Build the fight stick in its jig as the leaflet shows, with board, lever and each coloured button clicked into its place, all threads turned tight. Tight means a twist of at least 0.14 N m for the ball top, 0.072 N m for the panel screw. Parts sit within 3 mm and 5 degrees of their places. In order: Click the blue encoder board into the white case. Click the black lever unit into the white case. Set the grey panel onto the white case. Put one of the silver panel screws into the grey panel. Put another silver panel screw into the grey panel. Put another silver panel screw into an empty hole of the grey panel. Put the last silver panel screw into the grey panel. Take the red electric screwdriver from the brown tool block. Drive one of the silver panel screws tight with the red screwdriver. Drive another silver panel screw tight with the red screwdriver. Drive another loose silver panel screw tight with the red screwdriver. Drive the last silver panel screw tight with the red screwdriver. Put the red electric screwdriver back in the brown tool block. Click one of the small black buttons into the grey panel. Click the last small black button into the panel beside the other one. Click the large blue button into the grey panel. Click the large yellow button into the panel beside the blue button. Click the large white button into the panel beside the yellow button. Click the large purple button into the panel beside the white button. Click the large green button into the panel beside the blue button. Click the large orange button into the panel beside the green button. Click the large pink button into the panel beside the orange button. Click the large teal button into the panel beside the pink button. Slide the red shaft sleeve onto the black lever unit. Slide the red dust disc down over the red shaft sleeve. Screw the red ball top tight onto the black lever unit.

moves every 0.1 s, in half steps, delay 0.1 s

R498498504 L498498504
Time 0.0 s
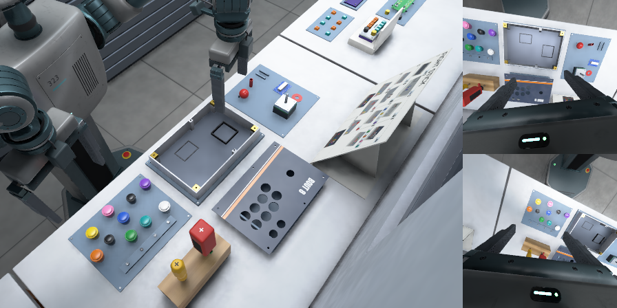C559 R424657324500600500542500591128e350609288 L501665396500600500541500591128e490612479

R498492502 L498492504
R498478502e504482500 L498480504e502484496
R498460502e504462500 L498460502e502466496
R500442504e506446502 L498442502e502448496
R498436504e506440502 L498434502e500444496
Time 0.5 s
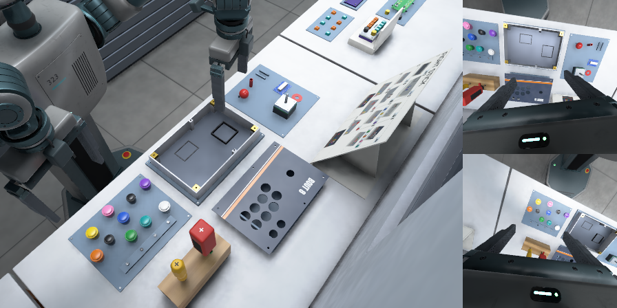C559 R424655324500600500542500591128e350606288 L501662396500600500541500591128e490610479

R498436504e506442502 L498436504e500444496
R498446504e504446500 L500446502e502448498
R500462504e504458498 L500464502e504462498
hold
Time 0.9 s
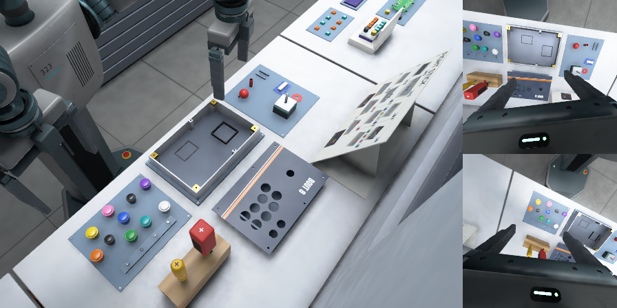C559 R424645324500600500542500591128e350597288 L501653396500600500541500591128e490600479

hold
hold
R498498502 L498498504
hold
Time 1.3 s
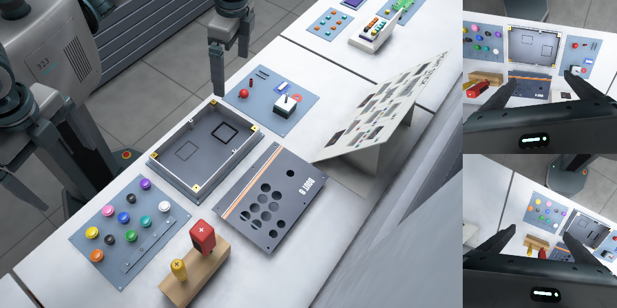C559 R424643324500600500542500591128e350594288 L501651396500600500541500591128e490598479

hold
B500502499
B502510493
B504523482
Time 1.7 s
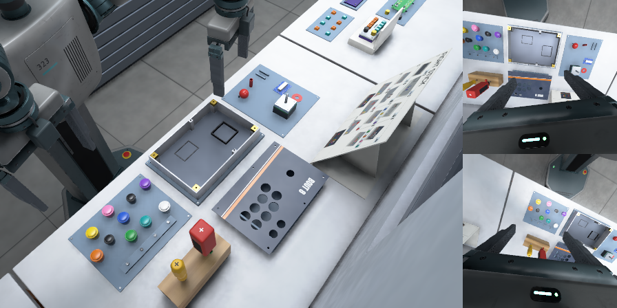C559 R424643324500600500542500591128e350594288 L501651396500600500542500591128e491598480

B507537471
B509549462
B511557457
B512561453
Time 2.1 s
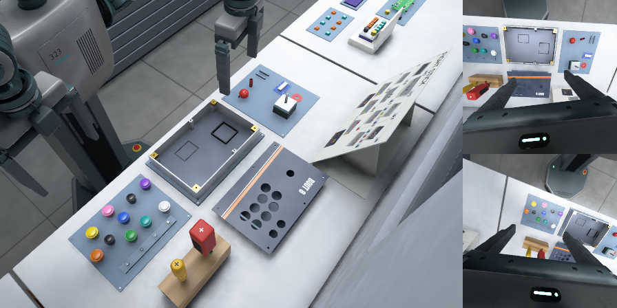C559 R424643333500600500550500587128e347593301 L507651397500600500550500587128e502598482

B513560453
B512556456
B509547463
B507536472
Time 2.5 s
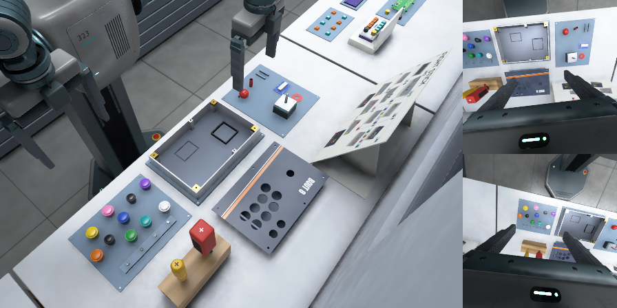C559 R425643345500600500561500579128e344594323 L516651398500600500561500580128e521598482

B504522482
hold
hold
hold
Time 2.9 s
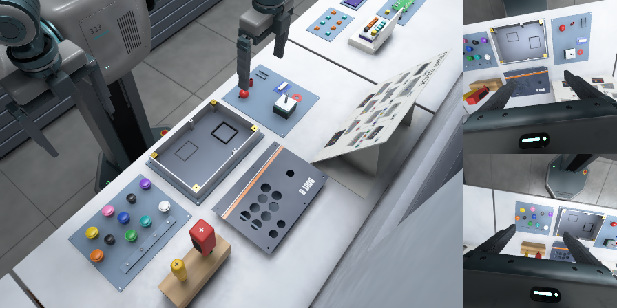C559 R425643349500600500564500577128e343594333 L519651398500600500564500577128e530598481

hold
hold
hold
hold
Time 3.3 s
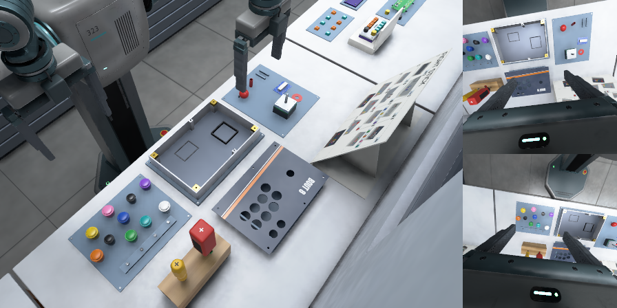C559 R425643348500600500564500577128e343594333 L518651397500600500564500577128e530598481

hold
hold
R498510500500510500500 L505516520500500500460
R500524496500520500500 L515536540500500500460
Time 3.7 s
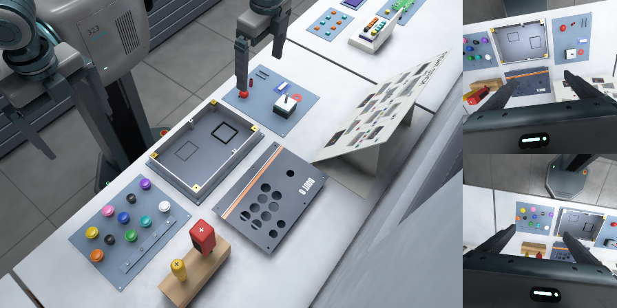C559 R425643348500600500564500577128e343594333 L518651398500600500564500577128e530598481

R500542492500532500500 L528564565500500500460
R500554490500542500500 L537582583500500500460
R500560488500548500500e499536476 L539594593500500500468e547552590
R498564486500550500500 L539596597e543552595
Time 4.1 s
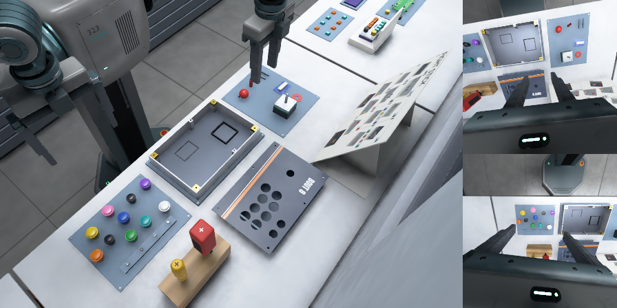C559 R425650347500600500577500564128e343596332 L523661407500600500564500577056e535602489

R498564486500552500500 L537598599
R497566484500552500500 L539598599
R497566484498552500500e501538478 L539600599
R499566484498552500500e501542476 L539600599
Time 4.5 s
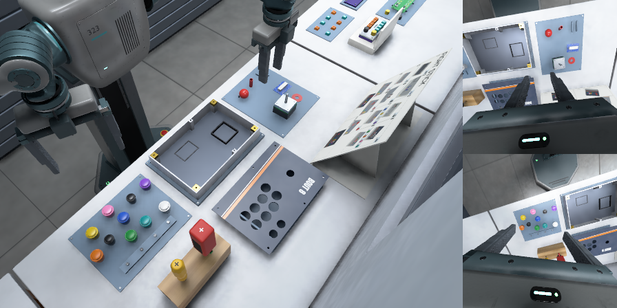C559 R425661344500600501592500539128e342601329 L529677422500600500564500577056e541611505

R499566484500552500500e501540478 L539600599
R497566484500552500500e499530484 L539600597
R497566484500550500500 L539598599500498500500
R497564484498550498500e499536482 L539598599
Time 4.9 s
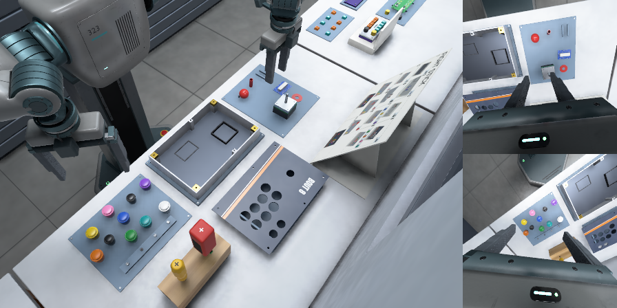C559 R425672341500600500599500511128e341608325 L536693438500600500564500577056e545622520

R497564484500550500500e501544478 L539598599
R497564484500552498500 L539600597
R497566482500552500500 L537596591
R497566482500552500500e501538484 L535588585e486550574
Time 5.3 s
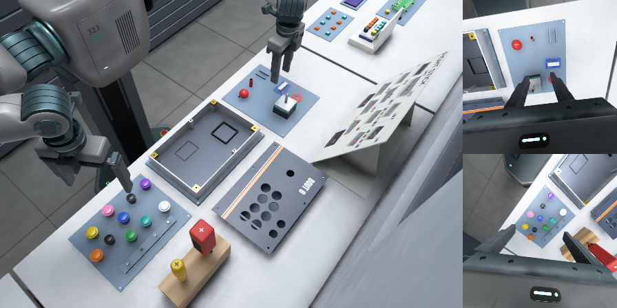C559 R425682338500600500598500483128e341614322 L542709453500600500563500577056e545633536

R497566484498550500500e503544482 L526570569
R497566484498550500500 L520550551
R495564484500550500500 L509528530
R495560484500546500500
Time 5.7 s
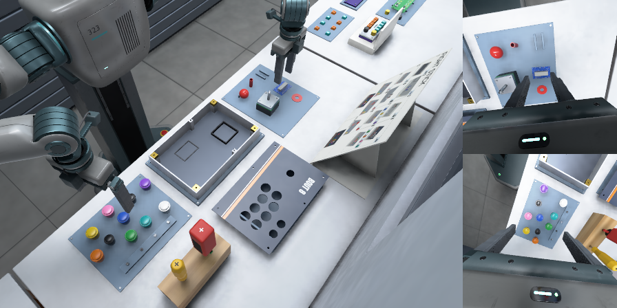C559 R424694335500600500588500452128e341622319 L547721464500600500563500577056e543641548

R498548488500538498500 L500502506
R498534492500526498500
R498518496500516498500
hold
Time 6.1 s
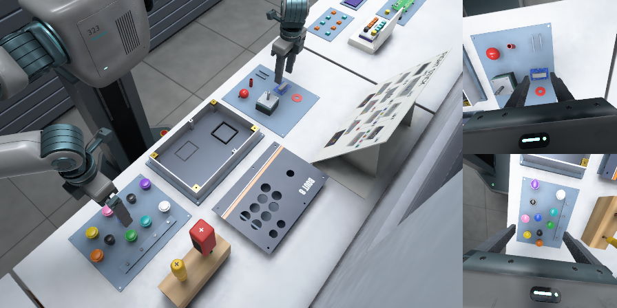C559 R424701333500600500578500437128e341625318 L547722465500600500563500577056e543641549

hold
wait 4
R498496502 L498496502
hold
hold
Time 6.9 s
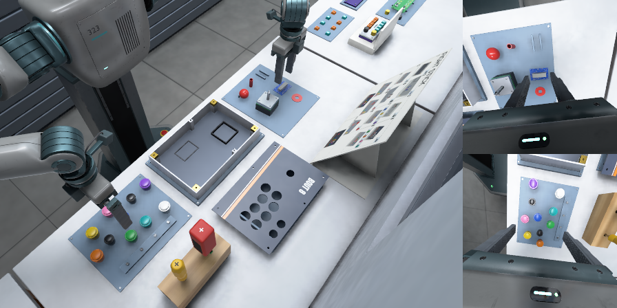C559 R424702333500600500577500437128e340625318 L547722465500600500563500577056e543641549

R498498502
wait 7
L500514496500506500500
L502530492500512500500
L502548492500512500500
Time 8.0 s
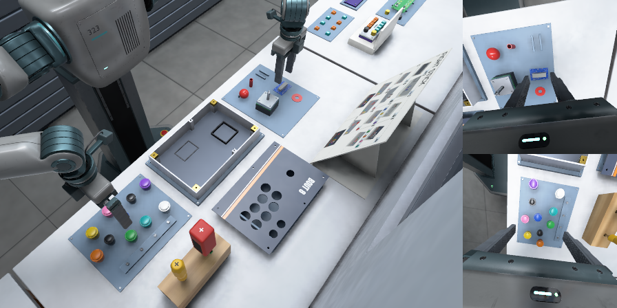C559 R424701333500600500577500437128e340625318 L547722465500600500564500577056e543641549

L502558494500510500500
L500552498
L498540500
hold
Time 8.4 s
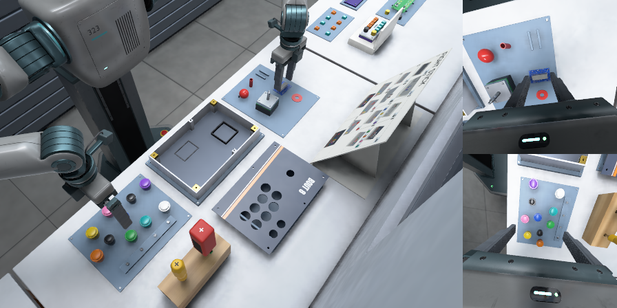C559 R424701333500600500577500437128e340625318 L548730464500600501568500573056e544644546

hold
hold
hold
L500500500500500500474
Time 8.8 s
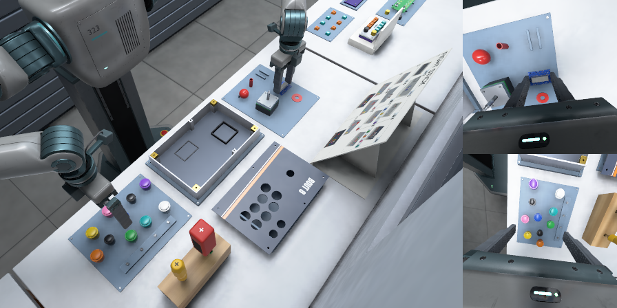C559 R424701333500600500577500437128e340625318 L548733464500600500568500573056e544646546

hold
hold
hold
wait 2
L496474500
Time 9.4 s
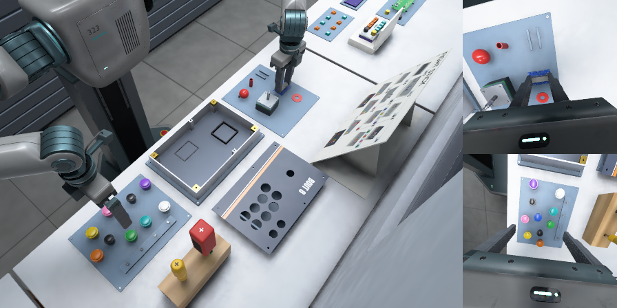C559 R424701333500600500577500437128e340625318 L548733463500600500568500573043e544646546

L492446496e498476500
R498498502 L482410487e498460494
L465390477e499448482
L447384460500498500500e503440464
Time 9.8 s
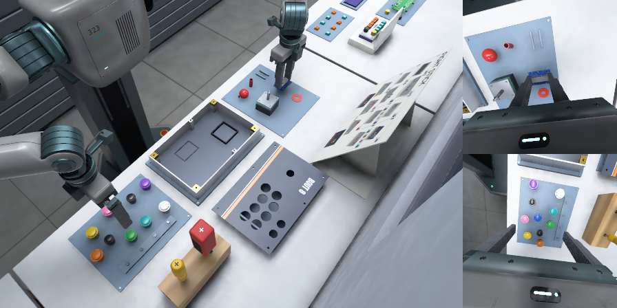C559 R424701333500600500577500437128e340625318 L546724462500600500568500573043e544643546

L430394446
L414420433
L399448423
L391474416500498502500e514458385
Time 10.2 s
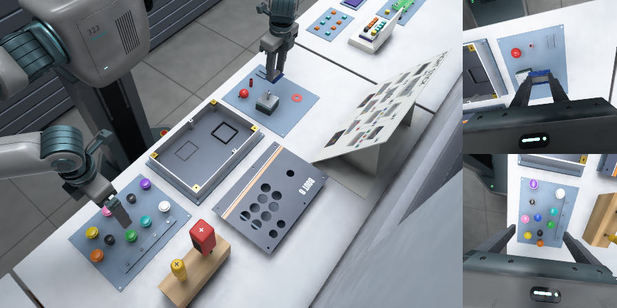C559 R424701333500600500577500437128e340625318 L533708452501600500568499574043e545632535

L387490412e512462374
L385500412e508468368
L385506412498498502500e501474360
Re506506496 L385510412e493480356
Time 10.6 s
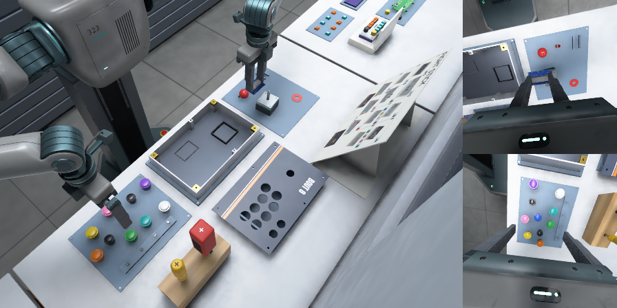C559 R424701333500600500577500437128e340625318 L516707437500600501567499574043e547626514

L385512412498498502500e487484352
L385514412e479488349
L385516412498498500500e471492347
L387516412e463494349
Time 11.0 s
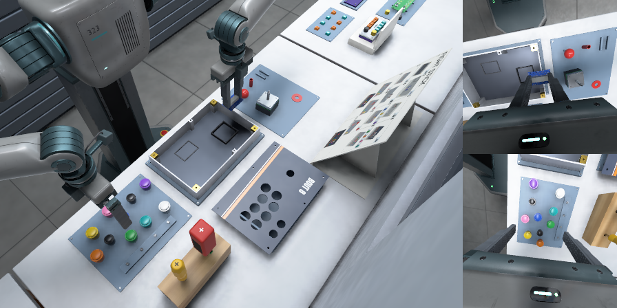C559 R424701333500600500577500437128e340626318 L497709422500600501566499575043e544622490

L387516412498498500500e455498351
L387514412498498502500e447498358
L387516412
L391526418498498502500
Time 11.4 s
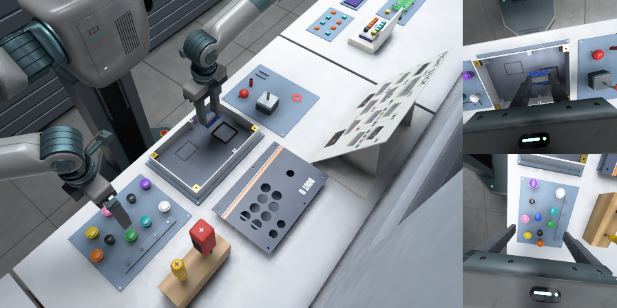C559 R424701333500600500577500437128e340626318 L482712410500600501565499576043e538622472

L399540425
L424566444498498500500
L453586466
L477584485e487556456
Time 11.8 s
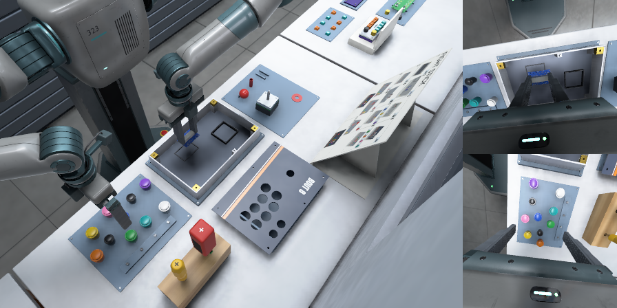C559 R424701333500600500577500437128e340626318 L467719398500600501564499576043e529625452

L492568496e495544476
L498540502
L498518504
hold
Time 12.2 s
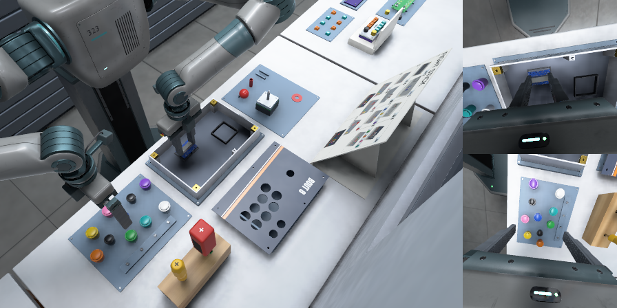C559 R424701333500600500577500437128e340625318 L465730396500600500564500577043e527632446

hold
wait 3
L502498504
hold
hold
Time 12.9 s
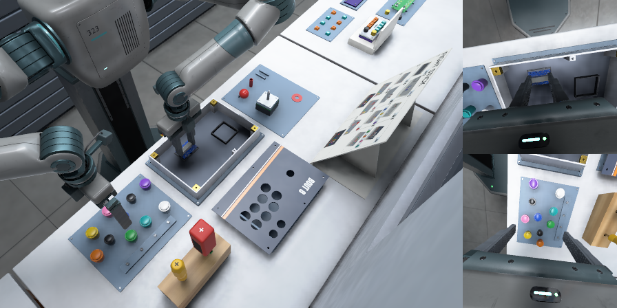C559 R424701333501600500577500437128e340626318 L465730396500600500564500577043e527633446

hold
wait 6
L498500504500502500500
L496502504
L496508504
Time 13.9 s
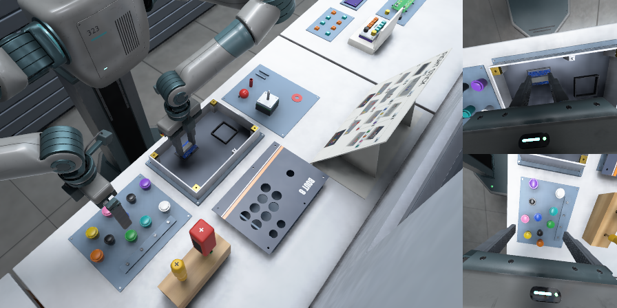C559 R424701333500600500577500437128e340626318 L465730396500600500565500576043e527633446

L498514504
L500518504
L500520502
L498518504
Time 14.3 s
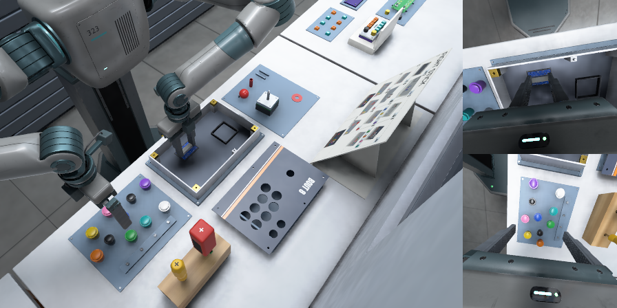C559 R424701333501600500577500437128e340626318 L465732397500600500565500576043e527634445

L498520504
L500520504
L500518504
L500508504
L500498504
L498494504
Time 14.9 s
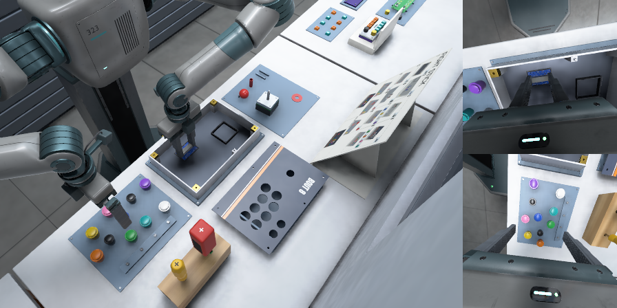C559 R424701333501600500577500437128e341626318 L465733396500600500565500576043e527635445

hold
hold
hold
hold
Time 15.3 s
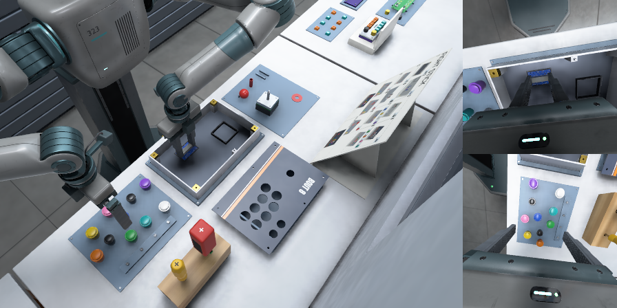C559 R424701333500600500577500437128e340626318 L465733396500600500565500576043e527635445

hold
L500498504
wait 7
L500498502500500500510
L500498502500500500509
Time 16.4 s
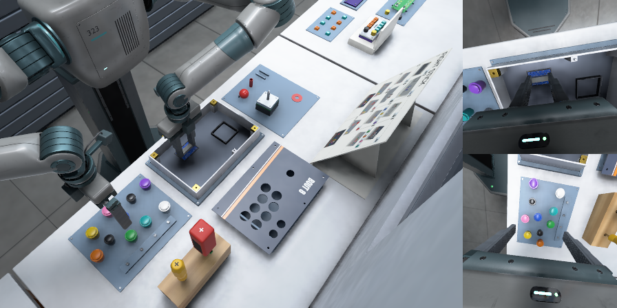C559 R424701333501600500577500437128e340626318 L465733396500600500565500576043e527635445

hold
hold
L498492502500500500522
L498470504
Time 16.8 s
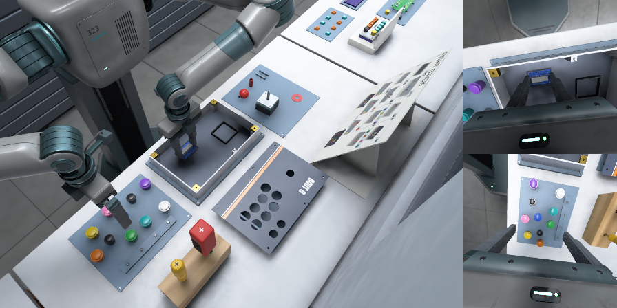C559 R424701333500600500577500437128e340626318 L465733396500600500565500576053e527635445

L502442506
L512410512
L529394521
L555402540500498500500e533444577
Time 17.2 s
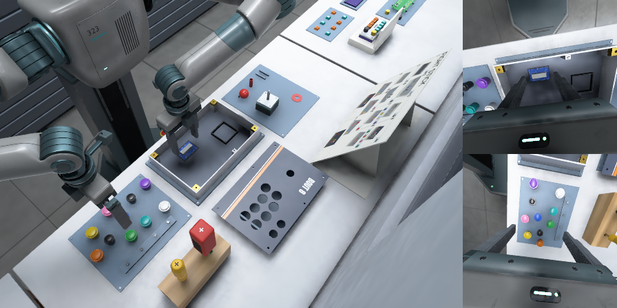C559 R424701333500600500577500437128e340626318 L466723397500600500565500576074e528630447

L582426557e549458602
L602452571500496500500e558476620
L613470576500494502500e560492630
L617478580500494500500
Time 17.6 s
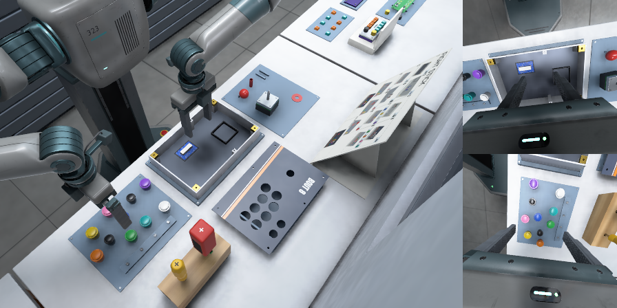C559 R424701333501600500577500437128e340626318 L478712405500600500564500577074e534622462

L617480580502494500500
L617482580502494500500
L617482580e532510631
L617484580502494498500e526510631
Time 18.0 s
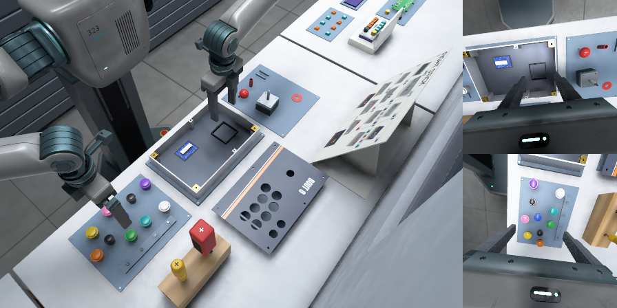C559 R424701333501600500577500437128e340626318 L497708418499600500561501579074e543623484

L617484580500494498500e518512629
L617486580500494498500e514520628
L617492580e508524620
L611502576502496500500e503524604
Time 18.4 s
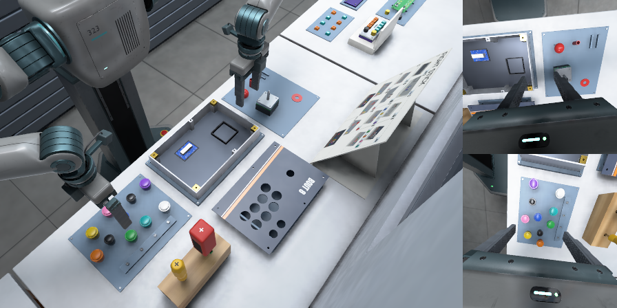C559 R424701333501600500577500437128e340626318 L516706430499600499559501581074e547625506

L598512567502496500500
L570524548
L539530529500498498500
L516524513
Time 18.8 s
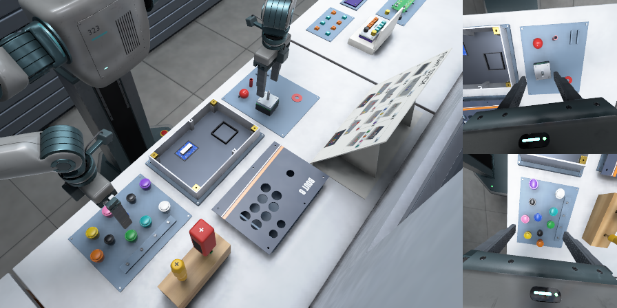C559 R424701333501600500577500437128e340626318 L532709440499600500557501582074e547630523

hold
hold
hold
hold
hold
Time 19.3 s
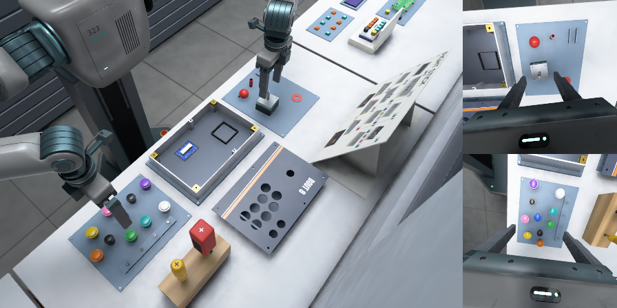C559 R424701333500600500577500437128e340626318 L532711441500600500557500582074e547631524

hold
L498498500
hold
hold
L498498500
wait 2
L498502502
L498524502
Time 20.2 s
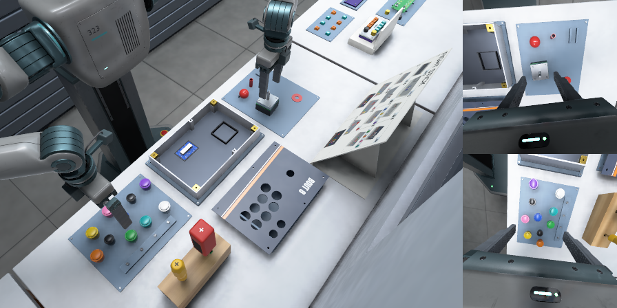C559 R424701333500600500577500437128e340626318 L532711441500600500557500582074e547631524

L498550502
L498576502
L496590502500502500500e509540482
L498580502e507536482
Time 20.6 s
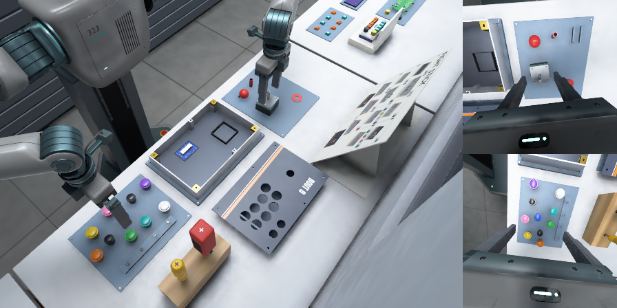C559 R424701333500600500577500437128e340626318 L532719441500600500557500582074e548634523

L498560502
L498534502
hold
hold
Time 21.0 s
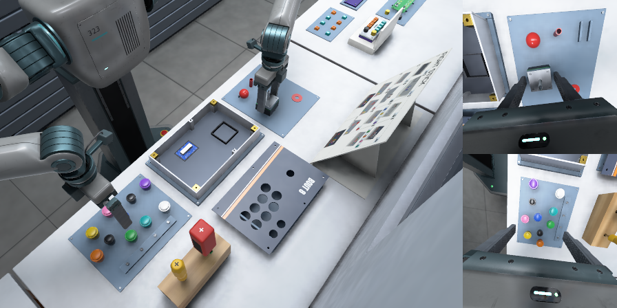C559 R424701333500600500577500437128e340626318 L532729441500600500558500582074e549639521

hold
hold
L498498502500500500471
hold
L500498502
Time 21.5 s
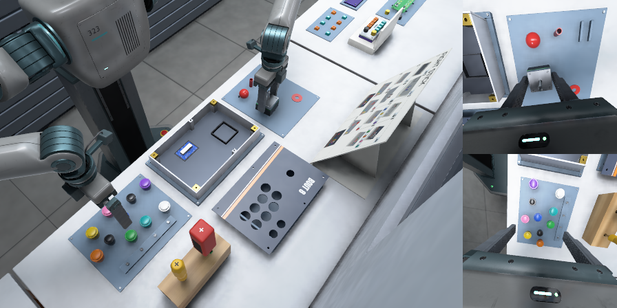C559 R424701333500600500577500437128e340626318 L532729441500600500558500582058e549640521

hold
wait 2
L496476498
L490450496
L477418485
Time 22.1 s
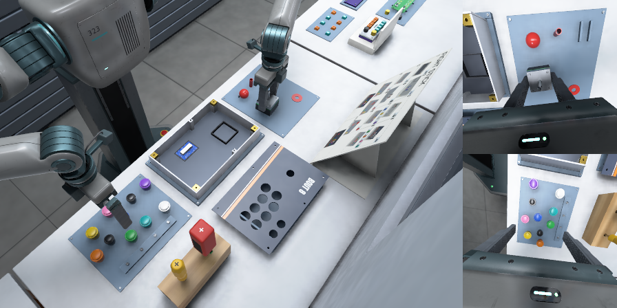C559 R424701333500600500577500437128e340626318 L532727440500600500558500582058e549639521

L461396475500502500500
L443400460e492442450
L426414446500504500500e492442430
L412444437500506500500e489450404
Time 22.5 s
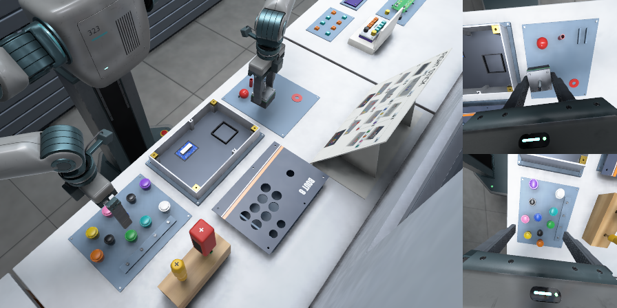C559 R424701333500600500577500437128e340626318 L526713436500600500558500581058e548632518

L400468427500508500500e488462388
L391486424500508500500e484472376
L389496422500508500500e482484371
L396514427500508502500e478494375
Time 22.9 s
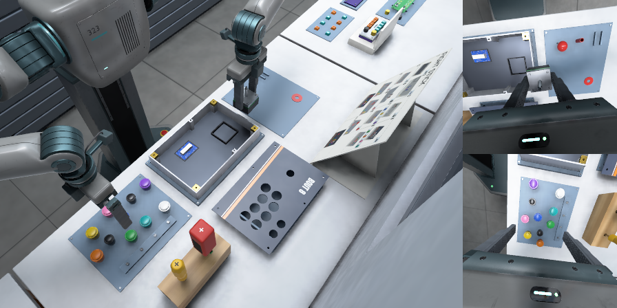C559 R424701333500600500577500437128e340626318 L510708424501600501562499579058e547625502

L408534435
L434562454498504502500
L461582475
L484580493
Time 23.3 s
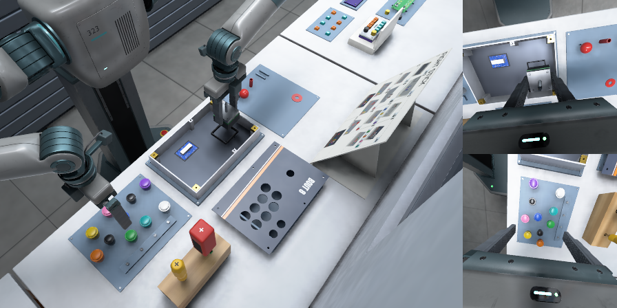C559 R424701333500600500577500437128e340626318 L496714414500600501564499577058e543625483

L496562500
L500534502
hold
L498504504
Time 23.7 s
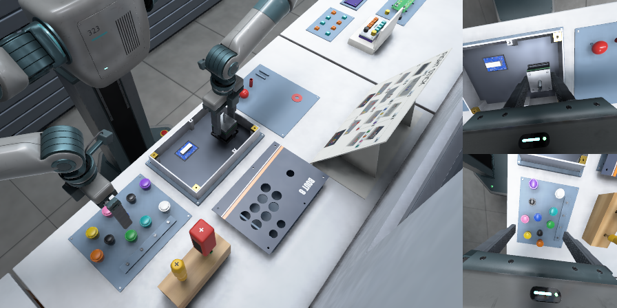C559 R424701333500600500577500437128e340626318 L495724413500600500564500577058e544632479

hold
hold
hold
hold
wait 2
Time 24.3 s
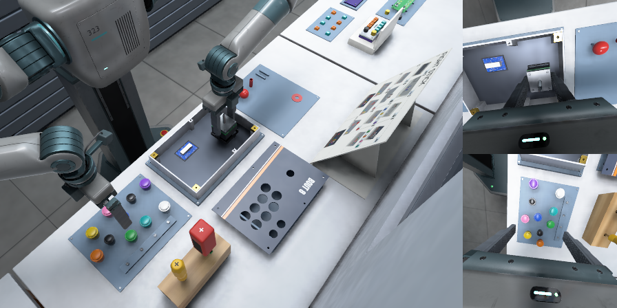C559 R424701333500600500577500437128e340626318 L495725413500600500564500577058e544633479

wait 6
L502498504
L502500504500502498500
L502506504
L500512504
L500516504
L498518504e502510496
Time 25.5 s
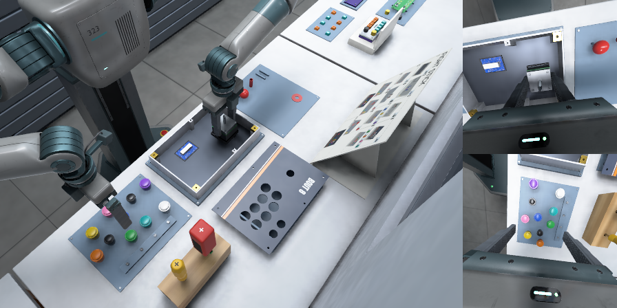C559 R424701333501600500577500437128e340626318 L496726413500600500565499576058e544634478

L498522504e502510496
L500524504
L500522504500500500500
L500524504
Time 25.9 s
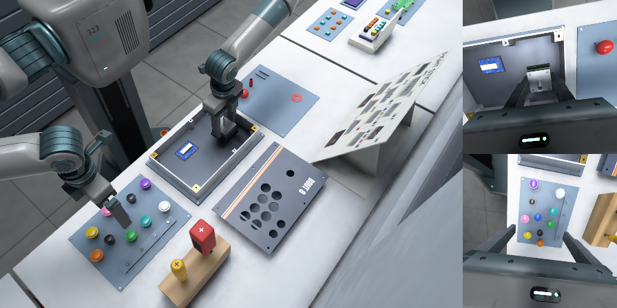C559 R424701333501600500577500437128e340626318 L495728413500600500565500576058e544635478

hold
L500520504
L500508504
L500496504
L500494504
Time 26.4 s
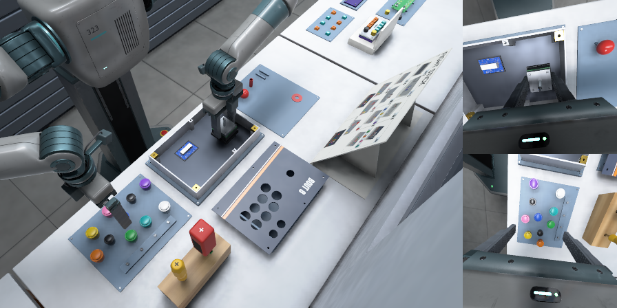C559 R424702333501600500577500437128e340626318 L495729413500600500565500576058e544635478

hold
hold
hold
hold
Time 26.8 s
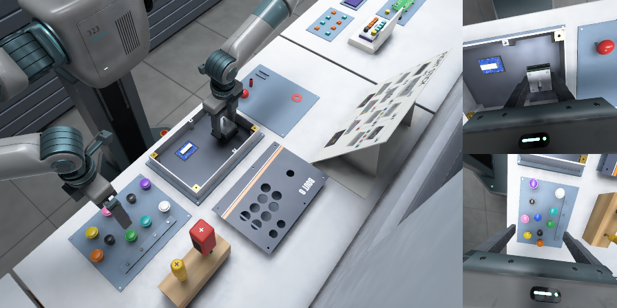C559 R424701333500600500577500437128e340626318 L495729413500600500565500576058e544635478

hold
L500498504500500500500
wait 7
R522502509500500500460 L500498502500500500510
R549506514500500500460 L500494504
R583514521498500502460 L500470504
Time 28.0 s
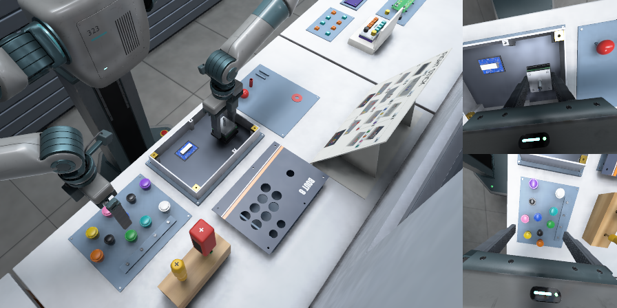C559 R424701333501600500577500437123e341626318 L495729413500600500565500576067e544635478

R609518526498500500460 L502440504
R625522532500500500460e646468495 L504402508
R631522534500500498475 L509380518
R631522534 L526390545
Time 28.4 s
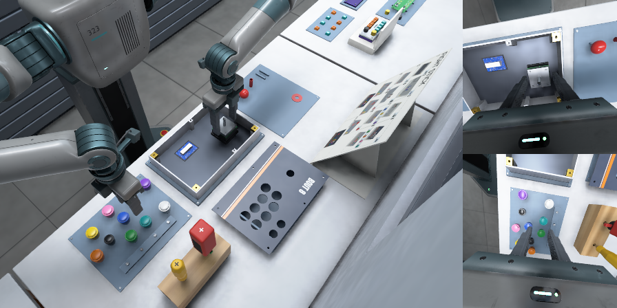C559 R440704336499600500577500436043e359621317 L496721413500600500565500576068e544631480

R633522534 L546416573e509460602
R633522534 L567452600e518486631
R635522536 L580480615e519506647
R635522536 L584500623e515522654
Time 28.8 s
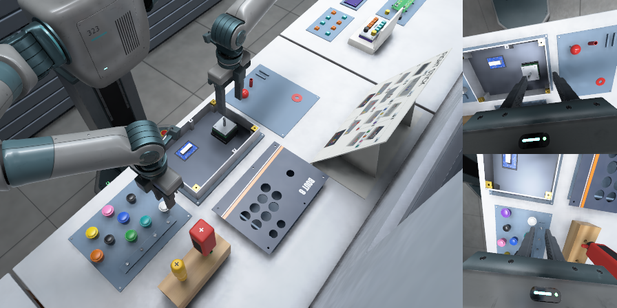C559 R461708341499600500577501436028e382619318 L502706422501600499565500576068e545623494

R633522534 L584508623
R633524532 L584510623
R633524532500502498500 L582512623
R633524532e630530554 L584512623e481544651
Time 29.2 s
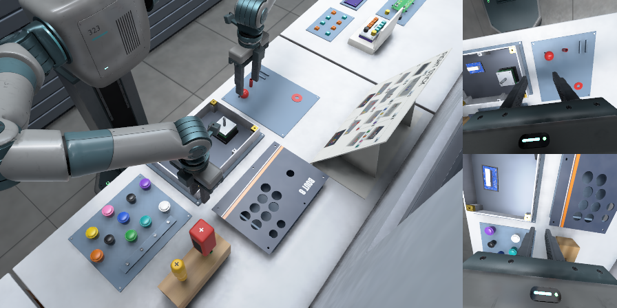C559 R482712346499600500577501436028e404621323 L516707442500600499565501576068e547627520

R631522530 L582514623502498500500e473546645
R631522530498500498500 L580512617e466542633
R629522530 L574512610
R625522528 L559508588
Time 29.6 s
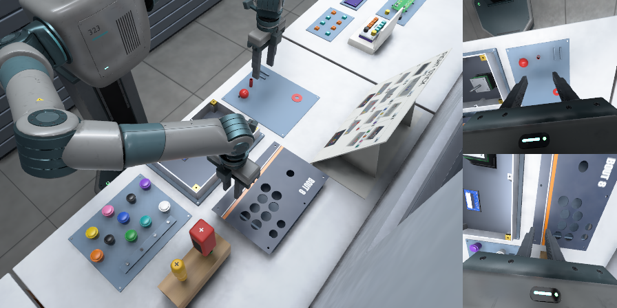C559 R504716351499600500577501436028e424625332 L530709461499600499564501576068e543635546

R613520524 L542506565
R589514519 L523502535
R562510512 L509500516
R534504505
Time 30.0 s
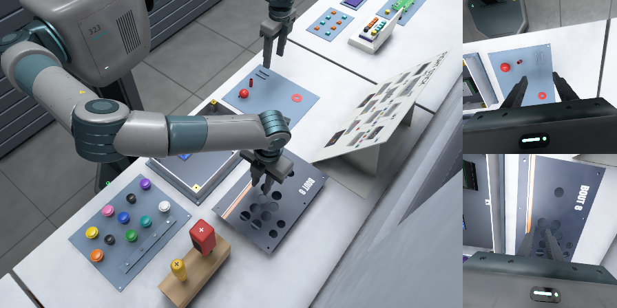C559 R523720356499600500577501436028e441633343 L538711474499600499564501577068e538640559

hold
hold
hold
R498498500
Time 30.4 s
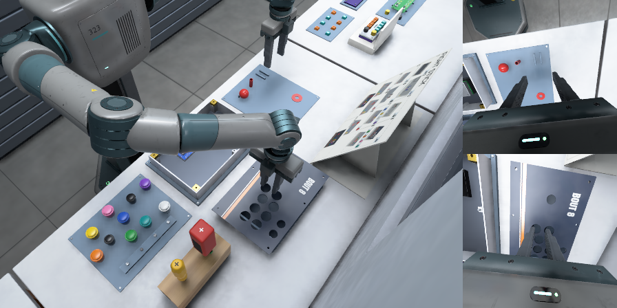C559 R528721357500600500577500436028e445635347 L538711474500600500564500577068e538640559

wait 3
R496498498 L496496496
hold
hold
R496498498
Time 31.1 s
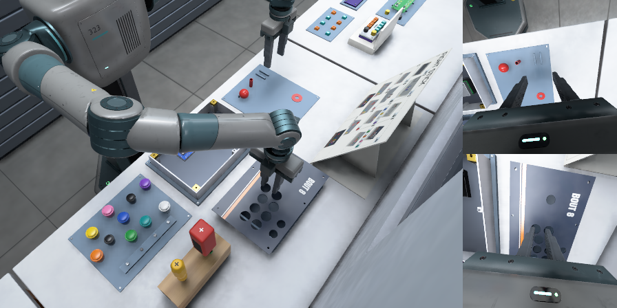C559 R528721357500600500577500436028e445635347 L538711474500600500564500577068e538640559

L496498500
hold
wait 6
R502518496
R506538494
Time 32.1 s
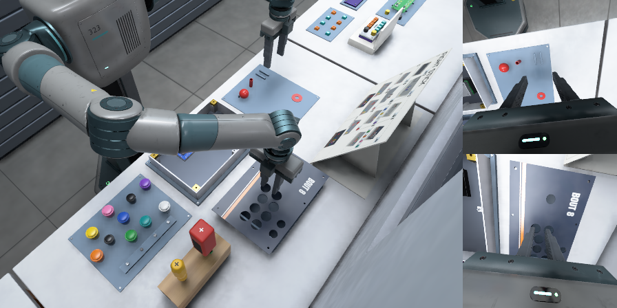C559 R528721356500600500577500436028e445635347 L538711474500600500564500577068e538640559

R506548494
R504544496
R500528498
hold
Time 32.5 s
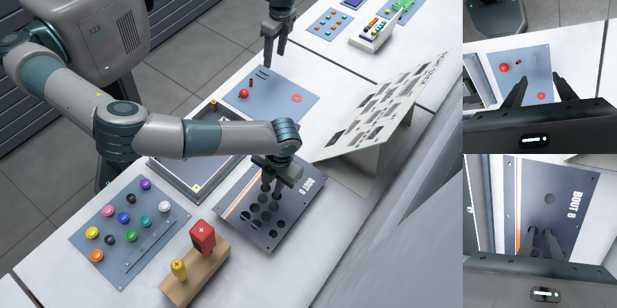C559 R529727356499600500577500436028e446639347 L538711474500600500564500577068e538640559

hold
hold
R496498500502502500472
hold
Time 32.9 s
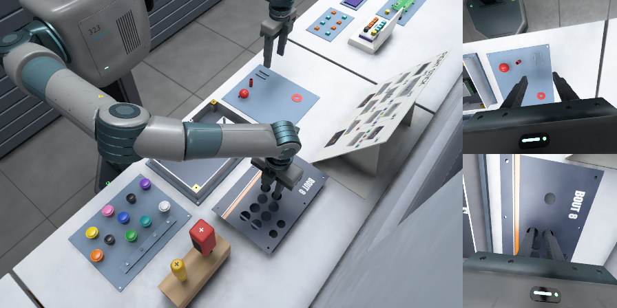C559 R529729355500600500577500436028e447640347 L538711474500600500564500577068e538640559

hold
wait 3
R498476500
R496450500
R492416504
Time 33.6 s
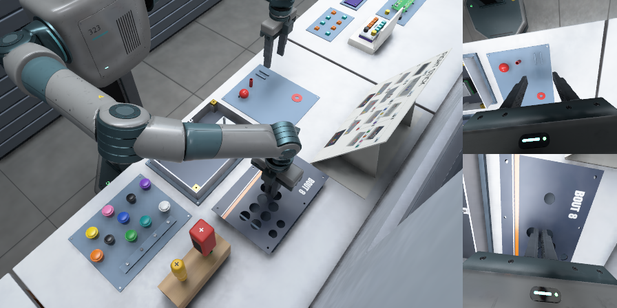C559 R529729356499600500576501435009e447640347 L538711474500600500564500577068e538640559

R482396513
R459410533e472432491
R434436556
R412468575
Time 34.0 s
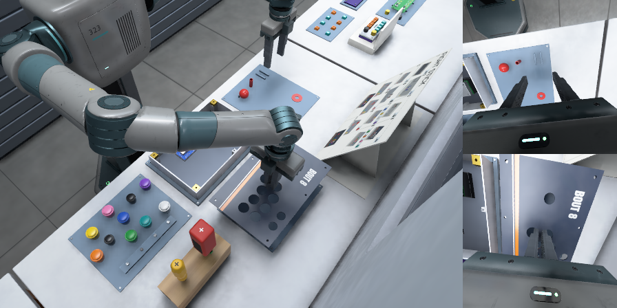C559 R527715357500600500576500435009e443632346 L538711474500600500564500577068e538640559

R399484583
R395492588
R393496590e459458483
R393498592
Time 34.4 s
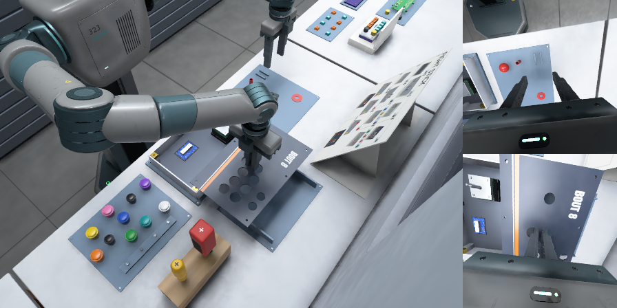C559 R513712370500600500576500435009e435622341 L538711474500600500564500577068e538640559

R393498592
R393498592
R395496592
R399500585e488468508
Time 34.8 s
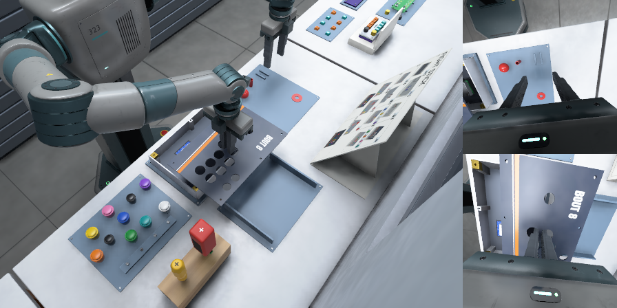C559 R497712384500600500576500435009e429615340 L538711474500600500564500577068e538640559

R410504577
R434526554
R459546535
R479554517
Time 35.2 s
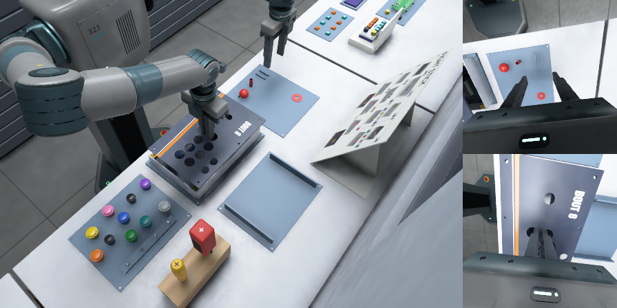C559 R482713396500600500576500435009e427610341 L538711474500600500564500577068e538640559

R490548506 L498498498
R496530502
hold
hold
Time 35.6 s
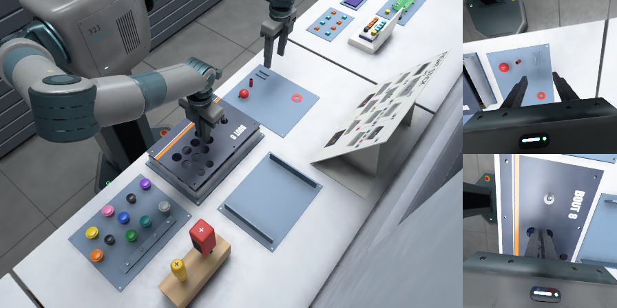C559 R480721398499600501576501435009e430615341 L538711474500600500564500577068e538640559

hold
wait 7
R498498498
R498498498498498498500
R498502498
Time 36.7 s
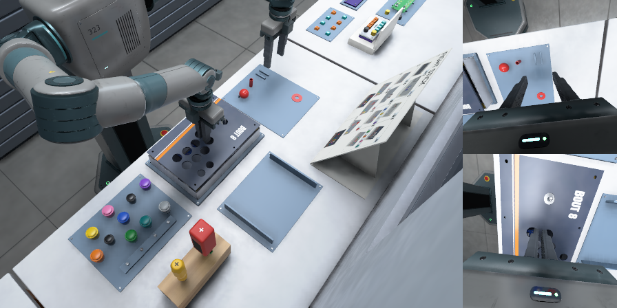C559 R480722398499600500576501435009e431615341 L538711474500600500564500577068e538640559

R498504498
R496506500
R496508500
R496510500
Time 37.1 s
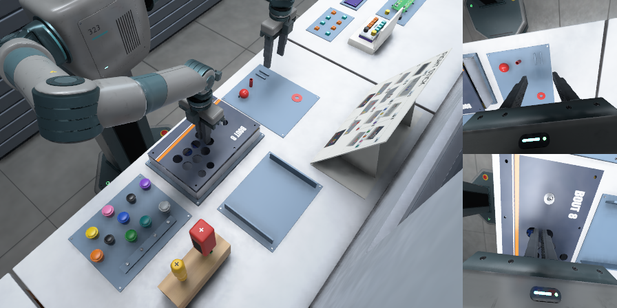C559 R480723398500600500577500436009e431615341 L538711474500600500564500577068e538640559

R496510500
R498510500
R498510500
R498508500
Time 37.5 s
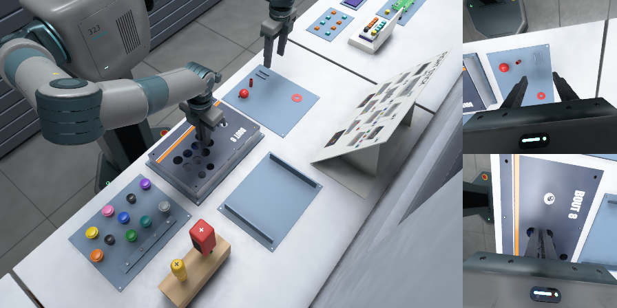C559 R480725398500600500577500436009e432617341 L538711474500600500564500577068e538640559

R498496500
hold
hold
hold
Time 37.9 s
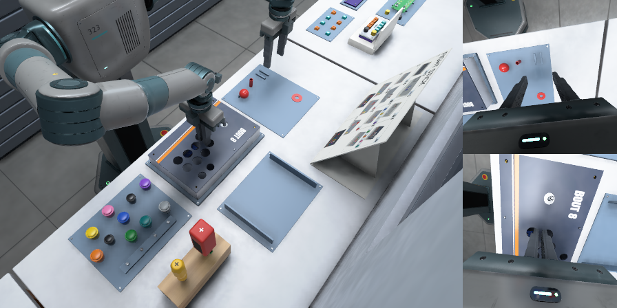C559 R480725398500600500577500436009e432617341 L538711474500600500564500577068e538640559

R496496500
hold
R496498500500500500518
hold
hold
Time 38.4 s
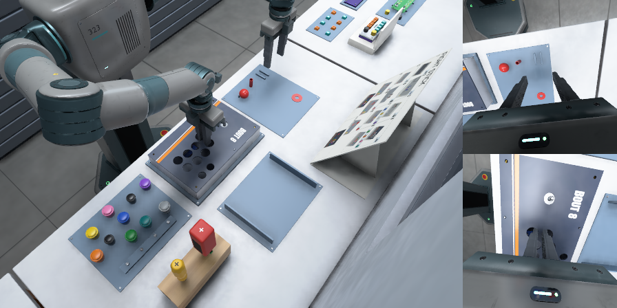C559 R480724398500600500577500436026e432617341 L538711474500600500564500577068e538640559

hold
R496494498
R496474494
R491458484500496500494
R485458468500482500500
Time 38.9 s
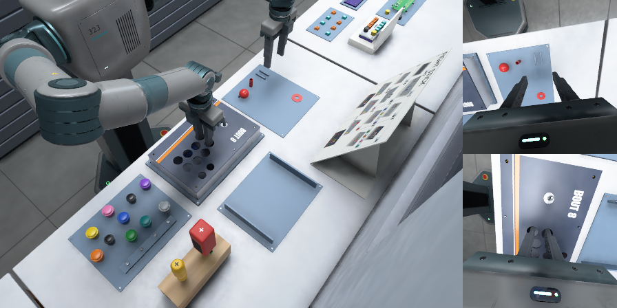C559 R480723398500600500577500436026e431616341 L538711474500600500564500577068e538640559

R478470455500468500500
R474484441500458500500
R474494435500452500500
R472500431500450500500e445518456
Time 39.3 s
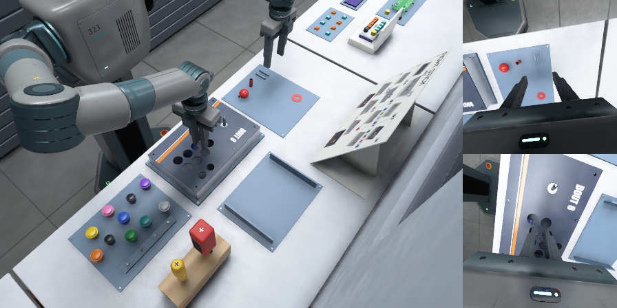C559 R477718391500600500586500450021e424615336 L538711474500600500564500577068e538640559

R472502431500450500500e443516458
R470502431500450500500
R472502431500450500500
R472500431500450500500
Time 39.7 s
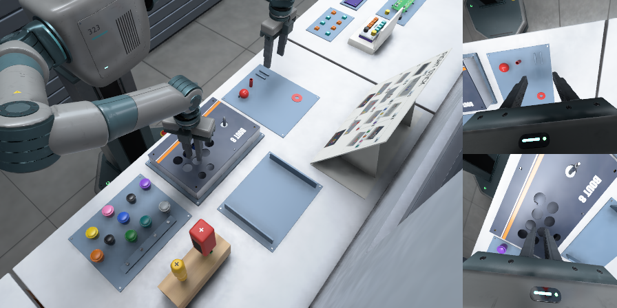C559 R473719380500600500597500476021e415618329 L538711474500600500564500577068e538640559

R472500431500450500500
R470502431498450500500
R470502431498450500500
R470502431498450500500e445516476
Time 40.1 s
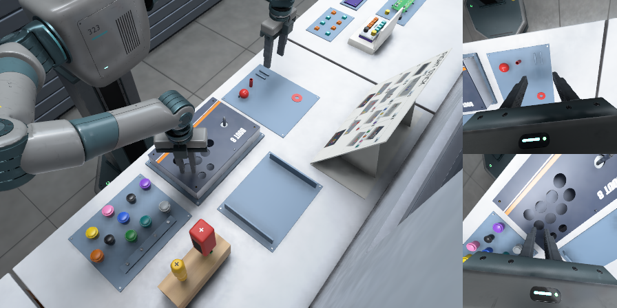C559 R469719368500600500600500504021e405621323 L538711474500600500564500577068e538640559

R472502431500450500500e445516478
R472504431500448500500
R472506431500448500500
R472512429498448500500
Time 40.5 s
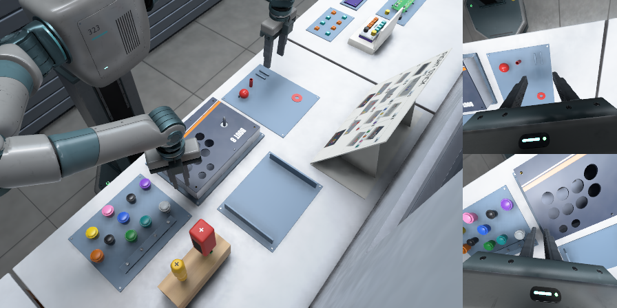C559 R465720357500600500595500531021e395624319 L538711474500600500564500577068e538640559

R472516429498450500500
R470520429498450500500
R470522431500452500500e455526485
R472524433500452500500
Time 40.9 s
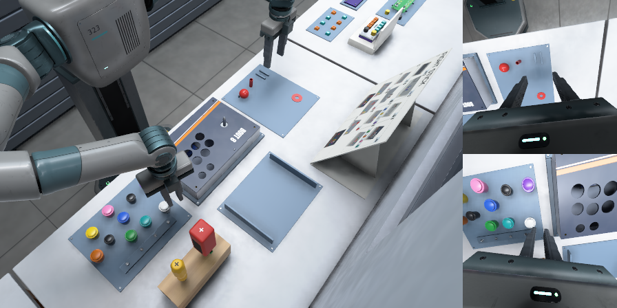C559 R461722346500600500582500557021e386628316 L538711474500600500564500577068e538640559

R474522439500456500500
R478518453498466500500
R485512466498476500500
hold
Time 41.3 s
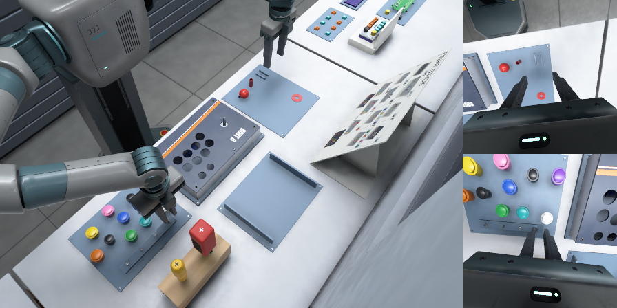C559 R457726336500600500566500575021e378633313 L538710474500600500564500577068e538640559

R496502492
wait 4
R498498502
hold
R500498502
hold
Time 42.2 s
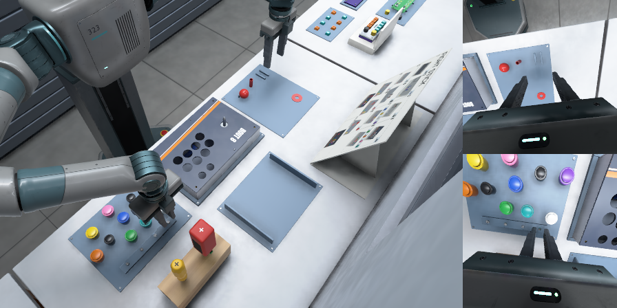C559 R456727335500600500564500577021e378633313 L538711474500600500564500577068e538640559

hold
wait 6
R496514502
R494528502
R494534502
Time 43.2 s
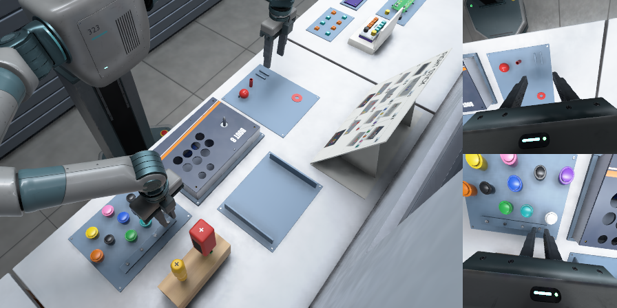C559 R457728335500600500564500577021e378633313 L538710474500600500564500577068e538640559

R496530502502500500500
R498520502
hold
hold
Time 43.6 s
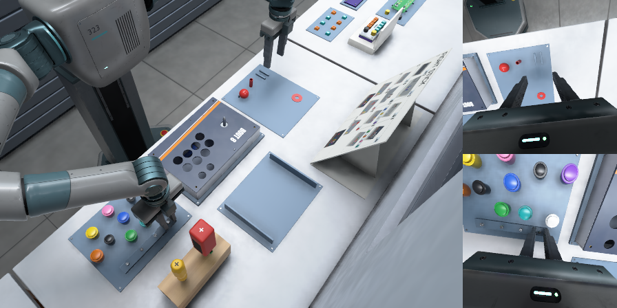C559 R456732335500600500564500577021e379636313 L538711474500600500564500577068e538640559

hold
R498498500500500500480
hold
hold
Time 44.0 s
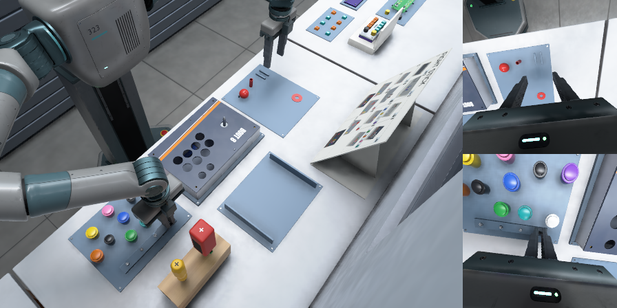C559 R456733335500600500564500577008e379636313 L538710474500600500564500577068e538640559

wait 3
R504476508
R513452518e514470508
R536436545e543458515
R560434574e577454523
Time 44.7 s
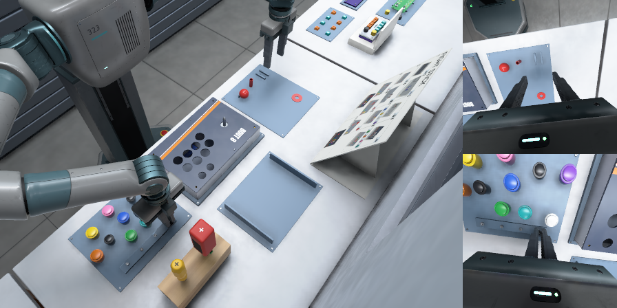C559 R457730336500600500564500577008e380635313 L538710473500600500564500577068e538640559

R577442598e603458531
R588448607e617462538
R592462611e624470544
R594474613
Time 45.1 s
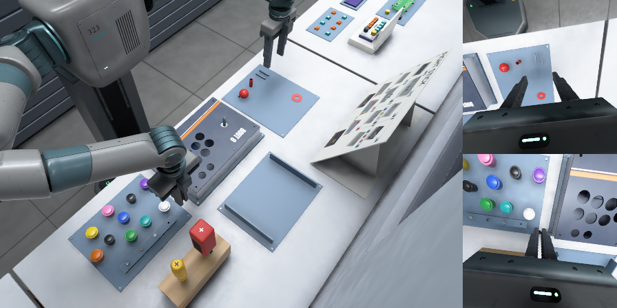C559 R468720349500600500564500577008e393627317 L538711474500600500564500577068e538640559

R594486615
R594492617
R594494617e626496570
R594496617e623500576
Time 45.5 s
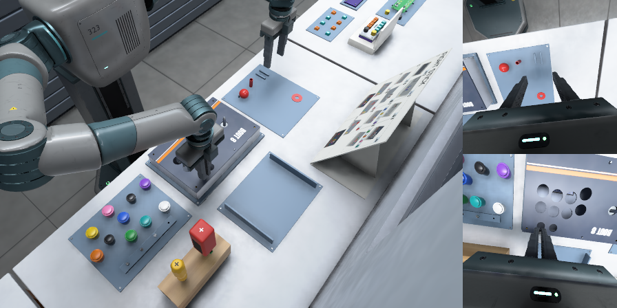C559 R483717367499600500564500577008e413625326 L538711474500600500564500577068e538640559

R594494617e619500584
R594496617e613508586
R594494615e609508592
R594496615
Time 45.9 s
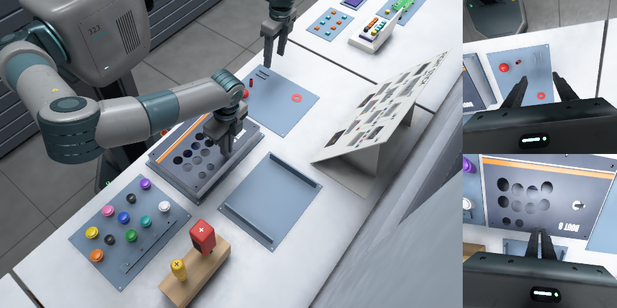C559 R499717386499600500564501577008e433624339 L538711474500600500564500577068e538640559

R590496609
R581498601
R563506578
R540514551
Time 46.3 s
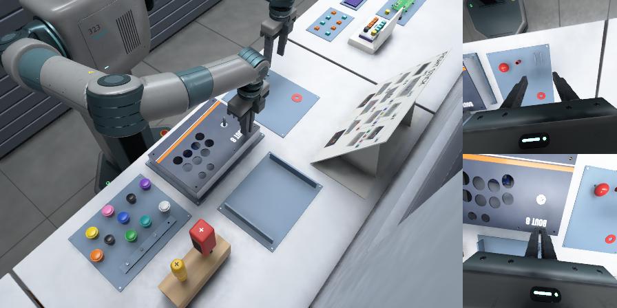C559 R514716404499600500564500577008e449626354 L538711474500600500564500577068e538640559

R519514525
hold
hold
hold
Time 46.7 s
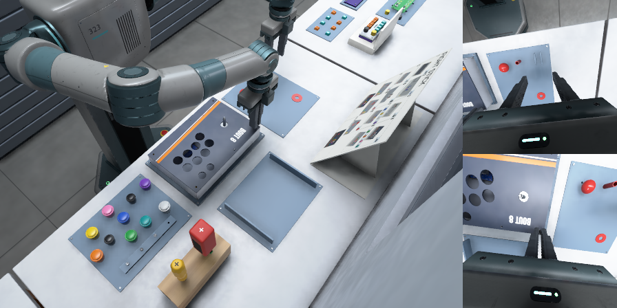C559 R520719410500600500564500577008e454629360 L538711474500600500564500577068e538640558

hold
hold
hold
hold
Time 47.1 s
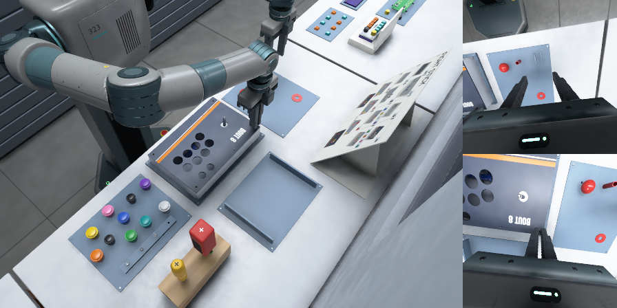C559 R520719410500600500564500577008e454629360 L538711474500600500564500577068e538640559

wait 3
R496500498
hold
R496504496498500500500
R496506498
R496508498
R498508500
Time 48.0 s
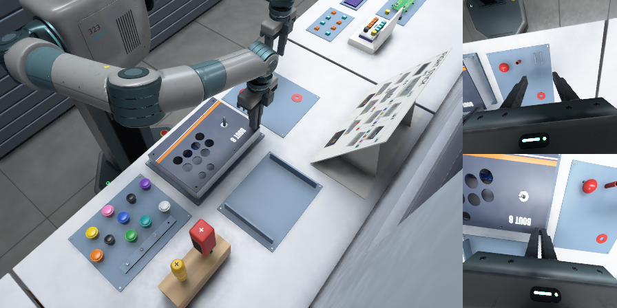C559 R519719410500600500564500577008e454629360 L538711474500600500564500577068e538640559

R498508500
R498498500
hold
hold
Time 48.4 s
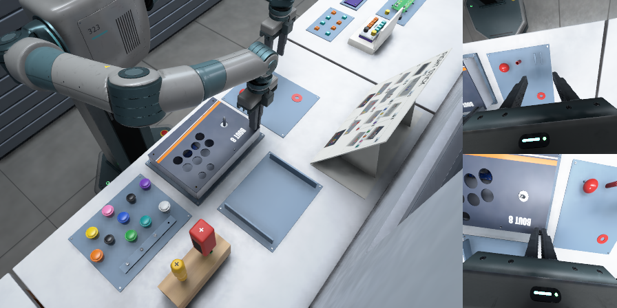C559 R519720410500600499564501577008e454629360 L538710474500600500564500577068e538640559

hold
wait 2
R496494498
R496492498
hold
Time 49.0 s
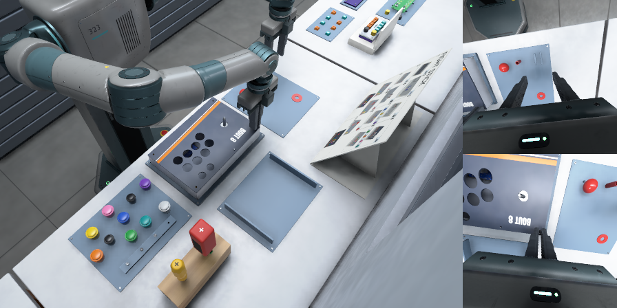C559 R519720410500600500564501577008e454629360 L538711474500600500564500577068e538640559

hold
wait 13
R496500500502500498500
R496504500
R496506500
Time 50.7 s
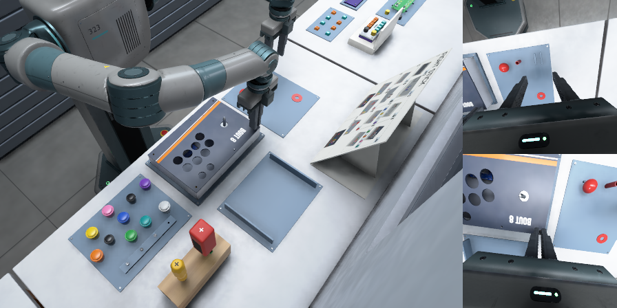C559 R519719410500600500564500577008e454629360 L538711474500600500564500577068e538640559

R498506500
R498506500500500500500
R498498500
hold
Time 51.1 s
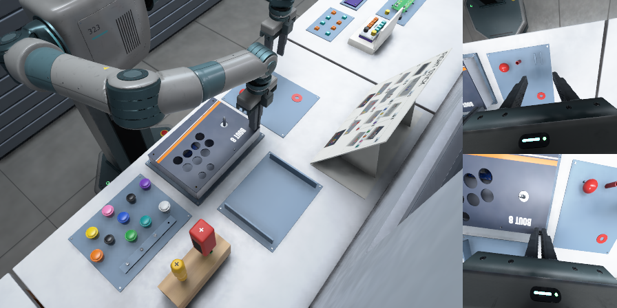C559 R519720410500600500564500577008e454630360 L538710474500600500564500577068e538640559

hold
hold
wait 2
R498496500
R498492500
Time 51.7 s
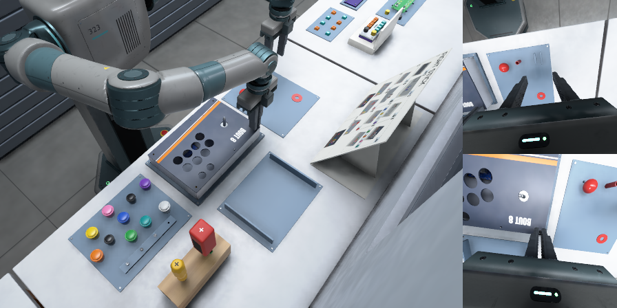C559 R519720410500600500564500577008e454630360 L538711474500600500564500577068e538640559

hold
R496494500
hold
hold
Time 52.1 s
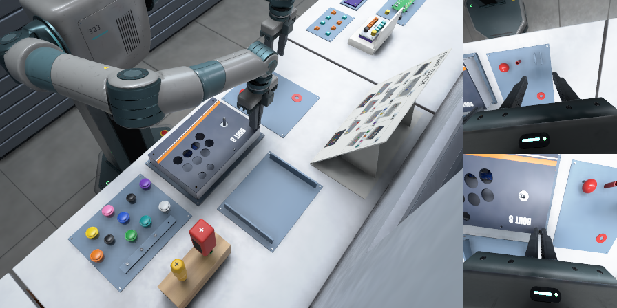C559 R519719410500600500564500577008e454629360 L538711474500600500564500577068e538640559

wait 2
R496500500
R496502502
R496504502
R496506500
R496506500
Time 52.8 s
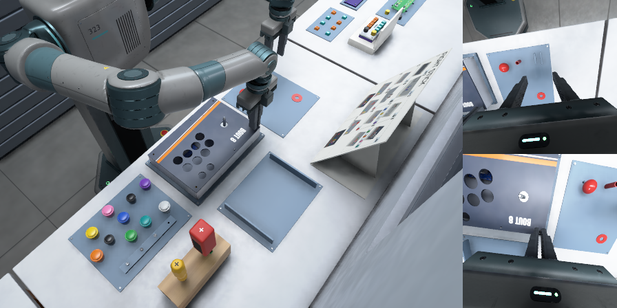C559 R519720410500600500564500577008e454629360 L538711474500600500564500577068e538640559

R496506500
R496498500
hold
hold
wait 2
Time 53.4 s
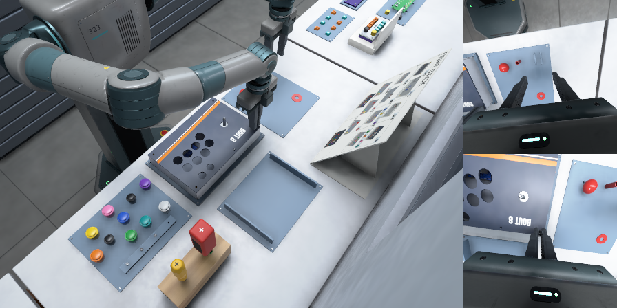C559 R519720410500600500564500577008e454630360 L538711474500600500564500577068e538640559

hold
R498496500
R498492500
hold
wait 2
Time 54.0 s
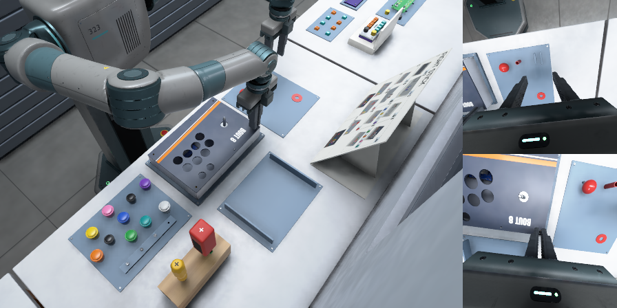C559 R519719410500600500564500577008e454629360 L538711474500600500564500577068e538640559

hold
R498498498
hold
R500500496
R500502498
R498506498
R498508500
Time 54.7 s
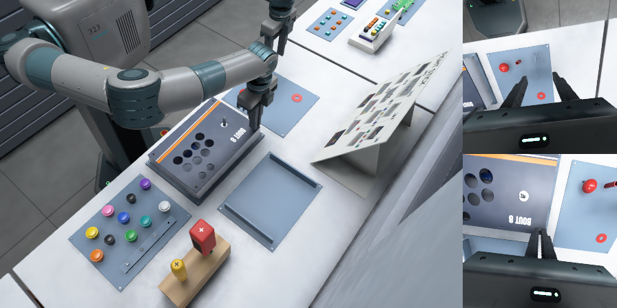C559 R520719410500600500564500577008e454629360 L538711474500600500564500577068e538640559

R496508500
R496498500
hold
hold
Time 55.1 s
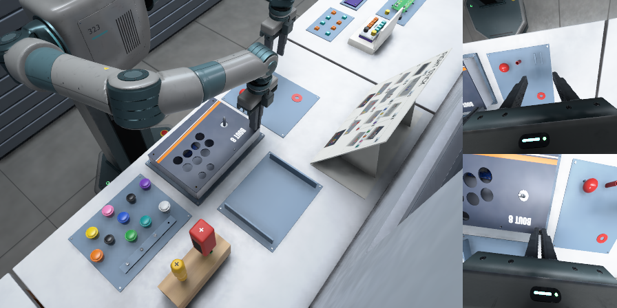C559 R520720410501600500564500577008e454630360 L538710474500600500564500577068e538640559

hold
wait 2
R498496500
R498492500
hold
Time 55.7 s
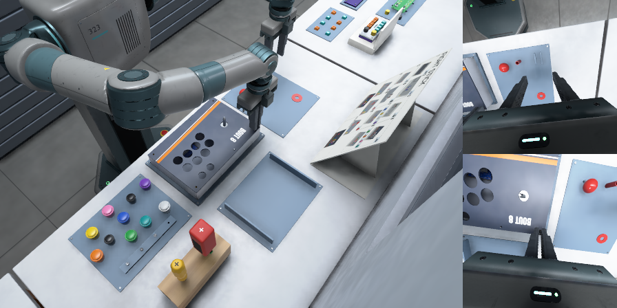C559 R520720410500600500564500577008e454630359 L538711474500600500564500577068e538640559

hold
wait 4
R496500502
R496504502
R496506502
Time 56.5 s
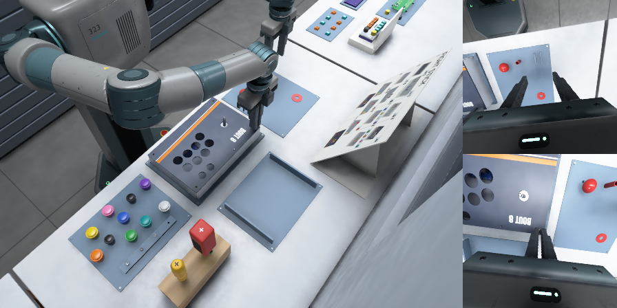C559 R520719410500600500564500577008e454629360 L538711474500600500564500577068e538640559

R498508500
R498506500
R498508500
R496506500
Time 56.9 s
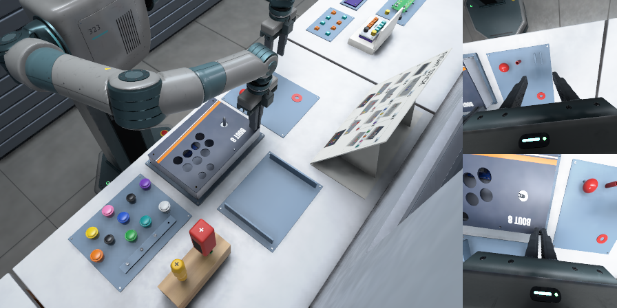C559 R520720410500600500564500577008e454630360 L538711474500600500564500577068e538640559

R496508500
R496506500
R496498500
hold
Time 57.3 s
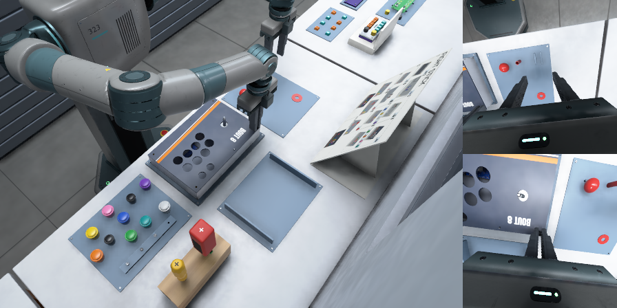C559 R520721410500600500564500577008e454631360 L538711474500600500564500577068e538640559

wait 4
R496498502500500500510
hold
hold
R498498500
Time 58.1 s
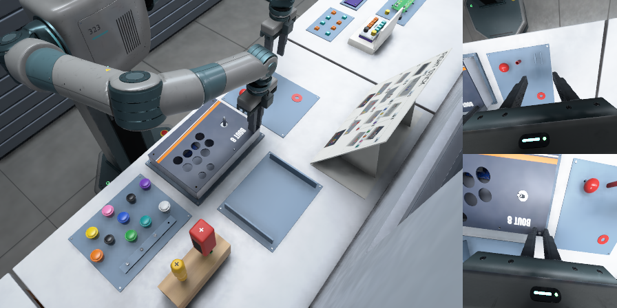C559 R519721410500600500564500577018e454631360 L538711474500600500564500577068e538640559

R496492496
R490476490
R477464475
R452468448500500500503
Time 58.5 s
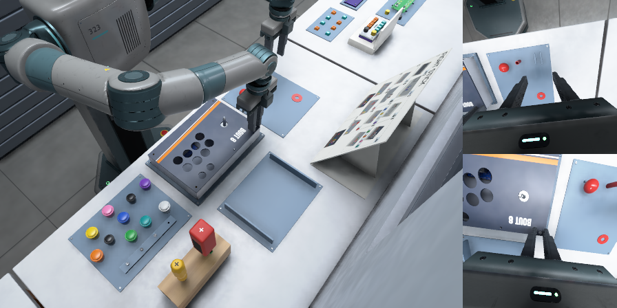C559 R519720409500600500564500577018e454630359 L538711474500600500564500577068e538640559

R429480418
R413494399
R404502389e409492407
R402504387e403496409
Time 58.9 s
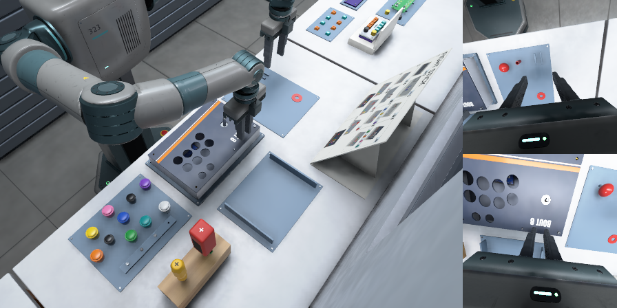C559 R507717395501600500564499577021e441627345 L538711474500600500564500577068e538640559

R402504389e399496415
R400504389e393498419
R400506387
R400506387
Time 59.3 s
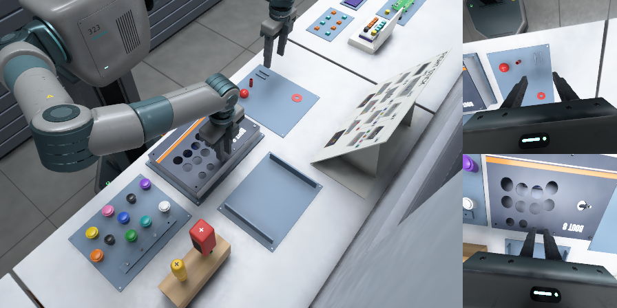C559 R493718379501600500564499577021e428626334 L538711474500600500564500577068e538640559

R400506387
R402506387e382512442
R402508387e378512448
R402510389e378516454
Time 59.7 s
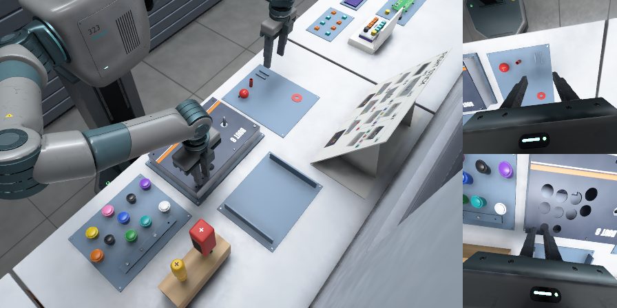C559 R478719361501600500564499577021e408627323 L538711474500600500564500577068e538640559

R402514389e379522460
R402522389e381528466
R404528389e381530472
R406530395e393532480
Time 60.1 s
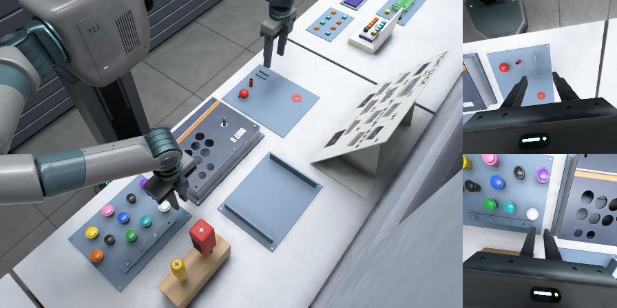C559 R461722340501600501564499577021e383631314 L538711474500600500564500577068e538640559

R417528405e403528485
R434522426
R454514449
R473506473
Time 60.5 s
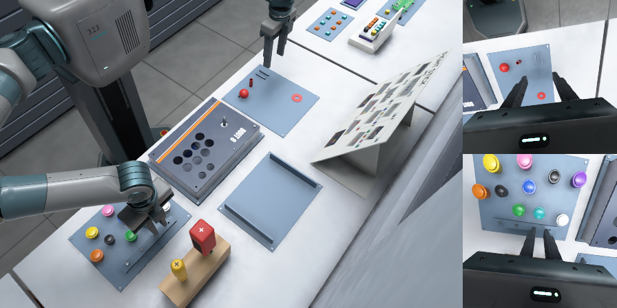C559 R450726328501600501564499577021e371635312 L538710474500600500564500577068e538640559

R488502488
hold
hold
hold
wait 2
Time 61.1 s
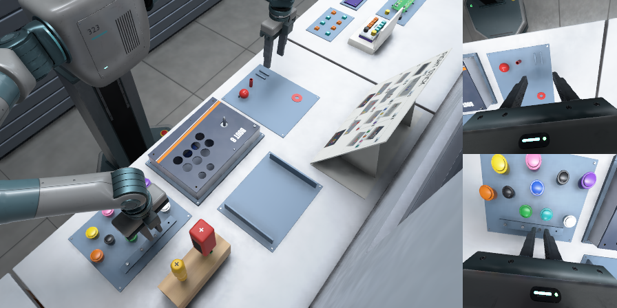C559 R448727326500600500564500577021e367636312 L538710474500600500564500577068e538640559

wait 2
R500512502
R500526502
R500534502
R498530502
R498518500
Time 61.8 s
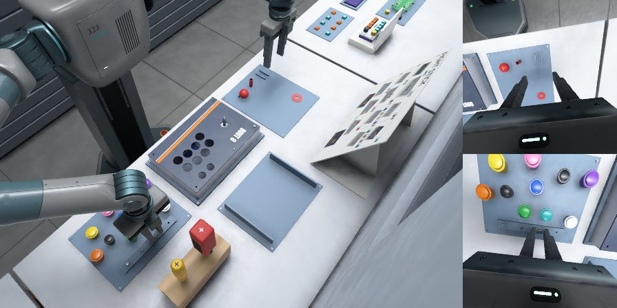C559 R448731326500600500564500577021e368638312 L538710474500600500564500577068e538640559

R498508500
hold
hold
R498498502500500500479
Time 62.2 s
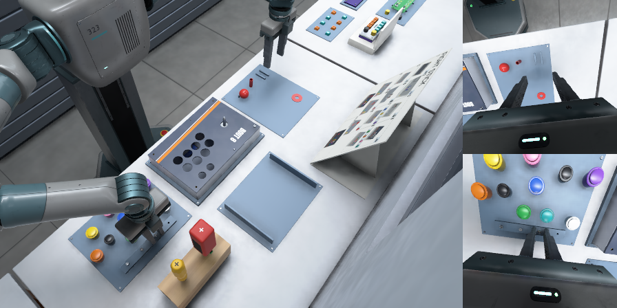C559 R448733326500600500564500577021e368639312 L538710474500600500564500577068e538640559

hold
R498500502
hold
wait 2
R500478508
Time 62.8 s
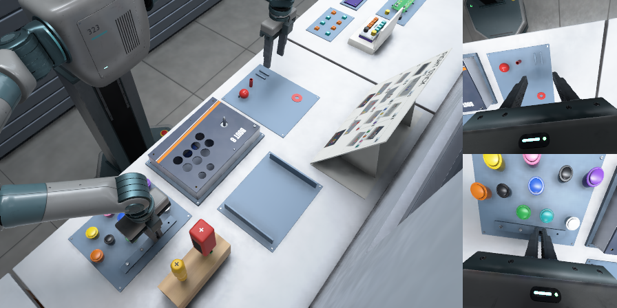C559 R448733326500600500564500577008e368639312 L538710474500600500564500577068e538640559

R505458522
R518444555e528466507
R531444593e552460510
R540452619e576460513
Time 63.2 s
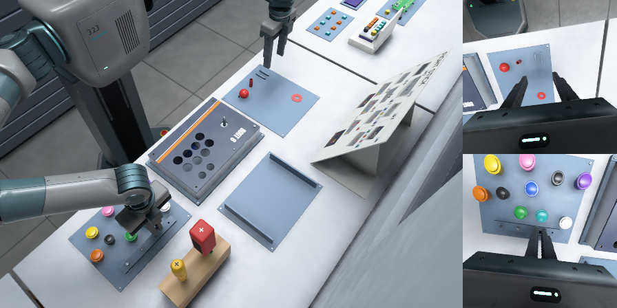C559 R451726332500600500564500577008e371635313 L538710473500600500564500577068e538640559

R542460631e585462515
R542464635e597464521
R542466635e601466525
R543472637e607468530
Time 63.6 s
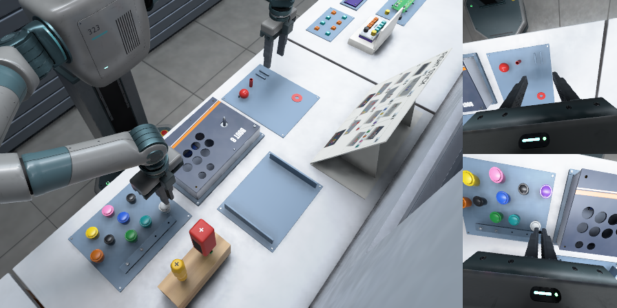C559 R458720353500600499564501577008e386628316 L538710474500600500564500577068e538640559

R543478639e615472538
R545486639e620476544
R545490641e624480552
R545494639e624484558
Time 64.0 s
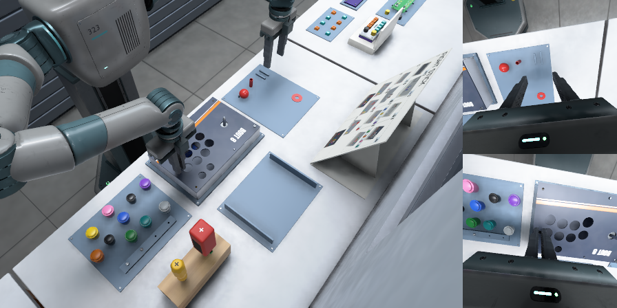C559 R465717373500600499564501577008e400624320 L538711474500600500564500577068e538640559

R543496641e624486566
R543496639e623488574
R543496639e619490582
R545496639e615492588
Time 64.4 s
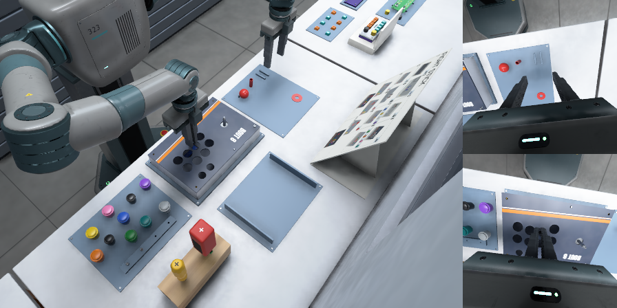C559 R472717395500600499564501577008e420621331 L538711474500600500564500577068e538640559

R545496639e611496594
R545496641e607500601
R543496639e600500605
R540496633e589502603
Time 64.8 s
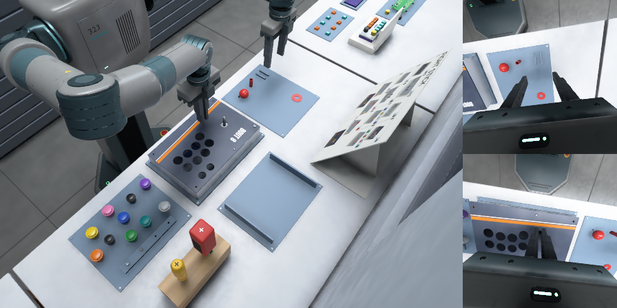C559 R480716417500600500564501577008e439619346 L538711474500600500564500577068e538640559

R536496619e575504596
R527506591e556510574
R516514560
R507516530
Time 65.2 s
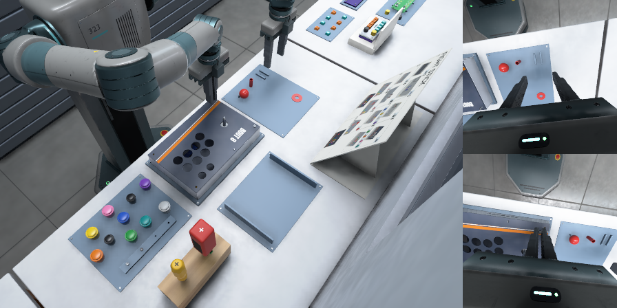C559 R486717436500600500564501577008e452619362 L538711474500600500564500577068e538640558

hold
hold
hold
hold
hold
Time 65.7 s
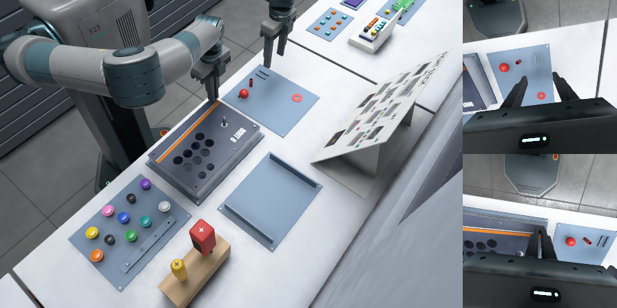C559 R486719438500600500564500577008e454621365 L538711474500600500564500577068e538640558

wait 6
R496500498
R496504498
R496506498
R496508500
R496508500
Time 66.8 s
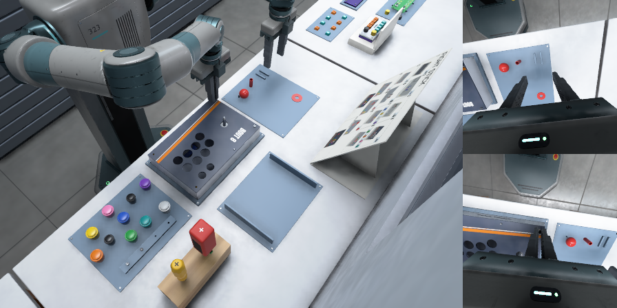C559 R486719438500600500564500577008e454621365 L538711474500600500564500577068e538640558

R496510500
R498498500
hold
hold
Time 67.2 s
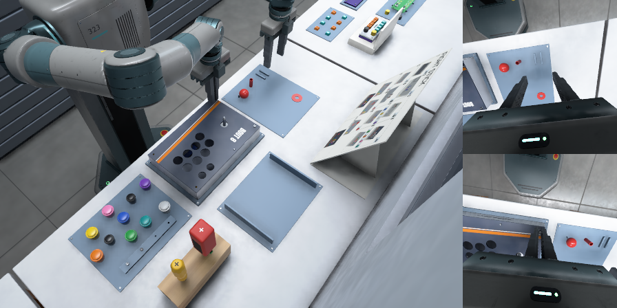C559 R486720438500600500564500577008e454622365 L538711474500600500564500577068e538640558

hold
R496498500
hold
hold
R496496500
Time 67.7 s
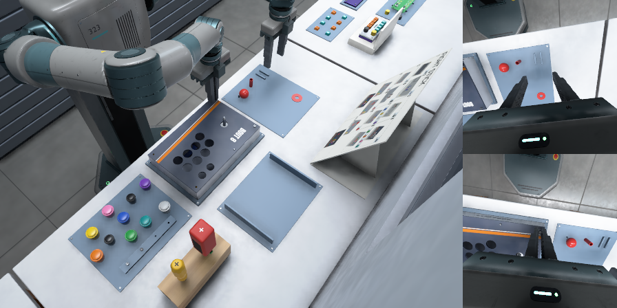C559 R486720438500600500564500577008e454622365 L538711474500600500564500577068e538640558

R498494500
R498492500
hold
hold
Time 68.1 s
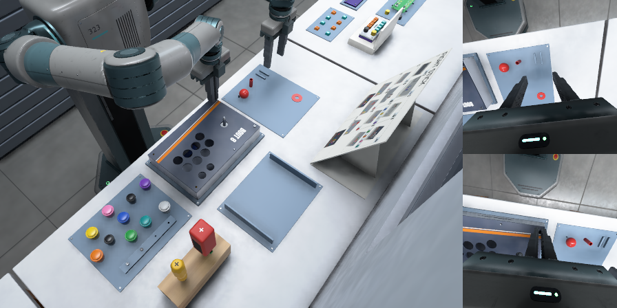C559 R486719438500600500564500577008e454621365 L538711474500600500564500577068e538640558

hold
hold
hold
hold
R496500498
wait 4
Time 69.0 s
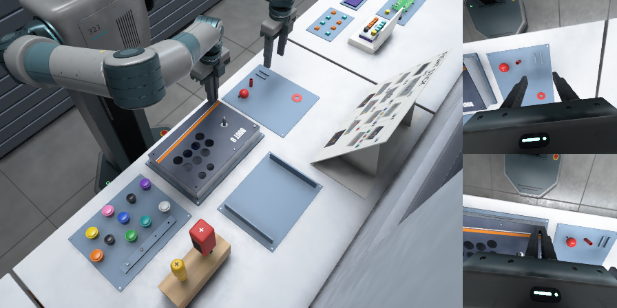C559 R486719438500600500564500577008e454621365 L538711474500600500564500577068e538640558

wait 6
R496500500
R496502500
R496504500
R498506500
R498506500
R498498500
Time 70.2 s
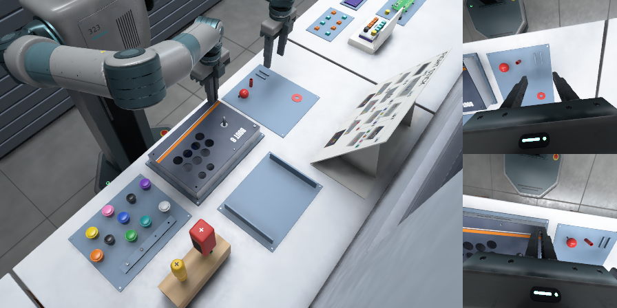C559 R486720438500600500564500577008e454622365 L538710474500600500564500577068e538640558

hold
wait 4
R498496500
R498494500
R498492500
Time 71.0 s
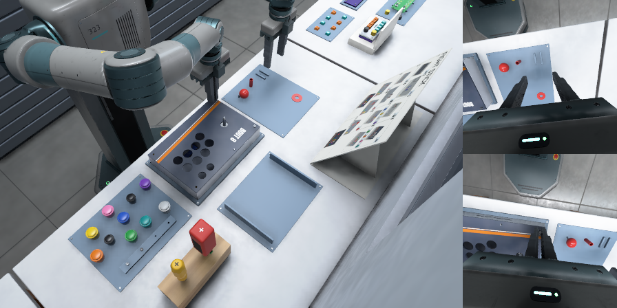C559 R486720438500600500564500577008e454622365 L538711474500600500564500577068e538640558

hold
hold
hold
hold
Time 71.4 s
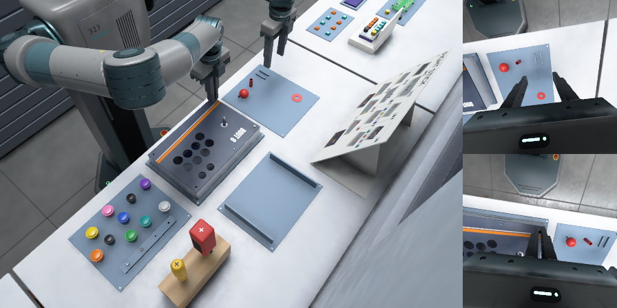C559 R486719438500600500564500577008e454621365 L538711474500600500564500577068e538640558

R496500500
hold
R496502500
R496504500
R496506500
R496508500
R496508500
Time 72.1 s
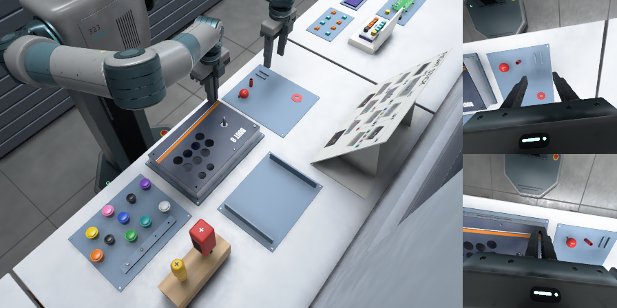C559 R486720438500600500564500577008e454622365 L538711474500600500564500577068e538640558

R498498500
hold
hold
hold
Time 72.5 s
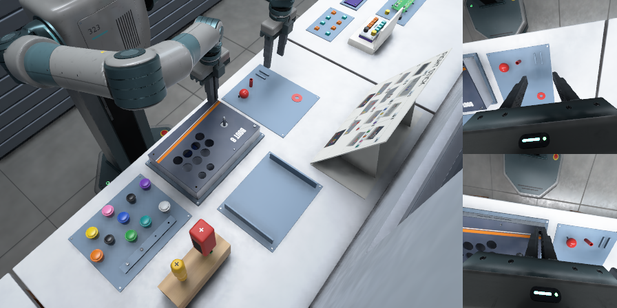C559 R486720438500600500564500577008e454622365 L538711474500600500564500577068e538640558

R496498500
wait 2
R496494500
hold
R498494500
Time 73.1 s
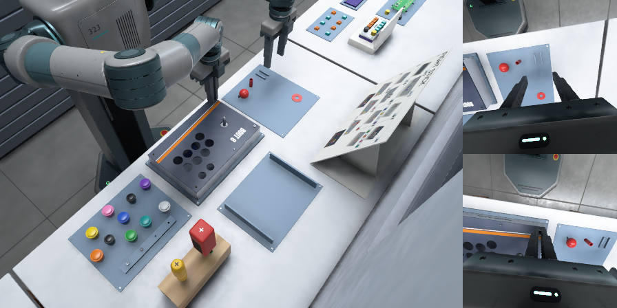C559 R486720438500600500564500577008e454622365 L538711474500600500564500577068e538640558

R498496500
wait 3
R498498498
R500500498
R500502496
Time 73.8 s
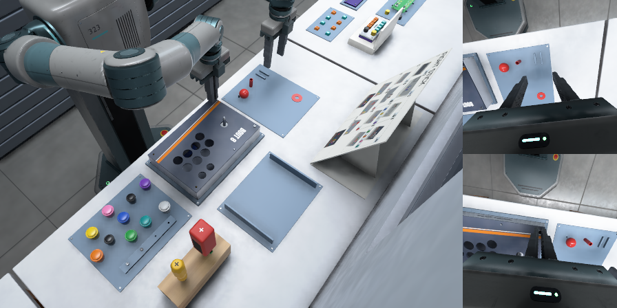C559 R486719438500600500564500577008e454622365 L538711474500600500564500577068e538640558

R498506498
R498508498
R496508500
R498498500
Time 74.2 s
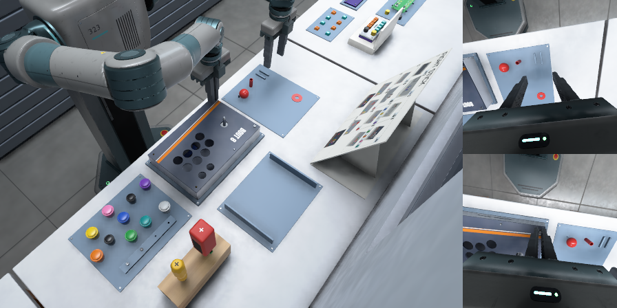C559 R486720438500600500564500577008e454622365 L538710474500600500564500577068e538640558

hold
hold
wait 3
R496496500
R496494500
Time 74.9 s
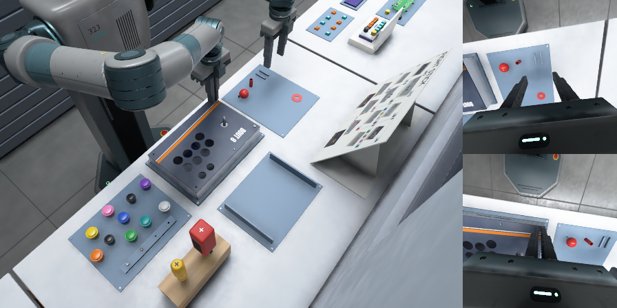C559 R486720438500600500564500577008e454622365 L538711474500600500564500577068e538640558

R496492500
hold
hold
hold
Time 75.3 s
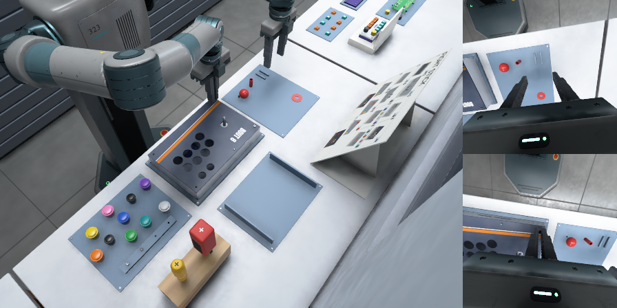C559 R486719438500600500564500577008e454622365 L538711474500600500564500577068e538640558

hold
R498500500
R498500502
R498502502
R496504502
R496506500
R496508500
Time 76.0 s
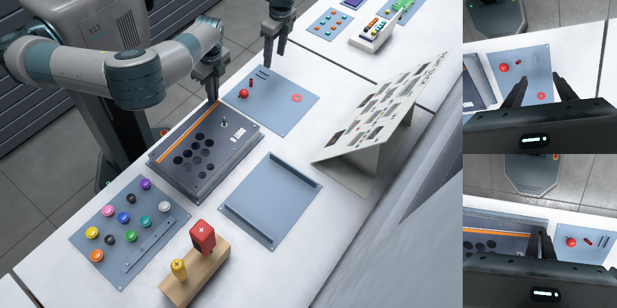C559 R486720438500600500564500577008e454622365 L538711474500600500564500577068e538640558

R498508500
R498508500
R498508500
R498508500
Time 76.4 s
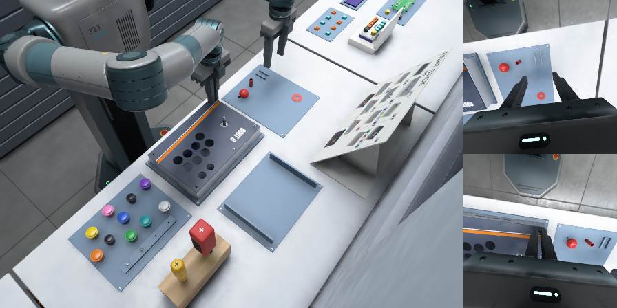C559 R486721438500600500564500577008e455623365 L538711474500600500564500577068e538640558

R498498500
hold
hold
hold
hold
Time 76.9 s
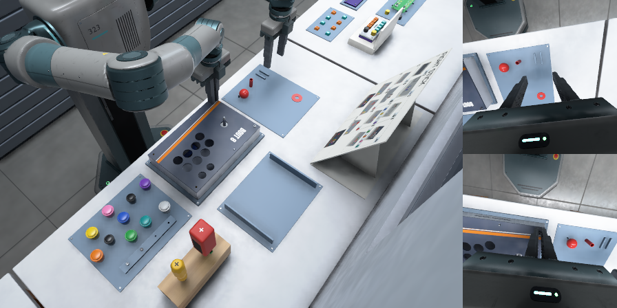C559 R486721438500600500564500577008e455623365 L538711474500600500564500577068e538640558

hold
R496498500500500500510
hold
hold
R494486494
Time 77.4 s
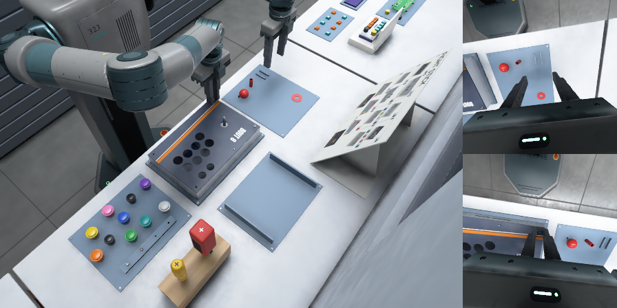C559 R486721438500600500564500577018e455623365 L538711474500600500564500577068e538640558

R491468484
R480464455
R467474421500500500503
R456488391
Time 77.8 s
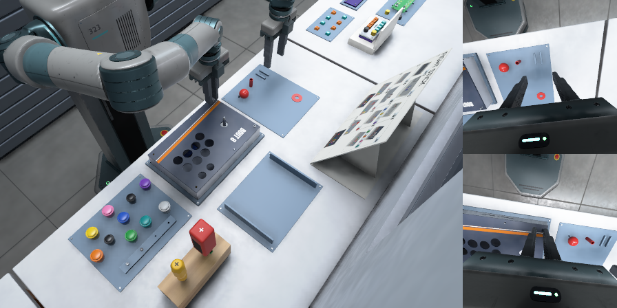C559 R485717434500600500564500577018e453621363 L538711474500600500564500577068e538640558

R450498376e417502399
R448504368e407502397
R446504366e399504401
R446504368e393508403
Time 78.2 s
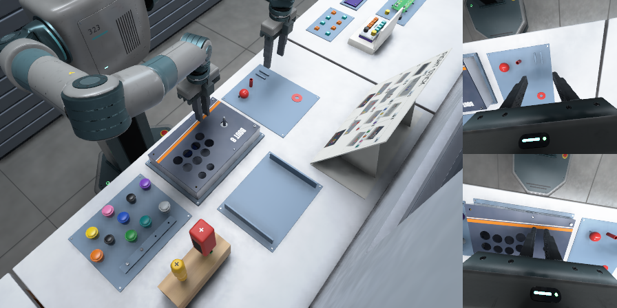C559 R477717412500600501564500577021e436621343 L538710474500600500564500577068e538640559

R444504366e387512410
R446504366e383514416
R446506366e379518422
R446506366e376522428
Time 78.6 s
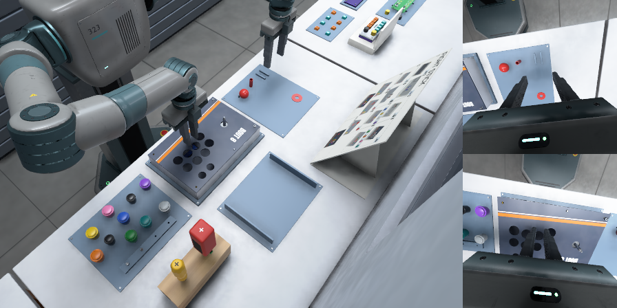C559 R468718390500600501564499577021e417623328 L538711474500600500564500577068e538640559

R446506366e376520438
R446504366e376524446
R446506366e376522454
R446508366e377526460
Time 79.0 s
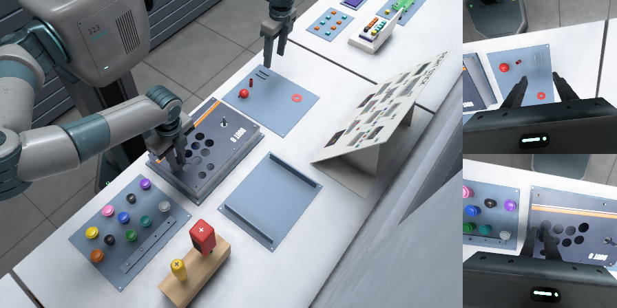C559 R460719369500600501564500577021e396626319 L538711474500600500564500577068e538640559

R446512366e383526468
R446516366e387530474
R446518366e393530480
R446520366e401532485
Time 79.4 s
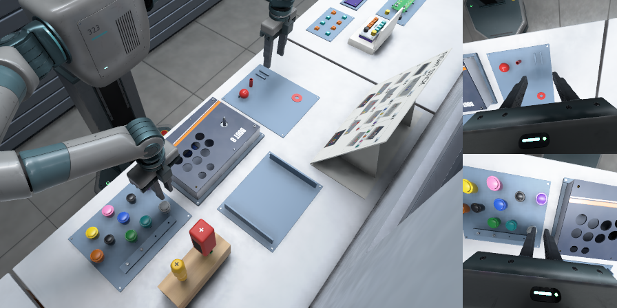C559 R453721350500600501564499577021e381630315 L538710474500600500564500577068e538640559

R448520368e410532489
R448520372e424528495
R452520380
R459516399
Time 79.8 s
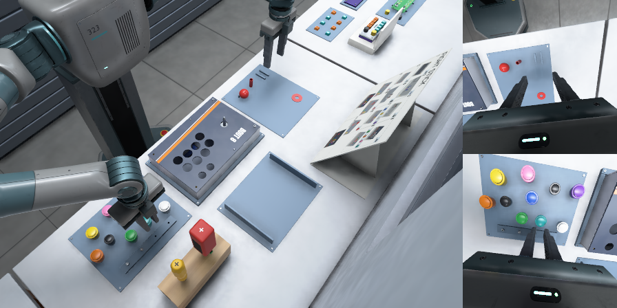C559 R445725329500600501564499577021e365635312 L538710474500600500564500577068e538640559

R470512425
R480506455
R489502476
hold
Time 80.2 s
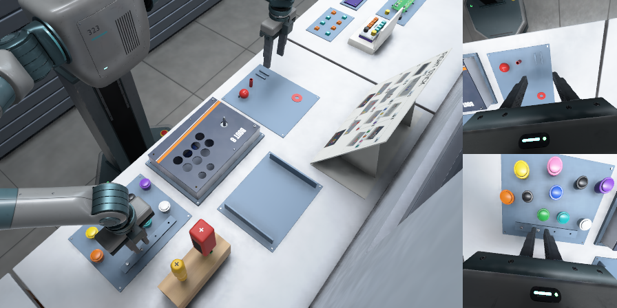C559 R440727316500600501564500577021e358638312 L538710473500600500564500577068e538640559

hold
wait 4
R500498504
hold
hold
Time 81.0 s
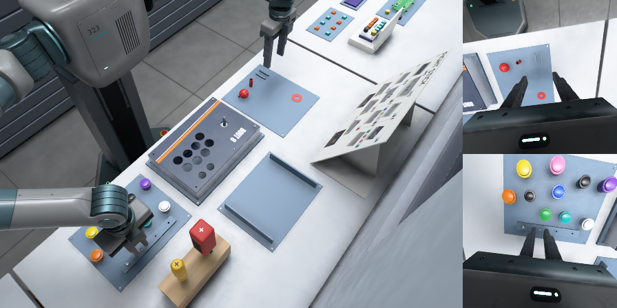C559 R440727316500600500564500577021e358638312 L538710474500600500564500577068e538640559

hold
hold
R498514500
R498528500500502498500
R498534500
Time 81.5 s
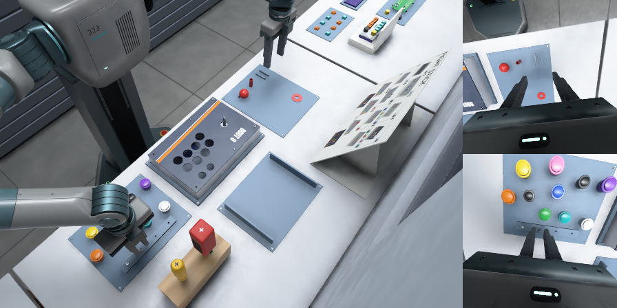C559 R440727316500600500564500577021e358638312 L538710474500600500564500577068e538640559

R500530500
hold
hold
R498502502
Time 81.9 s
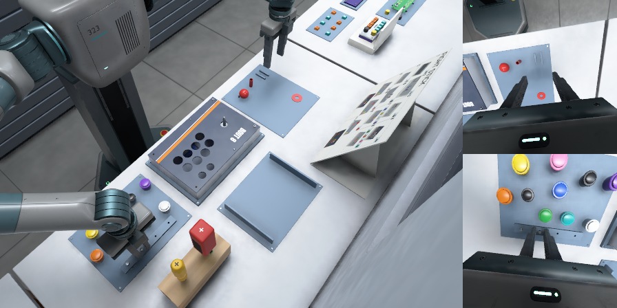C559 R440732316500600500565500576021e358641312 L538710473500600500564500577068e538640559

R498500502
R498500502500500500479
hold
hold
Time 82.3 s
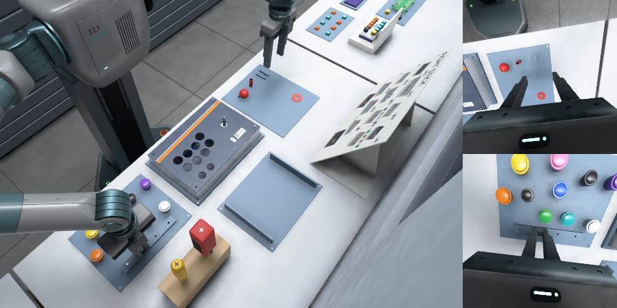C559 R440733316500600500565500576008e358641312 L538710474500600500564500577068e538640559

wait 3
R498476506
R499456518e502474504
R502444550e504470504
R501448586e510470504
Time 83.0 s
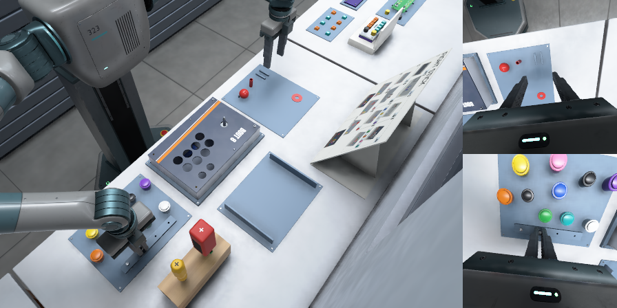C559 R440730316500600500565500576008e358640312 L538710473500600500564500577068e538640559

R502460616e524472503
R502470632
R503474640
R503478644
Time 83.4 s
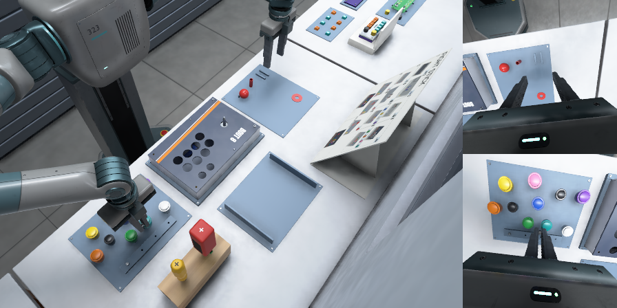C559 R441723332501600499565500576008e360635313 L538711474500600500564500577068e538640559

R503478646e572470506
R501480648e584468509
R501480648e597462515
R503480646e607462520
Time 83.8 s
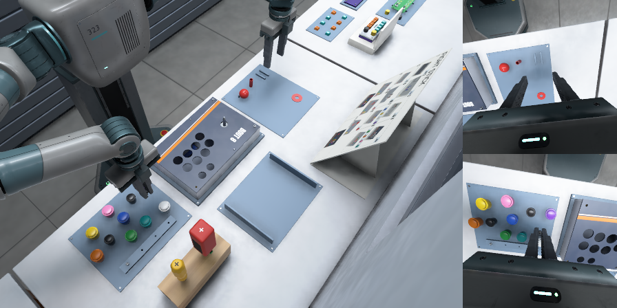C559 R442720355500600499565500576008e371630314 L538710474500600500564500577068e538640559

R503482638e613464526
R502486626
R499498596
R498510564
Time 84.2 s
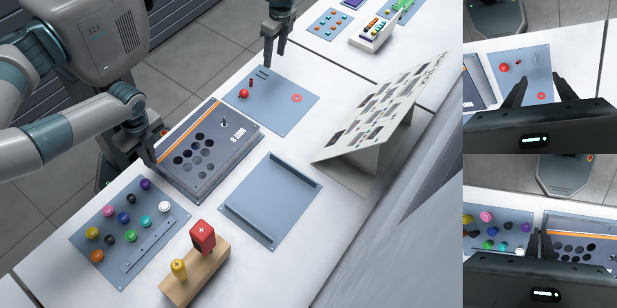C559 R442717380500600499565500576008e392623319 L538711474500600500564500577068e538640559

R497512532
hold
R498502504
hold
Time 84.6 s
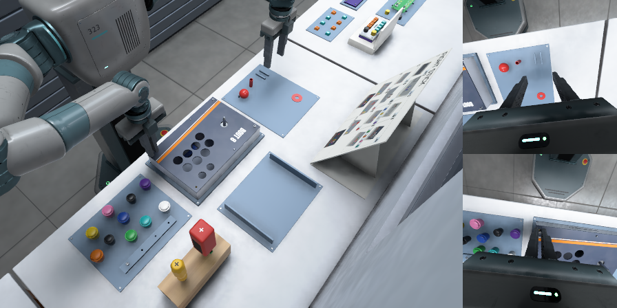C559 R442718385500600500565500576008e396623319 L538711474500600500564500577068e538640559

hold
hold
hold
hold
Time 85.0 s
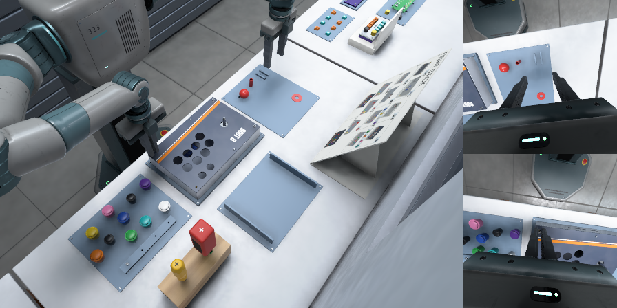C559 R442719386500600500565500576008e397624319 L538711474500600500564500577068e538640559

R496500498
hold
R498500498
R498500498
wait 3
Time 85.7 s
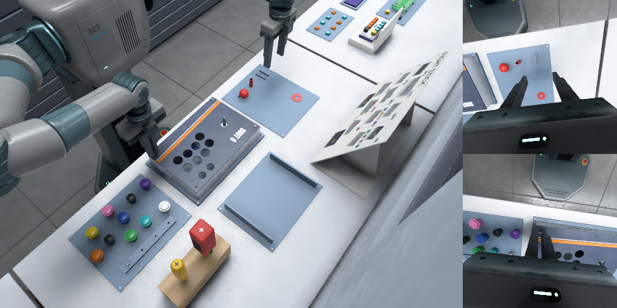C559 R442719385500600500565500576008e396624319 L538711474500600500564500577068e538640559

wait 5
R496500502500498500500
hold
R496504502
R496506502
R496508500
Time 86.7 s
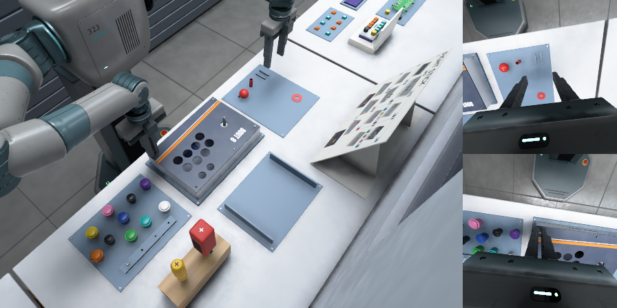C559 R442719385500600500564500577008e397624319 L538711474500600500564500577068e538640559

R496508500
R498508500
R498508500
R498508500
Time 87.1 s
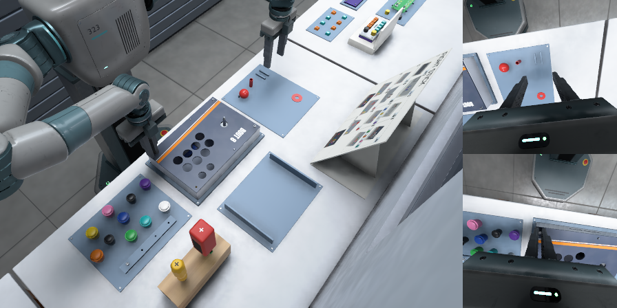C559 R442721385500600500564500577008e397625319 L538711474500600500564500577068e538640559

R498506500
R498498500
R496498500
hold
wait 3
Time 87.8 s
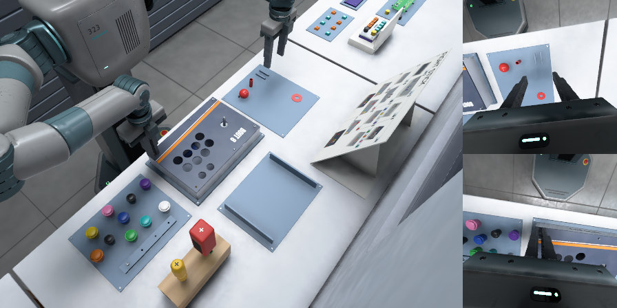C559 R442721385500600500564500577008e397626319 L538711474500600500564500577068e538640559

R496498500500500500510
hold
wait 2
R498496498
R498482492
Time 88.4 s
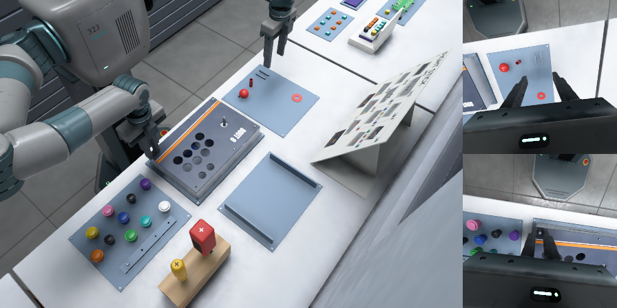C559 R442721385500600500564500577018e397626319 L538710474500600500564500577068e538640559

R495468480500500500503
R492472448
R487486416
R482502387e385522472
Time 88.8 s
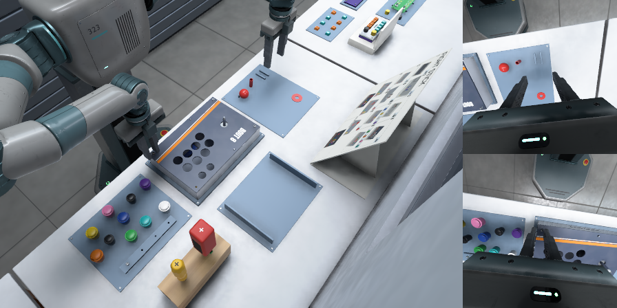C559 R442718383500600500564500577021e393624318 L538711474500600500564500577068e538640559

R480512371
R480514365
R480516365
R480516365
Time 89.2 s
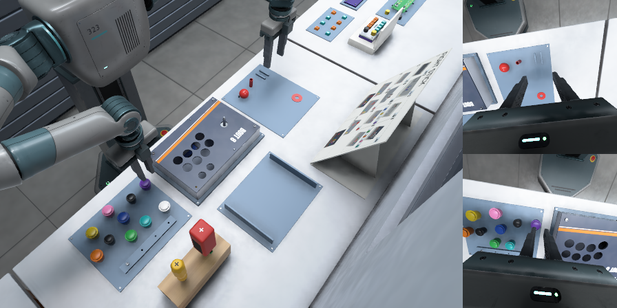C559 R440719364500600501564499577021e374629314 L538710474500600500564500577068e538640559

R480518365e420528497
R479518363
R481516363
R482516365
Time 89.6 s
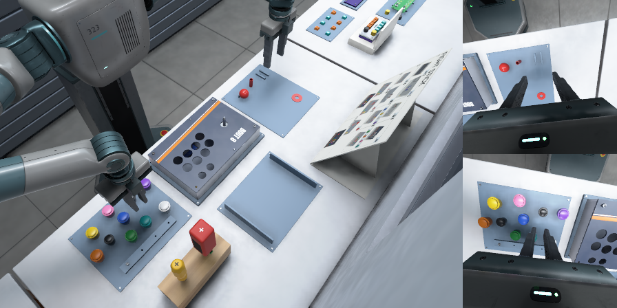C559 R437722342500600501564499577021e359634313 L538711474500600500564500577068e538640559

R482516367
R482516373e472518501
R482516383e482512501
R487512406
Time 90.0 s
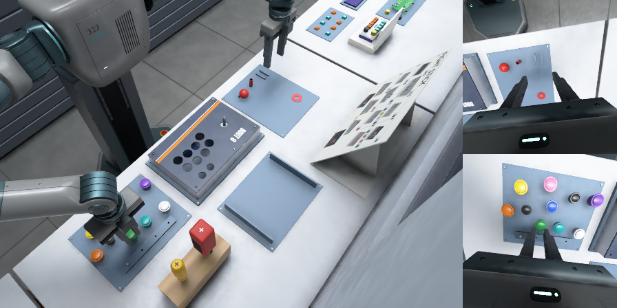C559 R434725320500600501564499577021e351638313 L538710474500600500564500577068e538640559

R490508432
R495504462
hold
hold
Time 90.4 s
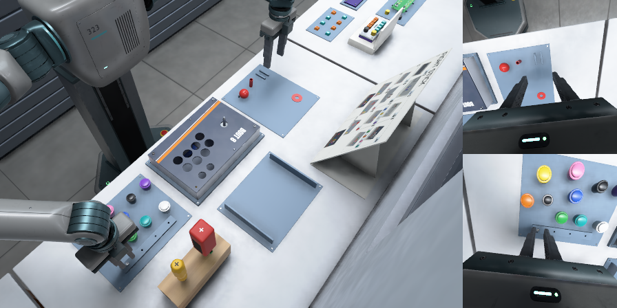C559 R432727307500600501564499577021e349640313 L538710473500600500564500577068e538640559

hold
hold
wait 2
R500498504
hold
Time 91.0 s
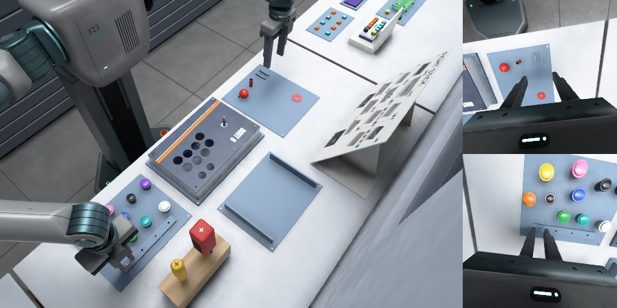C559 R432727306500600500564500577021e350640313 L538710474500600500564500577068e538640559

hold
hold
hold
R498512500
R498526500
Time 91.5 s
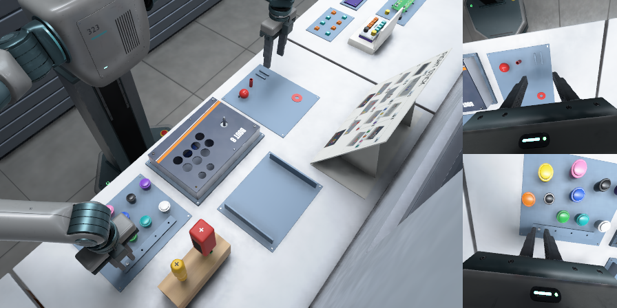C559 R433727307500600500564500577021e350640313 L538710474500600500564500577068e538640559

R498534500
R498530500
R498518500
hold
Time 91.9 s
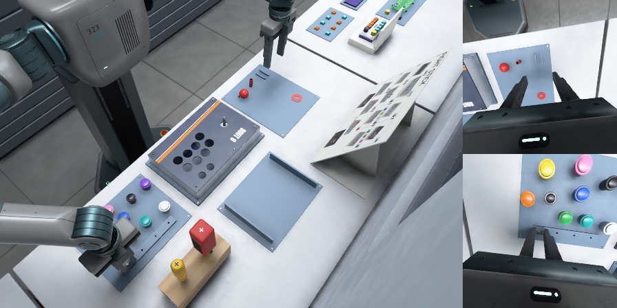C559 R432732306500600500564500577021e350641313 L538710473500600500564500577068e538640559

R498502500
hold
R498500502500500500479
hold
hold
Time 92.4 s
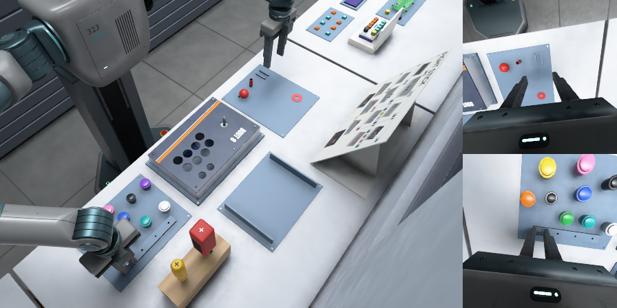C559 R432733306500600500564500577016e350642313 L538710474500600500564500577068e538640559

hold
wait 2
R504478508
R513460518
R535450543500500498500
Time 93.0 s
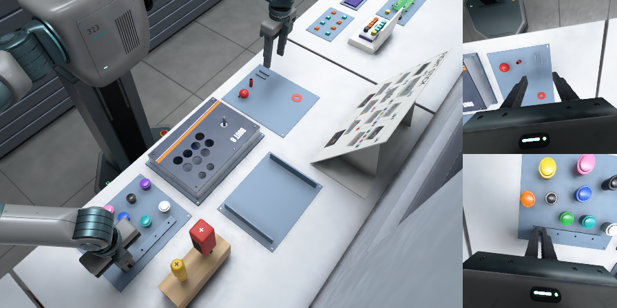C559 R432732306499600500564500577008e351642313 L538710473500600500564500577068e538640559

R560452572e556468498
R575464592e580466497
R583470601e598466499
R586474605e606468502
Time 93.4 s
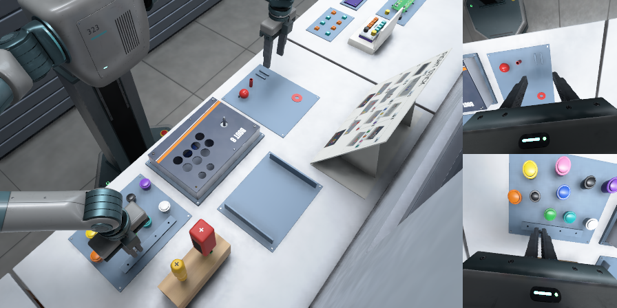C559 R440725315500600500564500577008e357637312 L538710474500600500564500577068e538640559

R586476607
R588476607
R588474609
R588474607e619474522
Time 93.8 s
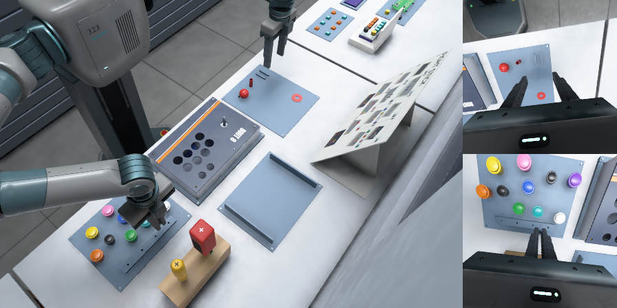C559 R456721334500600499564501577008e378632314 L538710474500600500564500577068e538640559

R586474605e619472528
R579478599e613474532
R571482590
R552494566
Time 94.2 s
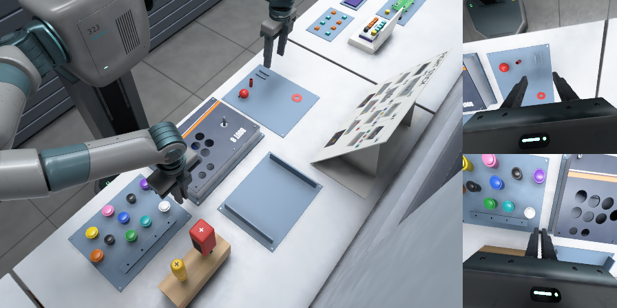C559 R468718349500600500564501577008e392628317 L538710474500600500564500577068e538640559

R531506543
R515510522
hold
hold
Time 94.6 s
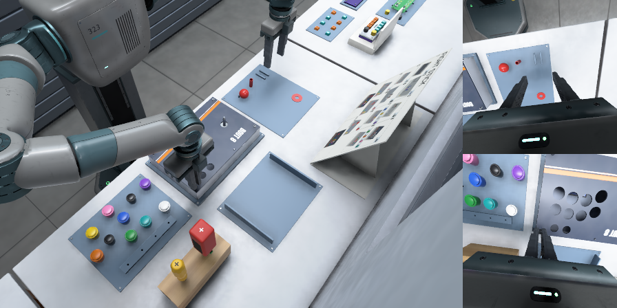C559 R476718358500600500564500577008e403627320 L538711474500600500564500577068e538640559

hold
hold
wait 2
R496500496
hold
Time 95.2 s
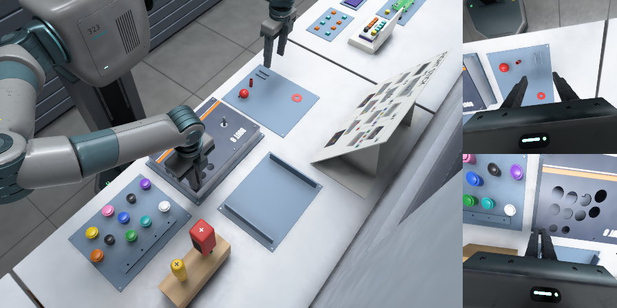C559 R476718358500600500564500577008e403627320 L538711474500600500564500577068e538640559

hold
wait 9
R496500500
R496504500
R496506500
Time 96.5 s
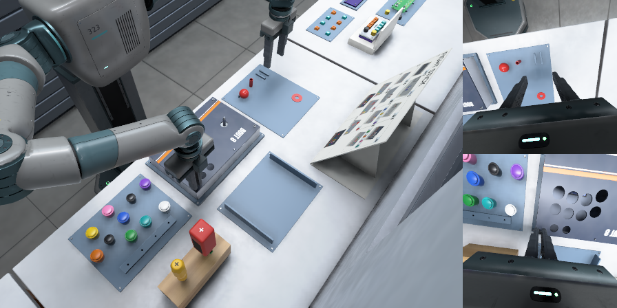C559 R476718357500600500564500577008e402628320 L538711474500600500564500577068e538640559

R498508500
R498508500
R498510500
R498510500
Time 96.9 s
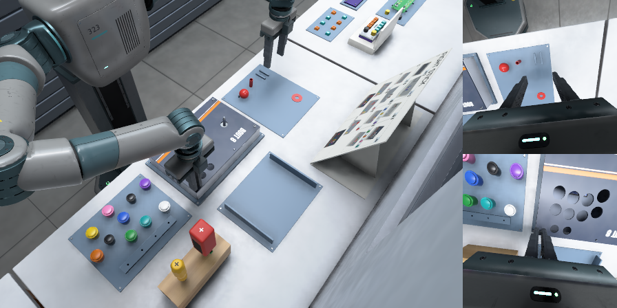C559 R475720357500600500564500577008e403628320 L538711474500600500564500577068e538640559

R498498500
hold
hold
hold
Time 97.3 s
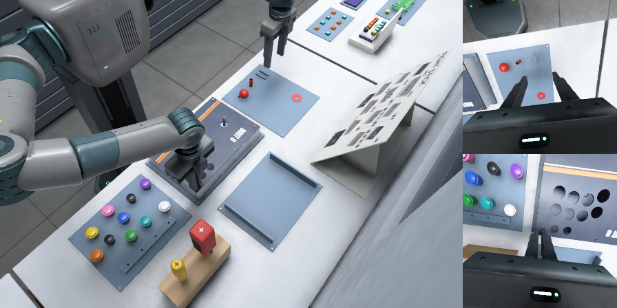C559 R476720357500600500564500577008e403628320 L538711474500600500564500577068e538640559

hold
R496498500
hold
R496494500
hold
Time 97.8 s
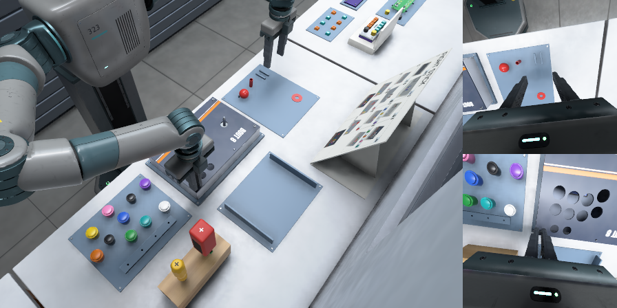C559 R475720357500600500564500577008e402628320 L538711474500600500564500577068e538640559

R498492500
R498496500
hold
hold
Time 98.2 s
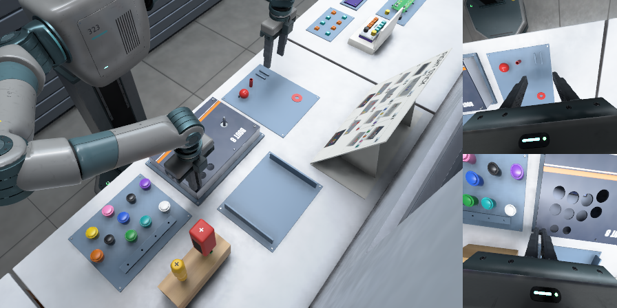C559 R476719357500600500564500577008e402628320 L538711474500600500564500577068e538640559

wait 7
R496502500
R496504500
R496506500
R498506500
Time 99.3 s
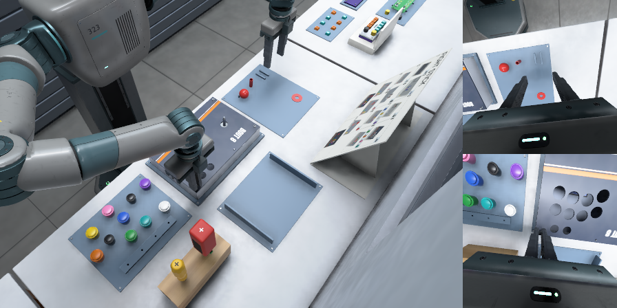C559 R475719357500600500564500577008e402628320 L538711474500600500564500577068e538640559

R498506500
R498498500
hold
hold
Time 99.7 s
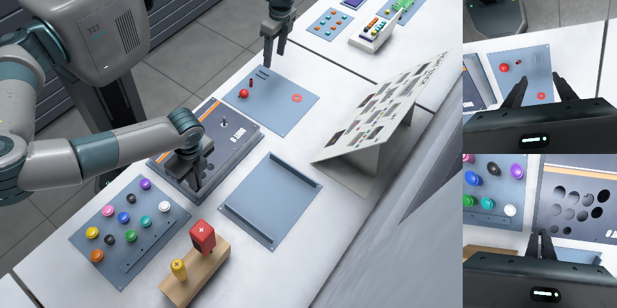C559 R475720357500600500564500577008e402629320 L538711474500600500564500577068e538640559

hold
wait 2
R498496500
R498494500
hold
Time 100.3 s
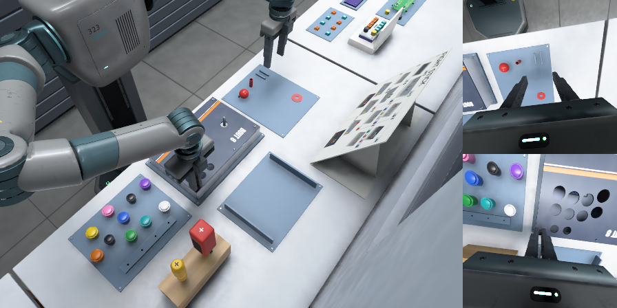C559 R475719357500600500564500577008e402629320 L538711474500600500564500577068e538640559

hold
R496496500
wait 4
R496500500
R496502502
R496506502
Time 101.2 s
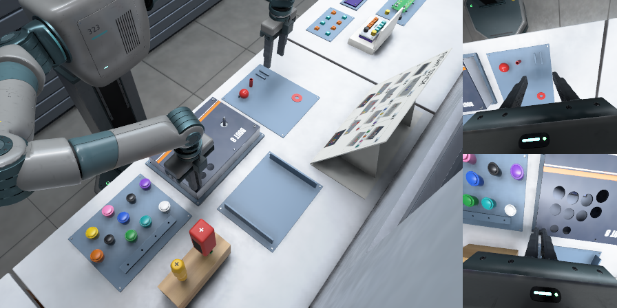C559 R475719358500600500564500577008e402628320 L538711474500600500564500577068e538640559

R496508502
R498508500
R498508500
R498498500
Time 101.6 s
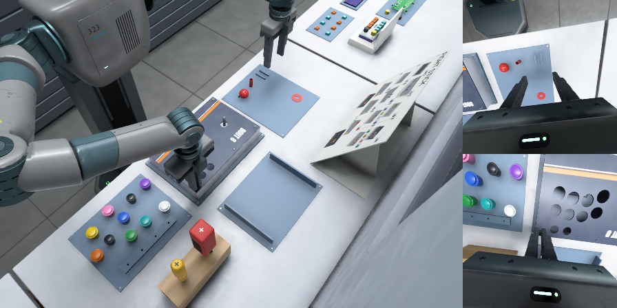C559 R475720358500600500564500577008e402629320 L538710474500600500564500577068e538640559

hold
hold
hold
hold
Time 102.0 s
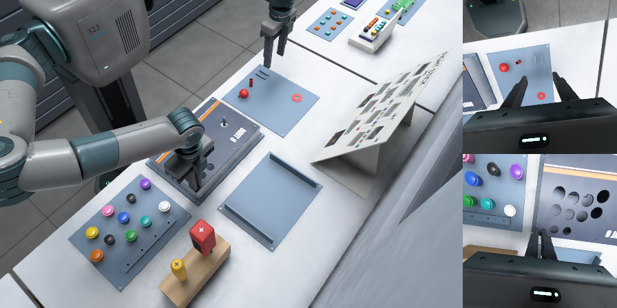C559 R475720358500600500564500577008e402629320 L538711474500600500564500577068e538640559

hold
R496496500
R498494500
hold
R498494500
hold
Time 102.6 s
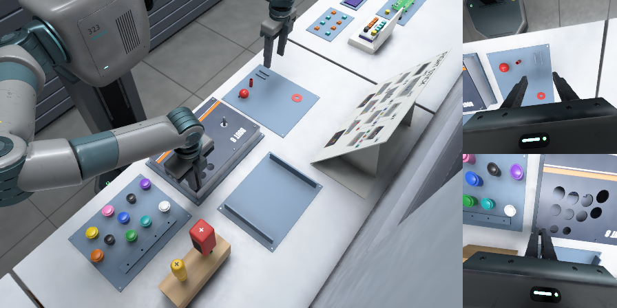C559 R475719358500600500564500577008e402629320 L538711474500600500564500577068e538640559

hold
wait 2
R498500498
R500500498
R500502498
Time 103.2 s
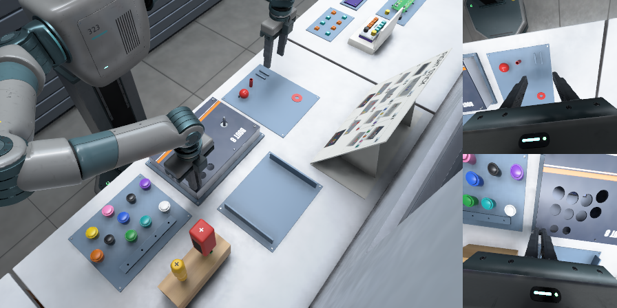C559 R475719358500600500564500577008e402628320 L538711474500600500564500577068e538640559

R498504498
R498506498
R498508500
R498508500
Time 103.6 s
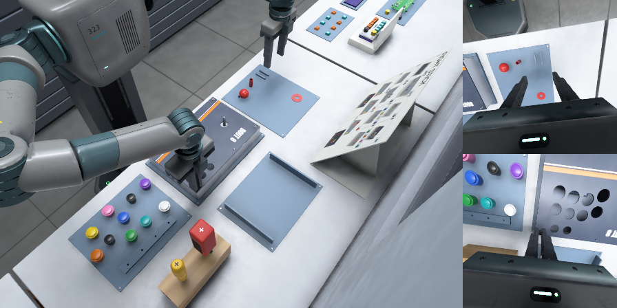C559 R476720357500600500564500577008e402629320 L538711474500600500564500577068e538640559

R498508500
R498508500
R496508500
R498498500
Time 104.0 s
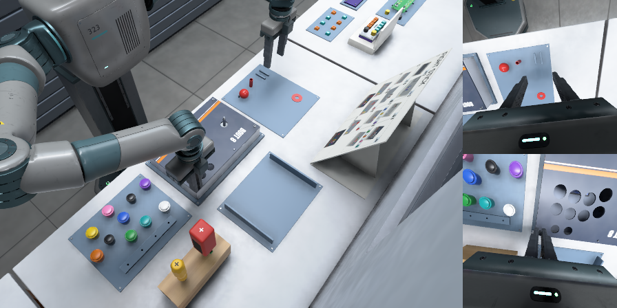C559 R476721357500600500564500577008e403630320 L538710474500600500564500577068e538640559

hold
hold
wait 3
R496498500500500500510
hold
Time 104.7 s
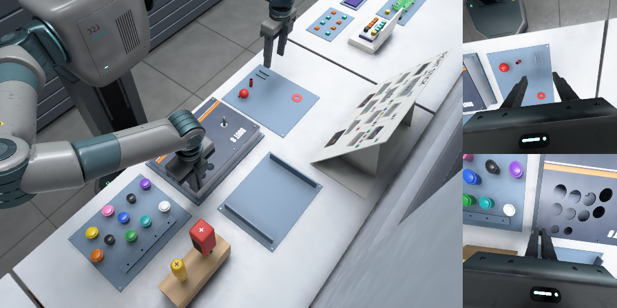C559 R476721357500600500564500577013e403630320 L538711474500600500564500577068e538640559

R496496500500500500540
R498478496500500500540
R500452488500500500520
R505422466
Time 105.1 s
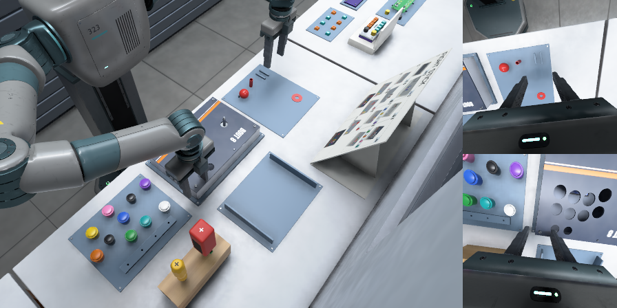C559 R476720357500600500564500577068e403630320 L538711474500600500564500577068e538640559

R508400442
R511388422e474458505
R515384411e478458507
R515382407e484460509
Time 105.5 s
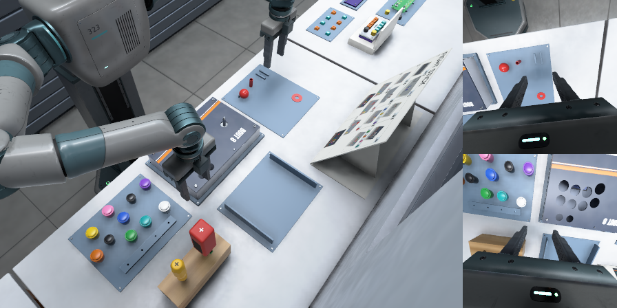C559 R477704348500600500564500577068e399624320 L538711474500600500564500577068e538640559

R515382407e492464510
R515388403e500468512
R517396397e510472514
R518416389e520482513
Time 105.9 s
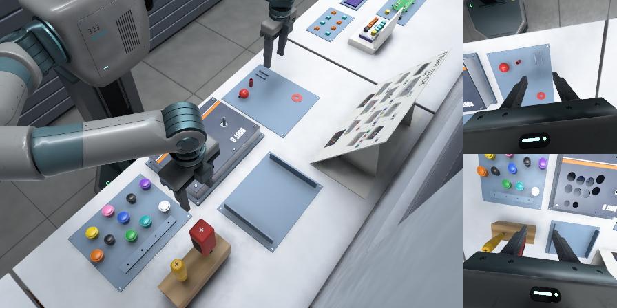C559 R480686333500600500564500577068e396618321 L538711474500600500564500577068e538640559

R520438385
R517462397
R511480420
R506492450
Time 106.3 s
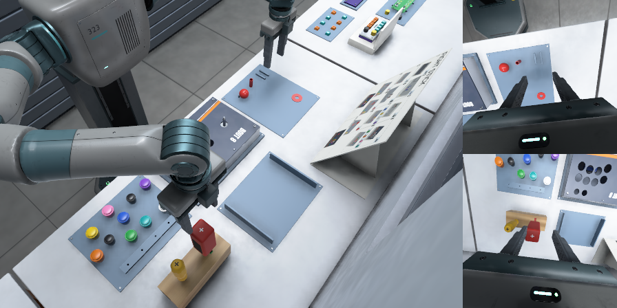C559 R484676315500600501564499577068e399616323 L538711474500600500564500577068e538640559

hold
hold
hold
hold
hold
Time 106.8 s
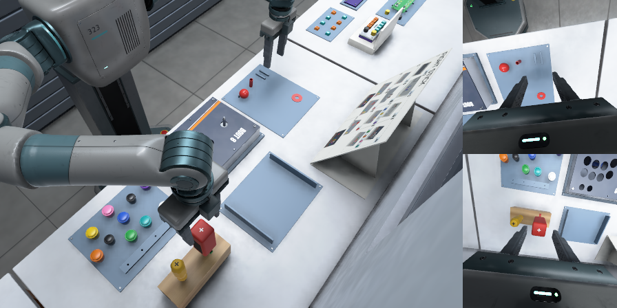C559 R485676311500600500564500577068e400617323 L538710474500600500564500577068e538640559

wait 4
R496518500
R494542498
R494574498
R494594496
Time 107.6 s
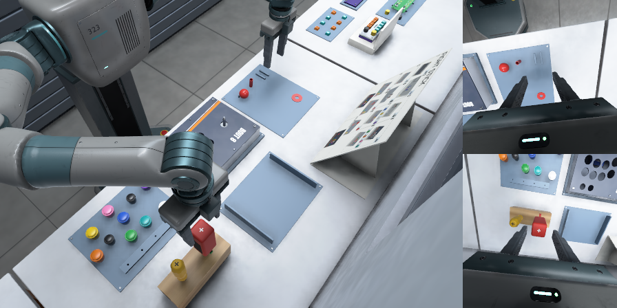C559 R485678311500600500564500577068e400618323 L538711474500600500564500577068e538640559

R496600498e501546484
R496594500e504542488
R496572502
R496552502
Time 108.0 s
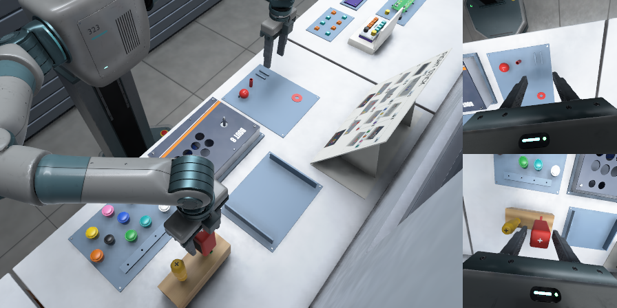C559 R484695310500600500564500577068e399626320 L538711474500600500564500577068e538640559

hold
hold
R498502500
hold
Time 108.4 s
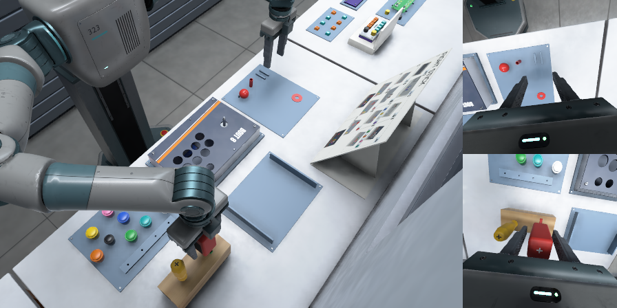C559 R484700310500600500564500577068e399628319 L538711474500600500564500577068e538640559

R498500500500500500460
R498500500500500500460
R498500500500500500460
R498500500500500500490
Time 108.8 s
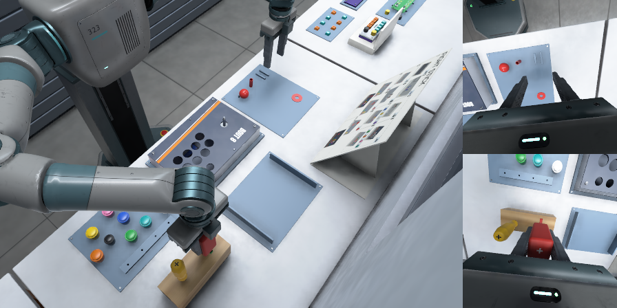C559 R484700310500600500564500577042e399628319 L538710474500600500564500577068e538640559

R498500500500500500490
R496500500500500500490
hold
hold
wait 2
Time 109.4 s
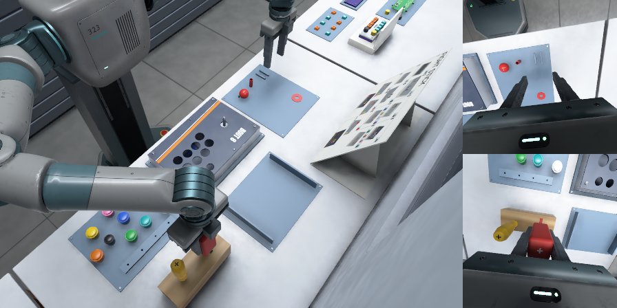C559 R484700310500600500564500577042e399628319 L538711474500600500564500577068e538640559

R498476500
R498448500
R498408500
R496382504
R495382516
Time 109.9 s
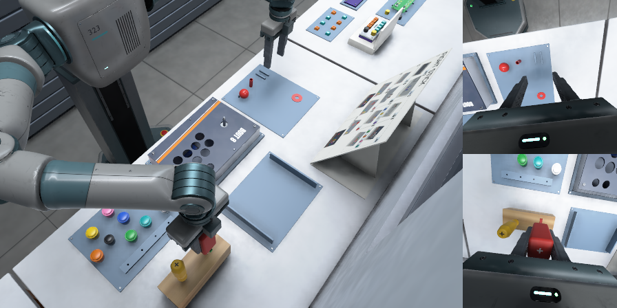C559 R484695310499600500564500577042e400625320 L538711473500600500564500577068e538640559

R491402534e501450518
R486442566e490464510
R479476597e482472505
R474500621e480482501
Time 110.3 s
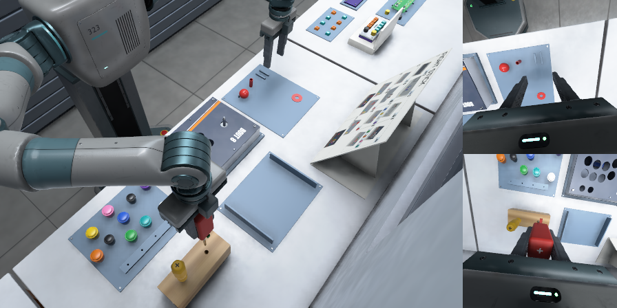C559 R483678316500600500564501577042e397616322 L538710474500600500564500577068e538640559

R472508633e486484502
R471512637e492484504
R471514639e500484508
R472514633e506484510
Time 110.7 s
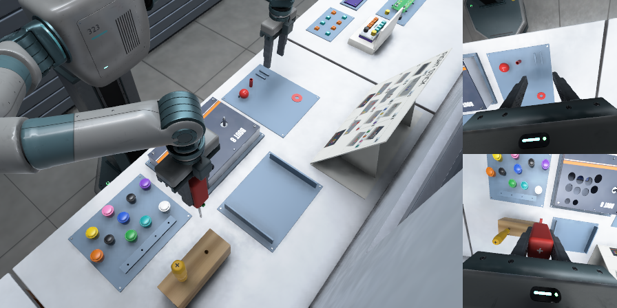C559 R480680334500600499564501577042e395614323 L538710474500600500564500577068e538640559

R474512621e512484512
R479516593
R484518563
R491514532
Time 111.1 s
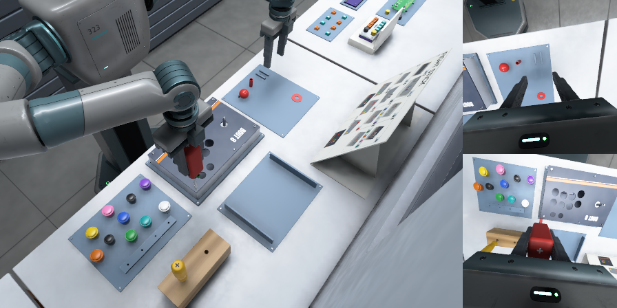C559 R476682354500600499564501577042e396611324 L538711474500600500564500577068e538640559

R494508514
hold
hold
hold
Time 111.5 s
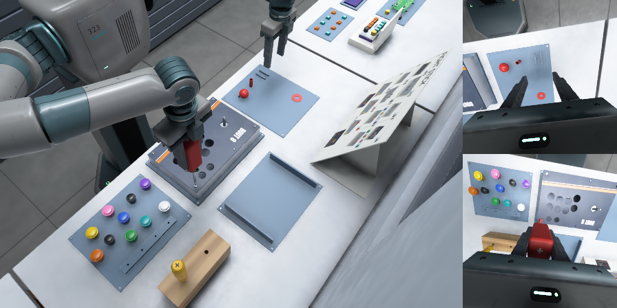C559 R475685358500600500564500577042e397611325 L538711474500600500564500577068e538640559

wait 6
R496500500
R496502498500502498500
R496506498
R496508498
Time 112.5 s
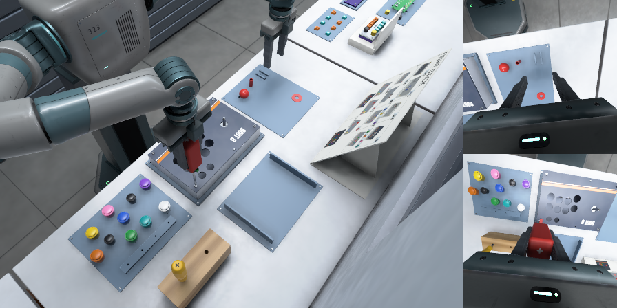C559 R475685358500600500564500577042e397611324 L538711474500600500564500577068e538640559

R496510500
R496510500
R498510500
R498510500
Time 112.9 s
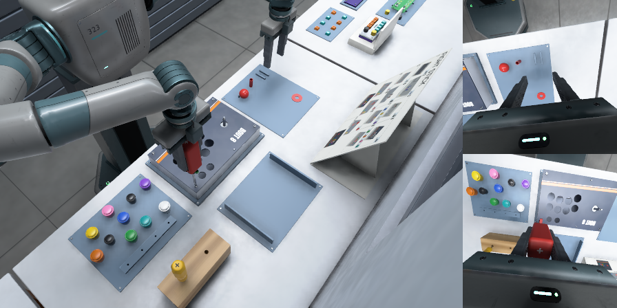C559 R475687358500600500565500576042e397612324 L538710474500600500564500577068e538640559

R498512500
R498514500
hold
R498514498
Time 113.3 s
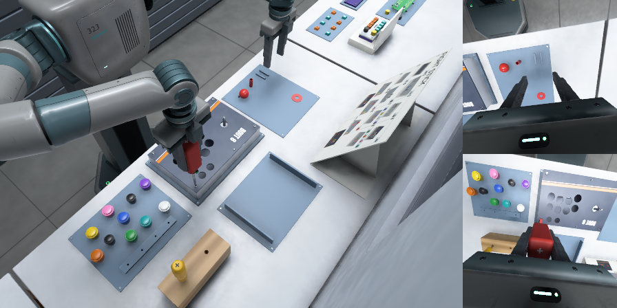C559 R475687358500600500565500576042e397613324 L538711474500600500564500577068e538640559

R498516498
hold
hold
hold
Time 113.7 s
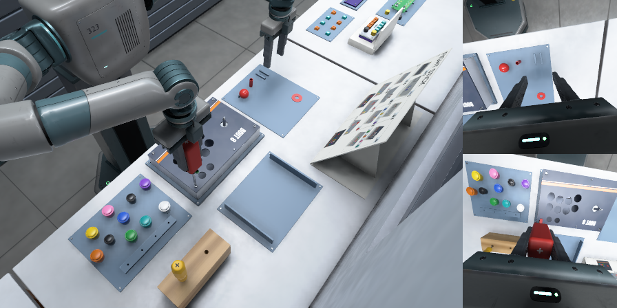C559 R475687358500600500565500576042e397613324 L538711474500600500564500577068e538640559

R498516498
R498516498
hold
hold
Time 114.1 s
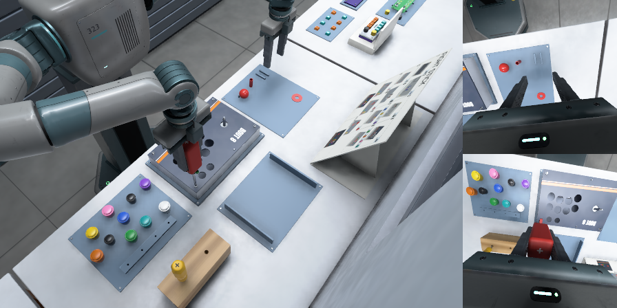C559 R475687358500600500565500576042e397613324 L538711474500600500564500577068e538640559

R498518498
hold
hold
hold
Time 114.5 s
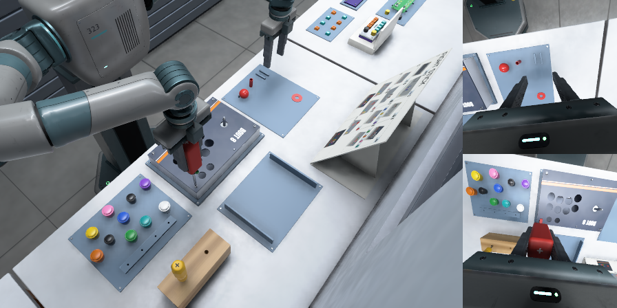C559 R475687358500600500565500576042e397613324 L538711474500600500564500577068e538640559

hold
R498518498
hold
hold
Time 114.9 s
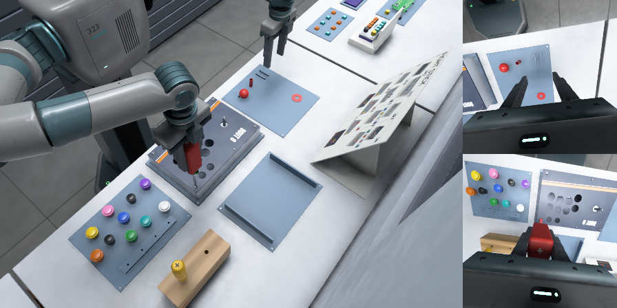C559 R475687358500600500565500576042e398613324 L538711474500600500564500577068e538640559

hold
hold
hold
hold
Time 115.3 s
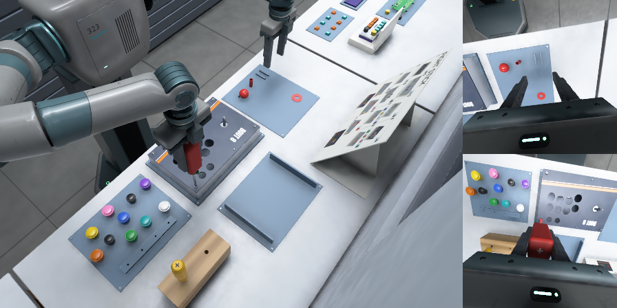C559 R475688358500600500565500576042e398613324 L538711474500600500564500577068e538640559

hold
R496516498502502498500
hold
hold
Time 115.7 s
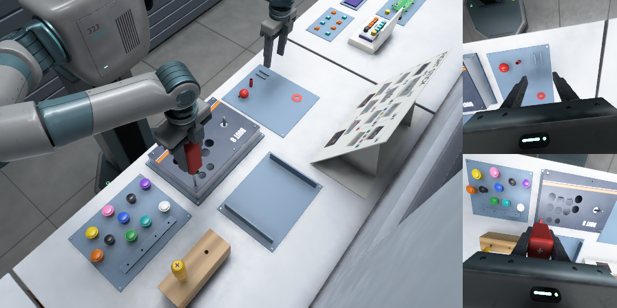C559 R475688358499600500563501578042e398613324 L538711474500600500564500577068e538640559

hold
hold
hold
hold
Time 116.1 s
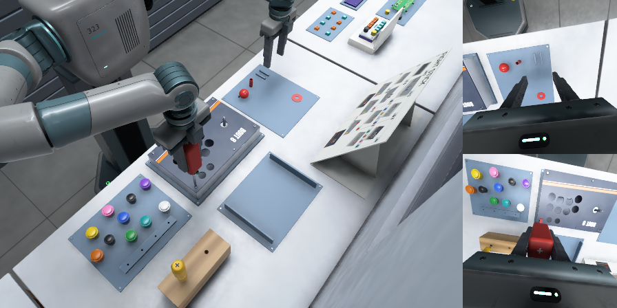C559 R475688358500600500563500577042e397614323 L538710474500600500564500577068e538640559

hold
R498516500
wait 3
R498510500500500500500
R498506500500496500500
R498502500500494500500
R498496500
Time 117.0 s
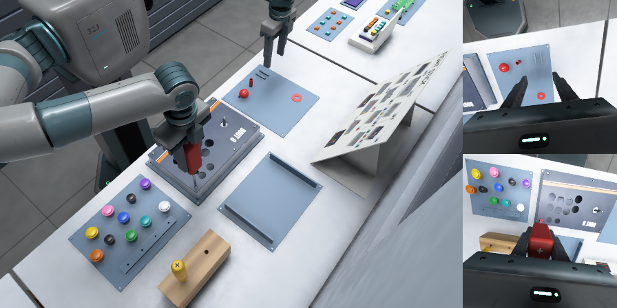C559 R475688358500600500563500578042e397613324 L538711474500600500564500577068e538640559

R502480506500496498500
R509464516e510480512
R531460541e539472527
R552468568e569472540
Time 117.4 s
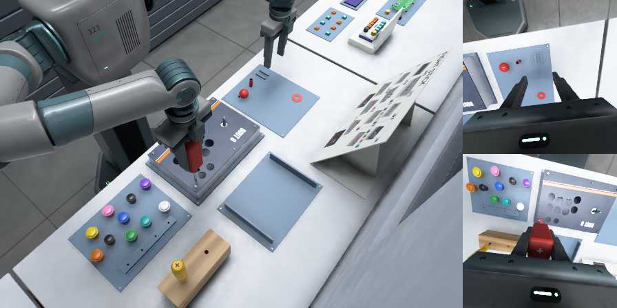C559 R477684360500600500561500579042e399611325 L538710473500600500564500577068e538640559

R571484592500502500500e598480551
R583492601e610484560
R588496605e612488566
R586496607502504498500e610492572
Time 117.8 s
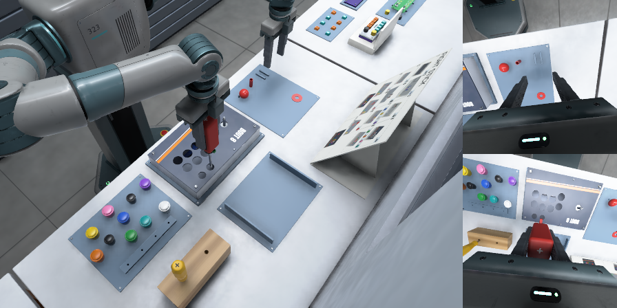C559 R488682373500600500562500579042e411608331 L538711474500600500564500577068e538640559

R586496607e607496577
R586496607500504498500e605500583
R586498607e603502589
R586498607500502498500e601506593
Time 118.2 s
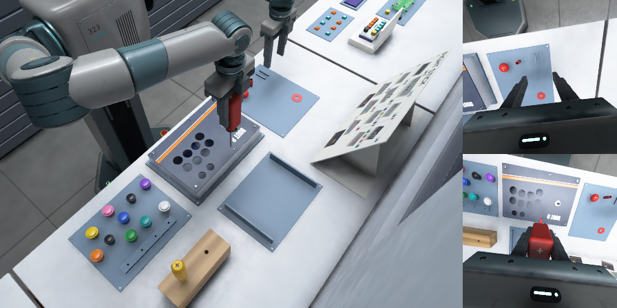C559 R502682390500600500563500577042e428607343 L538710474500600500564500577068e538640559

R581498603500502498500e591508591
R573498594e581512585
R554504570500502498500e560514568
R536510547e541516545
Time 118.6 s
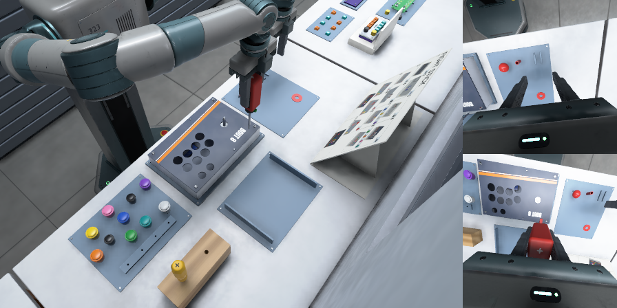C559 R516683406500600500564500577042e443607358 L538711474500600500564500577068e538639559

R517510521e523514523
Re512510510
hold
hold
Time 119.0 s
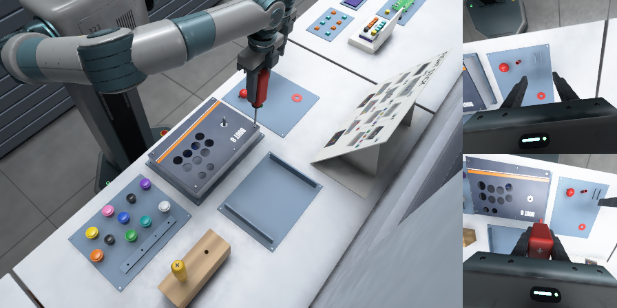C559 R519684410500600500564500576042e448609364 L538711474500600500564500577068e538640558

hold
R496500502
R494504502
R494508502
R494508500
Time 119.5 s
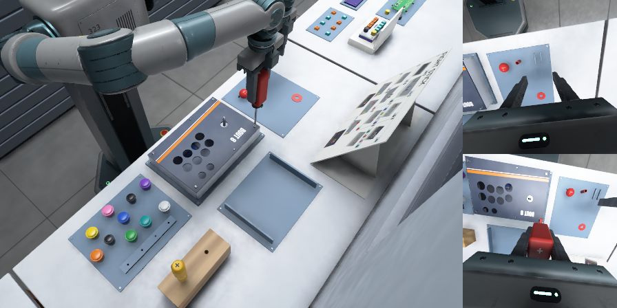C559 R519685410500600500564500576042e448609364 L538711474500600500564500577068e538640559

R496510500
R496510500
R496510500502500500500
R496512502
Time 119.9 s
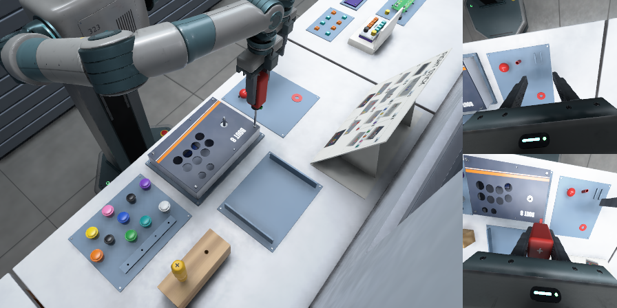C559 R519686410500600500565500576042e448610363 L538710474500600500564500577068e538640559

R496514500
hold
R496516502
hold
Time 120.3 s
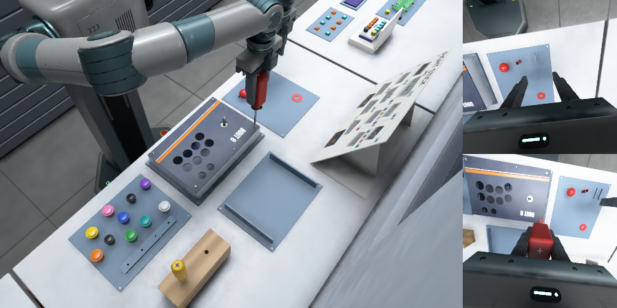C559 R519686410501600500565500576042e448610363 L538710474500600500564500577068e538640558

R496516502
hold
R496518500
hold
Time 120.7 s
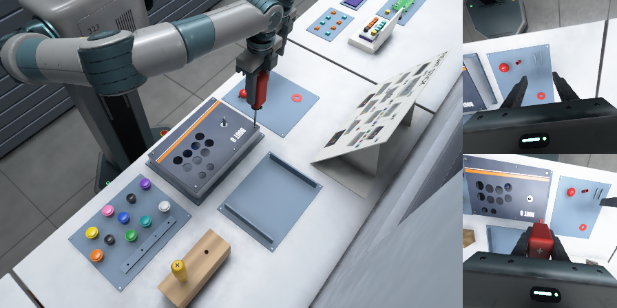C559 R519687410501600499565500576042e448610363 L538711474500600500564500577068e538640558

hold
R496518502
hold
R496518502
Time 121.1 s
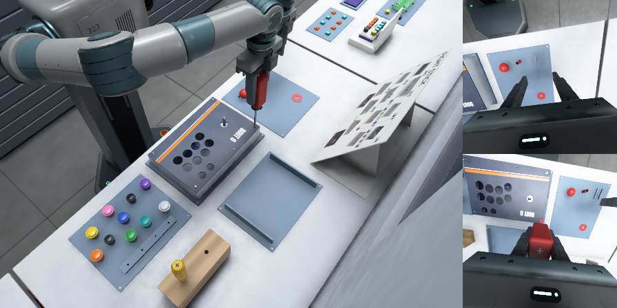C559 R519687410501600500565500576042e448610363 L538711474500600500564500577068e538640558

hold
R496518500
R496520500
hold
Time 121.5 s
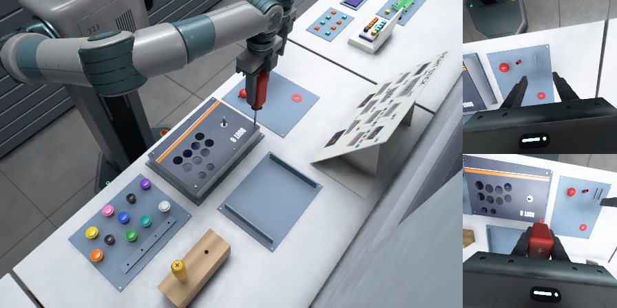C559 R519687410501600499565500576042e448610363 L538710474500600500564500577068e538640558

hold
hold
hold
hold
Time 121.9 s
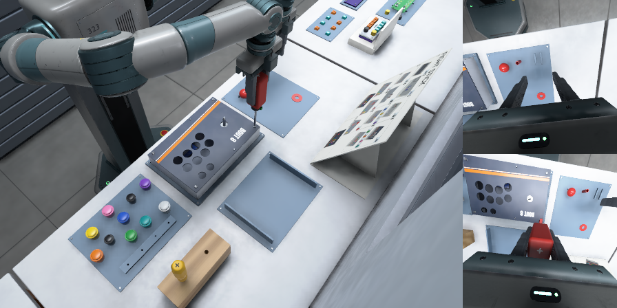C559 R519687410501600500565500576042e448611363 L538710474500600500564500577068e538640558

hold
R496518502
hold
hold
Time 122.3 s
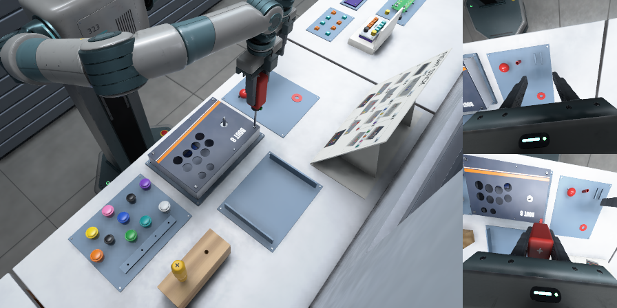C559 R519687410501600500565500576042e448611363 L538710474500600500564500577068e538640558

hold
hold
hold
hold
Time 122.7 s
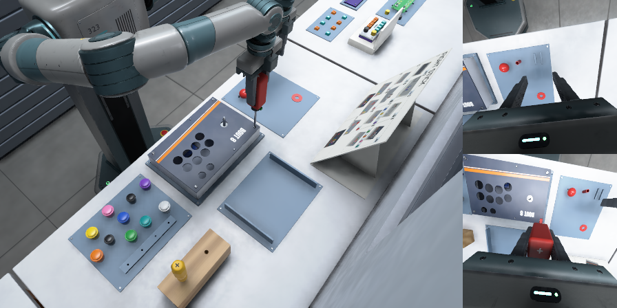C559 R519688410501600499564500577042e448611363 L538710474500600500564500577068e538640558

R496516500
hold
hold
hold
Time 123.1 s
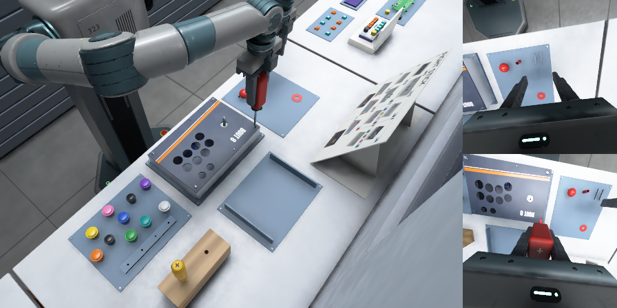C559 R519688410501600499563500577042e448611363 L538710474500600500564500577068e538640558

hold
hold
hold
hold
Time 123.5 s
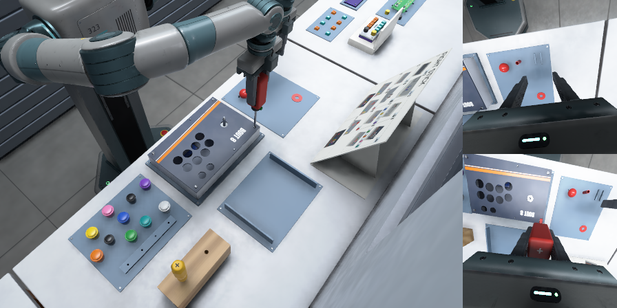C559 R519688411500600499563500578042e449611363 L538710474500600500564500577068e538640558

hold
R496510500502502502500
R496506500502498502500
R496502500502496502500
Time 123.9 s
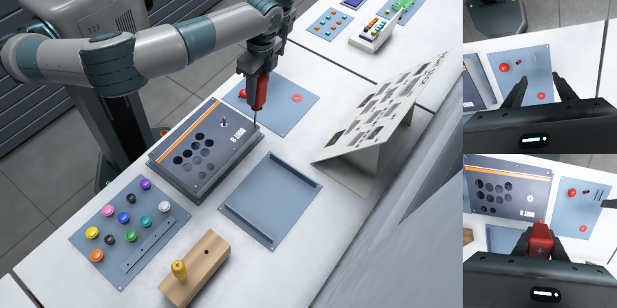C559 R519688410501600499563500578042e448611363 L538710474500600500564500577068e538640558

R496496502502494500500
R490482506
R480466513
R457460533502500500500e486466506
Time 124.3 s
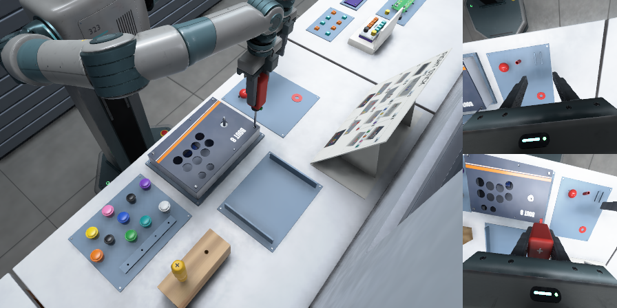C559 R518686411501600500561500579042e448610363 L538711474500600500564500577068e538640559

R434466552
R412482571500504500500
R401492579500504502500
R397496583500506502500
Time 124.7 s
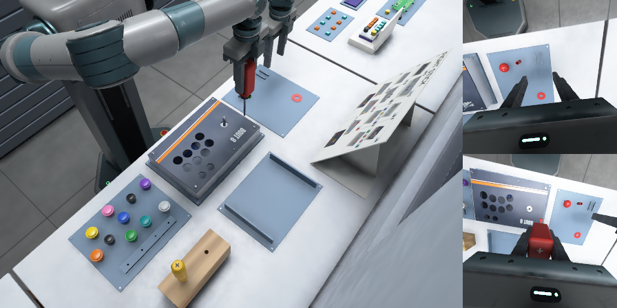C559 R507683421501600500562499579042e444603363 L538710474500600500564500577068e538640559

R395496586e487462518
R399496581e489462524
R408498573502504502500e491466526
R430504556e499480520
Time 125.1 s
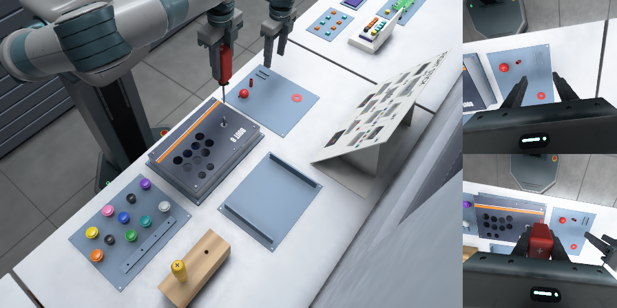C559 R493683432501600500563500577042e442598366 L538711474500600500564500577068e538640559

R451512536
R475512519
R486506508500500500500
R494500502
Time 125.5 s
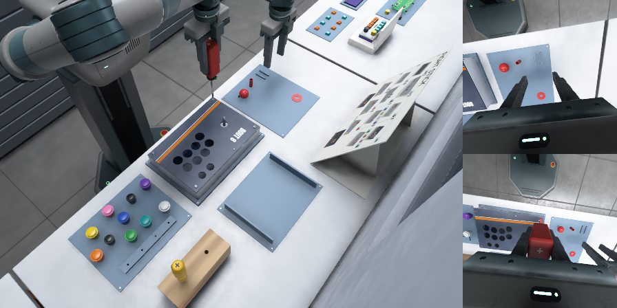C559 R486684438500600501564500577042e442595368 L538711474500600500564500577068e538639558

hold
hold
hold
R498500498
R496504498
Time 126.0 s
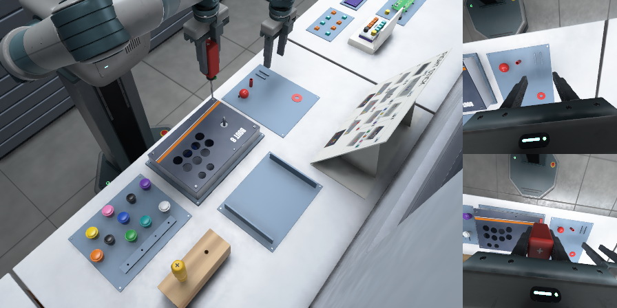C559 R485685439500600500564500577042e442595369 L538711474500600500564500577068e538639558

R496506498
R496508500
R496510500
R496510500
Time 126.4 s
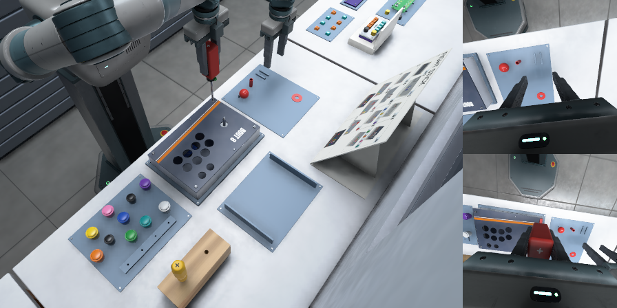C559 R485686438500600500564500577042e442596368 L538711474500600500564500577068e538639558

R496510500
R496512500
R496514500
R496516500
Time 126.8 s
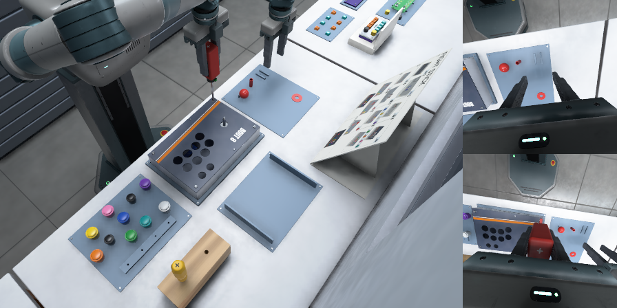C559 R486686438501600500564500576042e442596368 L538710474500600500564500577068e538639558

hold
hold
R496516500
R496518500
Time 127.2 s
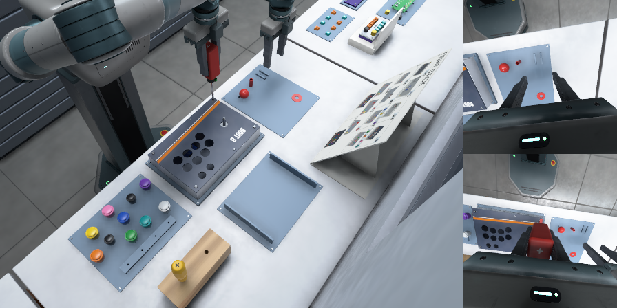C559 R486687438501600500564500576042e443596369 L538711474500600500564500577068e538640558

hold
hold
hold
R494518500
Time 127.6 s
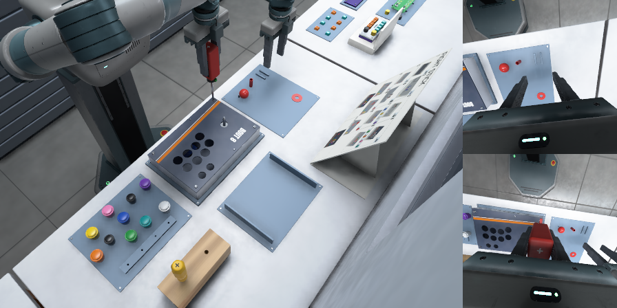C559 R486687438501600500564500576042e443596369 L538711474500600500564500577068e538640558

hold
R494518500
hold
R496520500
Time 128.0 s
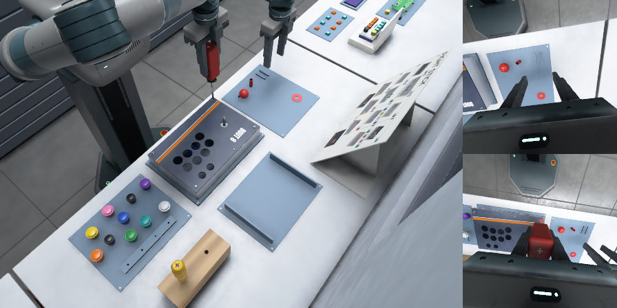C559 R486687438501600500564500576042e443596369 L538711474500600500564500577068e538640558

hold
hold
hold
hold
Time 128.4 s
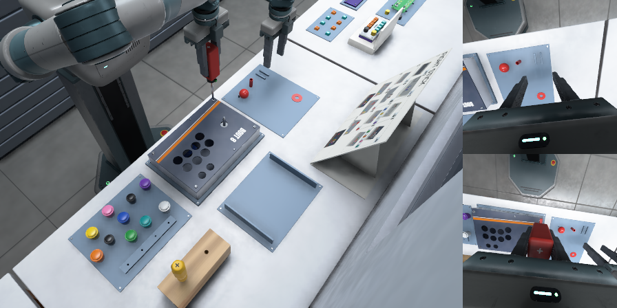C559 R486687438501600500564500576042e443597369 L538710474500600500564500577068e538640558

hold
R494520500
hold
hold
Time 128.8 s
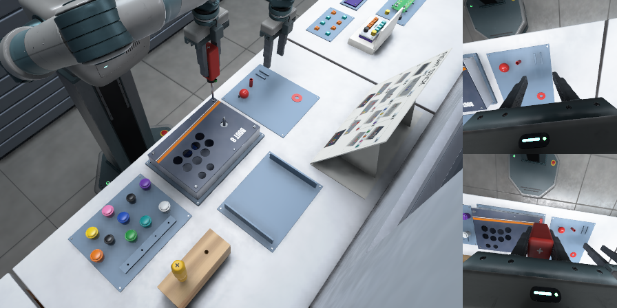C559 R486687438501600500564500576042e443597369 L538710474500600500564500577068e538640558

R496518500
hold
hold
hold
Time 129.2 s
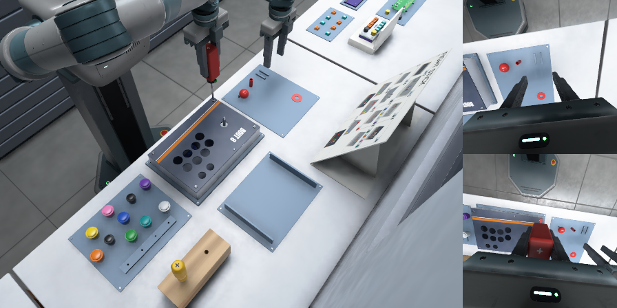C559 R486688438501600500564500577042e443597369 L538710474500600500564500577068e538640558

hold
hold
hold
hold
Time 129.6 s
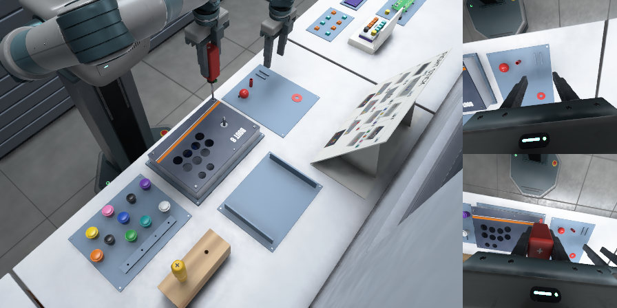C559 R486688438500600499563500578042e443597369 L538711474500600500564500577068e538640558

hold
hold
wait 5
R494510500500500500500
R494506500500498500500
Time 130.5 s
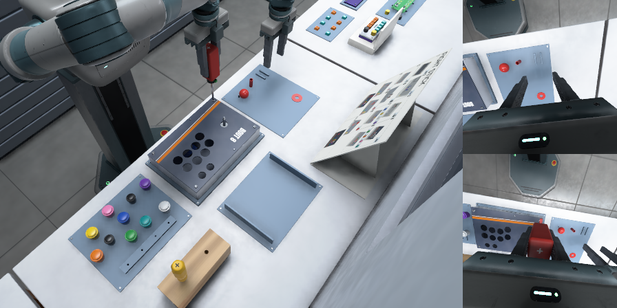C559 R486688438501600500563500578042e443597369 L538710474500600500564500577068e538640558

R496502500500496500500
R494498498502494502500
R492482494
R481466485
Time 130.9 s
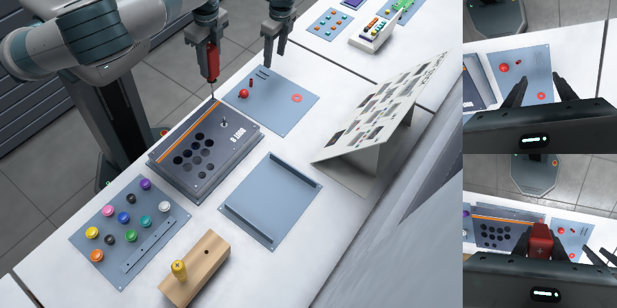C559 R486688438501600500561500579042e443597368 L538711474500600500564500577068e538640558

R461460459e459482463
R440468434500502500500e438482440
R421482411e421488421
R413492399e411498409
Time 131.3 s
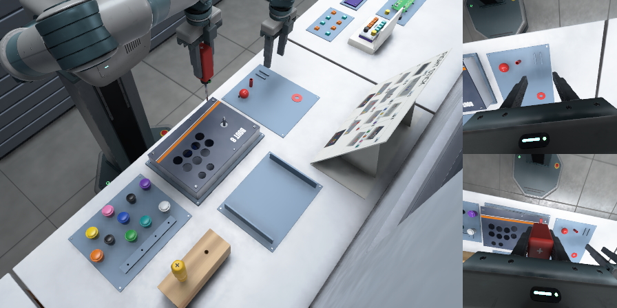C559 R480683432500600500561499579042e437595363 L538710474500600500564500577068e538640558

R408496393500502500500e405506407
R408498393498504502500e399510407
R406498395e393514411
R406498395498504502500e385518414
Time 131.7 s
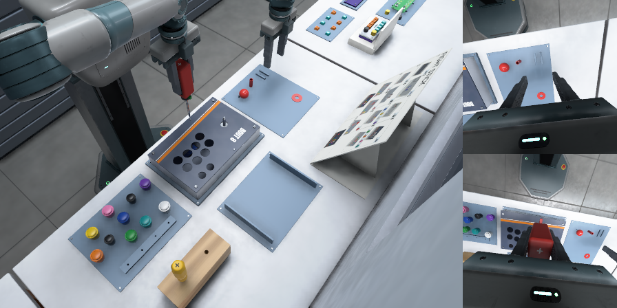C559 R466683415501600501562499578042e422595348 L538710474500600500564500577068e538640559

R406498393e377524416
R408498393e371530420
R413498399500502500500e372534430
R419500407e380536442
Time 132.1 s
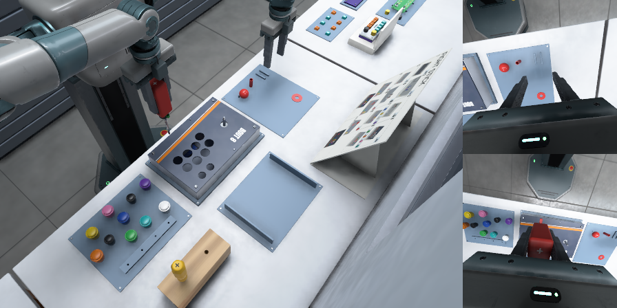C559 R452683398500600500563499577042e402598334 L538710474500600500564500577068e538640559

R438506430e409532457
R456512453498502502500
R477512477
R490506490
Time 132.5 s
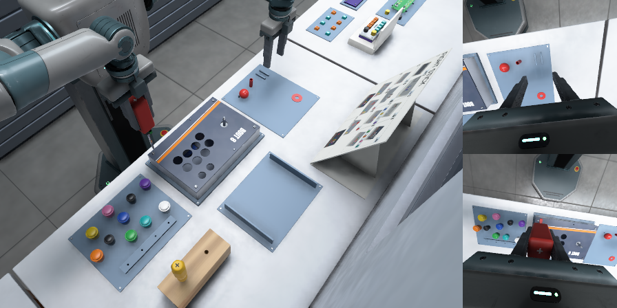C559 R442684387500600500564499577042e385603326 L538710474500600500564500577068e538640559

hold
hold
hold
R498500498500500498500
R498502496
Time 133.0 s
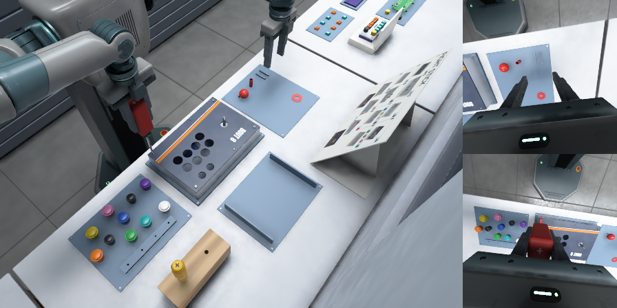C559 R441685386500600500564500577042e384604325 L538711474500600500564500577068e538640559

R498506496
R498508498
R496510500
R496510502
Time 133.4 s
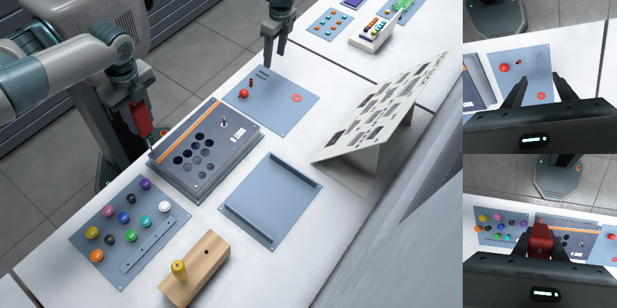C559 R442686385500600500564500577042e384605324 L538711474500600500564500577068e538640559

R496510500
R496512498
R498514498
R498516498500500500500
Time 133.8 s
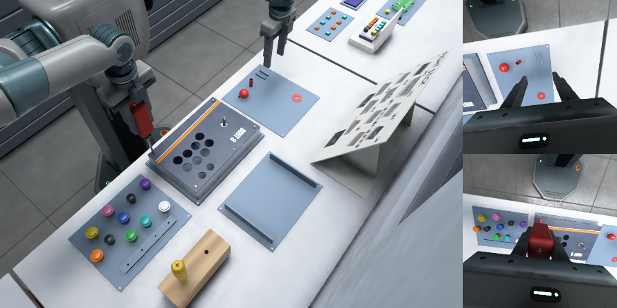C559 R442687386501600500564499577042e384605324 L538710474500600500564500577068e538640559

hold
hold
R496518498
hold
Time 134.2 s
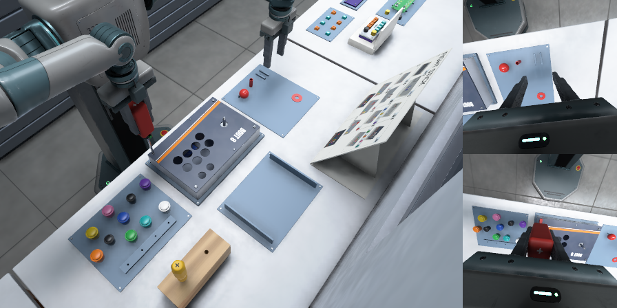C559 R442687386500600500564500577042e384606324 L538711474500600500564500577068e538640558

hold
hold
R498518498
hold
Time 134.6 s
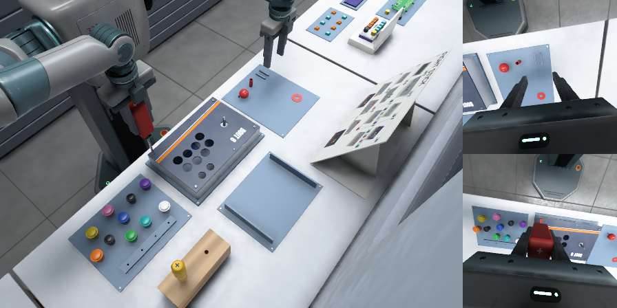C559 R442687386501600500564500577042e384606324 L538711474500600500564500577068e538640558

R496518498
R496518498
R496520498
hold
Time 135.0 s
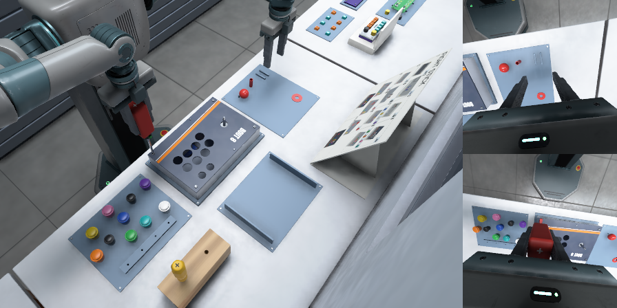C559 R442687386500600500564500577042e385606324 L538711474500600500564500577068e538640558

hold
hold
hold
R498520498
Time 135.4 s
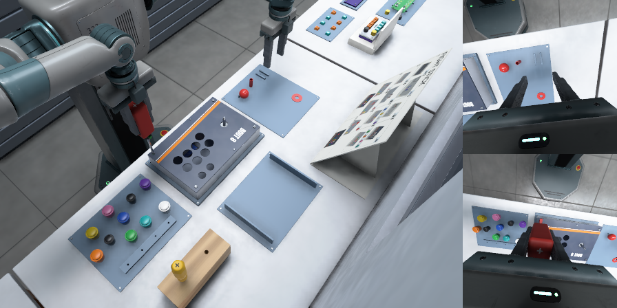C559 R442687386501600500564500577042e385606324 L538711474500600500564500577068e538640558

hold
hold
hold
hold
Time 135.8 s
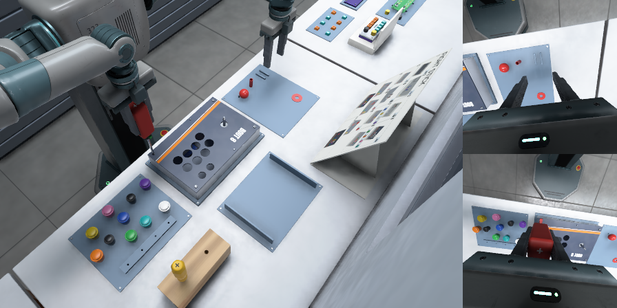C559 R442687386500600500564500577042e385606324 L538710474500600500564500577068e538640558

hold
R496518498
hold
hold
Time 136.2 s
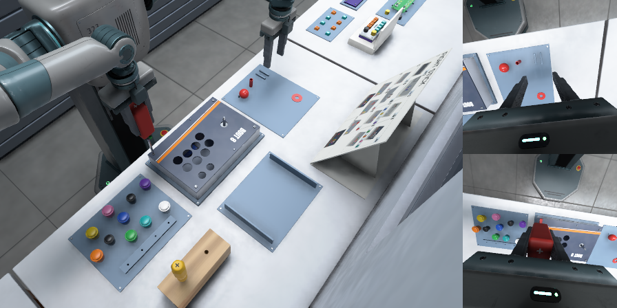C559 R442688386500600500564500577042e385606324 L538711474500600500564500577068e538640558

hold
hold
hold
hold
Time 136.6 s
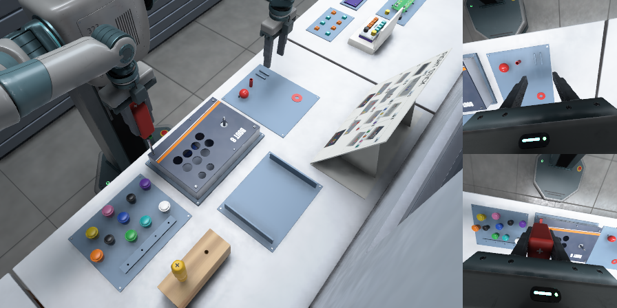C559 R442688386500600500563500578042e385606324 L538711474500600500564500577068e538640559

hold
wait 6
R496512498500500500500
R496506498500498500500
R496504498500494500500
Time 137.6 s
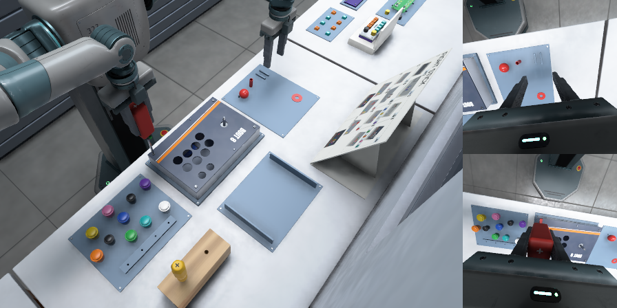C559 R442688386501600500563500578042e385606324 L538710474500600500564500577068e538640558

R498498498500494500500
R502480492e492492502
R507464480e484488503
R526458447e478498497
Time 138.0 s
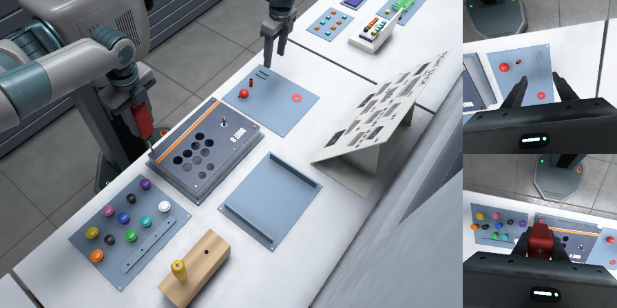C559 R442687385500600501561499579042e383606324 L538711474500600500564500577068e538640559

R543468417e478516489
R558482390500502500500e483532483
R566490374e491536482
R570492370e499532484
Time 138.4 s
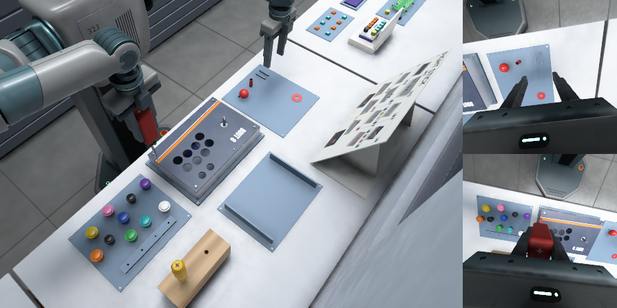C559 R448682375500600501561499579042e381608322 L538710474500600500564500577068e538640559

R570494370498502498500e510530488
R570494370496504498500e518526491
R570494370e526524493
R572492368e536522497
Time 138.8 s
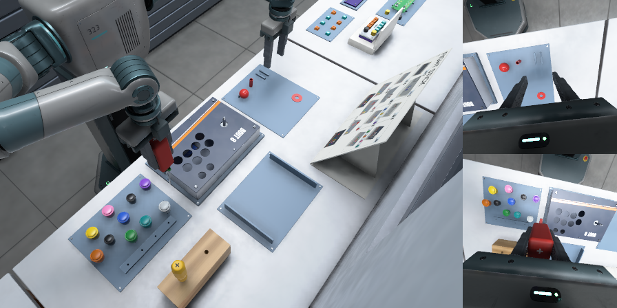C559 R459682354500600501562499579042e381613320 L538710474500600500564500577068e538640559

R572494370498502498500e544520499
R572494370498502498500e552518502
R570494372e560518506
R568492376498504498500e566516510
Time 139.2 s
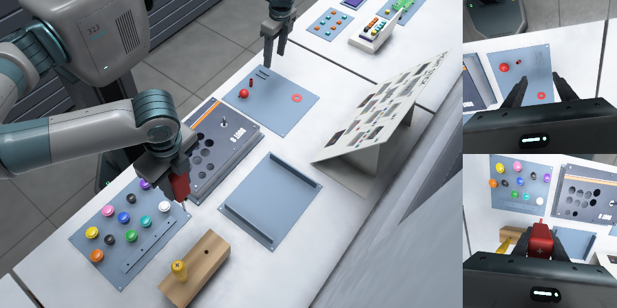C559 R471681333500600501563499578042e387616319 L538710474500600500564500577068e538640559

R562494384e570518512
R549500410e560516510
R532508439e544518507
R517508467e528510505
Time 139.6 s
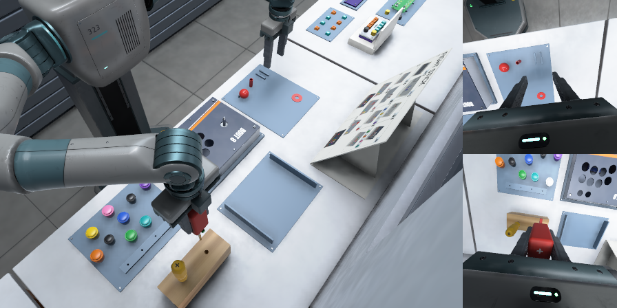C559 R482681314500600501564499577042e396619321 L538711474500600500564500577068e538640559

hold
hold
hold
hold
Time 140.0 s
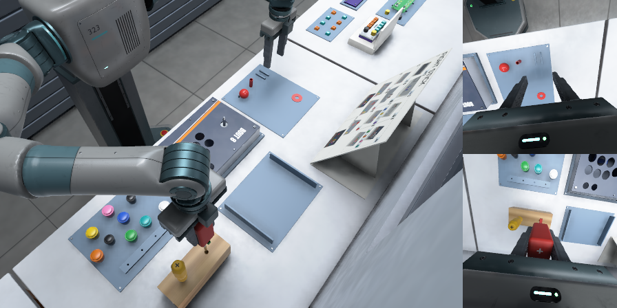C559 R484682310501600500564499576042e399620321 L538710474500600500564500577068e538640559

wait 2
R498510502
R498526504
R498546504
R498558502
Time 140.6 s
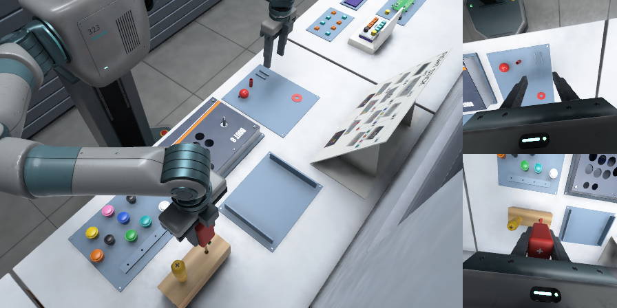C559 R484685310501600500564500577042e399622321 L538710474500600500564500577068e538640559

R498570500
R498582502
R498596500
R500604496
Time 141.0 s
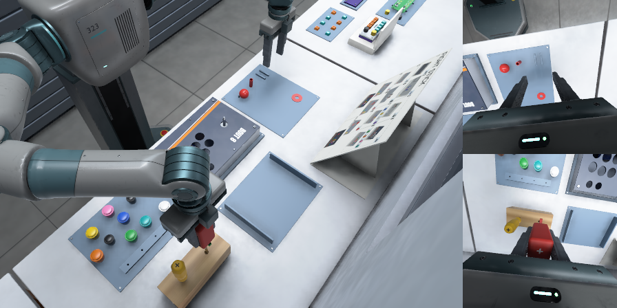C559 R484688311501600498564501577042e399626320 L537710475500600499564500577068e538640559

R502558494
hold
hold
hold
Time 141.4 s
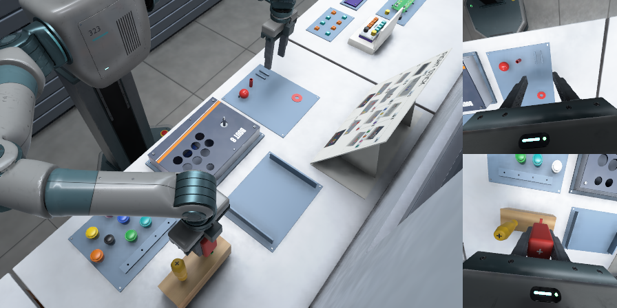C559 R485701310500600501564499576042e399629318 L538711473500600500564500577068e538640559

hold
R498498500
hold
R496500502500500500518
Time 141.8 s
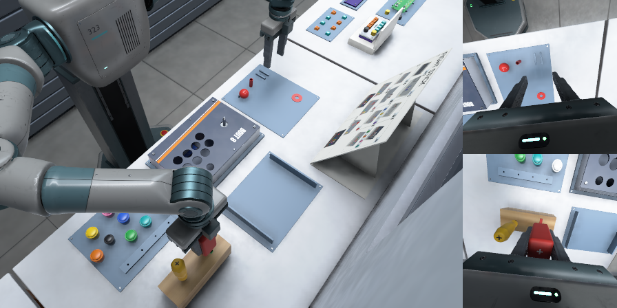C559 R484701310501600500564499577042e399629318 L538710474500600500564500577068e538640559

hold
hold
hold
R496498502
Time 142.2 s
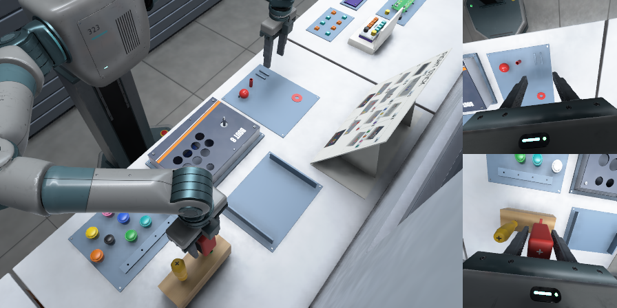C559 R484701310501600500564499577060e398630318 L538710474500600500564500577068e538640559

R479496517
R457494533e468488493
R432496550500504502500
R414500557500508502470
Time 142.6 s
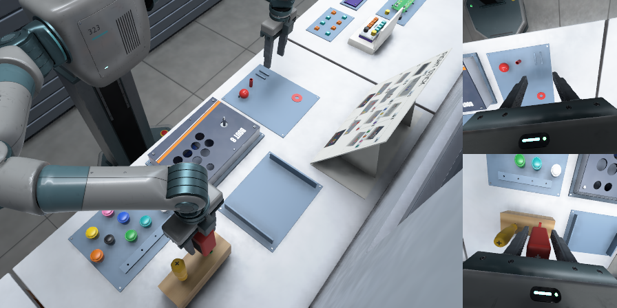C559 R481701313501600500564500577060e396629318 L538711474500600500564500577068e538640559

R414506547502522502500
R421512531502534500500
R431518516502544500500
R436520508502548500500
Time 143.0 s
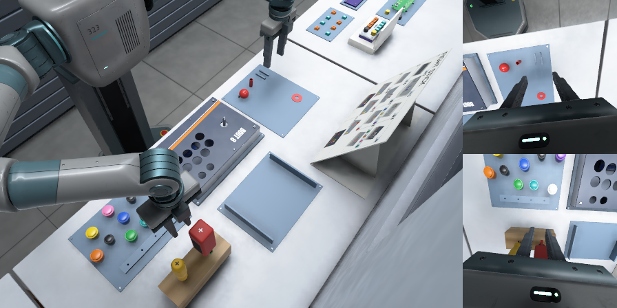C559 R467702320501600500576500566030e381628315 L538710474500600500564500577068e538640559

R438522504502550502500e450504494
R438522504502550502500
R438522504500548502500
R438522504500548500500
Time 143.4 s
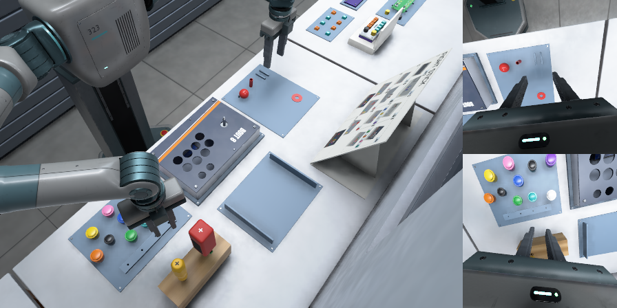C559 R458706321500600500589500545030e375628314 L538711474500600500564500577068e538640559

R438522504500548500500
R438522504500550500500
R438522502500550500500
R440522502500550500500
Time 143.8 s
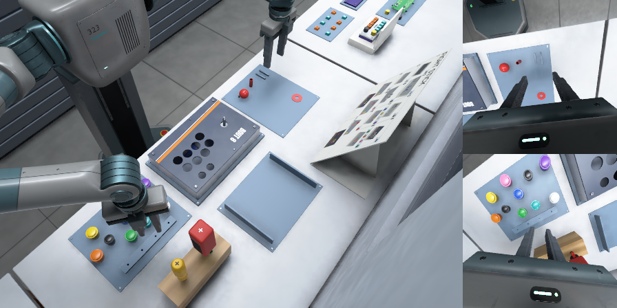C559 R448710321500600500599500516030e363631313 L538710474500600500564500577068e538640559

R440522504500548500500e452508502
R440522504502548500500
R438522504500548500500
R438522504500550500500
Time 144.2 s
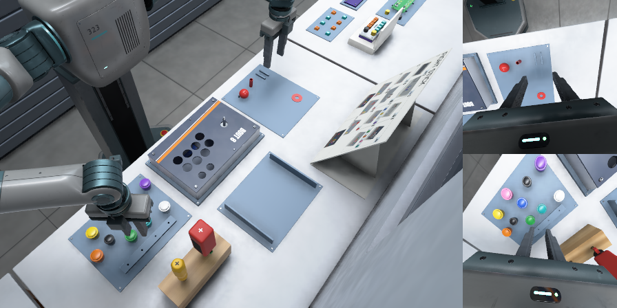C559 R439713321500600500600500492030e356632313 L538710474500600500564500577068e538640559

R438522504500550500500
R438522504502550500500
R440522502502548500500
R440522504500548502500
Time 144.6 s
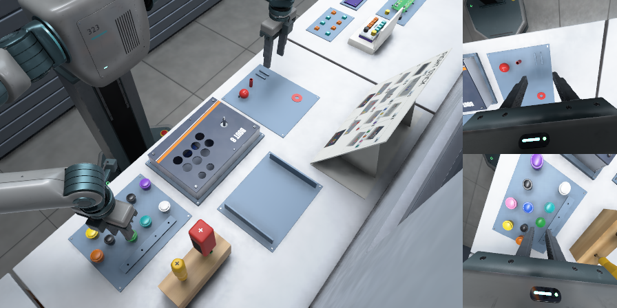C559 R430717322501600500594499465030e347635314 L538710474500600500564500577068e538640559

R442520504500546502500
R446520504500544502500
R456516503500534500500
R468510503500524500500
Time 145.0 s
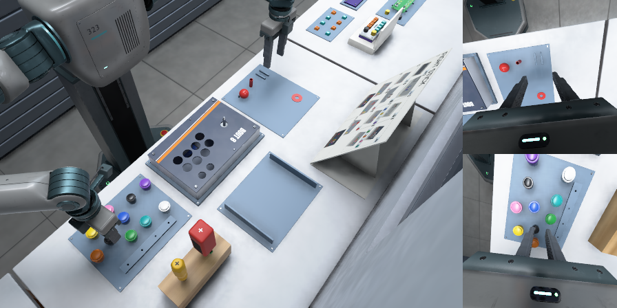C559 R421720322500600500582500443030e338639316 L538710474500600500564500577068e538640559

R482504501500514500500
R490502502e498492502
R496500502e502492500
hold
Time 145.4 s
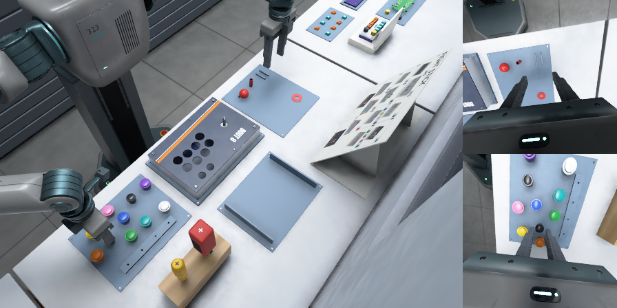C559 R418722322500600500577500436030e334640317 L538710473500600500564500577068e538640559

hold
hold
hold
R500498502
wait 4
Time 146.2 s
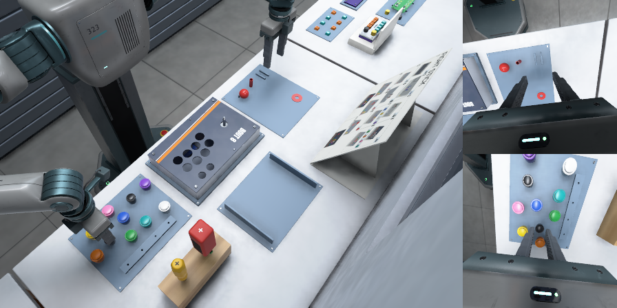C559 R418722322500600500577500436030e334640317 L538710474500600500564500577068e538640559

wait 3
R498516502500500500496
R496530502
R496540502500500500496
R498534500
R498522500
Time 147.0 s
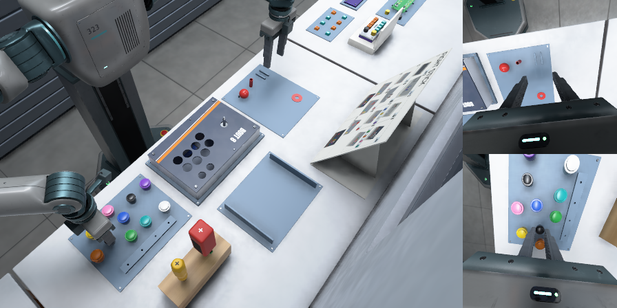C559 R418725323500600500577500436024e335641316 L538710474500600500564500577068e538640559

hold
hold
hold
R498498502498500500496
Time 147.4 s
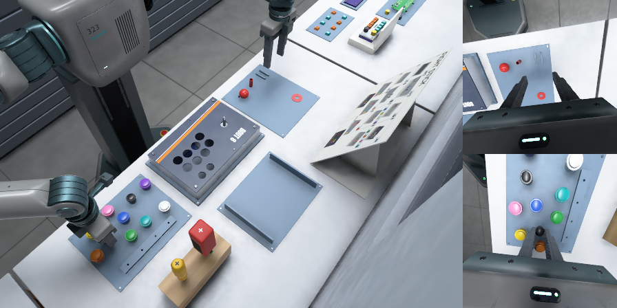C559 R418728322500600500577500436024e335642316 L538710474500600500564500577068e538640559

hold
R498500502500500500496
R500500502500500500496
hold
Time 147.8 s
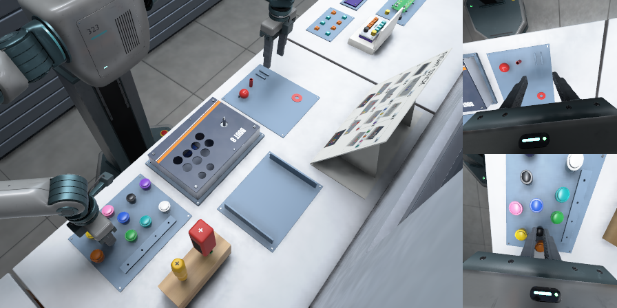C559 R418728323500600500577500436018e335642316 L538710474500600500564500577068e538640559

R500500500500500500496
hold
R498500500
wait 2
R504478506
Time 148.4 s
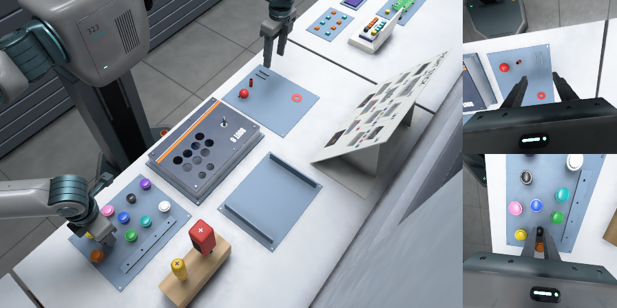C559 R418728322500600500577500436018e335642316 L538710474500600500564500577068e538640559

R514458514
R529444525
R543446537
R562458550e576458487
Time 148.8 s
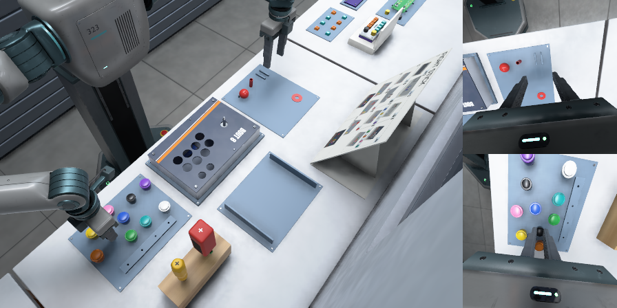C559 R421723325500600500577500436018e337641316 L538710473500600500564500577068e538640559

R580468561e602452487
R594478573
R603482581
R607482585
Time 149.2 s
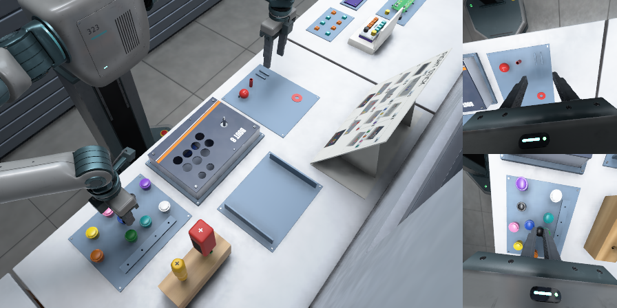C559 R436717336499600499577500436018e356632314 L538710474500600500564500577068e538640559

R609482586e642464505
R609482586e643464513
R609482586e643468521
R609484588e641474527
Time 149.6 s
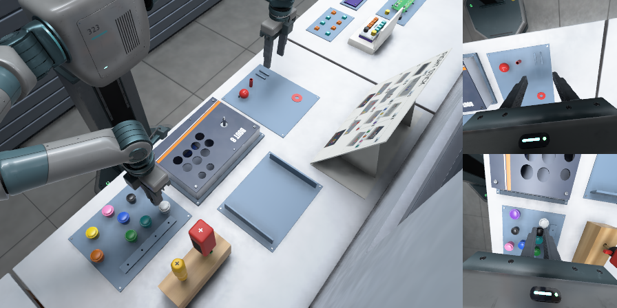C559 R451715348499600500577500436018e373628314 L538710474500600500564500577068e538640559

R609486586e639480533
R609488586e637484541
R609488586e632488546
R603490583e624492550
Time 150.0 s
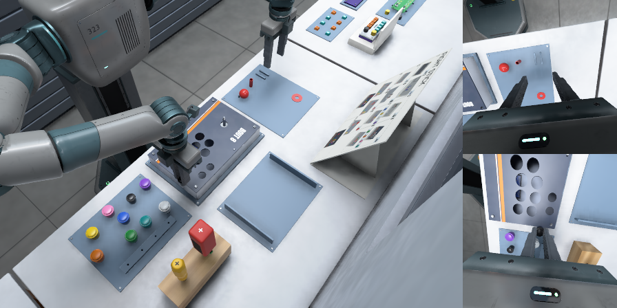C559 R471713363499600500577501436018e401623321 L538711474500600500564500577068e538640559

R592492573
R568504554
R543514535
R519514517
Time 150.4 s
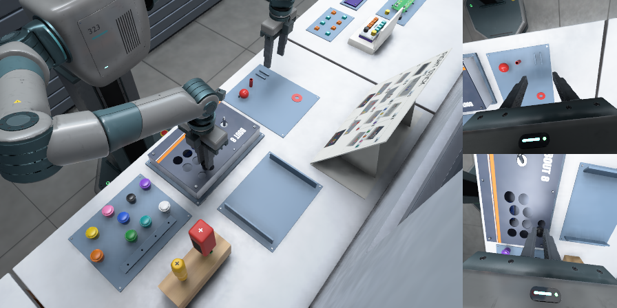C559 R484713373499600500577500436018e416623328 L538711474500600500564500577068e538640559

hold
hold
R498500500
hold
hold
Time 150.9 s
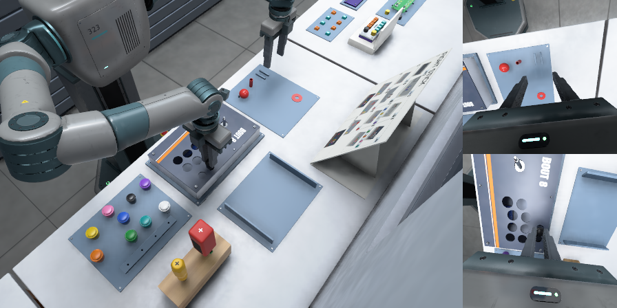C559 R485714374500600500577500436018e417623328 L538710474500600500564500577068e538640559

hold
hold
R496498498
hold
R496498498
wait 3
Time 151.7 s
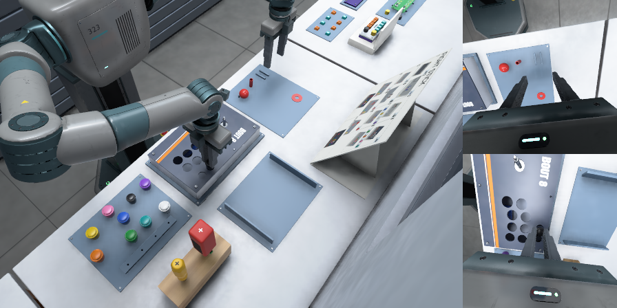C559 R485714374500600500577500436018e417623328 L538711474500600500564500577068e538640559

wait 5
R498500500
R498502500
R498508500
R496510500
R496514500
R496514500
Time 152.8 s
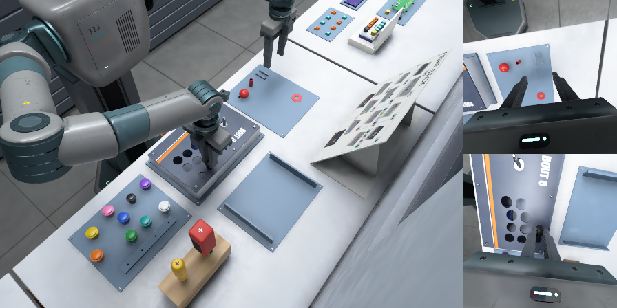C559 R485716374500600500577500436018e417624328 L538711474500600500564500577068e538640559

R496514500
R498514498
R498514498
R498514498
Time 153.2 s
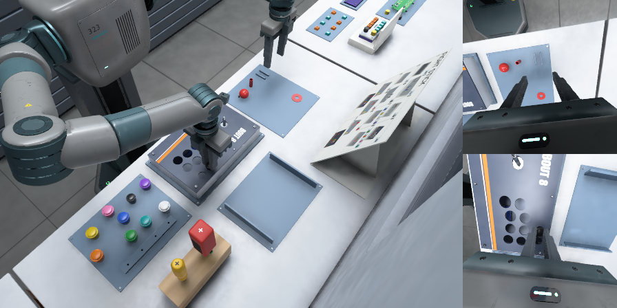C559 R485718374500600500577500436018e418626328 L538711474500600500564500577068e538640559

R496514500
R496514500
R496514500
R496514498
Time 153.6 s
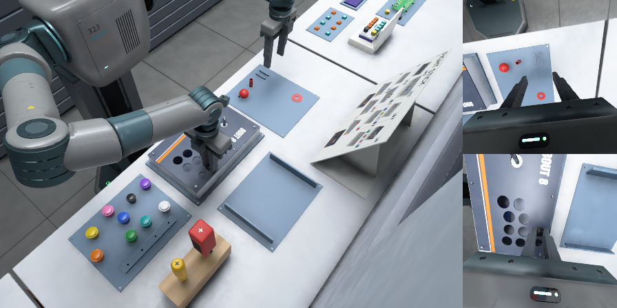C559 R485721374500600500577500436018e418627328 L538711474500600500564500577068e538640559

R496518498
R496522498
R496524498500502500500
R496530498
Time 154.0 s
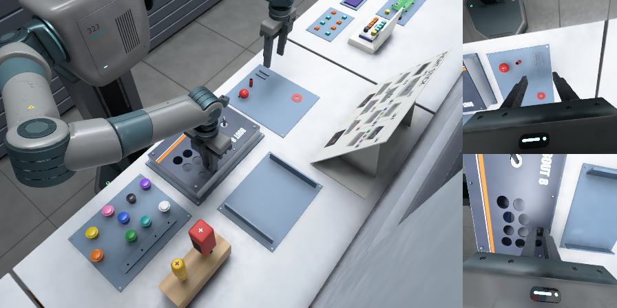C559 R485721374500600500577500436018e419628328 L538710474500600500564500577068e538640559

R498500498500500500500
hold
hold
hold
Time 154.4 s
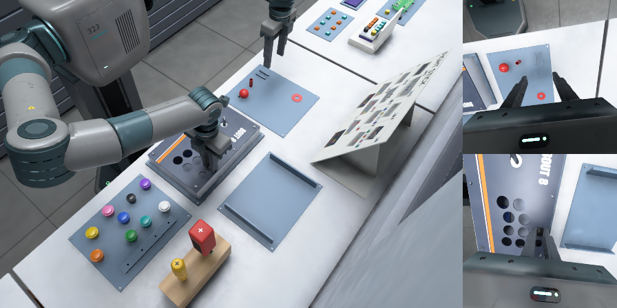C559 R485721374500600500577500436018e418628328 L538711474500600500564500577068e538640558

hold
hold
R496496498
R496494498
hold
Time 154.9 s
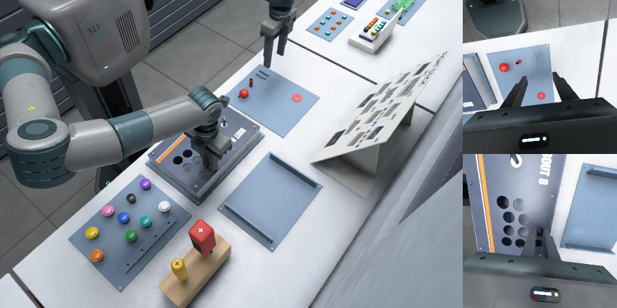C559 R485721374500600500577500436018e418628327 L538711474500600500564500577068e538640559

hold
R496498500
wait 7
R496498500500500500510
R496498500500500500504
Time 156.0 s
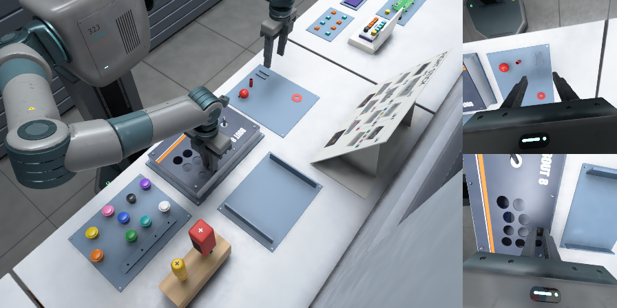C559 R485721374500600500577500436018e418628327 L538711474500600500564500577068e538640559

R496500500500500500507
R492486496
R484468493
R457462483
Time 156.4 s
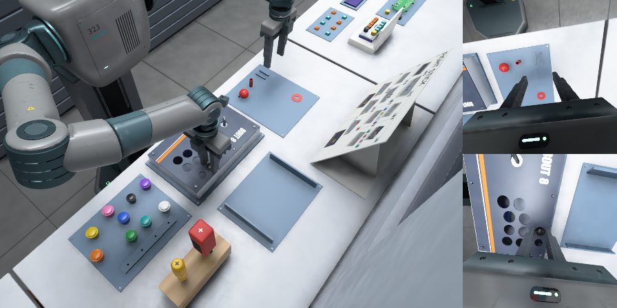C559 R485720374500600500577500436030e418628327 L538711474500600500564500577068e538640559

R423474473
R393494462
R374506454e384500454
R366510452
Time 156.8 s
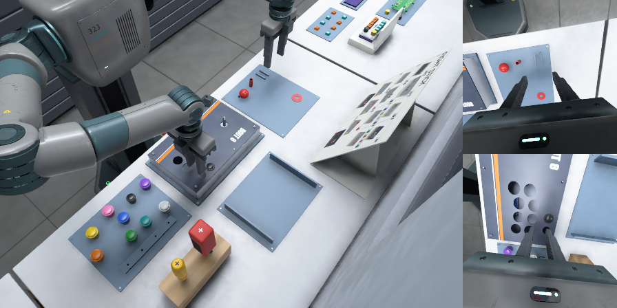C559 R471717368501600500577499436030e403625321 L538711474500600500564500577068e538640559

R364512452
R362512453
R362514453
R366514454e355526479
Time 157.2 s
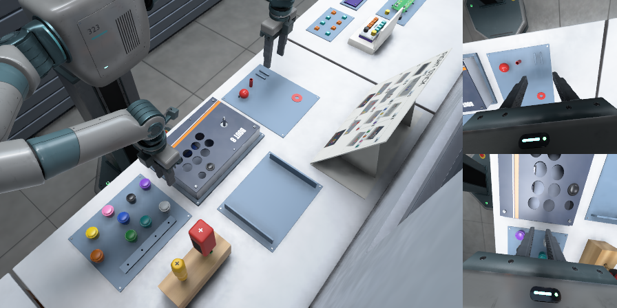C559 R452718361501600500577499436030e387627316 L538711474500600500564500577068e538640559

R374512456e362526489
R395510463e382522496
R419506473
R447504484
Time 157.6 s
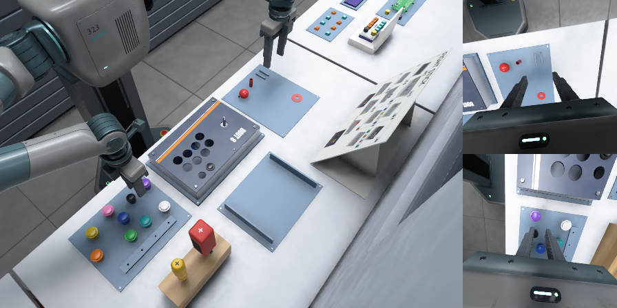C559 R433721354501600500577499436030e363631313 L538710474500600500564500577068e538640559

hold
hold
hold
hold
hold
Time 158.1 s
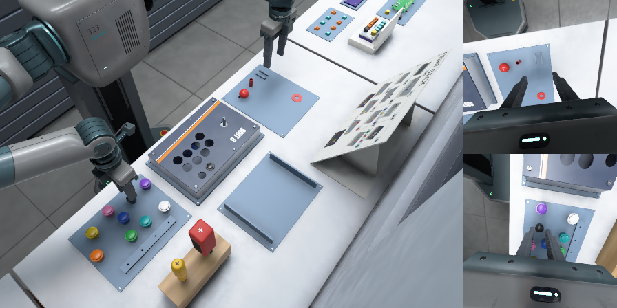C559 R428721353500600500577500436030e355633313 L538711474500600500564500577068e538640559

hold
hold
R500500502
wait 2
R498498502
hold
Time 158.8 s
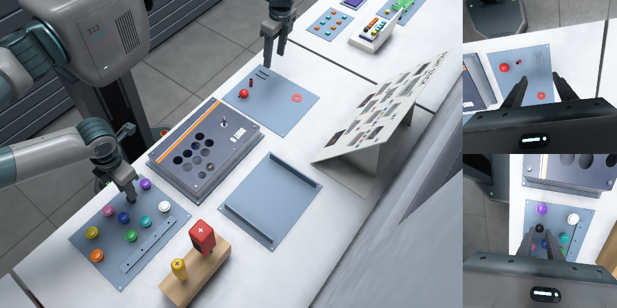C559 R428721353500600500577500436030e356633313 L538710474500600500564500577068e538640559

hold
R498502500500500500496
R496516500
R496532500
R496540500
R496538500
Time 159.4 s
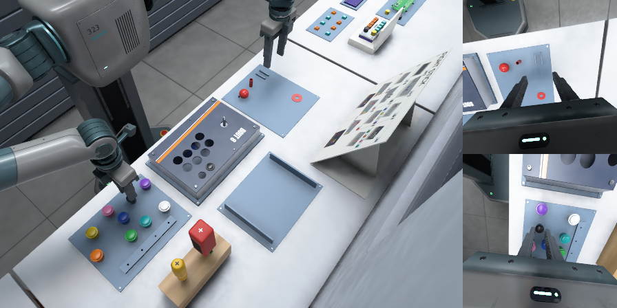C559 R428723353500600500577500436026e356634313 L538710474500600500564500577068e538640559

R498524500500500500500
R498512502500500500497
hold
hold
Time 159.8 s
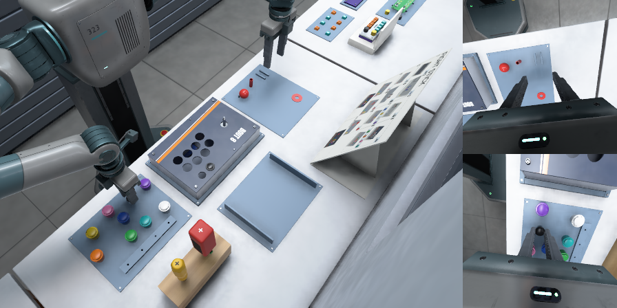C559 R428728353500600500577500436023e357637312 L538710474500600500564500577068e538640559

hold
R498498500500500500496
hold
R498498500500500500496
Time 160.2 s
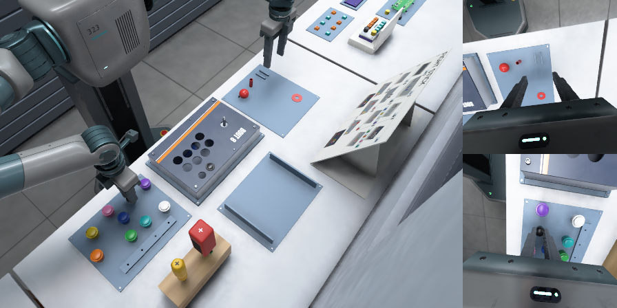C559 R428728353500600500577500436018e357637312 L538710474500600500564500577068e538640559

hold
R498500500500500500496
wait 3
R506480504
R520460507
R551444514e554456504
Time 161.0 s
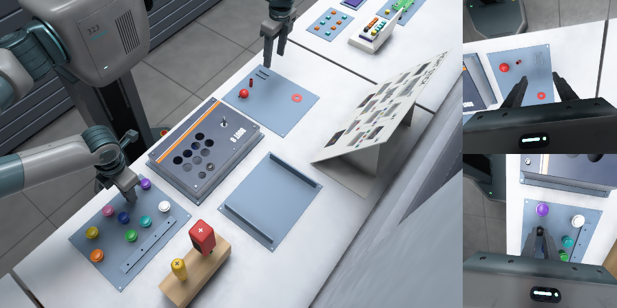C559 R428727353500600500577500436018e357637312 L538710474500600500564500577068e538640559

R581442523e590446507
R605446531
R619452534
R621460536
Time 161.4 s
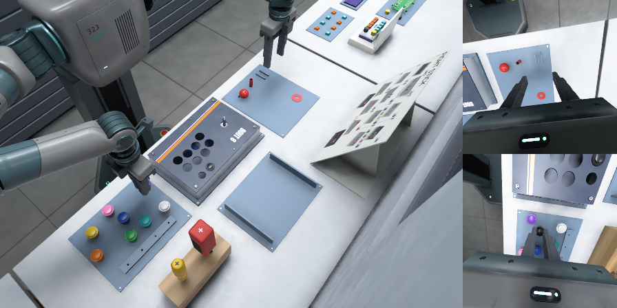C559 R444717357499600500577501436018e374627314 L538711474500600500564500577068e538640559

R623466536
R623474536e625478532
R623480536e623484536
R617486534e615490538
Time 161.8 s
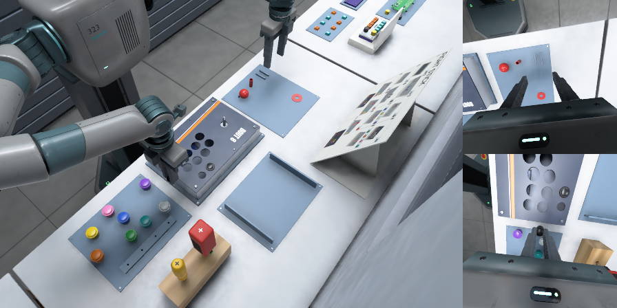C559 R464713362499600500576501436018e395623319 L538711474500600500564500577068e538640559

R605492531e599498535
R577506521
R547514514
R522514507
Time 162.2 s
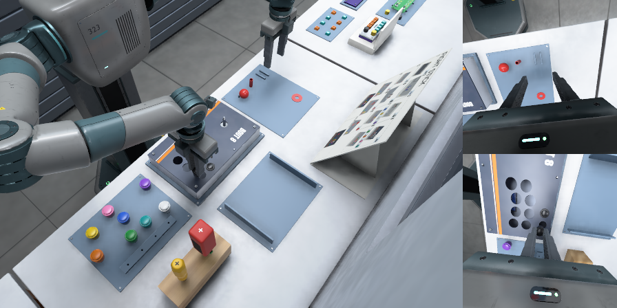C559 R478713366499600500577501436018e407623323 L538711474500600500564500577068e538640559

R506508502
hold
hold
hold
hold
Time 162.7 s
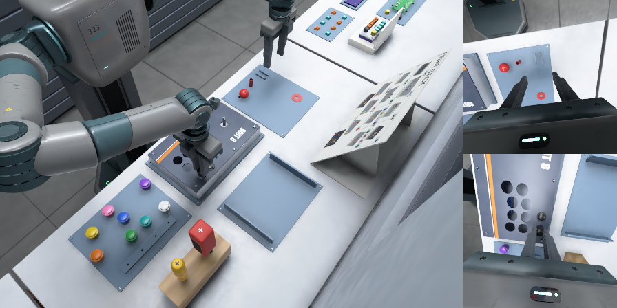C559 R480714367500600500577500436018e410624324 L538711474500600500564500577068e538640559

hold
R496500498
R496504498
R496510498
R496514500
R496514500
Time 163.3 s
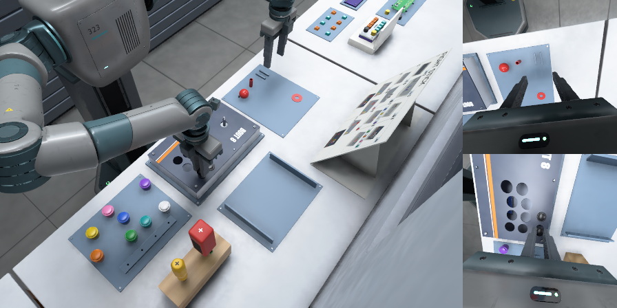C559 R479715367500600500577500436018e410625324 L538711474500600500564500577068e538640559

R498514500
R498514500
R498514500
R498514500
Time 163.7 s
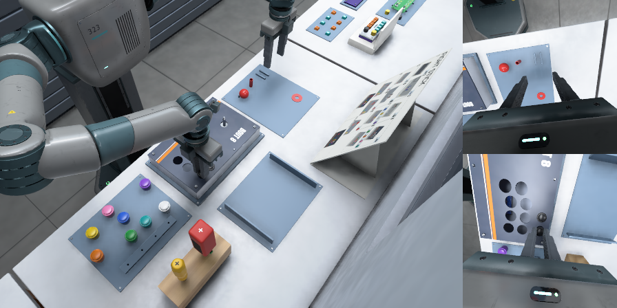C559 R479718367500600500577500436018e410626324 L538711474500600500564500577068e538640559

R496514500
R496514500
R496514500
R498514500
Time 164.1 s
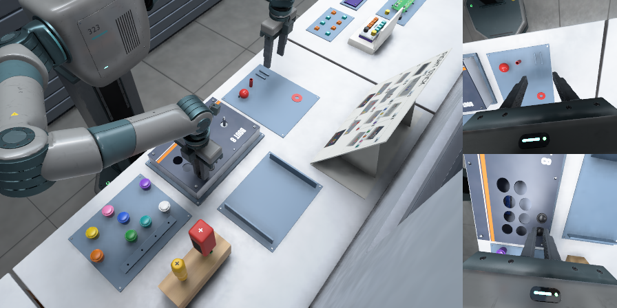C559 R479720367500600500577500436018e411628323 L538711474500600500564500577068e538640559

R498516500
R498522500
R496524498
R496530498
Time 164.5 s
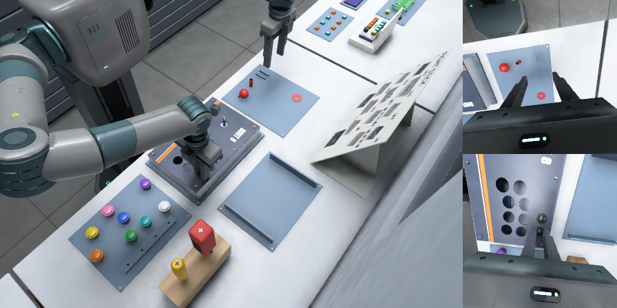C559 R479721367500600500576500436018e411628323 L538710474500600500564500577068e538640559

R498500498
hold
hold
hold
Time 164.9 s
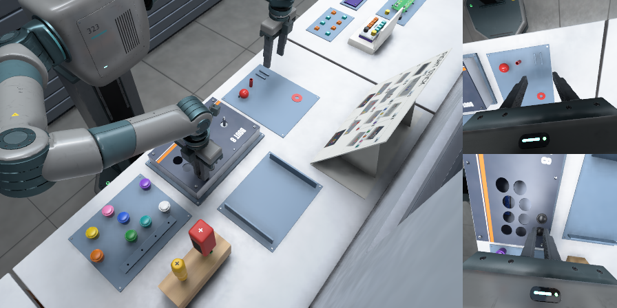C559 R479721367500600500577500436018e411629323 L538711474500600500564500577068e538640558

hold
hold
R496496500
R496494500
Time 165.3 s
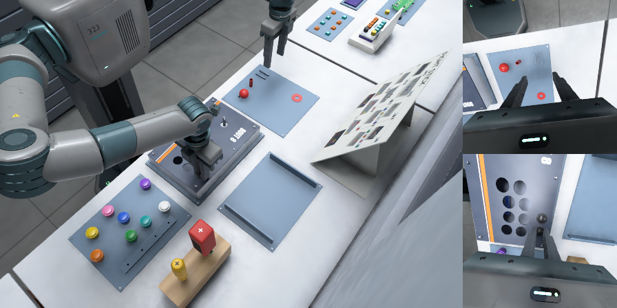C559 R479721367500600500576500436018e411629323 L538711474500600500564500577068e538640559

R496492498
hold
hold
R496498500
hold
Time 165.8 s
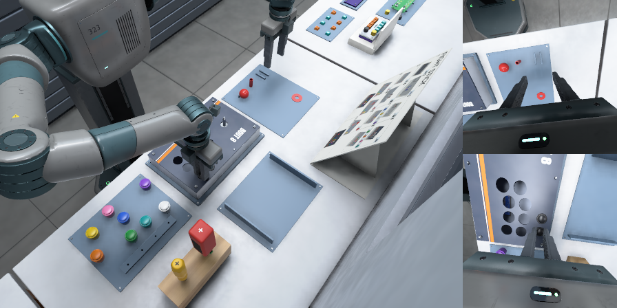C559 R479721367500600500577500436018e410629323 L538710474500600500564500577068e538640559

hold
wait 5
R496498500500500500510
R496498500500500500504
R498500500500500500496
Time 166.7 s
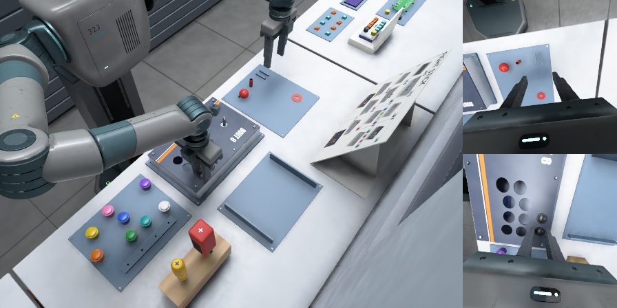C559 R479721367500600500576500436022e410629323 L538711474500600500564500577068e538640559

hold
R498498500500500500512
R492486496
R482468491
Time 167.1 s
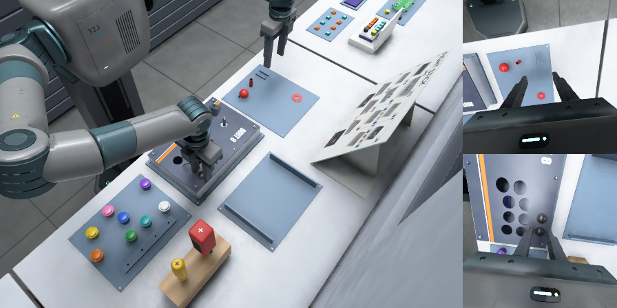C559 R479721367500600500576500436036e411629323 L538711474500600500564500577068e538640559

R457462477
R425476462
R396494447
R378506438e373510460
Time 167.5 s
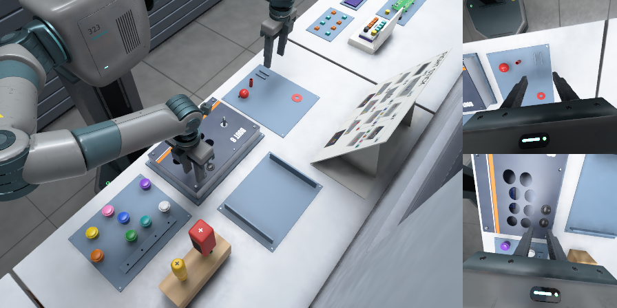C559 R470716362500600500576500436036e399627319 L538711474500600500564500577068e538640559

R372510434e363514465
R370512434e357518471
R370512434e353524477
R370514434e351530485
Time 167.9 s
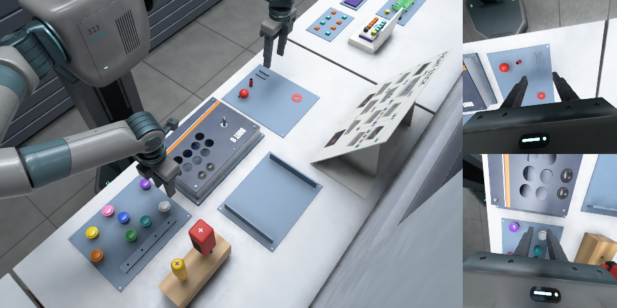C559 R452718352500600500576500436036e382628315 L538711474500600500564500577068e538640559

R374514436e352532493
R380514440
R400510449
R423506463
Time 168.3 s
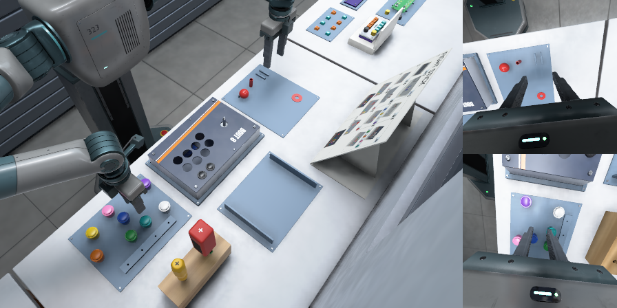C559 R433720342500600500577500436036e357633313 L538710474500600500564500577068e538640559

R451504476
R474502489
hold
hold
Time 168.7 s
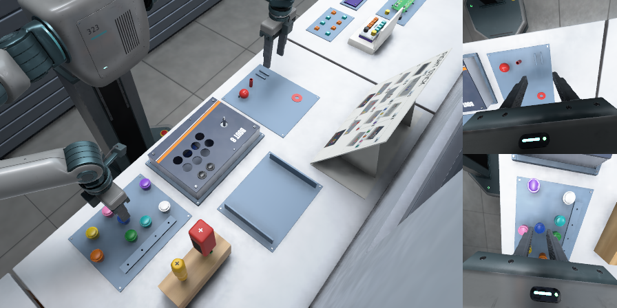C559 R425721338500600500577500436036e345638314 L538710474500600500564500577068e538640559

hold
R498514502500500500496
R498532502
R500540502
R500536500
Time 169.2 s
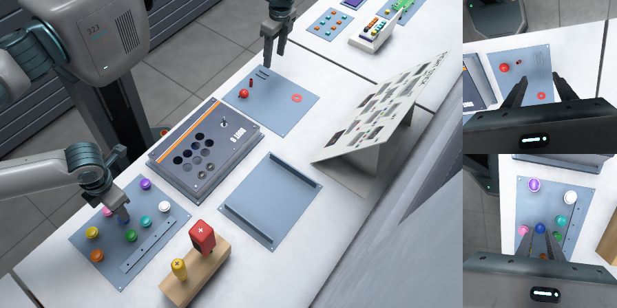C559 R425723338500600500576500436032e345638314 L538710474500600500564500577068e538640559

R500522500
hold
hold
R498500502500500500497
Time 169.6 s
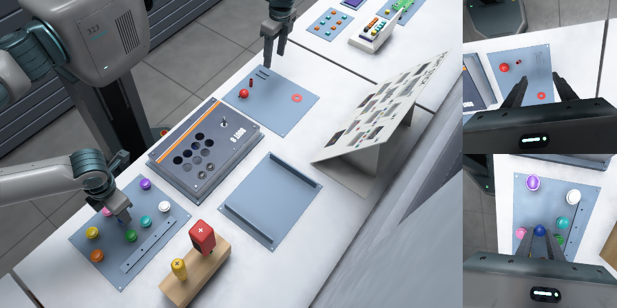C559 R425728338500600500577500436032e346640314 L538710473500600500564500577068e538640559

R498500502500500500496
R498500502500500500496
hold
R498498500500500500496
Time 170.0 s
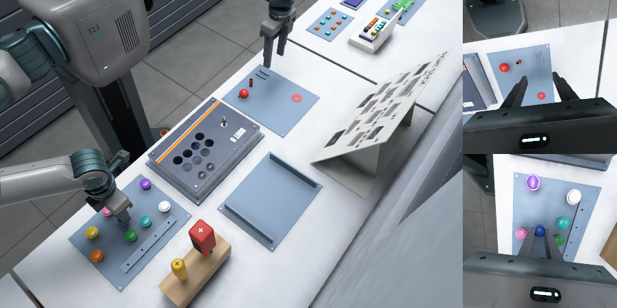C559 R425728338500600500577500436025e346640314 L538710474500600500564500577068e538640559

hold
hold
hold
R498500502498500500496
hold
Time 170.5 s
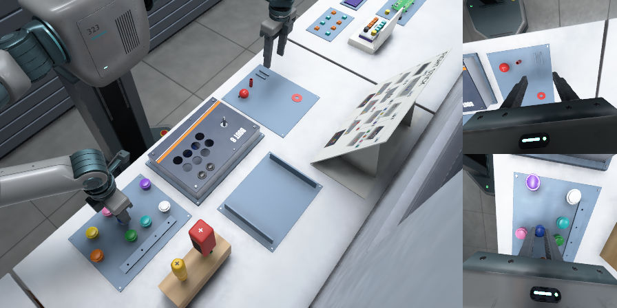C559 R425728338500600500577501436024e346640314 L538710474500600500564500577068e538640559

hold
hold
hold
R506480510e512484500
R521462521e530470499
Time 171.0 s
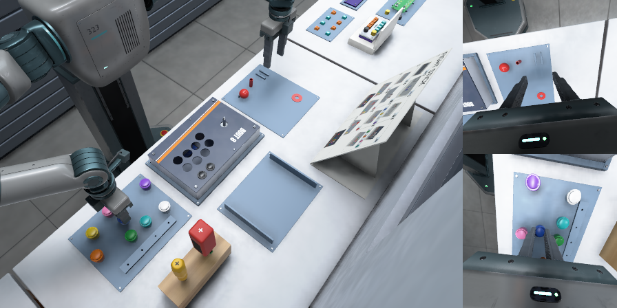C559 R425728338500600499577500436024e346640314 L538710474500600500564500577068e538640559

R548450546e566456496
R570450570e602454495
R587454587e630452498
R595458595e640454503
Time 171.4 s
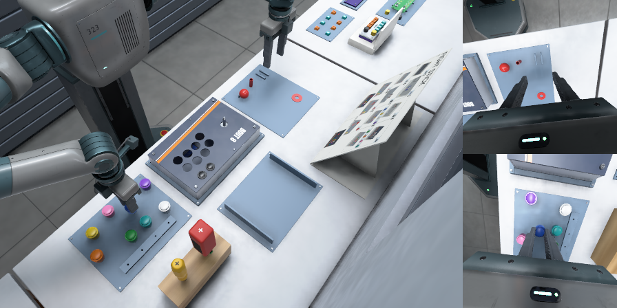C559 R432721345499600499576500436024e354635313 L538710474500600500564500577068e538640559

R597460597e645452513
R597462599502500498500e643456521
R597468599e645460531
R599476601e645468537
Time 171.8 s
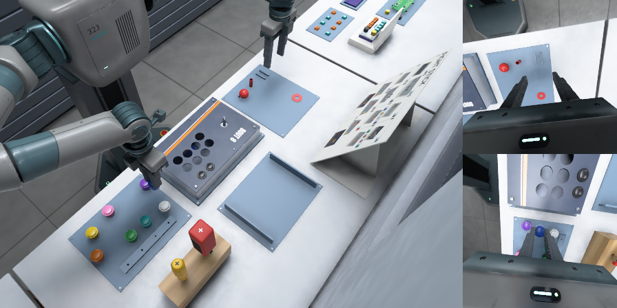C559 R448715361499600499576500436024e378627315 L538711474500600500564500577068e538640559

R599484601e648478545
R601490601e644482551
R601492601e640490557
R599494599e632492564
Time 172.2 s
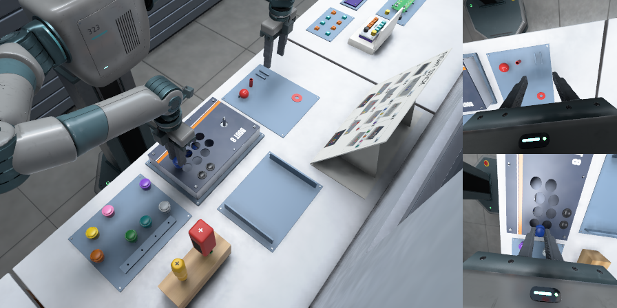C559 R465713377499600499576500436024e401622322 L538711474500600500564500577068e538640559

R593496595e622496566
R583498585e606500563
R562506564e580506549
R539514541
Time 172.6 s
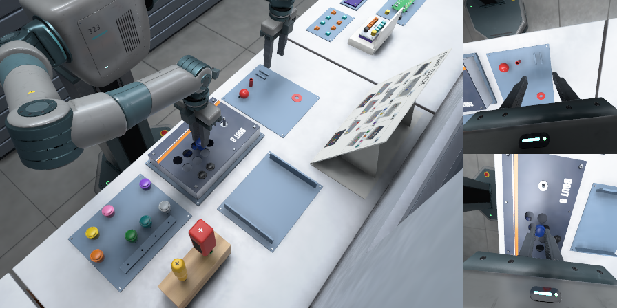C559 R481712393499600499576500436024e425620334 L538711474500600500564500577068e538640559

R519514521
hold
hold
hold
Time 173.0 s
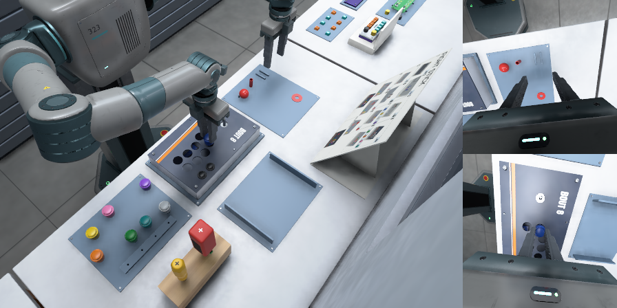C559 R484714395500600500576500436024e428621336 L538711474500600500564500577068e538640559

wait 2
R496500498
R496504498
R496508498
R496512498
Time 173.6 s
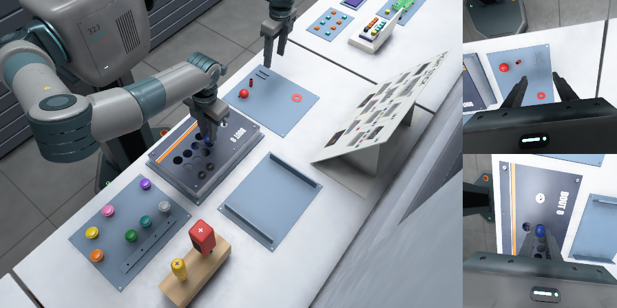C559 R484715395500600500577500436024e428622336 L538711474500600500564500577068e538640559

R498512498
R498514500
R498514500
R498514500
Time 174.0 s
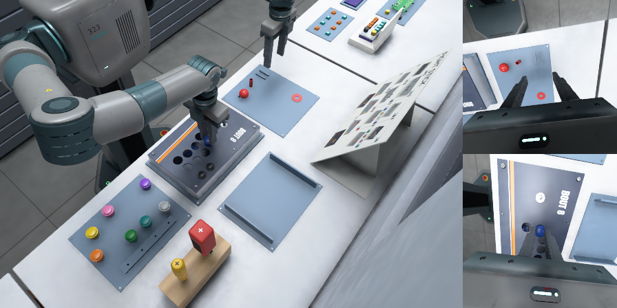C559 R484717395500600500576500436024e429623336 L538711474500600500564500577068e538640559

R498514500
R496514500
R496514500
R496514500
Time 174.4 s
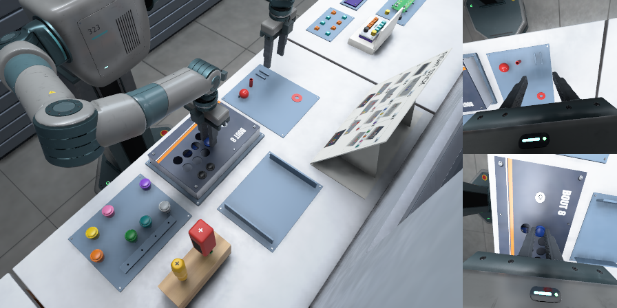C559 R484719395500600500576500436024e429625336 L538711474500600500564500577068e538640559

R498514500
R498514500
R498518500
R498522500
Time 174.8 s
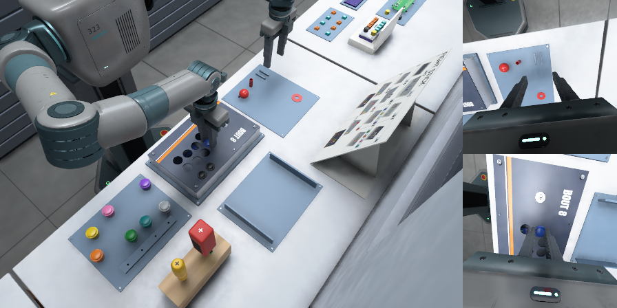C559 R484721395500600500577500436024e430626336 L538710474500600500564500577068e538640559

R498526498
R498500498
hold
hold
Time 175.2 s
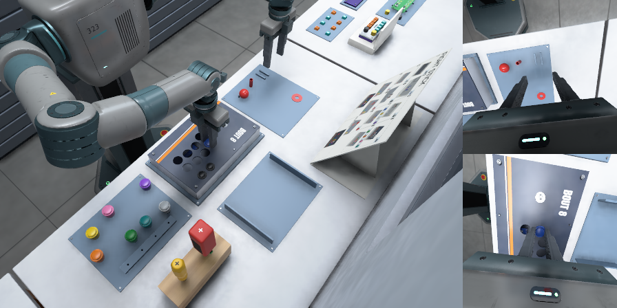C559 R484721395500600500577500436024e430626336 L538710474500600500564500577068e538640558

hold
hold
hold
R498496500
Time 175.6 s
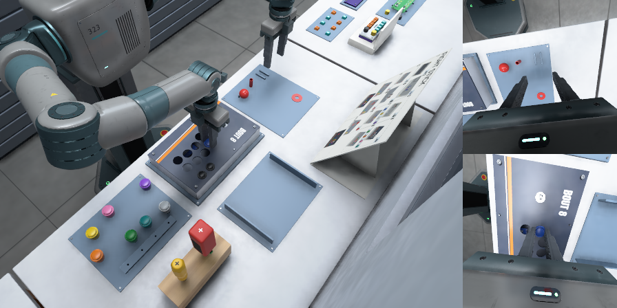C559 R484721395500600500577500436024e430626336 L538711474500600500564500577068e538640559

R498492500
hold
hold
hold
R496498500
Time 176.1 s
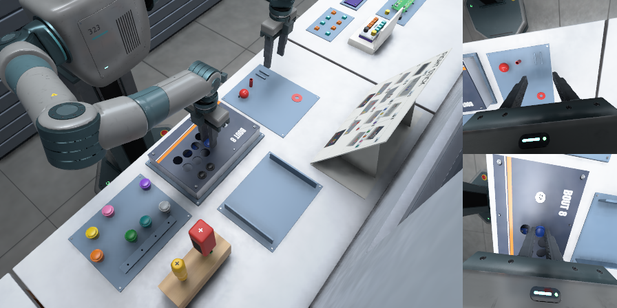C559 R484721395500600500577500436024e430626336 L538711474500600500564500577068e538640559

hold
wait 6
R498498500500500500510
R498498500500500500504
hold
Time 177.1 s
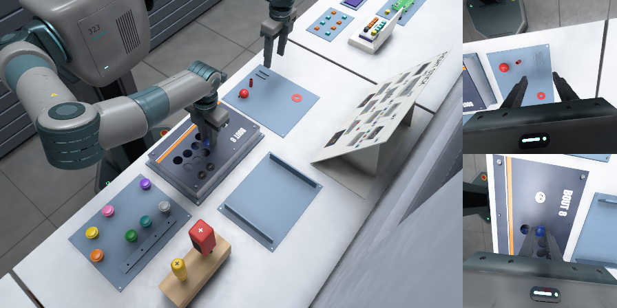C559 R484721395500600500577500436034e430626336 L538711474500600500564500577068e538640559

hold
R496494498500500500508
R490478492
R477462483
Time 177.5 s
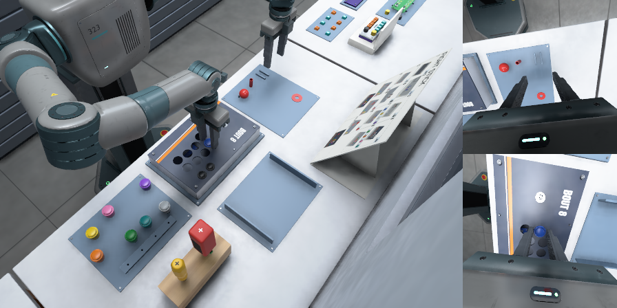C559 R484720395500600500577500436036e430626336 L538711474500600500564500577068e538640559

R451464460
R426480438
R405494421e394500437
R397502411e380508434
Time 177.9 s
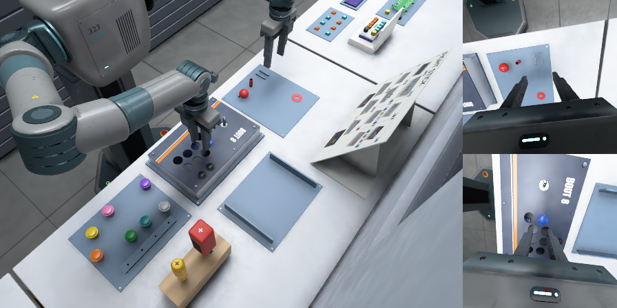C559 R476716389500600500577500436036e422623331 L538711474500600500564500577068e538640559

R393506409e372508438
R391506410e366514444
R391508412e362516451
R391506412e356522457
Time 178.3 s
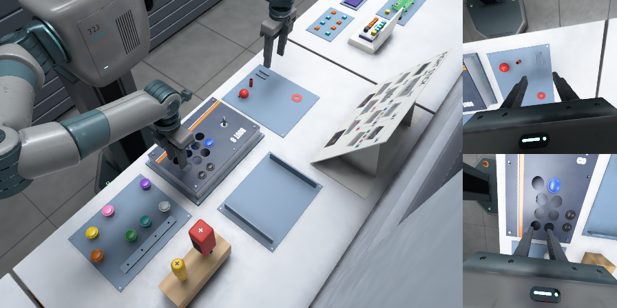C559 R460717374500600500577500436036e402624321 L538711474500600500564500577068e538640559

R391508410e353526465
R391508410e347528473
R391508410e343532481
R393506409e344534491
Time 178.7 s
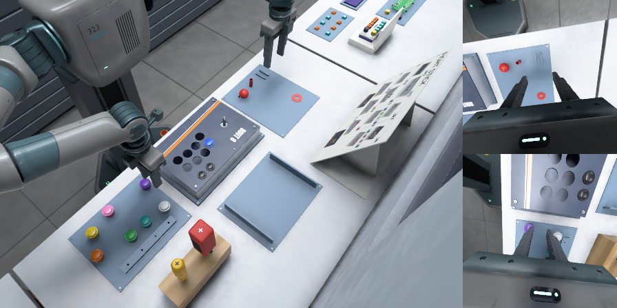C559 R443718359500600500577500436036e377628314 L538711474500600500564500577068e538640559

R393506411e342538499
R391508412e346542509
R391508412e351544519
R393506411
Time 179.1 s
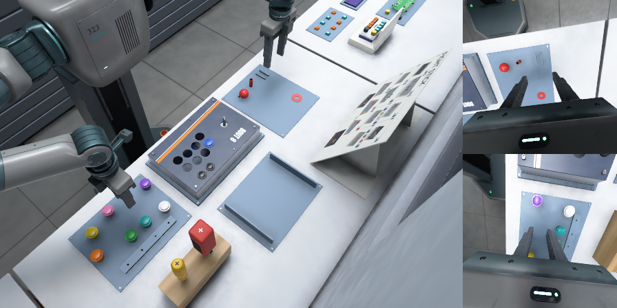C559 R426719345500600500577500436036e351634314 L538710474500600500564500577068e538640559

R399506415
R407506423
R428504438
R449502458
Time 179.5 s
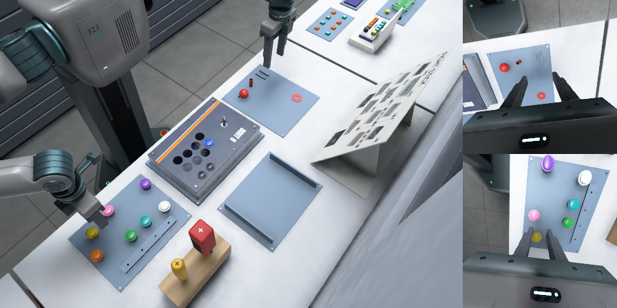C559 R409721330500600500577500436036e324644320 L538710474500600500564500577068e538640559

R471500477
hold
hold
hold
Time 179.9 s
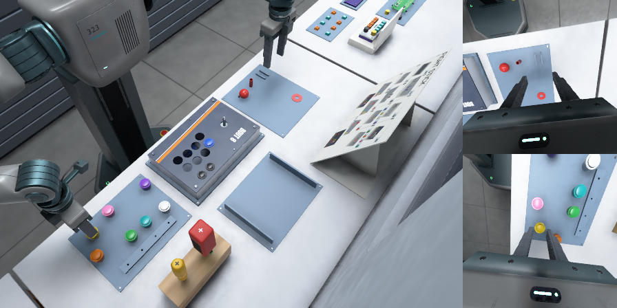C559 R405721327500600500577500436036e321646321 L538710473500600500564500577068e538640559

R498502502500500500496
R500516502
R500534502
R500540502
R500536502
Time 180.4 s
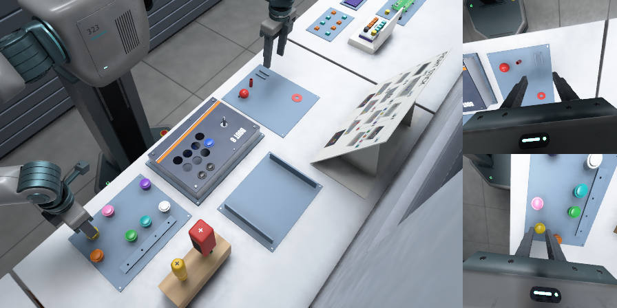C559 R405723327500600500577500436032e321647321 L538710474500600500564500577068e538640559

R500522502
R500510502500500500497
R498502502500500500497
R498500502500500500497
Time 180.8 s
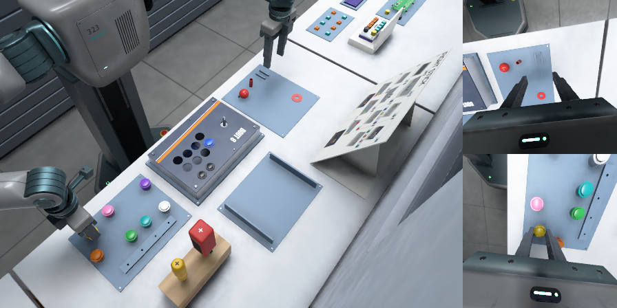C559 R405728327500600500577500436032e322648321 L538710473500600500564500577068e538640559

hold
R498500502500500498496
hold
R500498500500500500496
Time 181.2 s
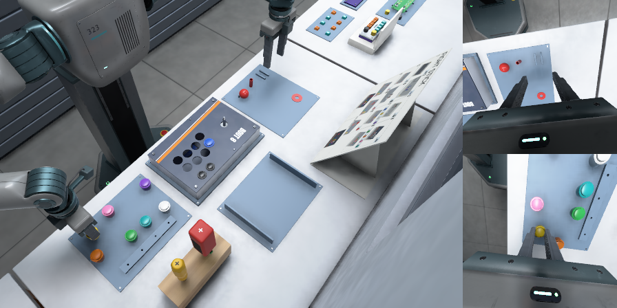C559 R405728327500600500577500436025e322648321 L538710474500600500564500577068e538640559

hold
R500500500500500500496
hold
hold
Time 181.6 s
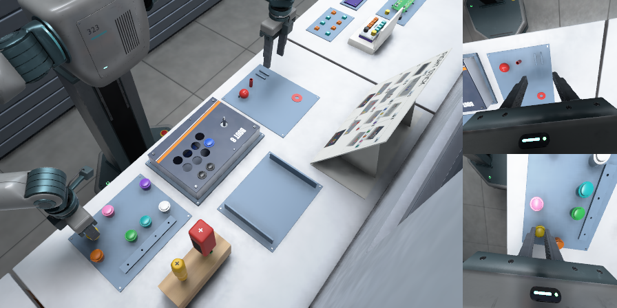C559 R405728327500600500577500436024e322648321 L538710473500600500564500577068e538640559

hold
R508478510
R521458519e528470491
R551442542e561454478
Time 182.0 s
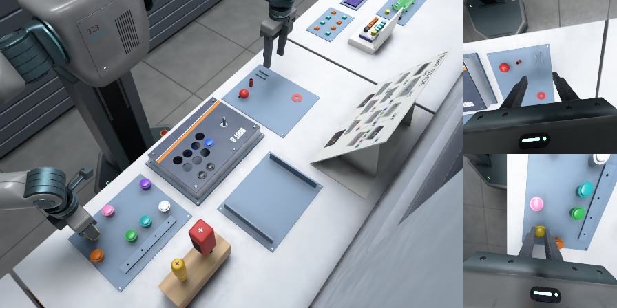C559 R406728327500600500577500436024e322648321 L538710474500600500564500577068e538640559

R576442564e597438471
R599454579
R609466586
R613474590
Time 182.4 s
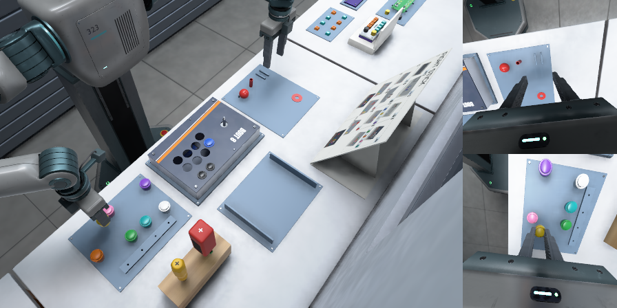C559 R416719335500600500577500436024e334639317 L538710474500600500564500577068e538640559

R611478592e662446485
R613480592e664448495
R613482592e664452505
R613484592e663460515
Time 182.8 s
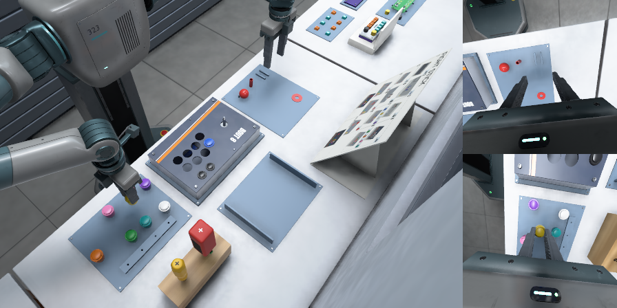C559 R434716349499600500577500436024e360630314 L538710473500600500564500577068e538640559

R613484592
R613486592
R613486592
R613490592e652480551
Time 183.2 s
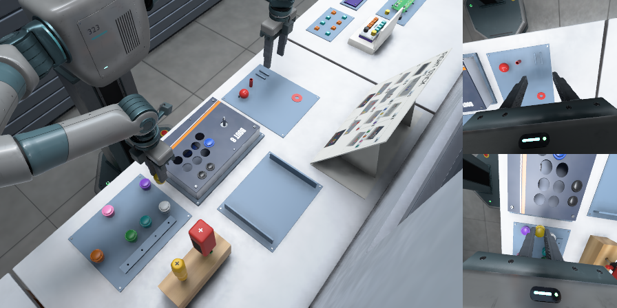C559 R455713366499600500577500436024e392623318 L538711474500600500564500577068e538640559

R611490590
R607490587
R597494579
R570506560
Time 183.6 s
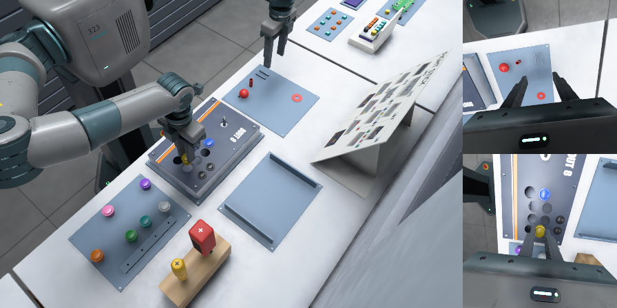C559 R471712378499600500576500436024e409621325 L538711474500600500564500577068e538640559

R545516537
R521516517
hold
hold
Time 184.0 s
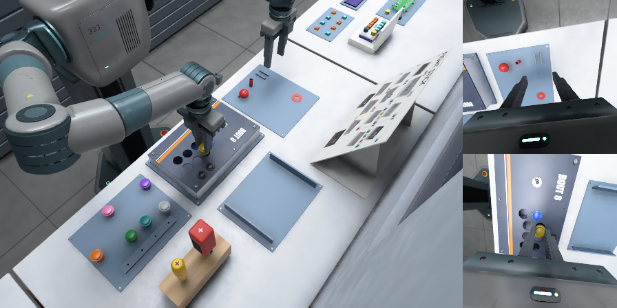C559 R481714386500600500577500436024e421622331 L538711474500600500564500577068e538640559

hold
hold
R496500500
hold
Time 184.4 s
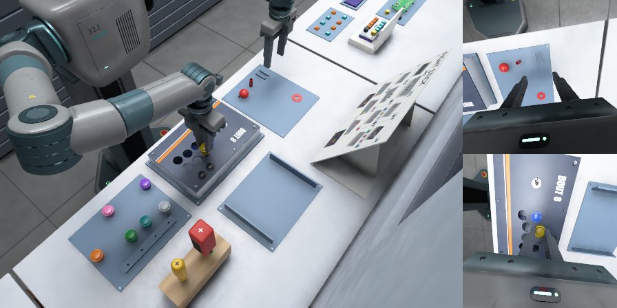C559 R481714387500600500577500436024e421622331 L538711474500600500564500577068e538640559

R494504500
R496508500
R496512500
R498514500
R498514500
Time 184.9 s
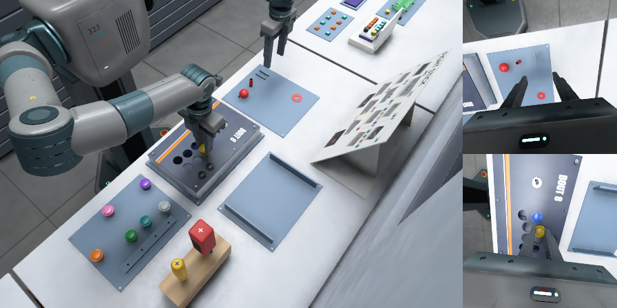C559 R481716387500600500577500436024e422624331 L538711474500600500564500577068e538640559

R498514500
R496512500
R496512500
R496514500
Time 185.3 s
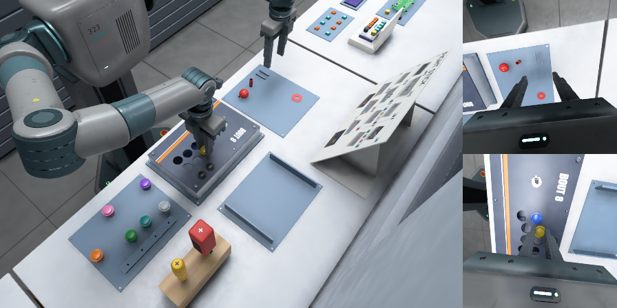C559 R481718387500600500577500436024e422625331 L538711474500600500564500577068e538640559

R498514500
R498514500e508506504
R498514500
R496514498
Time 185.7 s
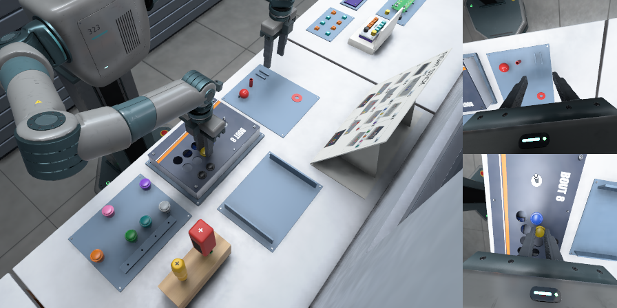C559 R481720387500600500577500436024e423626331 L538711474500600500564500577068e538640559

R496516498500500500500
R496522498
R496524500
R496530500
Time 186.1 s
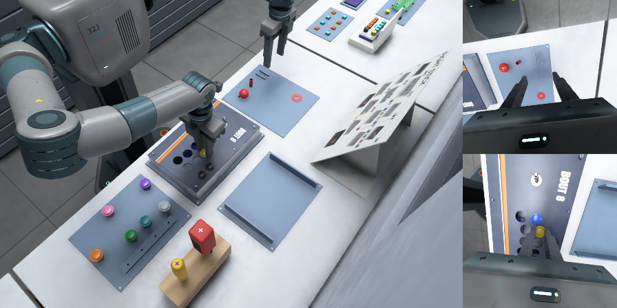C559 R481721386500600500577500436024e423626331 L538710474500600500564500577068e538640559

R498500500
hold
hold
hold
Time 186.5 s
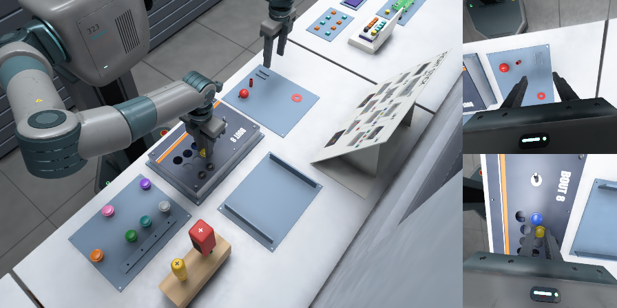C559 R481721386500600500577500436024e423626331 L538711474500600500564500577068e538640558

hold
hold
R496496500
R496492500500500500500
hold
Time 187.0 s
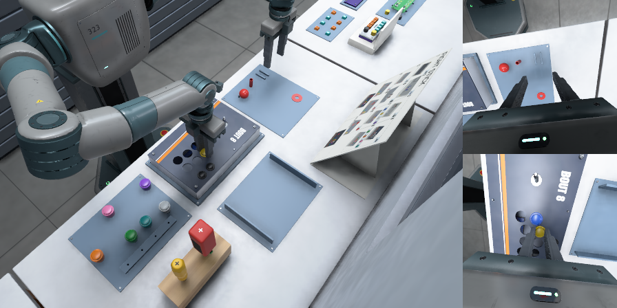C559 R481721386500600500577500436024e423626331 L538711474500600500564500577068e538640559

hold
hold
R496498500
hold
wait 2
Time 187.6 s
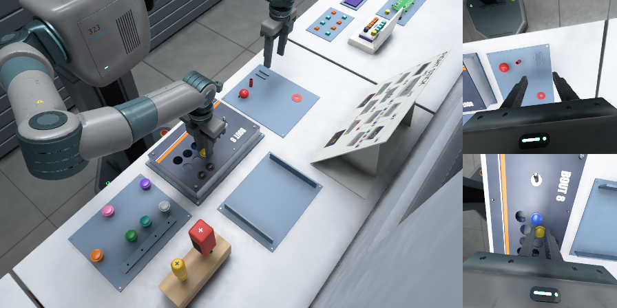C559 R481721386500600500577500436024e423626331 L538710474500600500564500577068e538640559

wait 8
R496498500500500500510
R496498500500500500504
hold
R498498500500500500496
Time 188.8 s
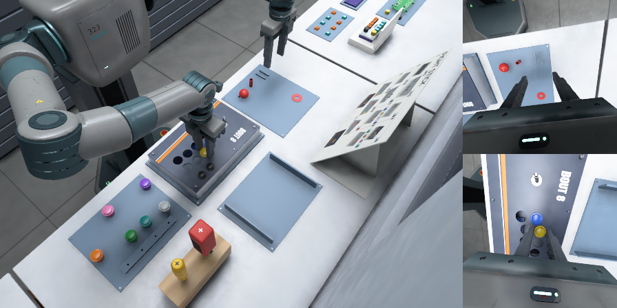C559 R481721387500600500577500436034e423626331 L538711474500600500564500577068e538640559

R498496498500500500508
R494482492
R485464482
R466466455
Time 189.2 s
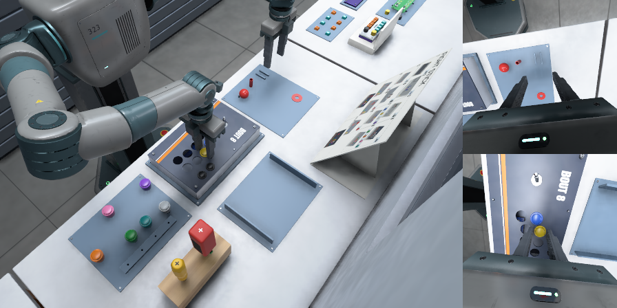C559 R481720386500600500577500436036e423626331 L538711474500600500564500577068e538640559

R446480426
R429498400e396508445
R418508389e382514444
R416512385e376518448
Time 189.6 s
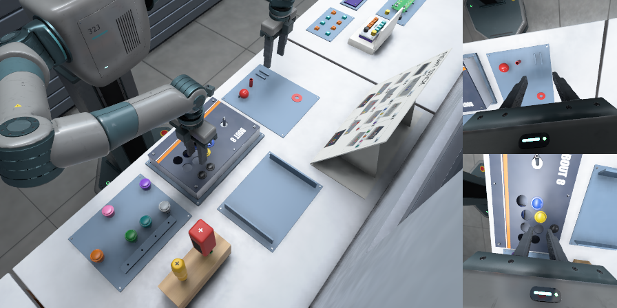C559 R474716377500600500577500436036e411625325 L538711474500600500564500577068e538640559

R416514387e376524454
R420516391e383526462
R425516398e391526470
R437514416
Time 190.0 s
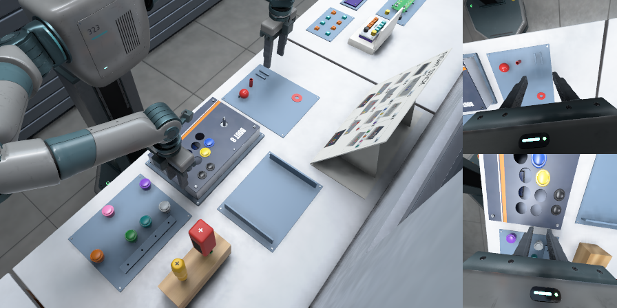C559 R460719356500600500577500436036e386629315 L538710474500600500564500577068e538640559

R454512439
R473506465
hold
hold
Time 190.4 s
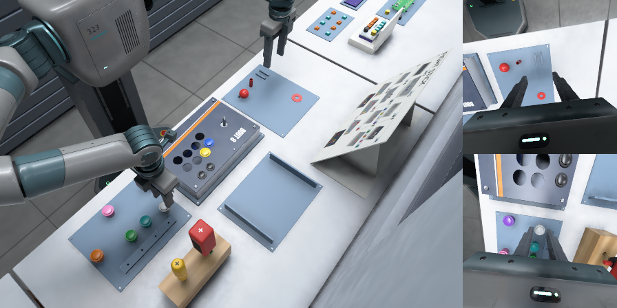C559 R453721346500600500577500436036e378631314 L538710474500600500564500577068e538640559

hold
hold
R496518500500500500496
R496534498
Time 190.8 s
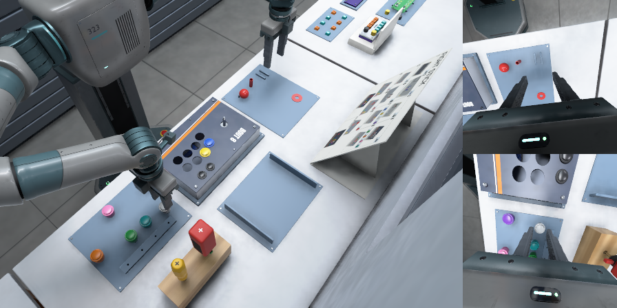C559 R453721346500600500577500436036e378631314 L538711474500600500564500577068e538640559

R496542498
R498536498
R498522500
R498512502
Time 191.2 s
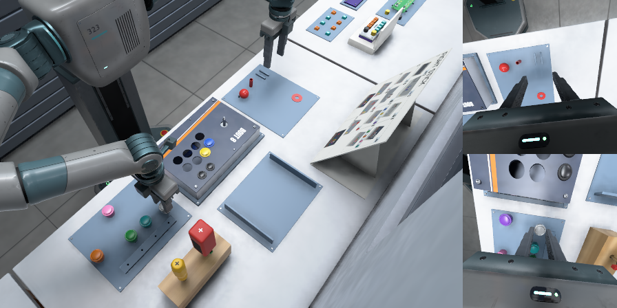C559 R453727346499600500577501436032e378634313 L538711474500600500564500577068e538640559

R498502502500500498497
hold
hold
R498498500500500500496
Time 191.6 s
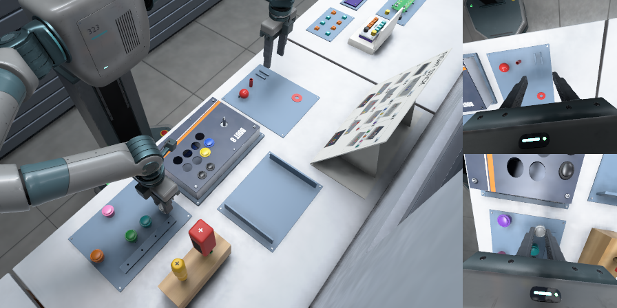C559 R453728346500600500577500436029e378635313 L538710474500600500564500577068e538640559

hold
R498500500500500500496
hold
R498500500500500500496
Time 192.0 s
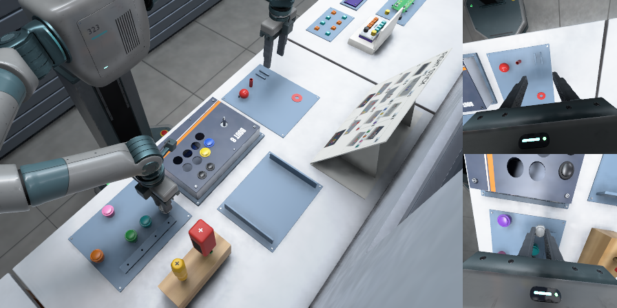C559 R453728346500600500577500436024e378635313 L538710474500600500564500577068e538640559

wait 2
R502480508
R509458518e514472508
R525436539e537456515
R540426563
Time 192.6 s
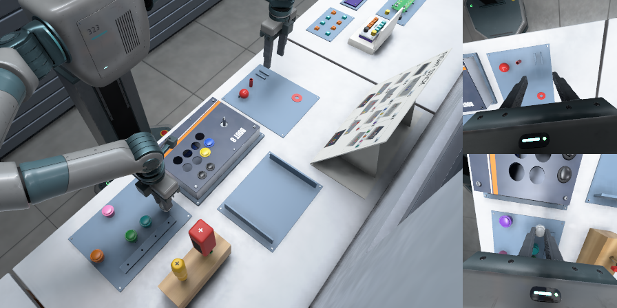C559 R454725347500600500577500436024e379634313 L538711473500600500564500577068e538640559

R553430584
R561440596
R567458604e609462538
R570472606
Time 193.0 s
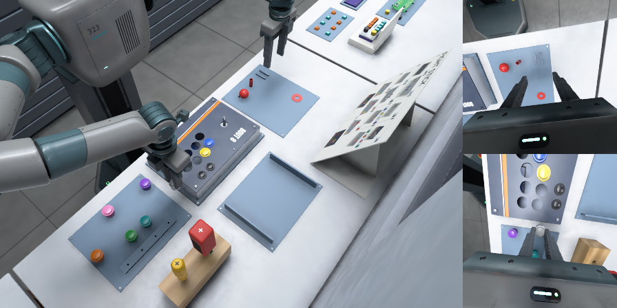C559 R462714360500600500577500436024e390626317 L538711474500600500564500577068e538640559

R565484602
R557492590
R540506567
R523516541
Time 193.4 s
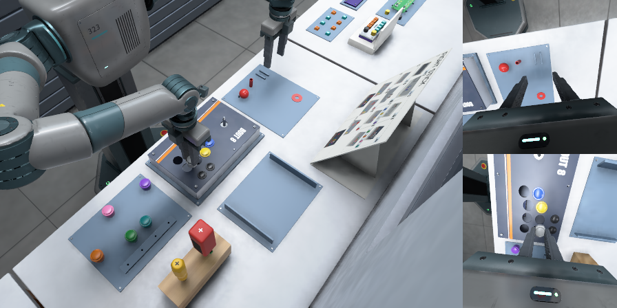C559 R473712376499600500577500436024e408622324 L538711474500600500564500577068e538640559

R509516520
hold
hold
hold
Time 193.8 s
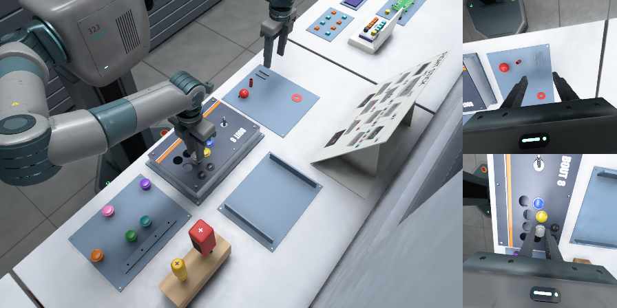C559 R475714379500600500577500436024e413623326 L538711474500600500564500577068e538640559

hold
R498500500
R498502498
R498504496
R496508498
R496510498
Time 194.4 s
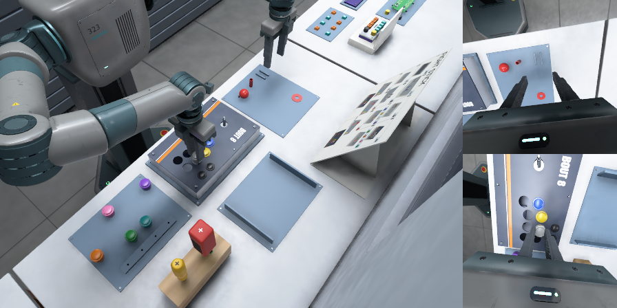C559 R475714379500600500577500436024e413623326 L538711474500600500564500577068e538640559

R496514500
R498514500
R498514500
R498514500
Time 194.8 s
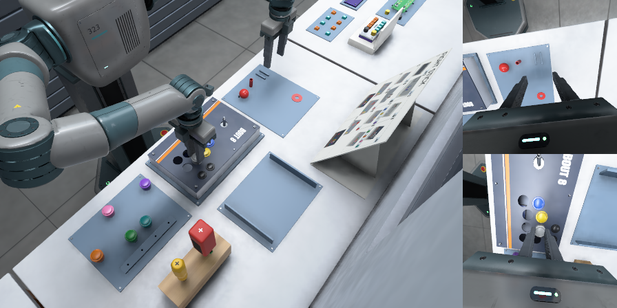C559 R475717379500600500577500436024e414624326 L538711474500600500564500577068e538640559

R496514500e506506502
R496514500e506506502
R496514498e504502502
R498512500e504508500
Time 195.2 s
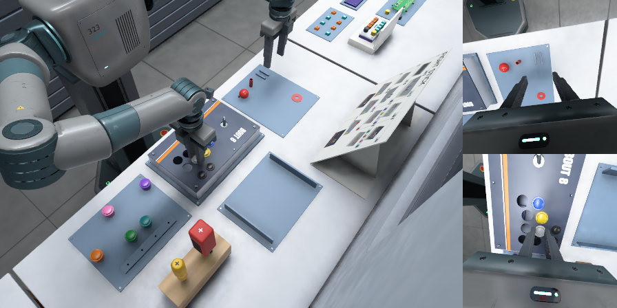C559 R475719379500600500577500436024e414625326 L538711474500600500564500577068e538640559

R498514500
R498514500
R498518500
R498522500500500500500
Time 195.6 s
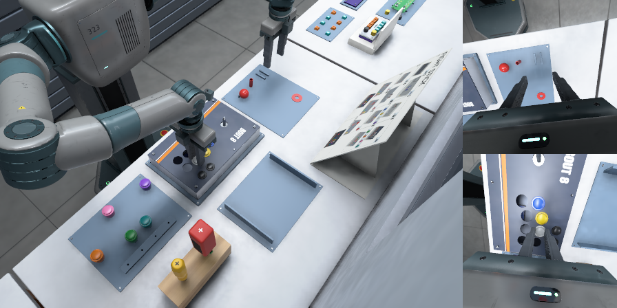C559 R475721379500600500577500436024e415626326 L538710474500600500564500577068e538640559

R498526498
R498500498
hold
hold
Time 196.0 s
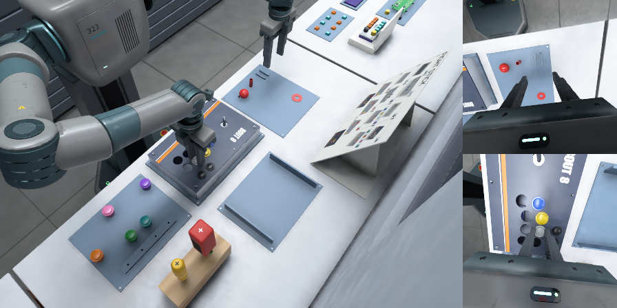C559 R475721379500600500577500436024e415626326 L538710474500600500564500577068e538640559

hold
hold
hold
R498496500
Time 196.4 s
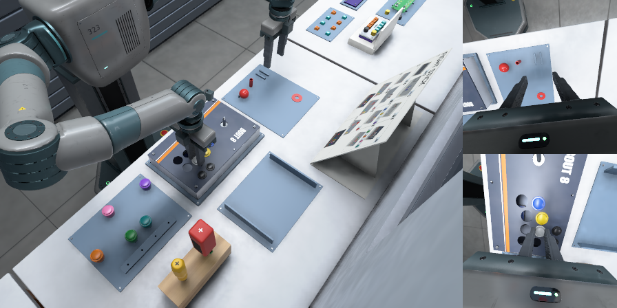C559 R475721379500600500577500436024e415626326 L538711474500600500564500577068e538640559

R498494500
R498492500
hold
hold
R496498500
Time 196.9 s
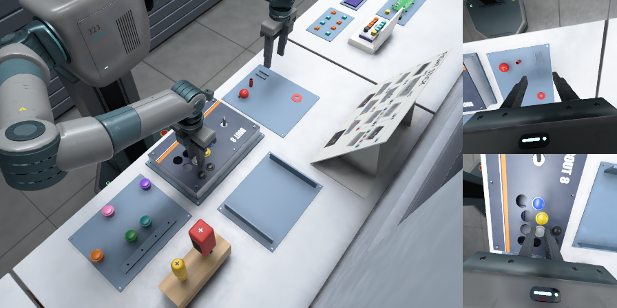C559 R475721379500600500577500436024e415626326 L538710474500600500564500577068e538640559

hold
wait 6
R498498500500500500510
R498498500500500500504
R498500500500500500496
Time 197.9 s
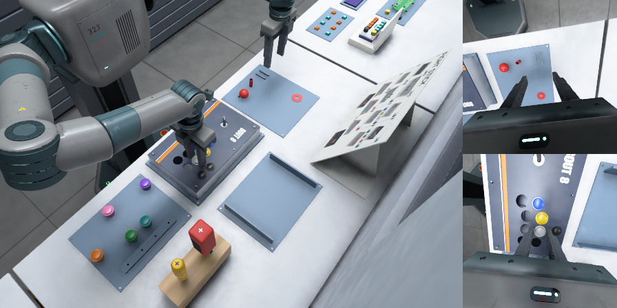C559 R475721379500600500577500436034e415626326 L538711474500600500564500577068e538640559

hold
R496500500500500500506
R490486496
R480468493
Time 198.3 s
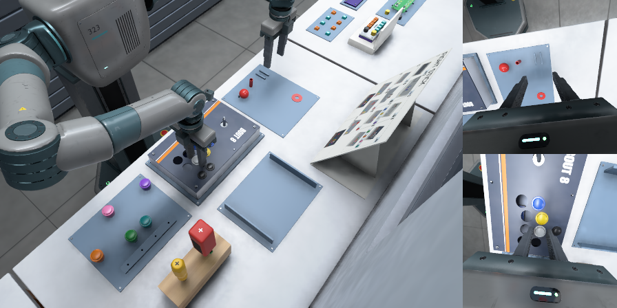C559 R475721379500600500577500436036e415626326 L538711474500600500564500577068e538640559

R453464482
R417476469
R384496456e391500458
R366510448e370510452
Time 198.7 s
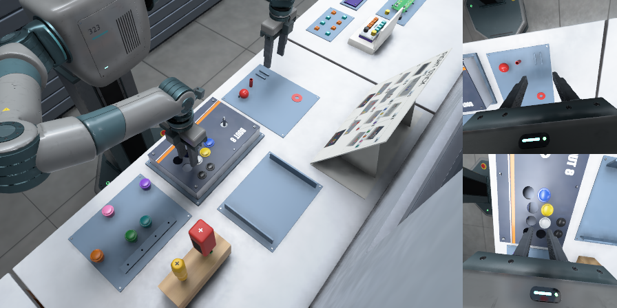C559 R467717376500600500577500436036e408624324 L538711474500600500564500577068e538640559

R362518447e362518457
R366520450e363524463
R387520460
R413516469
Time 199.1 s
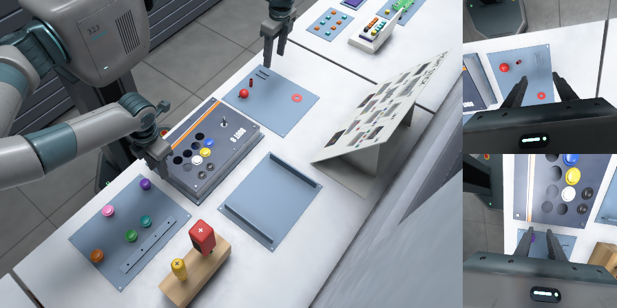C559 R446719368501600500577499436036e386626316 L538710474500600500564500577068e538640559

R445510480
R470506489
hold
hold
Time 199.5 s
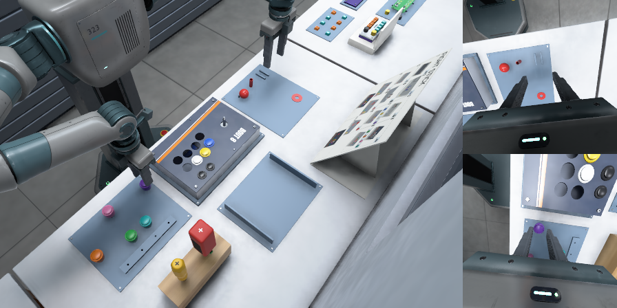C559 R437721364500600500577500436036e374629314 L538710474500600500564500577068e538640559

hold
R496516502500500500496
R496532502
R496540502
R496536500
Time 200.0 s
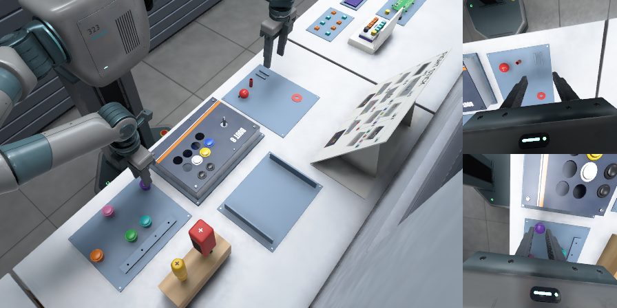C559 R437723364500600500577500436032e374631313 L538711474500600500564500577068e538640559

R498524500
hold
R498504502500500500497
hold
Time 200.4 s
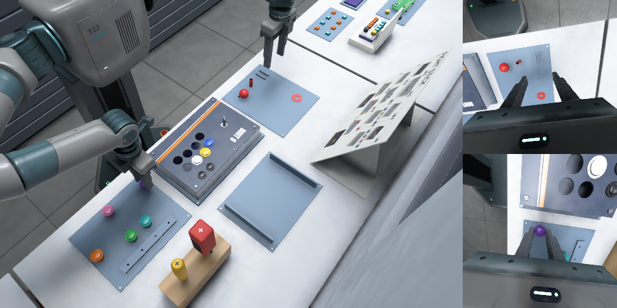C559 R437728364500600500577500436032e375634313 L538711474500600500564500577068e538640559

hold
R498498500500500500496
hold
R498500500500500500496
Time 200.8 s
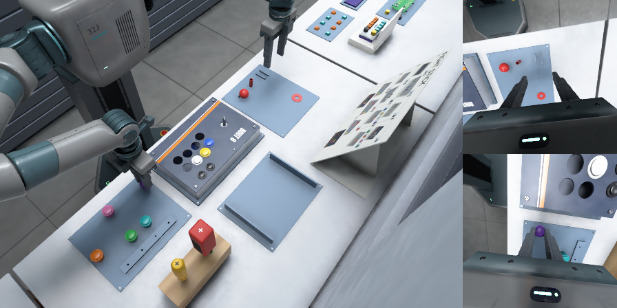C559 R437728364500600500577500436024e375634313 L538711474500600500564500577068e538640559

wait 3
R498500500500500500496
hold
hold
R504476502e504480504
R516452505e510464508
R542424513e533446515
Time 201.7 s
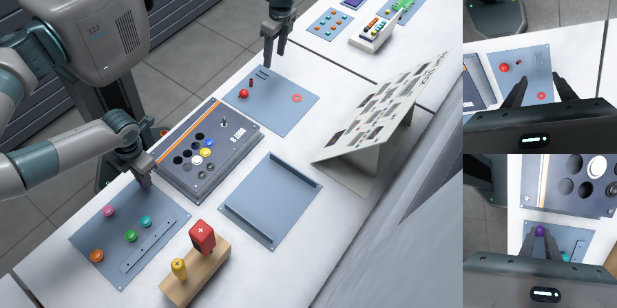C559 R437727364499600500577500436024e375634313 L538710474500600500564500577068e538640559

R567414522e559440522
R595420529e589442529
R611436534
R617458536
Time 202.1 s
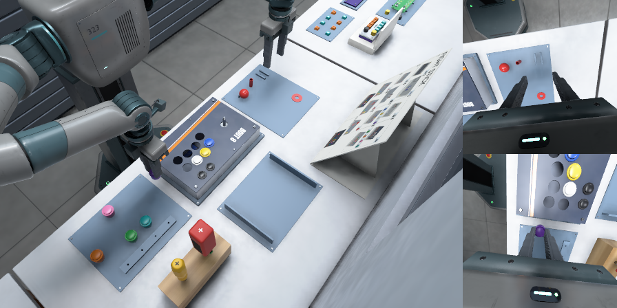C559 R448714368499600500577501436024e383625316 L538710474500600500564500577068e538640559

R611474534500500498500
R587490527
R559500520
R532516511
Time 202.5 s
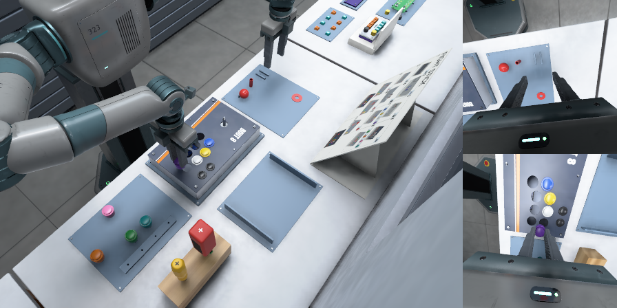C559 R465710373499600500577501436024e400621322 L538711474500600500564500577068e538640559

R514526504
R504524500
Re504502500
hold
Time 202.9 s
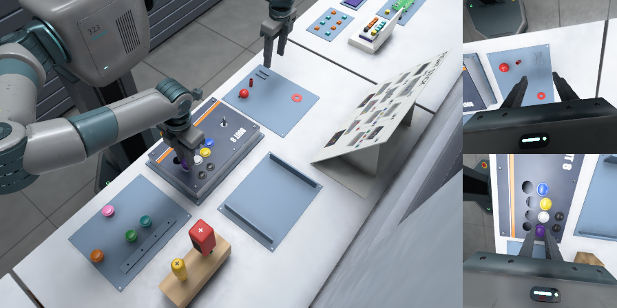C559 R469714374500600500577500436024e405623323 L538711474500600500564500577068e538640559

hold
R496498502
hold
R496500500
hold
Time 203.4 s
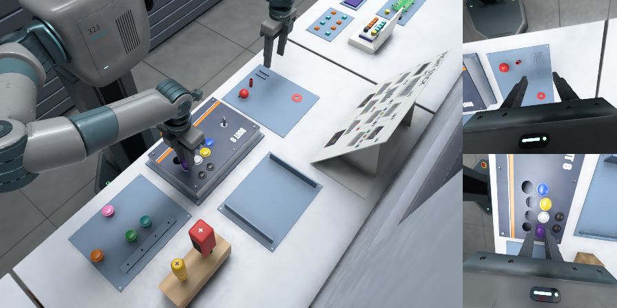C559 R469714374500600500577500436024e405622323 L538711474500600500564500577068e538640559

R496504498
R496508498
R496512500
R496514500
R496514500
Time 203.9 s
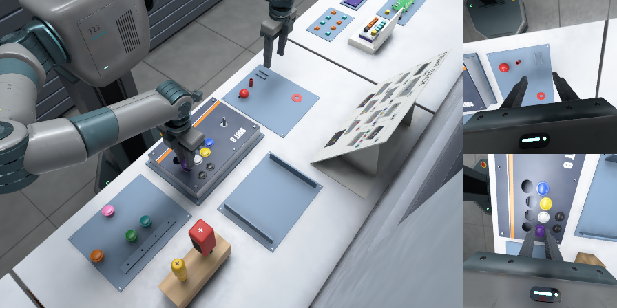C559 R468715374500600500577500436024e405623323 L538711474500600500564500577068e538640559

R498514500
R498512500
R498514500
R498514500
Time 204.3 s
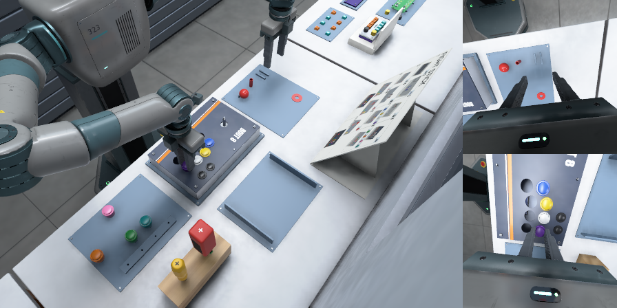C559 R468718374500600500577500436024e406624322 L538711474500600500564500577068e538640559

R496514500
R496514500
R496514500
R498514500
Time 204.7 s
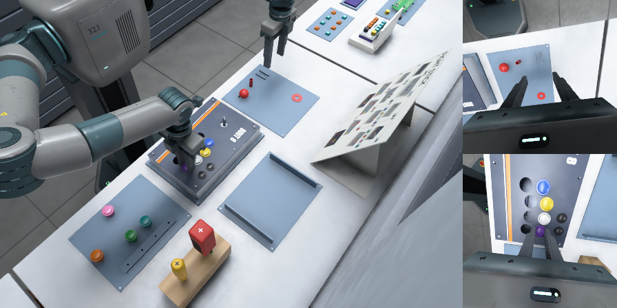C559 R468720374500600500577500436024e406626322 L538711474500600500564500577068e538640559

R498518500
R498522500
R498526500
R498500500
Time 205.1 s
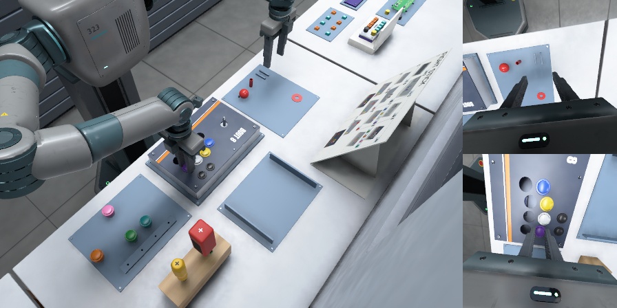C559 R468721373500600500577500436024e406626322 L538710474500600500564500577068e538640559

hold
hold
hold
hold
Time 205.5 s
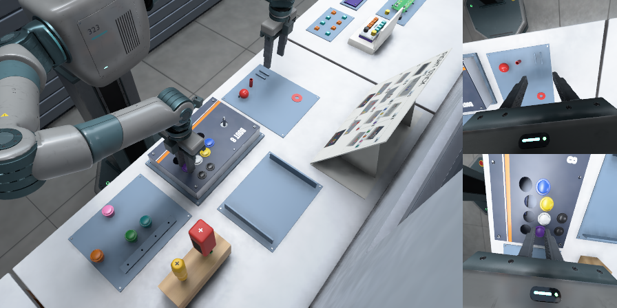C559 R468721373500600500577500436024e406627322 L538711474500600500564500577068e538640559

hold
R498496500
R498494500
R498492500
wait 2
R496498500
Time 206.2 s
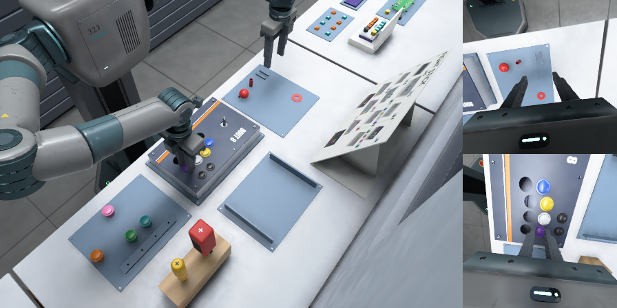C559 R468721373500600500577500436024e406627322 L538711474500600500564500577068e538640559

hold
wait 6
R498498500500500500510
R498498500500500500504
R496500500500500500507
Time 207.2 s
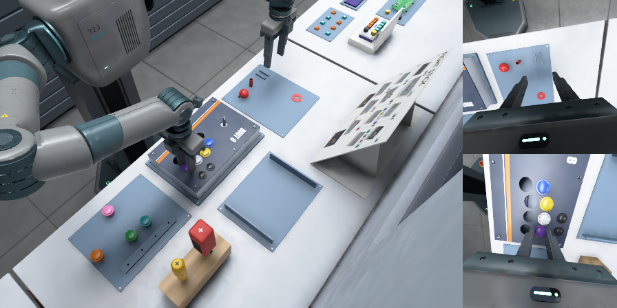C559 R468721374500600500577500436034e406627322 L538711474500600500564500577068e538640559

R494488494
R488468486
R473462465
R450474436
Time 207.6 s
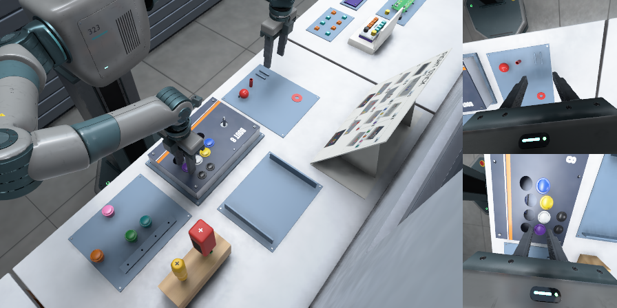C559 R468718372500600500577500436036e405626322 L538711474500600500564500577068e538640559

R429494412e393510466
R418506395e377520464
R412512389e371524468
R412512387e369530474
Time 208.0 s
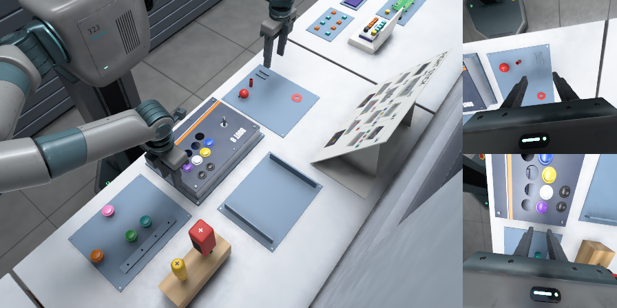C559 R457717359500600500577500436036e390626317 L538711474500600500564500577068e538640559

R412514387e369534480
R414514387e376534488
R414514391e380532494
R419512397e394530500
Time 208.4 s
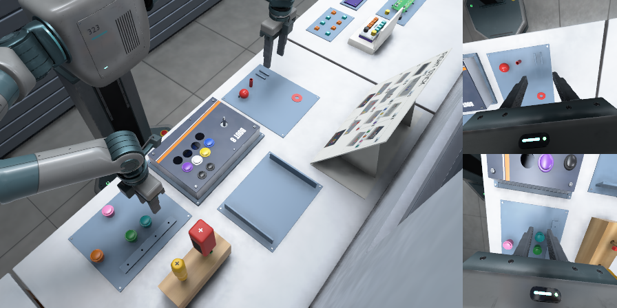C559 R444719340500600500577500436036e368631313 L538711474500600500564500577068e538640559

R431508412e414526503
R448506434e438518504
R467504459
R483502479
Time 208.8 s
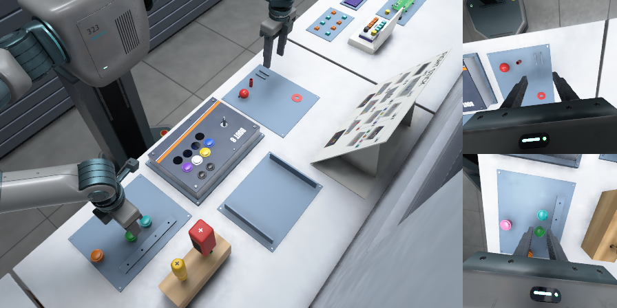C559 R433721326500600500577500436036e350636313 L538710474500600500564500577068e538640559

hold
hold
hold
R498516502500500500496
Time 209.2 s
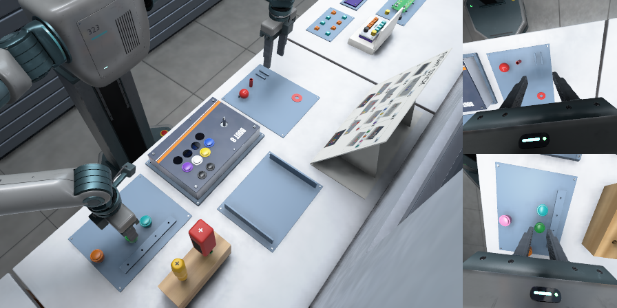C559 R432721325500600500577500436036e349637314 L538710474500600500564500577068e538640559

R498532504
R498540504
R498536502
R498522502
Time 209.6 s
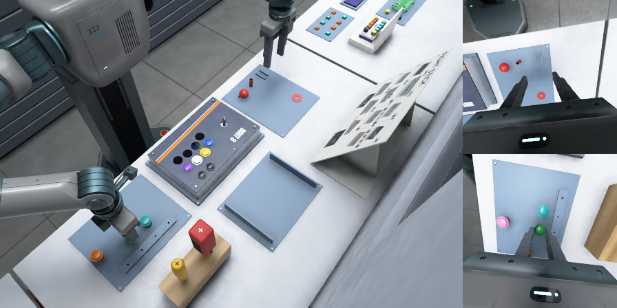C559 R432726325500600500577500436032e350638313 L538710474500600500564500577068e538640559

hold
R498502502500500500497
hold
R498500500500500500496
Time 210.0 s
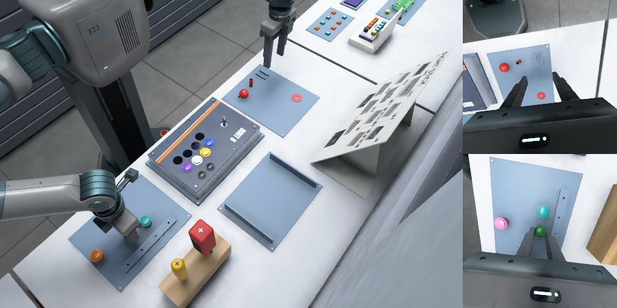C559 R432728325500600500577500436029e351639313 L538710474500600500564500577068e538640559

hold
R498500500498500500496
hold
hold
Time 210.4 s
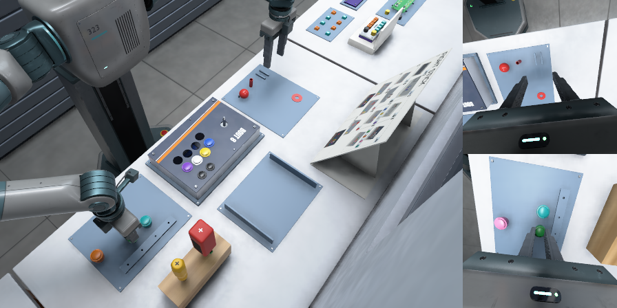C559 R432728325500600500577500436024e351639313 L538710474500600500564500577068e538640559

hold
R502476506500500500496
R504454512
R511440522
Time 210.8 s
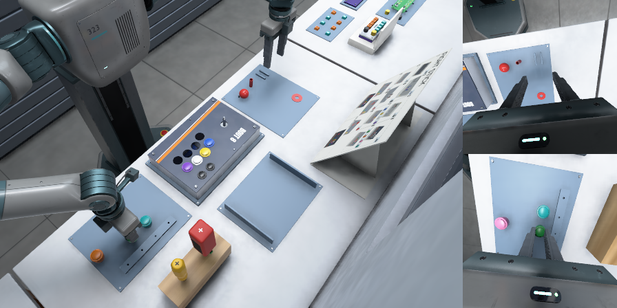C559 R432727325499600500577500436024e351639313 L538711473500600500564500577068e538640559

R517444535e520468501
R532456561e550466500
R549466586e576460499
R562474608e600462501
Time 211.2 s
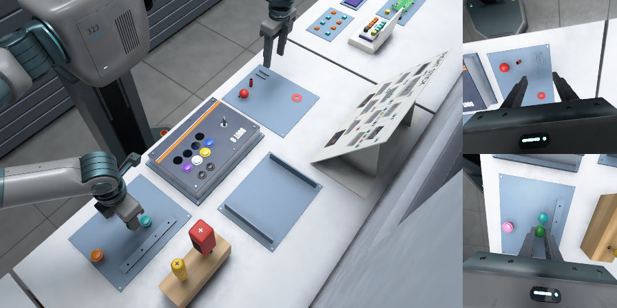C559 R436719331500600499577500436024e353635313 L538710474500600500564500577068e538640559

R570476622e616462504
R570476630e624462510
R572476632e633462518
R570478632e635462526
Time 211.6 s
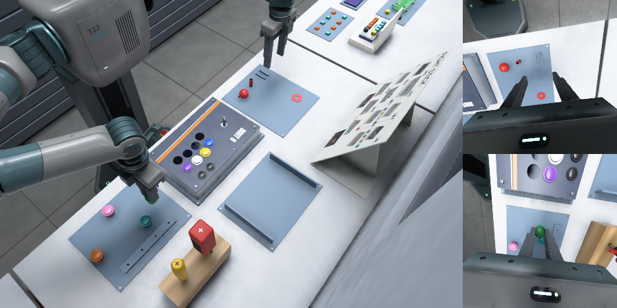C559 R447715350499600499577500436024e371628314 L538711474500600500564500577068e538640559

R572478632e637462533
R572482632e639466541
R572486630502500498500e640472551
R572494632e640480557
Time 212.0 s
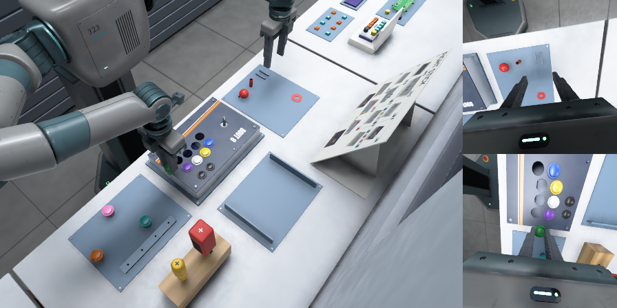C559 R459712371499600499577500436024e393622319 L538710474500600500564500577068e538640559

R572498630e638486565
R568500626e630490570
R562502616e618496570
R547510588e590504555
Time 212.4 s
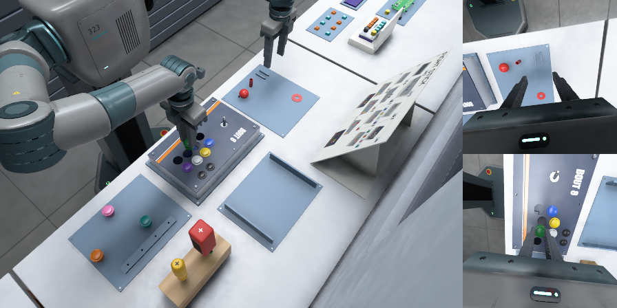C559 R471711392499600499577500436024e416618330 L538711474500600500564500577068e538640559

R530518557
R513516530
R504510512
hold
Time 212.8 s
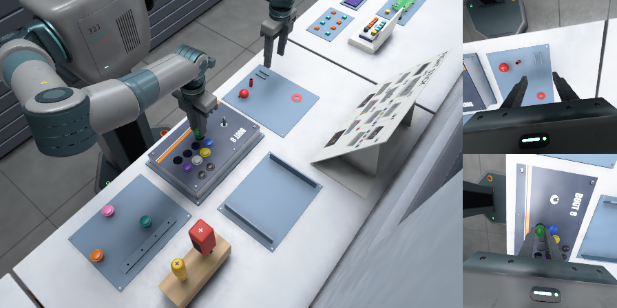C559 R476714401500600500577500436024e428619337 L538711474500600500564500577068e538640559

R498500500
hold
hold
hold
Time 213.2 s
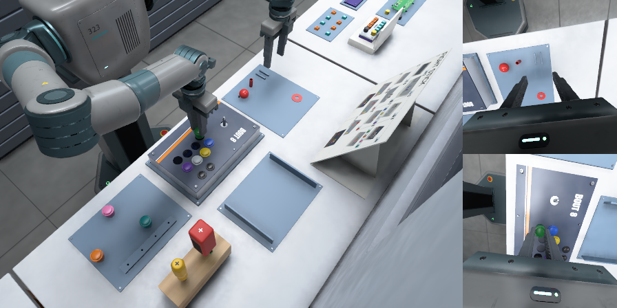C559 R476714402500600500577500436024e428619337 L538711474500600500564500577068e538640559

R496500498
R496504498
R496508498
R496512498
R498512500
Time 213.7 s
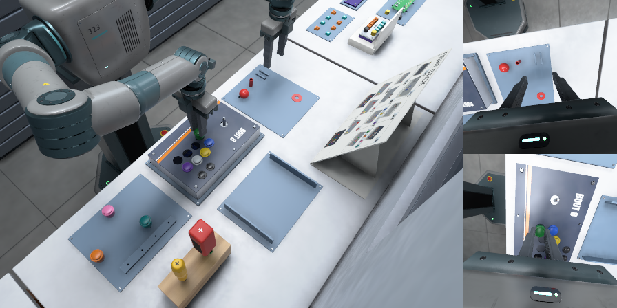C559 R476715401500600500577500436024e428620337 L538711474500600500564500577068e538640559

R498514500
R498514500
R496514500
R496514500
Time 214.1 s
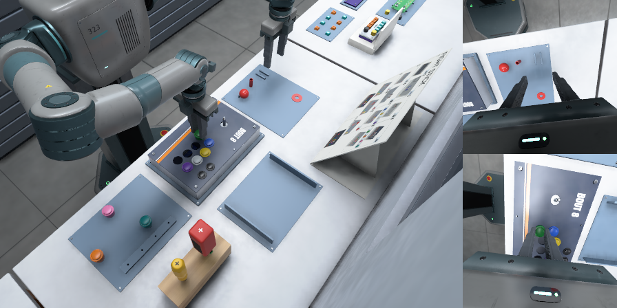C559 R476718401500600500577500436024e429621337 L538711474500600500564500577068e538640559

R496514500
R498514500
R498514500
R498514500
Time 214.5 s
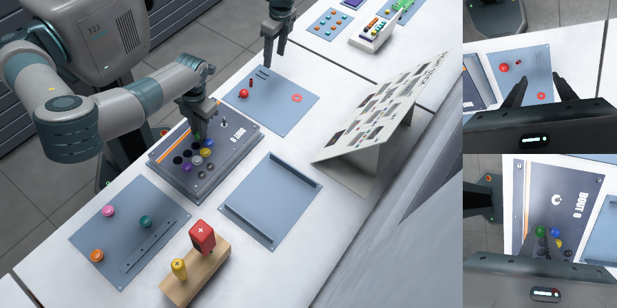C559 R476720401500600500577500436024e430623337 L538711474500600500564500577068e538640559

R498514500
R496518500
R496520500
R496524500
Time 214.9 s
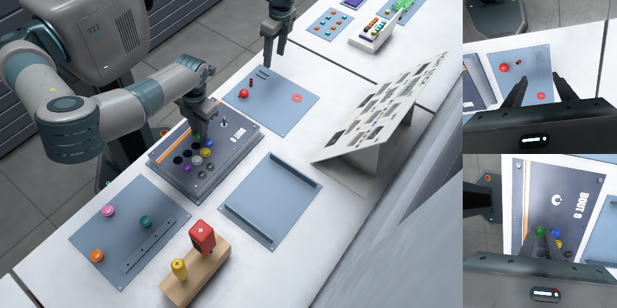C559 R476721401500600500577499436024e430624337 L538710474500600500564500577068e538640559

R498500500
hold
hold
hold
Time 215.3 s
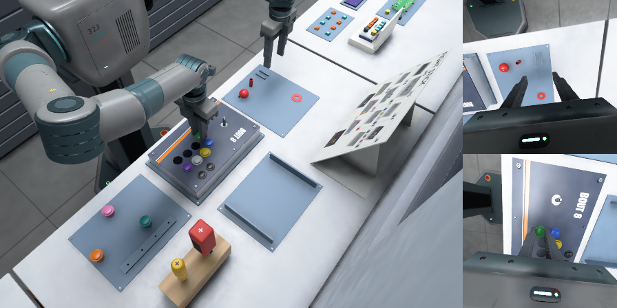C559 R476721401500600500577500436024e430624337 L538711474500600500564500577068e538640558

hold
hold
R496496500
R496492500
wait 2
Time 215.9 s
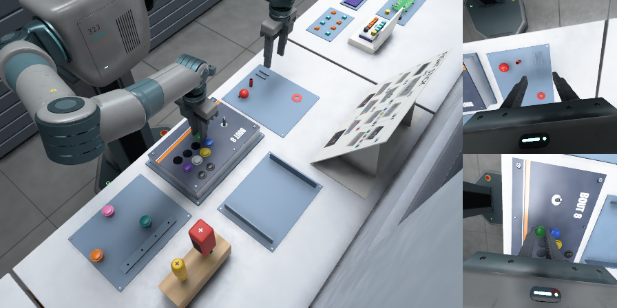C559 R476721401500600500577500436024e430624337 L538711474500600500564500577068e538640559

hold
R496498500
hold
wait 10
R496498500500500500510
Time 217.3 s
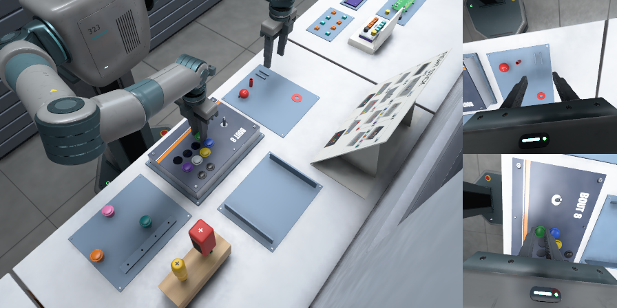C559 R476721401500600500577500436024e430624337 L538711474500600500564500577068e538640559

R496498500500500500504
hold
hold
R498496498500500500508
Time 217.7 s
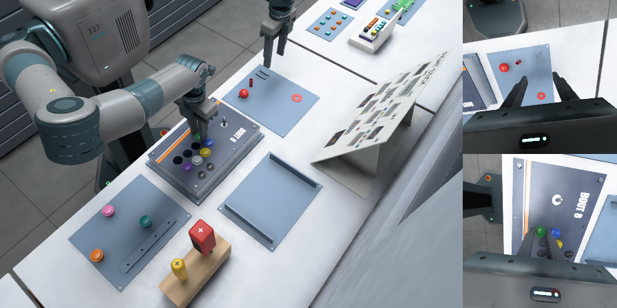C559 R476721401500600500577500436028e430624337 L538711474500600500564500577068e538640559

R492480492
R483462481
R466460449
R441474420
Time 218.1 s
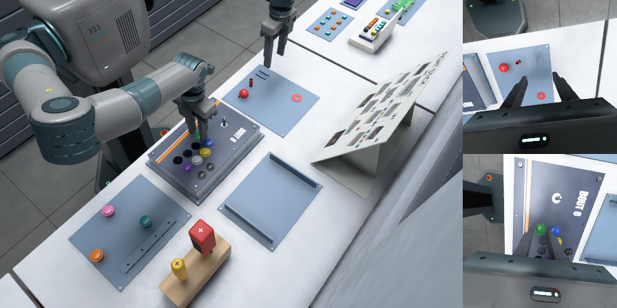C559 R475718400500600500577500436036e428623336 L538711474500600500564500577068e538640559

R423494397e386504432
R414502387e370512428
R412506383e362518433
R412506383e358520441
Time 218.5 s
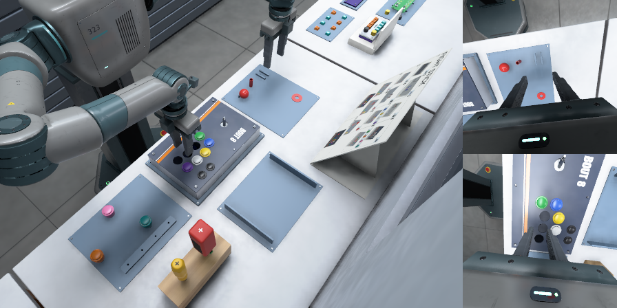C559 R464716384500600500577500436036e412622326 L538711474500600500564500577068e538640559

R412506383e354522449
R412506381e350526457
R410508381e347530465
R410508381e349534475
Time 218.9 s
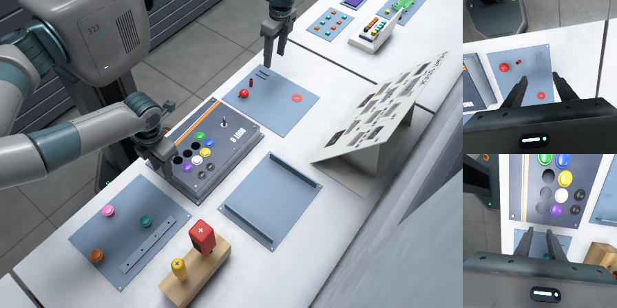C559 R450717365500600500577500436036e388625317 L538711474500600500564500577068e538640559

R410508381e351534485
R412506381e356536493
R412506381e360538501
R412508381e370538508
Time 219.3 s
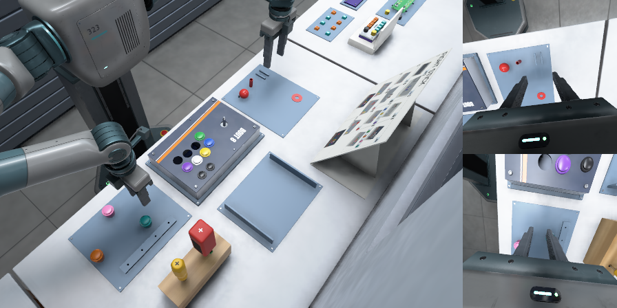C559 R436719346501600500577500436036e363631313 L538710474500600500564500577068e538640559

R412508381e378538514
R412506383e389540518
R414506387e401534521
R418506395
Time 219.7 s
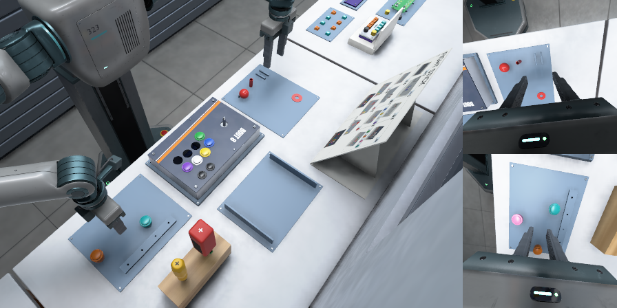C559 R423720326500600500577500436036e341637315 L538710474500600500564500577068e538640559

R435506414
R452502436
R473500463
hold
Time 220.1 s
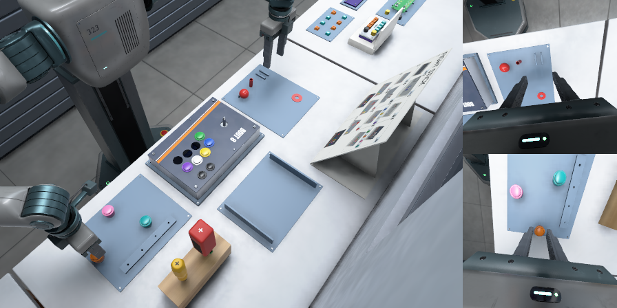C559 R413721313500600500577500436036e329642318 L538710473500600500564500577068e538640559

hold
hold
hold
R498500502
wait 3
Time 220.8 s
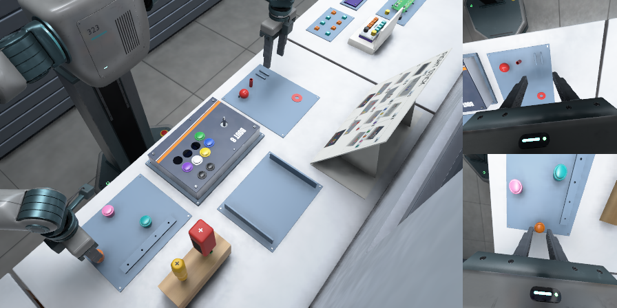C559 R412721311500600500577500436036e327643319 L538710473500600500564500577068e538640559

R498516504500500500496
R500532504
R500542504
R500536502
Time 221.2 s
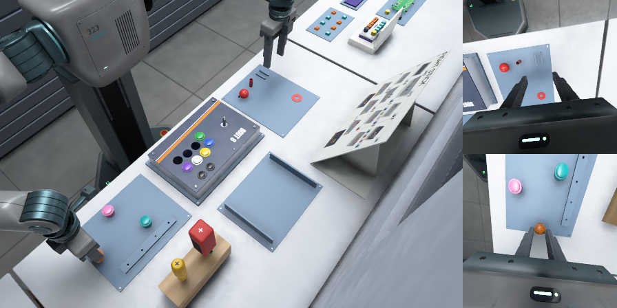C559 R412725312500600500577500436032e328644318 L538710474500600500564500577068e538640559

R498524502
hold
R498502502500500500497
hold
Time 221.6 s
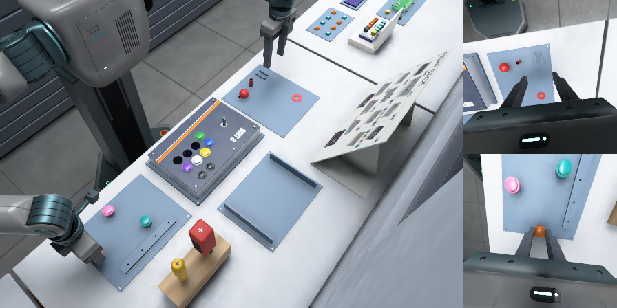C559 R412728312500600500577500436031e328645318 L538710473500600500564500577068e538640559

hold
R500498502500500500496
hold
R500500502500500500496
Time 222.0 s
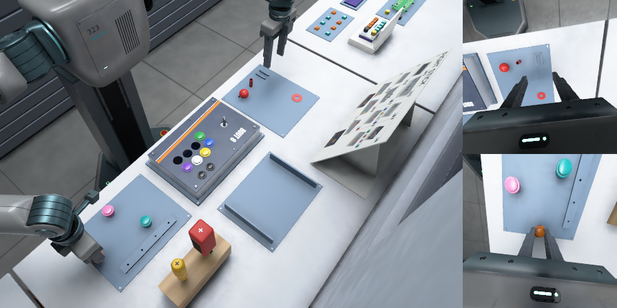C559 R412728312500600500577500436025e328645318 L538710474500600500564500577068e538640559

hold
R498500500500500500496
hold
hold
R506482510
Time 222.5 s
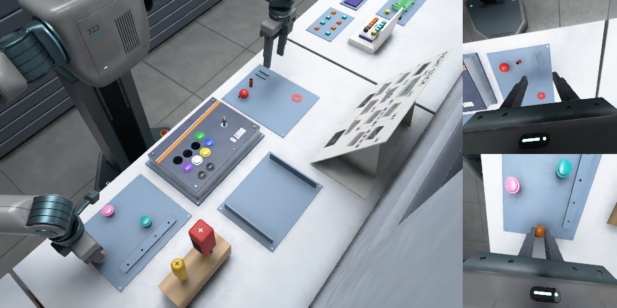C559 R412728312499600500577501436024e329645318 L538710474500600500564500577068e538640559

R517468523
R540460553
R559462580e563466482
R573468600e587454479
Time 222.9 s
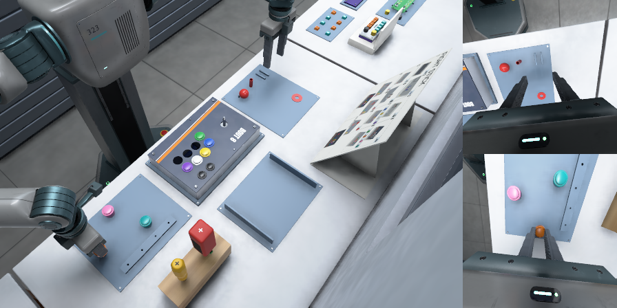C559 R415724316500600500577500436024e330644318 L538710473500600500564500577068e538640559

R580472609
R582474611
R582474611
R580476611e624456492
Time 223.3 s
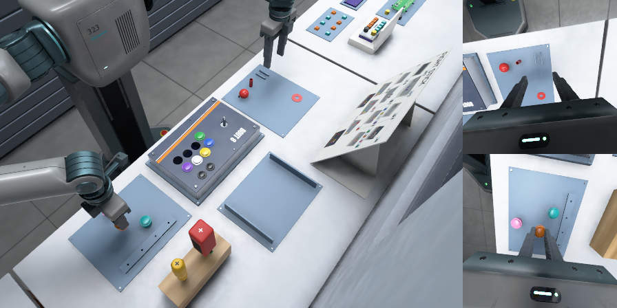C559 R428720333499600499577500436024e345636314 L538711474500600500564500577068e538640559

R580476611e628456498
R582476611e632458504
R582476611e636460512
R582476611e637460519
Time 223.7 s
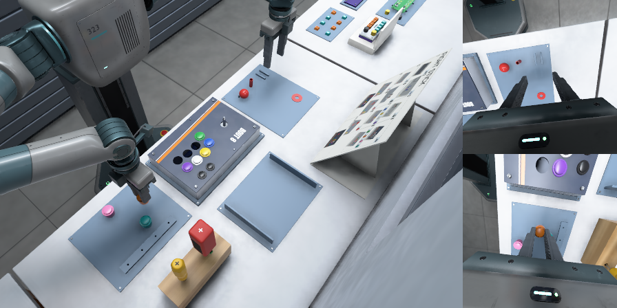C559 R441716350499600499577500436024e365629314 L538710474500600500564500577068e538640559

R582476611e639462527
R582476611e639466535
R582480611e637470541
R580486611e636476550
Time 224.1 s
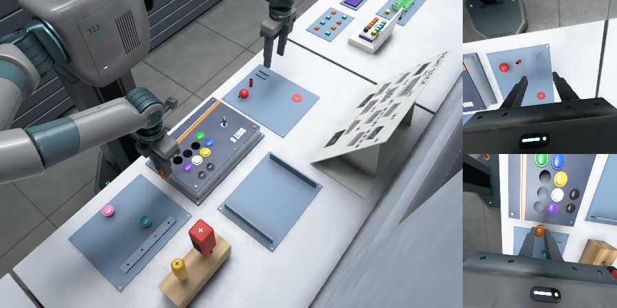C559 R455712368499600499577500436024e388623318 L538710474500600500564500577068e538640559

R580492611e634482556
R576496606e624488558
R567500596e610494554
R548510568e581506541
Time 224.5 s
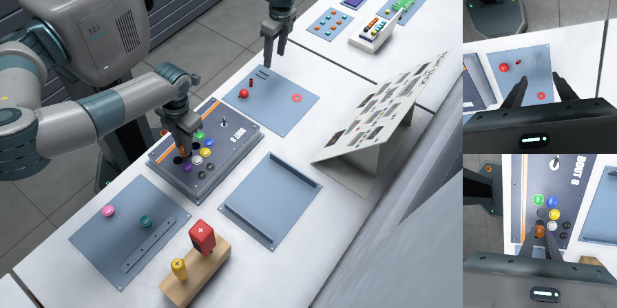C559 R468711386499600500576501436024e410619326 L538711474500600500564500577068e538640559

R529518543e553512524
R513518520
hold
hold
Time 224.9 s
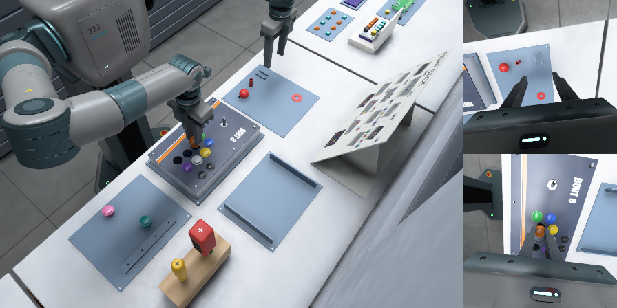C559 R474714393499600500577500436024e421619332 L538711474500600500564500577068e538640559

hold
hold
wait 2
R496498498
R496496498
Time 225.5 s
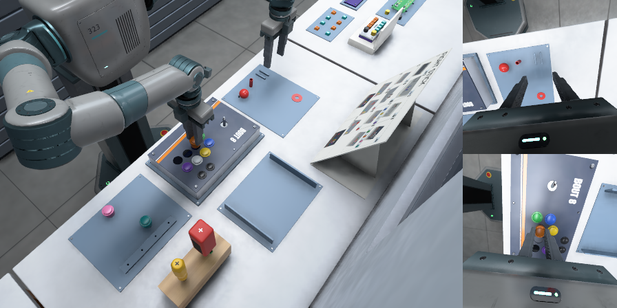C559 R474714393499600500577500436024e421620332 L538711474500600500564500577068e538640559

hold
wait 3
R498500498
R498500498500500498500
R498504498
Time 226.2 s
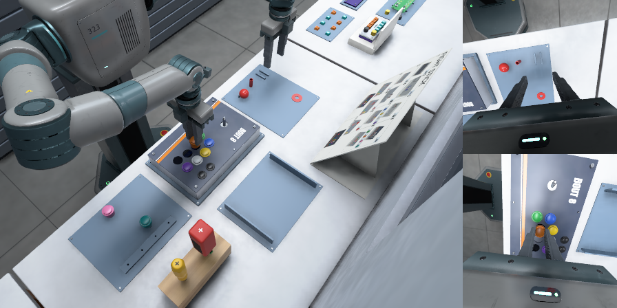C559 R474714393499600500577500436024e421619332 L538711474500600500564500577068e538640559

R498508500
R498512500
R498514500
R498514500
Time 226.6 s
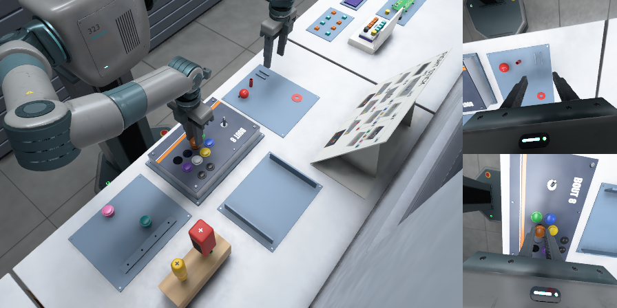C559 R474715393500600500577500436024e421621332 L538711474500600500564500577068e538640559

R496514500
R498514500
R498514500
R498514500
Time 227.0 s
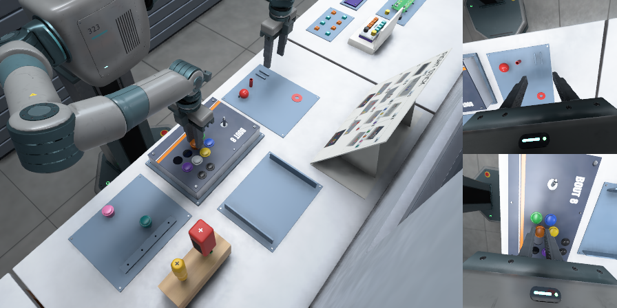C559 R474718393500600500577500436024e422622331 L538711474500600500564500577068e538640559

R496514500
R496514498
R496514498
R498514500
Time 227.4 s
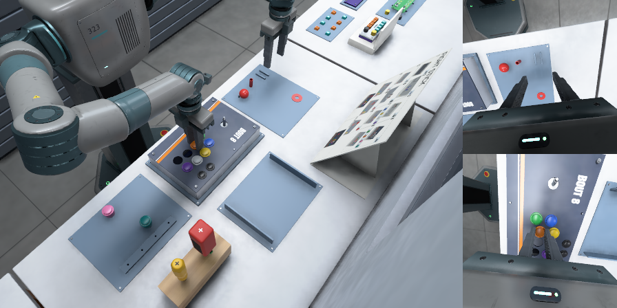C559 R474720393500600500577500436024e423624331 L538711474500600500564500577068e538640559

R498514500
R498520500
R498522500
R498500498
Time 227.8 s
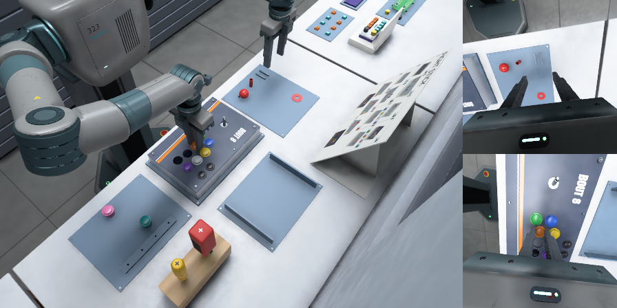C559 R474721393500600500577500436024e423624331 L538710474500600500564500577068e538640559

hold
hold
hold
hold
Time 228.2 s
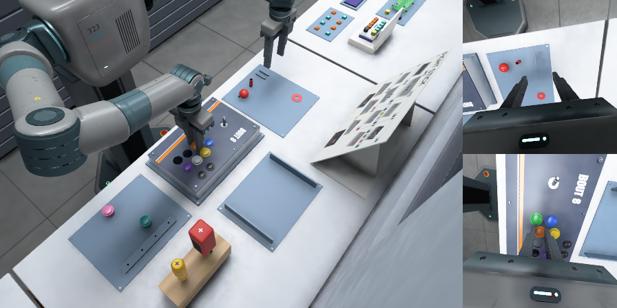C559 R474721393500600500577500436024e423624331 L538711474500600500564500577068e538640558

hold
R498498500
R498496500
R498494500
R498492500
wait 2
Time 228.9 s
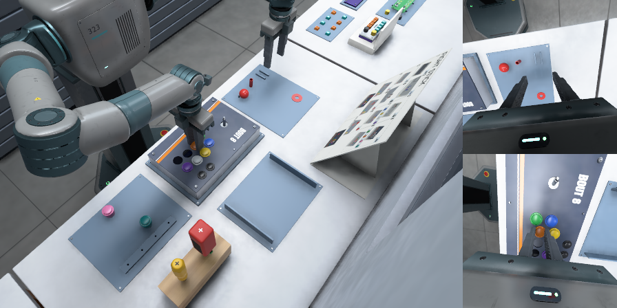C559 R474721393500600500577500436024e423624331 L538711474500600500564500577068e538640559

R496498500
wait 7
R498498500500500500510
R498498500500500500504
R496498500500500500511
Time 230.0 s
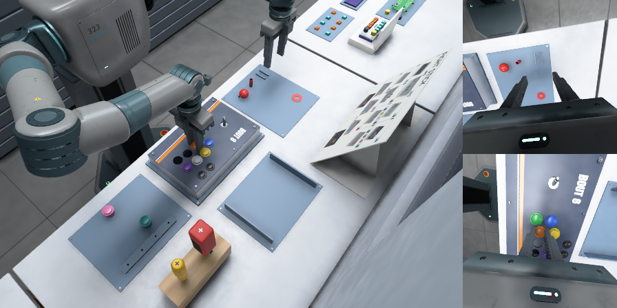C559 R474721393500600500577500436025e423624331 L538711474500600500564500577068e538640559

R494488496
R488470490
R469462471
R442470450
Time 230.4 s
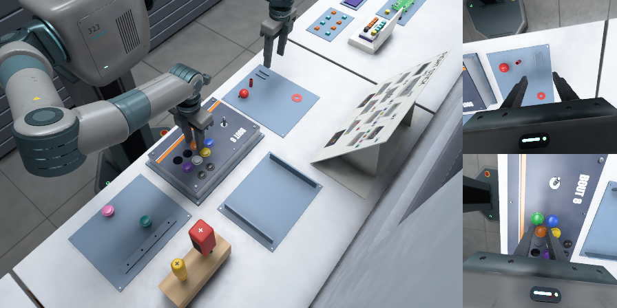C559 R473719392500600500577500436036e420623330 L538711474500600500564500577068e538640559

R416488433
R401502423e384508444
R395506417e372512446
R395510415e364514450
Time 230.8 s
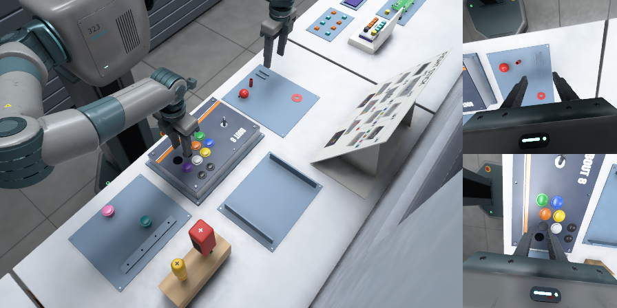C559 R460716382501600500577500436036e402623321 L538710474500600500564500577068e538639559

R393510415e358522457
R393510415e353526463
R393510415e347530471
R393510415e345534481
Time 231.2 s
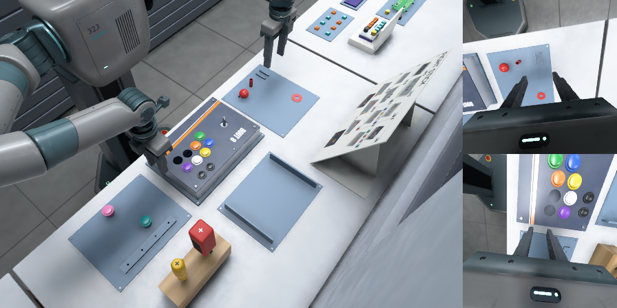C559 R446718370501600500577500436036e384626316 L538711474500600500564500577068e538640559

R393510415e340538489
R393510415e340542499
R397510419e348542509
R403508425
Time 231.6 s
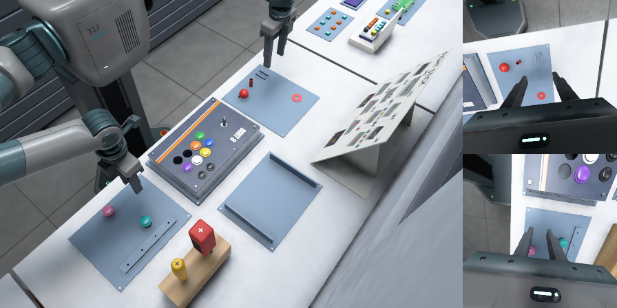C559 R427720354501600500577500436036e351633314 L538710474500600500564500577068e538640559

R420508439
R438504452
R461502471
R479500485
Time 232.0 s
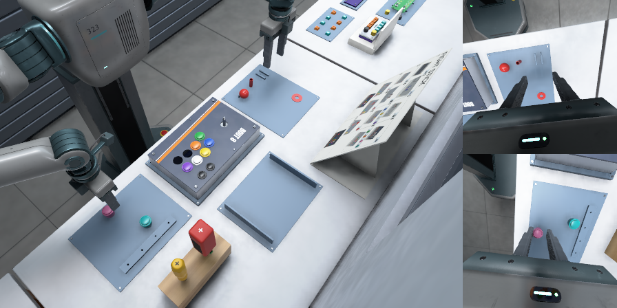C559 R416721345501600501577500436036e337638316 L538710474500600500564500577068e538640559

hold
hold
hold
hold
hold
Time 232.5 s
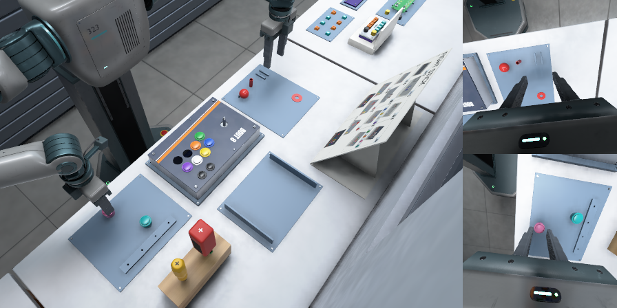C559 R413721343500600500577500436036e333640317 L538710474500600500564500577068e538640559

hold
R500500504
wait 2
R498498502
hold
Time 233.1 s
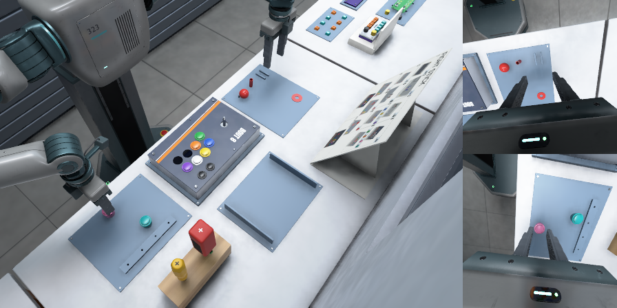C559 R413721343500600500577500436036e334640317 L538710474500600500564500577068e538640559

hold
R498516500500500500496
R498532500
R498540500500500500497
R498534500
R498522502
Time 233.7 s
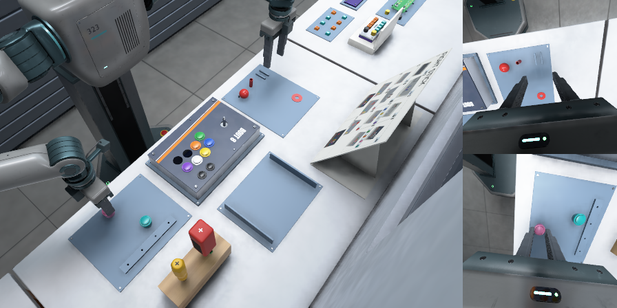C559 R413726343500600500577500436029e335642316 L538710474500600500564500577068e538640559

hold
R498502502
hold
R498498500500500500496
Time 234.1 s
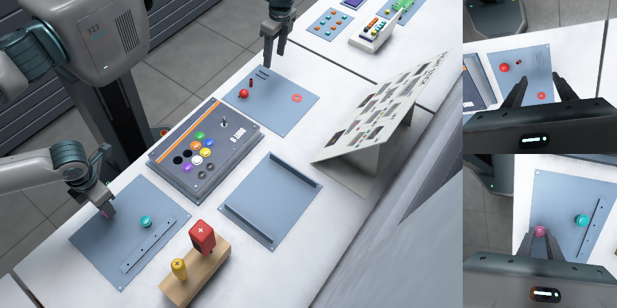C559 R413728343500600500577500436029e335642316 L538710474500600500564500577068e538640559

hold
R500498500500500500496
hold
R500500502
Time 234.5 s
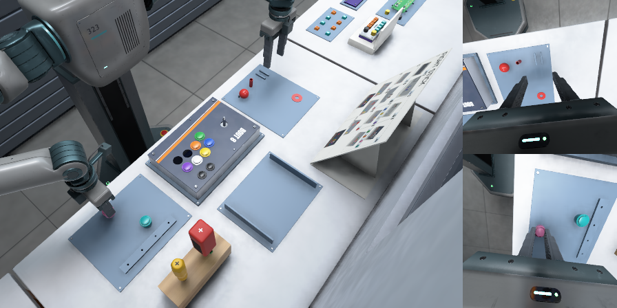C559 R413728343500600500577500436024e335642316 L538710474500600500564500577068e538640559

R498500502
R498500502500500500496
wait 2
R508482510
R521464519e534468495
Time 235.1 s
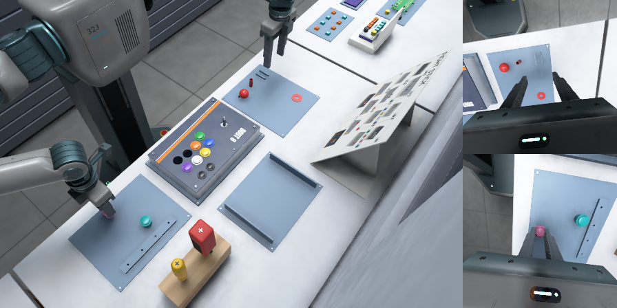C559 R413728343500600500577500436024e335642316 L538710474500600500564500577068e538640559

R549452540
R576454562
R597458577
R605462585e664440493
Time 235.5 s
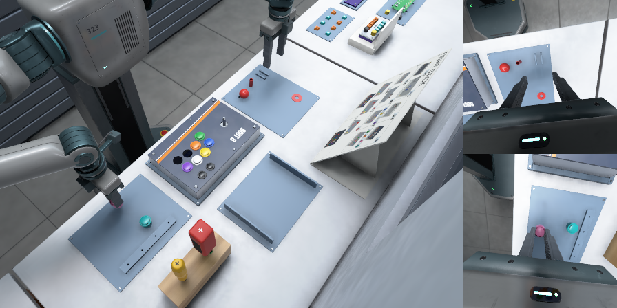C559 R424721351500600500577500436024e350634314 L538710474500600500564500577068e538640559

R607462587e662442503
R605462589e659446513
R605466587e657454523
R607470587e653460531
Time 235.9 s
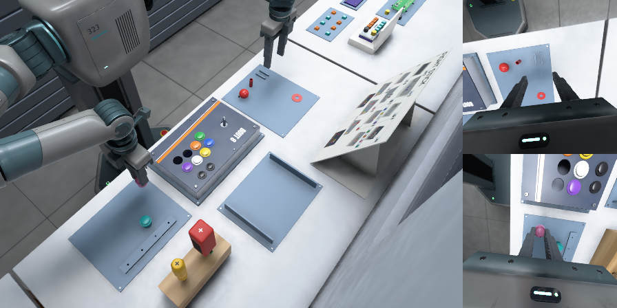C559 R439716363499600500577500436024e370627314 L538711474500600500564500577068e538640559

R607476589e651466539
R607480587e646474545
R601486583e634482548
R591492575e616490546
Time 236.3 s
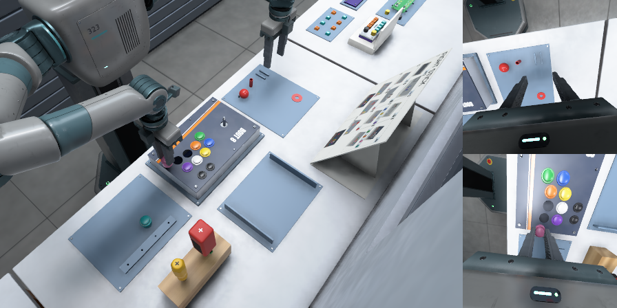C559 R459712378499600500577501436024e401619322 L538711474500600500564500577068e538639559

R566504556e587502535
R541516535e557510522
R517516515
hold
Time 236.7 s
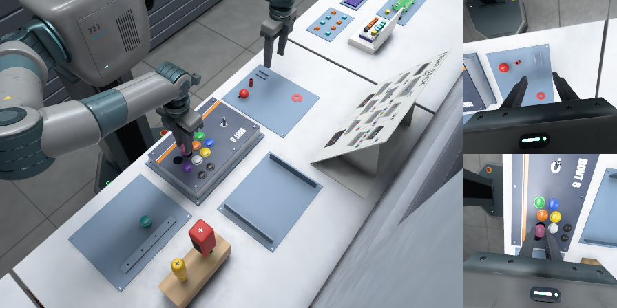C559 R467713386499600500577500436024e411619327 L538711474500600500564500577068e538640559

hold
R498500500
hold
hold
hold
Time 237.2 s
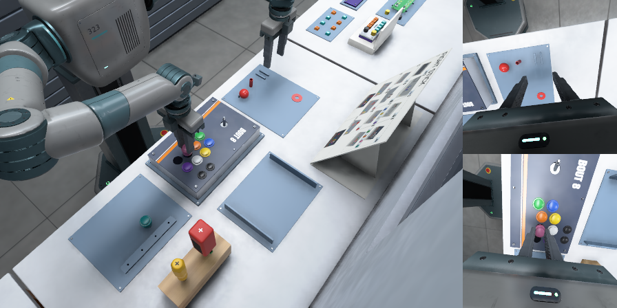C559 R468714386500600500577500436024e413620327 L538710474500600500564500577068e538640559

hold
R496498498
hold
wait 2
R496500500
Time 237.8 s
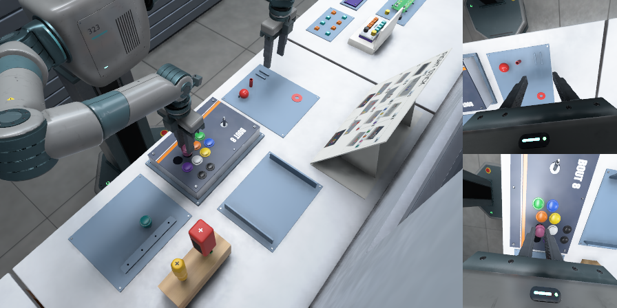C559 R468714386500600500577500436024e412620327 L538711474500600500564500577068e538640559

hold
R496502500
R498506500
R498510500
R498512500
R496514500
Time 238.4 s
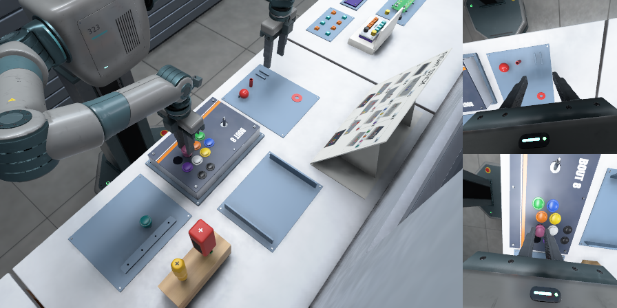C559 R468715386500600500577500436024e413620327 L538711474500600500564500577068e538640559

R496514500
R496514500
R498514500
R498514500
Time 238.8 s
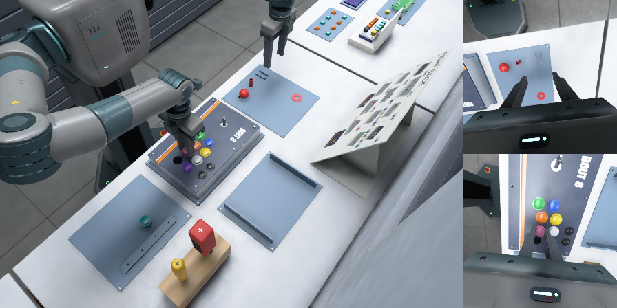C559 R468718386500600500577500436024e413622327 L538711474500600500564500577068e538640559

R498514500
R498514498
R496514498
R496514498
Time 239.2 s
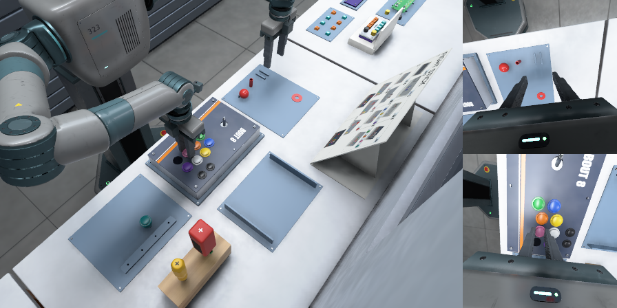C559 R468720386500600500577500436024e414624326 L538711474500600500564500577068e538640559

R496514500
R496518500
R496522500
R496526500
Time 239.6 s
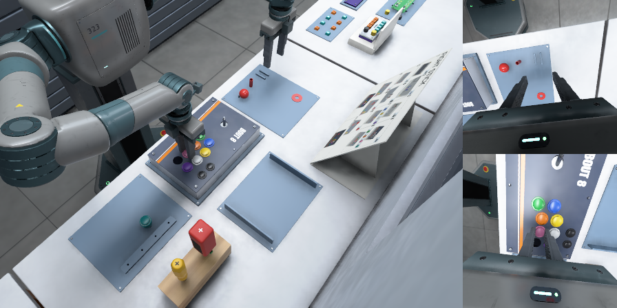C559 R468721386500600500577500436024e414625326 L538710474500600500564500577068e538640559

R498500498500500500500
hold
hold
hold
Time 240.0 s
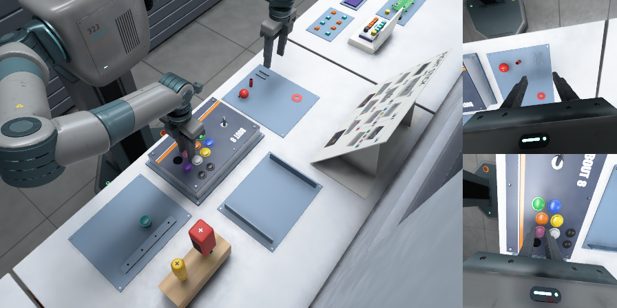C559 R468721386500600500577500436024e414625326 L538711474500600500564500577068e538640558

hold
hold
R496496500
R496494500
R496492500
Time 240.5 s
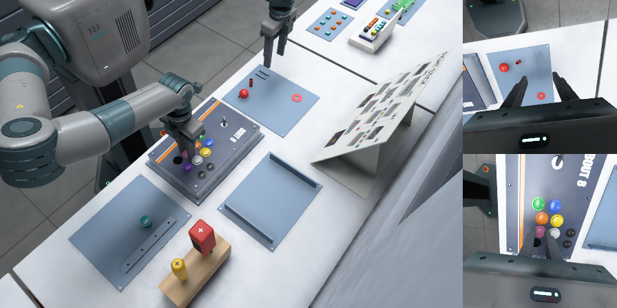C559 R468721386500600500577500436024e414625326 L538711474500600500564500577068e538640559

hold
hold
R496498500
hold
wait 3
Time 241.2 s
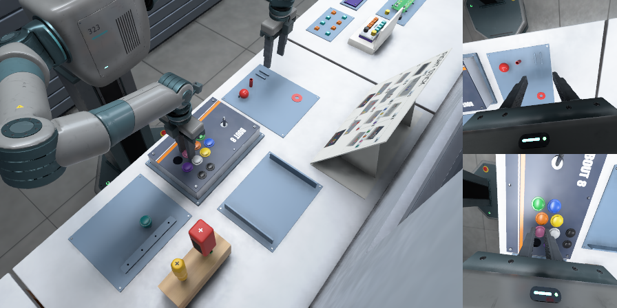C559 R468721386500600500577500436024e414625326 L538711474500600500564500577068e538640559

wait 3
R498498500500500500510
R498498500500500500504
R498500500500500500496
hold
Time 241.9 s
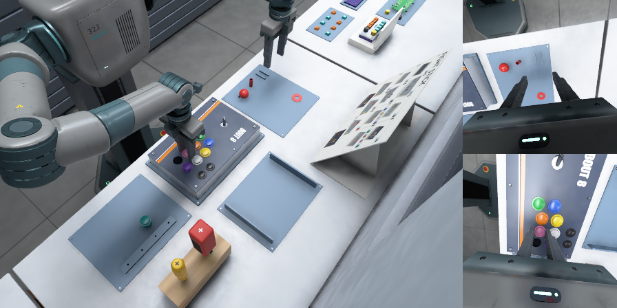C559 R468721386500600500577500436028e414625326 L538710474500600500564500577068e538640559

R498500500500500500507
R494486494
R491468484
R481462461
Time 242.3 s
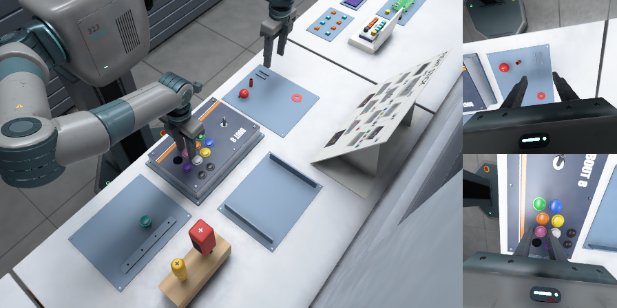C559 R467720386499600500577501436036e413624326 L538711474500600500564500577068e538640559

R464472431
R447492408e399508457
R438506390e384518454
R434510382e379524458
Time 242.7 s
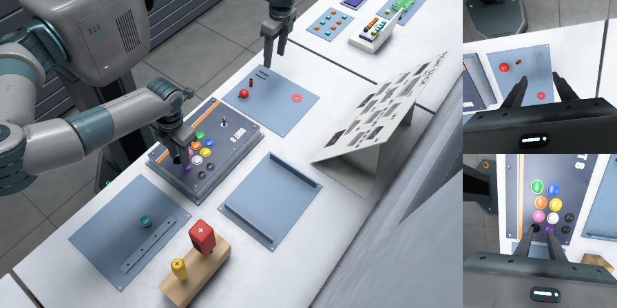C559 R461717373500600500577500436036e399624320 L538711474500600500564500577068e538640559

R432514380e375528462
R432514380e377530470
R432514382e379530476
R436512386e391530484
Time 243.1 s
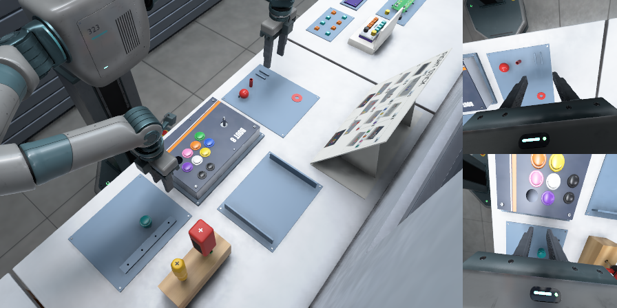C559 R452719356500600500577500436036e383627315 L538711474500600500564500577068e538640559

R438512392e400528489
R449510410
R462508431
R475504457
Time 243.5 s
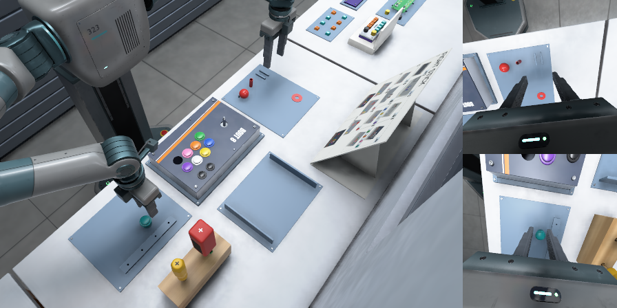C559 R443721339500600500577500436036e365632313 L538710474500600500564500577068e538640559

hold
hold
hold
R498498500
hold
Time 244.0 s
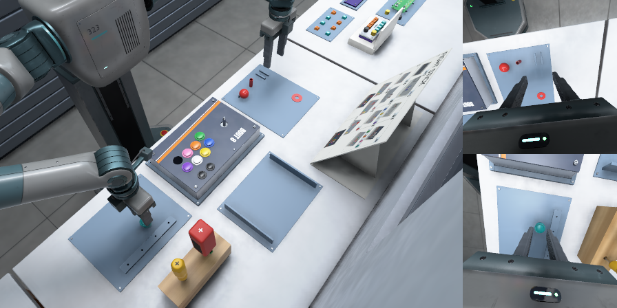C559 R441721335500600500577500436036e361634313 L538710474500600500564500577068e538640559

hold
hold
R500498502
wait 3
R498502502500500500496
R498516502
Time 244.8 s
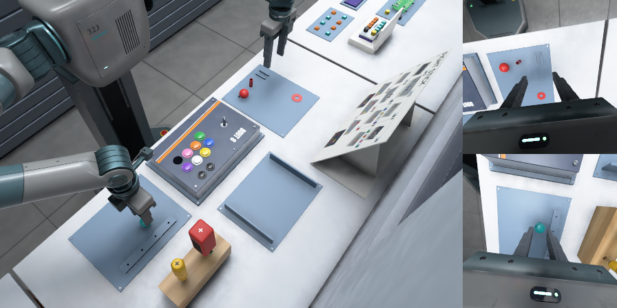C559 R441721335500600500577500436036e361634313 L538710474500600500564500577068e538640559

R498532502
R498540502
R498536500
R500522500
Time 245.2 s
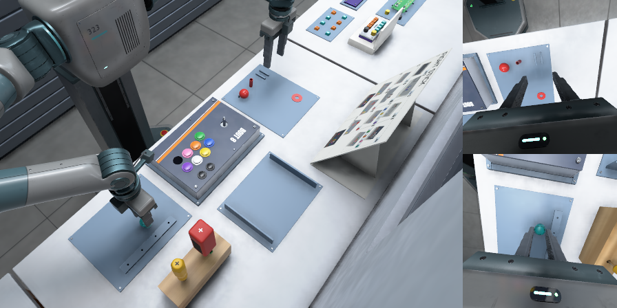C559 R441726335500600500577500436032e362636312 L538710474500600500564500577068e538640559

R498510502500500500497
hold
hold
R498500500500500500496
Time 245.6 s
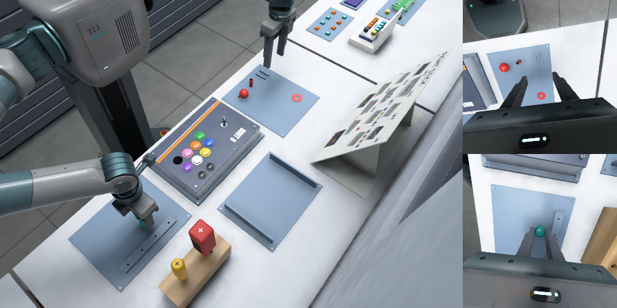C559 R441728335500600500577500436029e362637312 L538710474500600500564500577068e538640559

hold
R498500500500500500496
hold
hold
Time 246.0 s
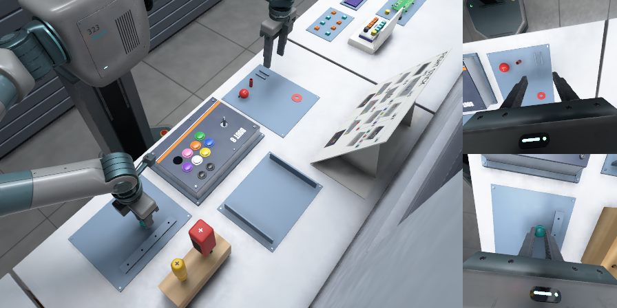C559 R441728335500600500577500436024e363637312 L538710474500600500564500577068e538640559

hold
R502482510500500500496
R509464524e516474503
R522450553
R535446581
R543450603
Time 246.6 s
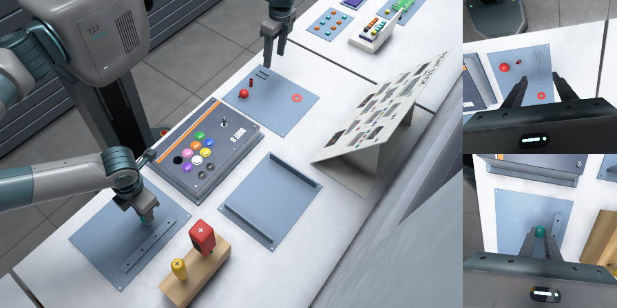C559 R442724338500600500577500436024e364634313 L538710473500600500564500577068e538640559

R548452612e595458515
R550456614e603456521
R550458616e605456525
R550464616e609460530
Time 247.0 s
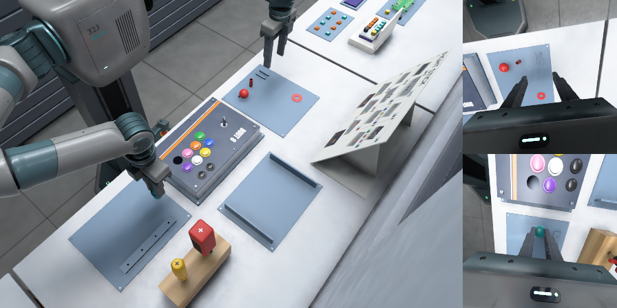C559 R450717355499600499577500436024e379627315 L538711474500600500564500577068e538640559

R548472614e609466534
R541482599e597474535
R533492581e579486527
R520506553e555498518
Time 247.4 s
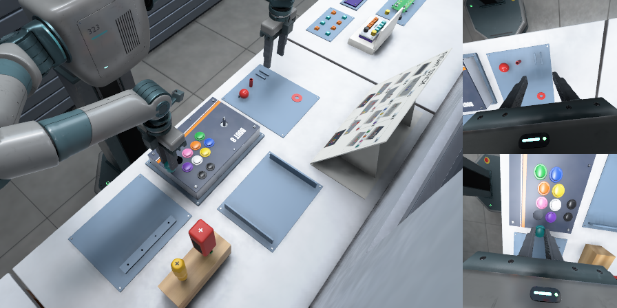C559 R458712373499600499577500436024e396621320 L538711474500600500564500577068e538640559

R509518532e536510509
R502518514e518512501
Re508508500
hold
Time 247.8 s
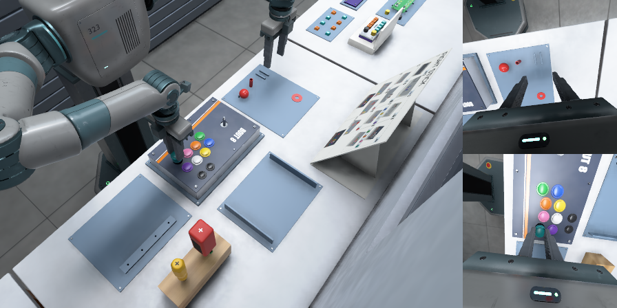C559 R461714380499600500577500436024e404621323 L538711474500600500564500577068e538640559

hold
hold
hold
R498500498500500498500
R498504498
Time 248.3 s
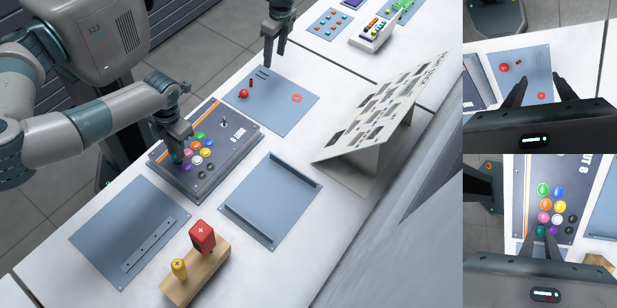C559 R461714380500600500577500436024e404621323 L538711474500600500564500577068e538640559

R496508498
R496512498
R496514500
R498514500
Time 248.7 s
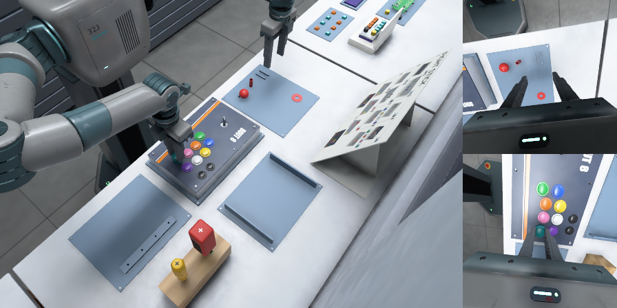C559 R461716380500600500577500436024e404622322 L538711474500600500564500577068e538640559

R498514500
R498514500
R498514500
R498514500
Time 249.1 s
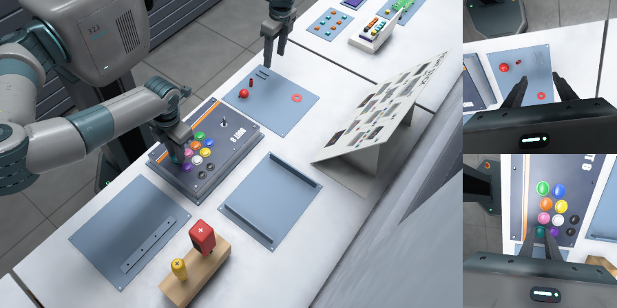C559 R461718380500600500577500436024e404623322 L538711474500600500564500577068e538640559

R498514500
R498514500
R498514500
R498516500
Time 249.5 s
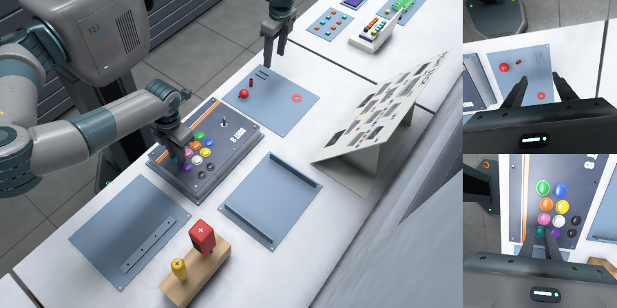C559 R461720380500600500577500436024e405625322 L538711474500600500564500577068e538640559

R496518500
R496522500
R498526500
R498500498
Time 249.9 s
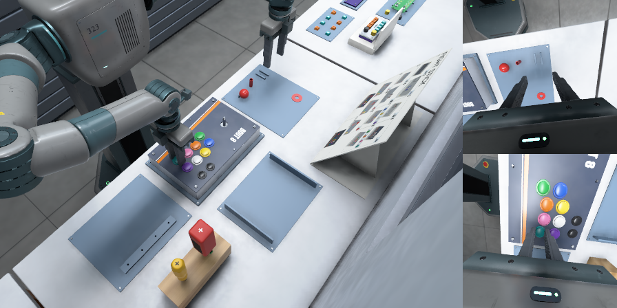C559 R461721380501600500577499436024e405626322 L538710474500600500564500577068e538640559

hold
hold
hold
hold
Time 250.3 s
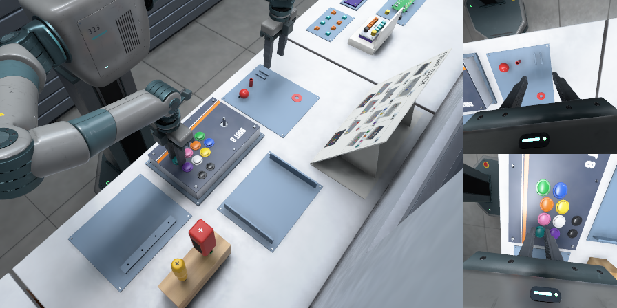C559 R461721380500600500577500436024e405626322 L538711474500600500564500577068e538640559

hold
R498496500
R498494500
R498492500
hold
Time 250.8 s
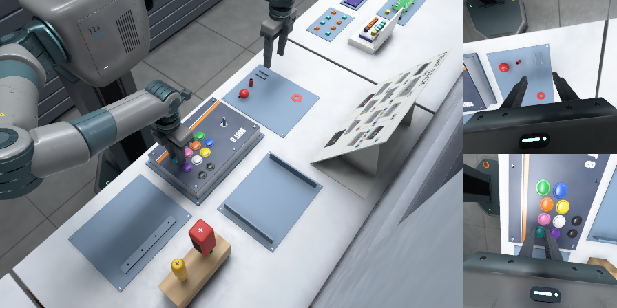C559 R461721380500600500577500436024e405626322 L538711474500600500564500577068e538640559

hold
R496498500
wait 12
R496498500500500500510 L482506495500500500460
R496496498500500500504 L466518489
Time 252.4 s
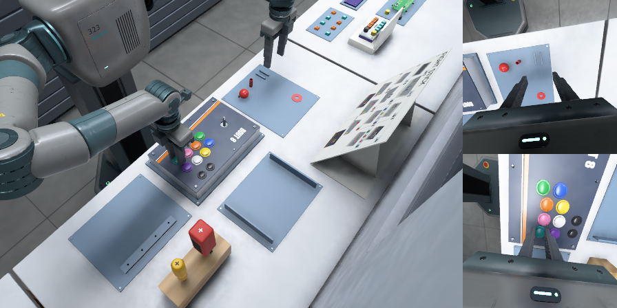C559 R461721380500600500577500436024e405626322 L538711474500600500564500577068e538640559

R490478492 L441532480
R483460479 L425544472
R458456453 L419548471
R434466426 L421544473
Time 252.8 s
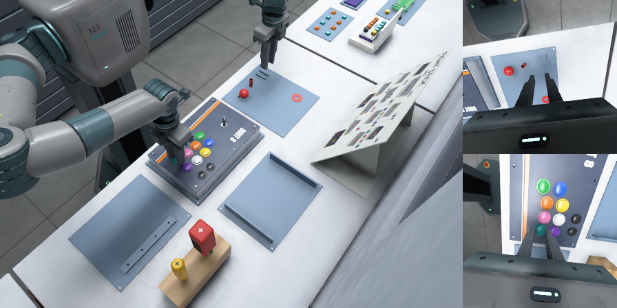C559 R460717378500600500577500436028e400624320 L530716470500600500564500577028e541641553

R415478405e361508465 L437534478
R407486397e349516469 L453522484e515498465
R402490393e345518477 L474512491
R402490393 L486506496
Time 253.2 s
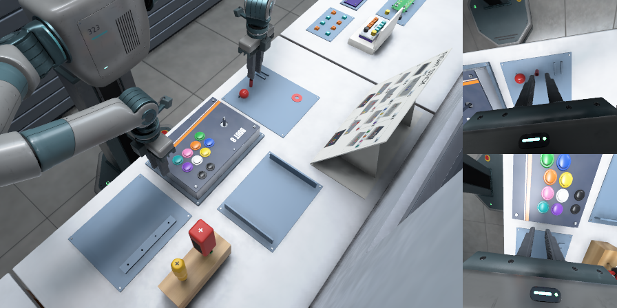C559 R447714363501600500577499436028e376626315 L520722467500600500564500577028e544641547

R402490393
R402490393
R402490393
R404490393e364540516
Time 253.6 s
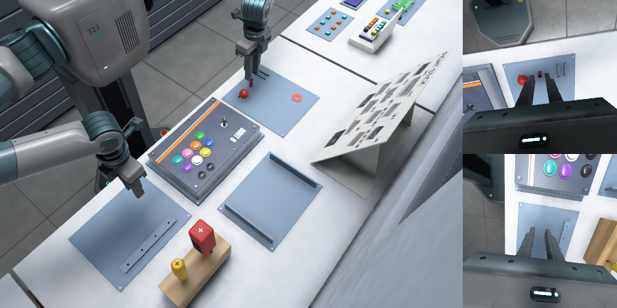C559 R432712346501600501577500436028e350632314 L519722467500600500564500577028e544641547

R409490397e379536522
R415492405
R431492424
R450494446
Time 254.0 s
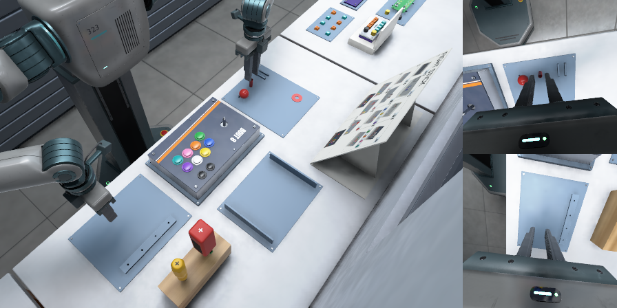C559 R419711331501600501577500436028e335637317 L519722466500600500564500577028e544641547

R473496467
hold
hold
R498496500
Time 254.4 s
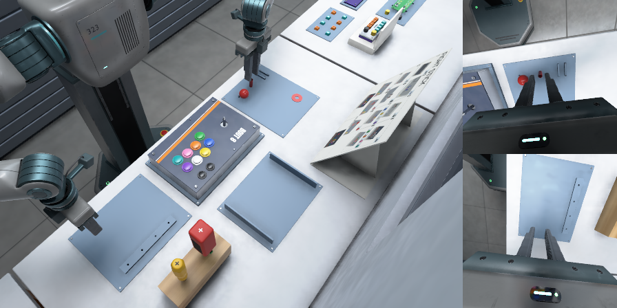C559 R413711324501600501577500436028e327640319 L519722466500600500564500577028e544641547

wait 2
R498498502
hold
L500498504
hold
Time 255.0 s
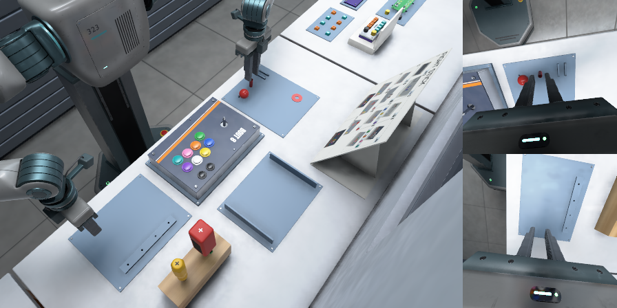C559 R413710324500600500577500436028e327640319 L519722466500600500564500577028e544641547

hold
L500500502
L500500502
hold
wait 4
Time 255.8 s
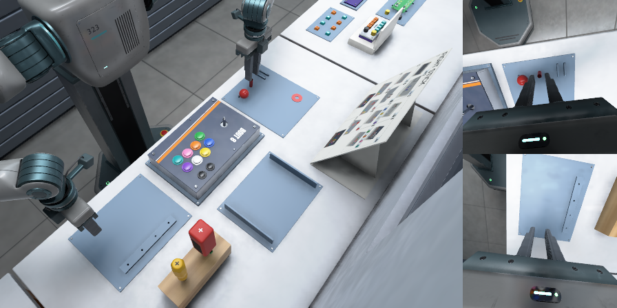C559 R413710324500600500577500436028e327640319 L520723467500600500564500577028e544641547

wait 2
L498518500
L498538500
L498548500
L498544502
L498528502
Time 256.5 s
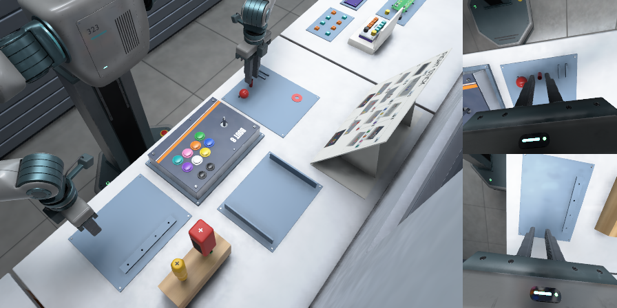C559 R413710324500600500577500436028e327640319 L519727467500600500564500577028e544643546

hold
hold
hold
L500498502500500498472
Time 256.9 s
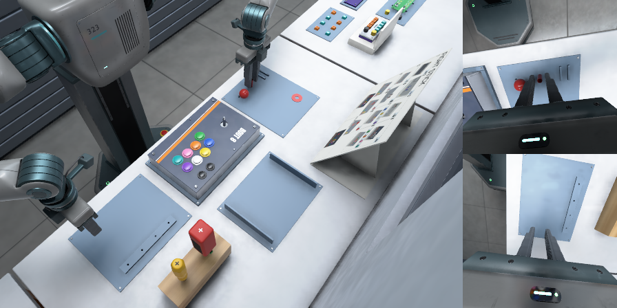C559 R413710324500600500577500436028e327640319 L519731467500600500564500577028e545645546

hold
L500500502
hold
hold
hold
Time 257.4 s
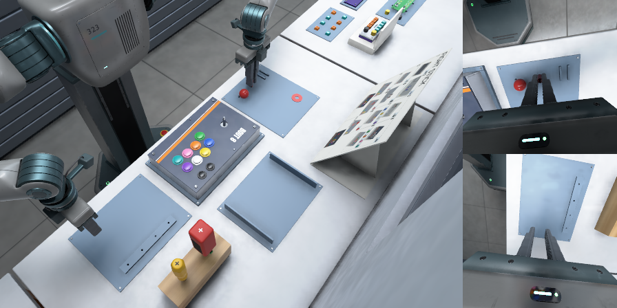C559 R413710324500600500577500436028e327640319 L519731467501600500564500577012e545645546

L498478500
L496456494
L485440472
L474438447e516454435
L461444419e523448395
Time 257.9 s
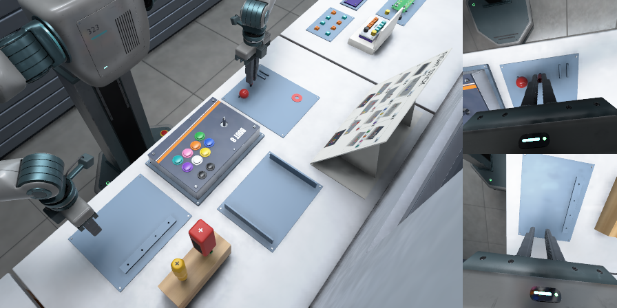C559 R413710324500600500577500436028e327640319 L519726465501600500564500577012e545643545

L455450399e522448369
L448456390e517452357
L446460388e509456356
L444460388e501460358
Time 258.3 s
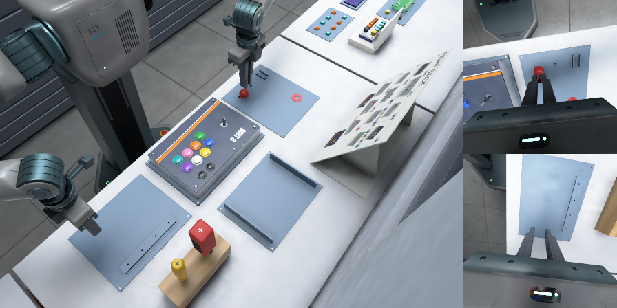C559 R413711324500600500577500436028e327640319 L513718451501600501564499577012e548634526

L444460388e493462360
L444460386e485464362
L446462386e480468369
L450466394e474472379
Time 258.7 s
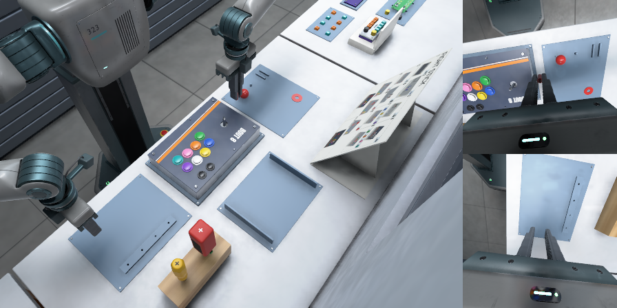C559 R413710324500600500577500436028e327640319 L504711432501600501564499577012e547627503

L455470405
L466486429
L476500455
L487508478
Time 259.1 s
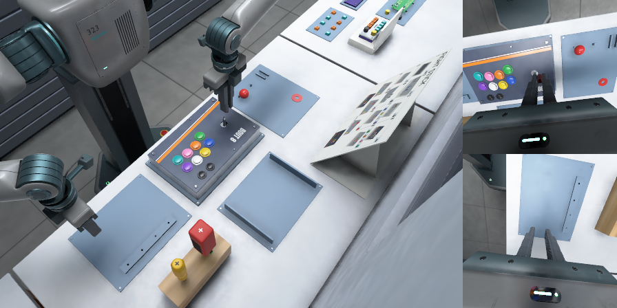C559 R412711324500600500577500436028e327640319 L497707416501600501564499577012e543623485

hold
hold
hold
hold
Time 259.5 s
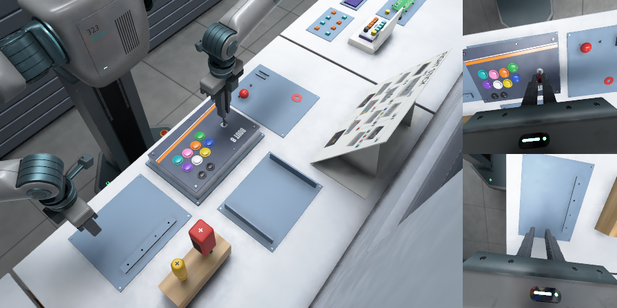C559 R413711324500600500577500436028e327640319 L495708413500600500564500577012e543624481

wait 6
L502500504
L502502504500500502500
L502506504
L500510502
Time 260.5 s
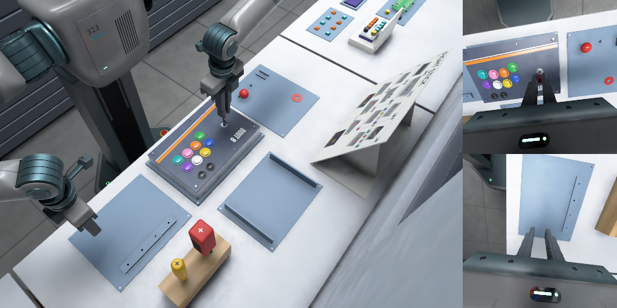C559 R412711324500600500577500436028e327640319 L495708413500600500564500577012e543624482

L500512502
L498512502
L498512502
L500512504
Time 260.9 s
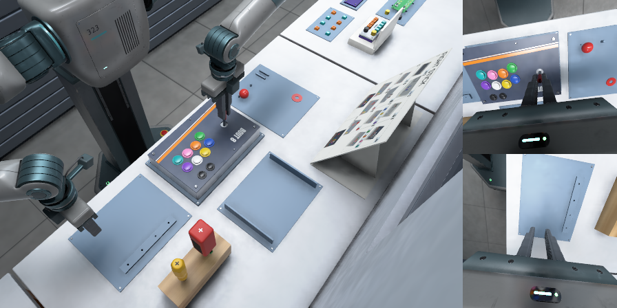C559 R413711324500600500577500436028e327640319 L496710413500600500564500577012e543626481

L500512504
L500510504
L500496502
hold
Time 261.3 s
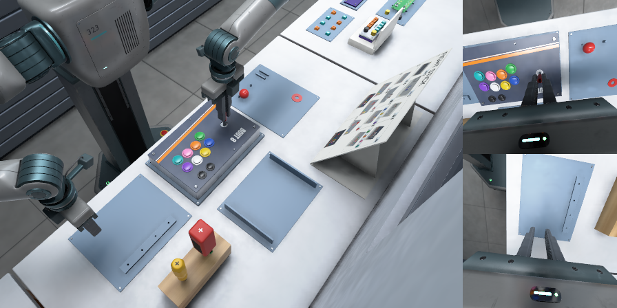C559 R413711324500600500577500436028e327640319 L496712413500600500564500577012e544627481

hold
hold
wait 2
L500494502
L500492502
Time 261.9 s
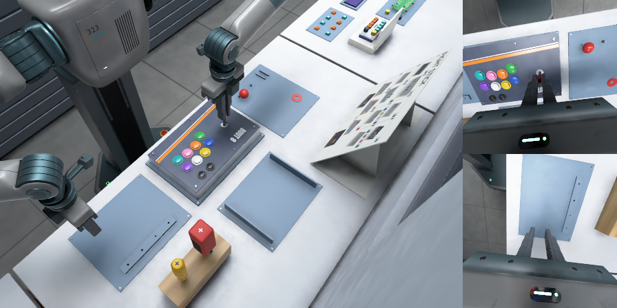C559 R413711324500600500577500436028e327640319 L495711413500600500564500577012e543627481

hold
hold
hold
hold
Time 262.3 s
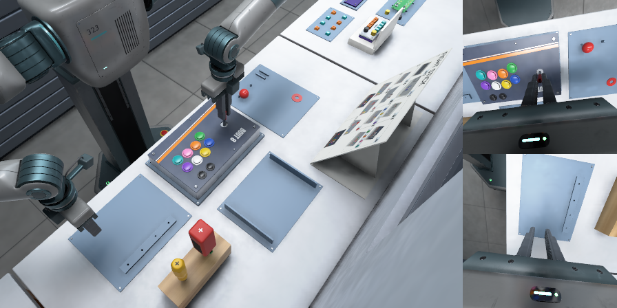C559 R413711324500600500577500436028e327640319 L496710413500600500564500577012e543626481

hold
hold
L500498504
L500498506
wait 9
L498500502
L498502500
L498502500498500498500
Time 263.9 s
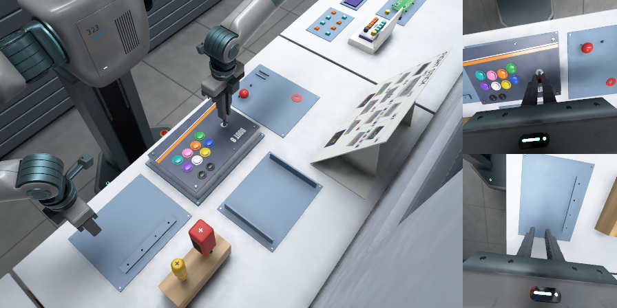C559 R413711324500600500577500436028e327640319 L496710413500600500564500577012e543626482

L500504502
L500504504
L500504504
L500504502
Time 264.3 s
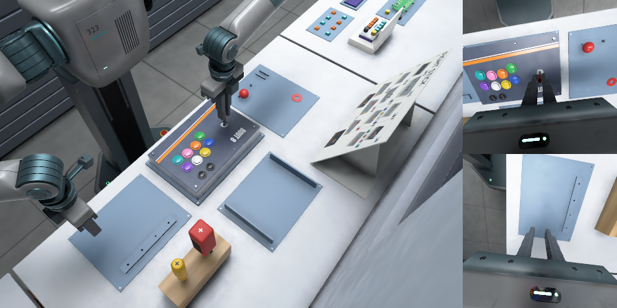C559 R412711324500600500577500436028e327640319 L495711413500600500564500577012e543627481

L500504502
L500504502
L500504502
hold
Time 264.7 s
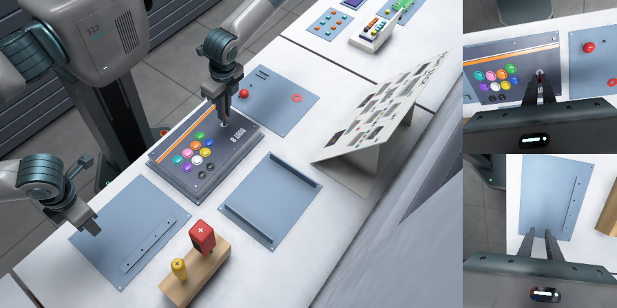C559 R413711324500600500577500436028e327640319 L495712413500600500564500577012e544627481

hold
L500500502
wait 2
L500516502
L500532502
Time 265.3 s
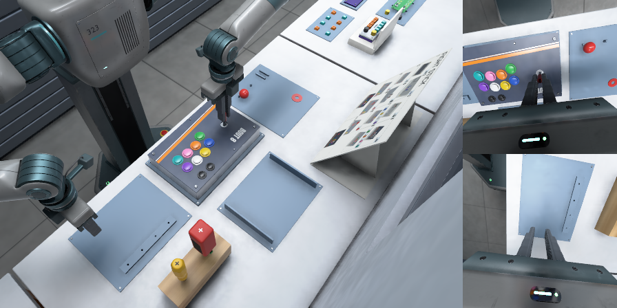C559 R413711324500600500577500436028e327640319 L495712413500600500564500577012e544627481

L500540502
L500536502
L500524502
L500512502500500500513
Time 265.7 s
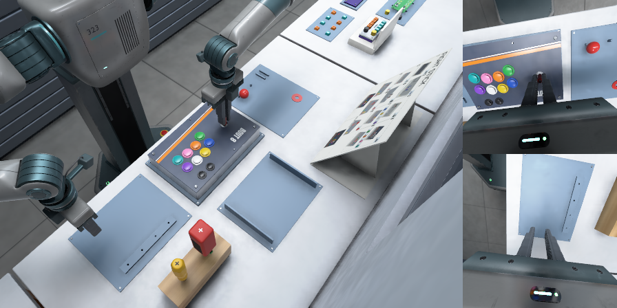C559 R413711324500600500577500436028e327640319 L495718413500600500564500577012e544631480

hold
hold
hold
L498494504500500500527
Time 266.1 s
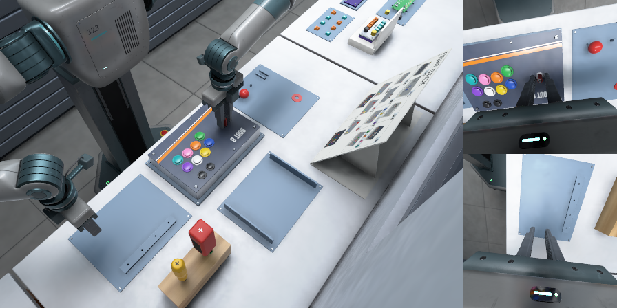C559 R413711324500600500577500436028e327640319 L496719413500600500564500577025e544632480

L498474504
L502452506e496470512
L521440515e501464534
L543444529e508470558
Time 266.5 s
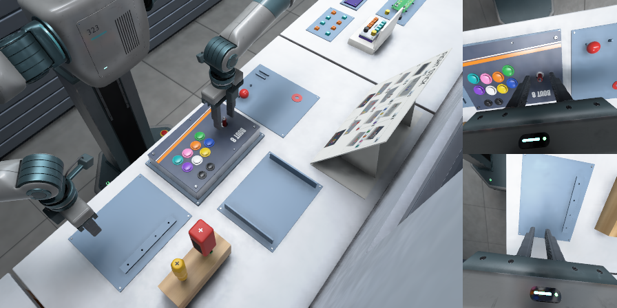C559 R413711324500600500577500436028e327640319 L496717413500600500564500577052e544630480

L574466548e517490583
L598490561
L612512570
L619526574
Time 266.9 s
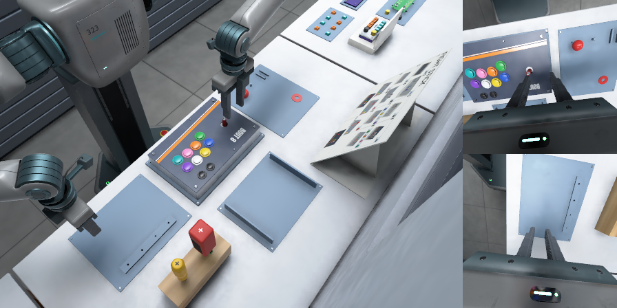C559 R412711324501600500577500436028e327640319 L505710419500600500564500577052e546627492

L619534574500500500500e516540610
L619536574e509538606
L619536574e505538602
L619536574e501536594
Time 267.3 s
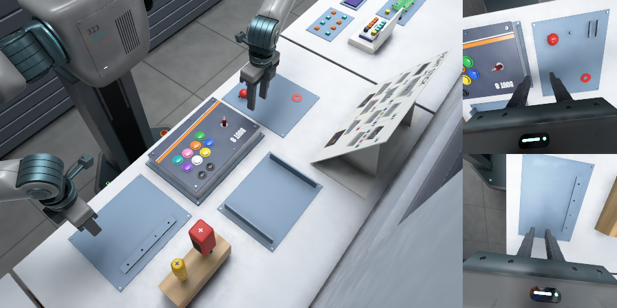C559 R413711324500600500577500436028e327640319 L524715430500600500564501577052e549633511

L619538574e497532586
L616538572
L612536570
L604532565
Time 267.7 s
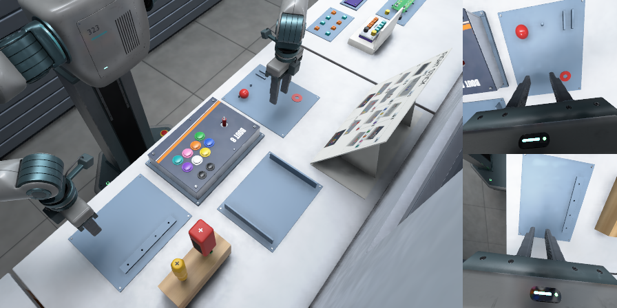C559 R413711324500600500577500436028e327641319 L543721441499600500564501577052e549639526

L582526553
L559518538
L535508523
hold
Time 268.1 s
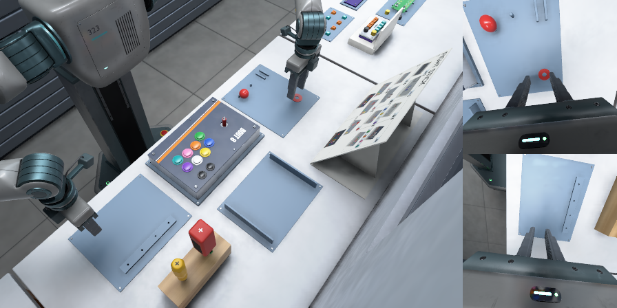C559 R413710324500600500577500436028e327641319 L559726451499600500564501577052e548643535

hold
hold
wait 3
L498498500
hold
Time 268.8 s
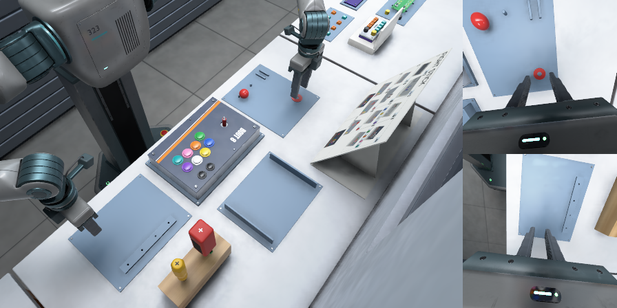C559 R413710324500600500577500436028e327641319 L560726452500600500564500577052e548644535

hold
L498498500
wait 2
L498520502
L496542502
L496552502e506520486
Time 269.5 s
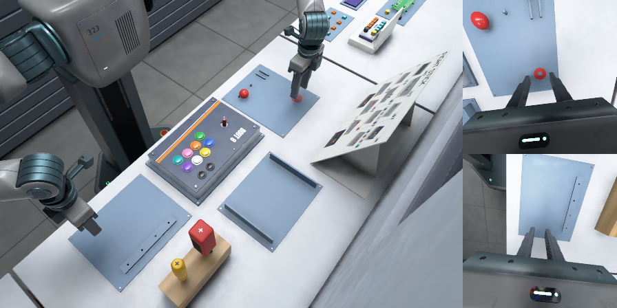C559 R413710324500600500577500436028e327641319 L560727451500600500564500577052e548644535

L498546500e504512490
L500528500e504510488
Le502506494
hold
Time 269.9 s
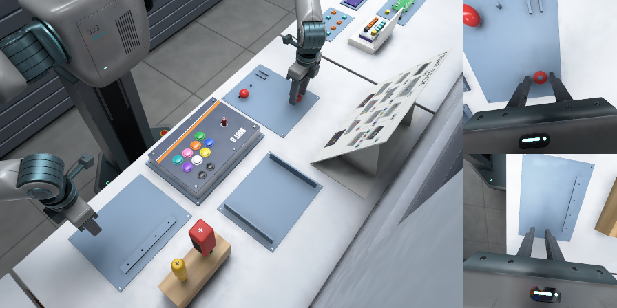C559 R413711324500600500577500436028e327641319 L560735451500600500564500577052e548646533

L498502502
hold
L498502502500500500473
hold
hold
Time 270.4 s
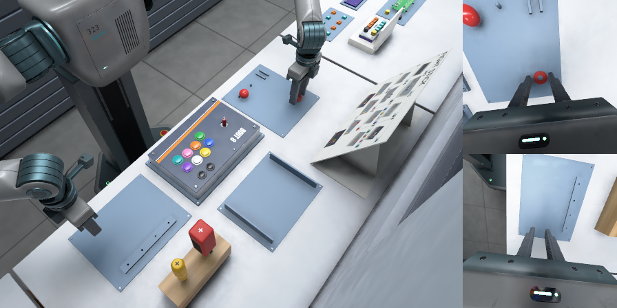C559 R413711324500600500577500436028e327640319 L560735451500600500564500577036e548646533

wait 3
L488484496
L476466489498500498500
L447450470494500494500
L418446453490502488500
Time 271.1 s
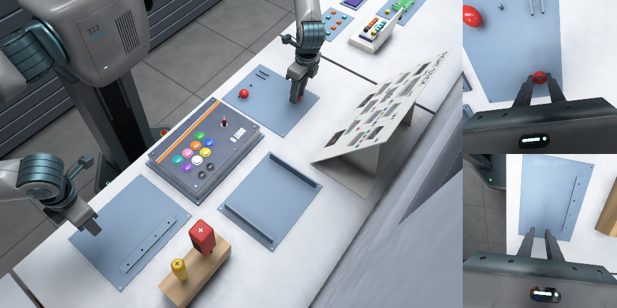C559 R413711324500600500577500436028e327640319 L558733451500600500564500577035e548646533

L396450441490502486500e505470464
L388452436488500486500e504464448
L388452436488500486500e506466440
L386454436488500486500e506466428
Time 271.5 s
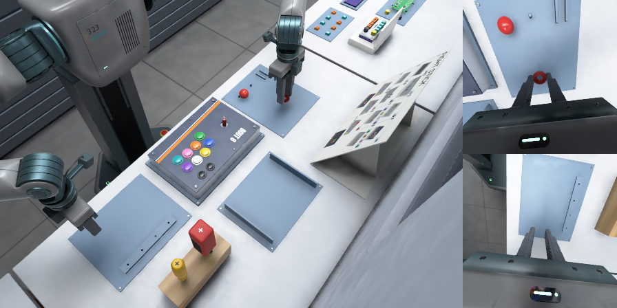C559 R413710324500600500577500436028e327640319 L544725442508600494565499576035e549641529

L386454436488500486500e505466418
L386454436486500486500e501462406
L386452436486500486500
L386452436486500486500
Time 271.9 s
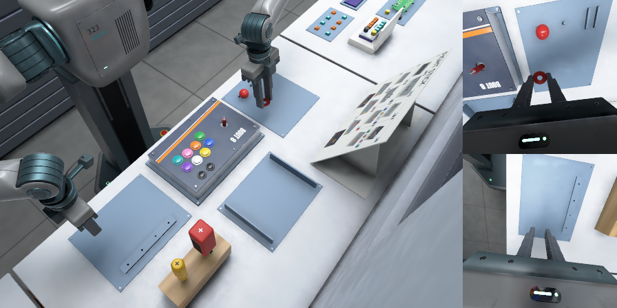C559 R413710324500600500577500436028e327640319 L526718431516598487564500577035e549635516

L386454436488500486500
L388460438488500486500
L394476441488502486500e467462361
L406494449490502488500e466478369
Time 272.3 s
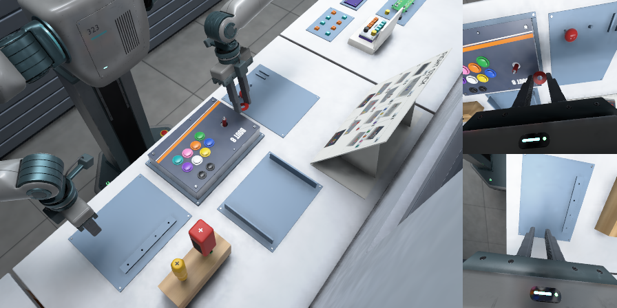C559 R413711324500600500577500436028e327640319 L508710421524595480564500577035e547628496

L433514464e475496403
L459526479
L484524493498500500500
hold
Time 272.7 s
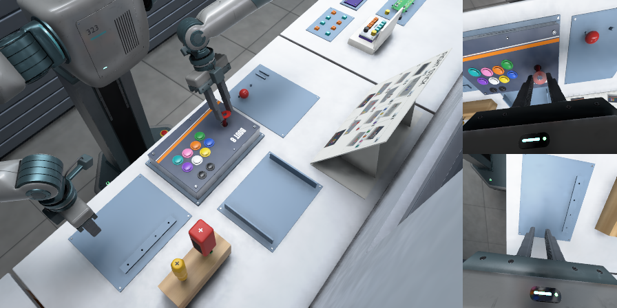C559 R412711324500600500577500436028e327640319 L496711413529593476564499576035e542626478

hold
hold
hold
hold
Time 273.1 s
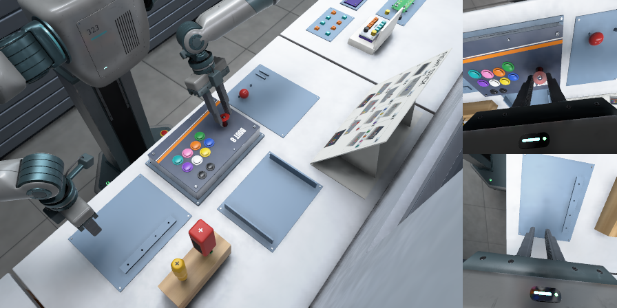C559 R413710324500600500577500436028e327640319 L495713413528593476564500576035e542627477

hold
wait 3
L498500504
L498504506
L498508508
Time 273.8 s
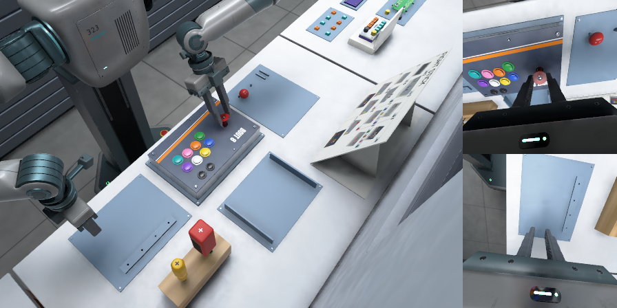C559 R413711324500600500577500436028e327640319 L495713413528593476564500576035e542628477

L498508506
L500508504
L502504502
L504502500504500504500
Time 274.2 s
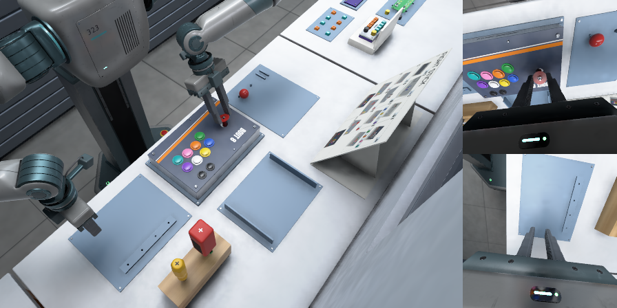C559 R413711324500600500577500436028e327640319 L495715413528593476564500576035e543629476

L504500500510500514500
L502500500519500523500
L502500502525500531500
L500502502529500535500
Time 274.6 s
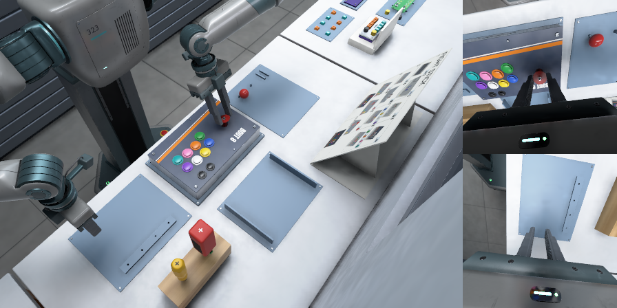C559 R412711324500600500577500436028e327640319 L496715413523595481564500576035e543629478

L500502502529500537500
L498502502525500531500
L496504502
L496504504
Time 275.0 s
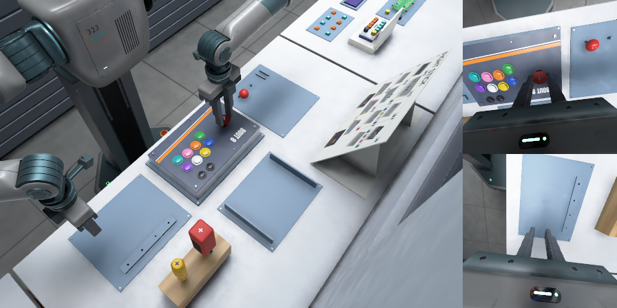C559 R413711324500600500577500436028e327640319 L496716413504600497564500576035e545632481

hold
L498502504
hold
hold
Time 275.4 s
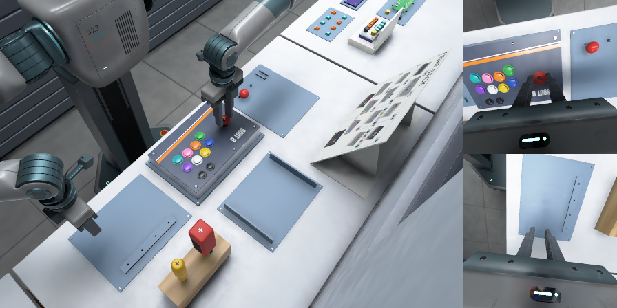C559 R412711324500600500577500436028e327640319 L495716413501600499564500576035e545634481

hold
hold
hold
L500498504
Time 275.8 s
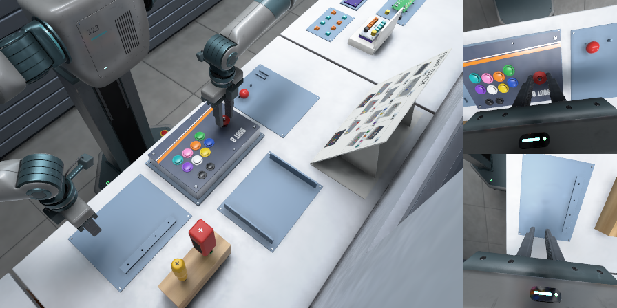C559 R413711324500600500577500436028e327640319 L495717413501600499564500576035e545634481

hold
hold
hold
L500512504
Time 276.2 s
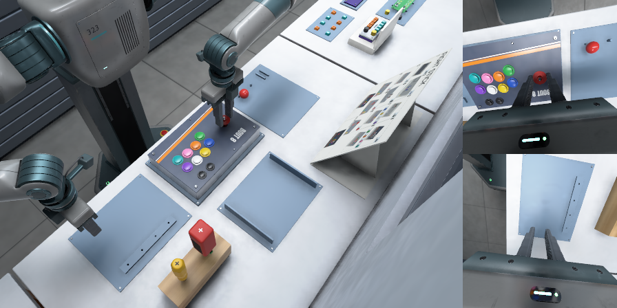C559 R413711324500600500577500436028e327640319 L495716413501600499564500576035e545634481

L500524502e502512496
L500530504
L500526502
L500518502
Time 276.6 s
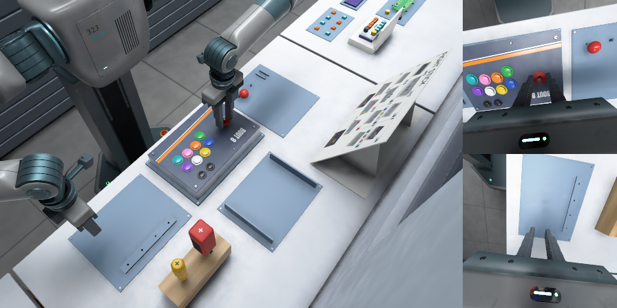C559 R413711324500600500577500436028e327640319 L496719413501600500564500576035e545635480

L500508502500500500511
hold
hold
hold
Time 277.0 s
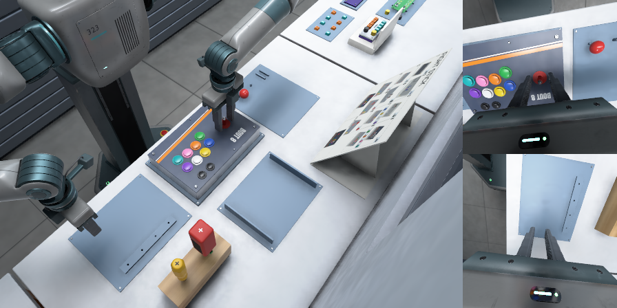C559 R412711324500600500577500436028e327640319 L496722413500600500564500576046e545636480

L500496504500500500504
L500476504
L500452504
L504422514500496500500
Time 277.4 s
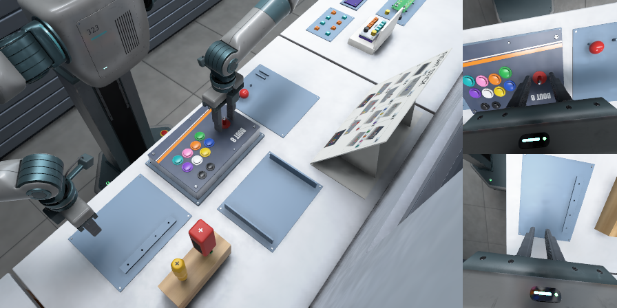C559 R413711324500600500577500436028e327640319 L496721413500600500564500576050e545636480

L509410530500490500500
L518422547500478500500e502450558
L524448563500466500500
L528476571500458500500
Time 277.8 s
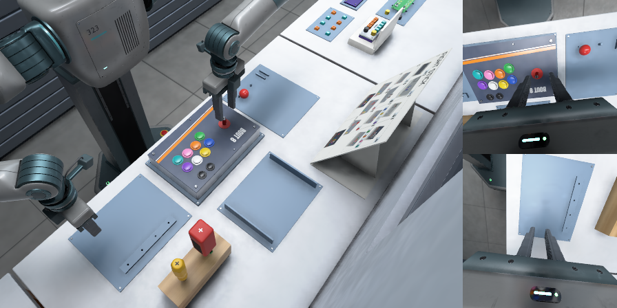C559 R412711324500600500577500436028e327640319 L497709416500600500561500579050e545629486

L531496577500454502500
L533510579500452502500
L533520583500452500500
L533530585502452500500e511522590
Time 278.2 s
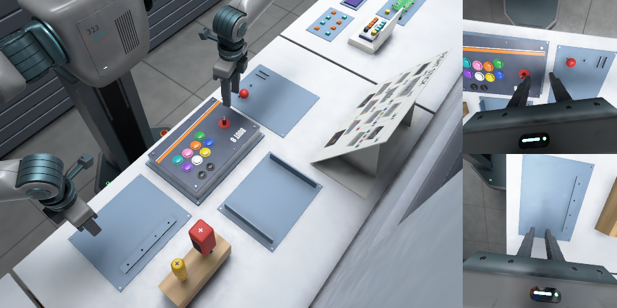C559 R413711324500600500577500436028e327640319 L502706428500600499540501592050e547627499

L533536585502452500500e507524588
L535542583500452500500e503528590
L533544581500454500500
L531544577500456500500
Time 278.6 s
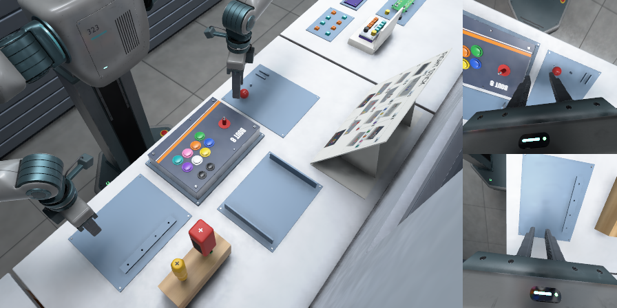C559 R413711324500600500577500436028e327640319 L507712441500600500514500599050e548631514

L526544569500460500500
L520542551500472500500
L513538534500484500500
L505526518
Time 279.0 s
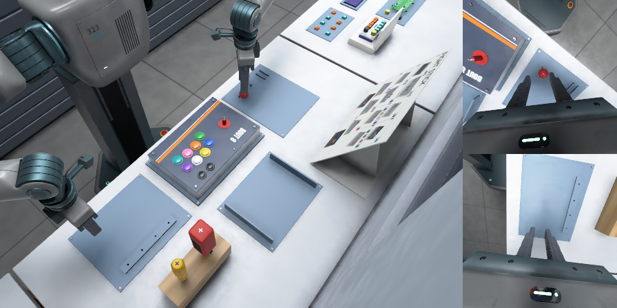C559 R413710324500600500577500436028e327640319 L512719452500600499491501600050e548637528

L502514508
hold
hold
hold
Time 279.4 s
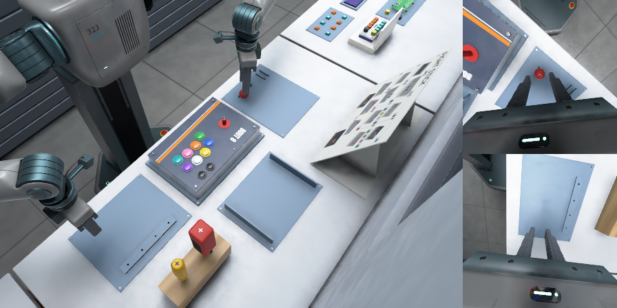C559 R413711324500600500577500436028e327640319 L513723454500600499488501599050e548639530

L498514502
L496532502502500500500
L496548502e508522486
L496554502e505524482
L498548502
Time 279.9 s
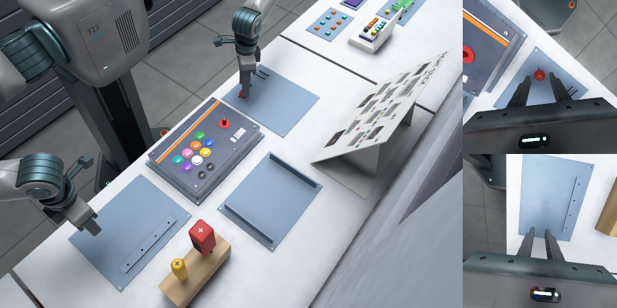C559 R413710324500600500577500436028e327640319 L512727454500600500489500599050e549641528

L498536504
L500520504
L500508502
hold
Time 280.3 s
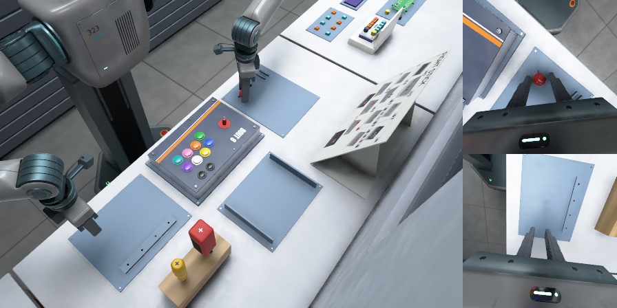C559 R413710324500600500577500436028e327641319 L512733454500600501489499599050e549645527

hold
L498498502500500500472
hold
L498500502
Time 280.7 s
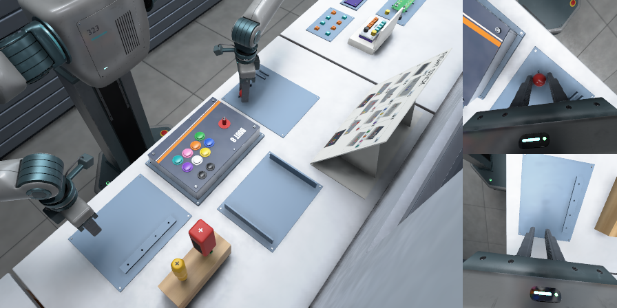C559 R413711324500600500577500436028e327641319 L512734454500600501488499599034e549645527

hold
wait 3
L498482496500496500500
L494466488500490500500
L489458476498478498500
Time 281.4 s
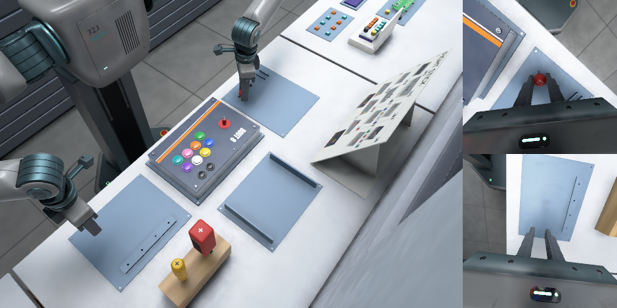C559 R413711324500600500577500436028e327641319 L512733454500600501487499599033e549645527

L485460468500466498500
L483466463500456500500
L483470461500452500500e502476448
L481472459498450500500e500476446
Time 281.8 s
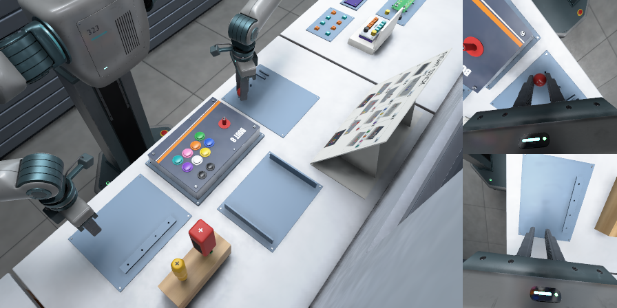C559 R413711324500600500577500436028e327641319 L510727449500600501469499595033e550641522

L481472459498450500500
L481472459498450500500
L481472459500450500500
L481474461500450500500
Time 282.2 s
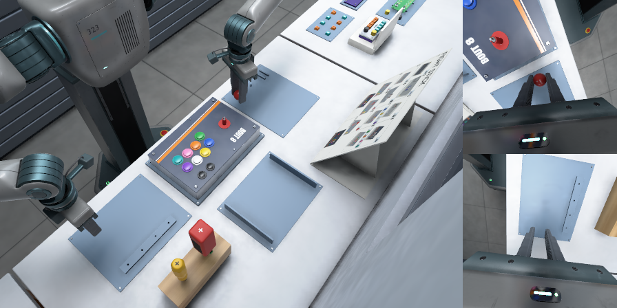C559 R413711324500600500577500436028e327640319 L507722441500600500441500581033e550636511

L481474459500450500500
L481474461498450500500e492478450
L483474461498450500500e492476454
L483474461498450500500e490474454
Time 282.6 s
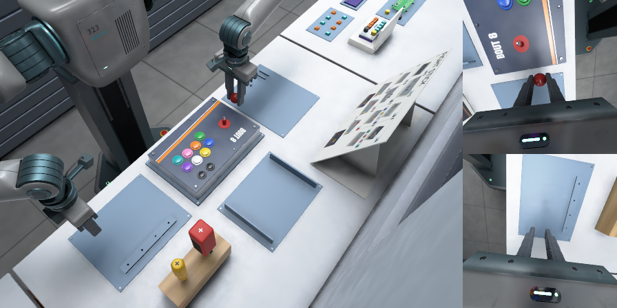C559 R413711324500600500577500436028e327640319 L504718434500600500421500561033e549633503

L483474461498450500500
L483474461500450500500
L481474461500450500500
L481474461500450500500
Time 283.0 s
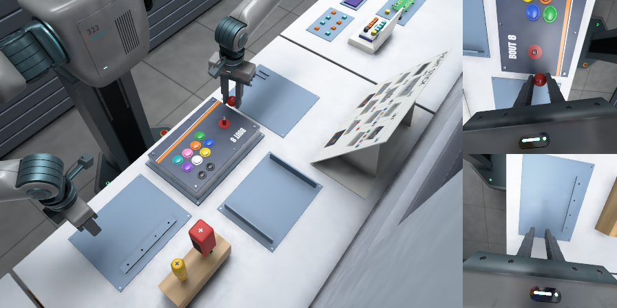C559 R413711324500600500577500436028e327640319 L501714427500600500407500537033e547629496

L481476459498450500500
L481478459498452500500
L481480459498452500500
L481484459500454500500e482478451
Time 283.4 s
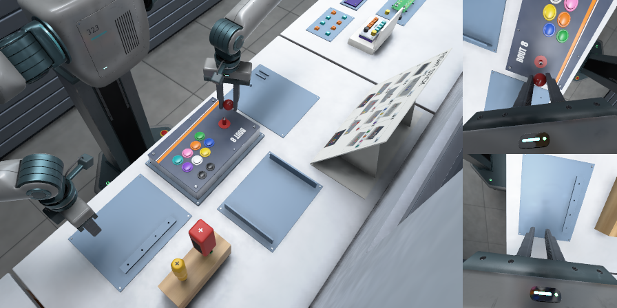C559 R413711324500600500577500436028e327640319 L499711421500600500401500514033e546627491

L483490461500456500500
L485500468500466500500
L489508478498478500500
L494510490
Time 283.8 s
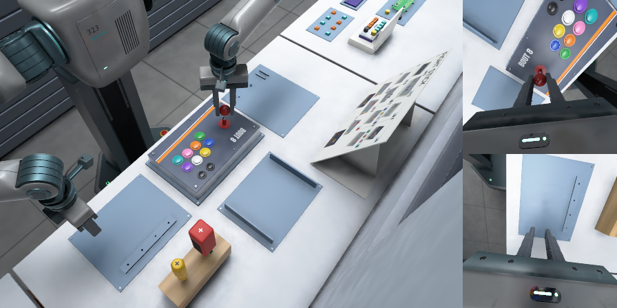C559 R412711324500600500577500436028e327640319 L496710414500600501400500491033e543624483

L498506496
L500502500500498500500
hold
hold
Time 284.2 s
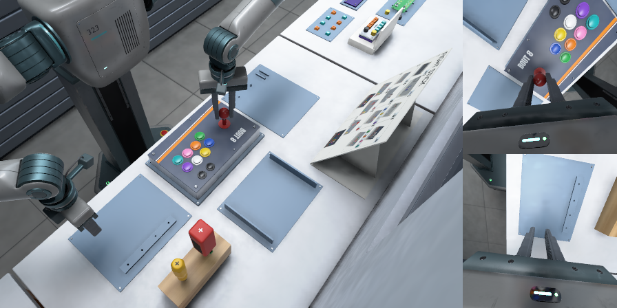C559 R413711324500600500577500436028e327640319 L495711413500600500401500488033e543624481

hold
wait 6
L500500502
L502500500
L502502500
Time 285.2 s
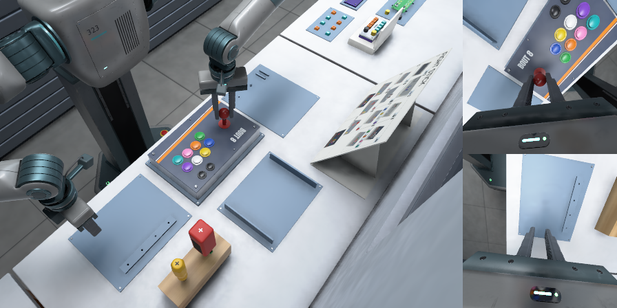C559 R413711324500600500577500436028e327640319 L495711413500600500401500487033e543624481

L500504500
L500504502
L500504504
L500498504
hold
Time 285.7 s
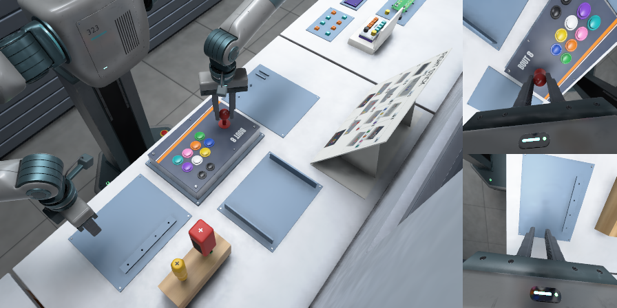C559 R412711324500600500577500436028e327640319 L496712413500600500401500487033e543625481

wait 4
L498496502
L498494502
hold
L500494502
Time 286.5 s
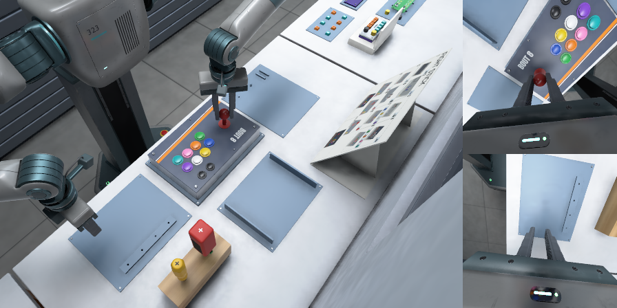C559 R413711324500600500577500436028e327640319 L496711413500600500401500487033e543625481

hold
hold
L500498504
hold
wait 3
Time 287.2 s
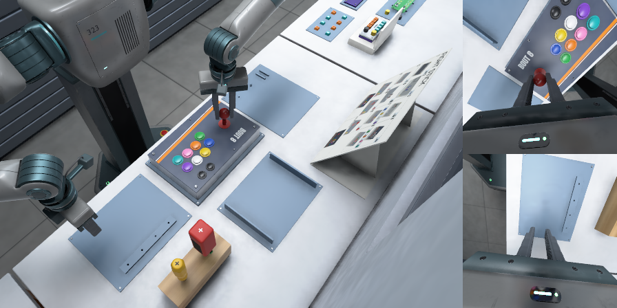C559 R413711324500600500577500436028e327640319 L496711413500600500401500487033e543624481

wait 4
L500500502
hold
L498502502
L498504502
L498506502
L500506502
L500506504
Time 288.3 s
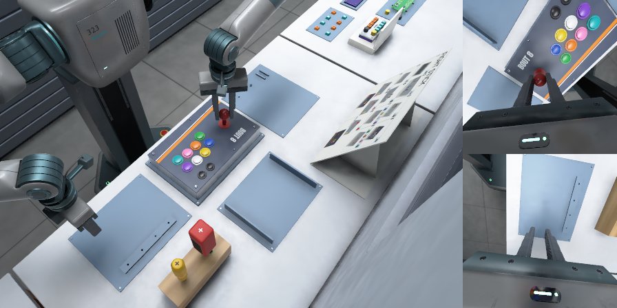C559 R413711324500600500577500436028e327640319 L496712413500600500401500487033e543625481

L500498504
hold
hold
hold
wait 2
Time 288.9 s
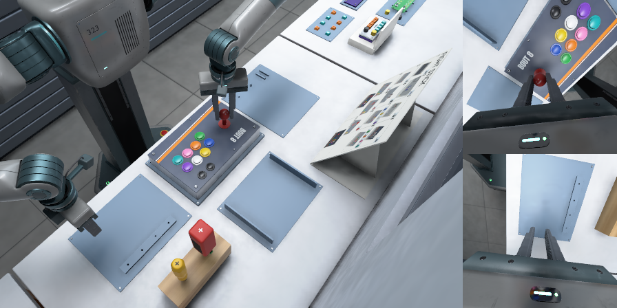C559 R413711324500600500577500436028e327640319 L496712413500600500401500487033e543625481

L500496502
L500494502
L500492502
hold
hold
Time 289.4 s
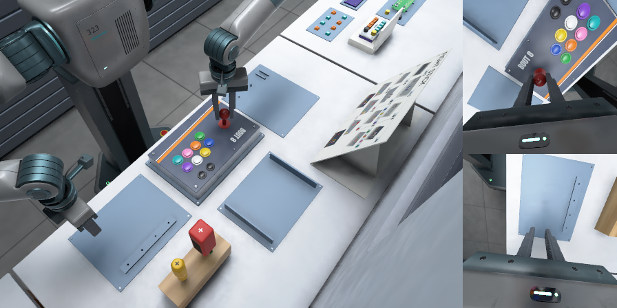C559 R413711324500600500577500436028e327640319 L496711413500600500401500487033e543625481

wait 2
L500500502
L502500500498500498500
L502502500
L500504500
L500504502
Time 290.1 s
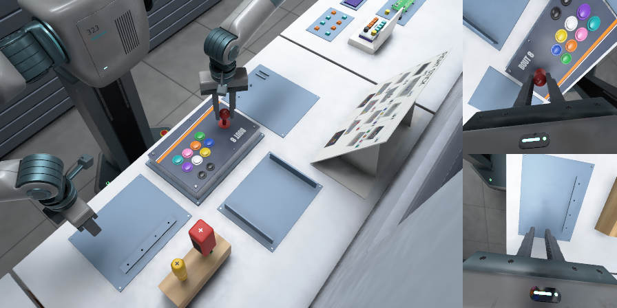C559 R413711324500600500577500436028e327640319 L496711412501600500401500487033e543625481

L500506502
L500506504
L500498504
hold
hold
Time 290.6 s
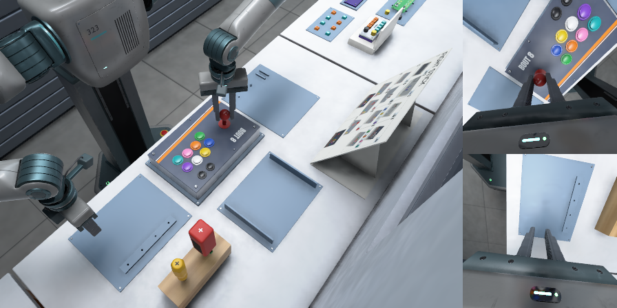C559 R412711324500600500577500436028e327640319 L496712412501600499401501487033e543625481

hold
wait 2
L500496502
L500494502
hold
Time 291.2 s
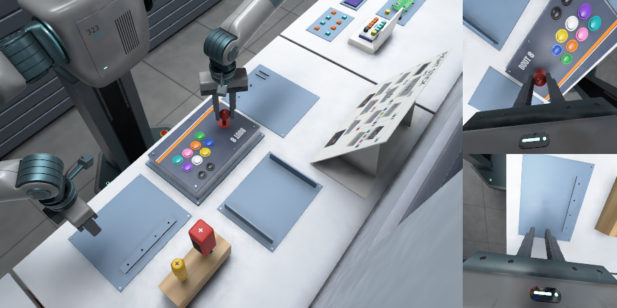C559 R413711324500600500577500436028e327640319 L496712412501600500401501487033e543625481

L498494502
hold
hold
hold
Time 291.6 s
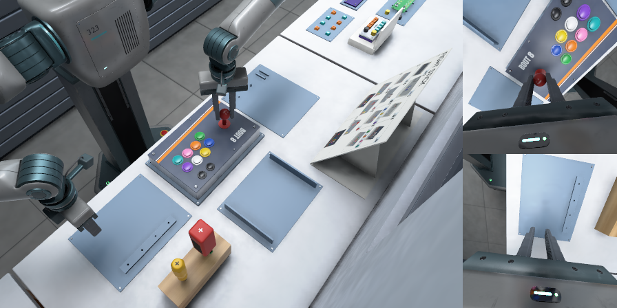C559 R413711324500600500577500436028e327640319 L496711412501600500401501487033e543625481

hold
L500500506
L500502508
hold
L500504504
L500504502
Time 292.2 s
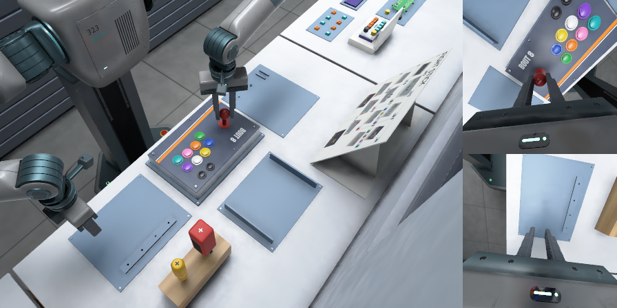C559 R413711324500600500577500436028e327640319 L496711413501600500401501487033e543625481

L498506502
hold
L500498502
hold
hold
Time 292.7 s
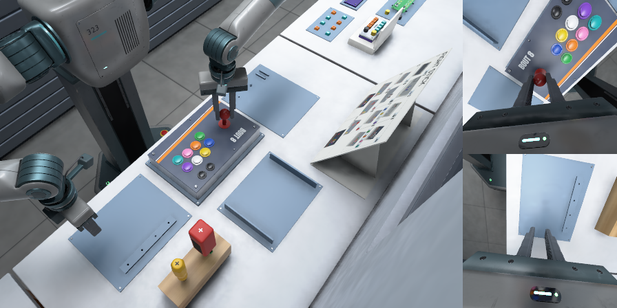C559 R413711324500600500577500436028e327640319 L496712413501600500401501487033e543625481

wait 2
L498498504
hold
L498494504
hold
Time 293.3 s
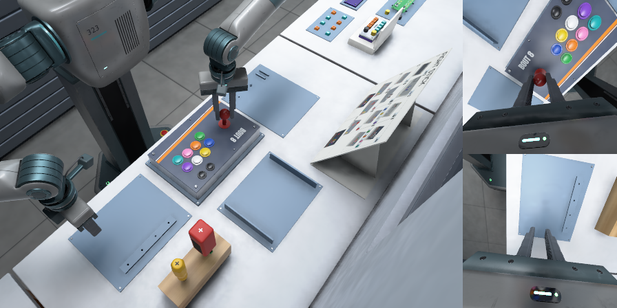C559 R413711324500600500577500436028e327640319 L496712413501600500401501487033e543625481

hold
L500496502
hold
hold
hold
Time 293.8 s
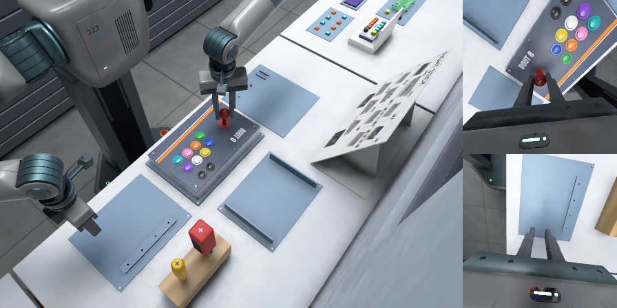C559 R413711324500600500577500436028e327640319 L496711413501600500401501487033e543625481

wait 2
L498500502
L498502502
L498504502
L498506502
L500506502
L500506502
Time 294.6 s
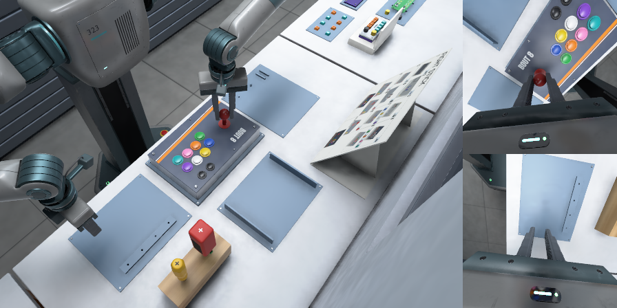C559 R413711324500600500577500436028e327640319 L496712413501600500401501487033e543625481

L500498502
hold
hold
hold
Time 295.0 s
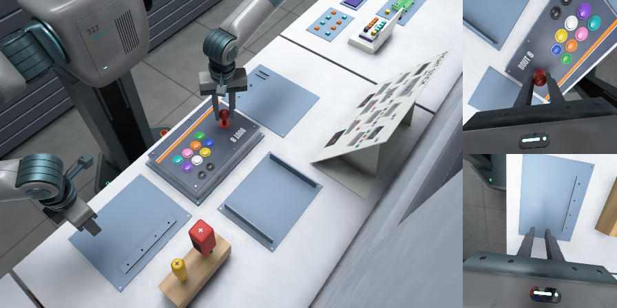C559 R412711324500600500577500436028e327640319 L496712413501600500401501487033e543625481

hold
hold
L500496504
L500494504
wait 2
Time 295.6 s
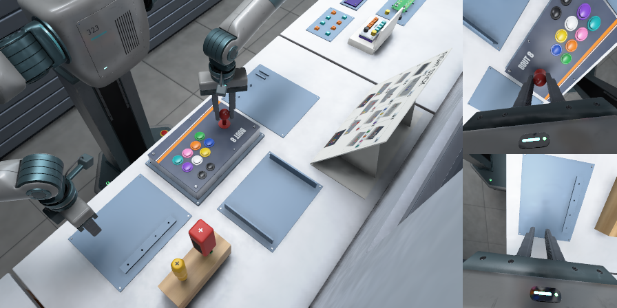C559 R413711324500600500577500436028e327640319 L496711413501600500401501487033e543625481

L498496502
hold
hold
hold
L502498504
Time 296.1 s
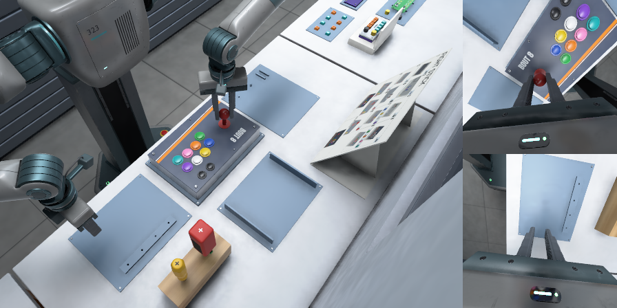C559 R413711324500600500577500436028e327640319 L496711412501600500401501487033e543625481

hold
L504500504
L502502504
L502504504
L500506502
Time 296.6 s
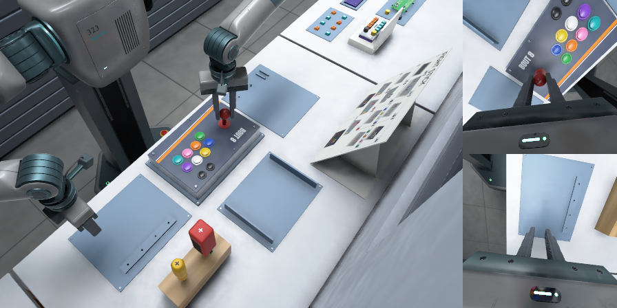C559 R413711324500600500577500436028e327640319 L496711413501600500401501487033e543625481

L500506502
L498506502
L500498502
hold
hold
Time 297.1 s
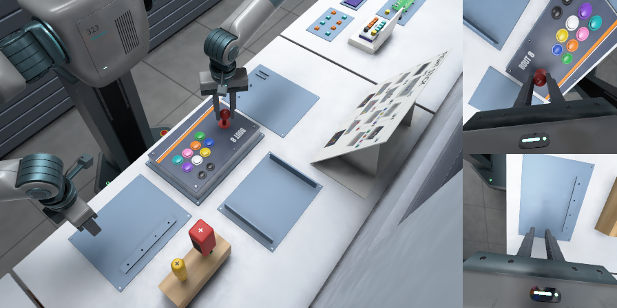C559 R412711324500600500577500436028e327640319 L496712413501600500401501487033e543625481

hold
hold
L498498504
hold
L498496504
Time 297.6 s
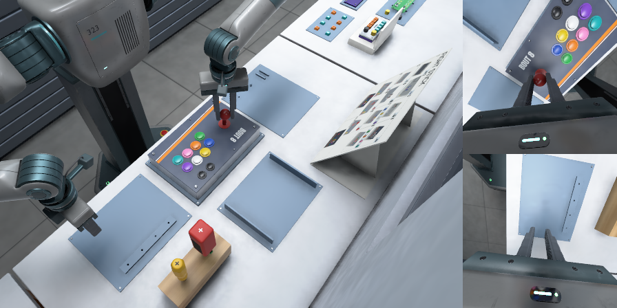C559 R413711324500600500577500436028e327640319 L496712413501600500401501487033e543625481

L500494502
L500494502
L500494502
hold
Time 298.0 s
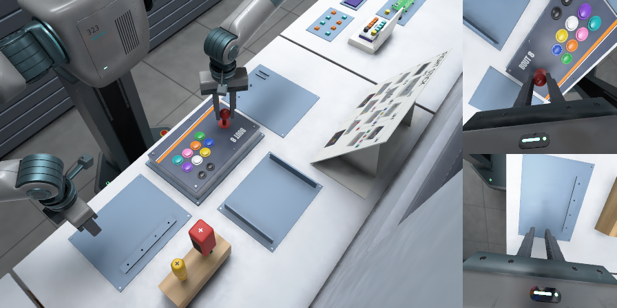C559 R413711324500600500577500436028e327640319 L496711413501600500401501487033e543625481

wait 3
L498498502
L498500500
L498502500
L500504500
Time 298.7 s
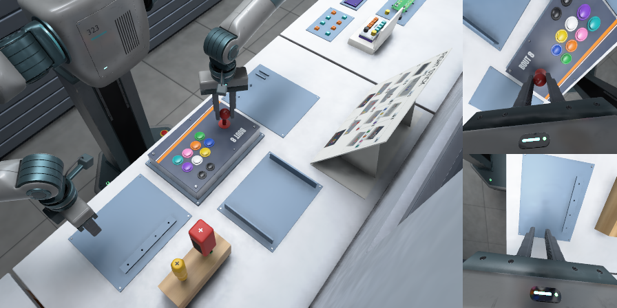C559 R413711324500600500577500436028e327640319 L496711412501600500401501487033e543625481

L500506502
L500506502
L500506502
L500498502
hold
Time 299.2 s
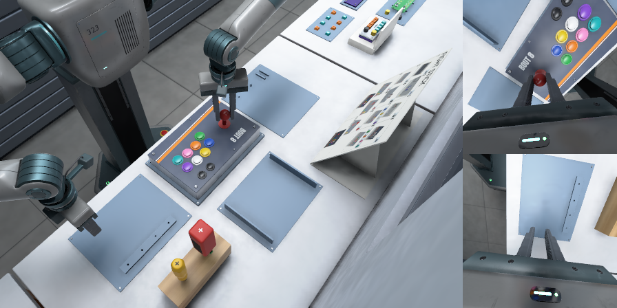C559 R412710324500600500577500436028e327640319 L496712412501600500401501487033e543626481

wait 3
L498498504
hold
L498496504
L500494502
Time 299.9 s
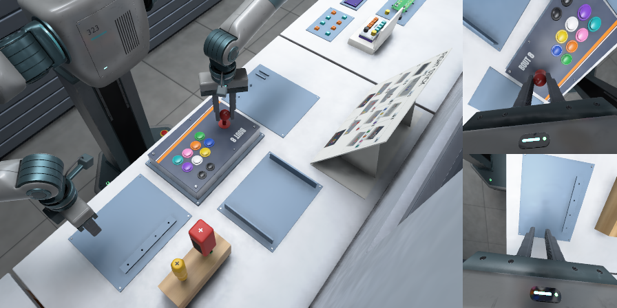C559 R413711324500600500577500436028e327640319 L496712412501600500401501487033e543626481

L500494502
hold
hold
hold
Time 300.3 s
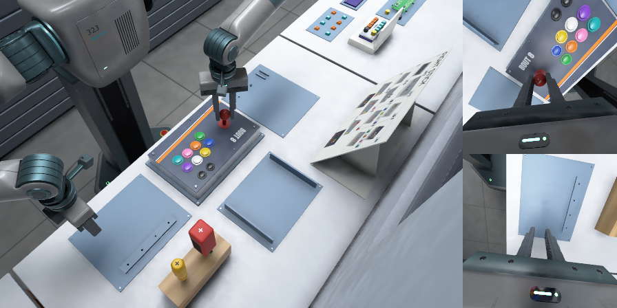C559 R413711324500600500577500436028e327640319 L496711412501600500401501487033e543625481

L498498506
L498498510
hold
L500502508
L500504506
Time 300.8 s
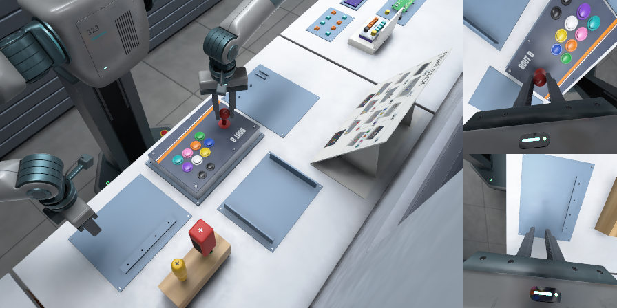C559 R413711324500600500577500436028e327640319 L496711413501600499401501487033e543625481

L500506504
L498506504
L498506502
L500498502
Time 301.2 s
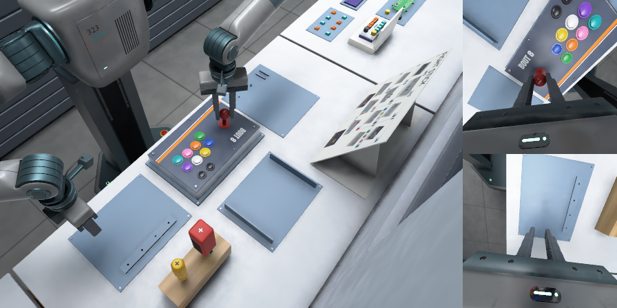C559 R412711324500600500577500436028e327640319 L496712413501600499401501487033e543626481

hold
hold
hold
hold
hold
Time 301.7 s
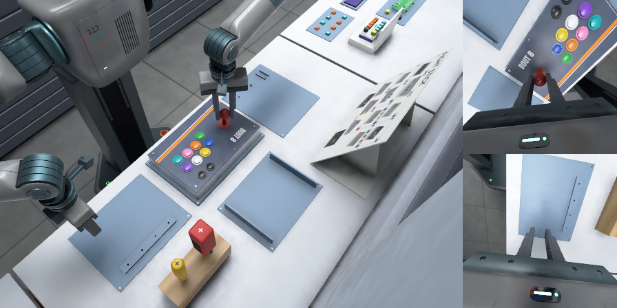C559 R413711324500600500577500436028e327640319 L496712413501600500401501487033e543626481

L498496504
L498494504
hold
L500494502
L500496502
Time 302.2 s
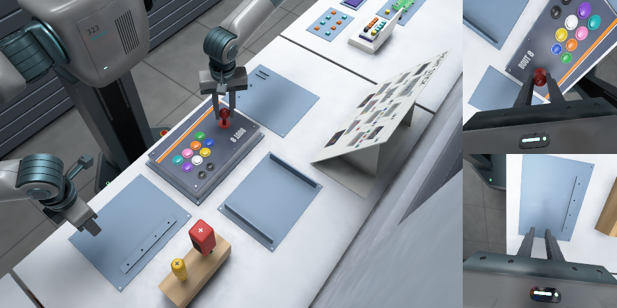C559 R413711324500600500577500436028e327640319 L496711413501600500401501487033e543626481

hold
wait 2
L498498500
L498498498
L498500498
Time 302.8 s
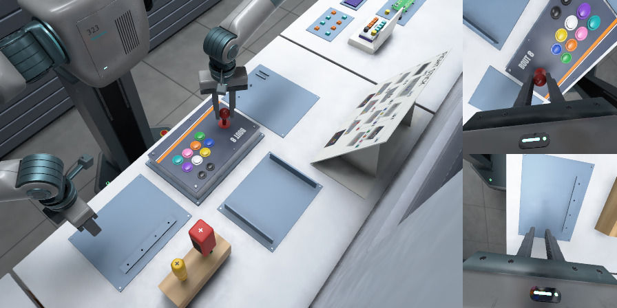C559 R413711324500600500577500436028e327640319 L496711413501600500401501487033e543625481

L500504500
L500506502
L500506502
L500506502
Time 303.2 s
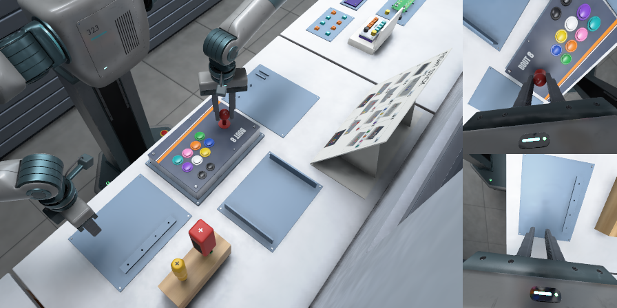C559 R413711324500600500577500436028e327640319 L496712412501600500401501487033e543626481

L500508502
L500498502
hold
hold
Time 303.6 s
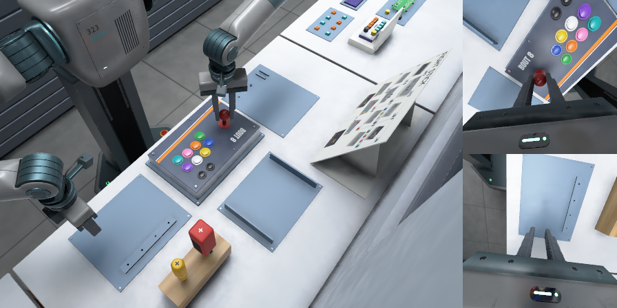C559 R412711324500600500577500436028e327640319 L496712412501600500401501487033e543626480

hold
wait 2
L498496504
L498494504
hold
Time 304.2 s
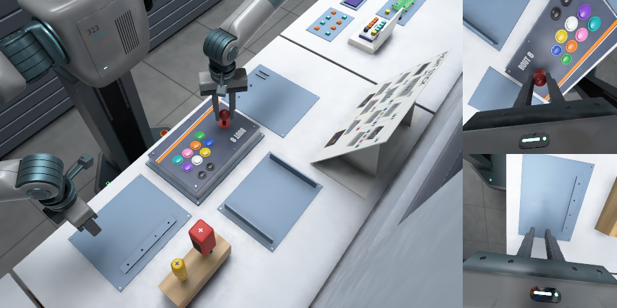C559 R413711324500600500577500436028e327640319 L496712412501600500401501487033e543626481

hold
L500496502
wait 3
L500498504
L502498506
L502500508
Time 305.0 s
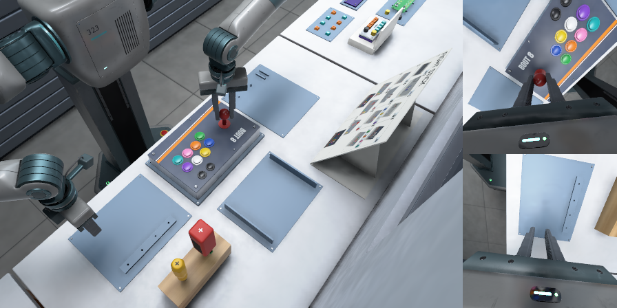C559 R413711324500600500577500436028e327640319 L496711412501600500401501487033e543626481

L502502508
L500504506
L500506504
L500506502
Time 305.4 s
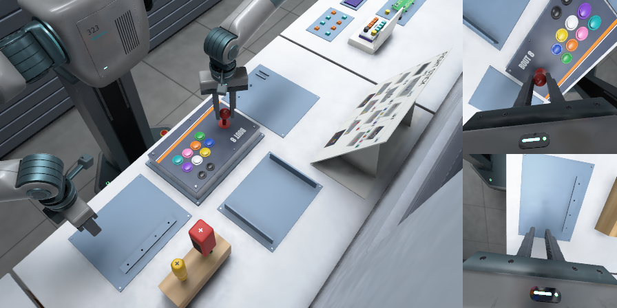C559 R413711324500600500577500436028e327640319 L496711413501600500401501487033e543626481

L500506502
L500498502
hold
hold
hold
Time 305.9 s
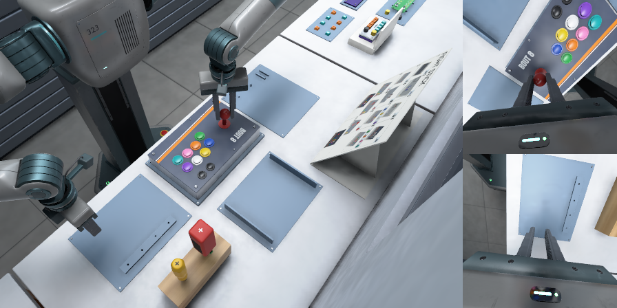C559 R412711324500600500577500436028e327640319 L496712413501600500401501487033e543626481

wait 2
L500496502
L500494502
hold
L498494504
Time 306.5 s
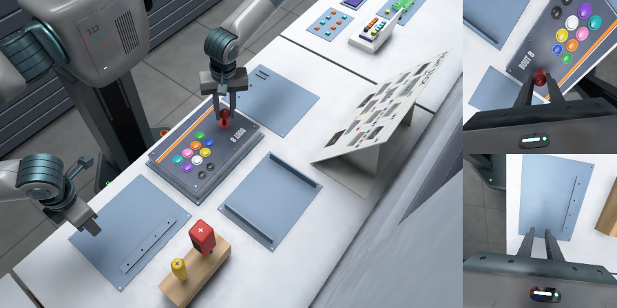C559 R413711324500600500577500436028e327640319 L496711413501600500401501487033e543626481

hold
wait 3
L500500502
L500500500
L500502498
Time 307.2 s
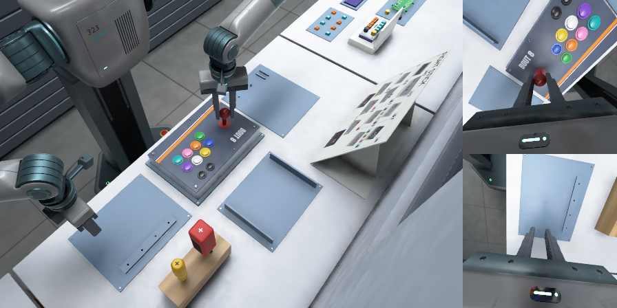C559 R413711324500600500577500436028e327640319 L496711413501600500401501487033e543626481

L500504500
L500504500
L500504502
L500504502
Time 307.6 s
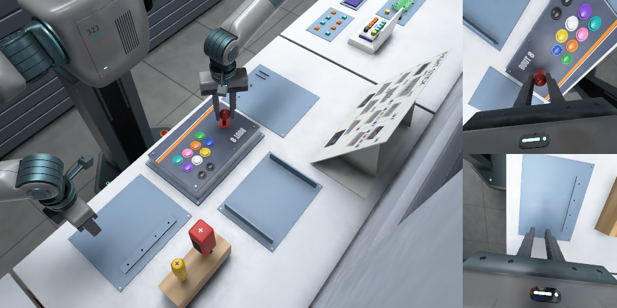C559 R413711324500600500577500436028e327640319 L496712412501600500401501487033e543626481

L500506502
L500498502
hold
hold
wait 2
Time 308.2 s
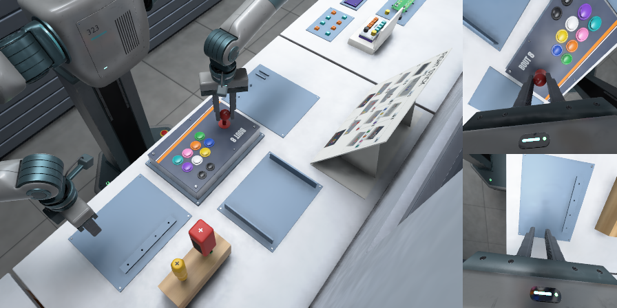C559 R413711324500600500577500436028e327640319 L496712412501600500401501487033e543626481

hold
L500496504
L500494504
hold
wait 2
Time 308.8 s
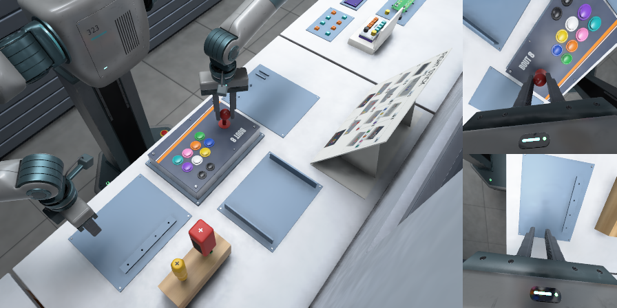C559 R413711324500600500577500436028e327640319 L496711412501600500401501487033e543626481

hold
L498498504
L496498506
hold
L496500504
L498504504
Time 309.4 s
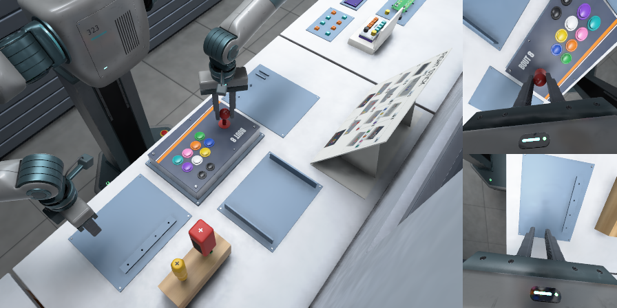C559 R413711324500600500577500436028e327640319 L496711413501600500401501487033e543626481

L498506502
L500506502
L500506502
L500498502
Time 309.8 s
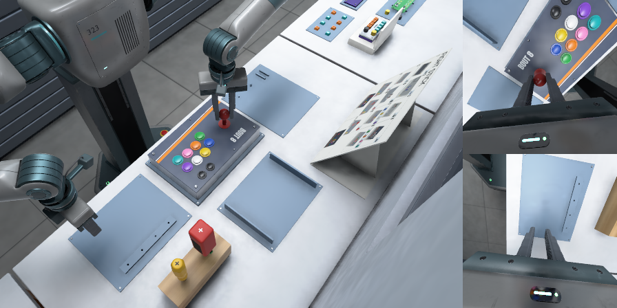C559 R413711324500600500577500436028e327640319 L496712413501600500401501487033e543627481

hold
L500496502
hold
hold
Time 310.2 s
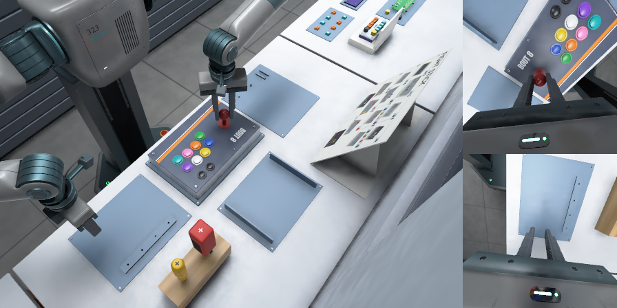C559 R413711324500600500577500436028e327640319 L496712413501600500401501487033e543627481

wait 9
L500500504
hold
L500502504
L500502502
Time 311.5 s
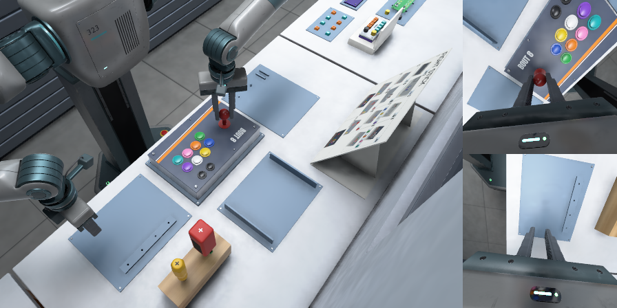C559 R412711324500600500577500436028e327640319 L496712413501600500401501487033e543627481

L500504502
hold
L500498502
hold
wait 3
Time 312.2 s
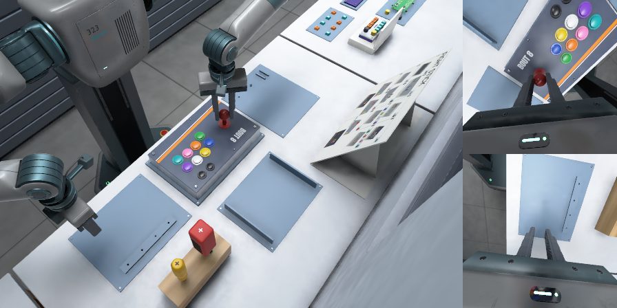C559 R413711324500600500577500436028e327640319 L496712413501600500401501487033e543627481

hold
L500498502500546500505
L500498502500592500500
L500498502500630500500e506520502
L498498502500644500500
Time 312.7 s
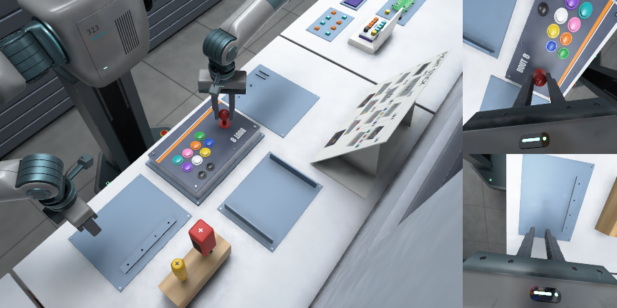C559 R412711324500600500577500436028e327640319 L496712413501600500401501515033e544628481

L498498502500648500500
L498498502502648500500
L498498504502648500500e504524496
L498498504502648500500
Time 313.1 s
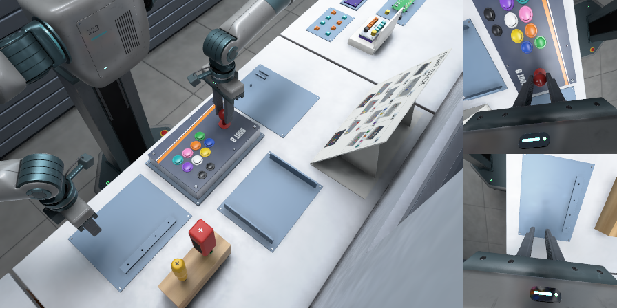C559 R413711324500600500577500436028e327640319 L495712413501600499443501582033e545632481

L500498504502650500500e504516500
L500498504502650500500
L500498504502650500500
L500498504502648498500e502516496
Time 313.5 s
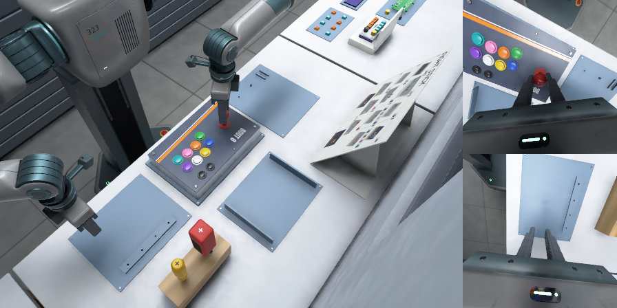C559 R413711324500600500577500436028e327640319 L495712413500600499532501595033e546636482

L500498504502648498500
L500498504502648498500
L500498504502650498500e502514496
L500498504502650498500
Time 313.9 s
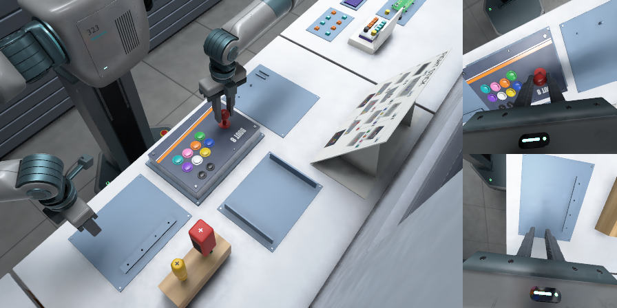C559 R413711324500600500577500436028e327640319 L495712413500600499587501550033e546638482

L500498504502650496500
L500498504500642496500e502512498
L500498504500602496500
L500498502500558498500
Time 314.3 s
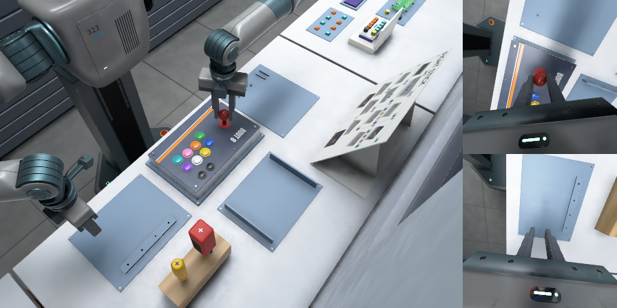C559 R413711324500600500577500436028e327640319 L496712413499600500596500472033e546641481

hold
hold
hold
hold
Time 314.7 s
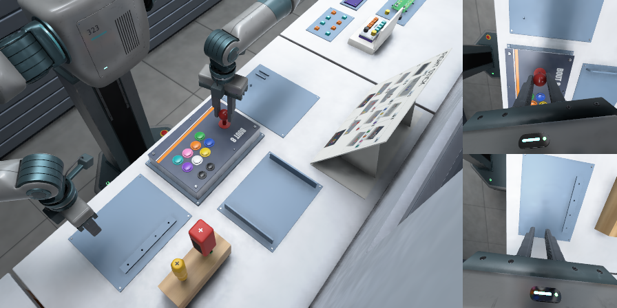C559 R413711324500600500577500436028e327640319 L496712413500600500590500456033e546641481

L500498502498456498510
L500498502498412498500
L500498502498376498500e498486500
L500500502498362500500
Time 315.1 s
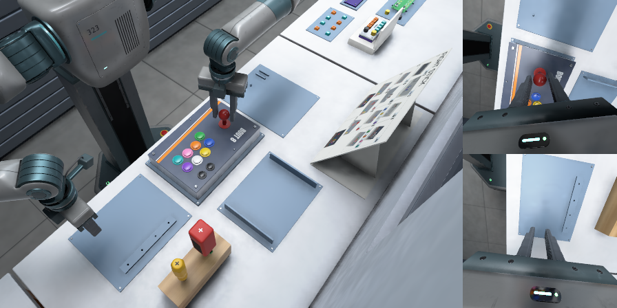C559 R413711324500600500577500436028e327640319 L496712413500600500598500482043e546640481

L500500502500358500500
L500498502498356502500e496486498
L500498504500356500500
L500498504498354500500
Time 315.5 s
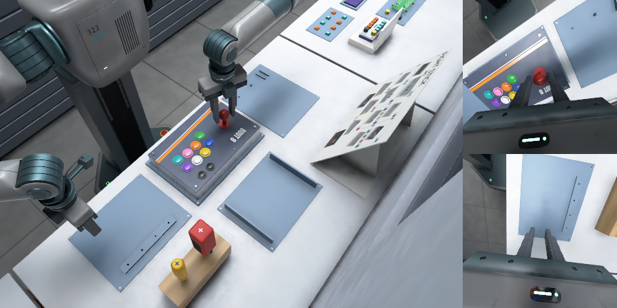C559 R413711324500600500577500436028e327640319 L496713413500600500582500557043e546638481

L498498504500356500500e498482500
L498498502498356502500
L500498502498356502500
L500498504498356500500e496484500
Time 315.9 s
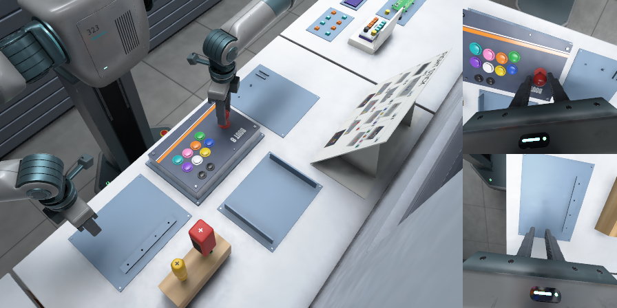C559 R413711324500600500577500436028e327640319 L495712413500600500517500599043e545635481

L500498504498356500500
L498498502498356500500e496480498
L500498502498356502500
L500498502500356502500e494480496
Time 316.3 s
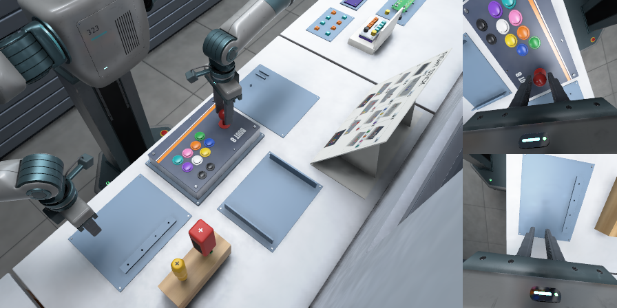C559 R413711324500600500577500436028e327641319 L496712413501600499441501581043e545632481

L500500504500356502500
L500500504500356500500
L500498502498356500500e494480498
L498498502498356500500
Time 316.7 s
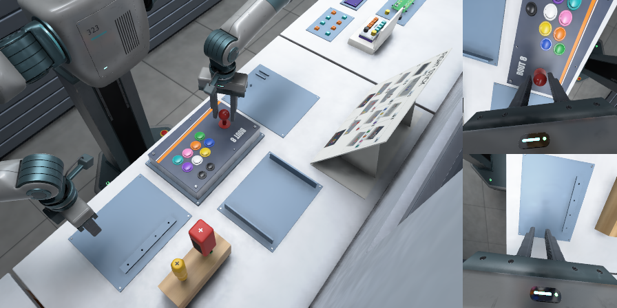C559 R413711324500600500577500436028e327640319 L496713413500600500400500504043e544628481

L498498502498356500500
L500498504500356500500e492478496
L500498502500356500500
L500498502500354500500
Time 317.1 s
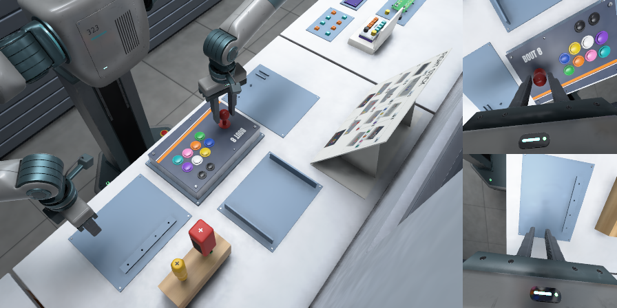C559 R413711324500600500577500436028e327640319 L496713413500600500421500438043e543626481

L500498502498354500500e490476494
L500498504498356500500
L500498504498356500500
L500498504500364500500e490476494
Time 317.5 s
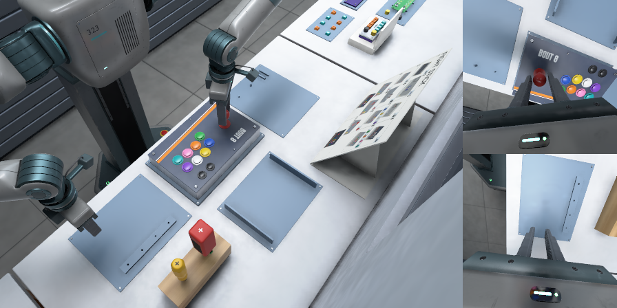C559 R413711324500600500577500436028e327640319 L496713413501600500490500401043e542622481

L500498502500400500500
L500498502500450500486
L498498502500522500500
L498498502500582500500
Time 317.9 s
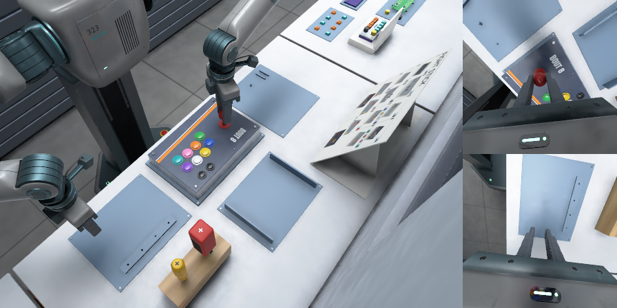C559 R412711324500600500577500436028e327640319 L496713413501600500540500408033e540618480

L498498502500622500500e510524502
L498498502500638500495
L498498502500644500500
L498498504500644500500e508526502
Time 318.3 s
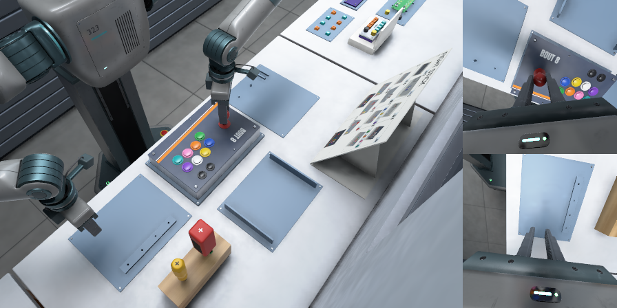C559 R413711324500600500577500436028e327640319 L496713413501600500478500402033e542621480

L498498504500644500500
L500498504502644500500
L500498504502644500500e508522502
L500498504502646500500
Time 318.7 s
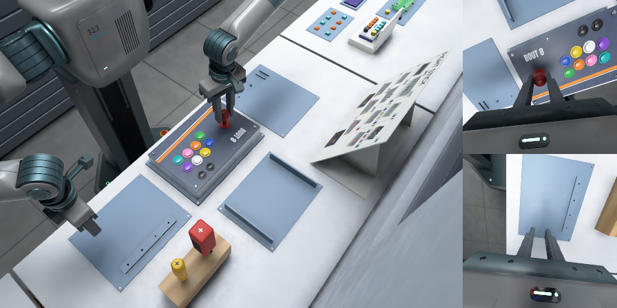C559 R413711324500600500577500436028e327640319 L496713413500600499415500448033e543625481

L500498504500646498500
L500498504500646498500
L500498504500644498500e502520494
L500498504500644498500
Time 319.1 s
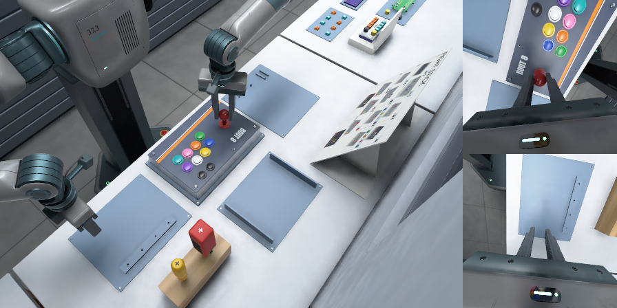C559 R412711324500600500577500436028e327640319 L495713413500600499406500535033e545630482

L500498504500644498500
L500498504500646498500e504520498
L500498504500646498500
L500498504500646498500
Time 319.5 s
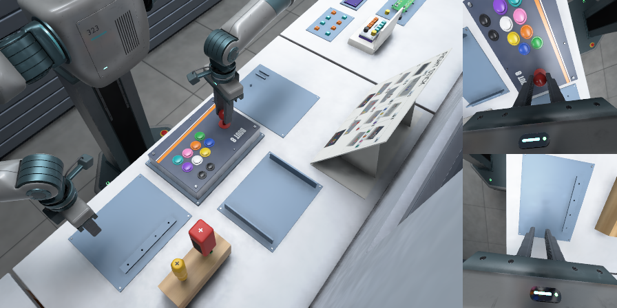C559 R412711324500600500577500436028e327640319 L495713413500600500451500587033e545633482

L502498502500644498500e502516496
L502498502500644498500
L502498502500644498500
L502498502500644498500e504516500
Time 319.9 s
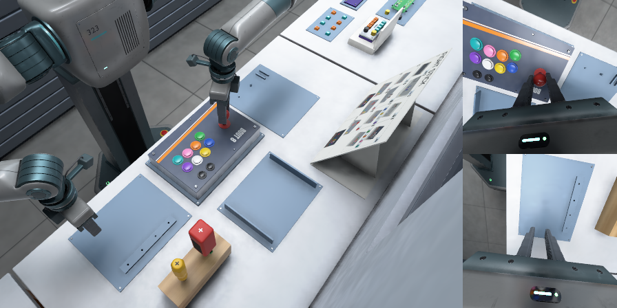C559 R412711324500600500577500436028e327640319 L495713413500600500538500592033e546636481

L500498502500644498500
L500498502500644500500e502512498
L500498502500646500500
L500498502500646500500
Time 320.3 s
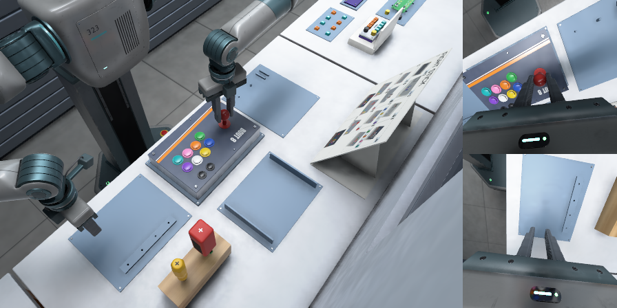C559 R413711324500600500577500436028e327640319 L495713413500600500589500546033e546638481

L500498502500646498500e502516498
L500498502500638498500
L500498502500600500500
L500498502500556500500
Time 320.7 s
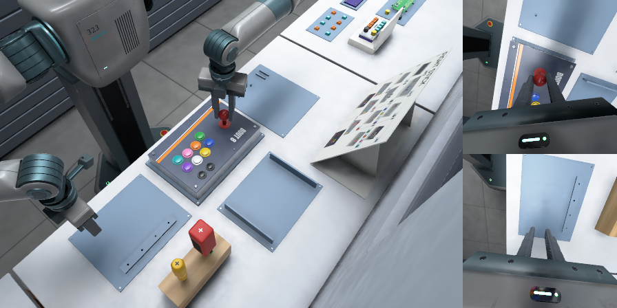C559 R413711324500600500577500436028e327640319 L496713413500600500593500463033e546641481

hold
hold
hold
hold
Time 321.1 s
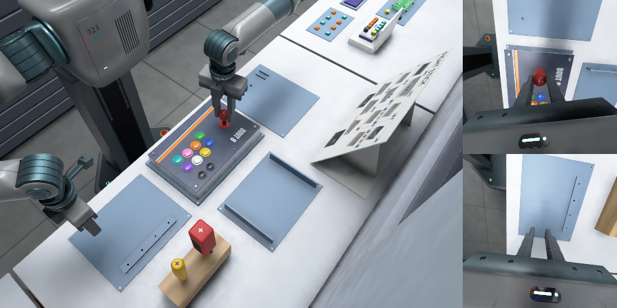C559 R413711324500600500577500436028e327640319 L496713413500600500589500455033e547641481

L500498502498456500510e496492496
L500498502498412500500
L500498502498374500500
L500500504500362500500e498484500
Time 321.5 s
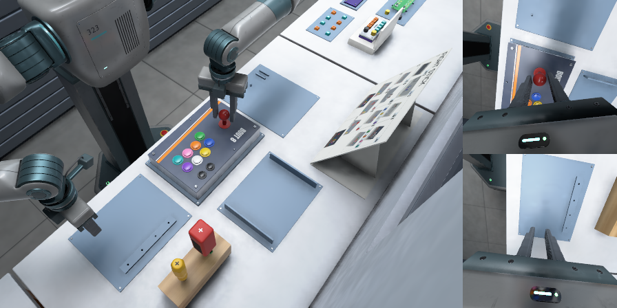C559 R413711324500600500577500436028e327640319 L496713413500600499598500480043e546640481

L500500504500358500500
L498498502500356500500
L498498502500354500500
L500498504498354502500e496486500
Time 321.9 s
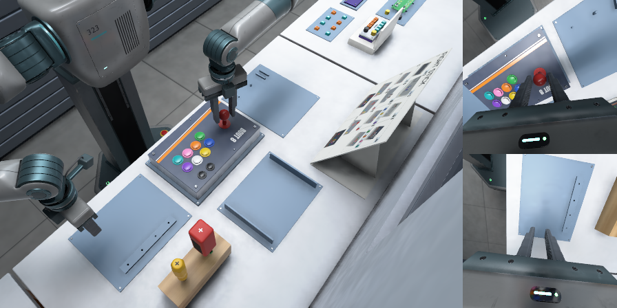C559 R412711324500600500577500436028e327640319 L496713413501600500577500564043e546638481

L500498504498356502500
L500498504498356502500
L498498504498356502500e496482500
L500498502500356500500
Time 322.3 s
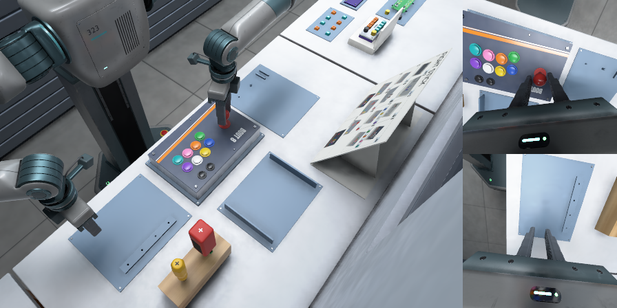C559 R413711324500600500577500436028e327640319 L496713413500600499518501598043e546636481

L500498502500356500500
L500498502500356500500
L500500504498354500500e496484500
L500498504498354500500
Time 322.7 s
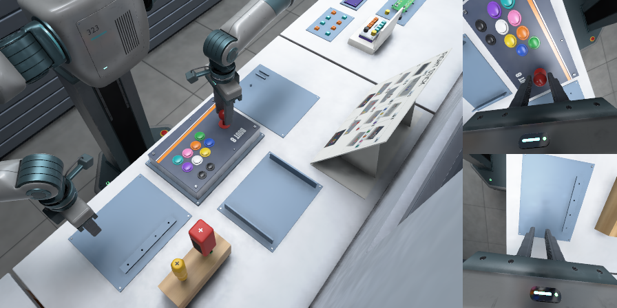C559 R413711324500600500577500436028e327640319 L496713413501600500434500575043e545632481

L498498502498354500500
L498498502498356502500e494480498
L500498502498356500500
L500498502498356500500
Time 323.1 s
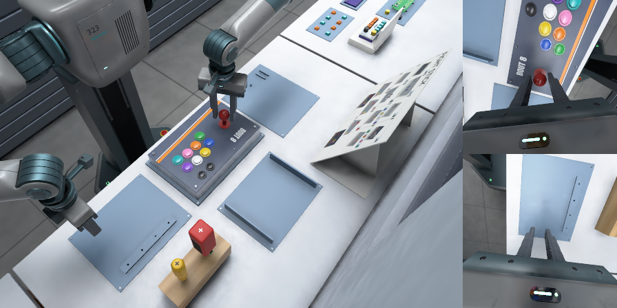C559 R413711324500600500577500436028e327640319 L496713413500600500401500514043e544630481

L498500504500356500500e494480496
L498498504500356502500
L500498502498356500500
L500498502498356500500e492476498
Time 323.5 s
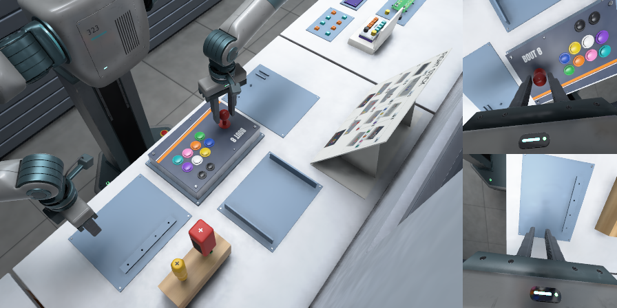C559 R413711324500600500577500436028e327640319 L495713413500600500421500439043e543626481

L500498502498356500500
L500498504500354500500
L500498504500354502500e490476496
L500498504500362502500
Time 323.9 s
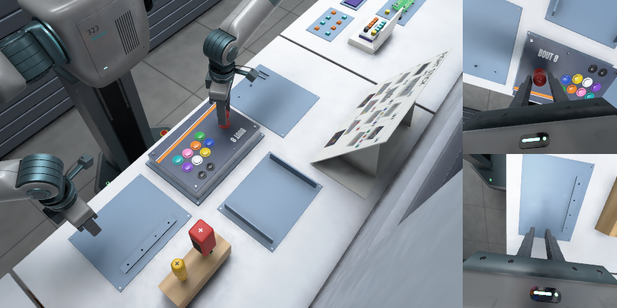C559 R412711324500600500577500436028e327640319 L496713413501600500489500401043e542622481

L500498502498400500500
L500498502500450500486
L500498502500522500500
L500498502500582500500
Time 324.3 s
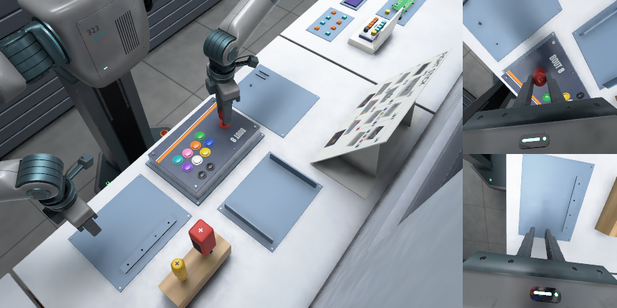C559 R412711324500600500577500436028e327641319 L496713413500600500539499408034e541619481

L500498502500622500500e510524502
L500498502500638500495
L500498502500642498500
L500498504500644498500e506522498
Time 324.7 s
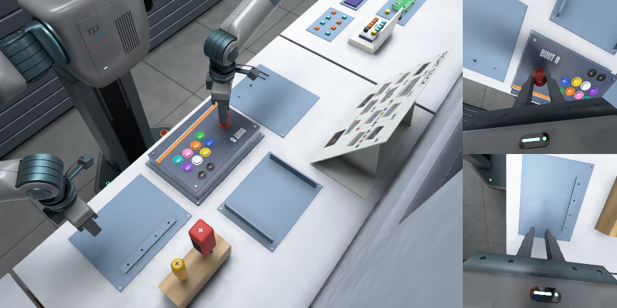C559 R413711324500600500577500436028e327640319 L496713413500600499478499403033e542622481

L500498504500644498500
L500498504500646498500
L500498504502646498500
L500498504502646498500e504522494
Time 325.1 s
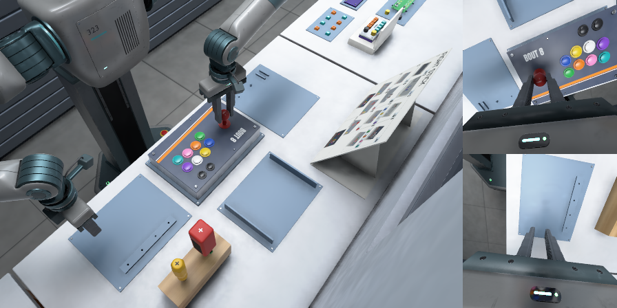C559 R412711324500600500577500436028e327640319 L496713413500600499410500457033e544627482

L500498504502644498500
L500498504500644498500
L500498504500644498500e504520498
L500498504500646498500
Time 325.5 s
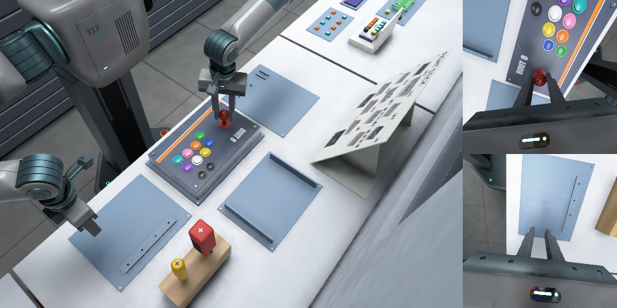C559 R412711324500600500577500436028e327640319 L495713413500600500403500526033e544630481

L500498504500646498500
L500498502500644498500e504518498
L500498502500644498500
L500498502500644498500
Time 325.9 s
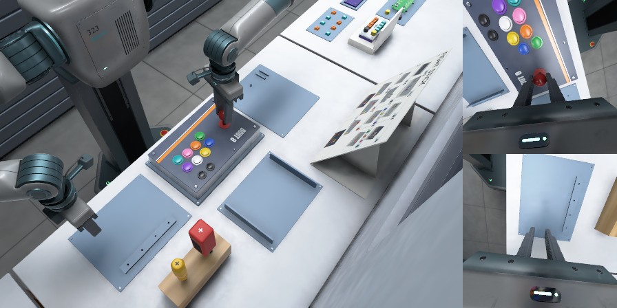C559 R413711324500600500577500436028e327640319 L495713413500600500451500587033e545633481

L500498502500646500500e504516500
L500498502500646500500
L500498502500646500500
L500498502500644500500e504518500
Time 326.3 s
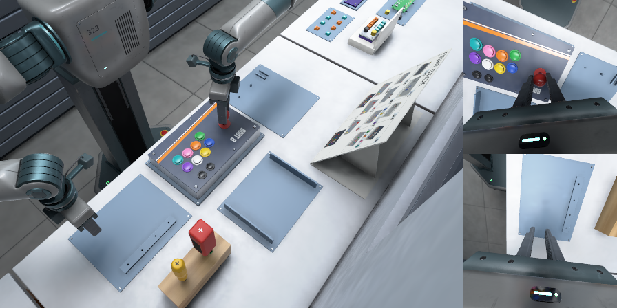C559 R413710324500600500577500436028e327640319 L495713413500600500530500596033e545636481

L500498502500644500500
L500498502500644500500e504514502
L500498502500644500500
L500498502500644498500
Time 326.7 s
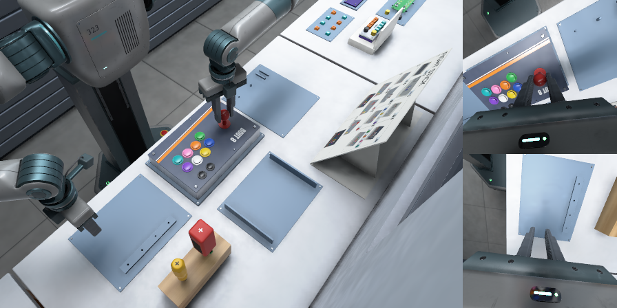C559 R413711324500600500577500436028e327640319 L496713413500600500593500536033e546639481

L500498502500646498500e502514498
L500498502500638498500
L500498502500600500500
L500498502500556500500
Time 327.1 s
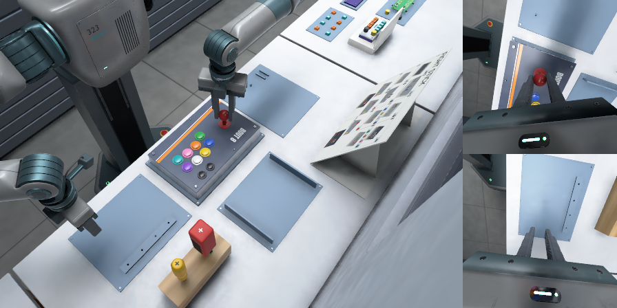C559 R413711324500600500577500436028e327640319 L496713413500600500593500463033e546641481

hold
hold
hold
hold
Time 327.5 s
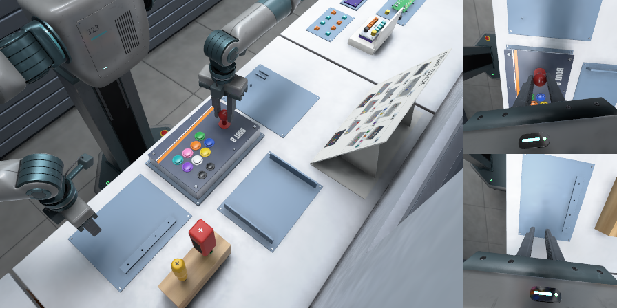C559 R412711324500600500577500436028e327640319 L496713413500600500589500454033e547642481

L500498502498456500510
L500498502498412500500e498490500
L500498502500376500500
L500498504500362500500
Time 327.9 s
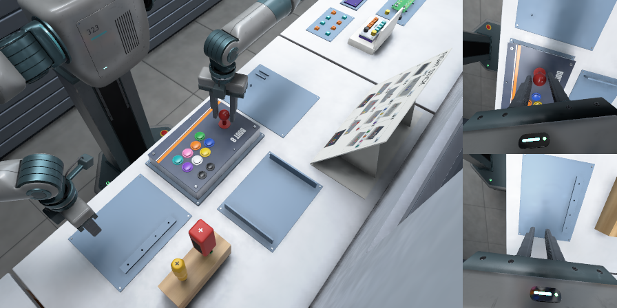C559 R413711324500600500577500436028e327640319 L496713413500600499598500480043e547641481

L498500504500356500500e496482496
L498500504500356500500
L498498504498356500500
L500498504498356500500
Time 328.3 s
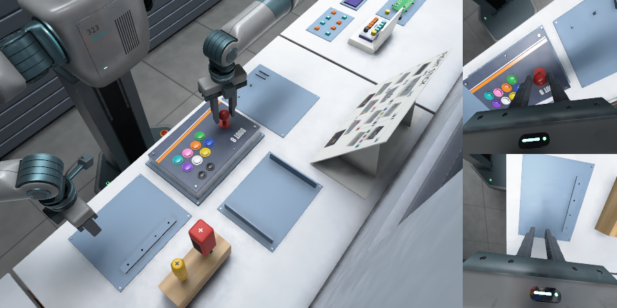C559 R413711324500600500577500436028e327640319 L495713413501600500583500555043e546638481

L500498502498354502500e498486502
L500498502498354502500
L500498502498354502500
L500498504500356500500e496482498
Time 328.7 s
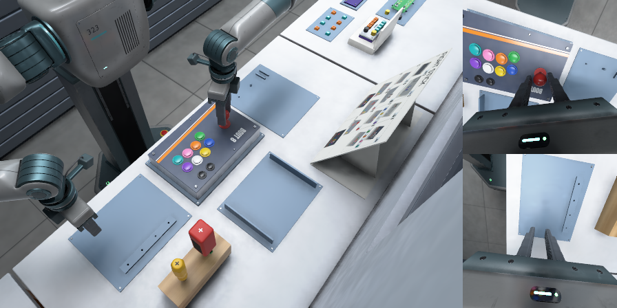C559 R413711324500600500577500436028e327640319 L496713413500600499518501598043e546636481

L500498504500356500500
L500498502500356500500
L498500502498356502500e496484500
L500498502498356500500
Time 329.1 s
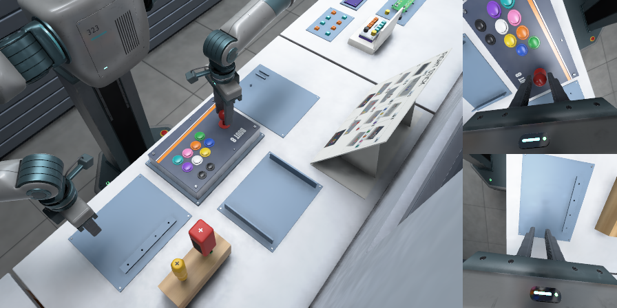C559 R412711324500600500577500436028e327640319 L496713413501600500442500581043e545633481

L500498504498356500500
L498498504498356500500e496482500
L498498504498354500500
L500498502498354500500
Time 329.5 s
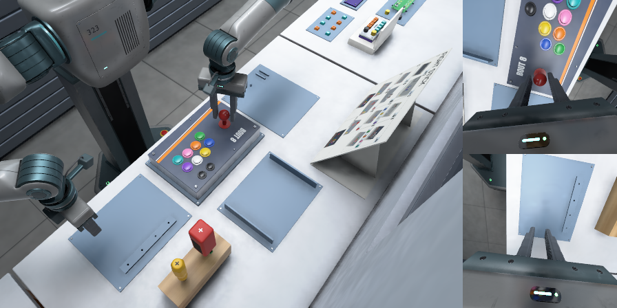C559 R413711324500600500577500436028e327640319 L496713413501600500401501515043e544630481

L500498502500356502500e494478498
L500500502500356502500
L500498502500356500500
L500498502498356500500
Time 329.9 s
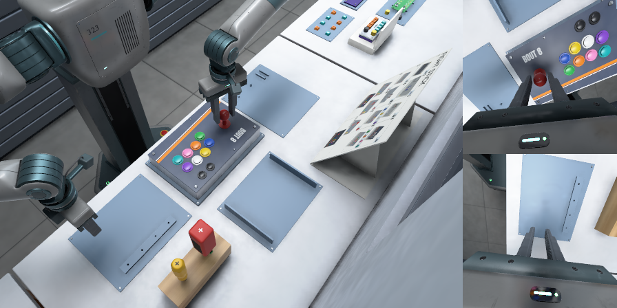C559 R413711324500600500577500436028e327640319 L496713413500600500421500439043e543627481

L500498504498356500500e490476496
L500498504498356500500
L500498504500354500500
L498498504500362500500
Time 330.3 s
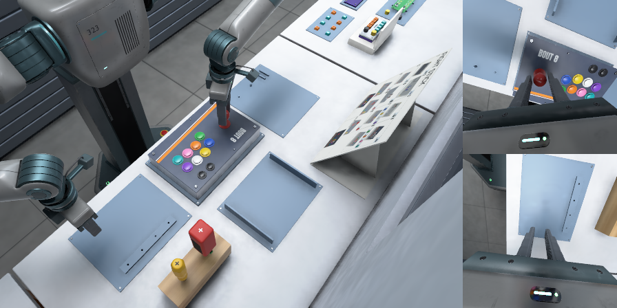C559 R413711324500600500577500436028e327640319 L496713413501600499489499401043e542623481

L498498502500400500500
L500498502500450500486
L500500502500522500500e502504498
L500500504500582500500
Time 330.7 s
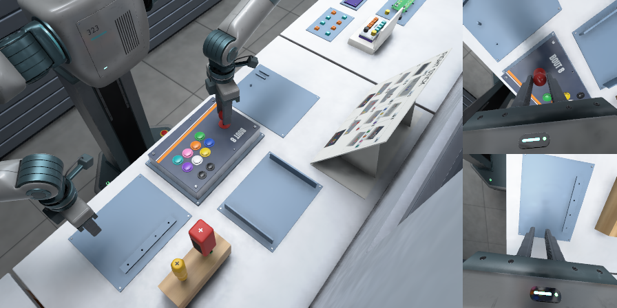C559 R412711324500600500577500436028e327640319 L495713413501600500539500408034e541620480

L500500502500622500500
L500500502500638500500e508526500
L500500502500642500495
L500500502500644500500
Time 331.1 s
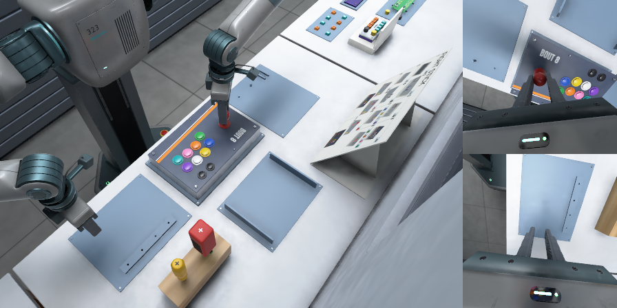C559 R413711324500600500577500436028e327640319 L495713413500600499468500405033e542623481

L500500502500644500500
L500500502500646500500e506524500
L500500502500646498500
L500500502500646498500
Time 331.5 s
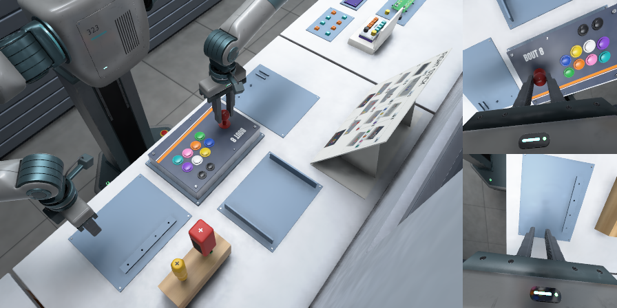C559 R413711324500600500577500436028e327640319 L495713413500600499410500457033e544627481

L500500502500644498500
L500500502500644498500e504520496
L500500502500644498500
L500500502500646498500
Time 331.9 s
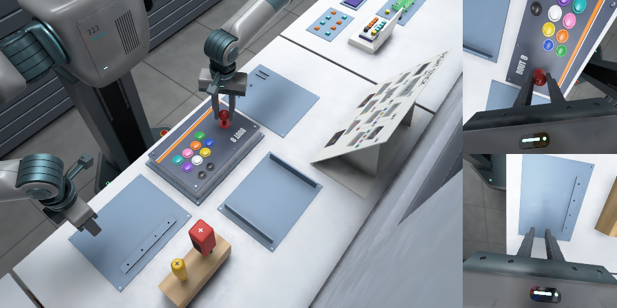C559 R413710324500600500577500436028e327640319 L496713413500600499406500535033e545631481

L500500502500646498500
L500500502500644498500e504518498
L500500502500644498500
L500500502500644498500
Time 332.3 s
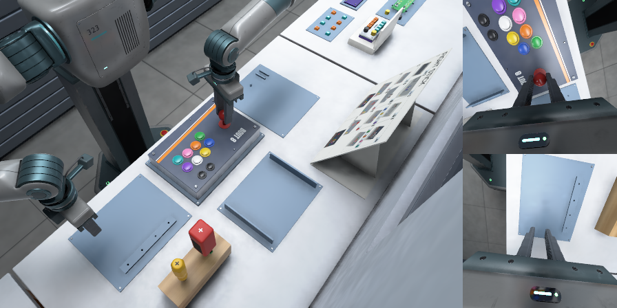C559 R413711324500600500577500436028e327640319 L496713413500600500452500588033e545633481

L500500502498646498500e504516502
L500500502498646500500
L500500502500646500500
L500500502500644500500
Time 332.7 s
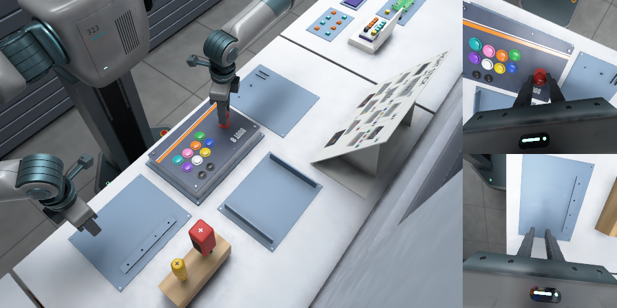C559 R412711324500600500577500436028e327640319 L496713413500600500530500595033e545636481

L500500502500644500500e502516498
L500500502500644500500
L500500502500644500500
L500500502500644500500e504516502
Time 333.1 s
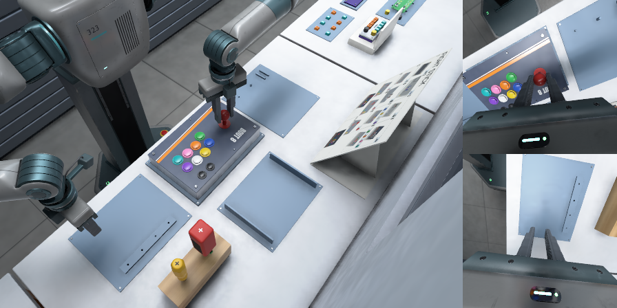C559 R412711324500600500577500436028e327640319 L496713413500600500589500545033e546638481

L500500504500646500500
L500500504500638500500
L500500504500600500500
L500500504500556500500
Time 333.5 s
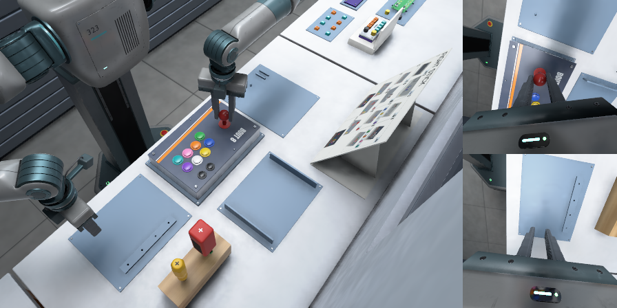C559 R412711324500600500577500436028e327640319 L496713413500600500595500469033e546641481

hold
hold
hold
hold
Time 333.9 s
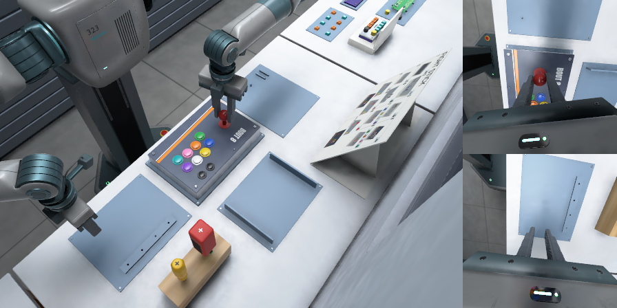C559 R412711324500600500577500436028e327640319 L496713413500600500589500454033e547642481

L500500502500456500510e498488498
L500500502500412500500
L500498502500376500500
L500498502500362500500
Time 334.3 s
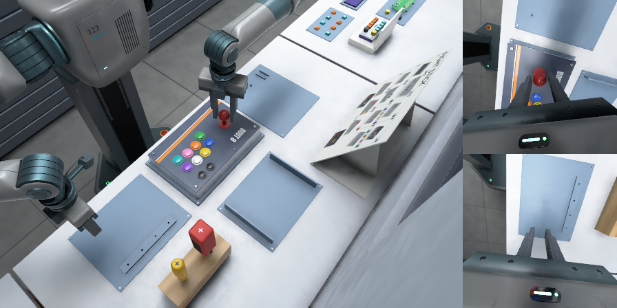C559 R413711324500600500577500436028e327640319 L496713413500600500598500480043e546641481

L498498502498356500500
L498498502498356500500e498486500
L498498504498356500500
L500498504500356500500
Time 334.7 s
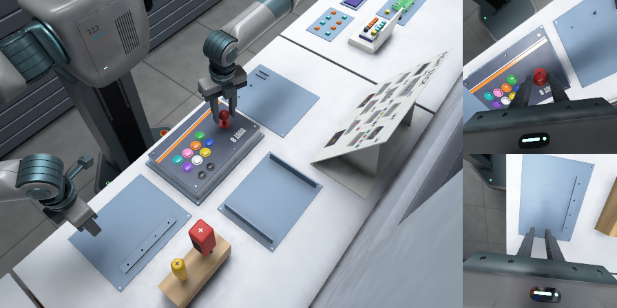C559 R413711324500600500577500436028e327641319 L496713413501600499578500563043e546638481

L500498504500354502500e498482502
L500498502498354502500
L500498502498354500500
L500498504500356500500
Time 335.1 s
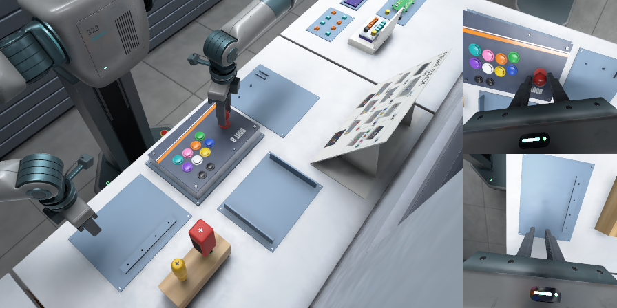C559 R413711324500600500577500436028e327640319 L496713413500600500518500598043e546636481

L500498504500356500500e496482498
L500498502498356502500
L500498502498356500500
L500498502498356500500
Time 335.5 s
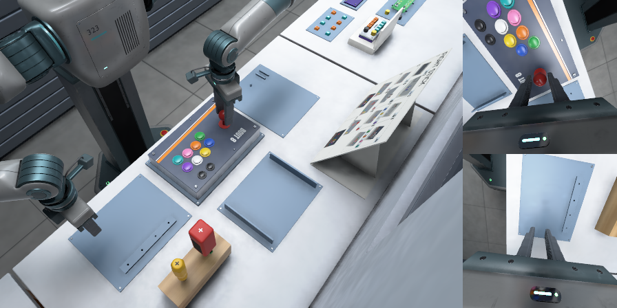C559 R412711324500600500577500436028e327640319 L496713413500600500442500581043e545633481

L498498502498356500500e496482498
L498500502498354500500
L498500504498354500500
L500498504500356500500e496480500
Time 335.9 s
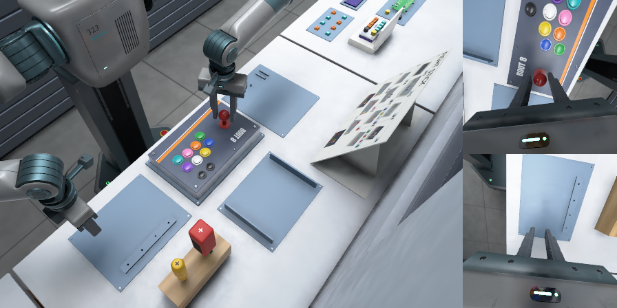C559 R413711324500600500577500436028e327640319 L496713413501600500400501504043e544630481

L500498504498356502500
L500498502498356502500e492476498
L500498502498354500500
L500498502500356500500
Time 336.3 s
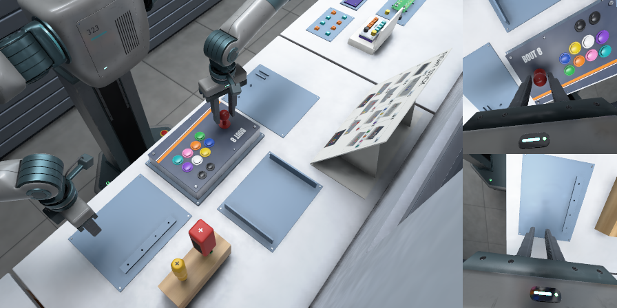C559 R413711324500600500577500436028e327640319 L496713413500600499421500439043e544627481

L500498502500356500500e492478494
L500498504500356502500
L500498504498354500500
L500498504498362500500e490476496
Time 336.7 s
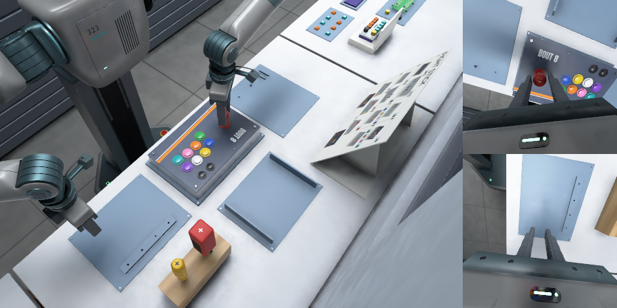C559 R413711324500600500577500436028e327640319 L496713413500600500489500401043e542623481

L498498504500400500500
L498498502500450500486
L498498502500522500500
L500500502500582500500
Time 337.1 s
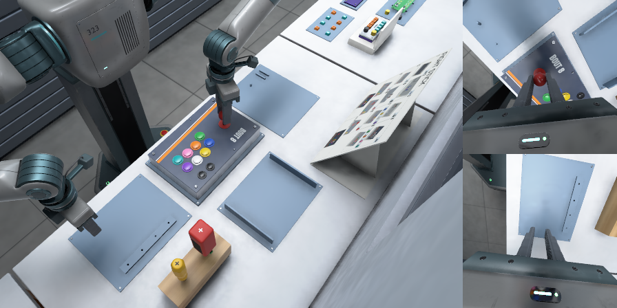C559 R412711324500600500577500436028e327640319 L496713413501600500539499408033e541620480

L500500502500622500500e510526502
L500500502500638500496
L500500502500644500500
L500500502500644500500e506524498
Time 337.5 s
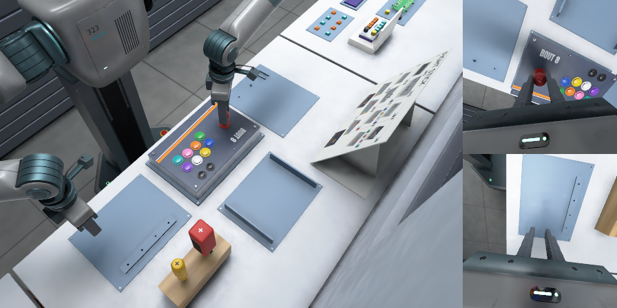C559 R413710324500600500577500436028e327640319 L496713413500600499477500403033e542623481

L500500502500644500500
L500500504500644498500
L500500504500644498500
L500500504500646498500e506522500
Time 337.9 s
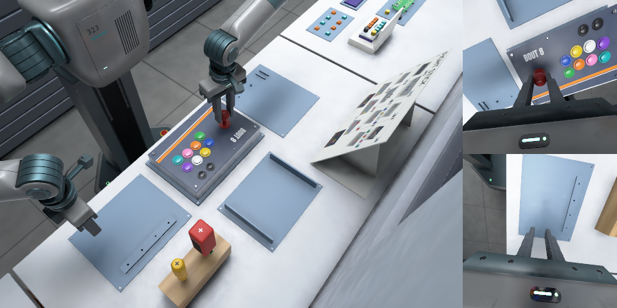C559 R412711324500600500577500436028e327640319 L496713413500600499414500448033e543627481

L500500504502646498500
L500500502502646498500
L500500502500644498500e504520496
L500500502500644498500
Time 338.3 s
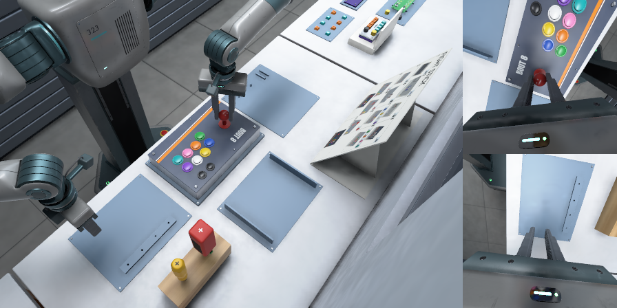C559 R412711324500600500577500436028e327640319 L495713413500600500407500536033e545631481

L500500502500644498500
L500500502500644498500e504520498
L500500502500646498500
L500500502500646498500
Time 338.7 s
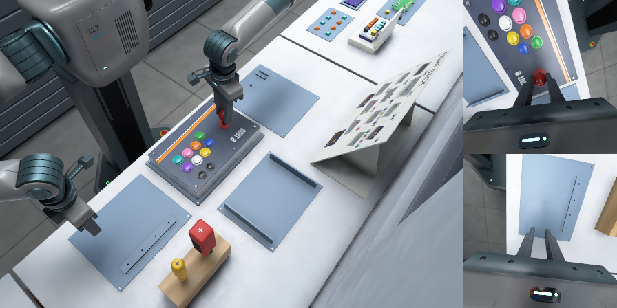C559 R413711324500600500577500436028e327640319 L495713413500600500451500587033e545633481

L500500502500646500500e504514502
L500500502500644500500
L500500502500644500500
L500500502500644500500
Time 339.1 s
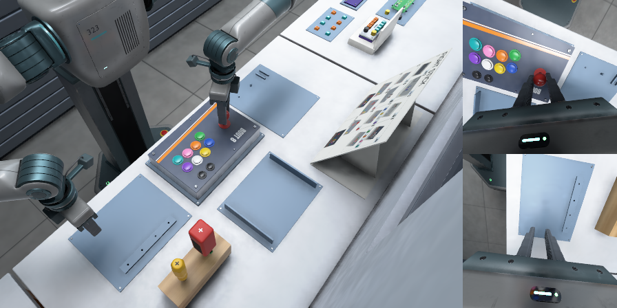C559 R412711324500600500577500436028e327640319 L496713413500600500539500592033e546636481

L500500502500644500500e502516498
L500500502500644500500
L500500502500646498500
L500500502500646498500
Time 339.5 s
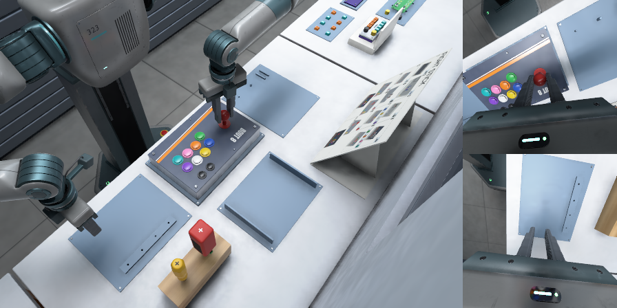C559 R413710324500600500577500436028e327640319 L496713413500600500589500545033e546638481

L500500502500646498500e502514498
L500500502500638498500
L500500502500600498500
L500500502500556498500
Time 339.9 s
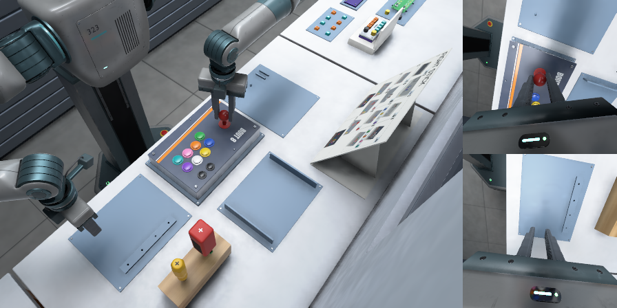C559 R413711324500600500577500436028e327640319 L496713413500600500595500469033e546641481

hold
hold
hold
hold
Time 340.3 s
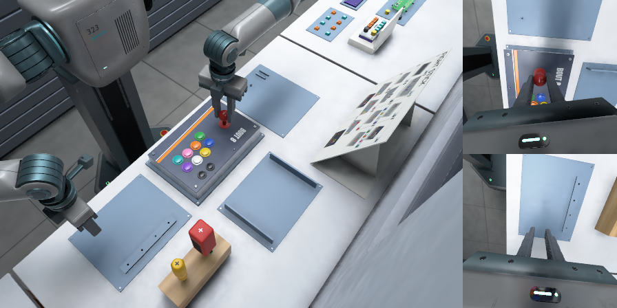C559 R412711324500600500577500436028e327640319 L496713413500600500589500454033e546642481

L500500502500456500510
L500500502498412500500e498492500
L500500502498374500500
L500500502498360500500
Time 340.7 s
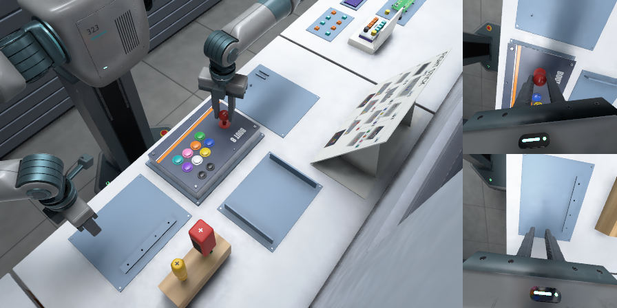C559 R413711324500600500577500436028e327640319 L496713413500600500598500479033e546641481

L500500502500356500500e498486498
L500498502500356500500
L500498504500356500500
L500498504498356500500e498484502
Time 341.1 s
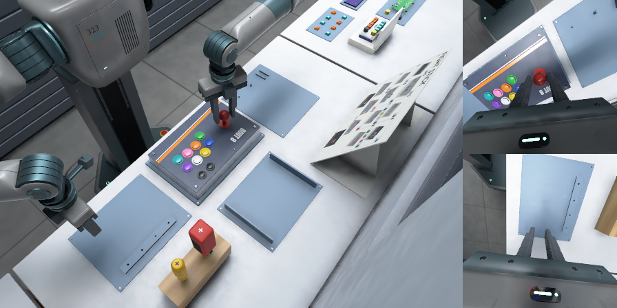C559 R413711324500600500577500436028e327640319 L496713413500600500583500555043e546639481

L500498504498356500500
L500498502498354500500
L498498502498354502500e496486498
L498498502498354502500
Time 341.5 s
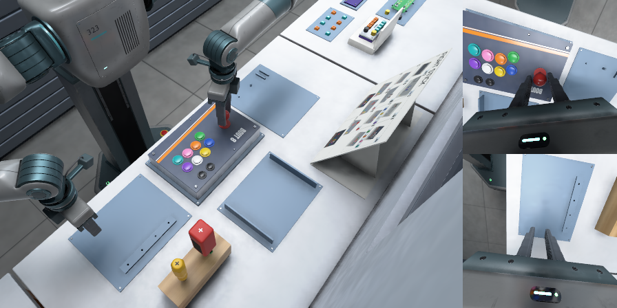C559 R413711324500600500577500436028e327640319 L496713413501600500518500598043e546636481

L500498504498356502500
L500498504498356502500e496480502
L500498504500356500500
L500498504500356500500
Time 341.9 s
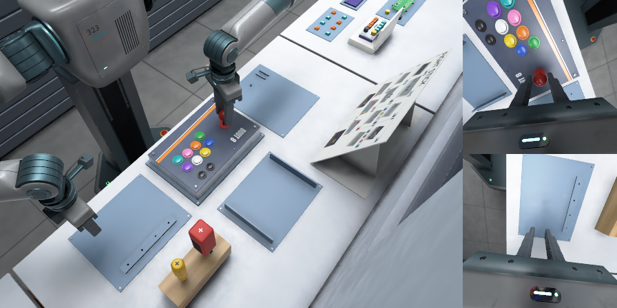C559 R413711324500600500577500436028e327640319 L496713413500600499442501581043e545634481

L498498502500356500500
L498500502498356500500
L500500502498354500500e494482496
L500498502498354500500
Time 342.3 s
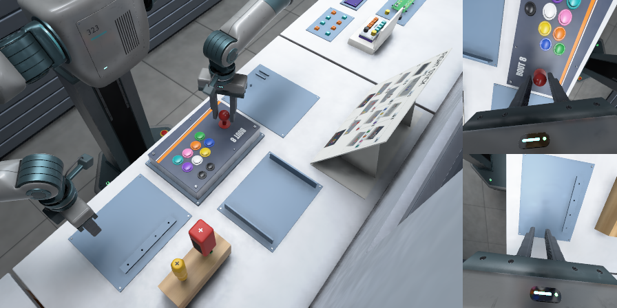C559 R412711324500600500577500436028e327640319 L496713413501600500401501515043e544631481

L500498502498354500500
L498498504498356502500e494480500
L498498504498356502500
L500498504500356500500
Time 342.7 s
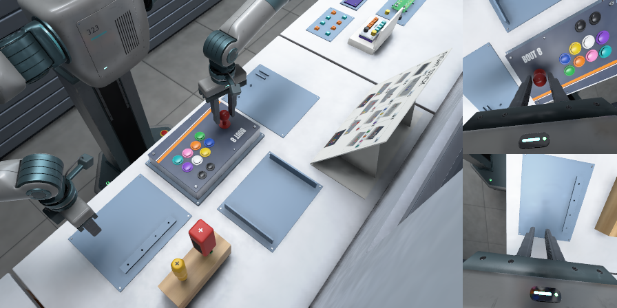C559 R412711324500600500577500436028e327640319 L496713413500600499421500439043e544628481

L500498502500356500500e492478494
L500498502500356500500
L500498502498356500500
L500498504498362500500e492476498
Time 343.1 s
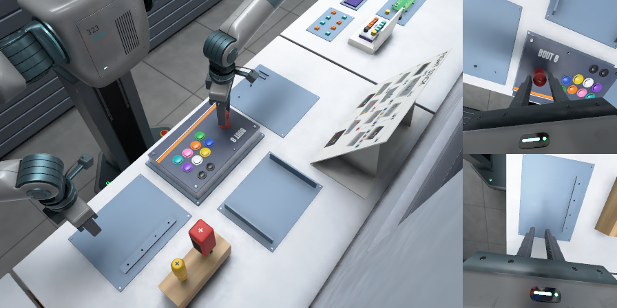C559 R413711324500600500577500436028e327640319 L496713413501600500489500401043e542624481

L500498504500400500500
L500498504500450500486
L500498502500522500500
L500500502500582500500
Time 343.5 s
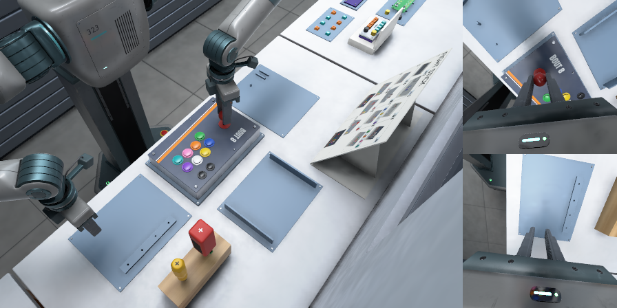C559 R412711324500600500577500436028e327640319 L496713413501600500539499408033e541620480

L500500502500620500500
L500500502500638500495e508524502
L500500502500642500500
L500500502502644500500
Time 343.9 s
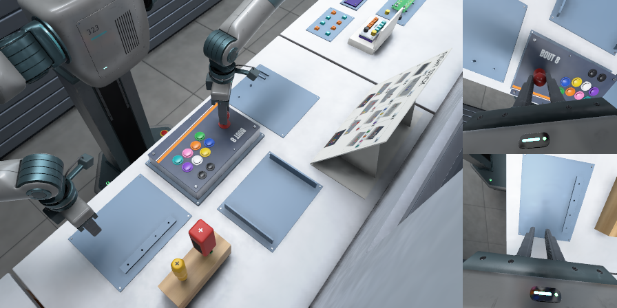C559 R413711324500600500577500436028e327640319 L496713413500600499477499403033e542624481

L500500504502644498500
L500500504502646498500e506522498
L500500504500646498500
L500500504502646498500
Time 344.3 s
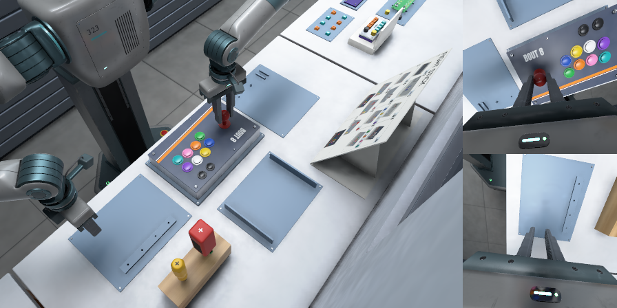C559 R413711324500600500577500436028e327640319 L496713413500600499414500448033e544628481

L500500504502644498500e504520494
L500500504502644498500
L500500504500644498500
L500500504500646498500e504518498
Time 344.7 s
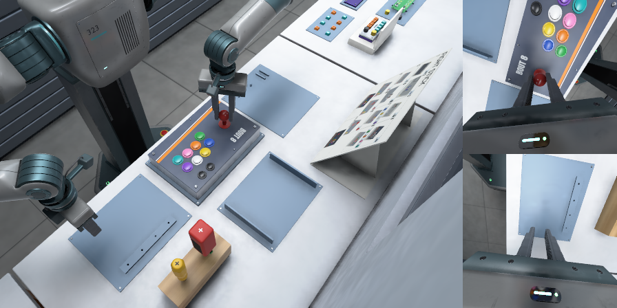C559 R413711324500600500577500436028e327640319 L495713413500600500403500526033e545631481

L500500504500646498500
L500500502500646498500
L500500502500644498500e502516496
L500500502500644498500
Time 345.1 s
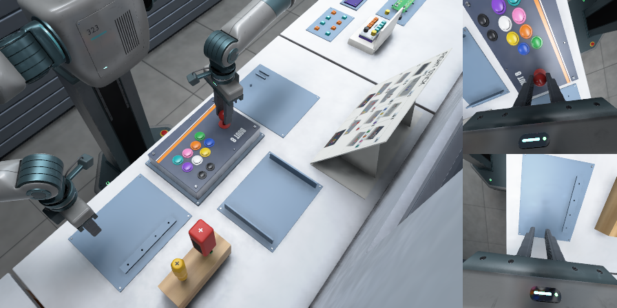C559 R413711324500600500577500436028e327640319 L495713413500600500461500592033e545635481

L500500502500644498500
L500500502500644498500e504516500
L500500502500646500500
L500500502500646500500
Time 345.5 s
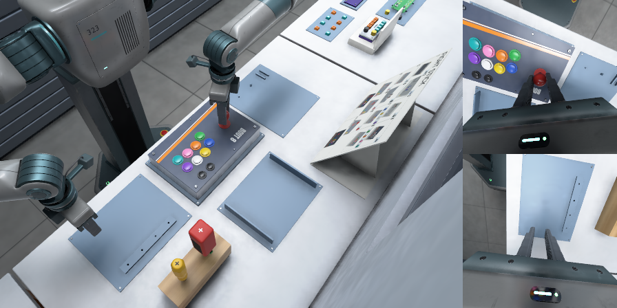C559 R413711324500600500577500436028e327640319 L495713413500600500529500596033e546636481

L500500502500644500500e502516498
L500500502500644500500
L500500502500644500500
L500500502500646500500e502514500
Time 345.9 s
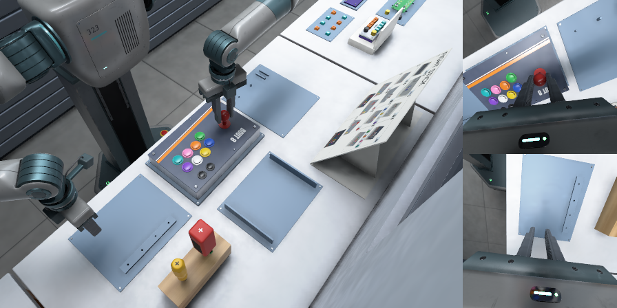C559 R413711324500600500577500436028e327640319 L495713413500600500589500545033e546639481

L500500502500646500500
L500500502500638498500
L500500502500600498500
hold
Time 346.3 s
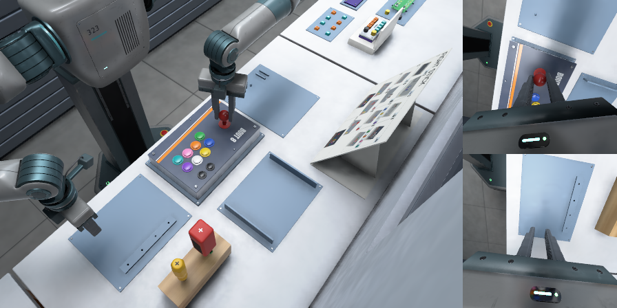C559 R413711324500600500577500436028e327641319 L496713413500600500595500469033e546641481

hold
L500500502500508500500
hold
hold
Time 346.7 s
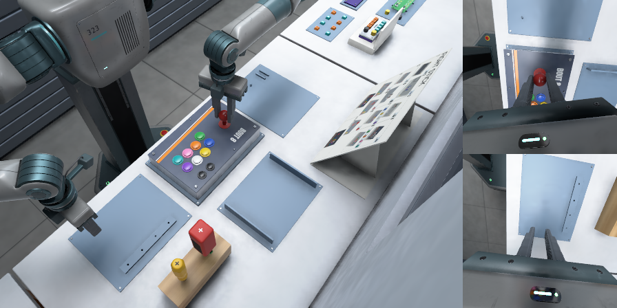C559 R412711324500600500577500436028e327641319 L496713413500600500589500455033e547642481

hold
hold
L500500502500462500510
L500500502498424500500e498488500
L500500502498390500500
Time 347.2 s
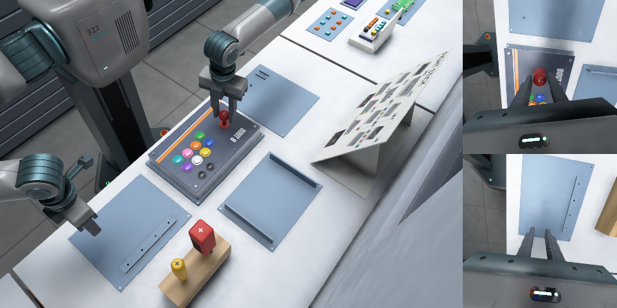C559 R413711324500600500577500436028e327641319 L496714413500600500593500462043e547642481

L500498504498380500500
L498498504500376500500
L498498504500382500500
L498498502500412500500
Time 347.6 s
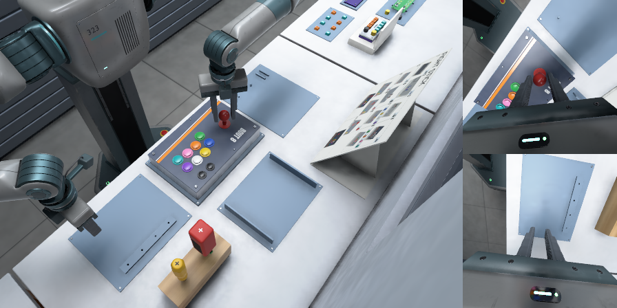C559 R412711324500600500577500436028e327640319 L496714413501600499596500527043e546640481

L500498502500456500485e500494500
L500498502500520500500
L500498504500572500500
L500498502500606500500e502510500
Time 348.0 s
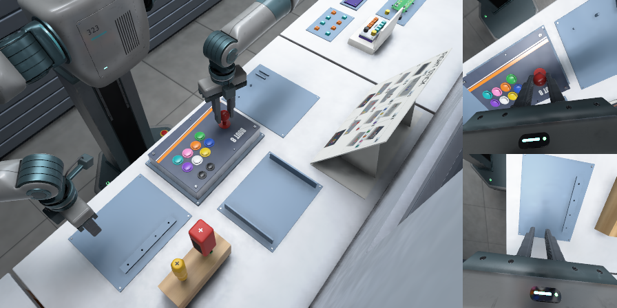C559 R413711324500600500577500436028e327640319 L496714413501600500589500545033e546639481

L500498502500620500500
L500498504500626500493
L500498504500620500500
L500498504500590500500
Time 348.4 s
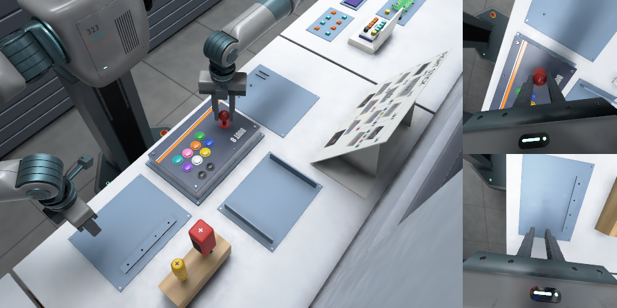C559 R412711324500600500577500436028e327640319 L496714413500600499599500483034e546641481

hold
L500498502500524498500
hold
L500498502500506498504
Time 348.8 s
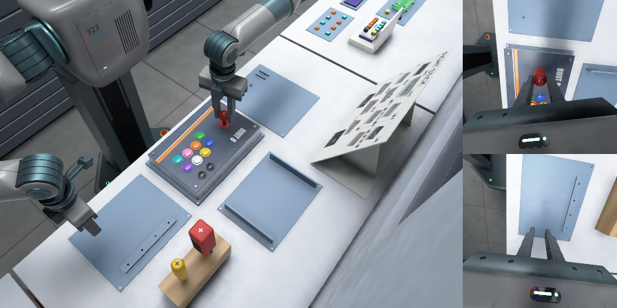C559 R412711324500600500577500436028e327640319 L496714413500600500590500456033e547642481

hold
hold
hold
L500498504500502500517
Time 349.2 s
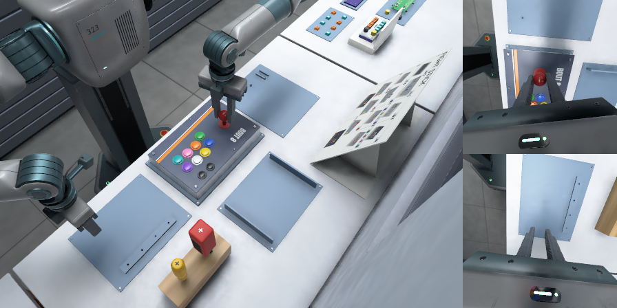C559 R413711324500600500577500436028e327640319 L496714413501600500589499455033e547642481

hold
hold
hold
L500486502e498486500
L500460502
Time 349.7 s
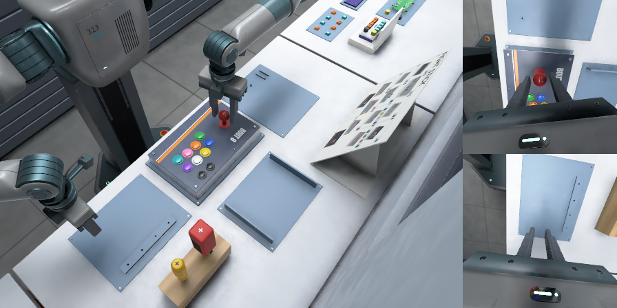C559 R413711324500600500577500436028e327640319 L496713413500600500589500454050e547642481

L505432516
L513412544
L522410575
L533416603e514458614
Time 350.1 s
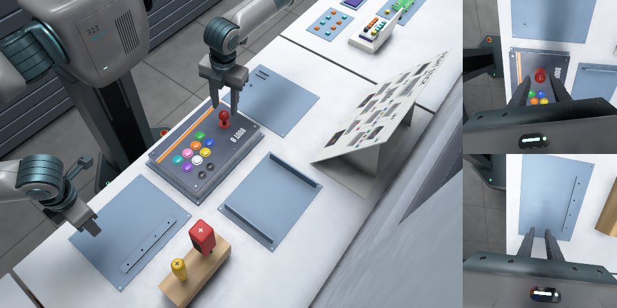C559 R412711324500600500577500436028e327640319 L497703416501600500589499454050e546636484

L538426617e512466630
L538434619e508474634
L533444605e502482616
L525456583
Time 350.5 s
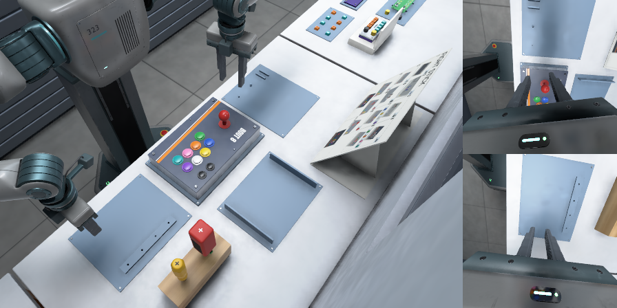C559 R413710324500600500577500436028e327640319 L503691434500600499589499454050e548630503

L516472556
hold
L504494514
L502498504500500500500
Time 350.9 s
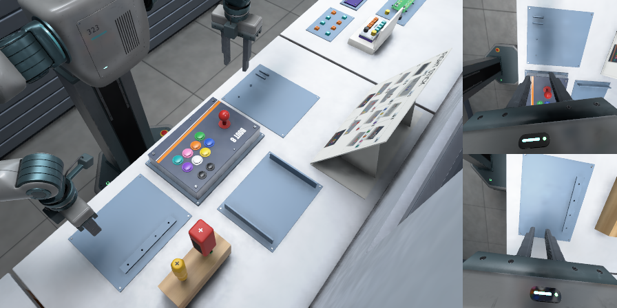C559 R413710324500600500577500436028e327640319 L505687442500600499589499454050e548629515

L500498502
hold
hold
hold
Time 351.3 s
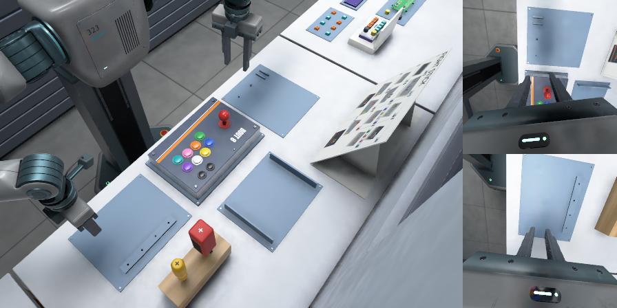C559 R413711324500600500577500436028e327640319 L505687442500600499589499454050e548629516

hold
hold
hold
hold
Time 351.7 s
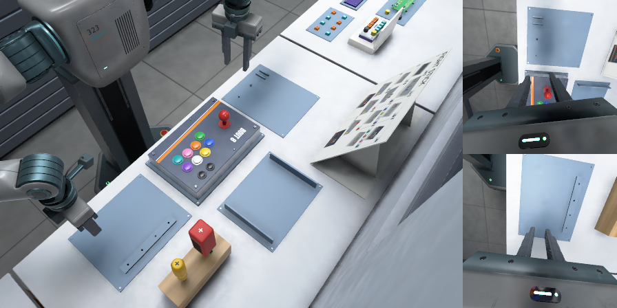C559 R413711324500600500577500436028e327640319 L505687442500600499589499454050e548629516

done
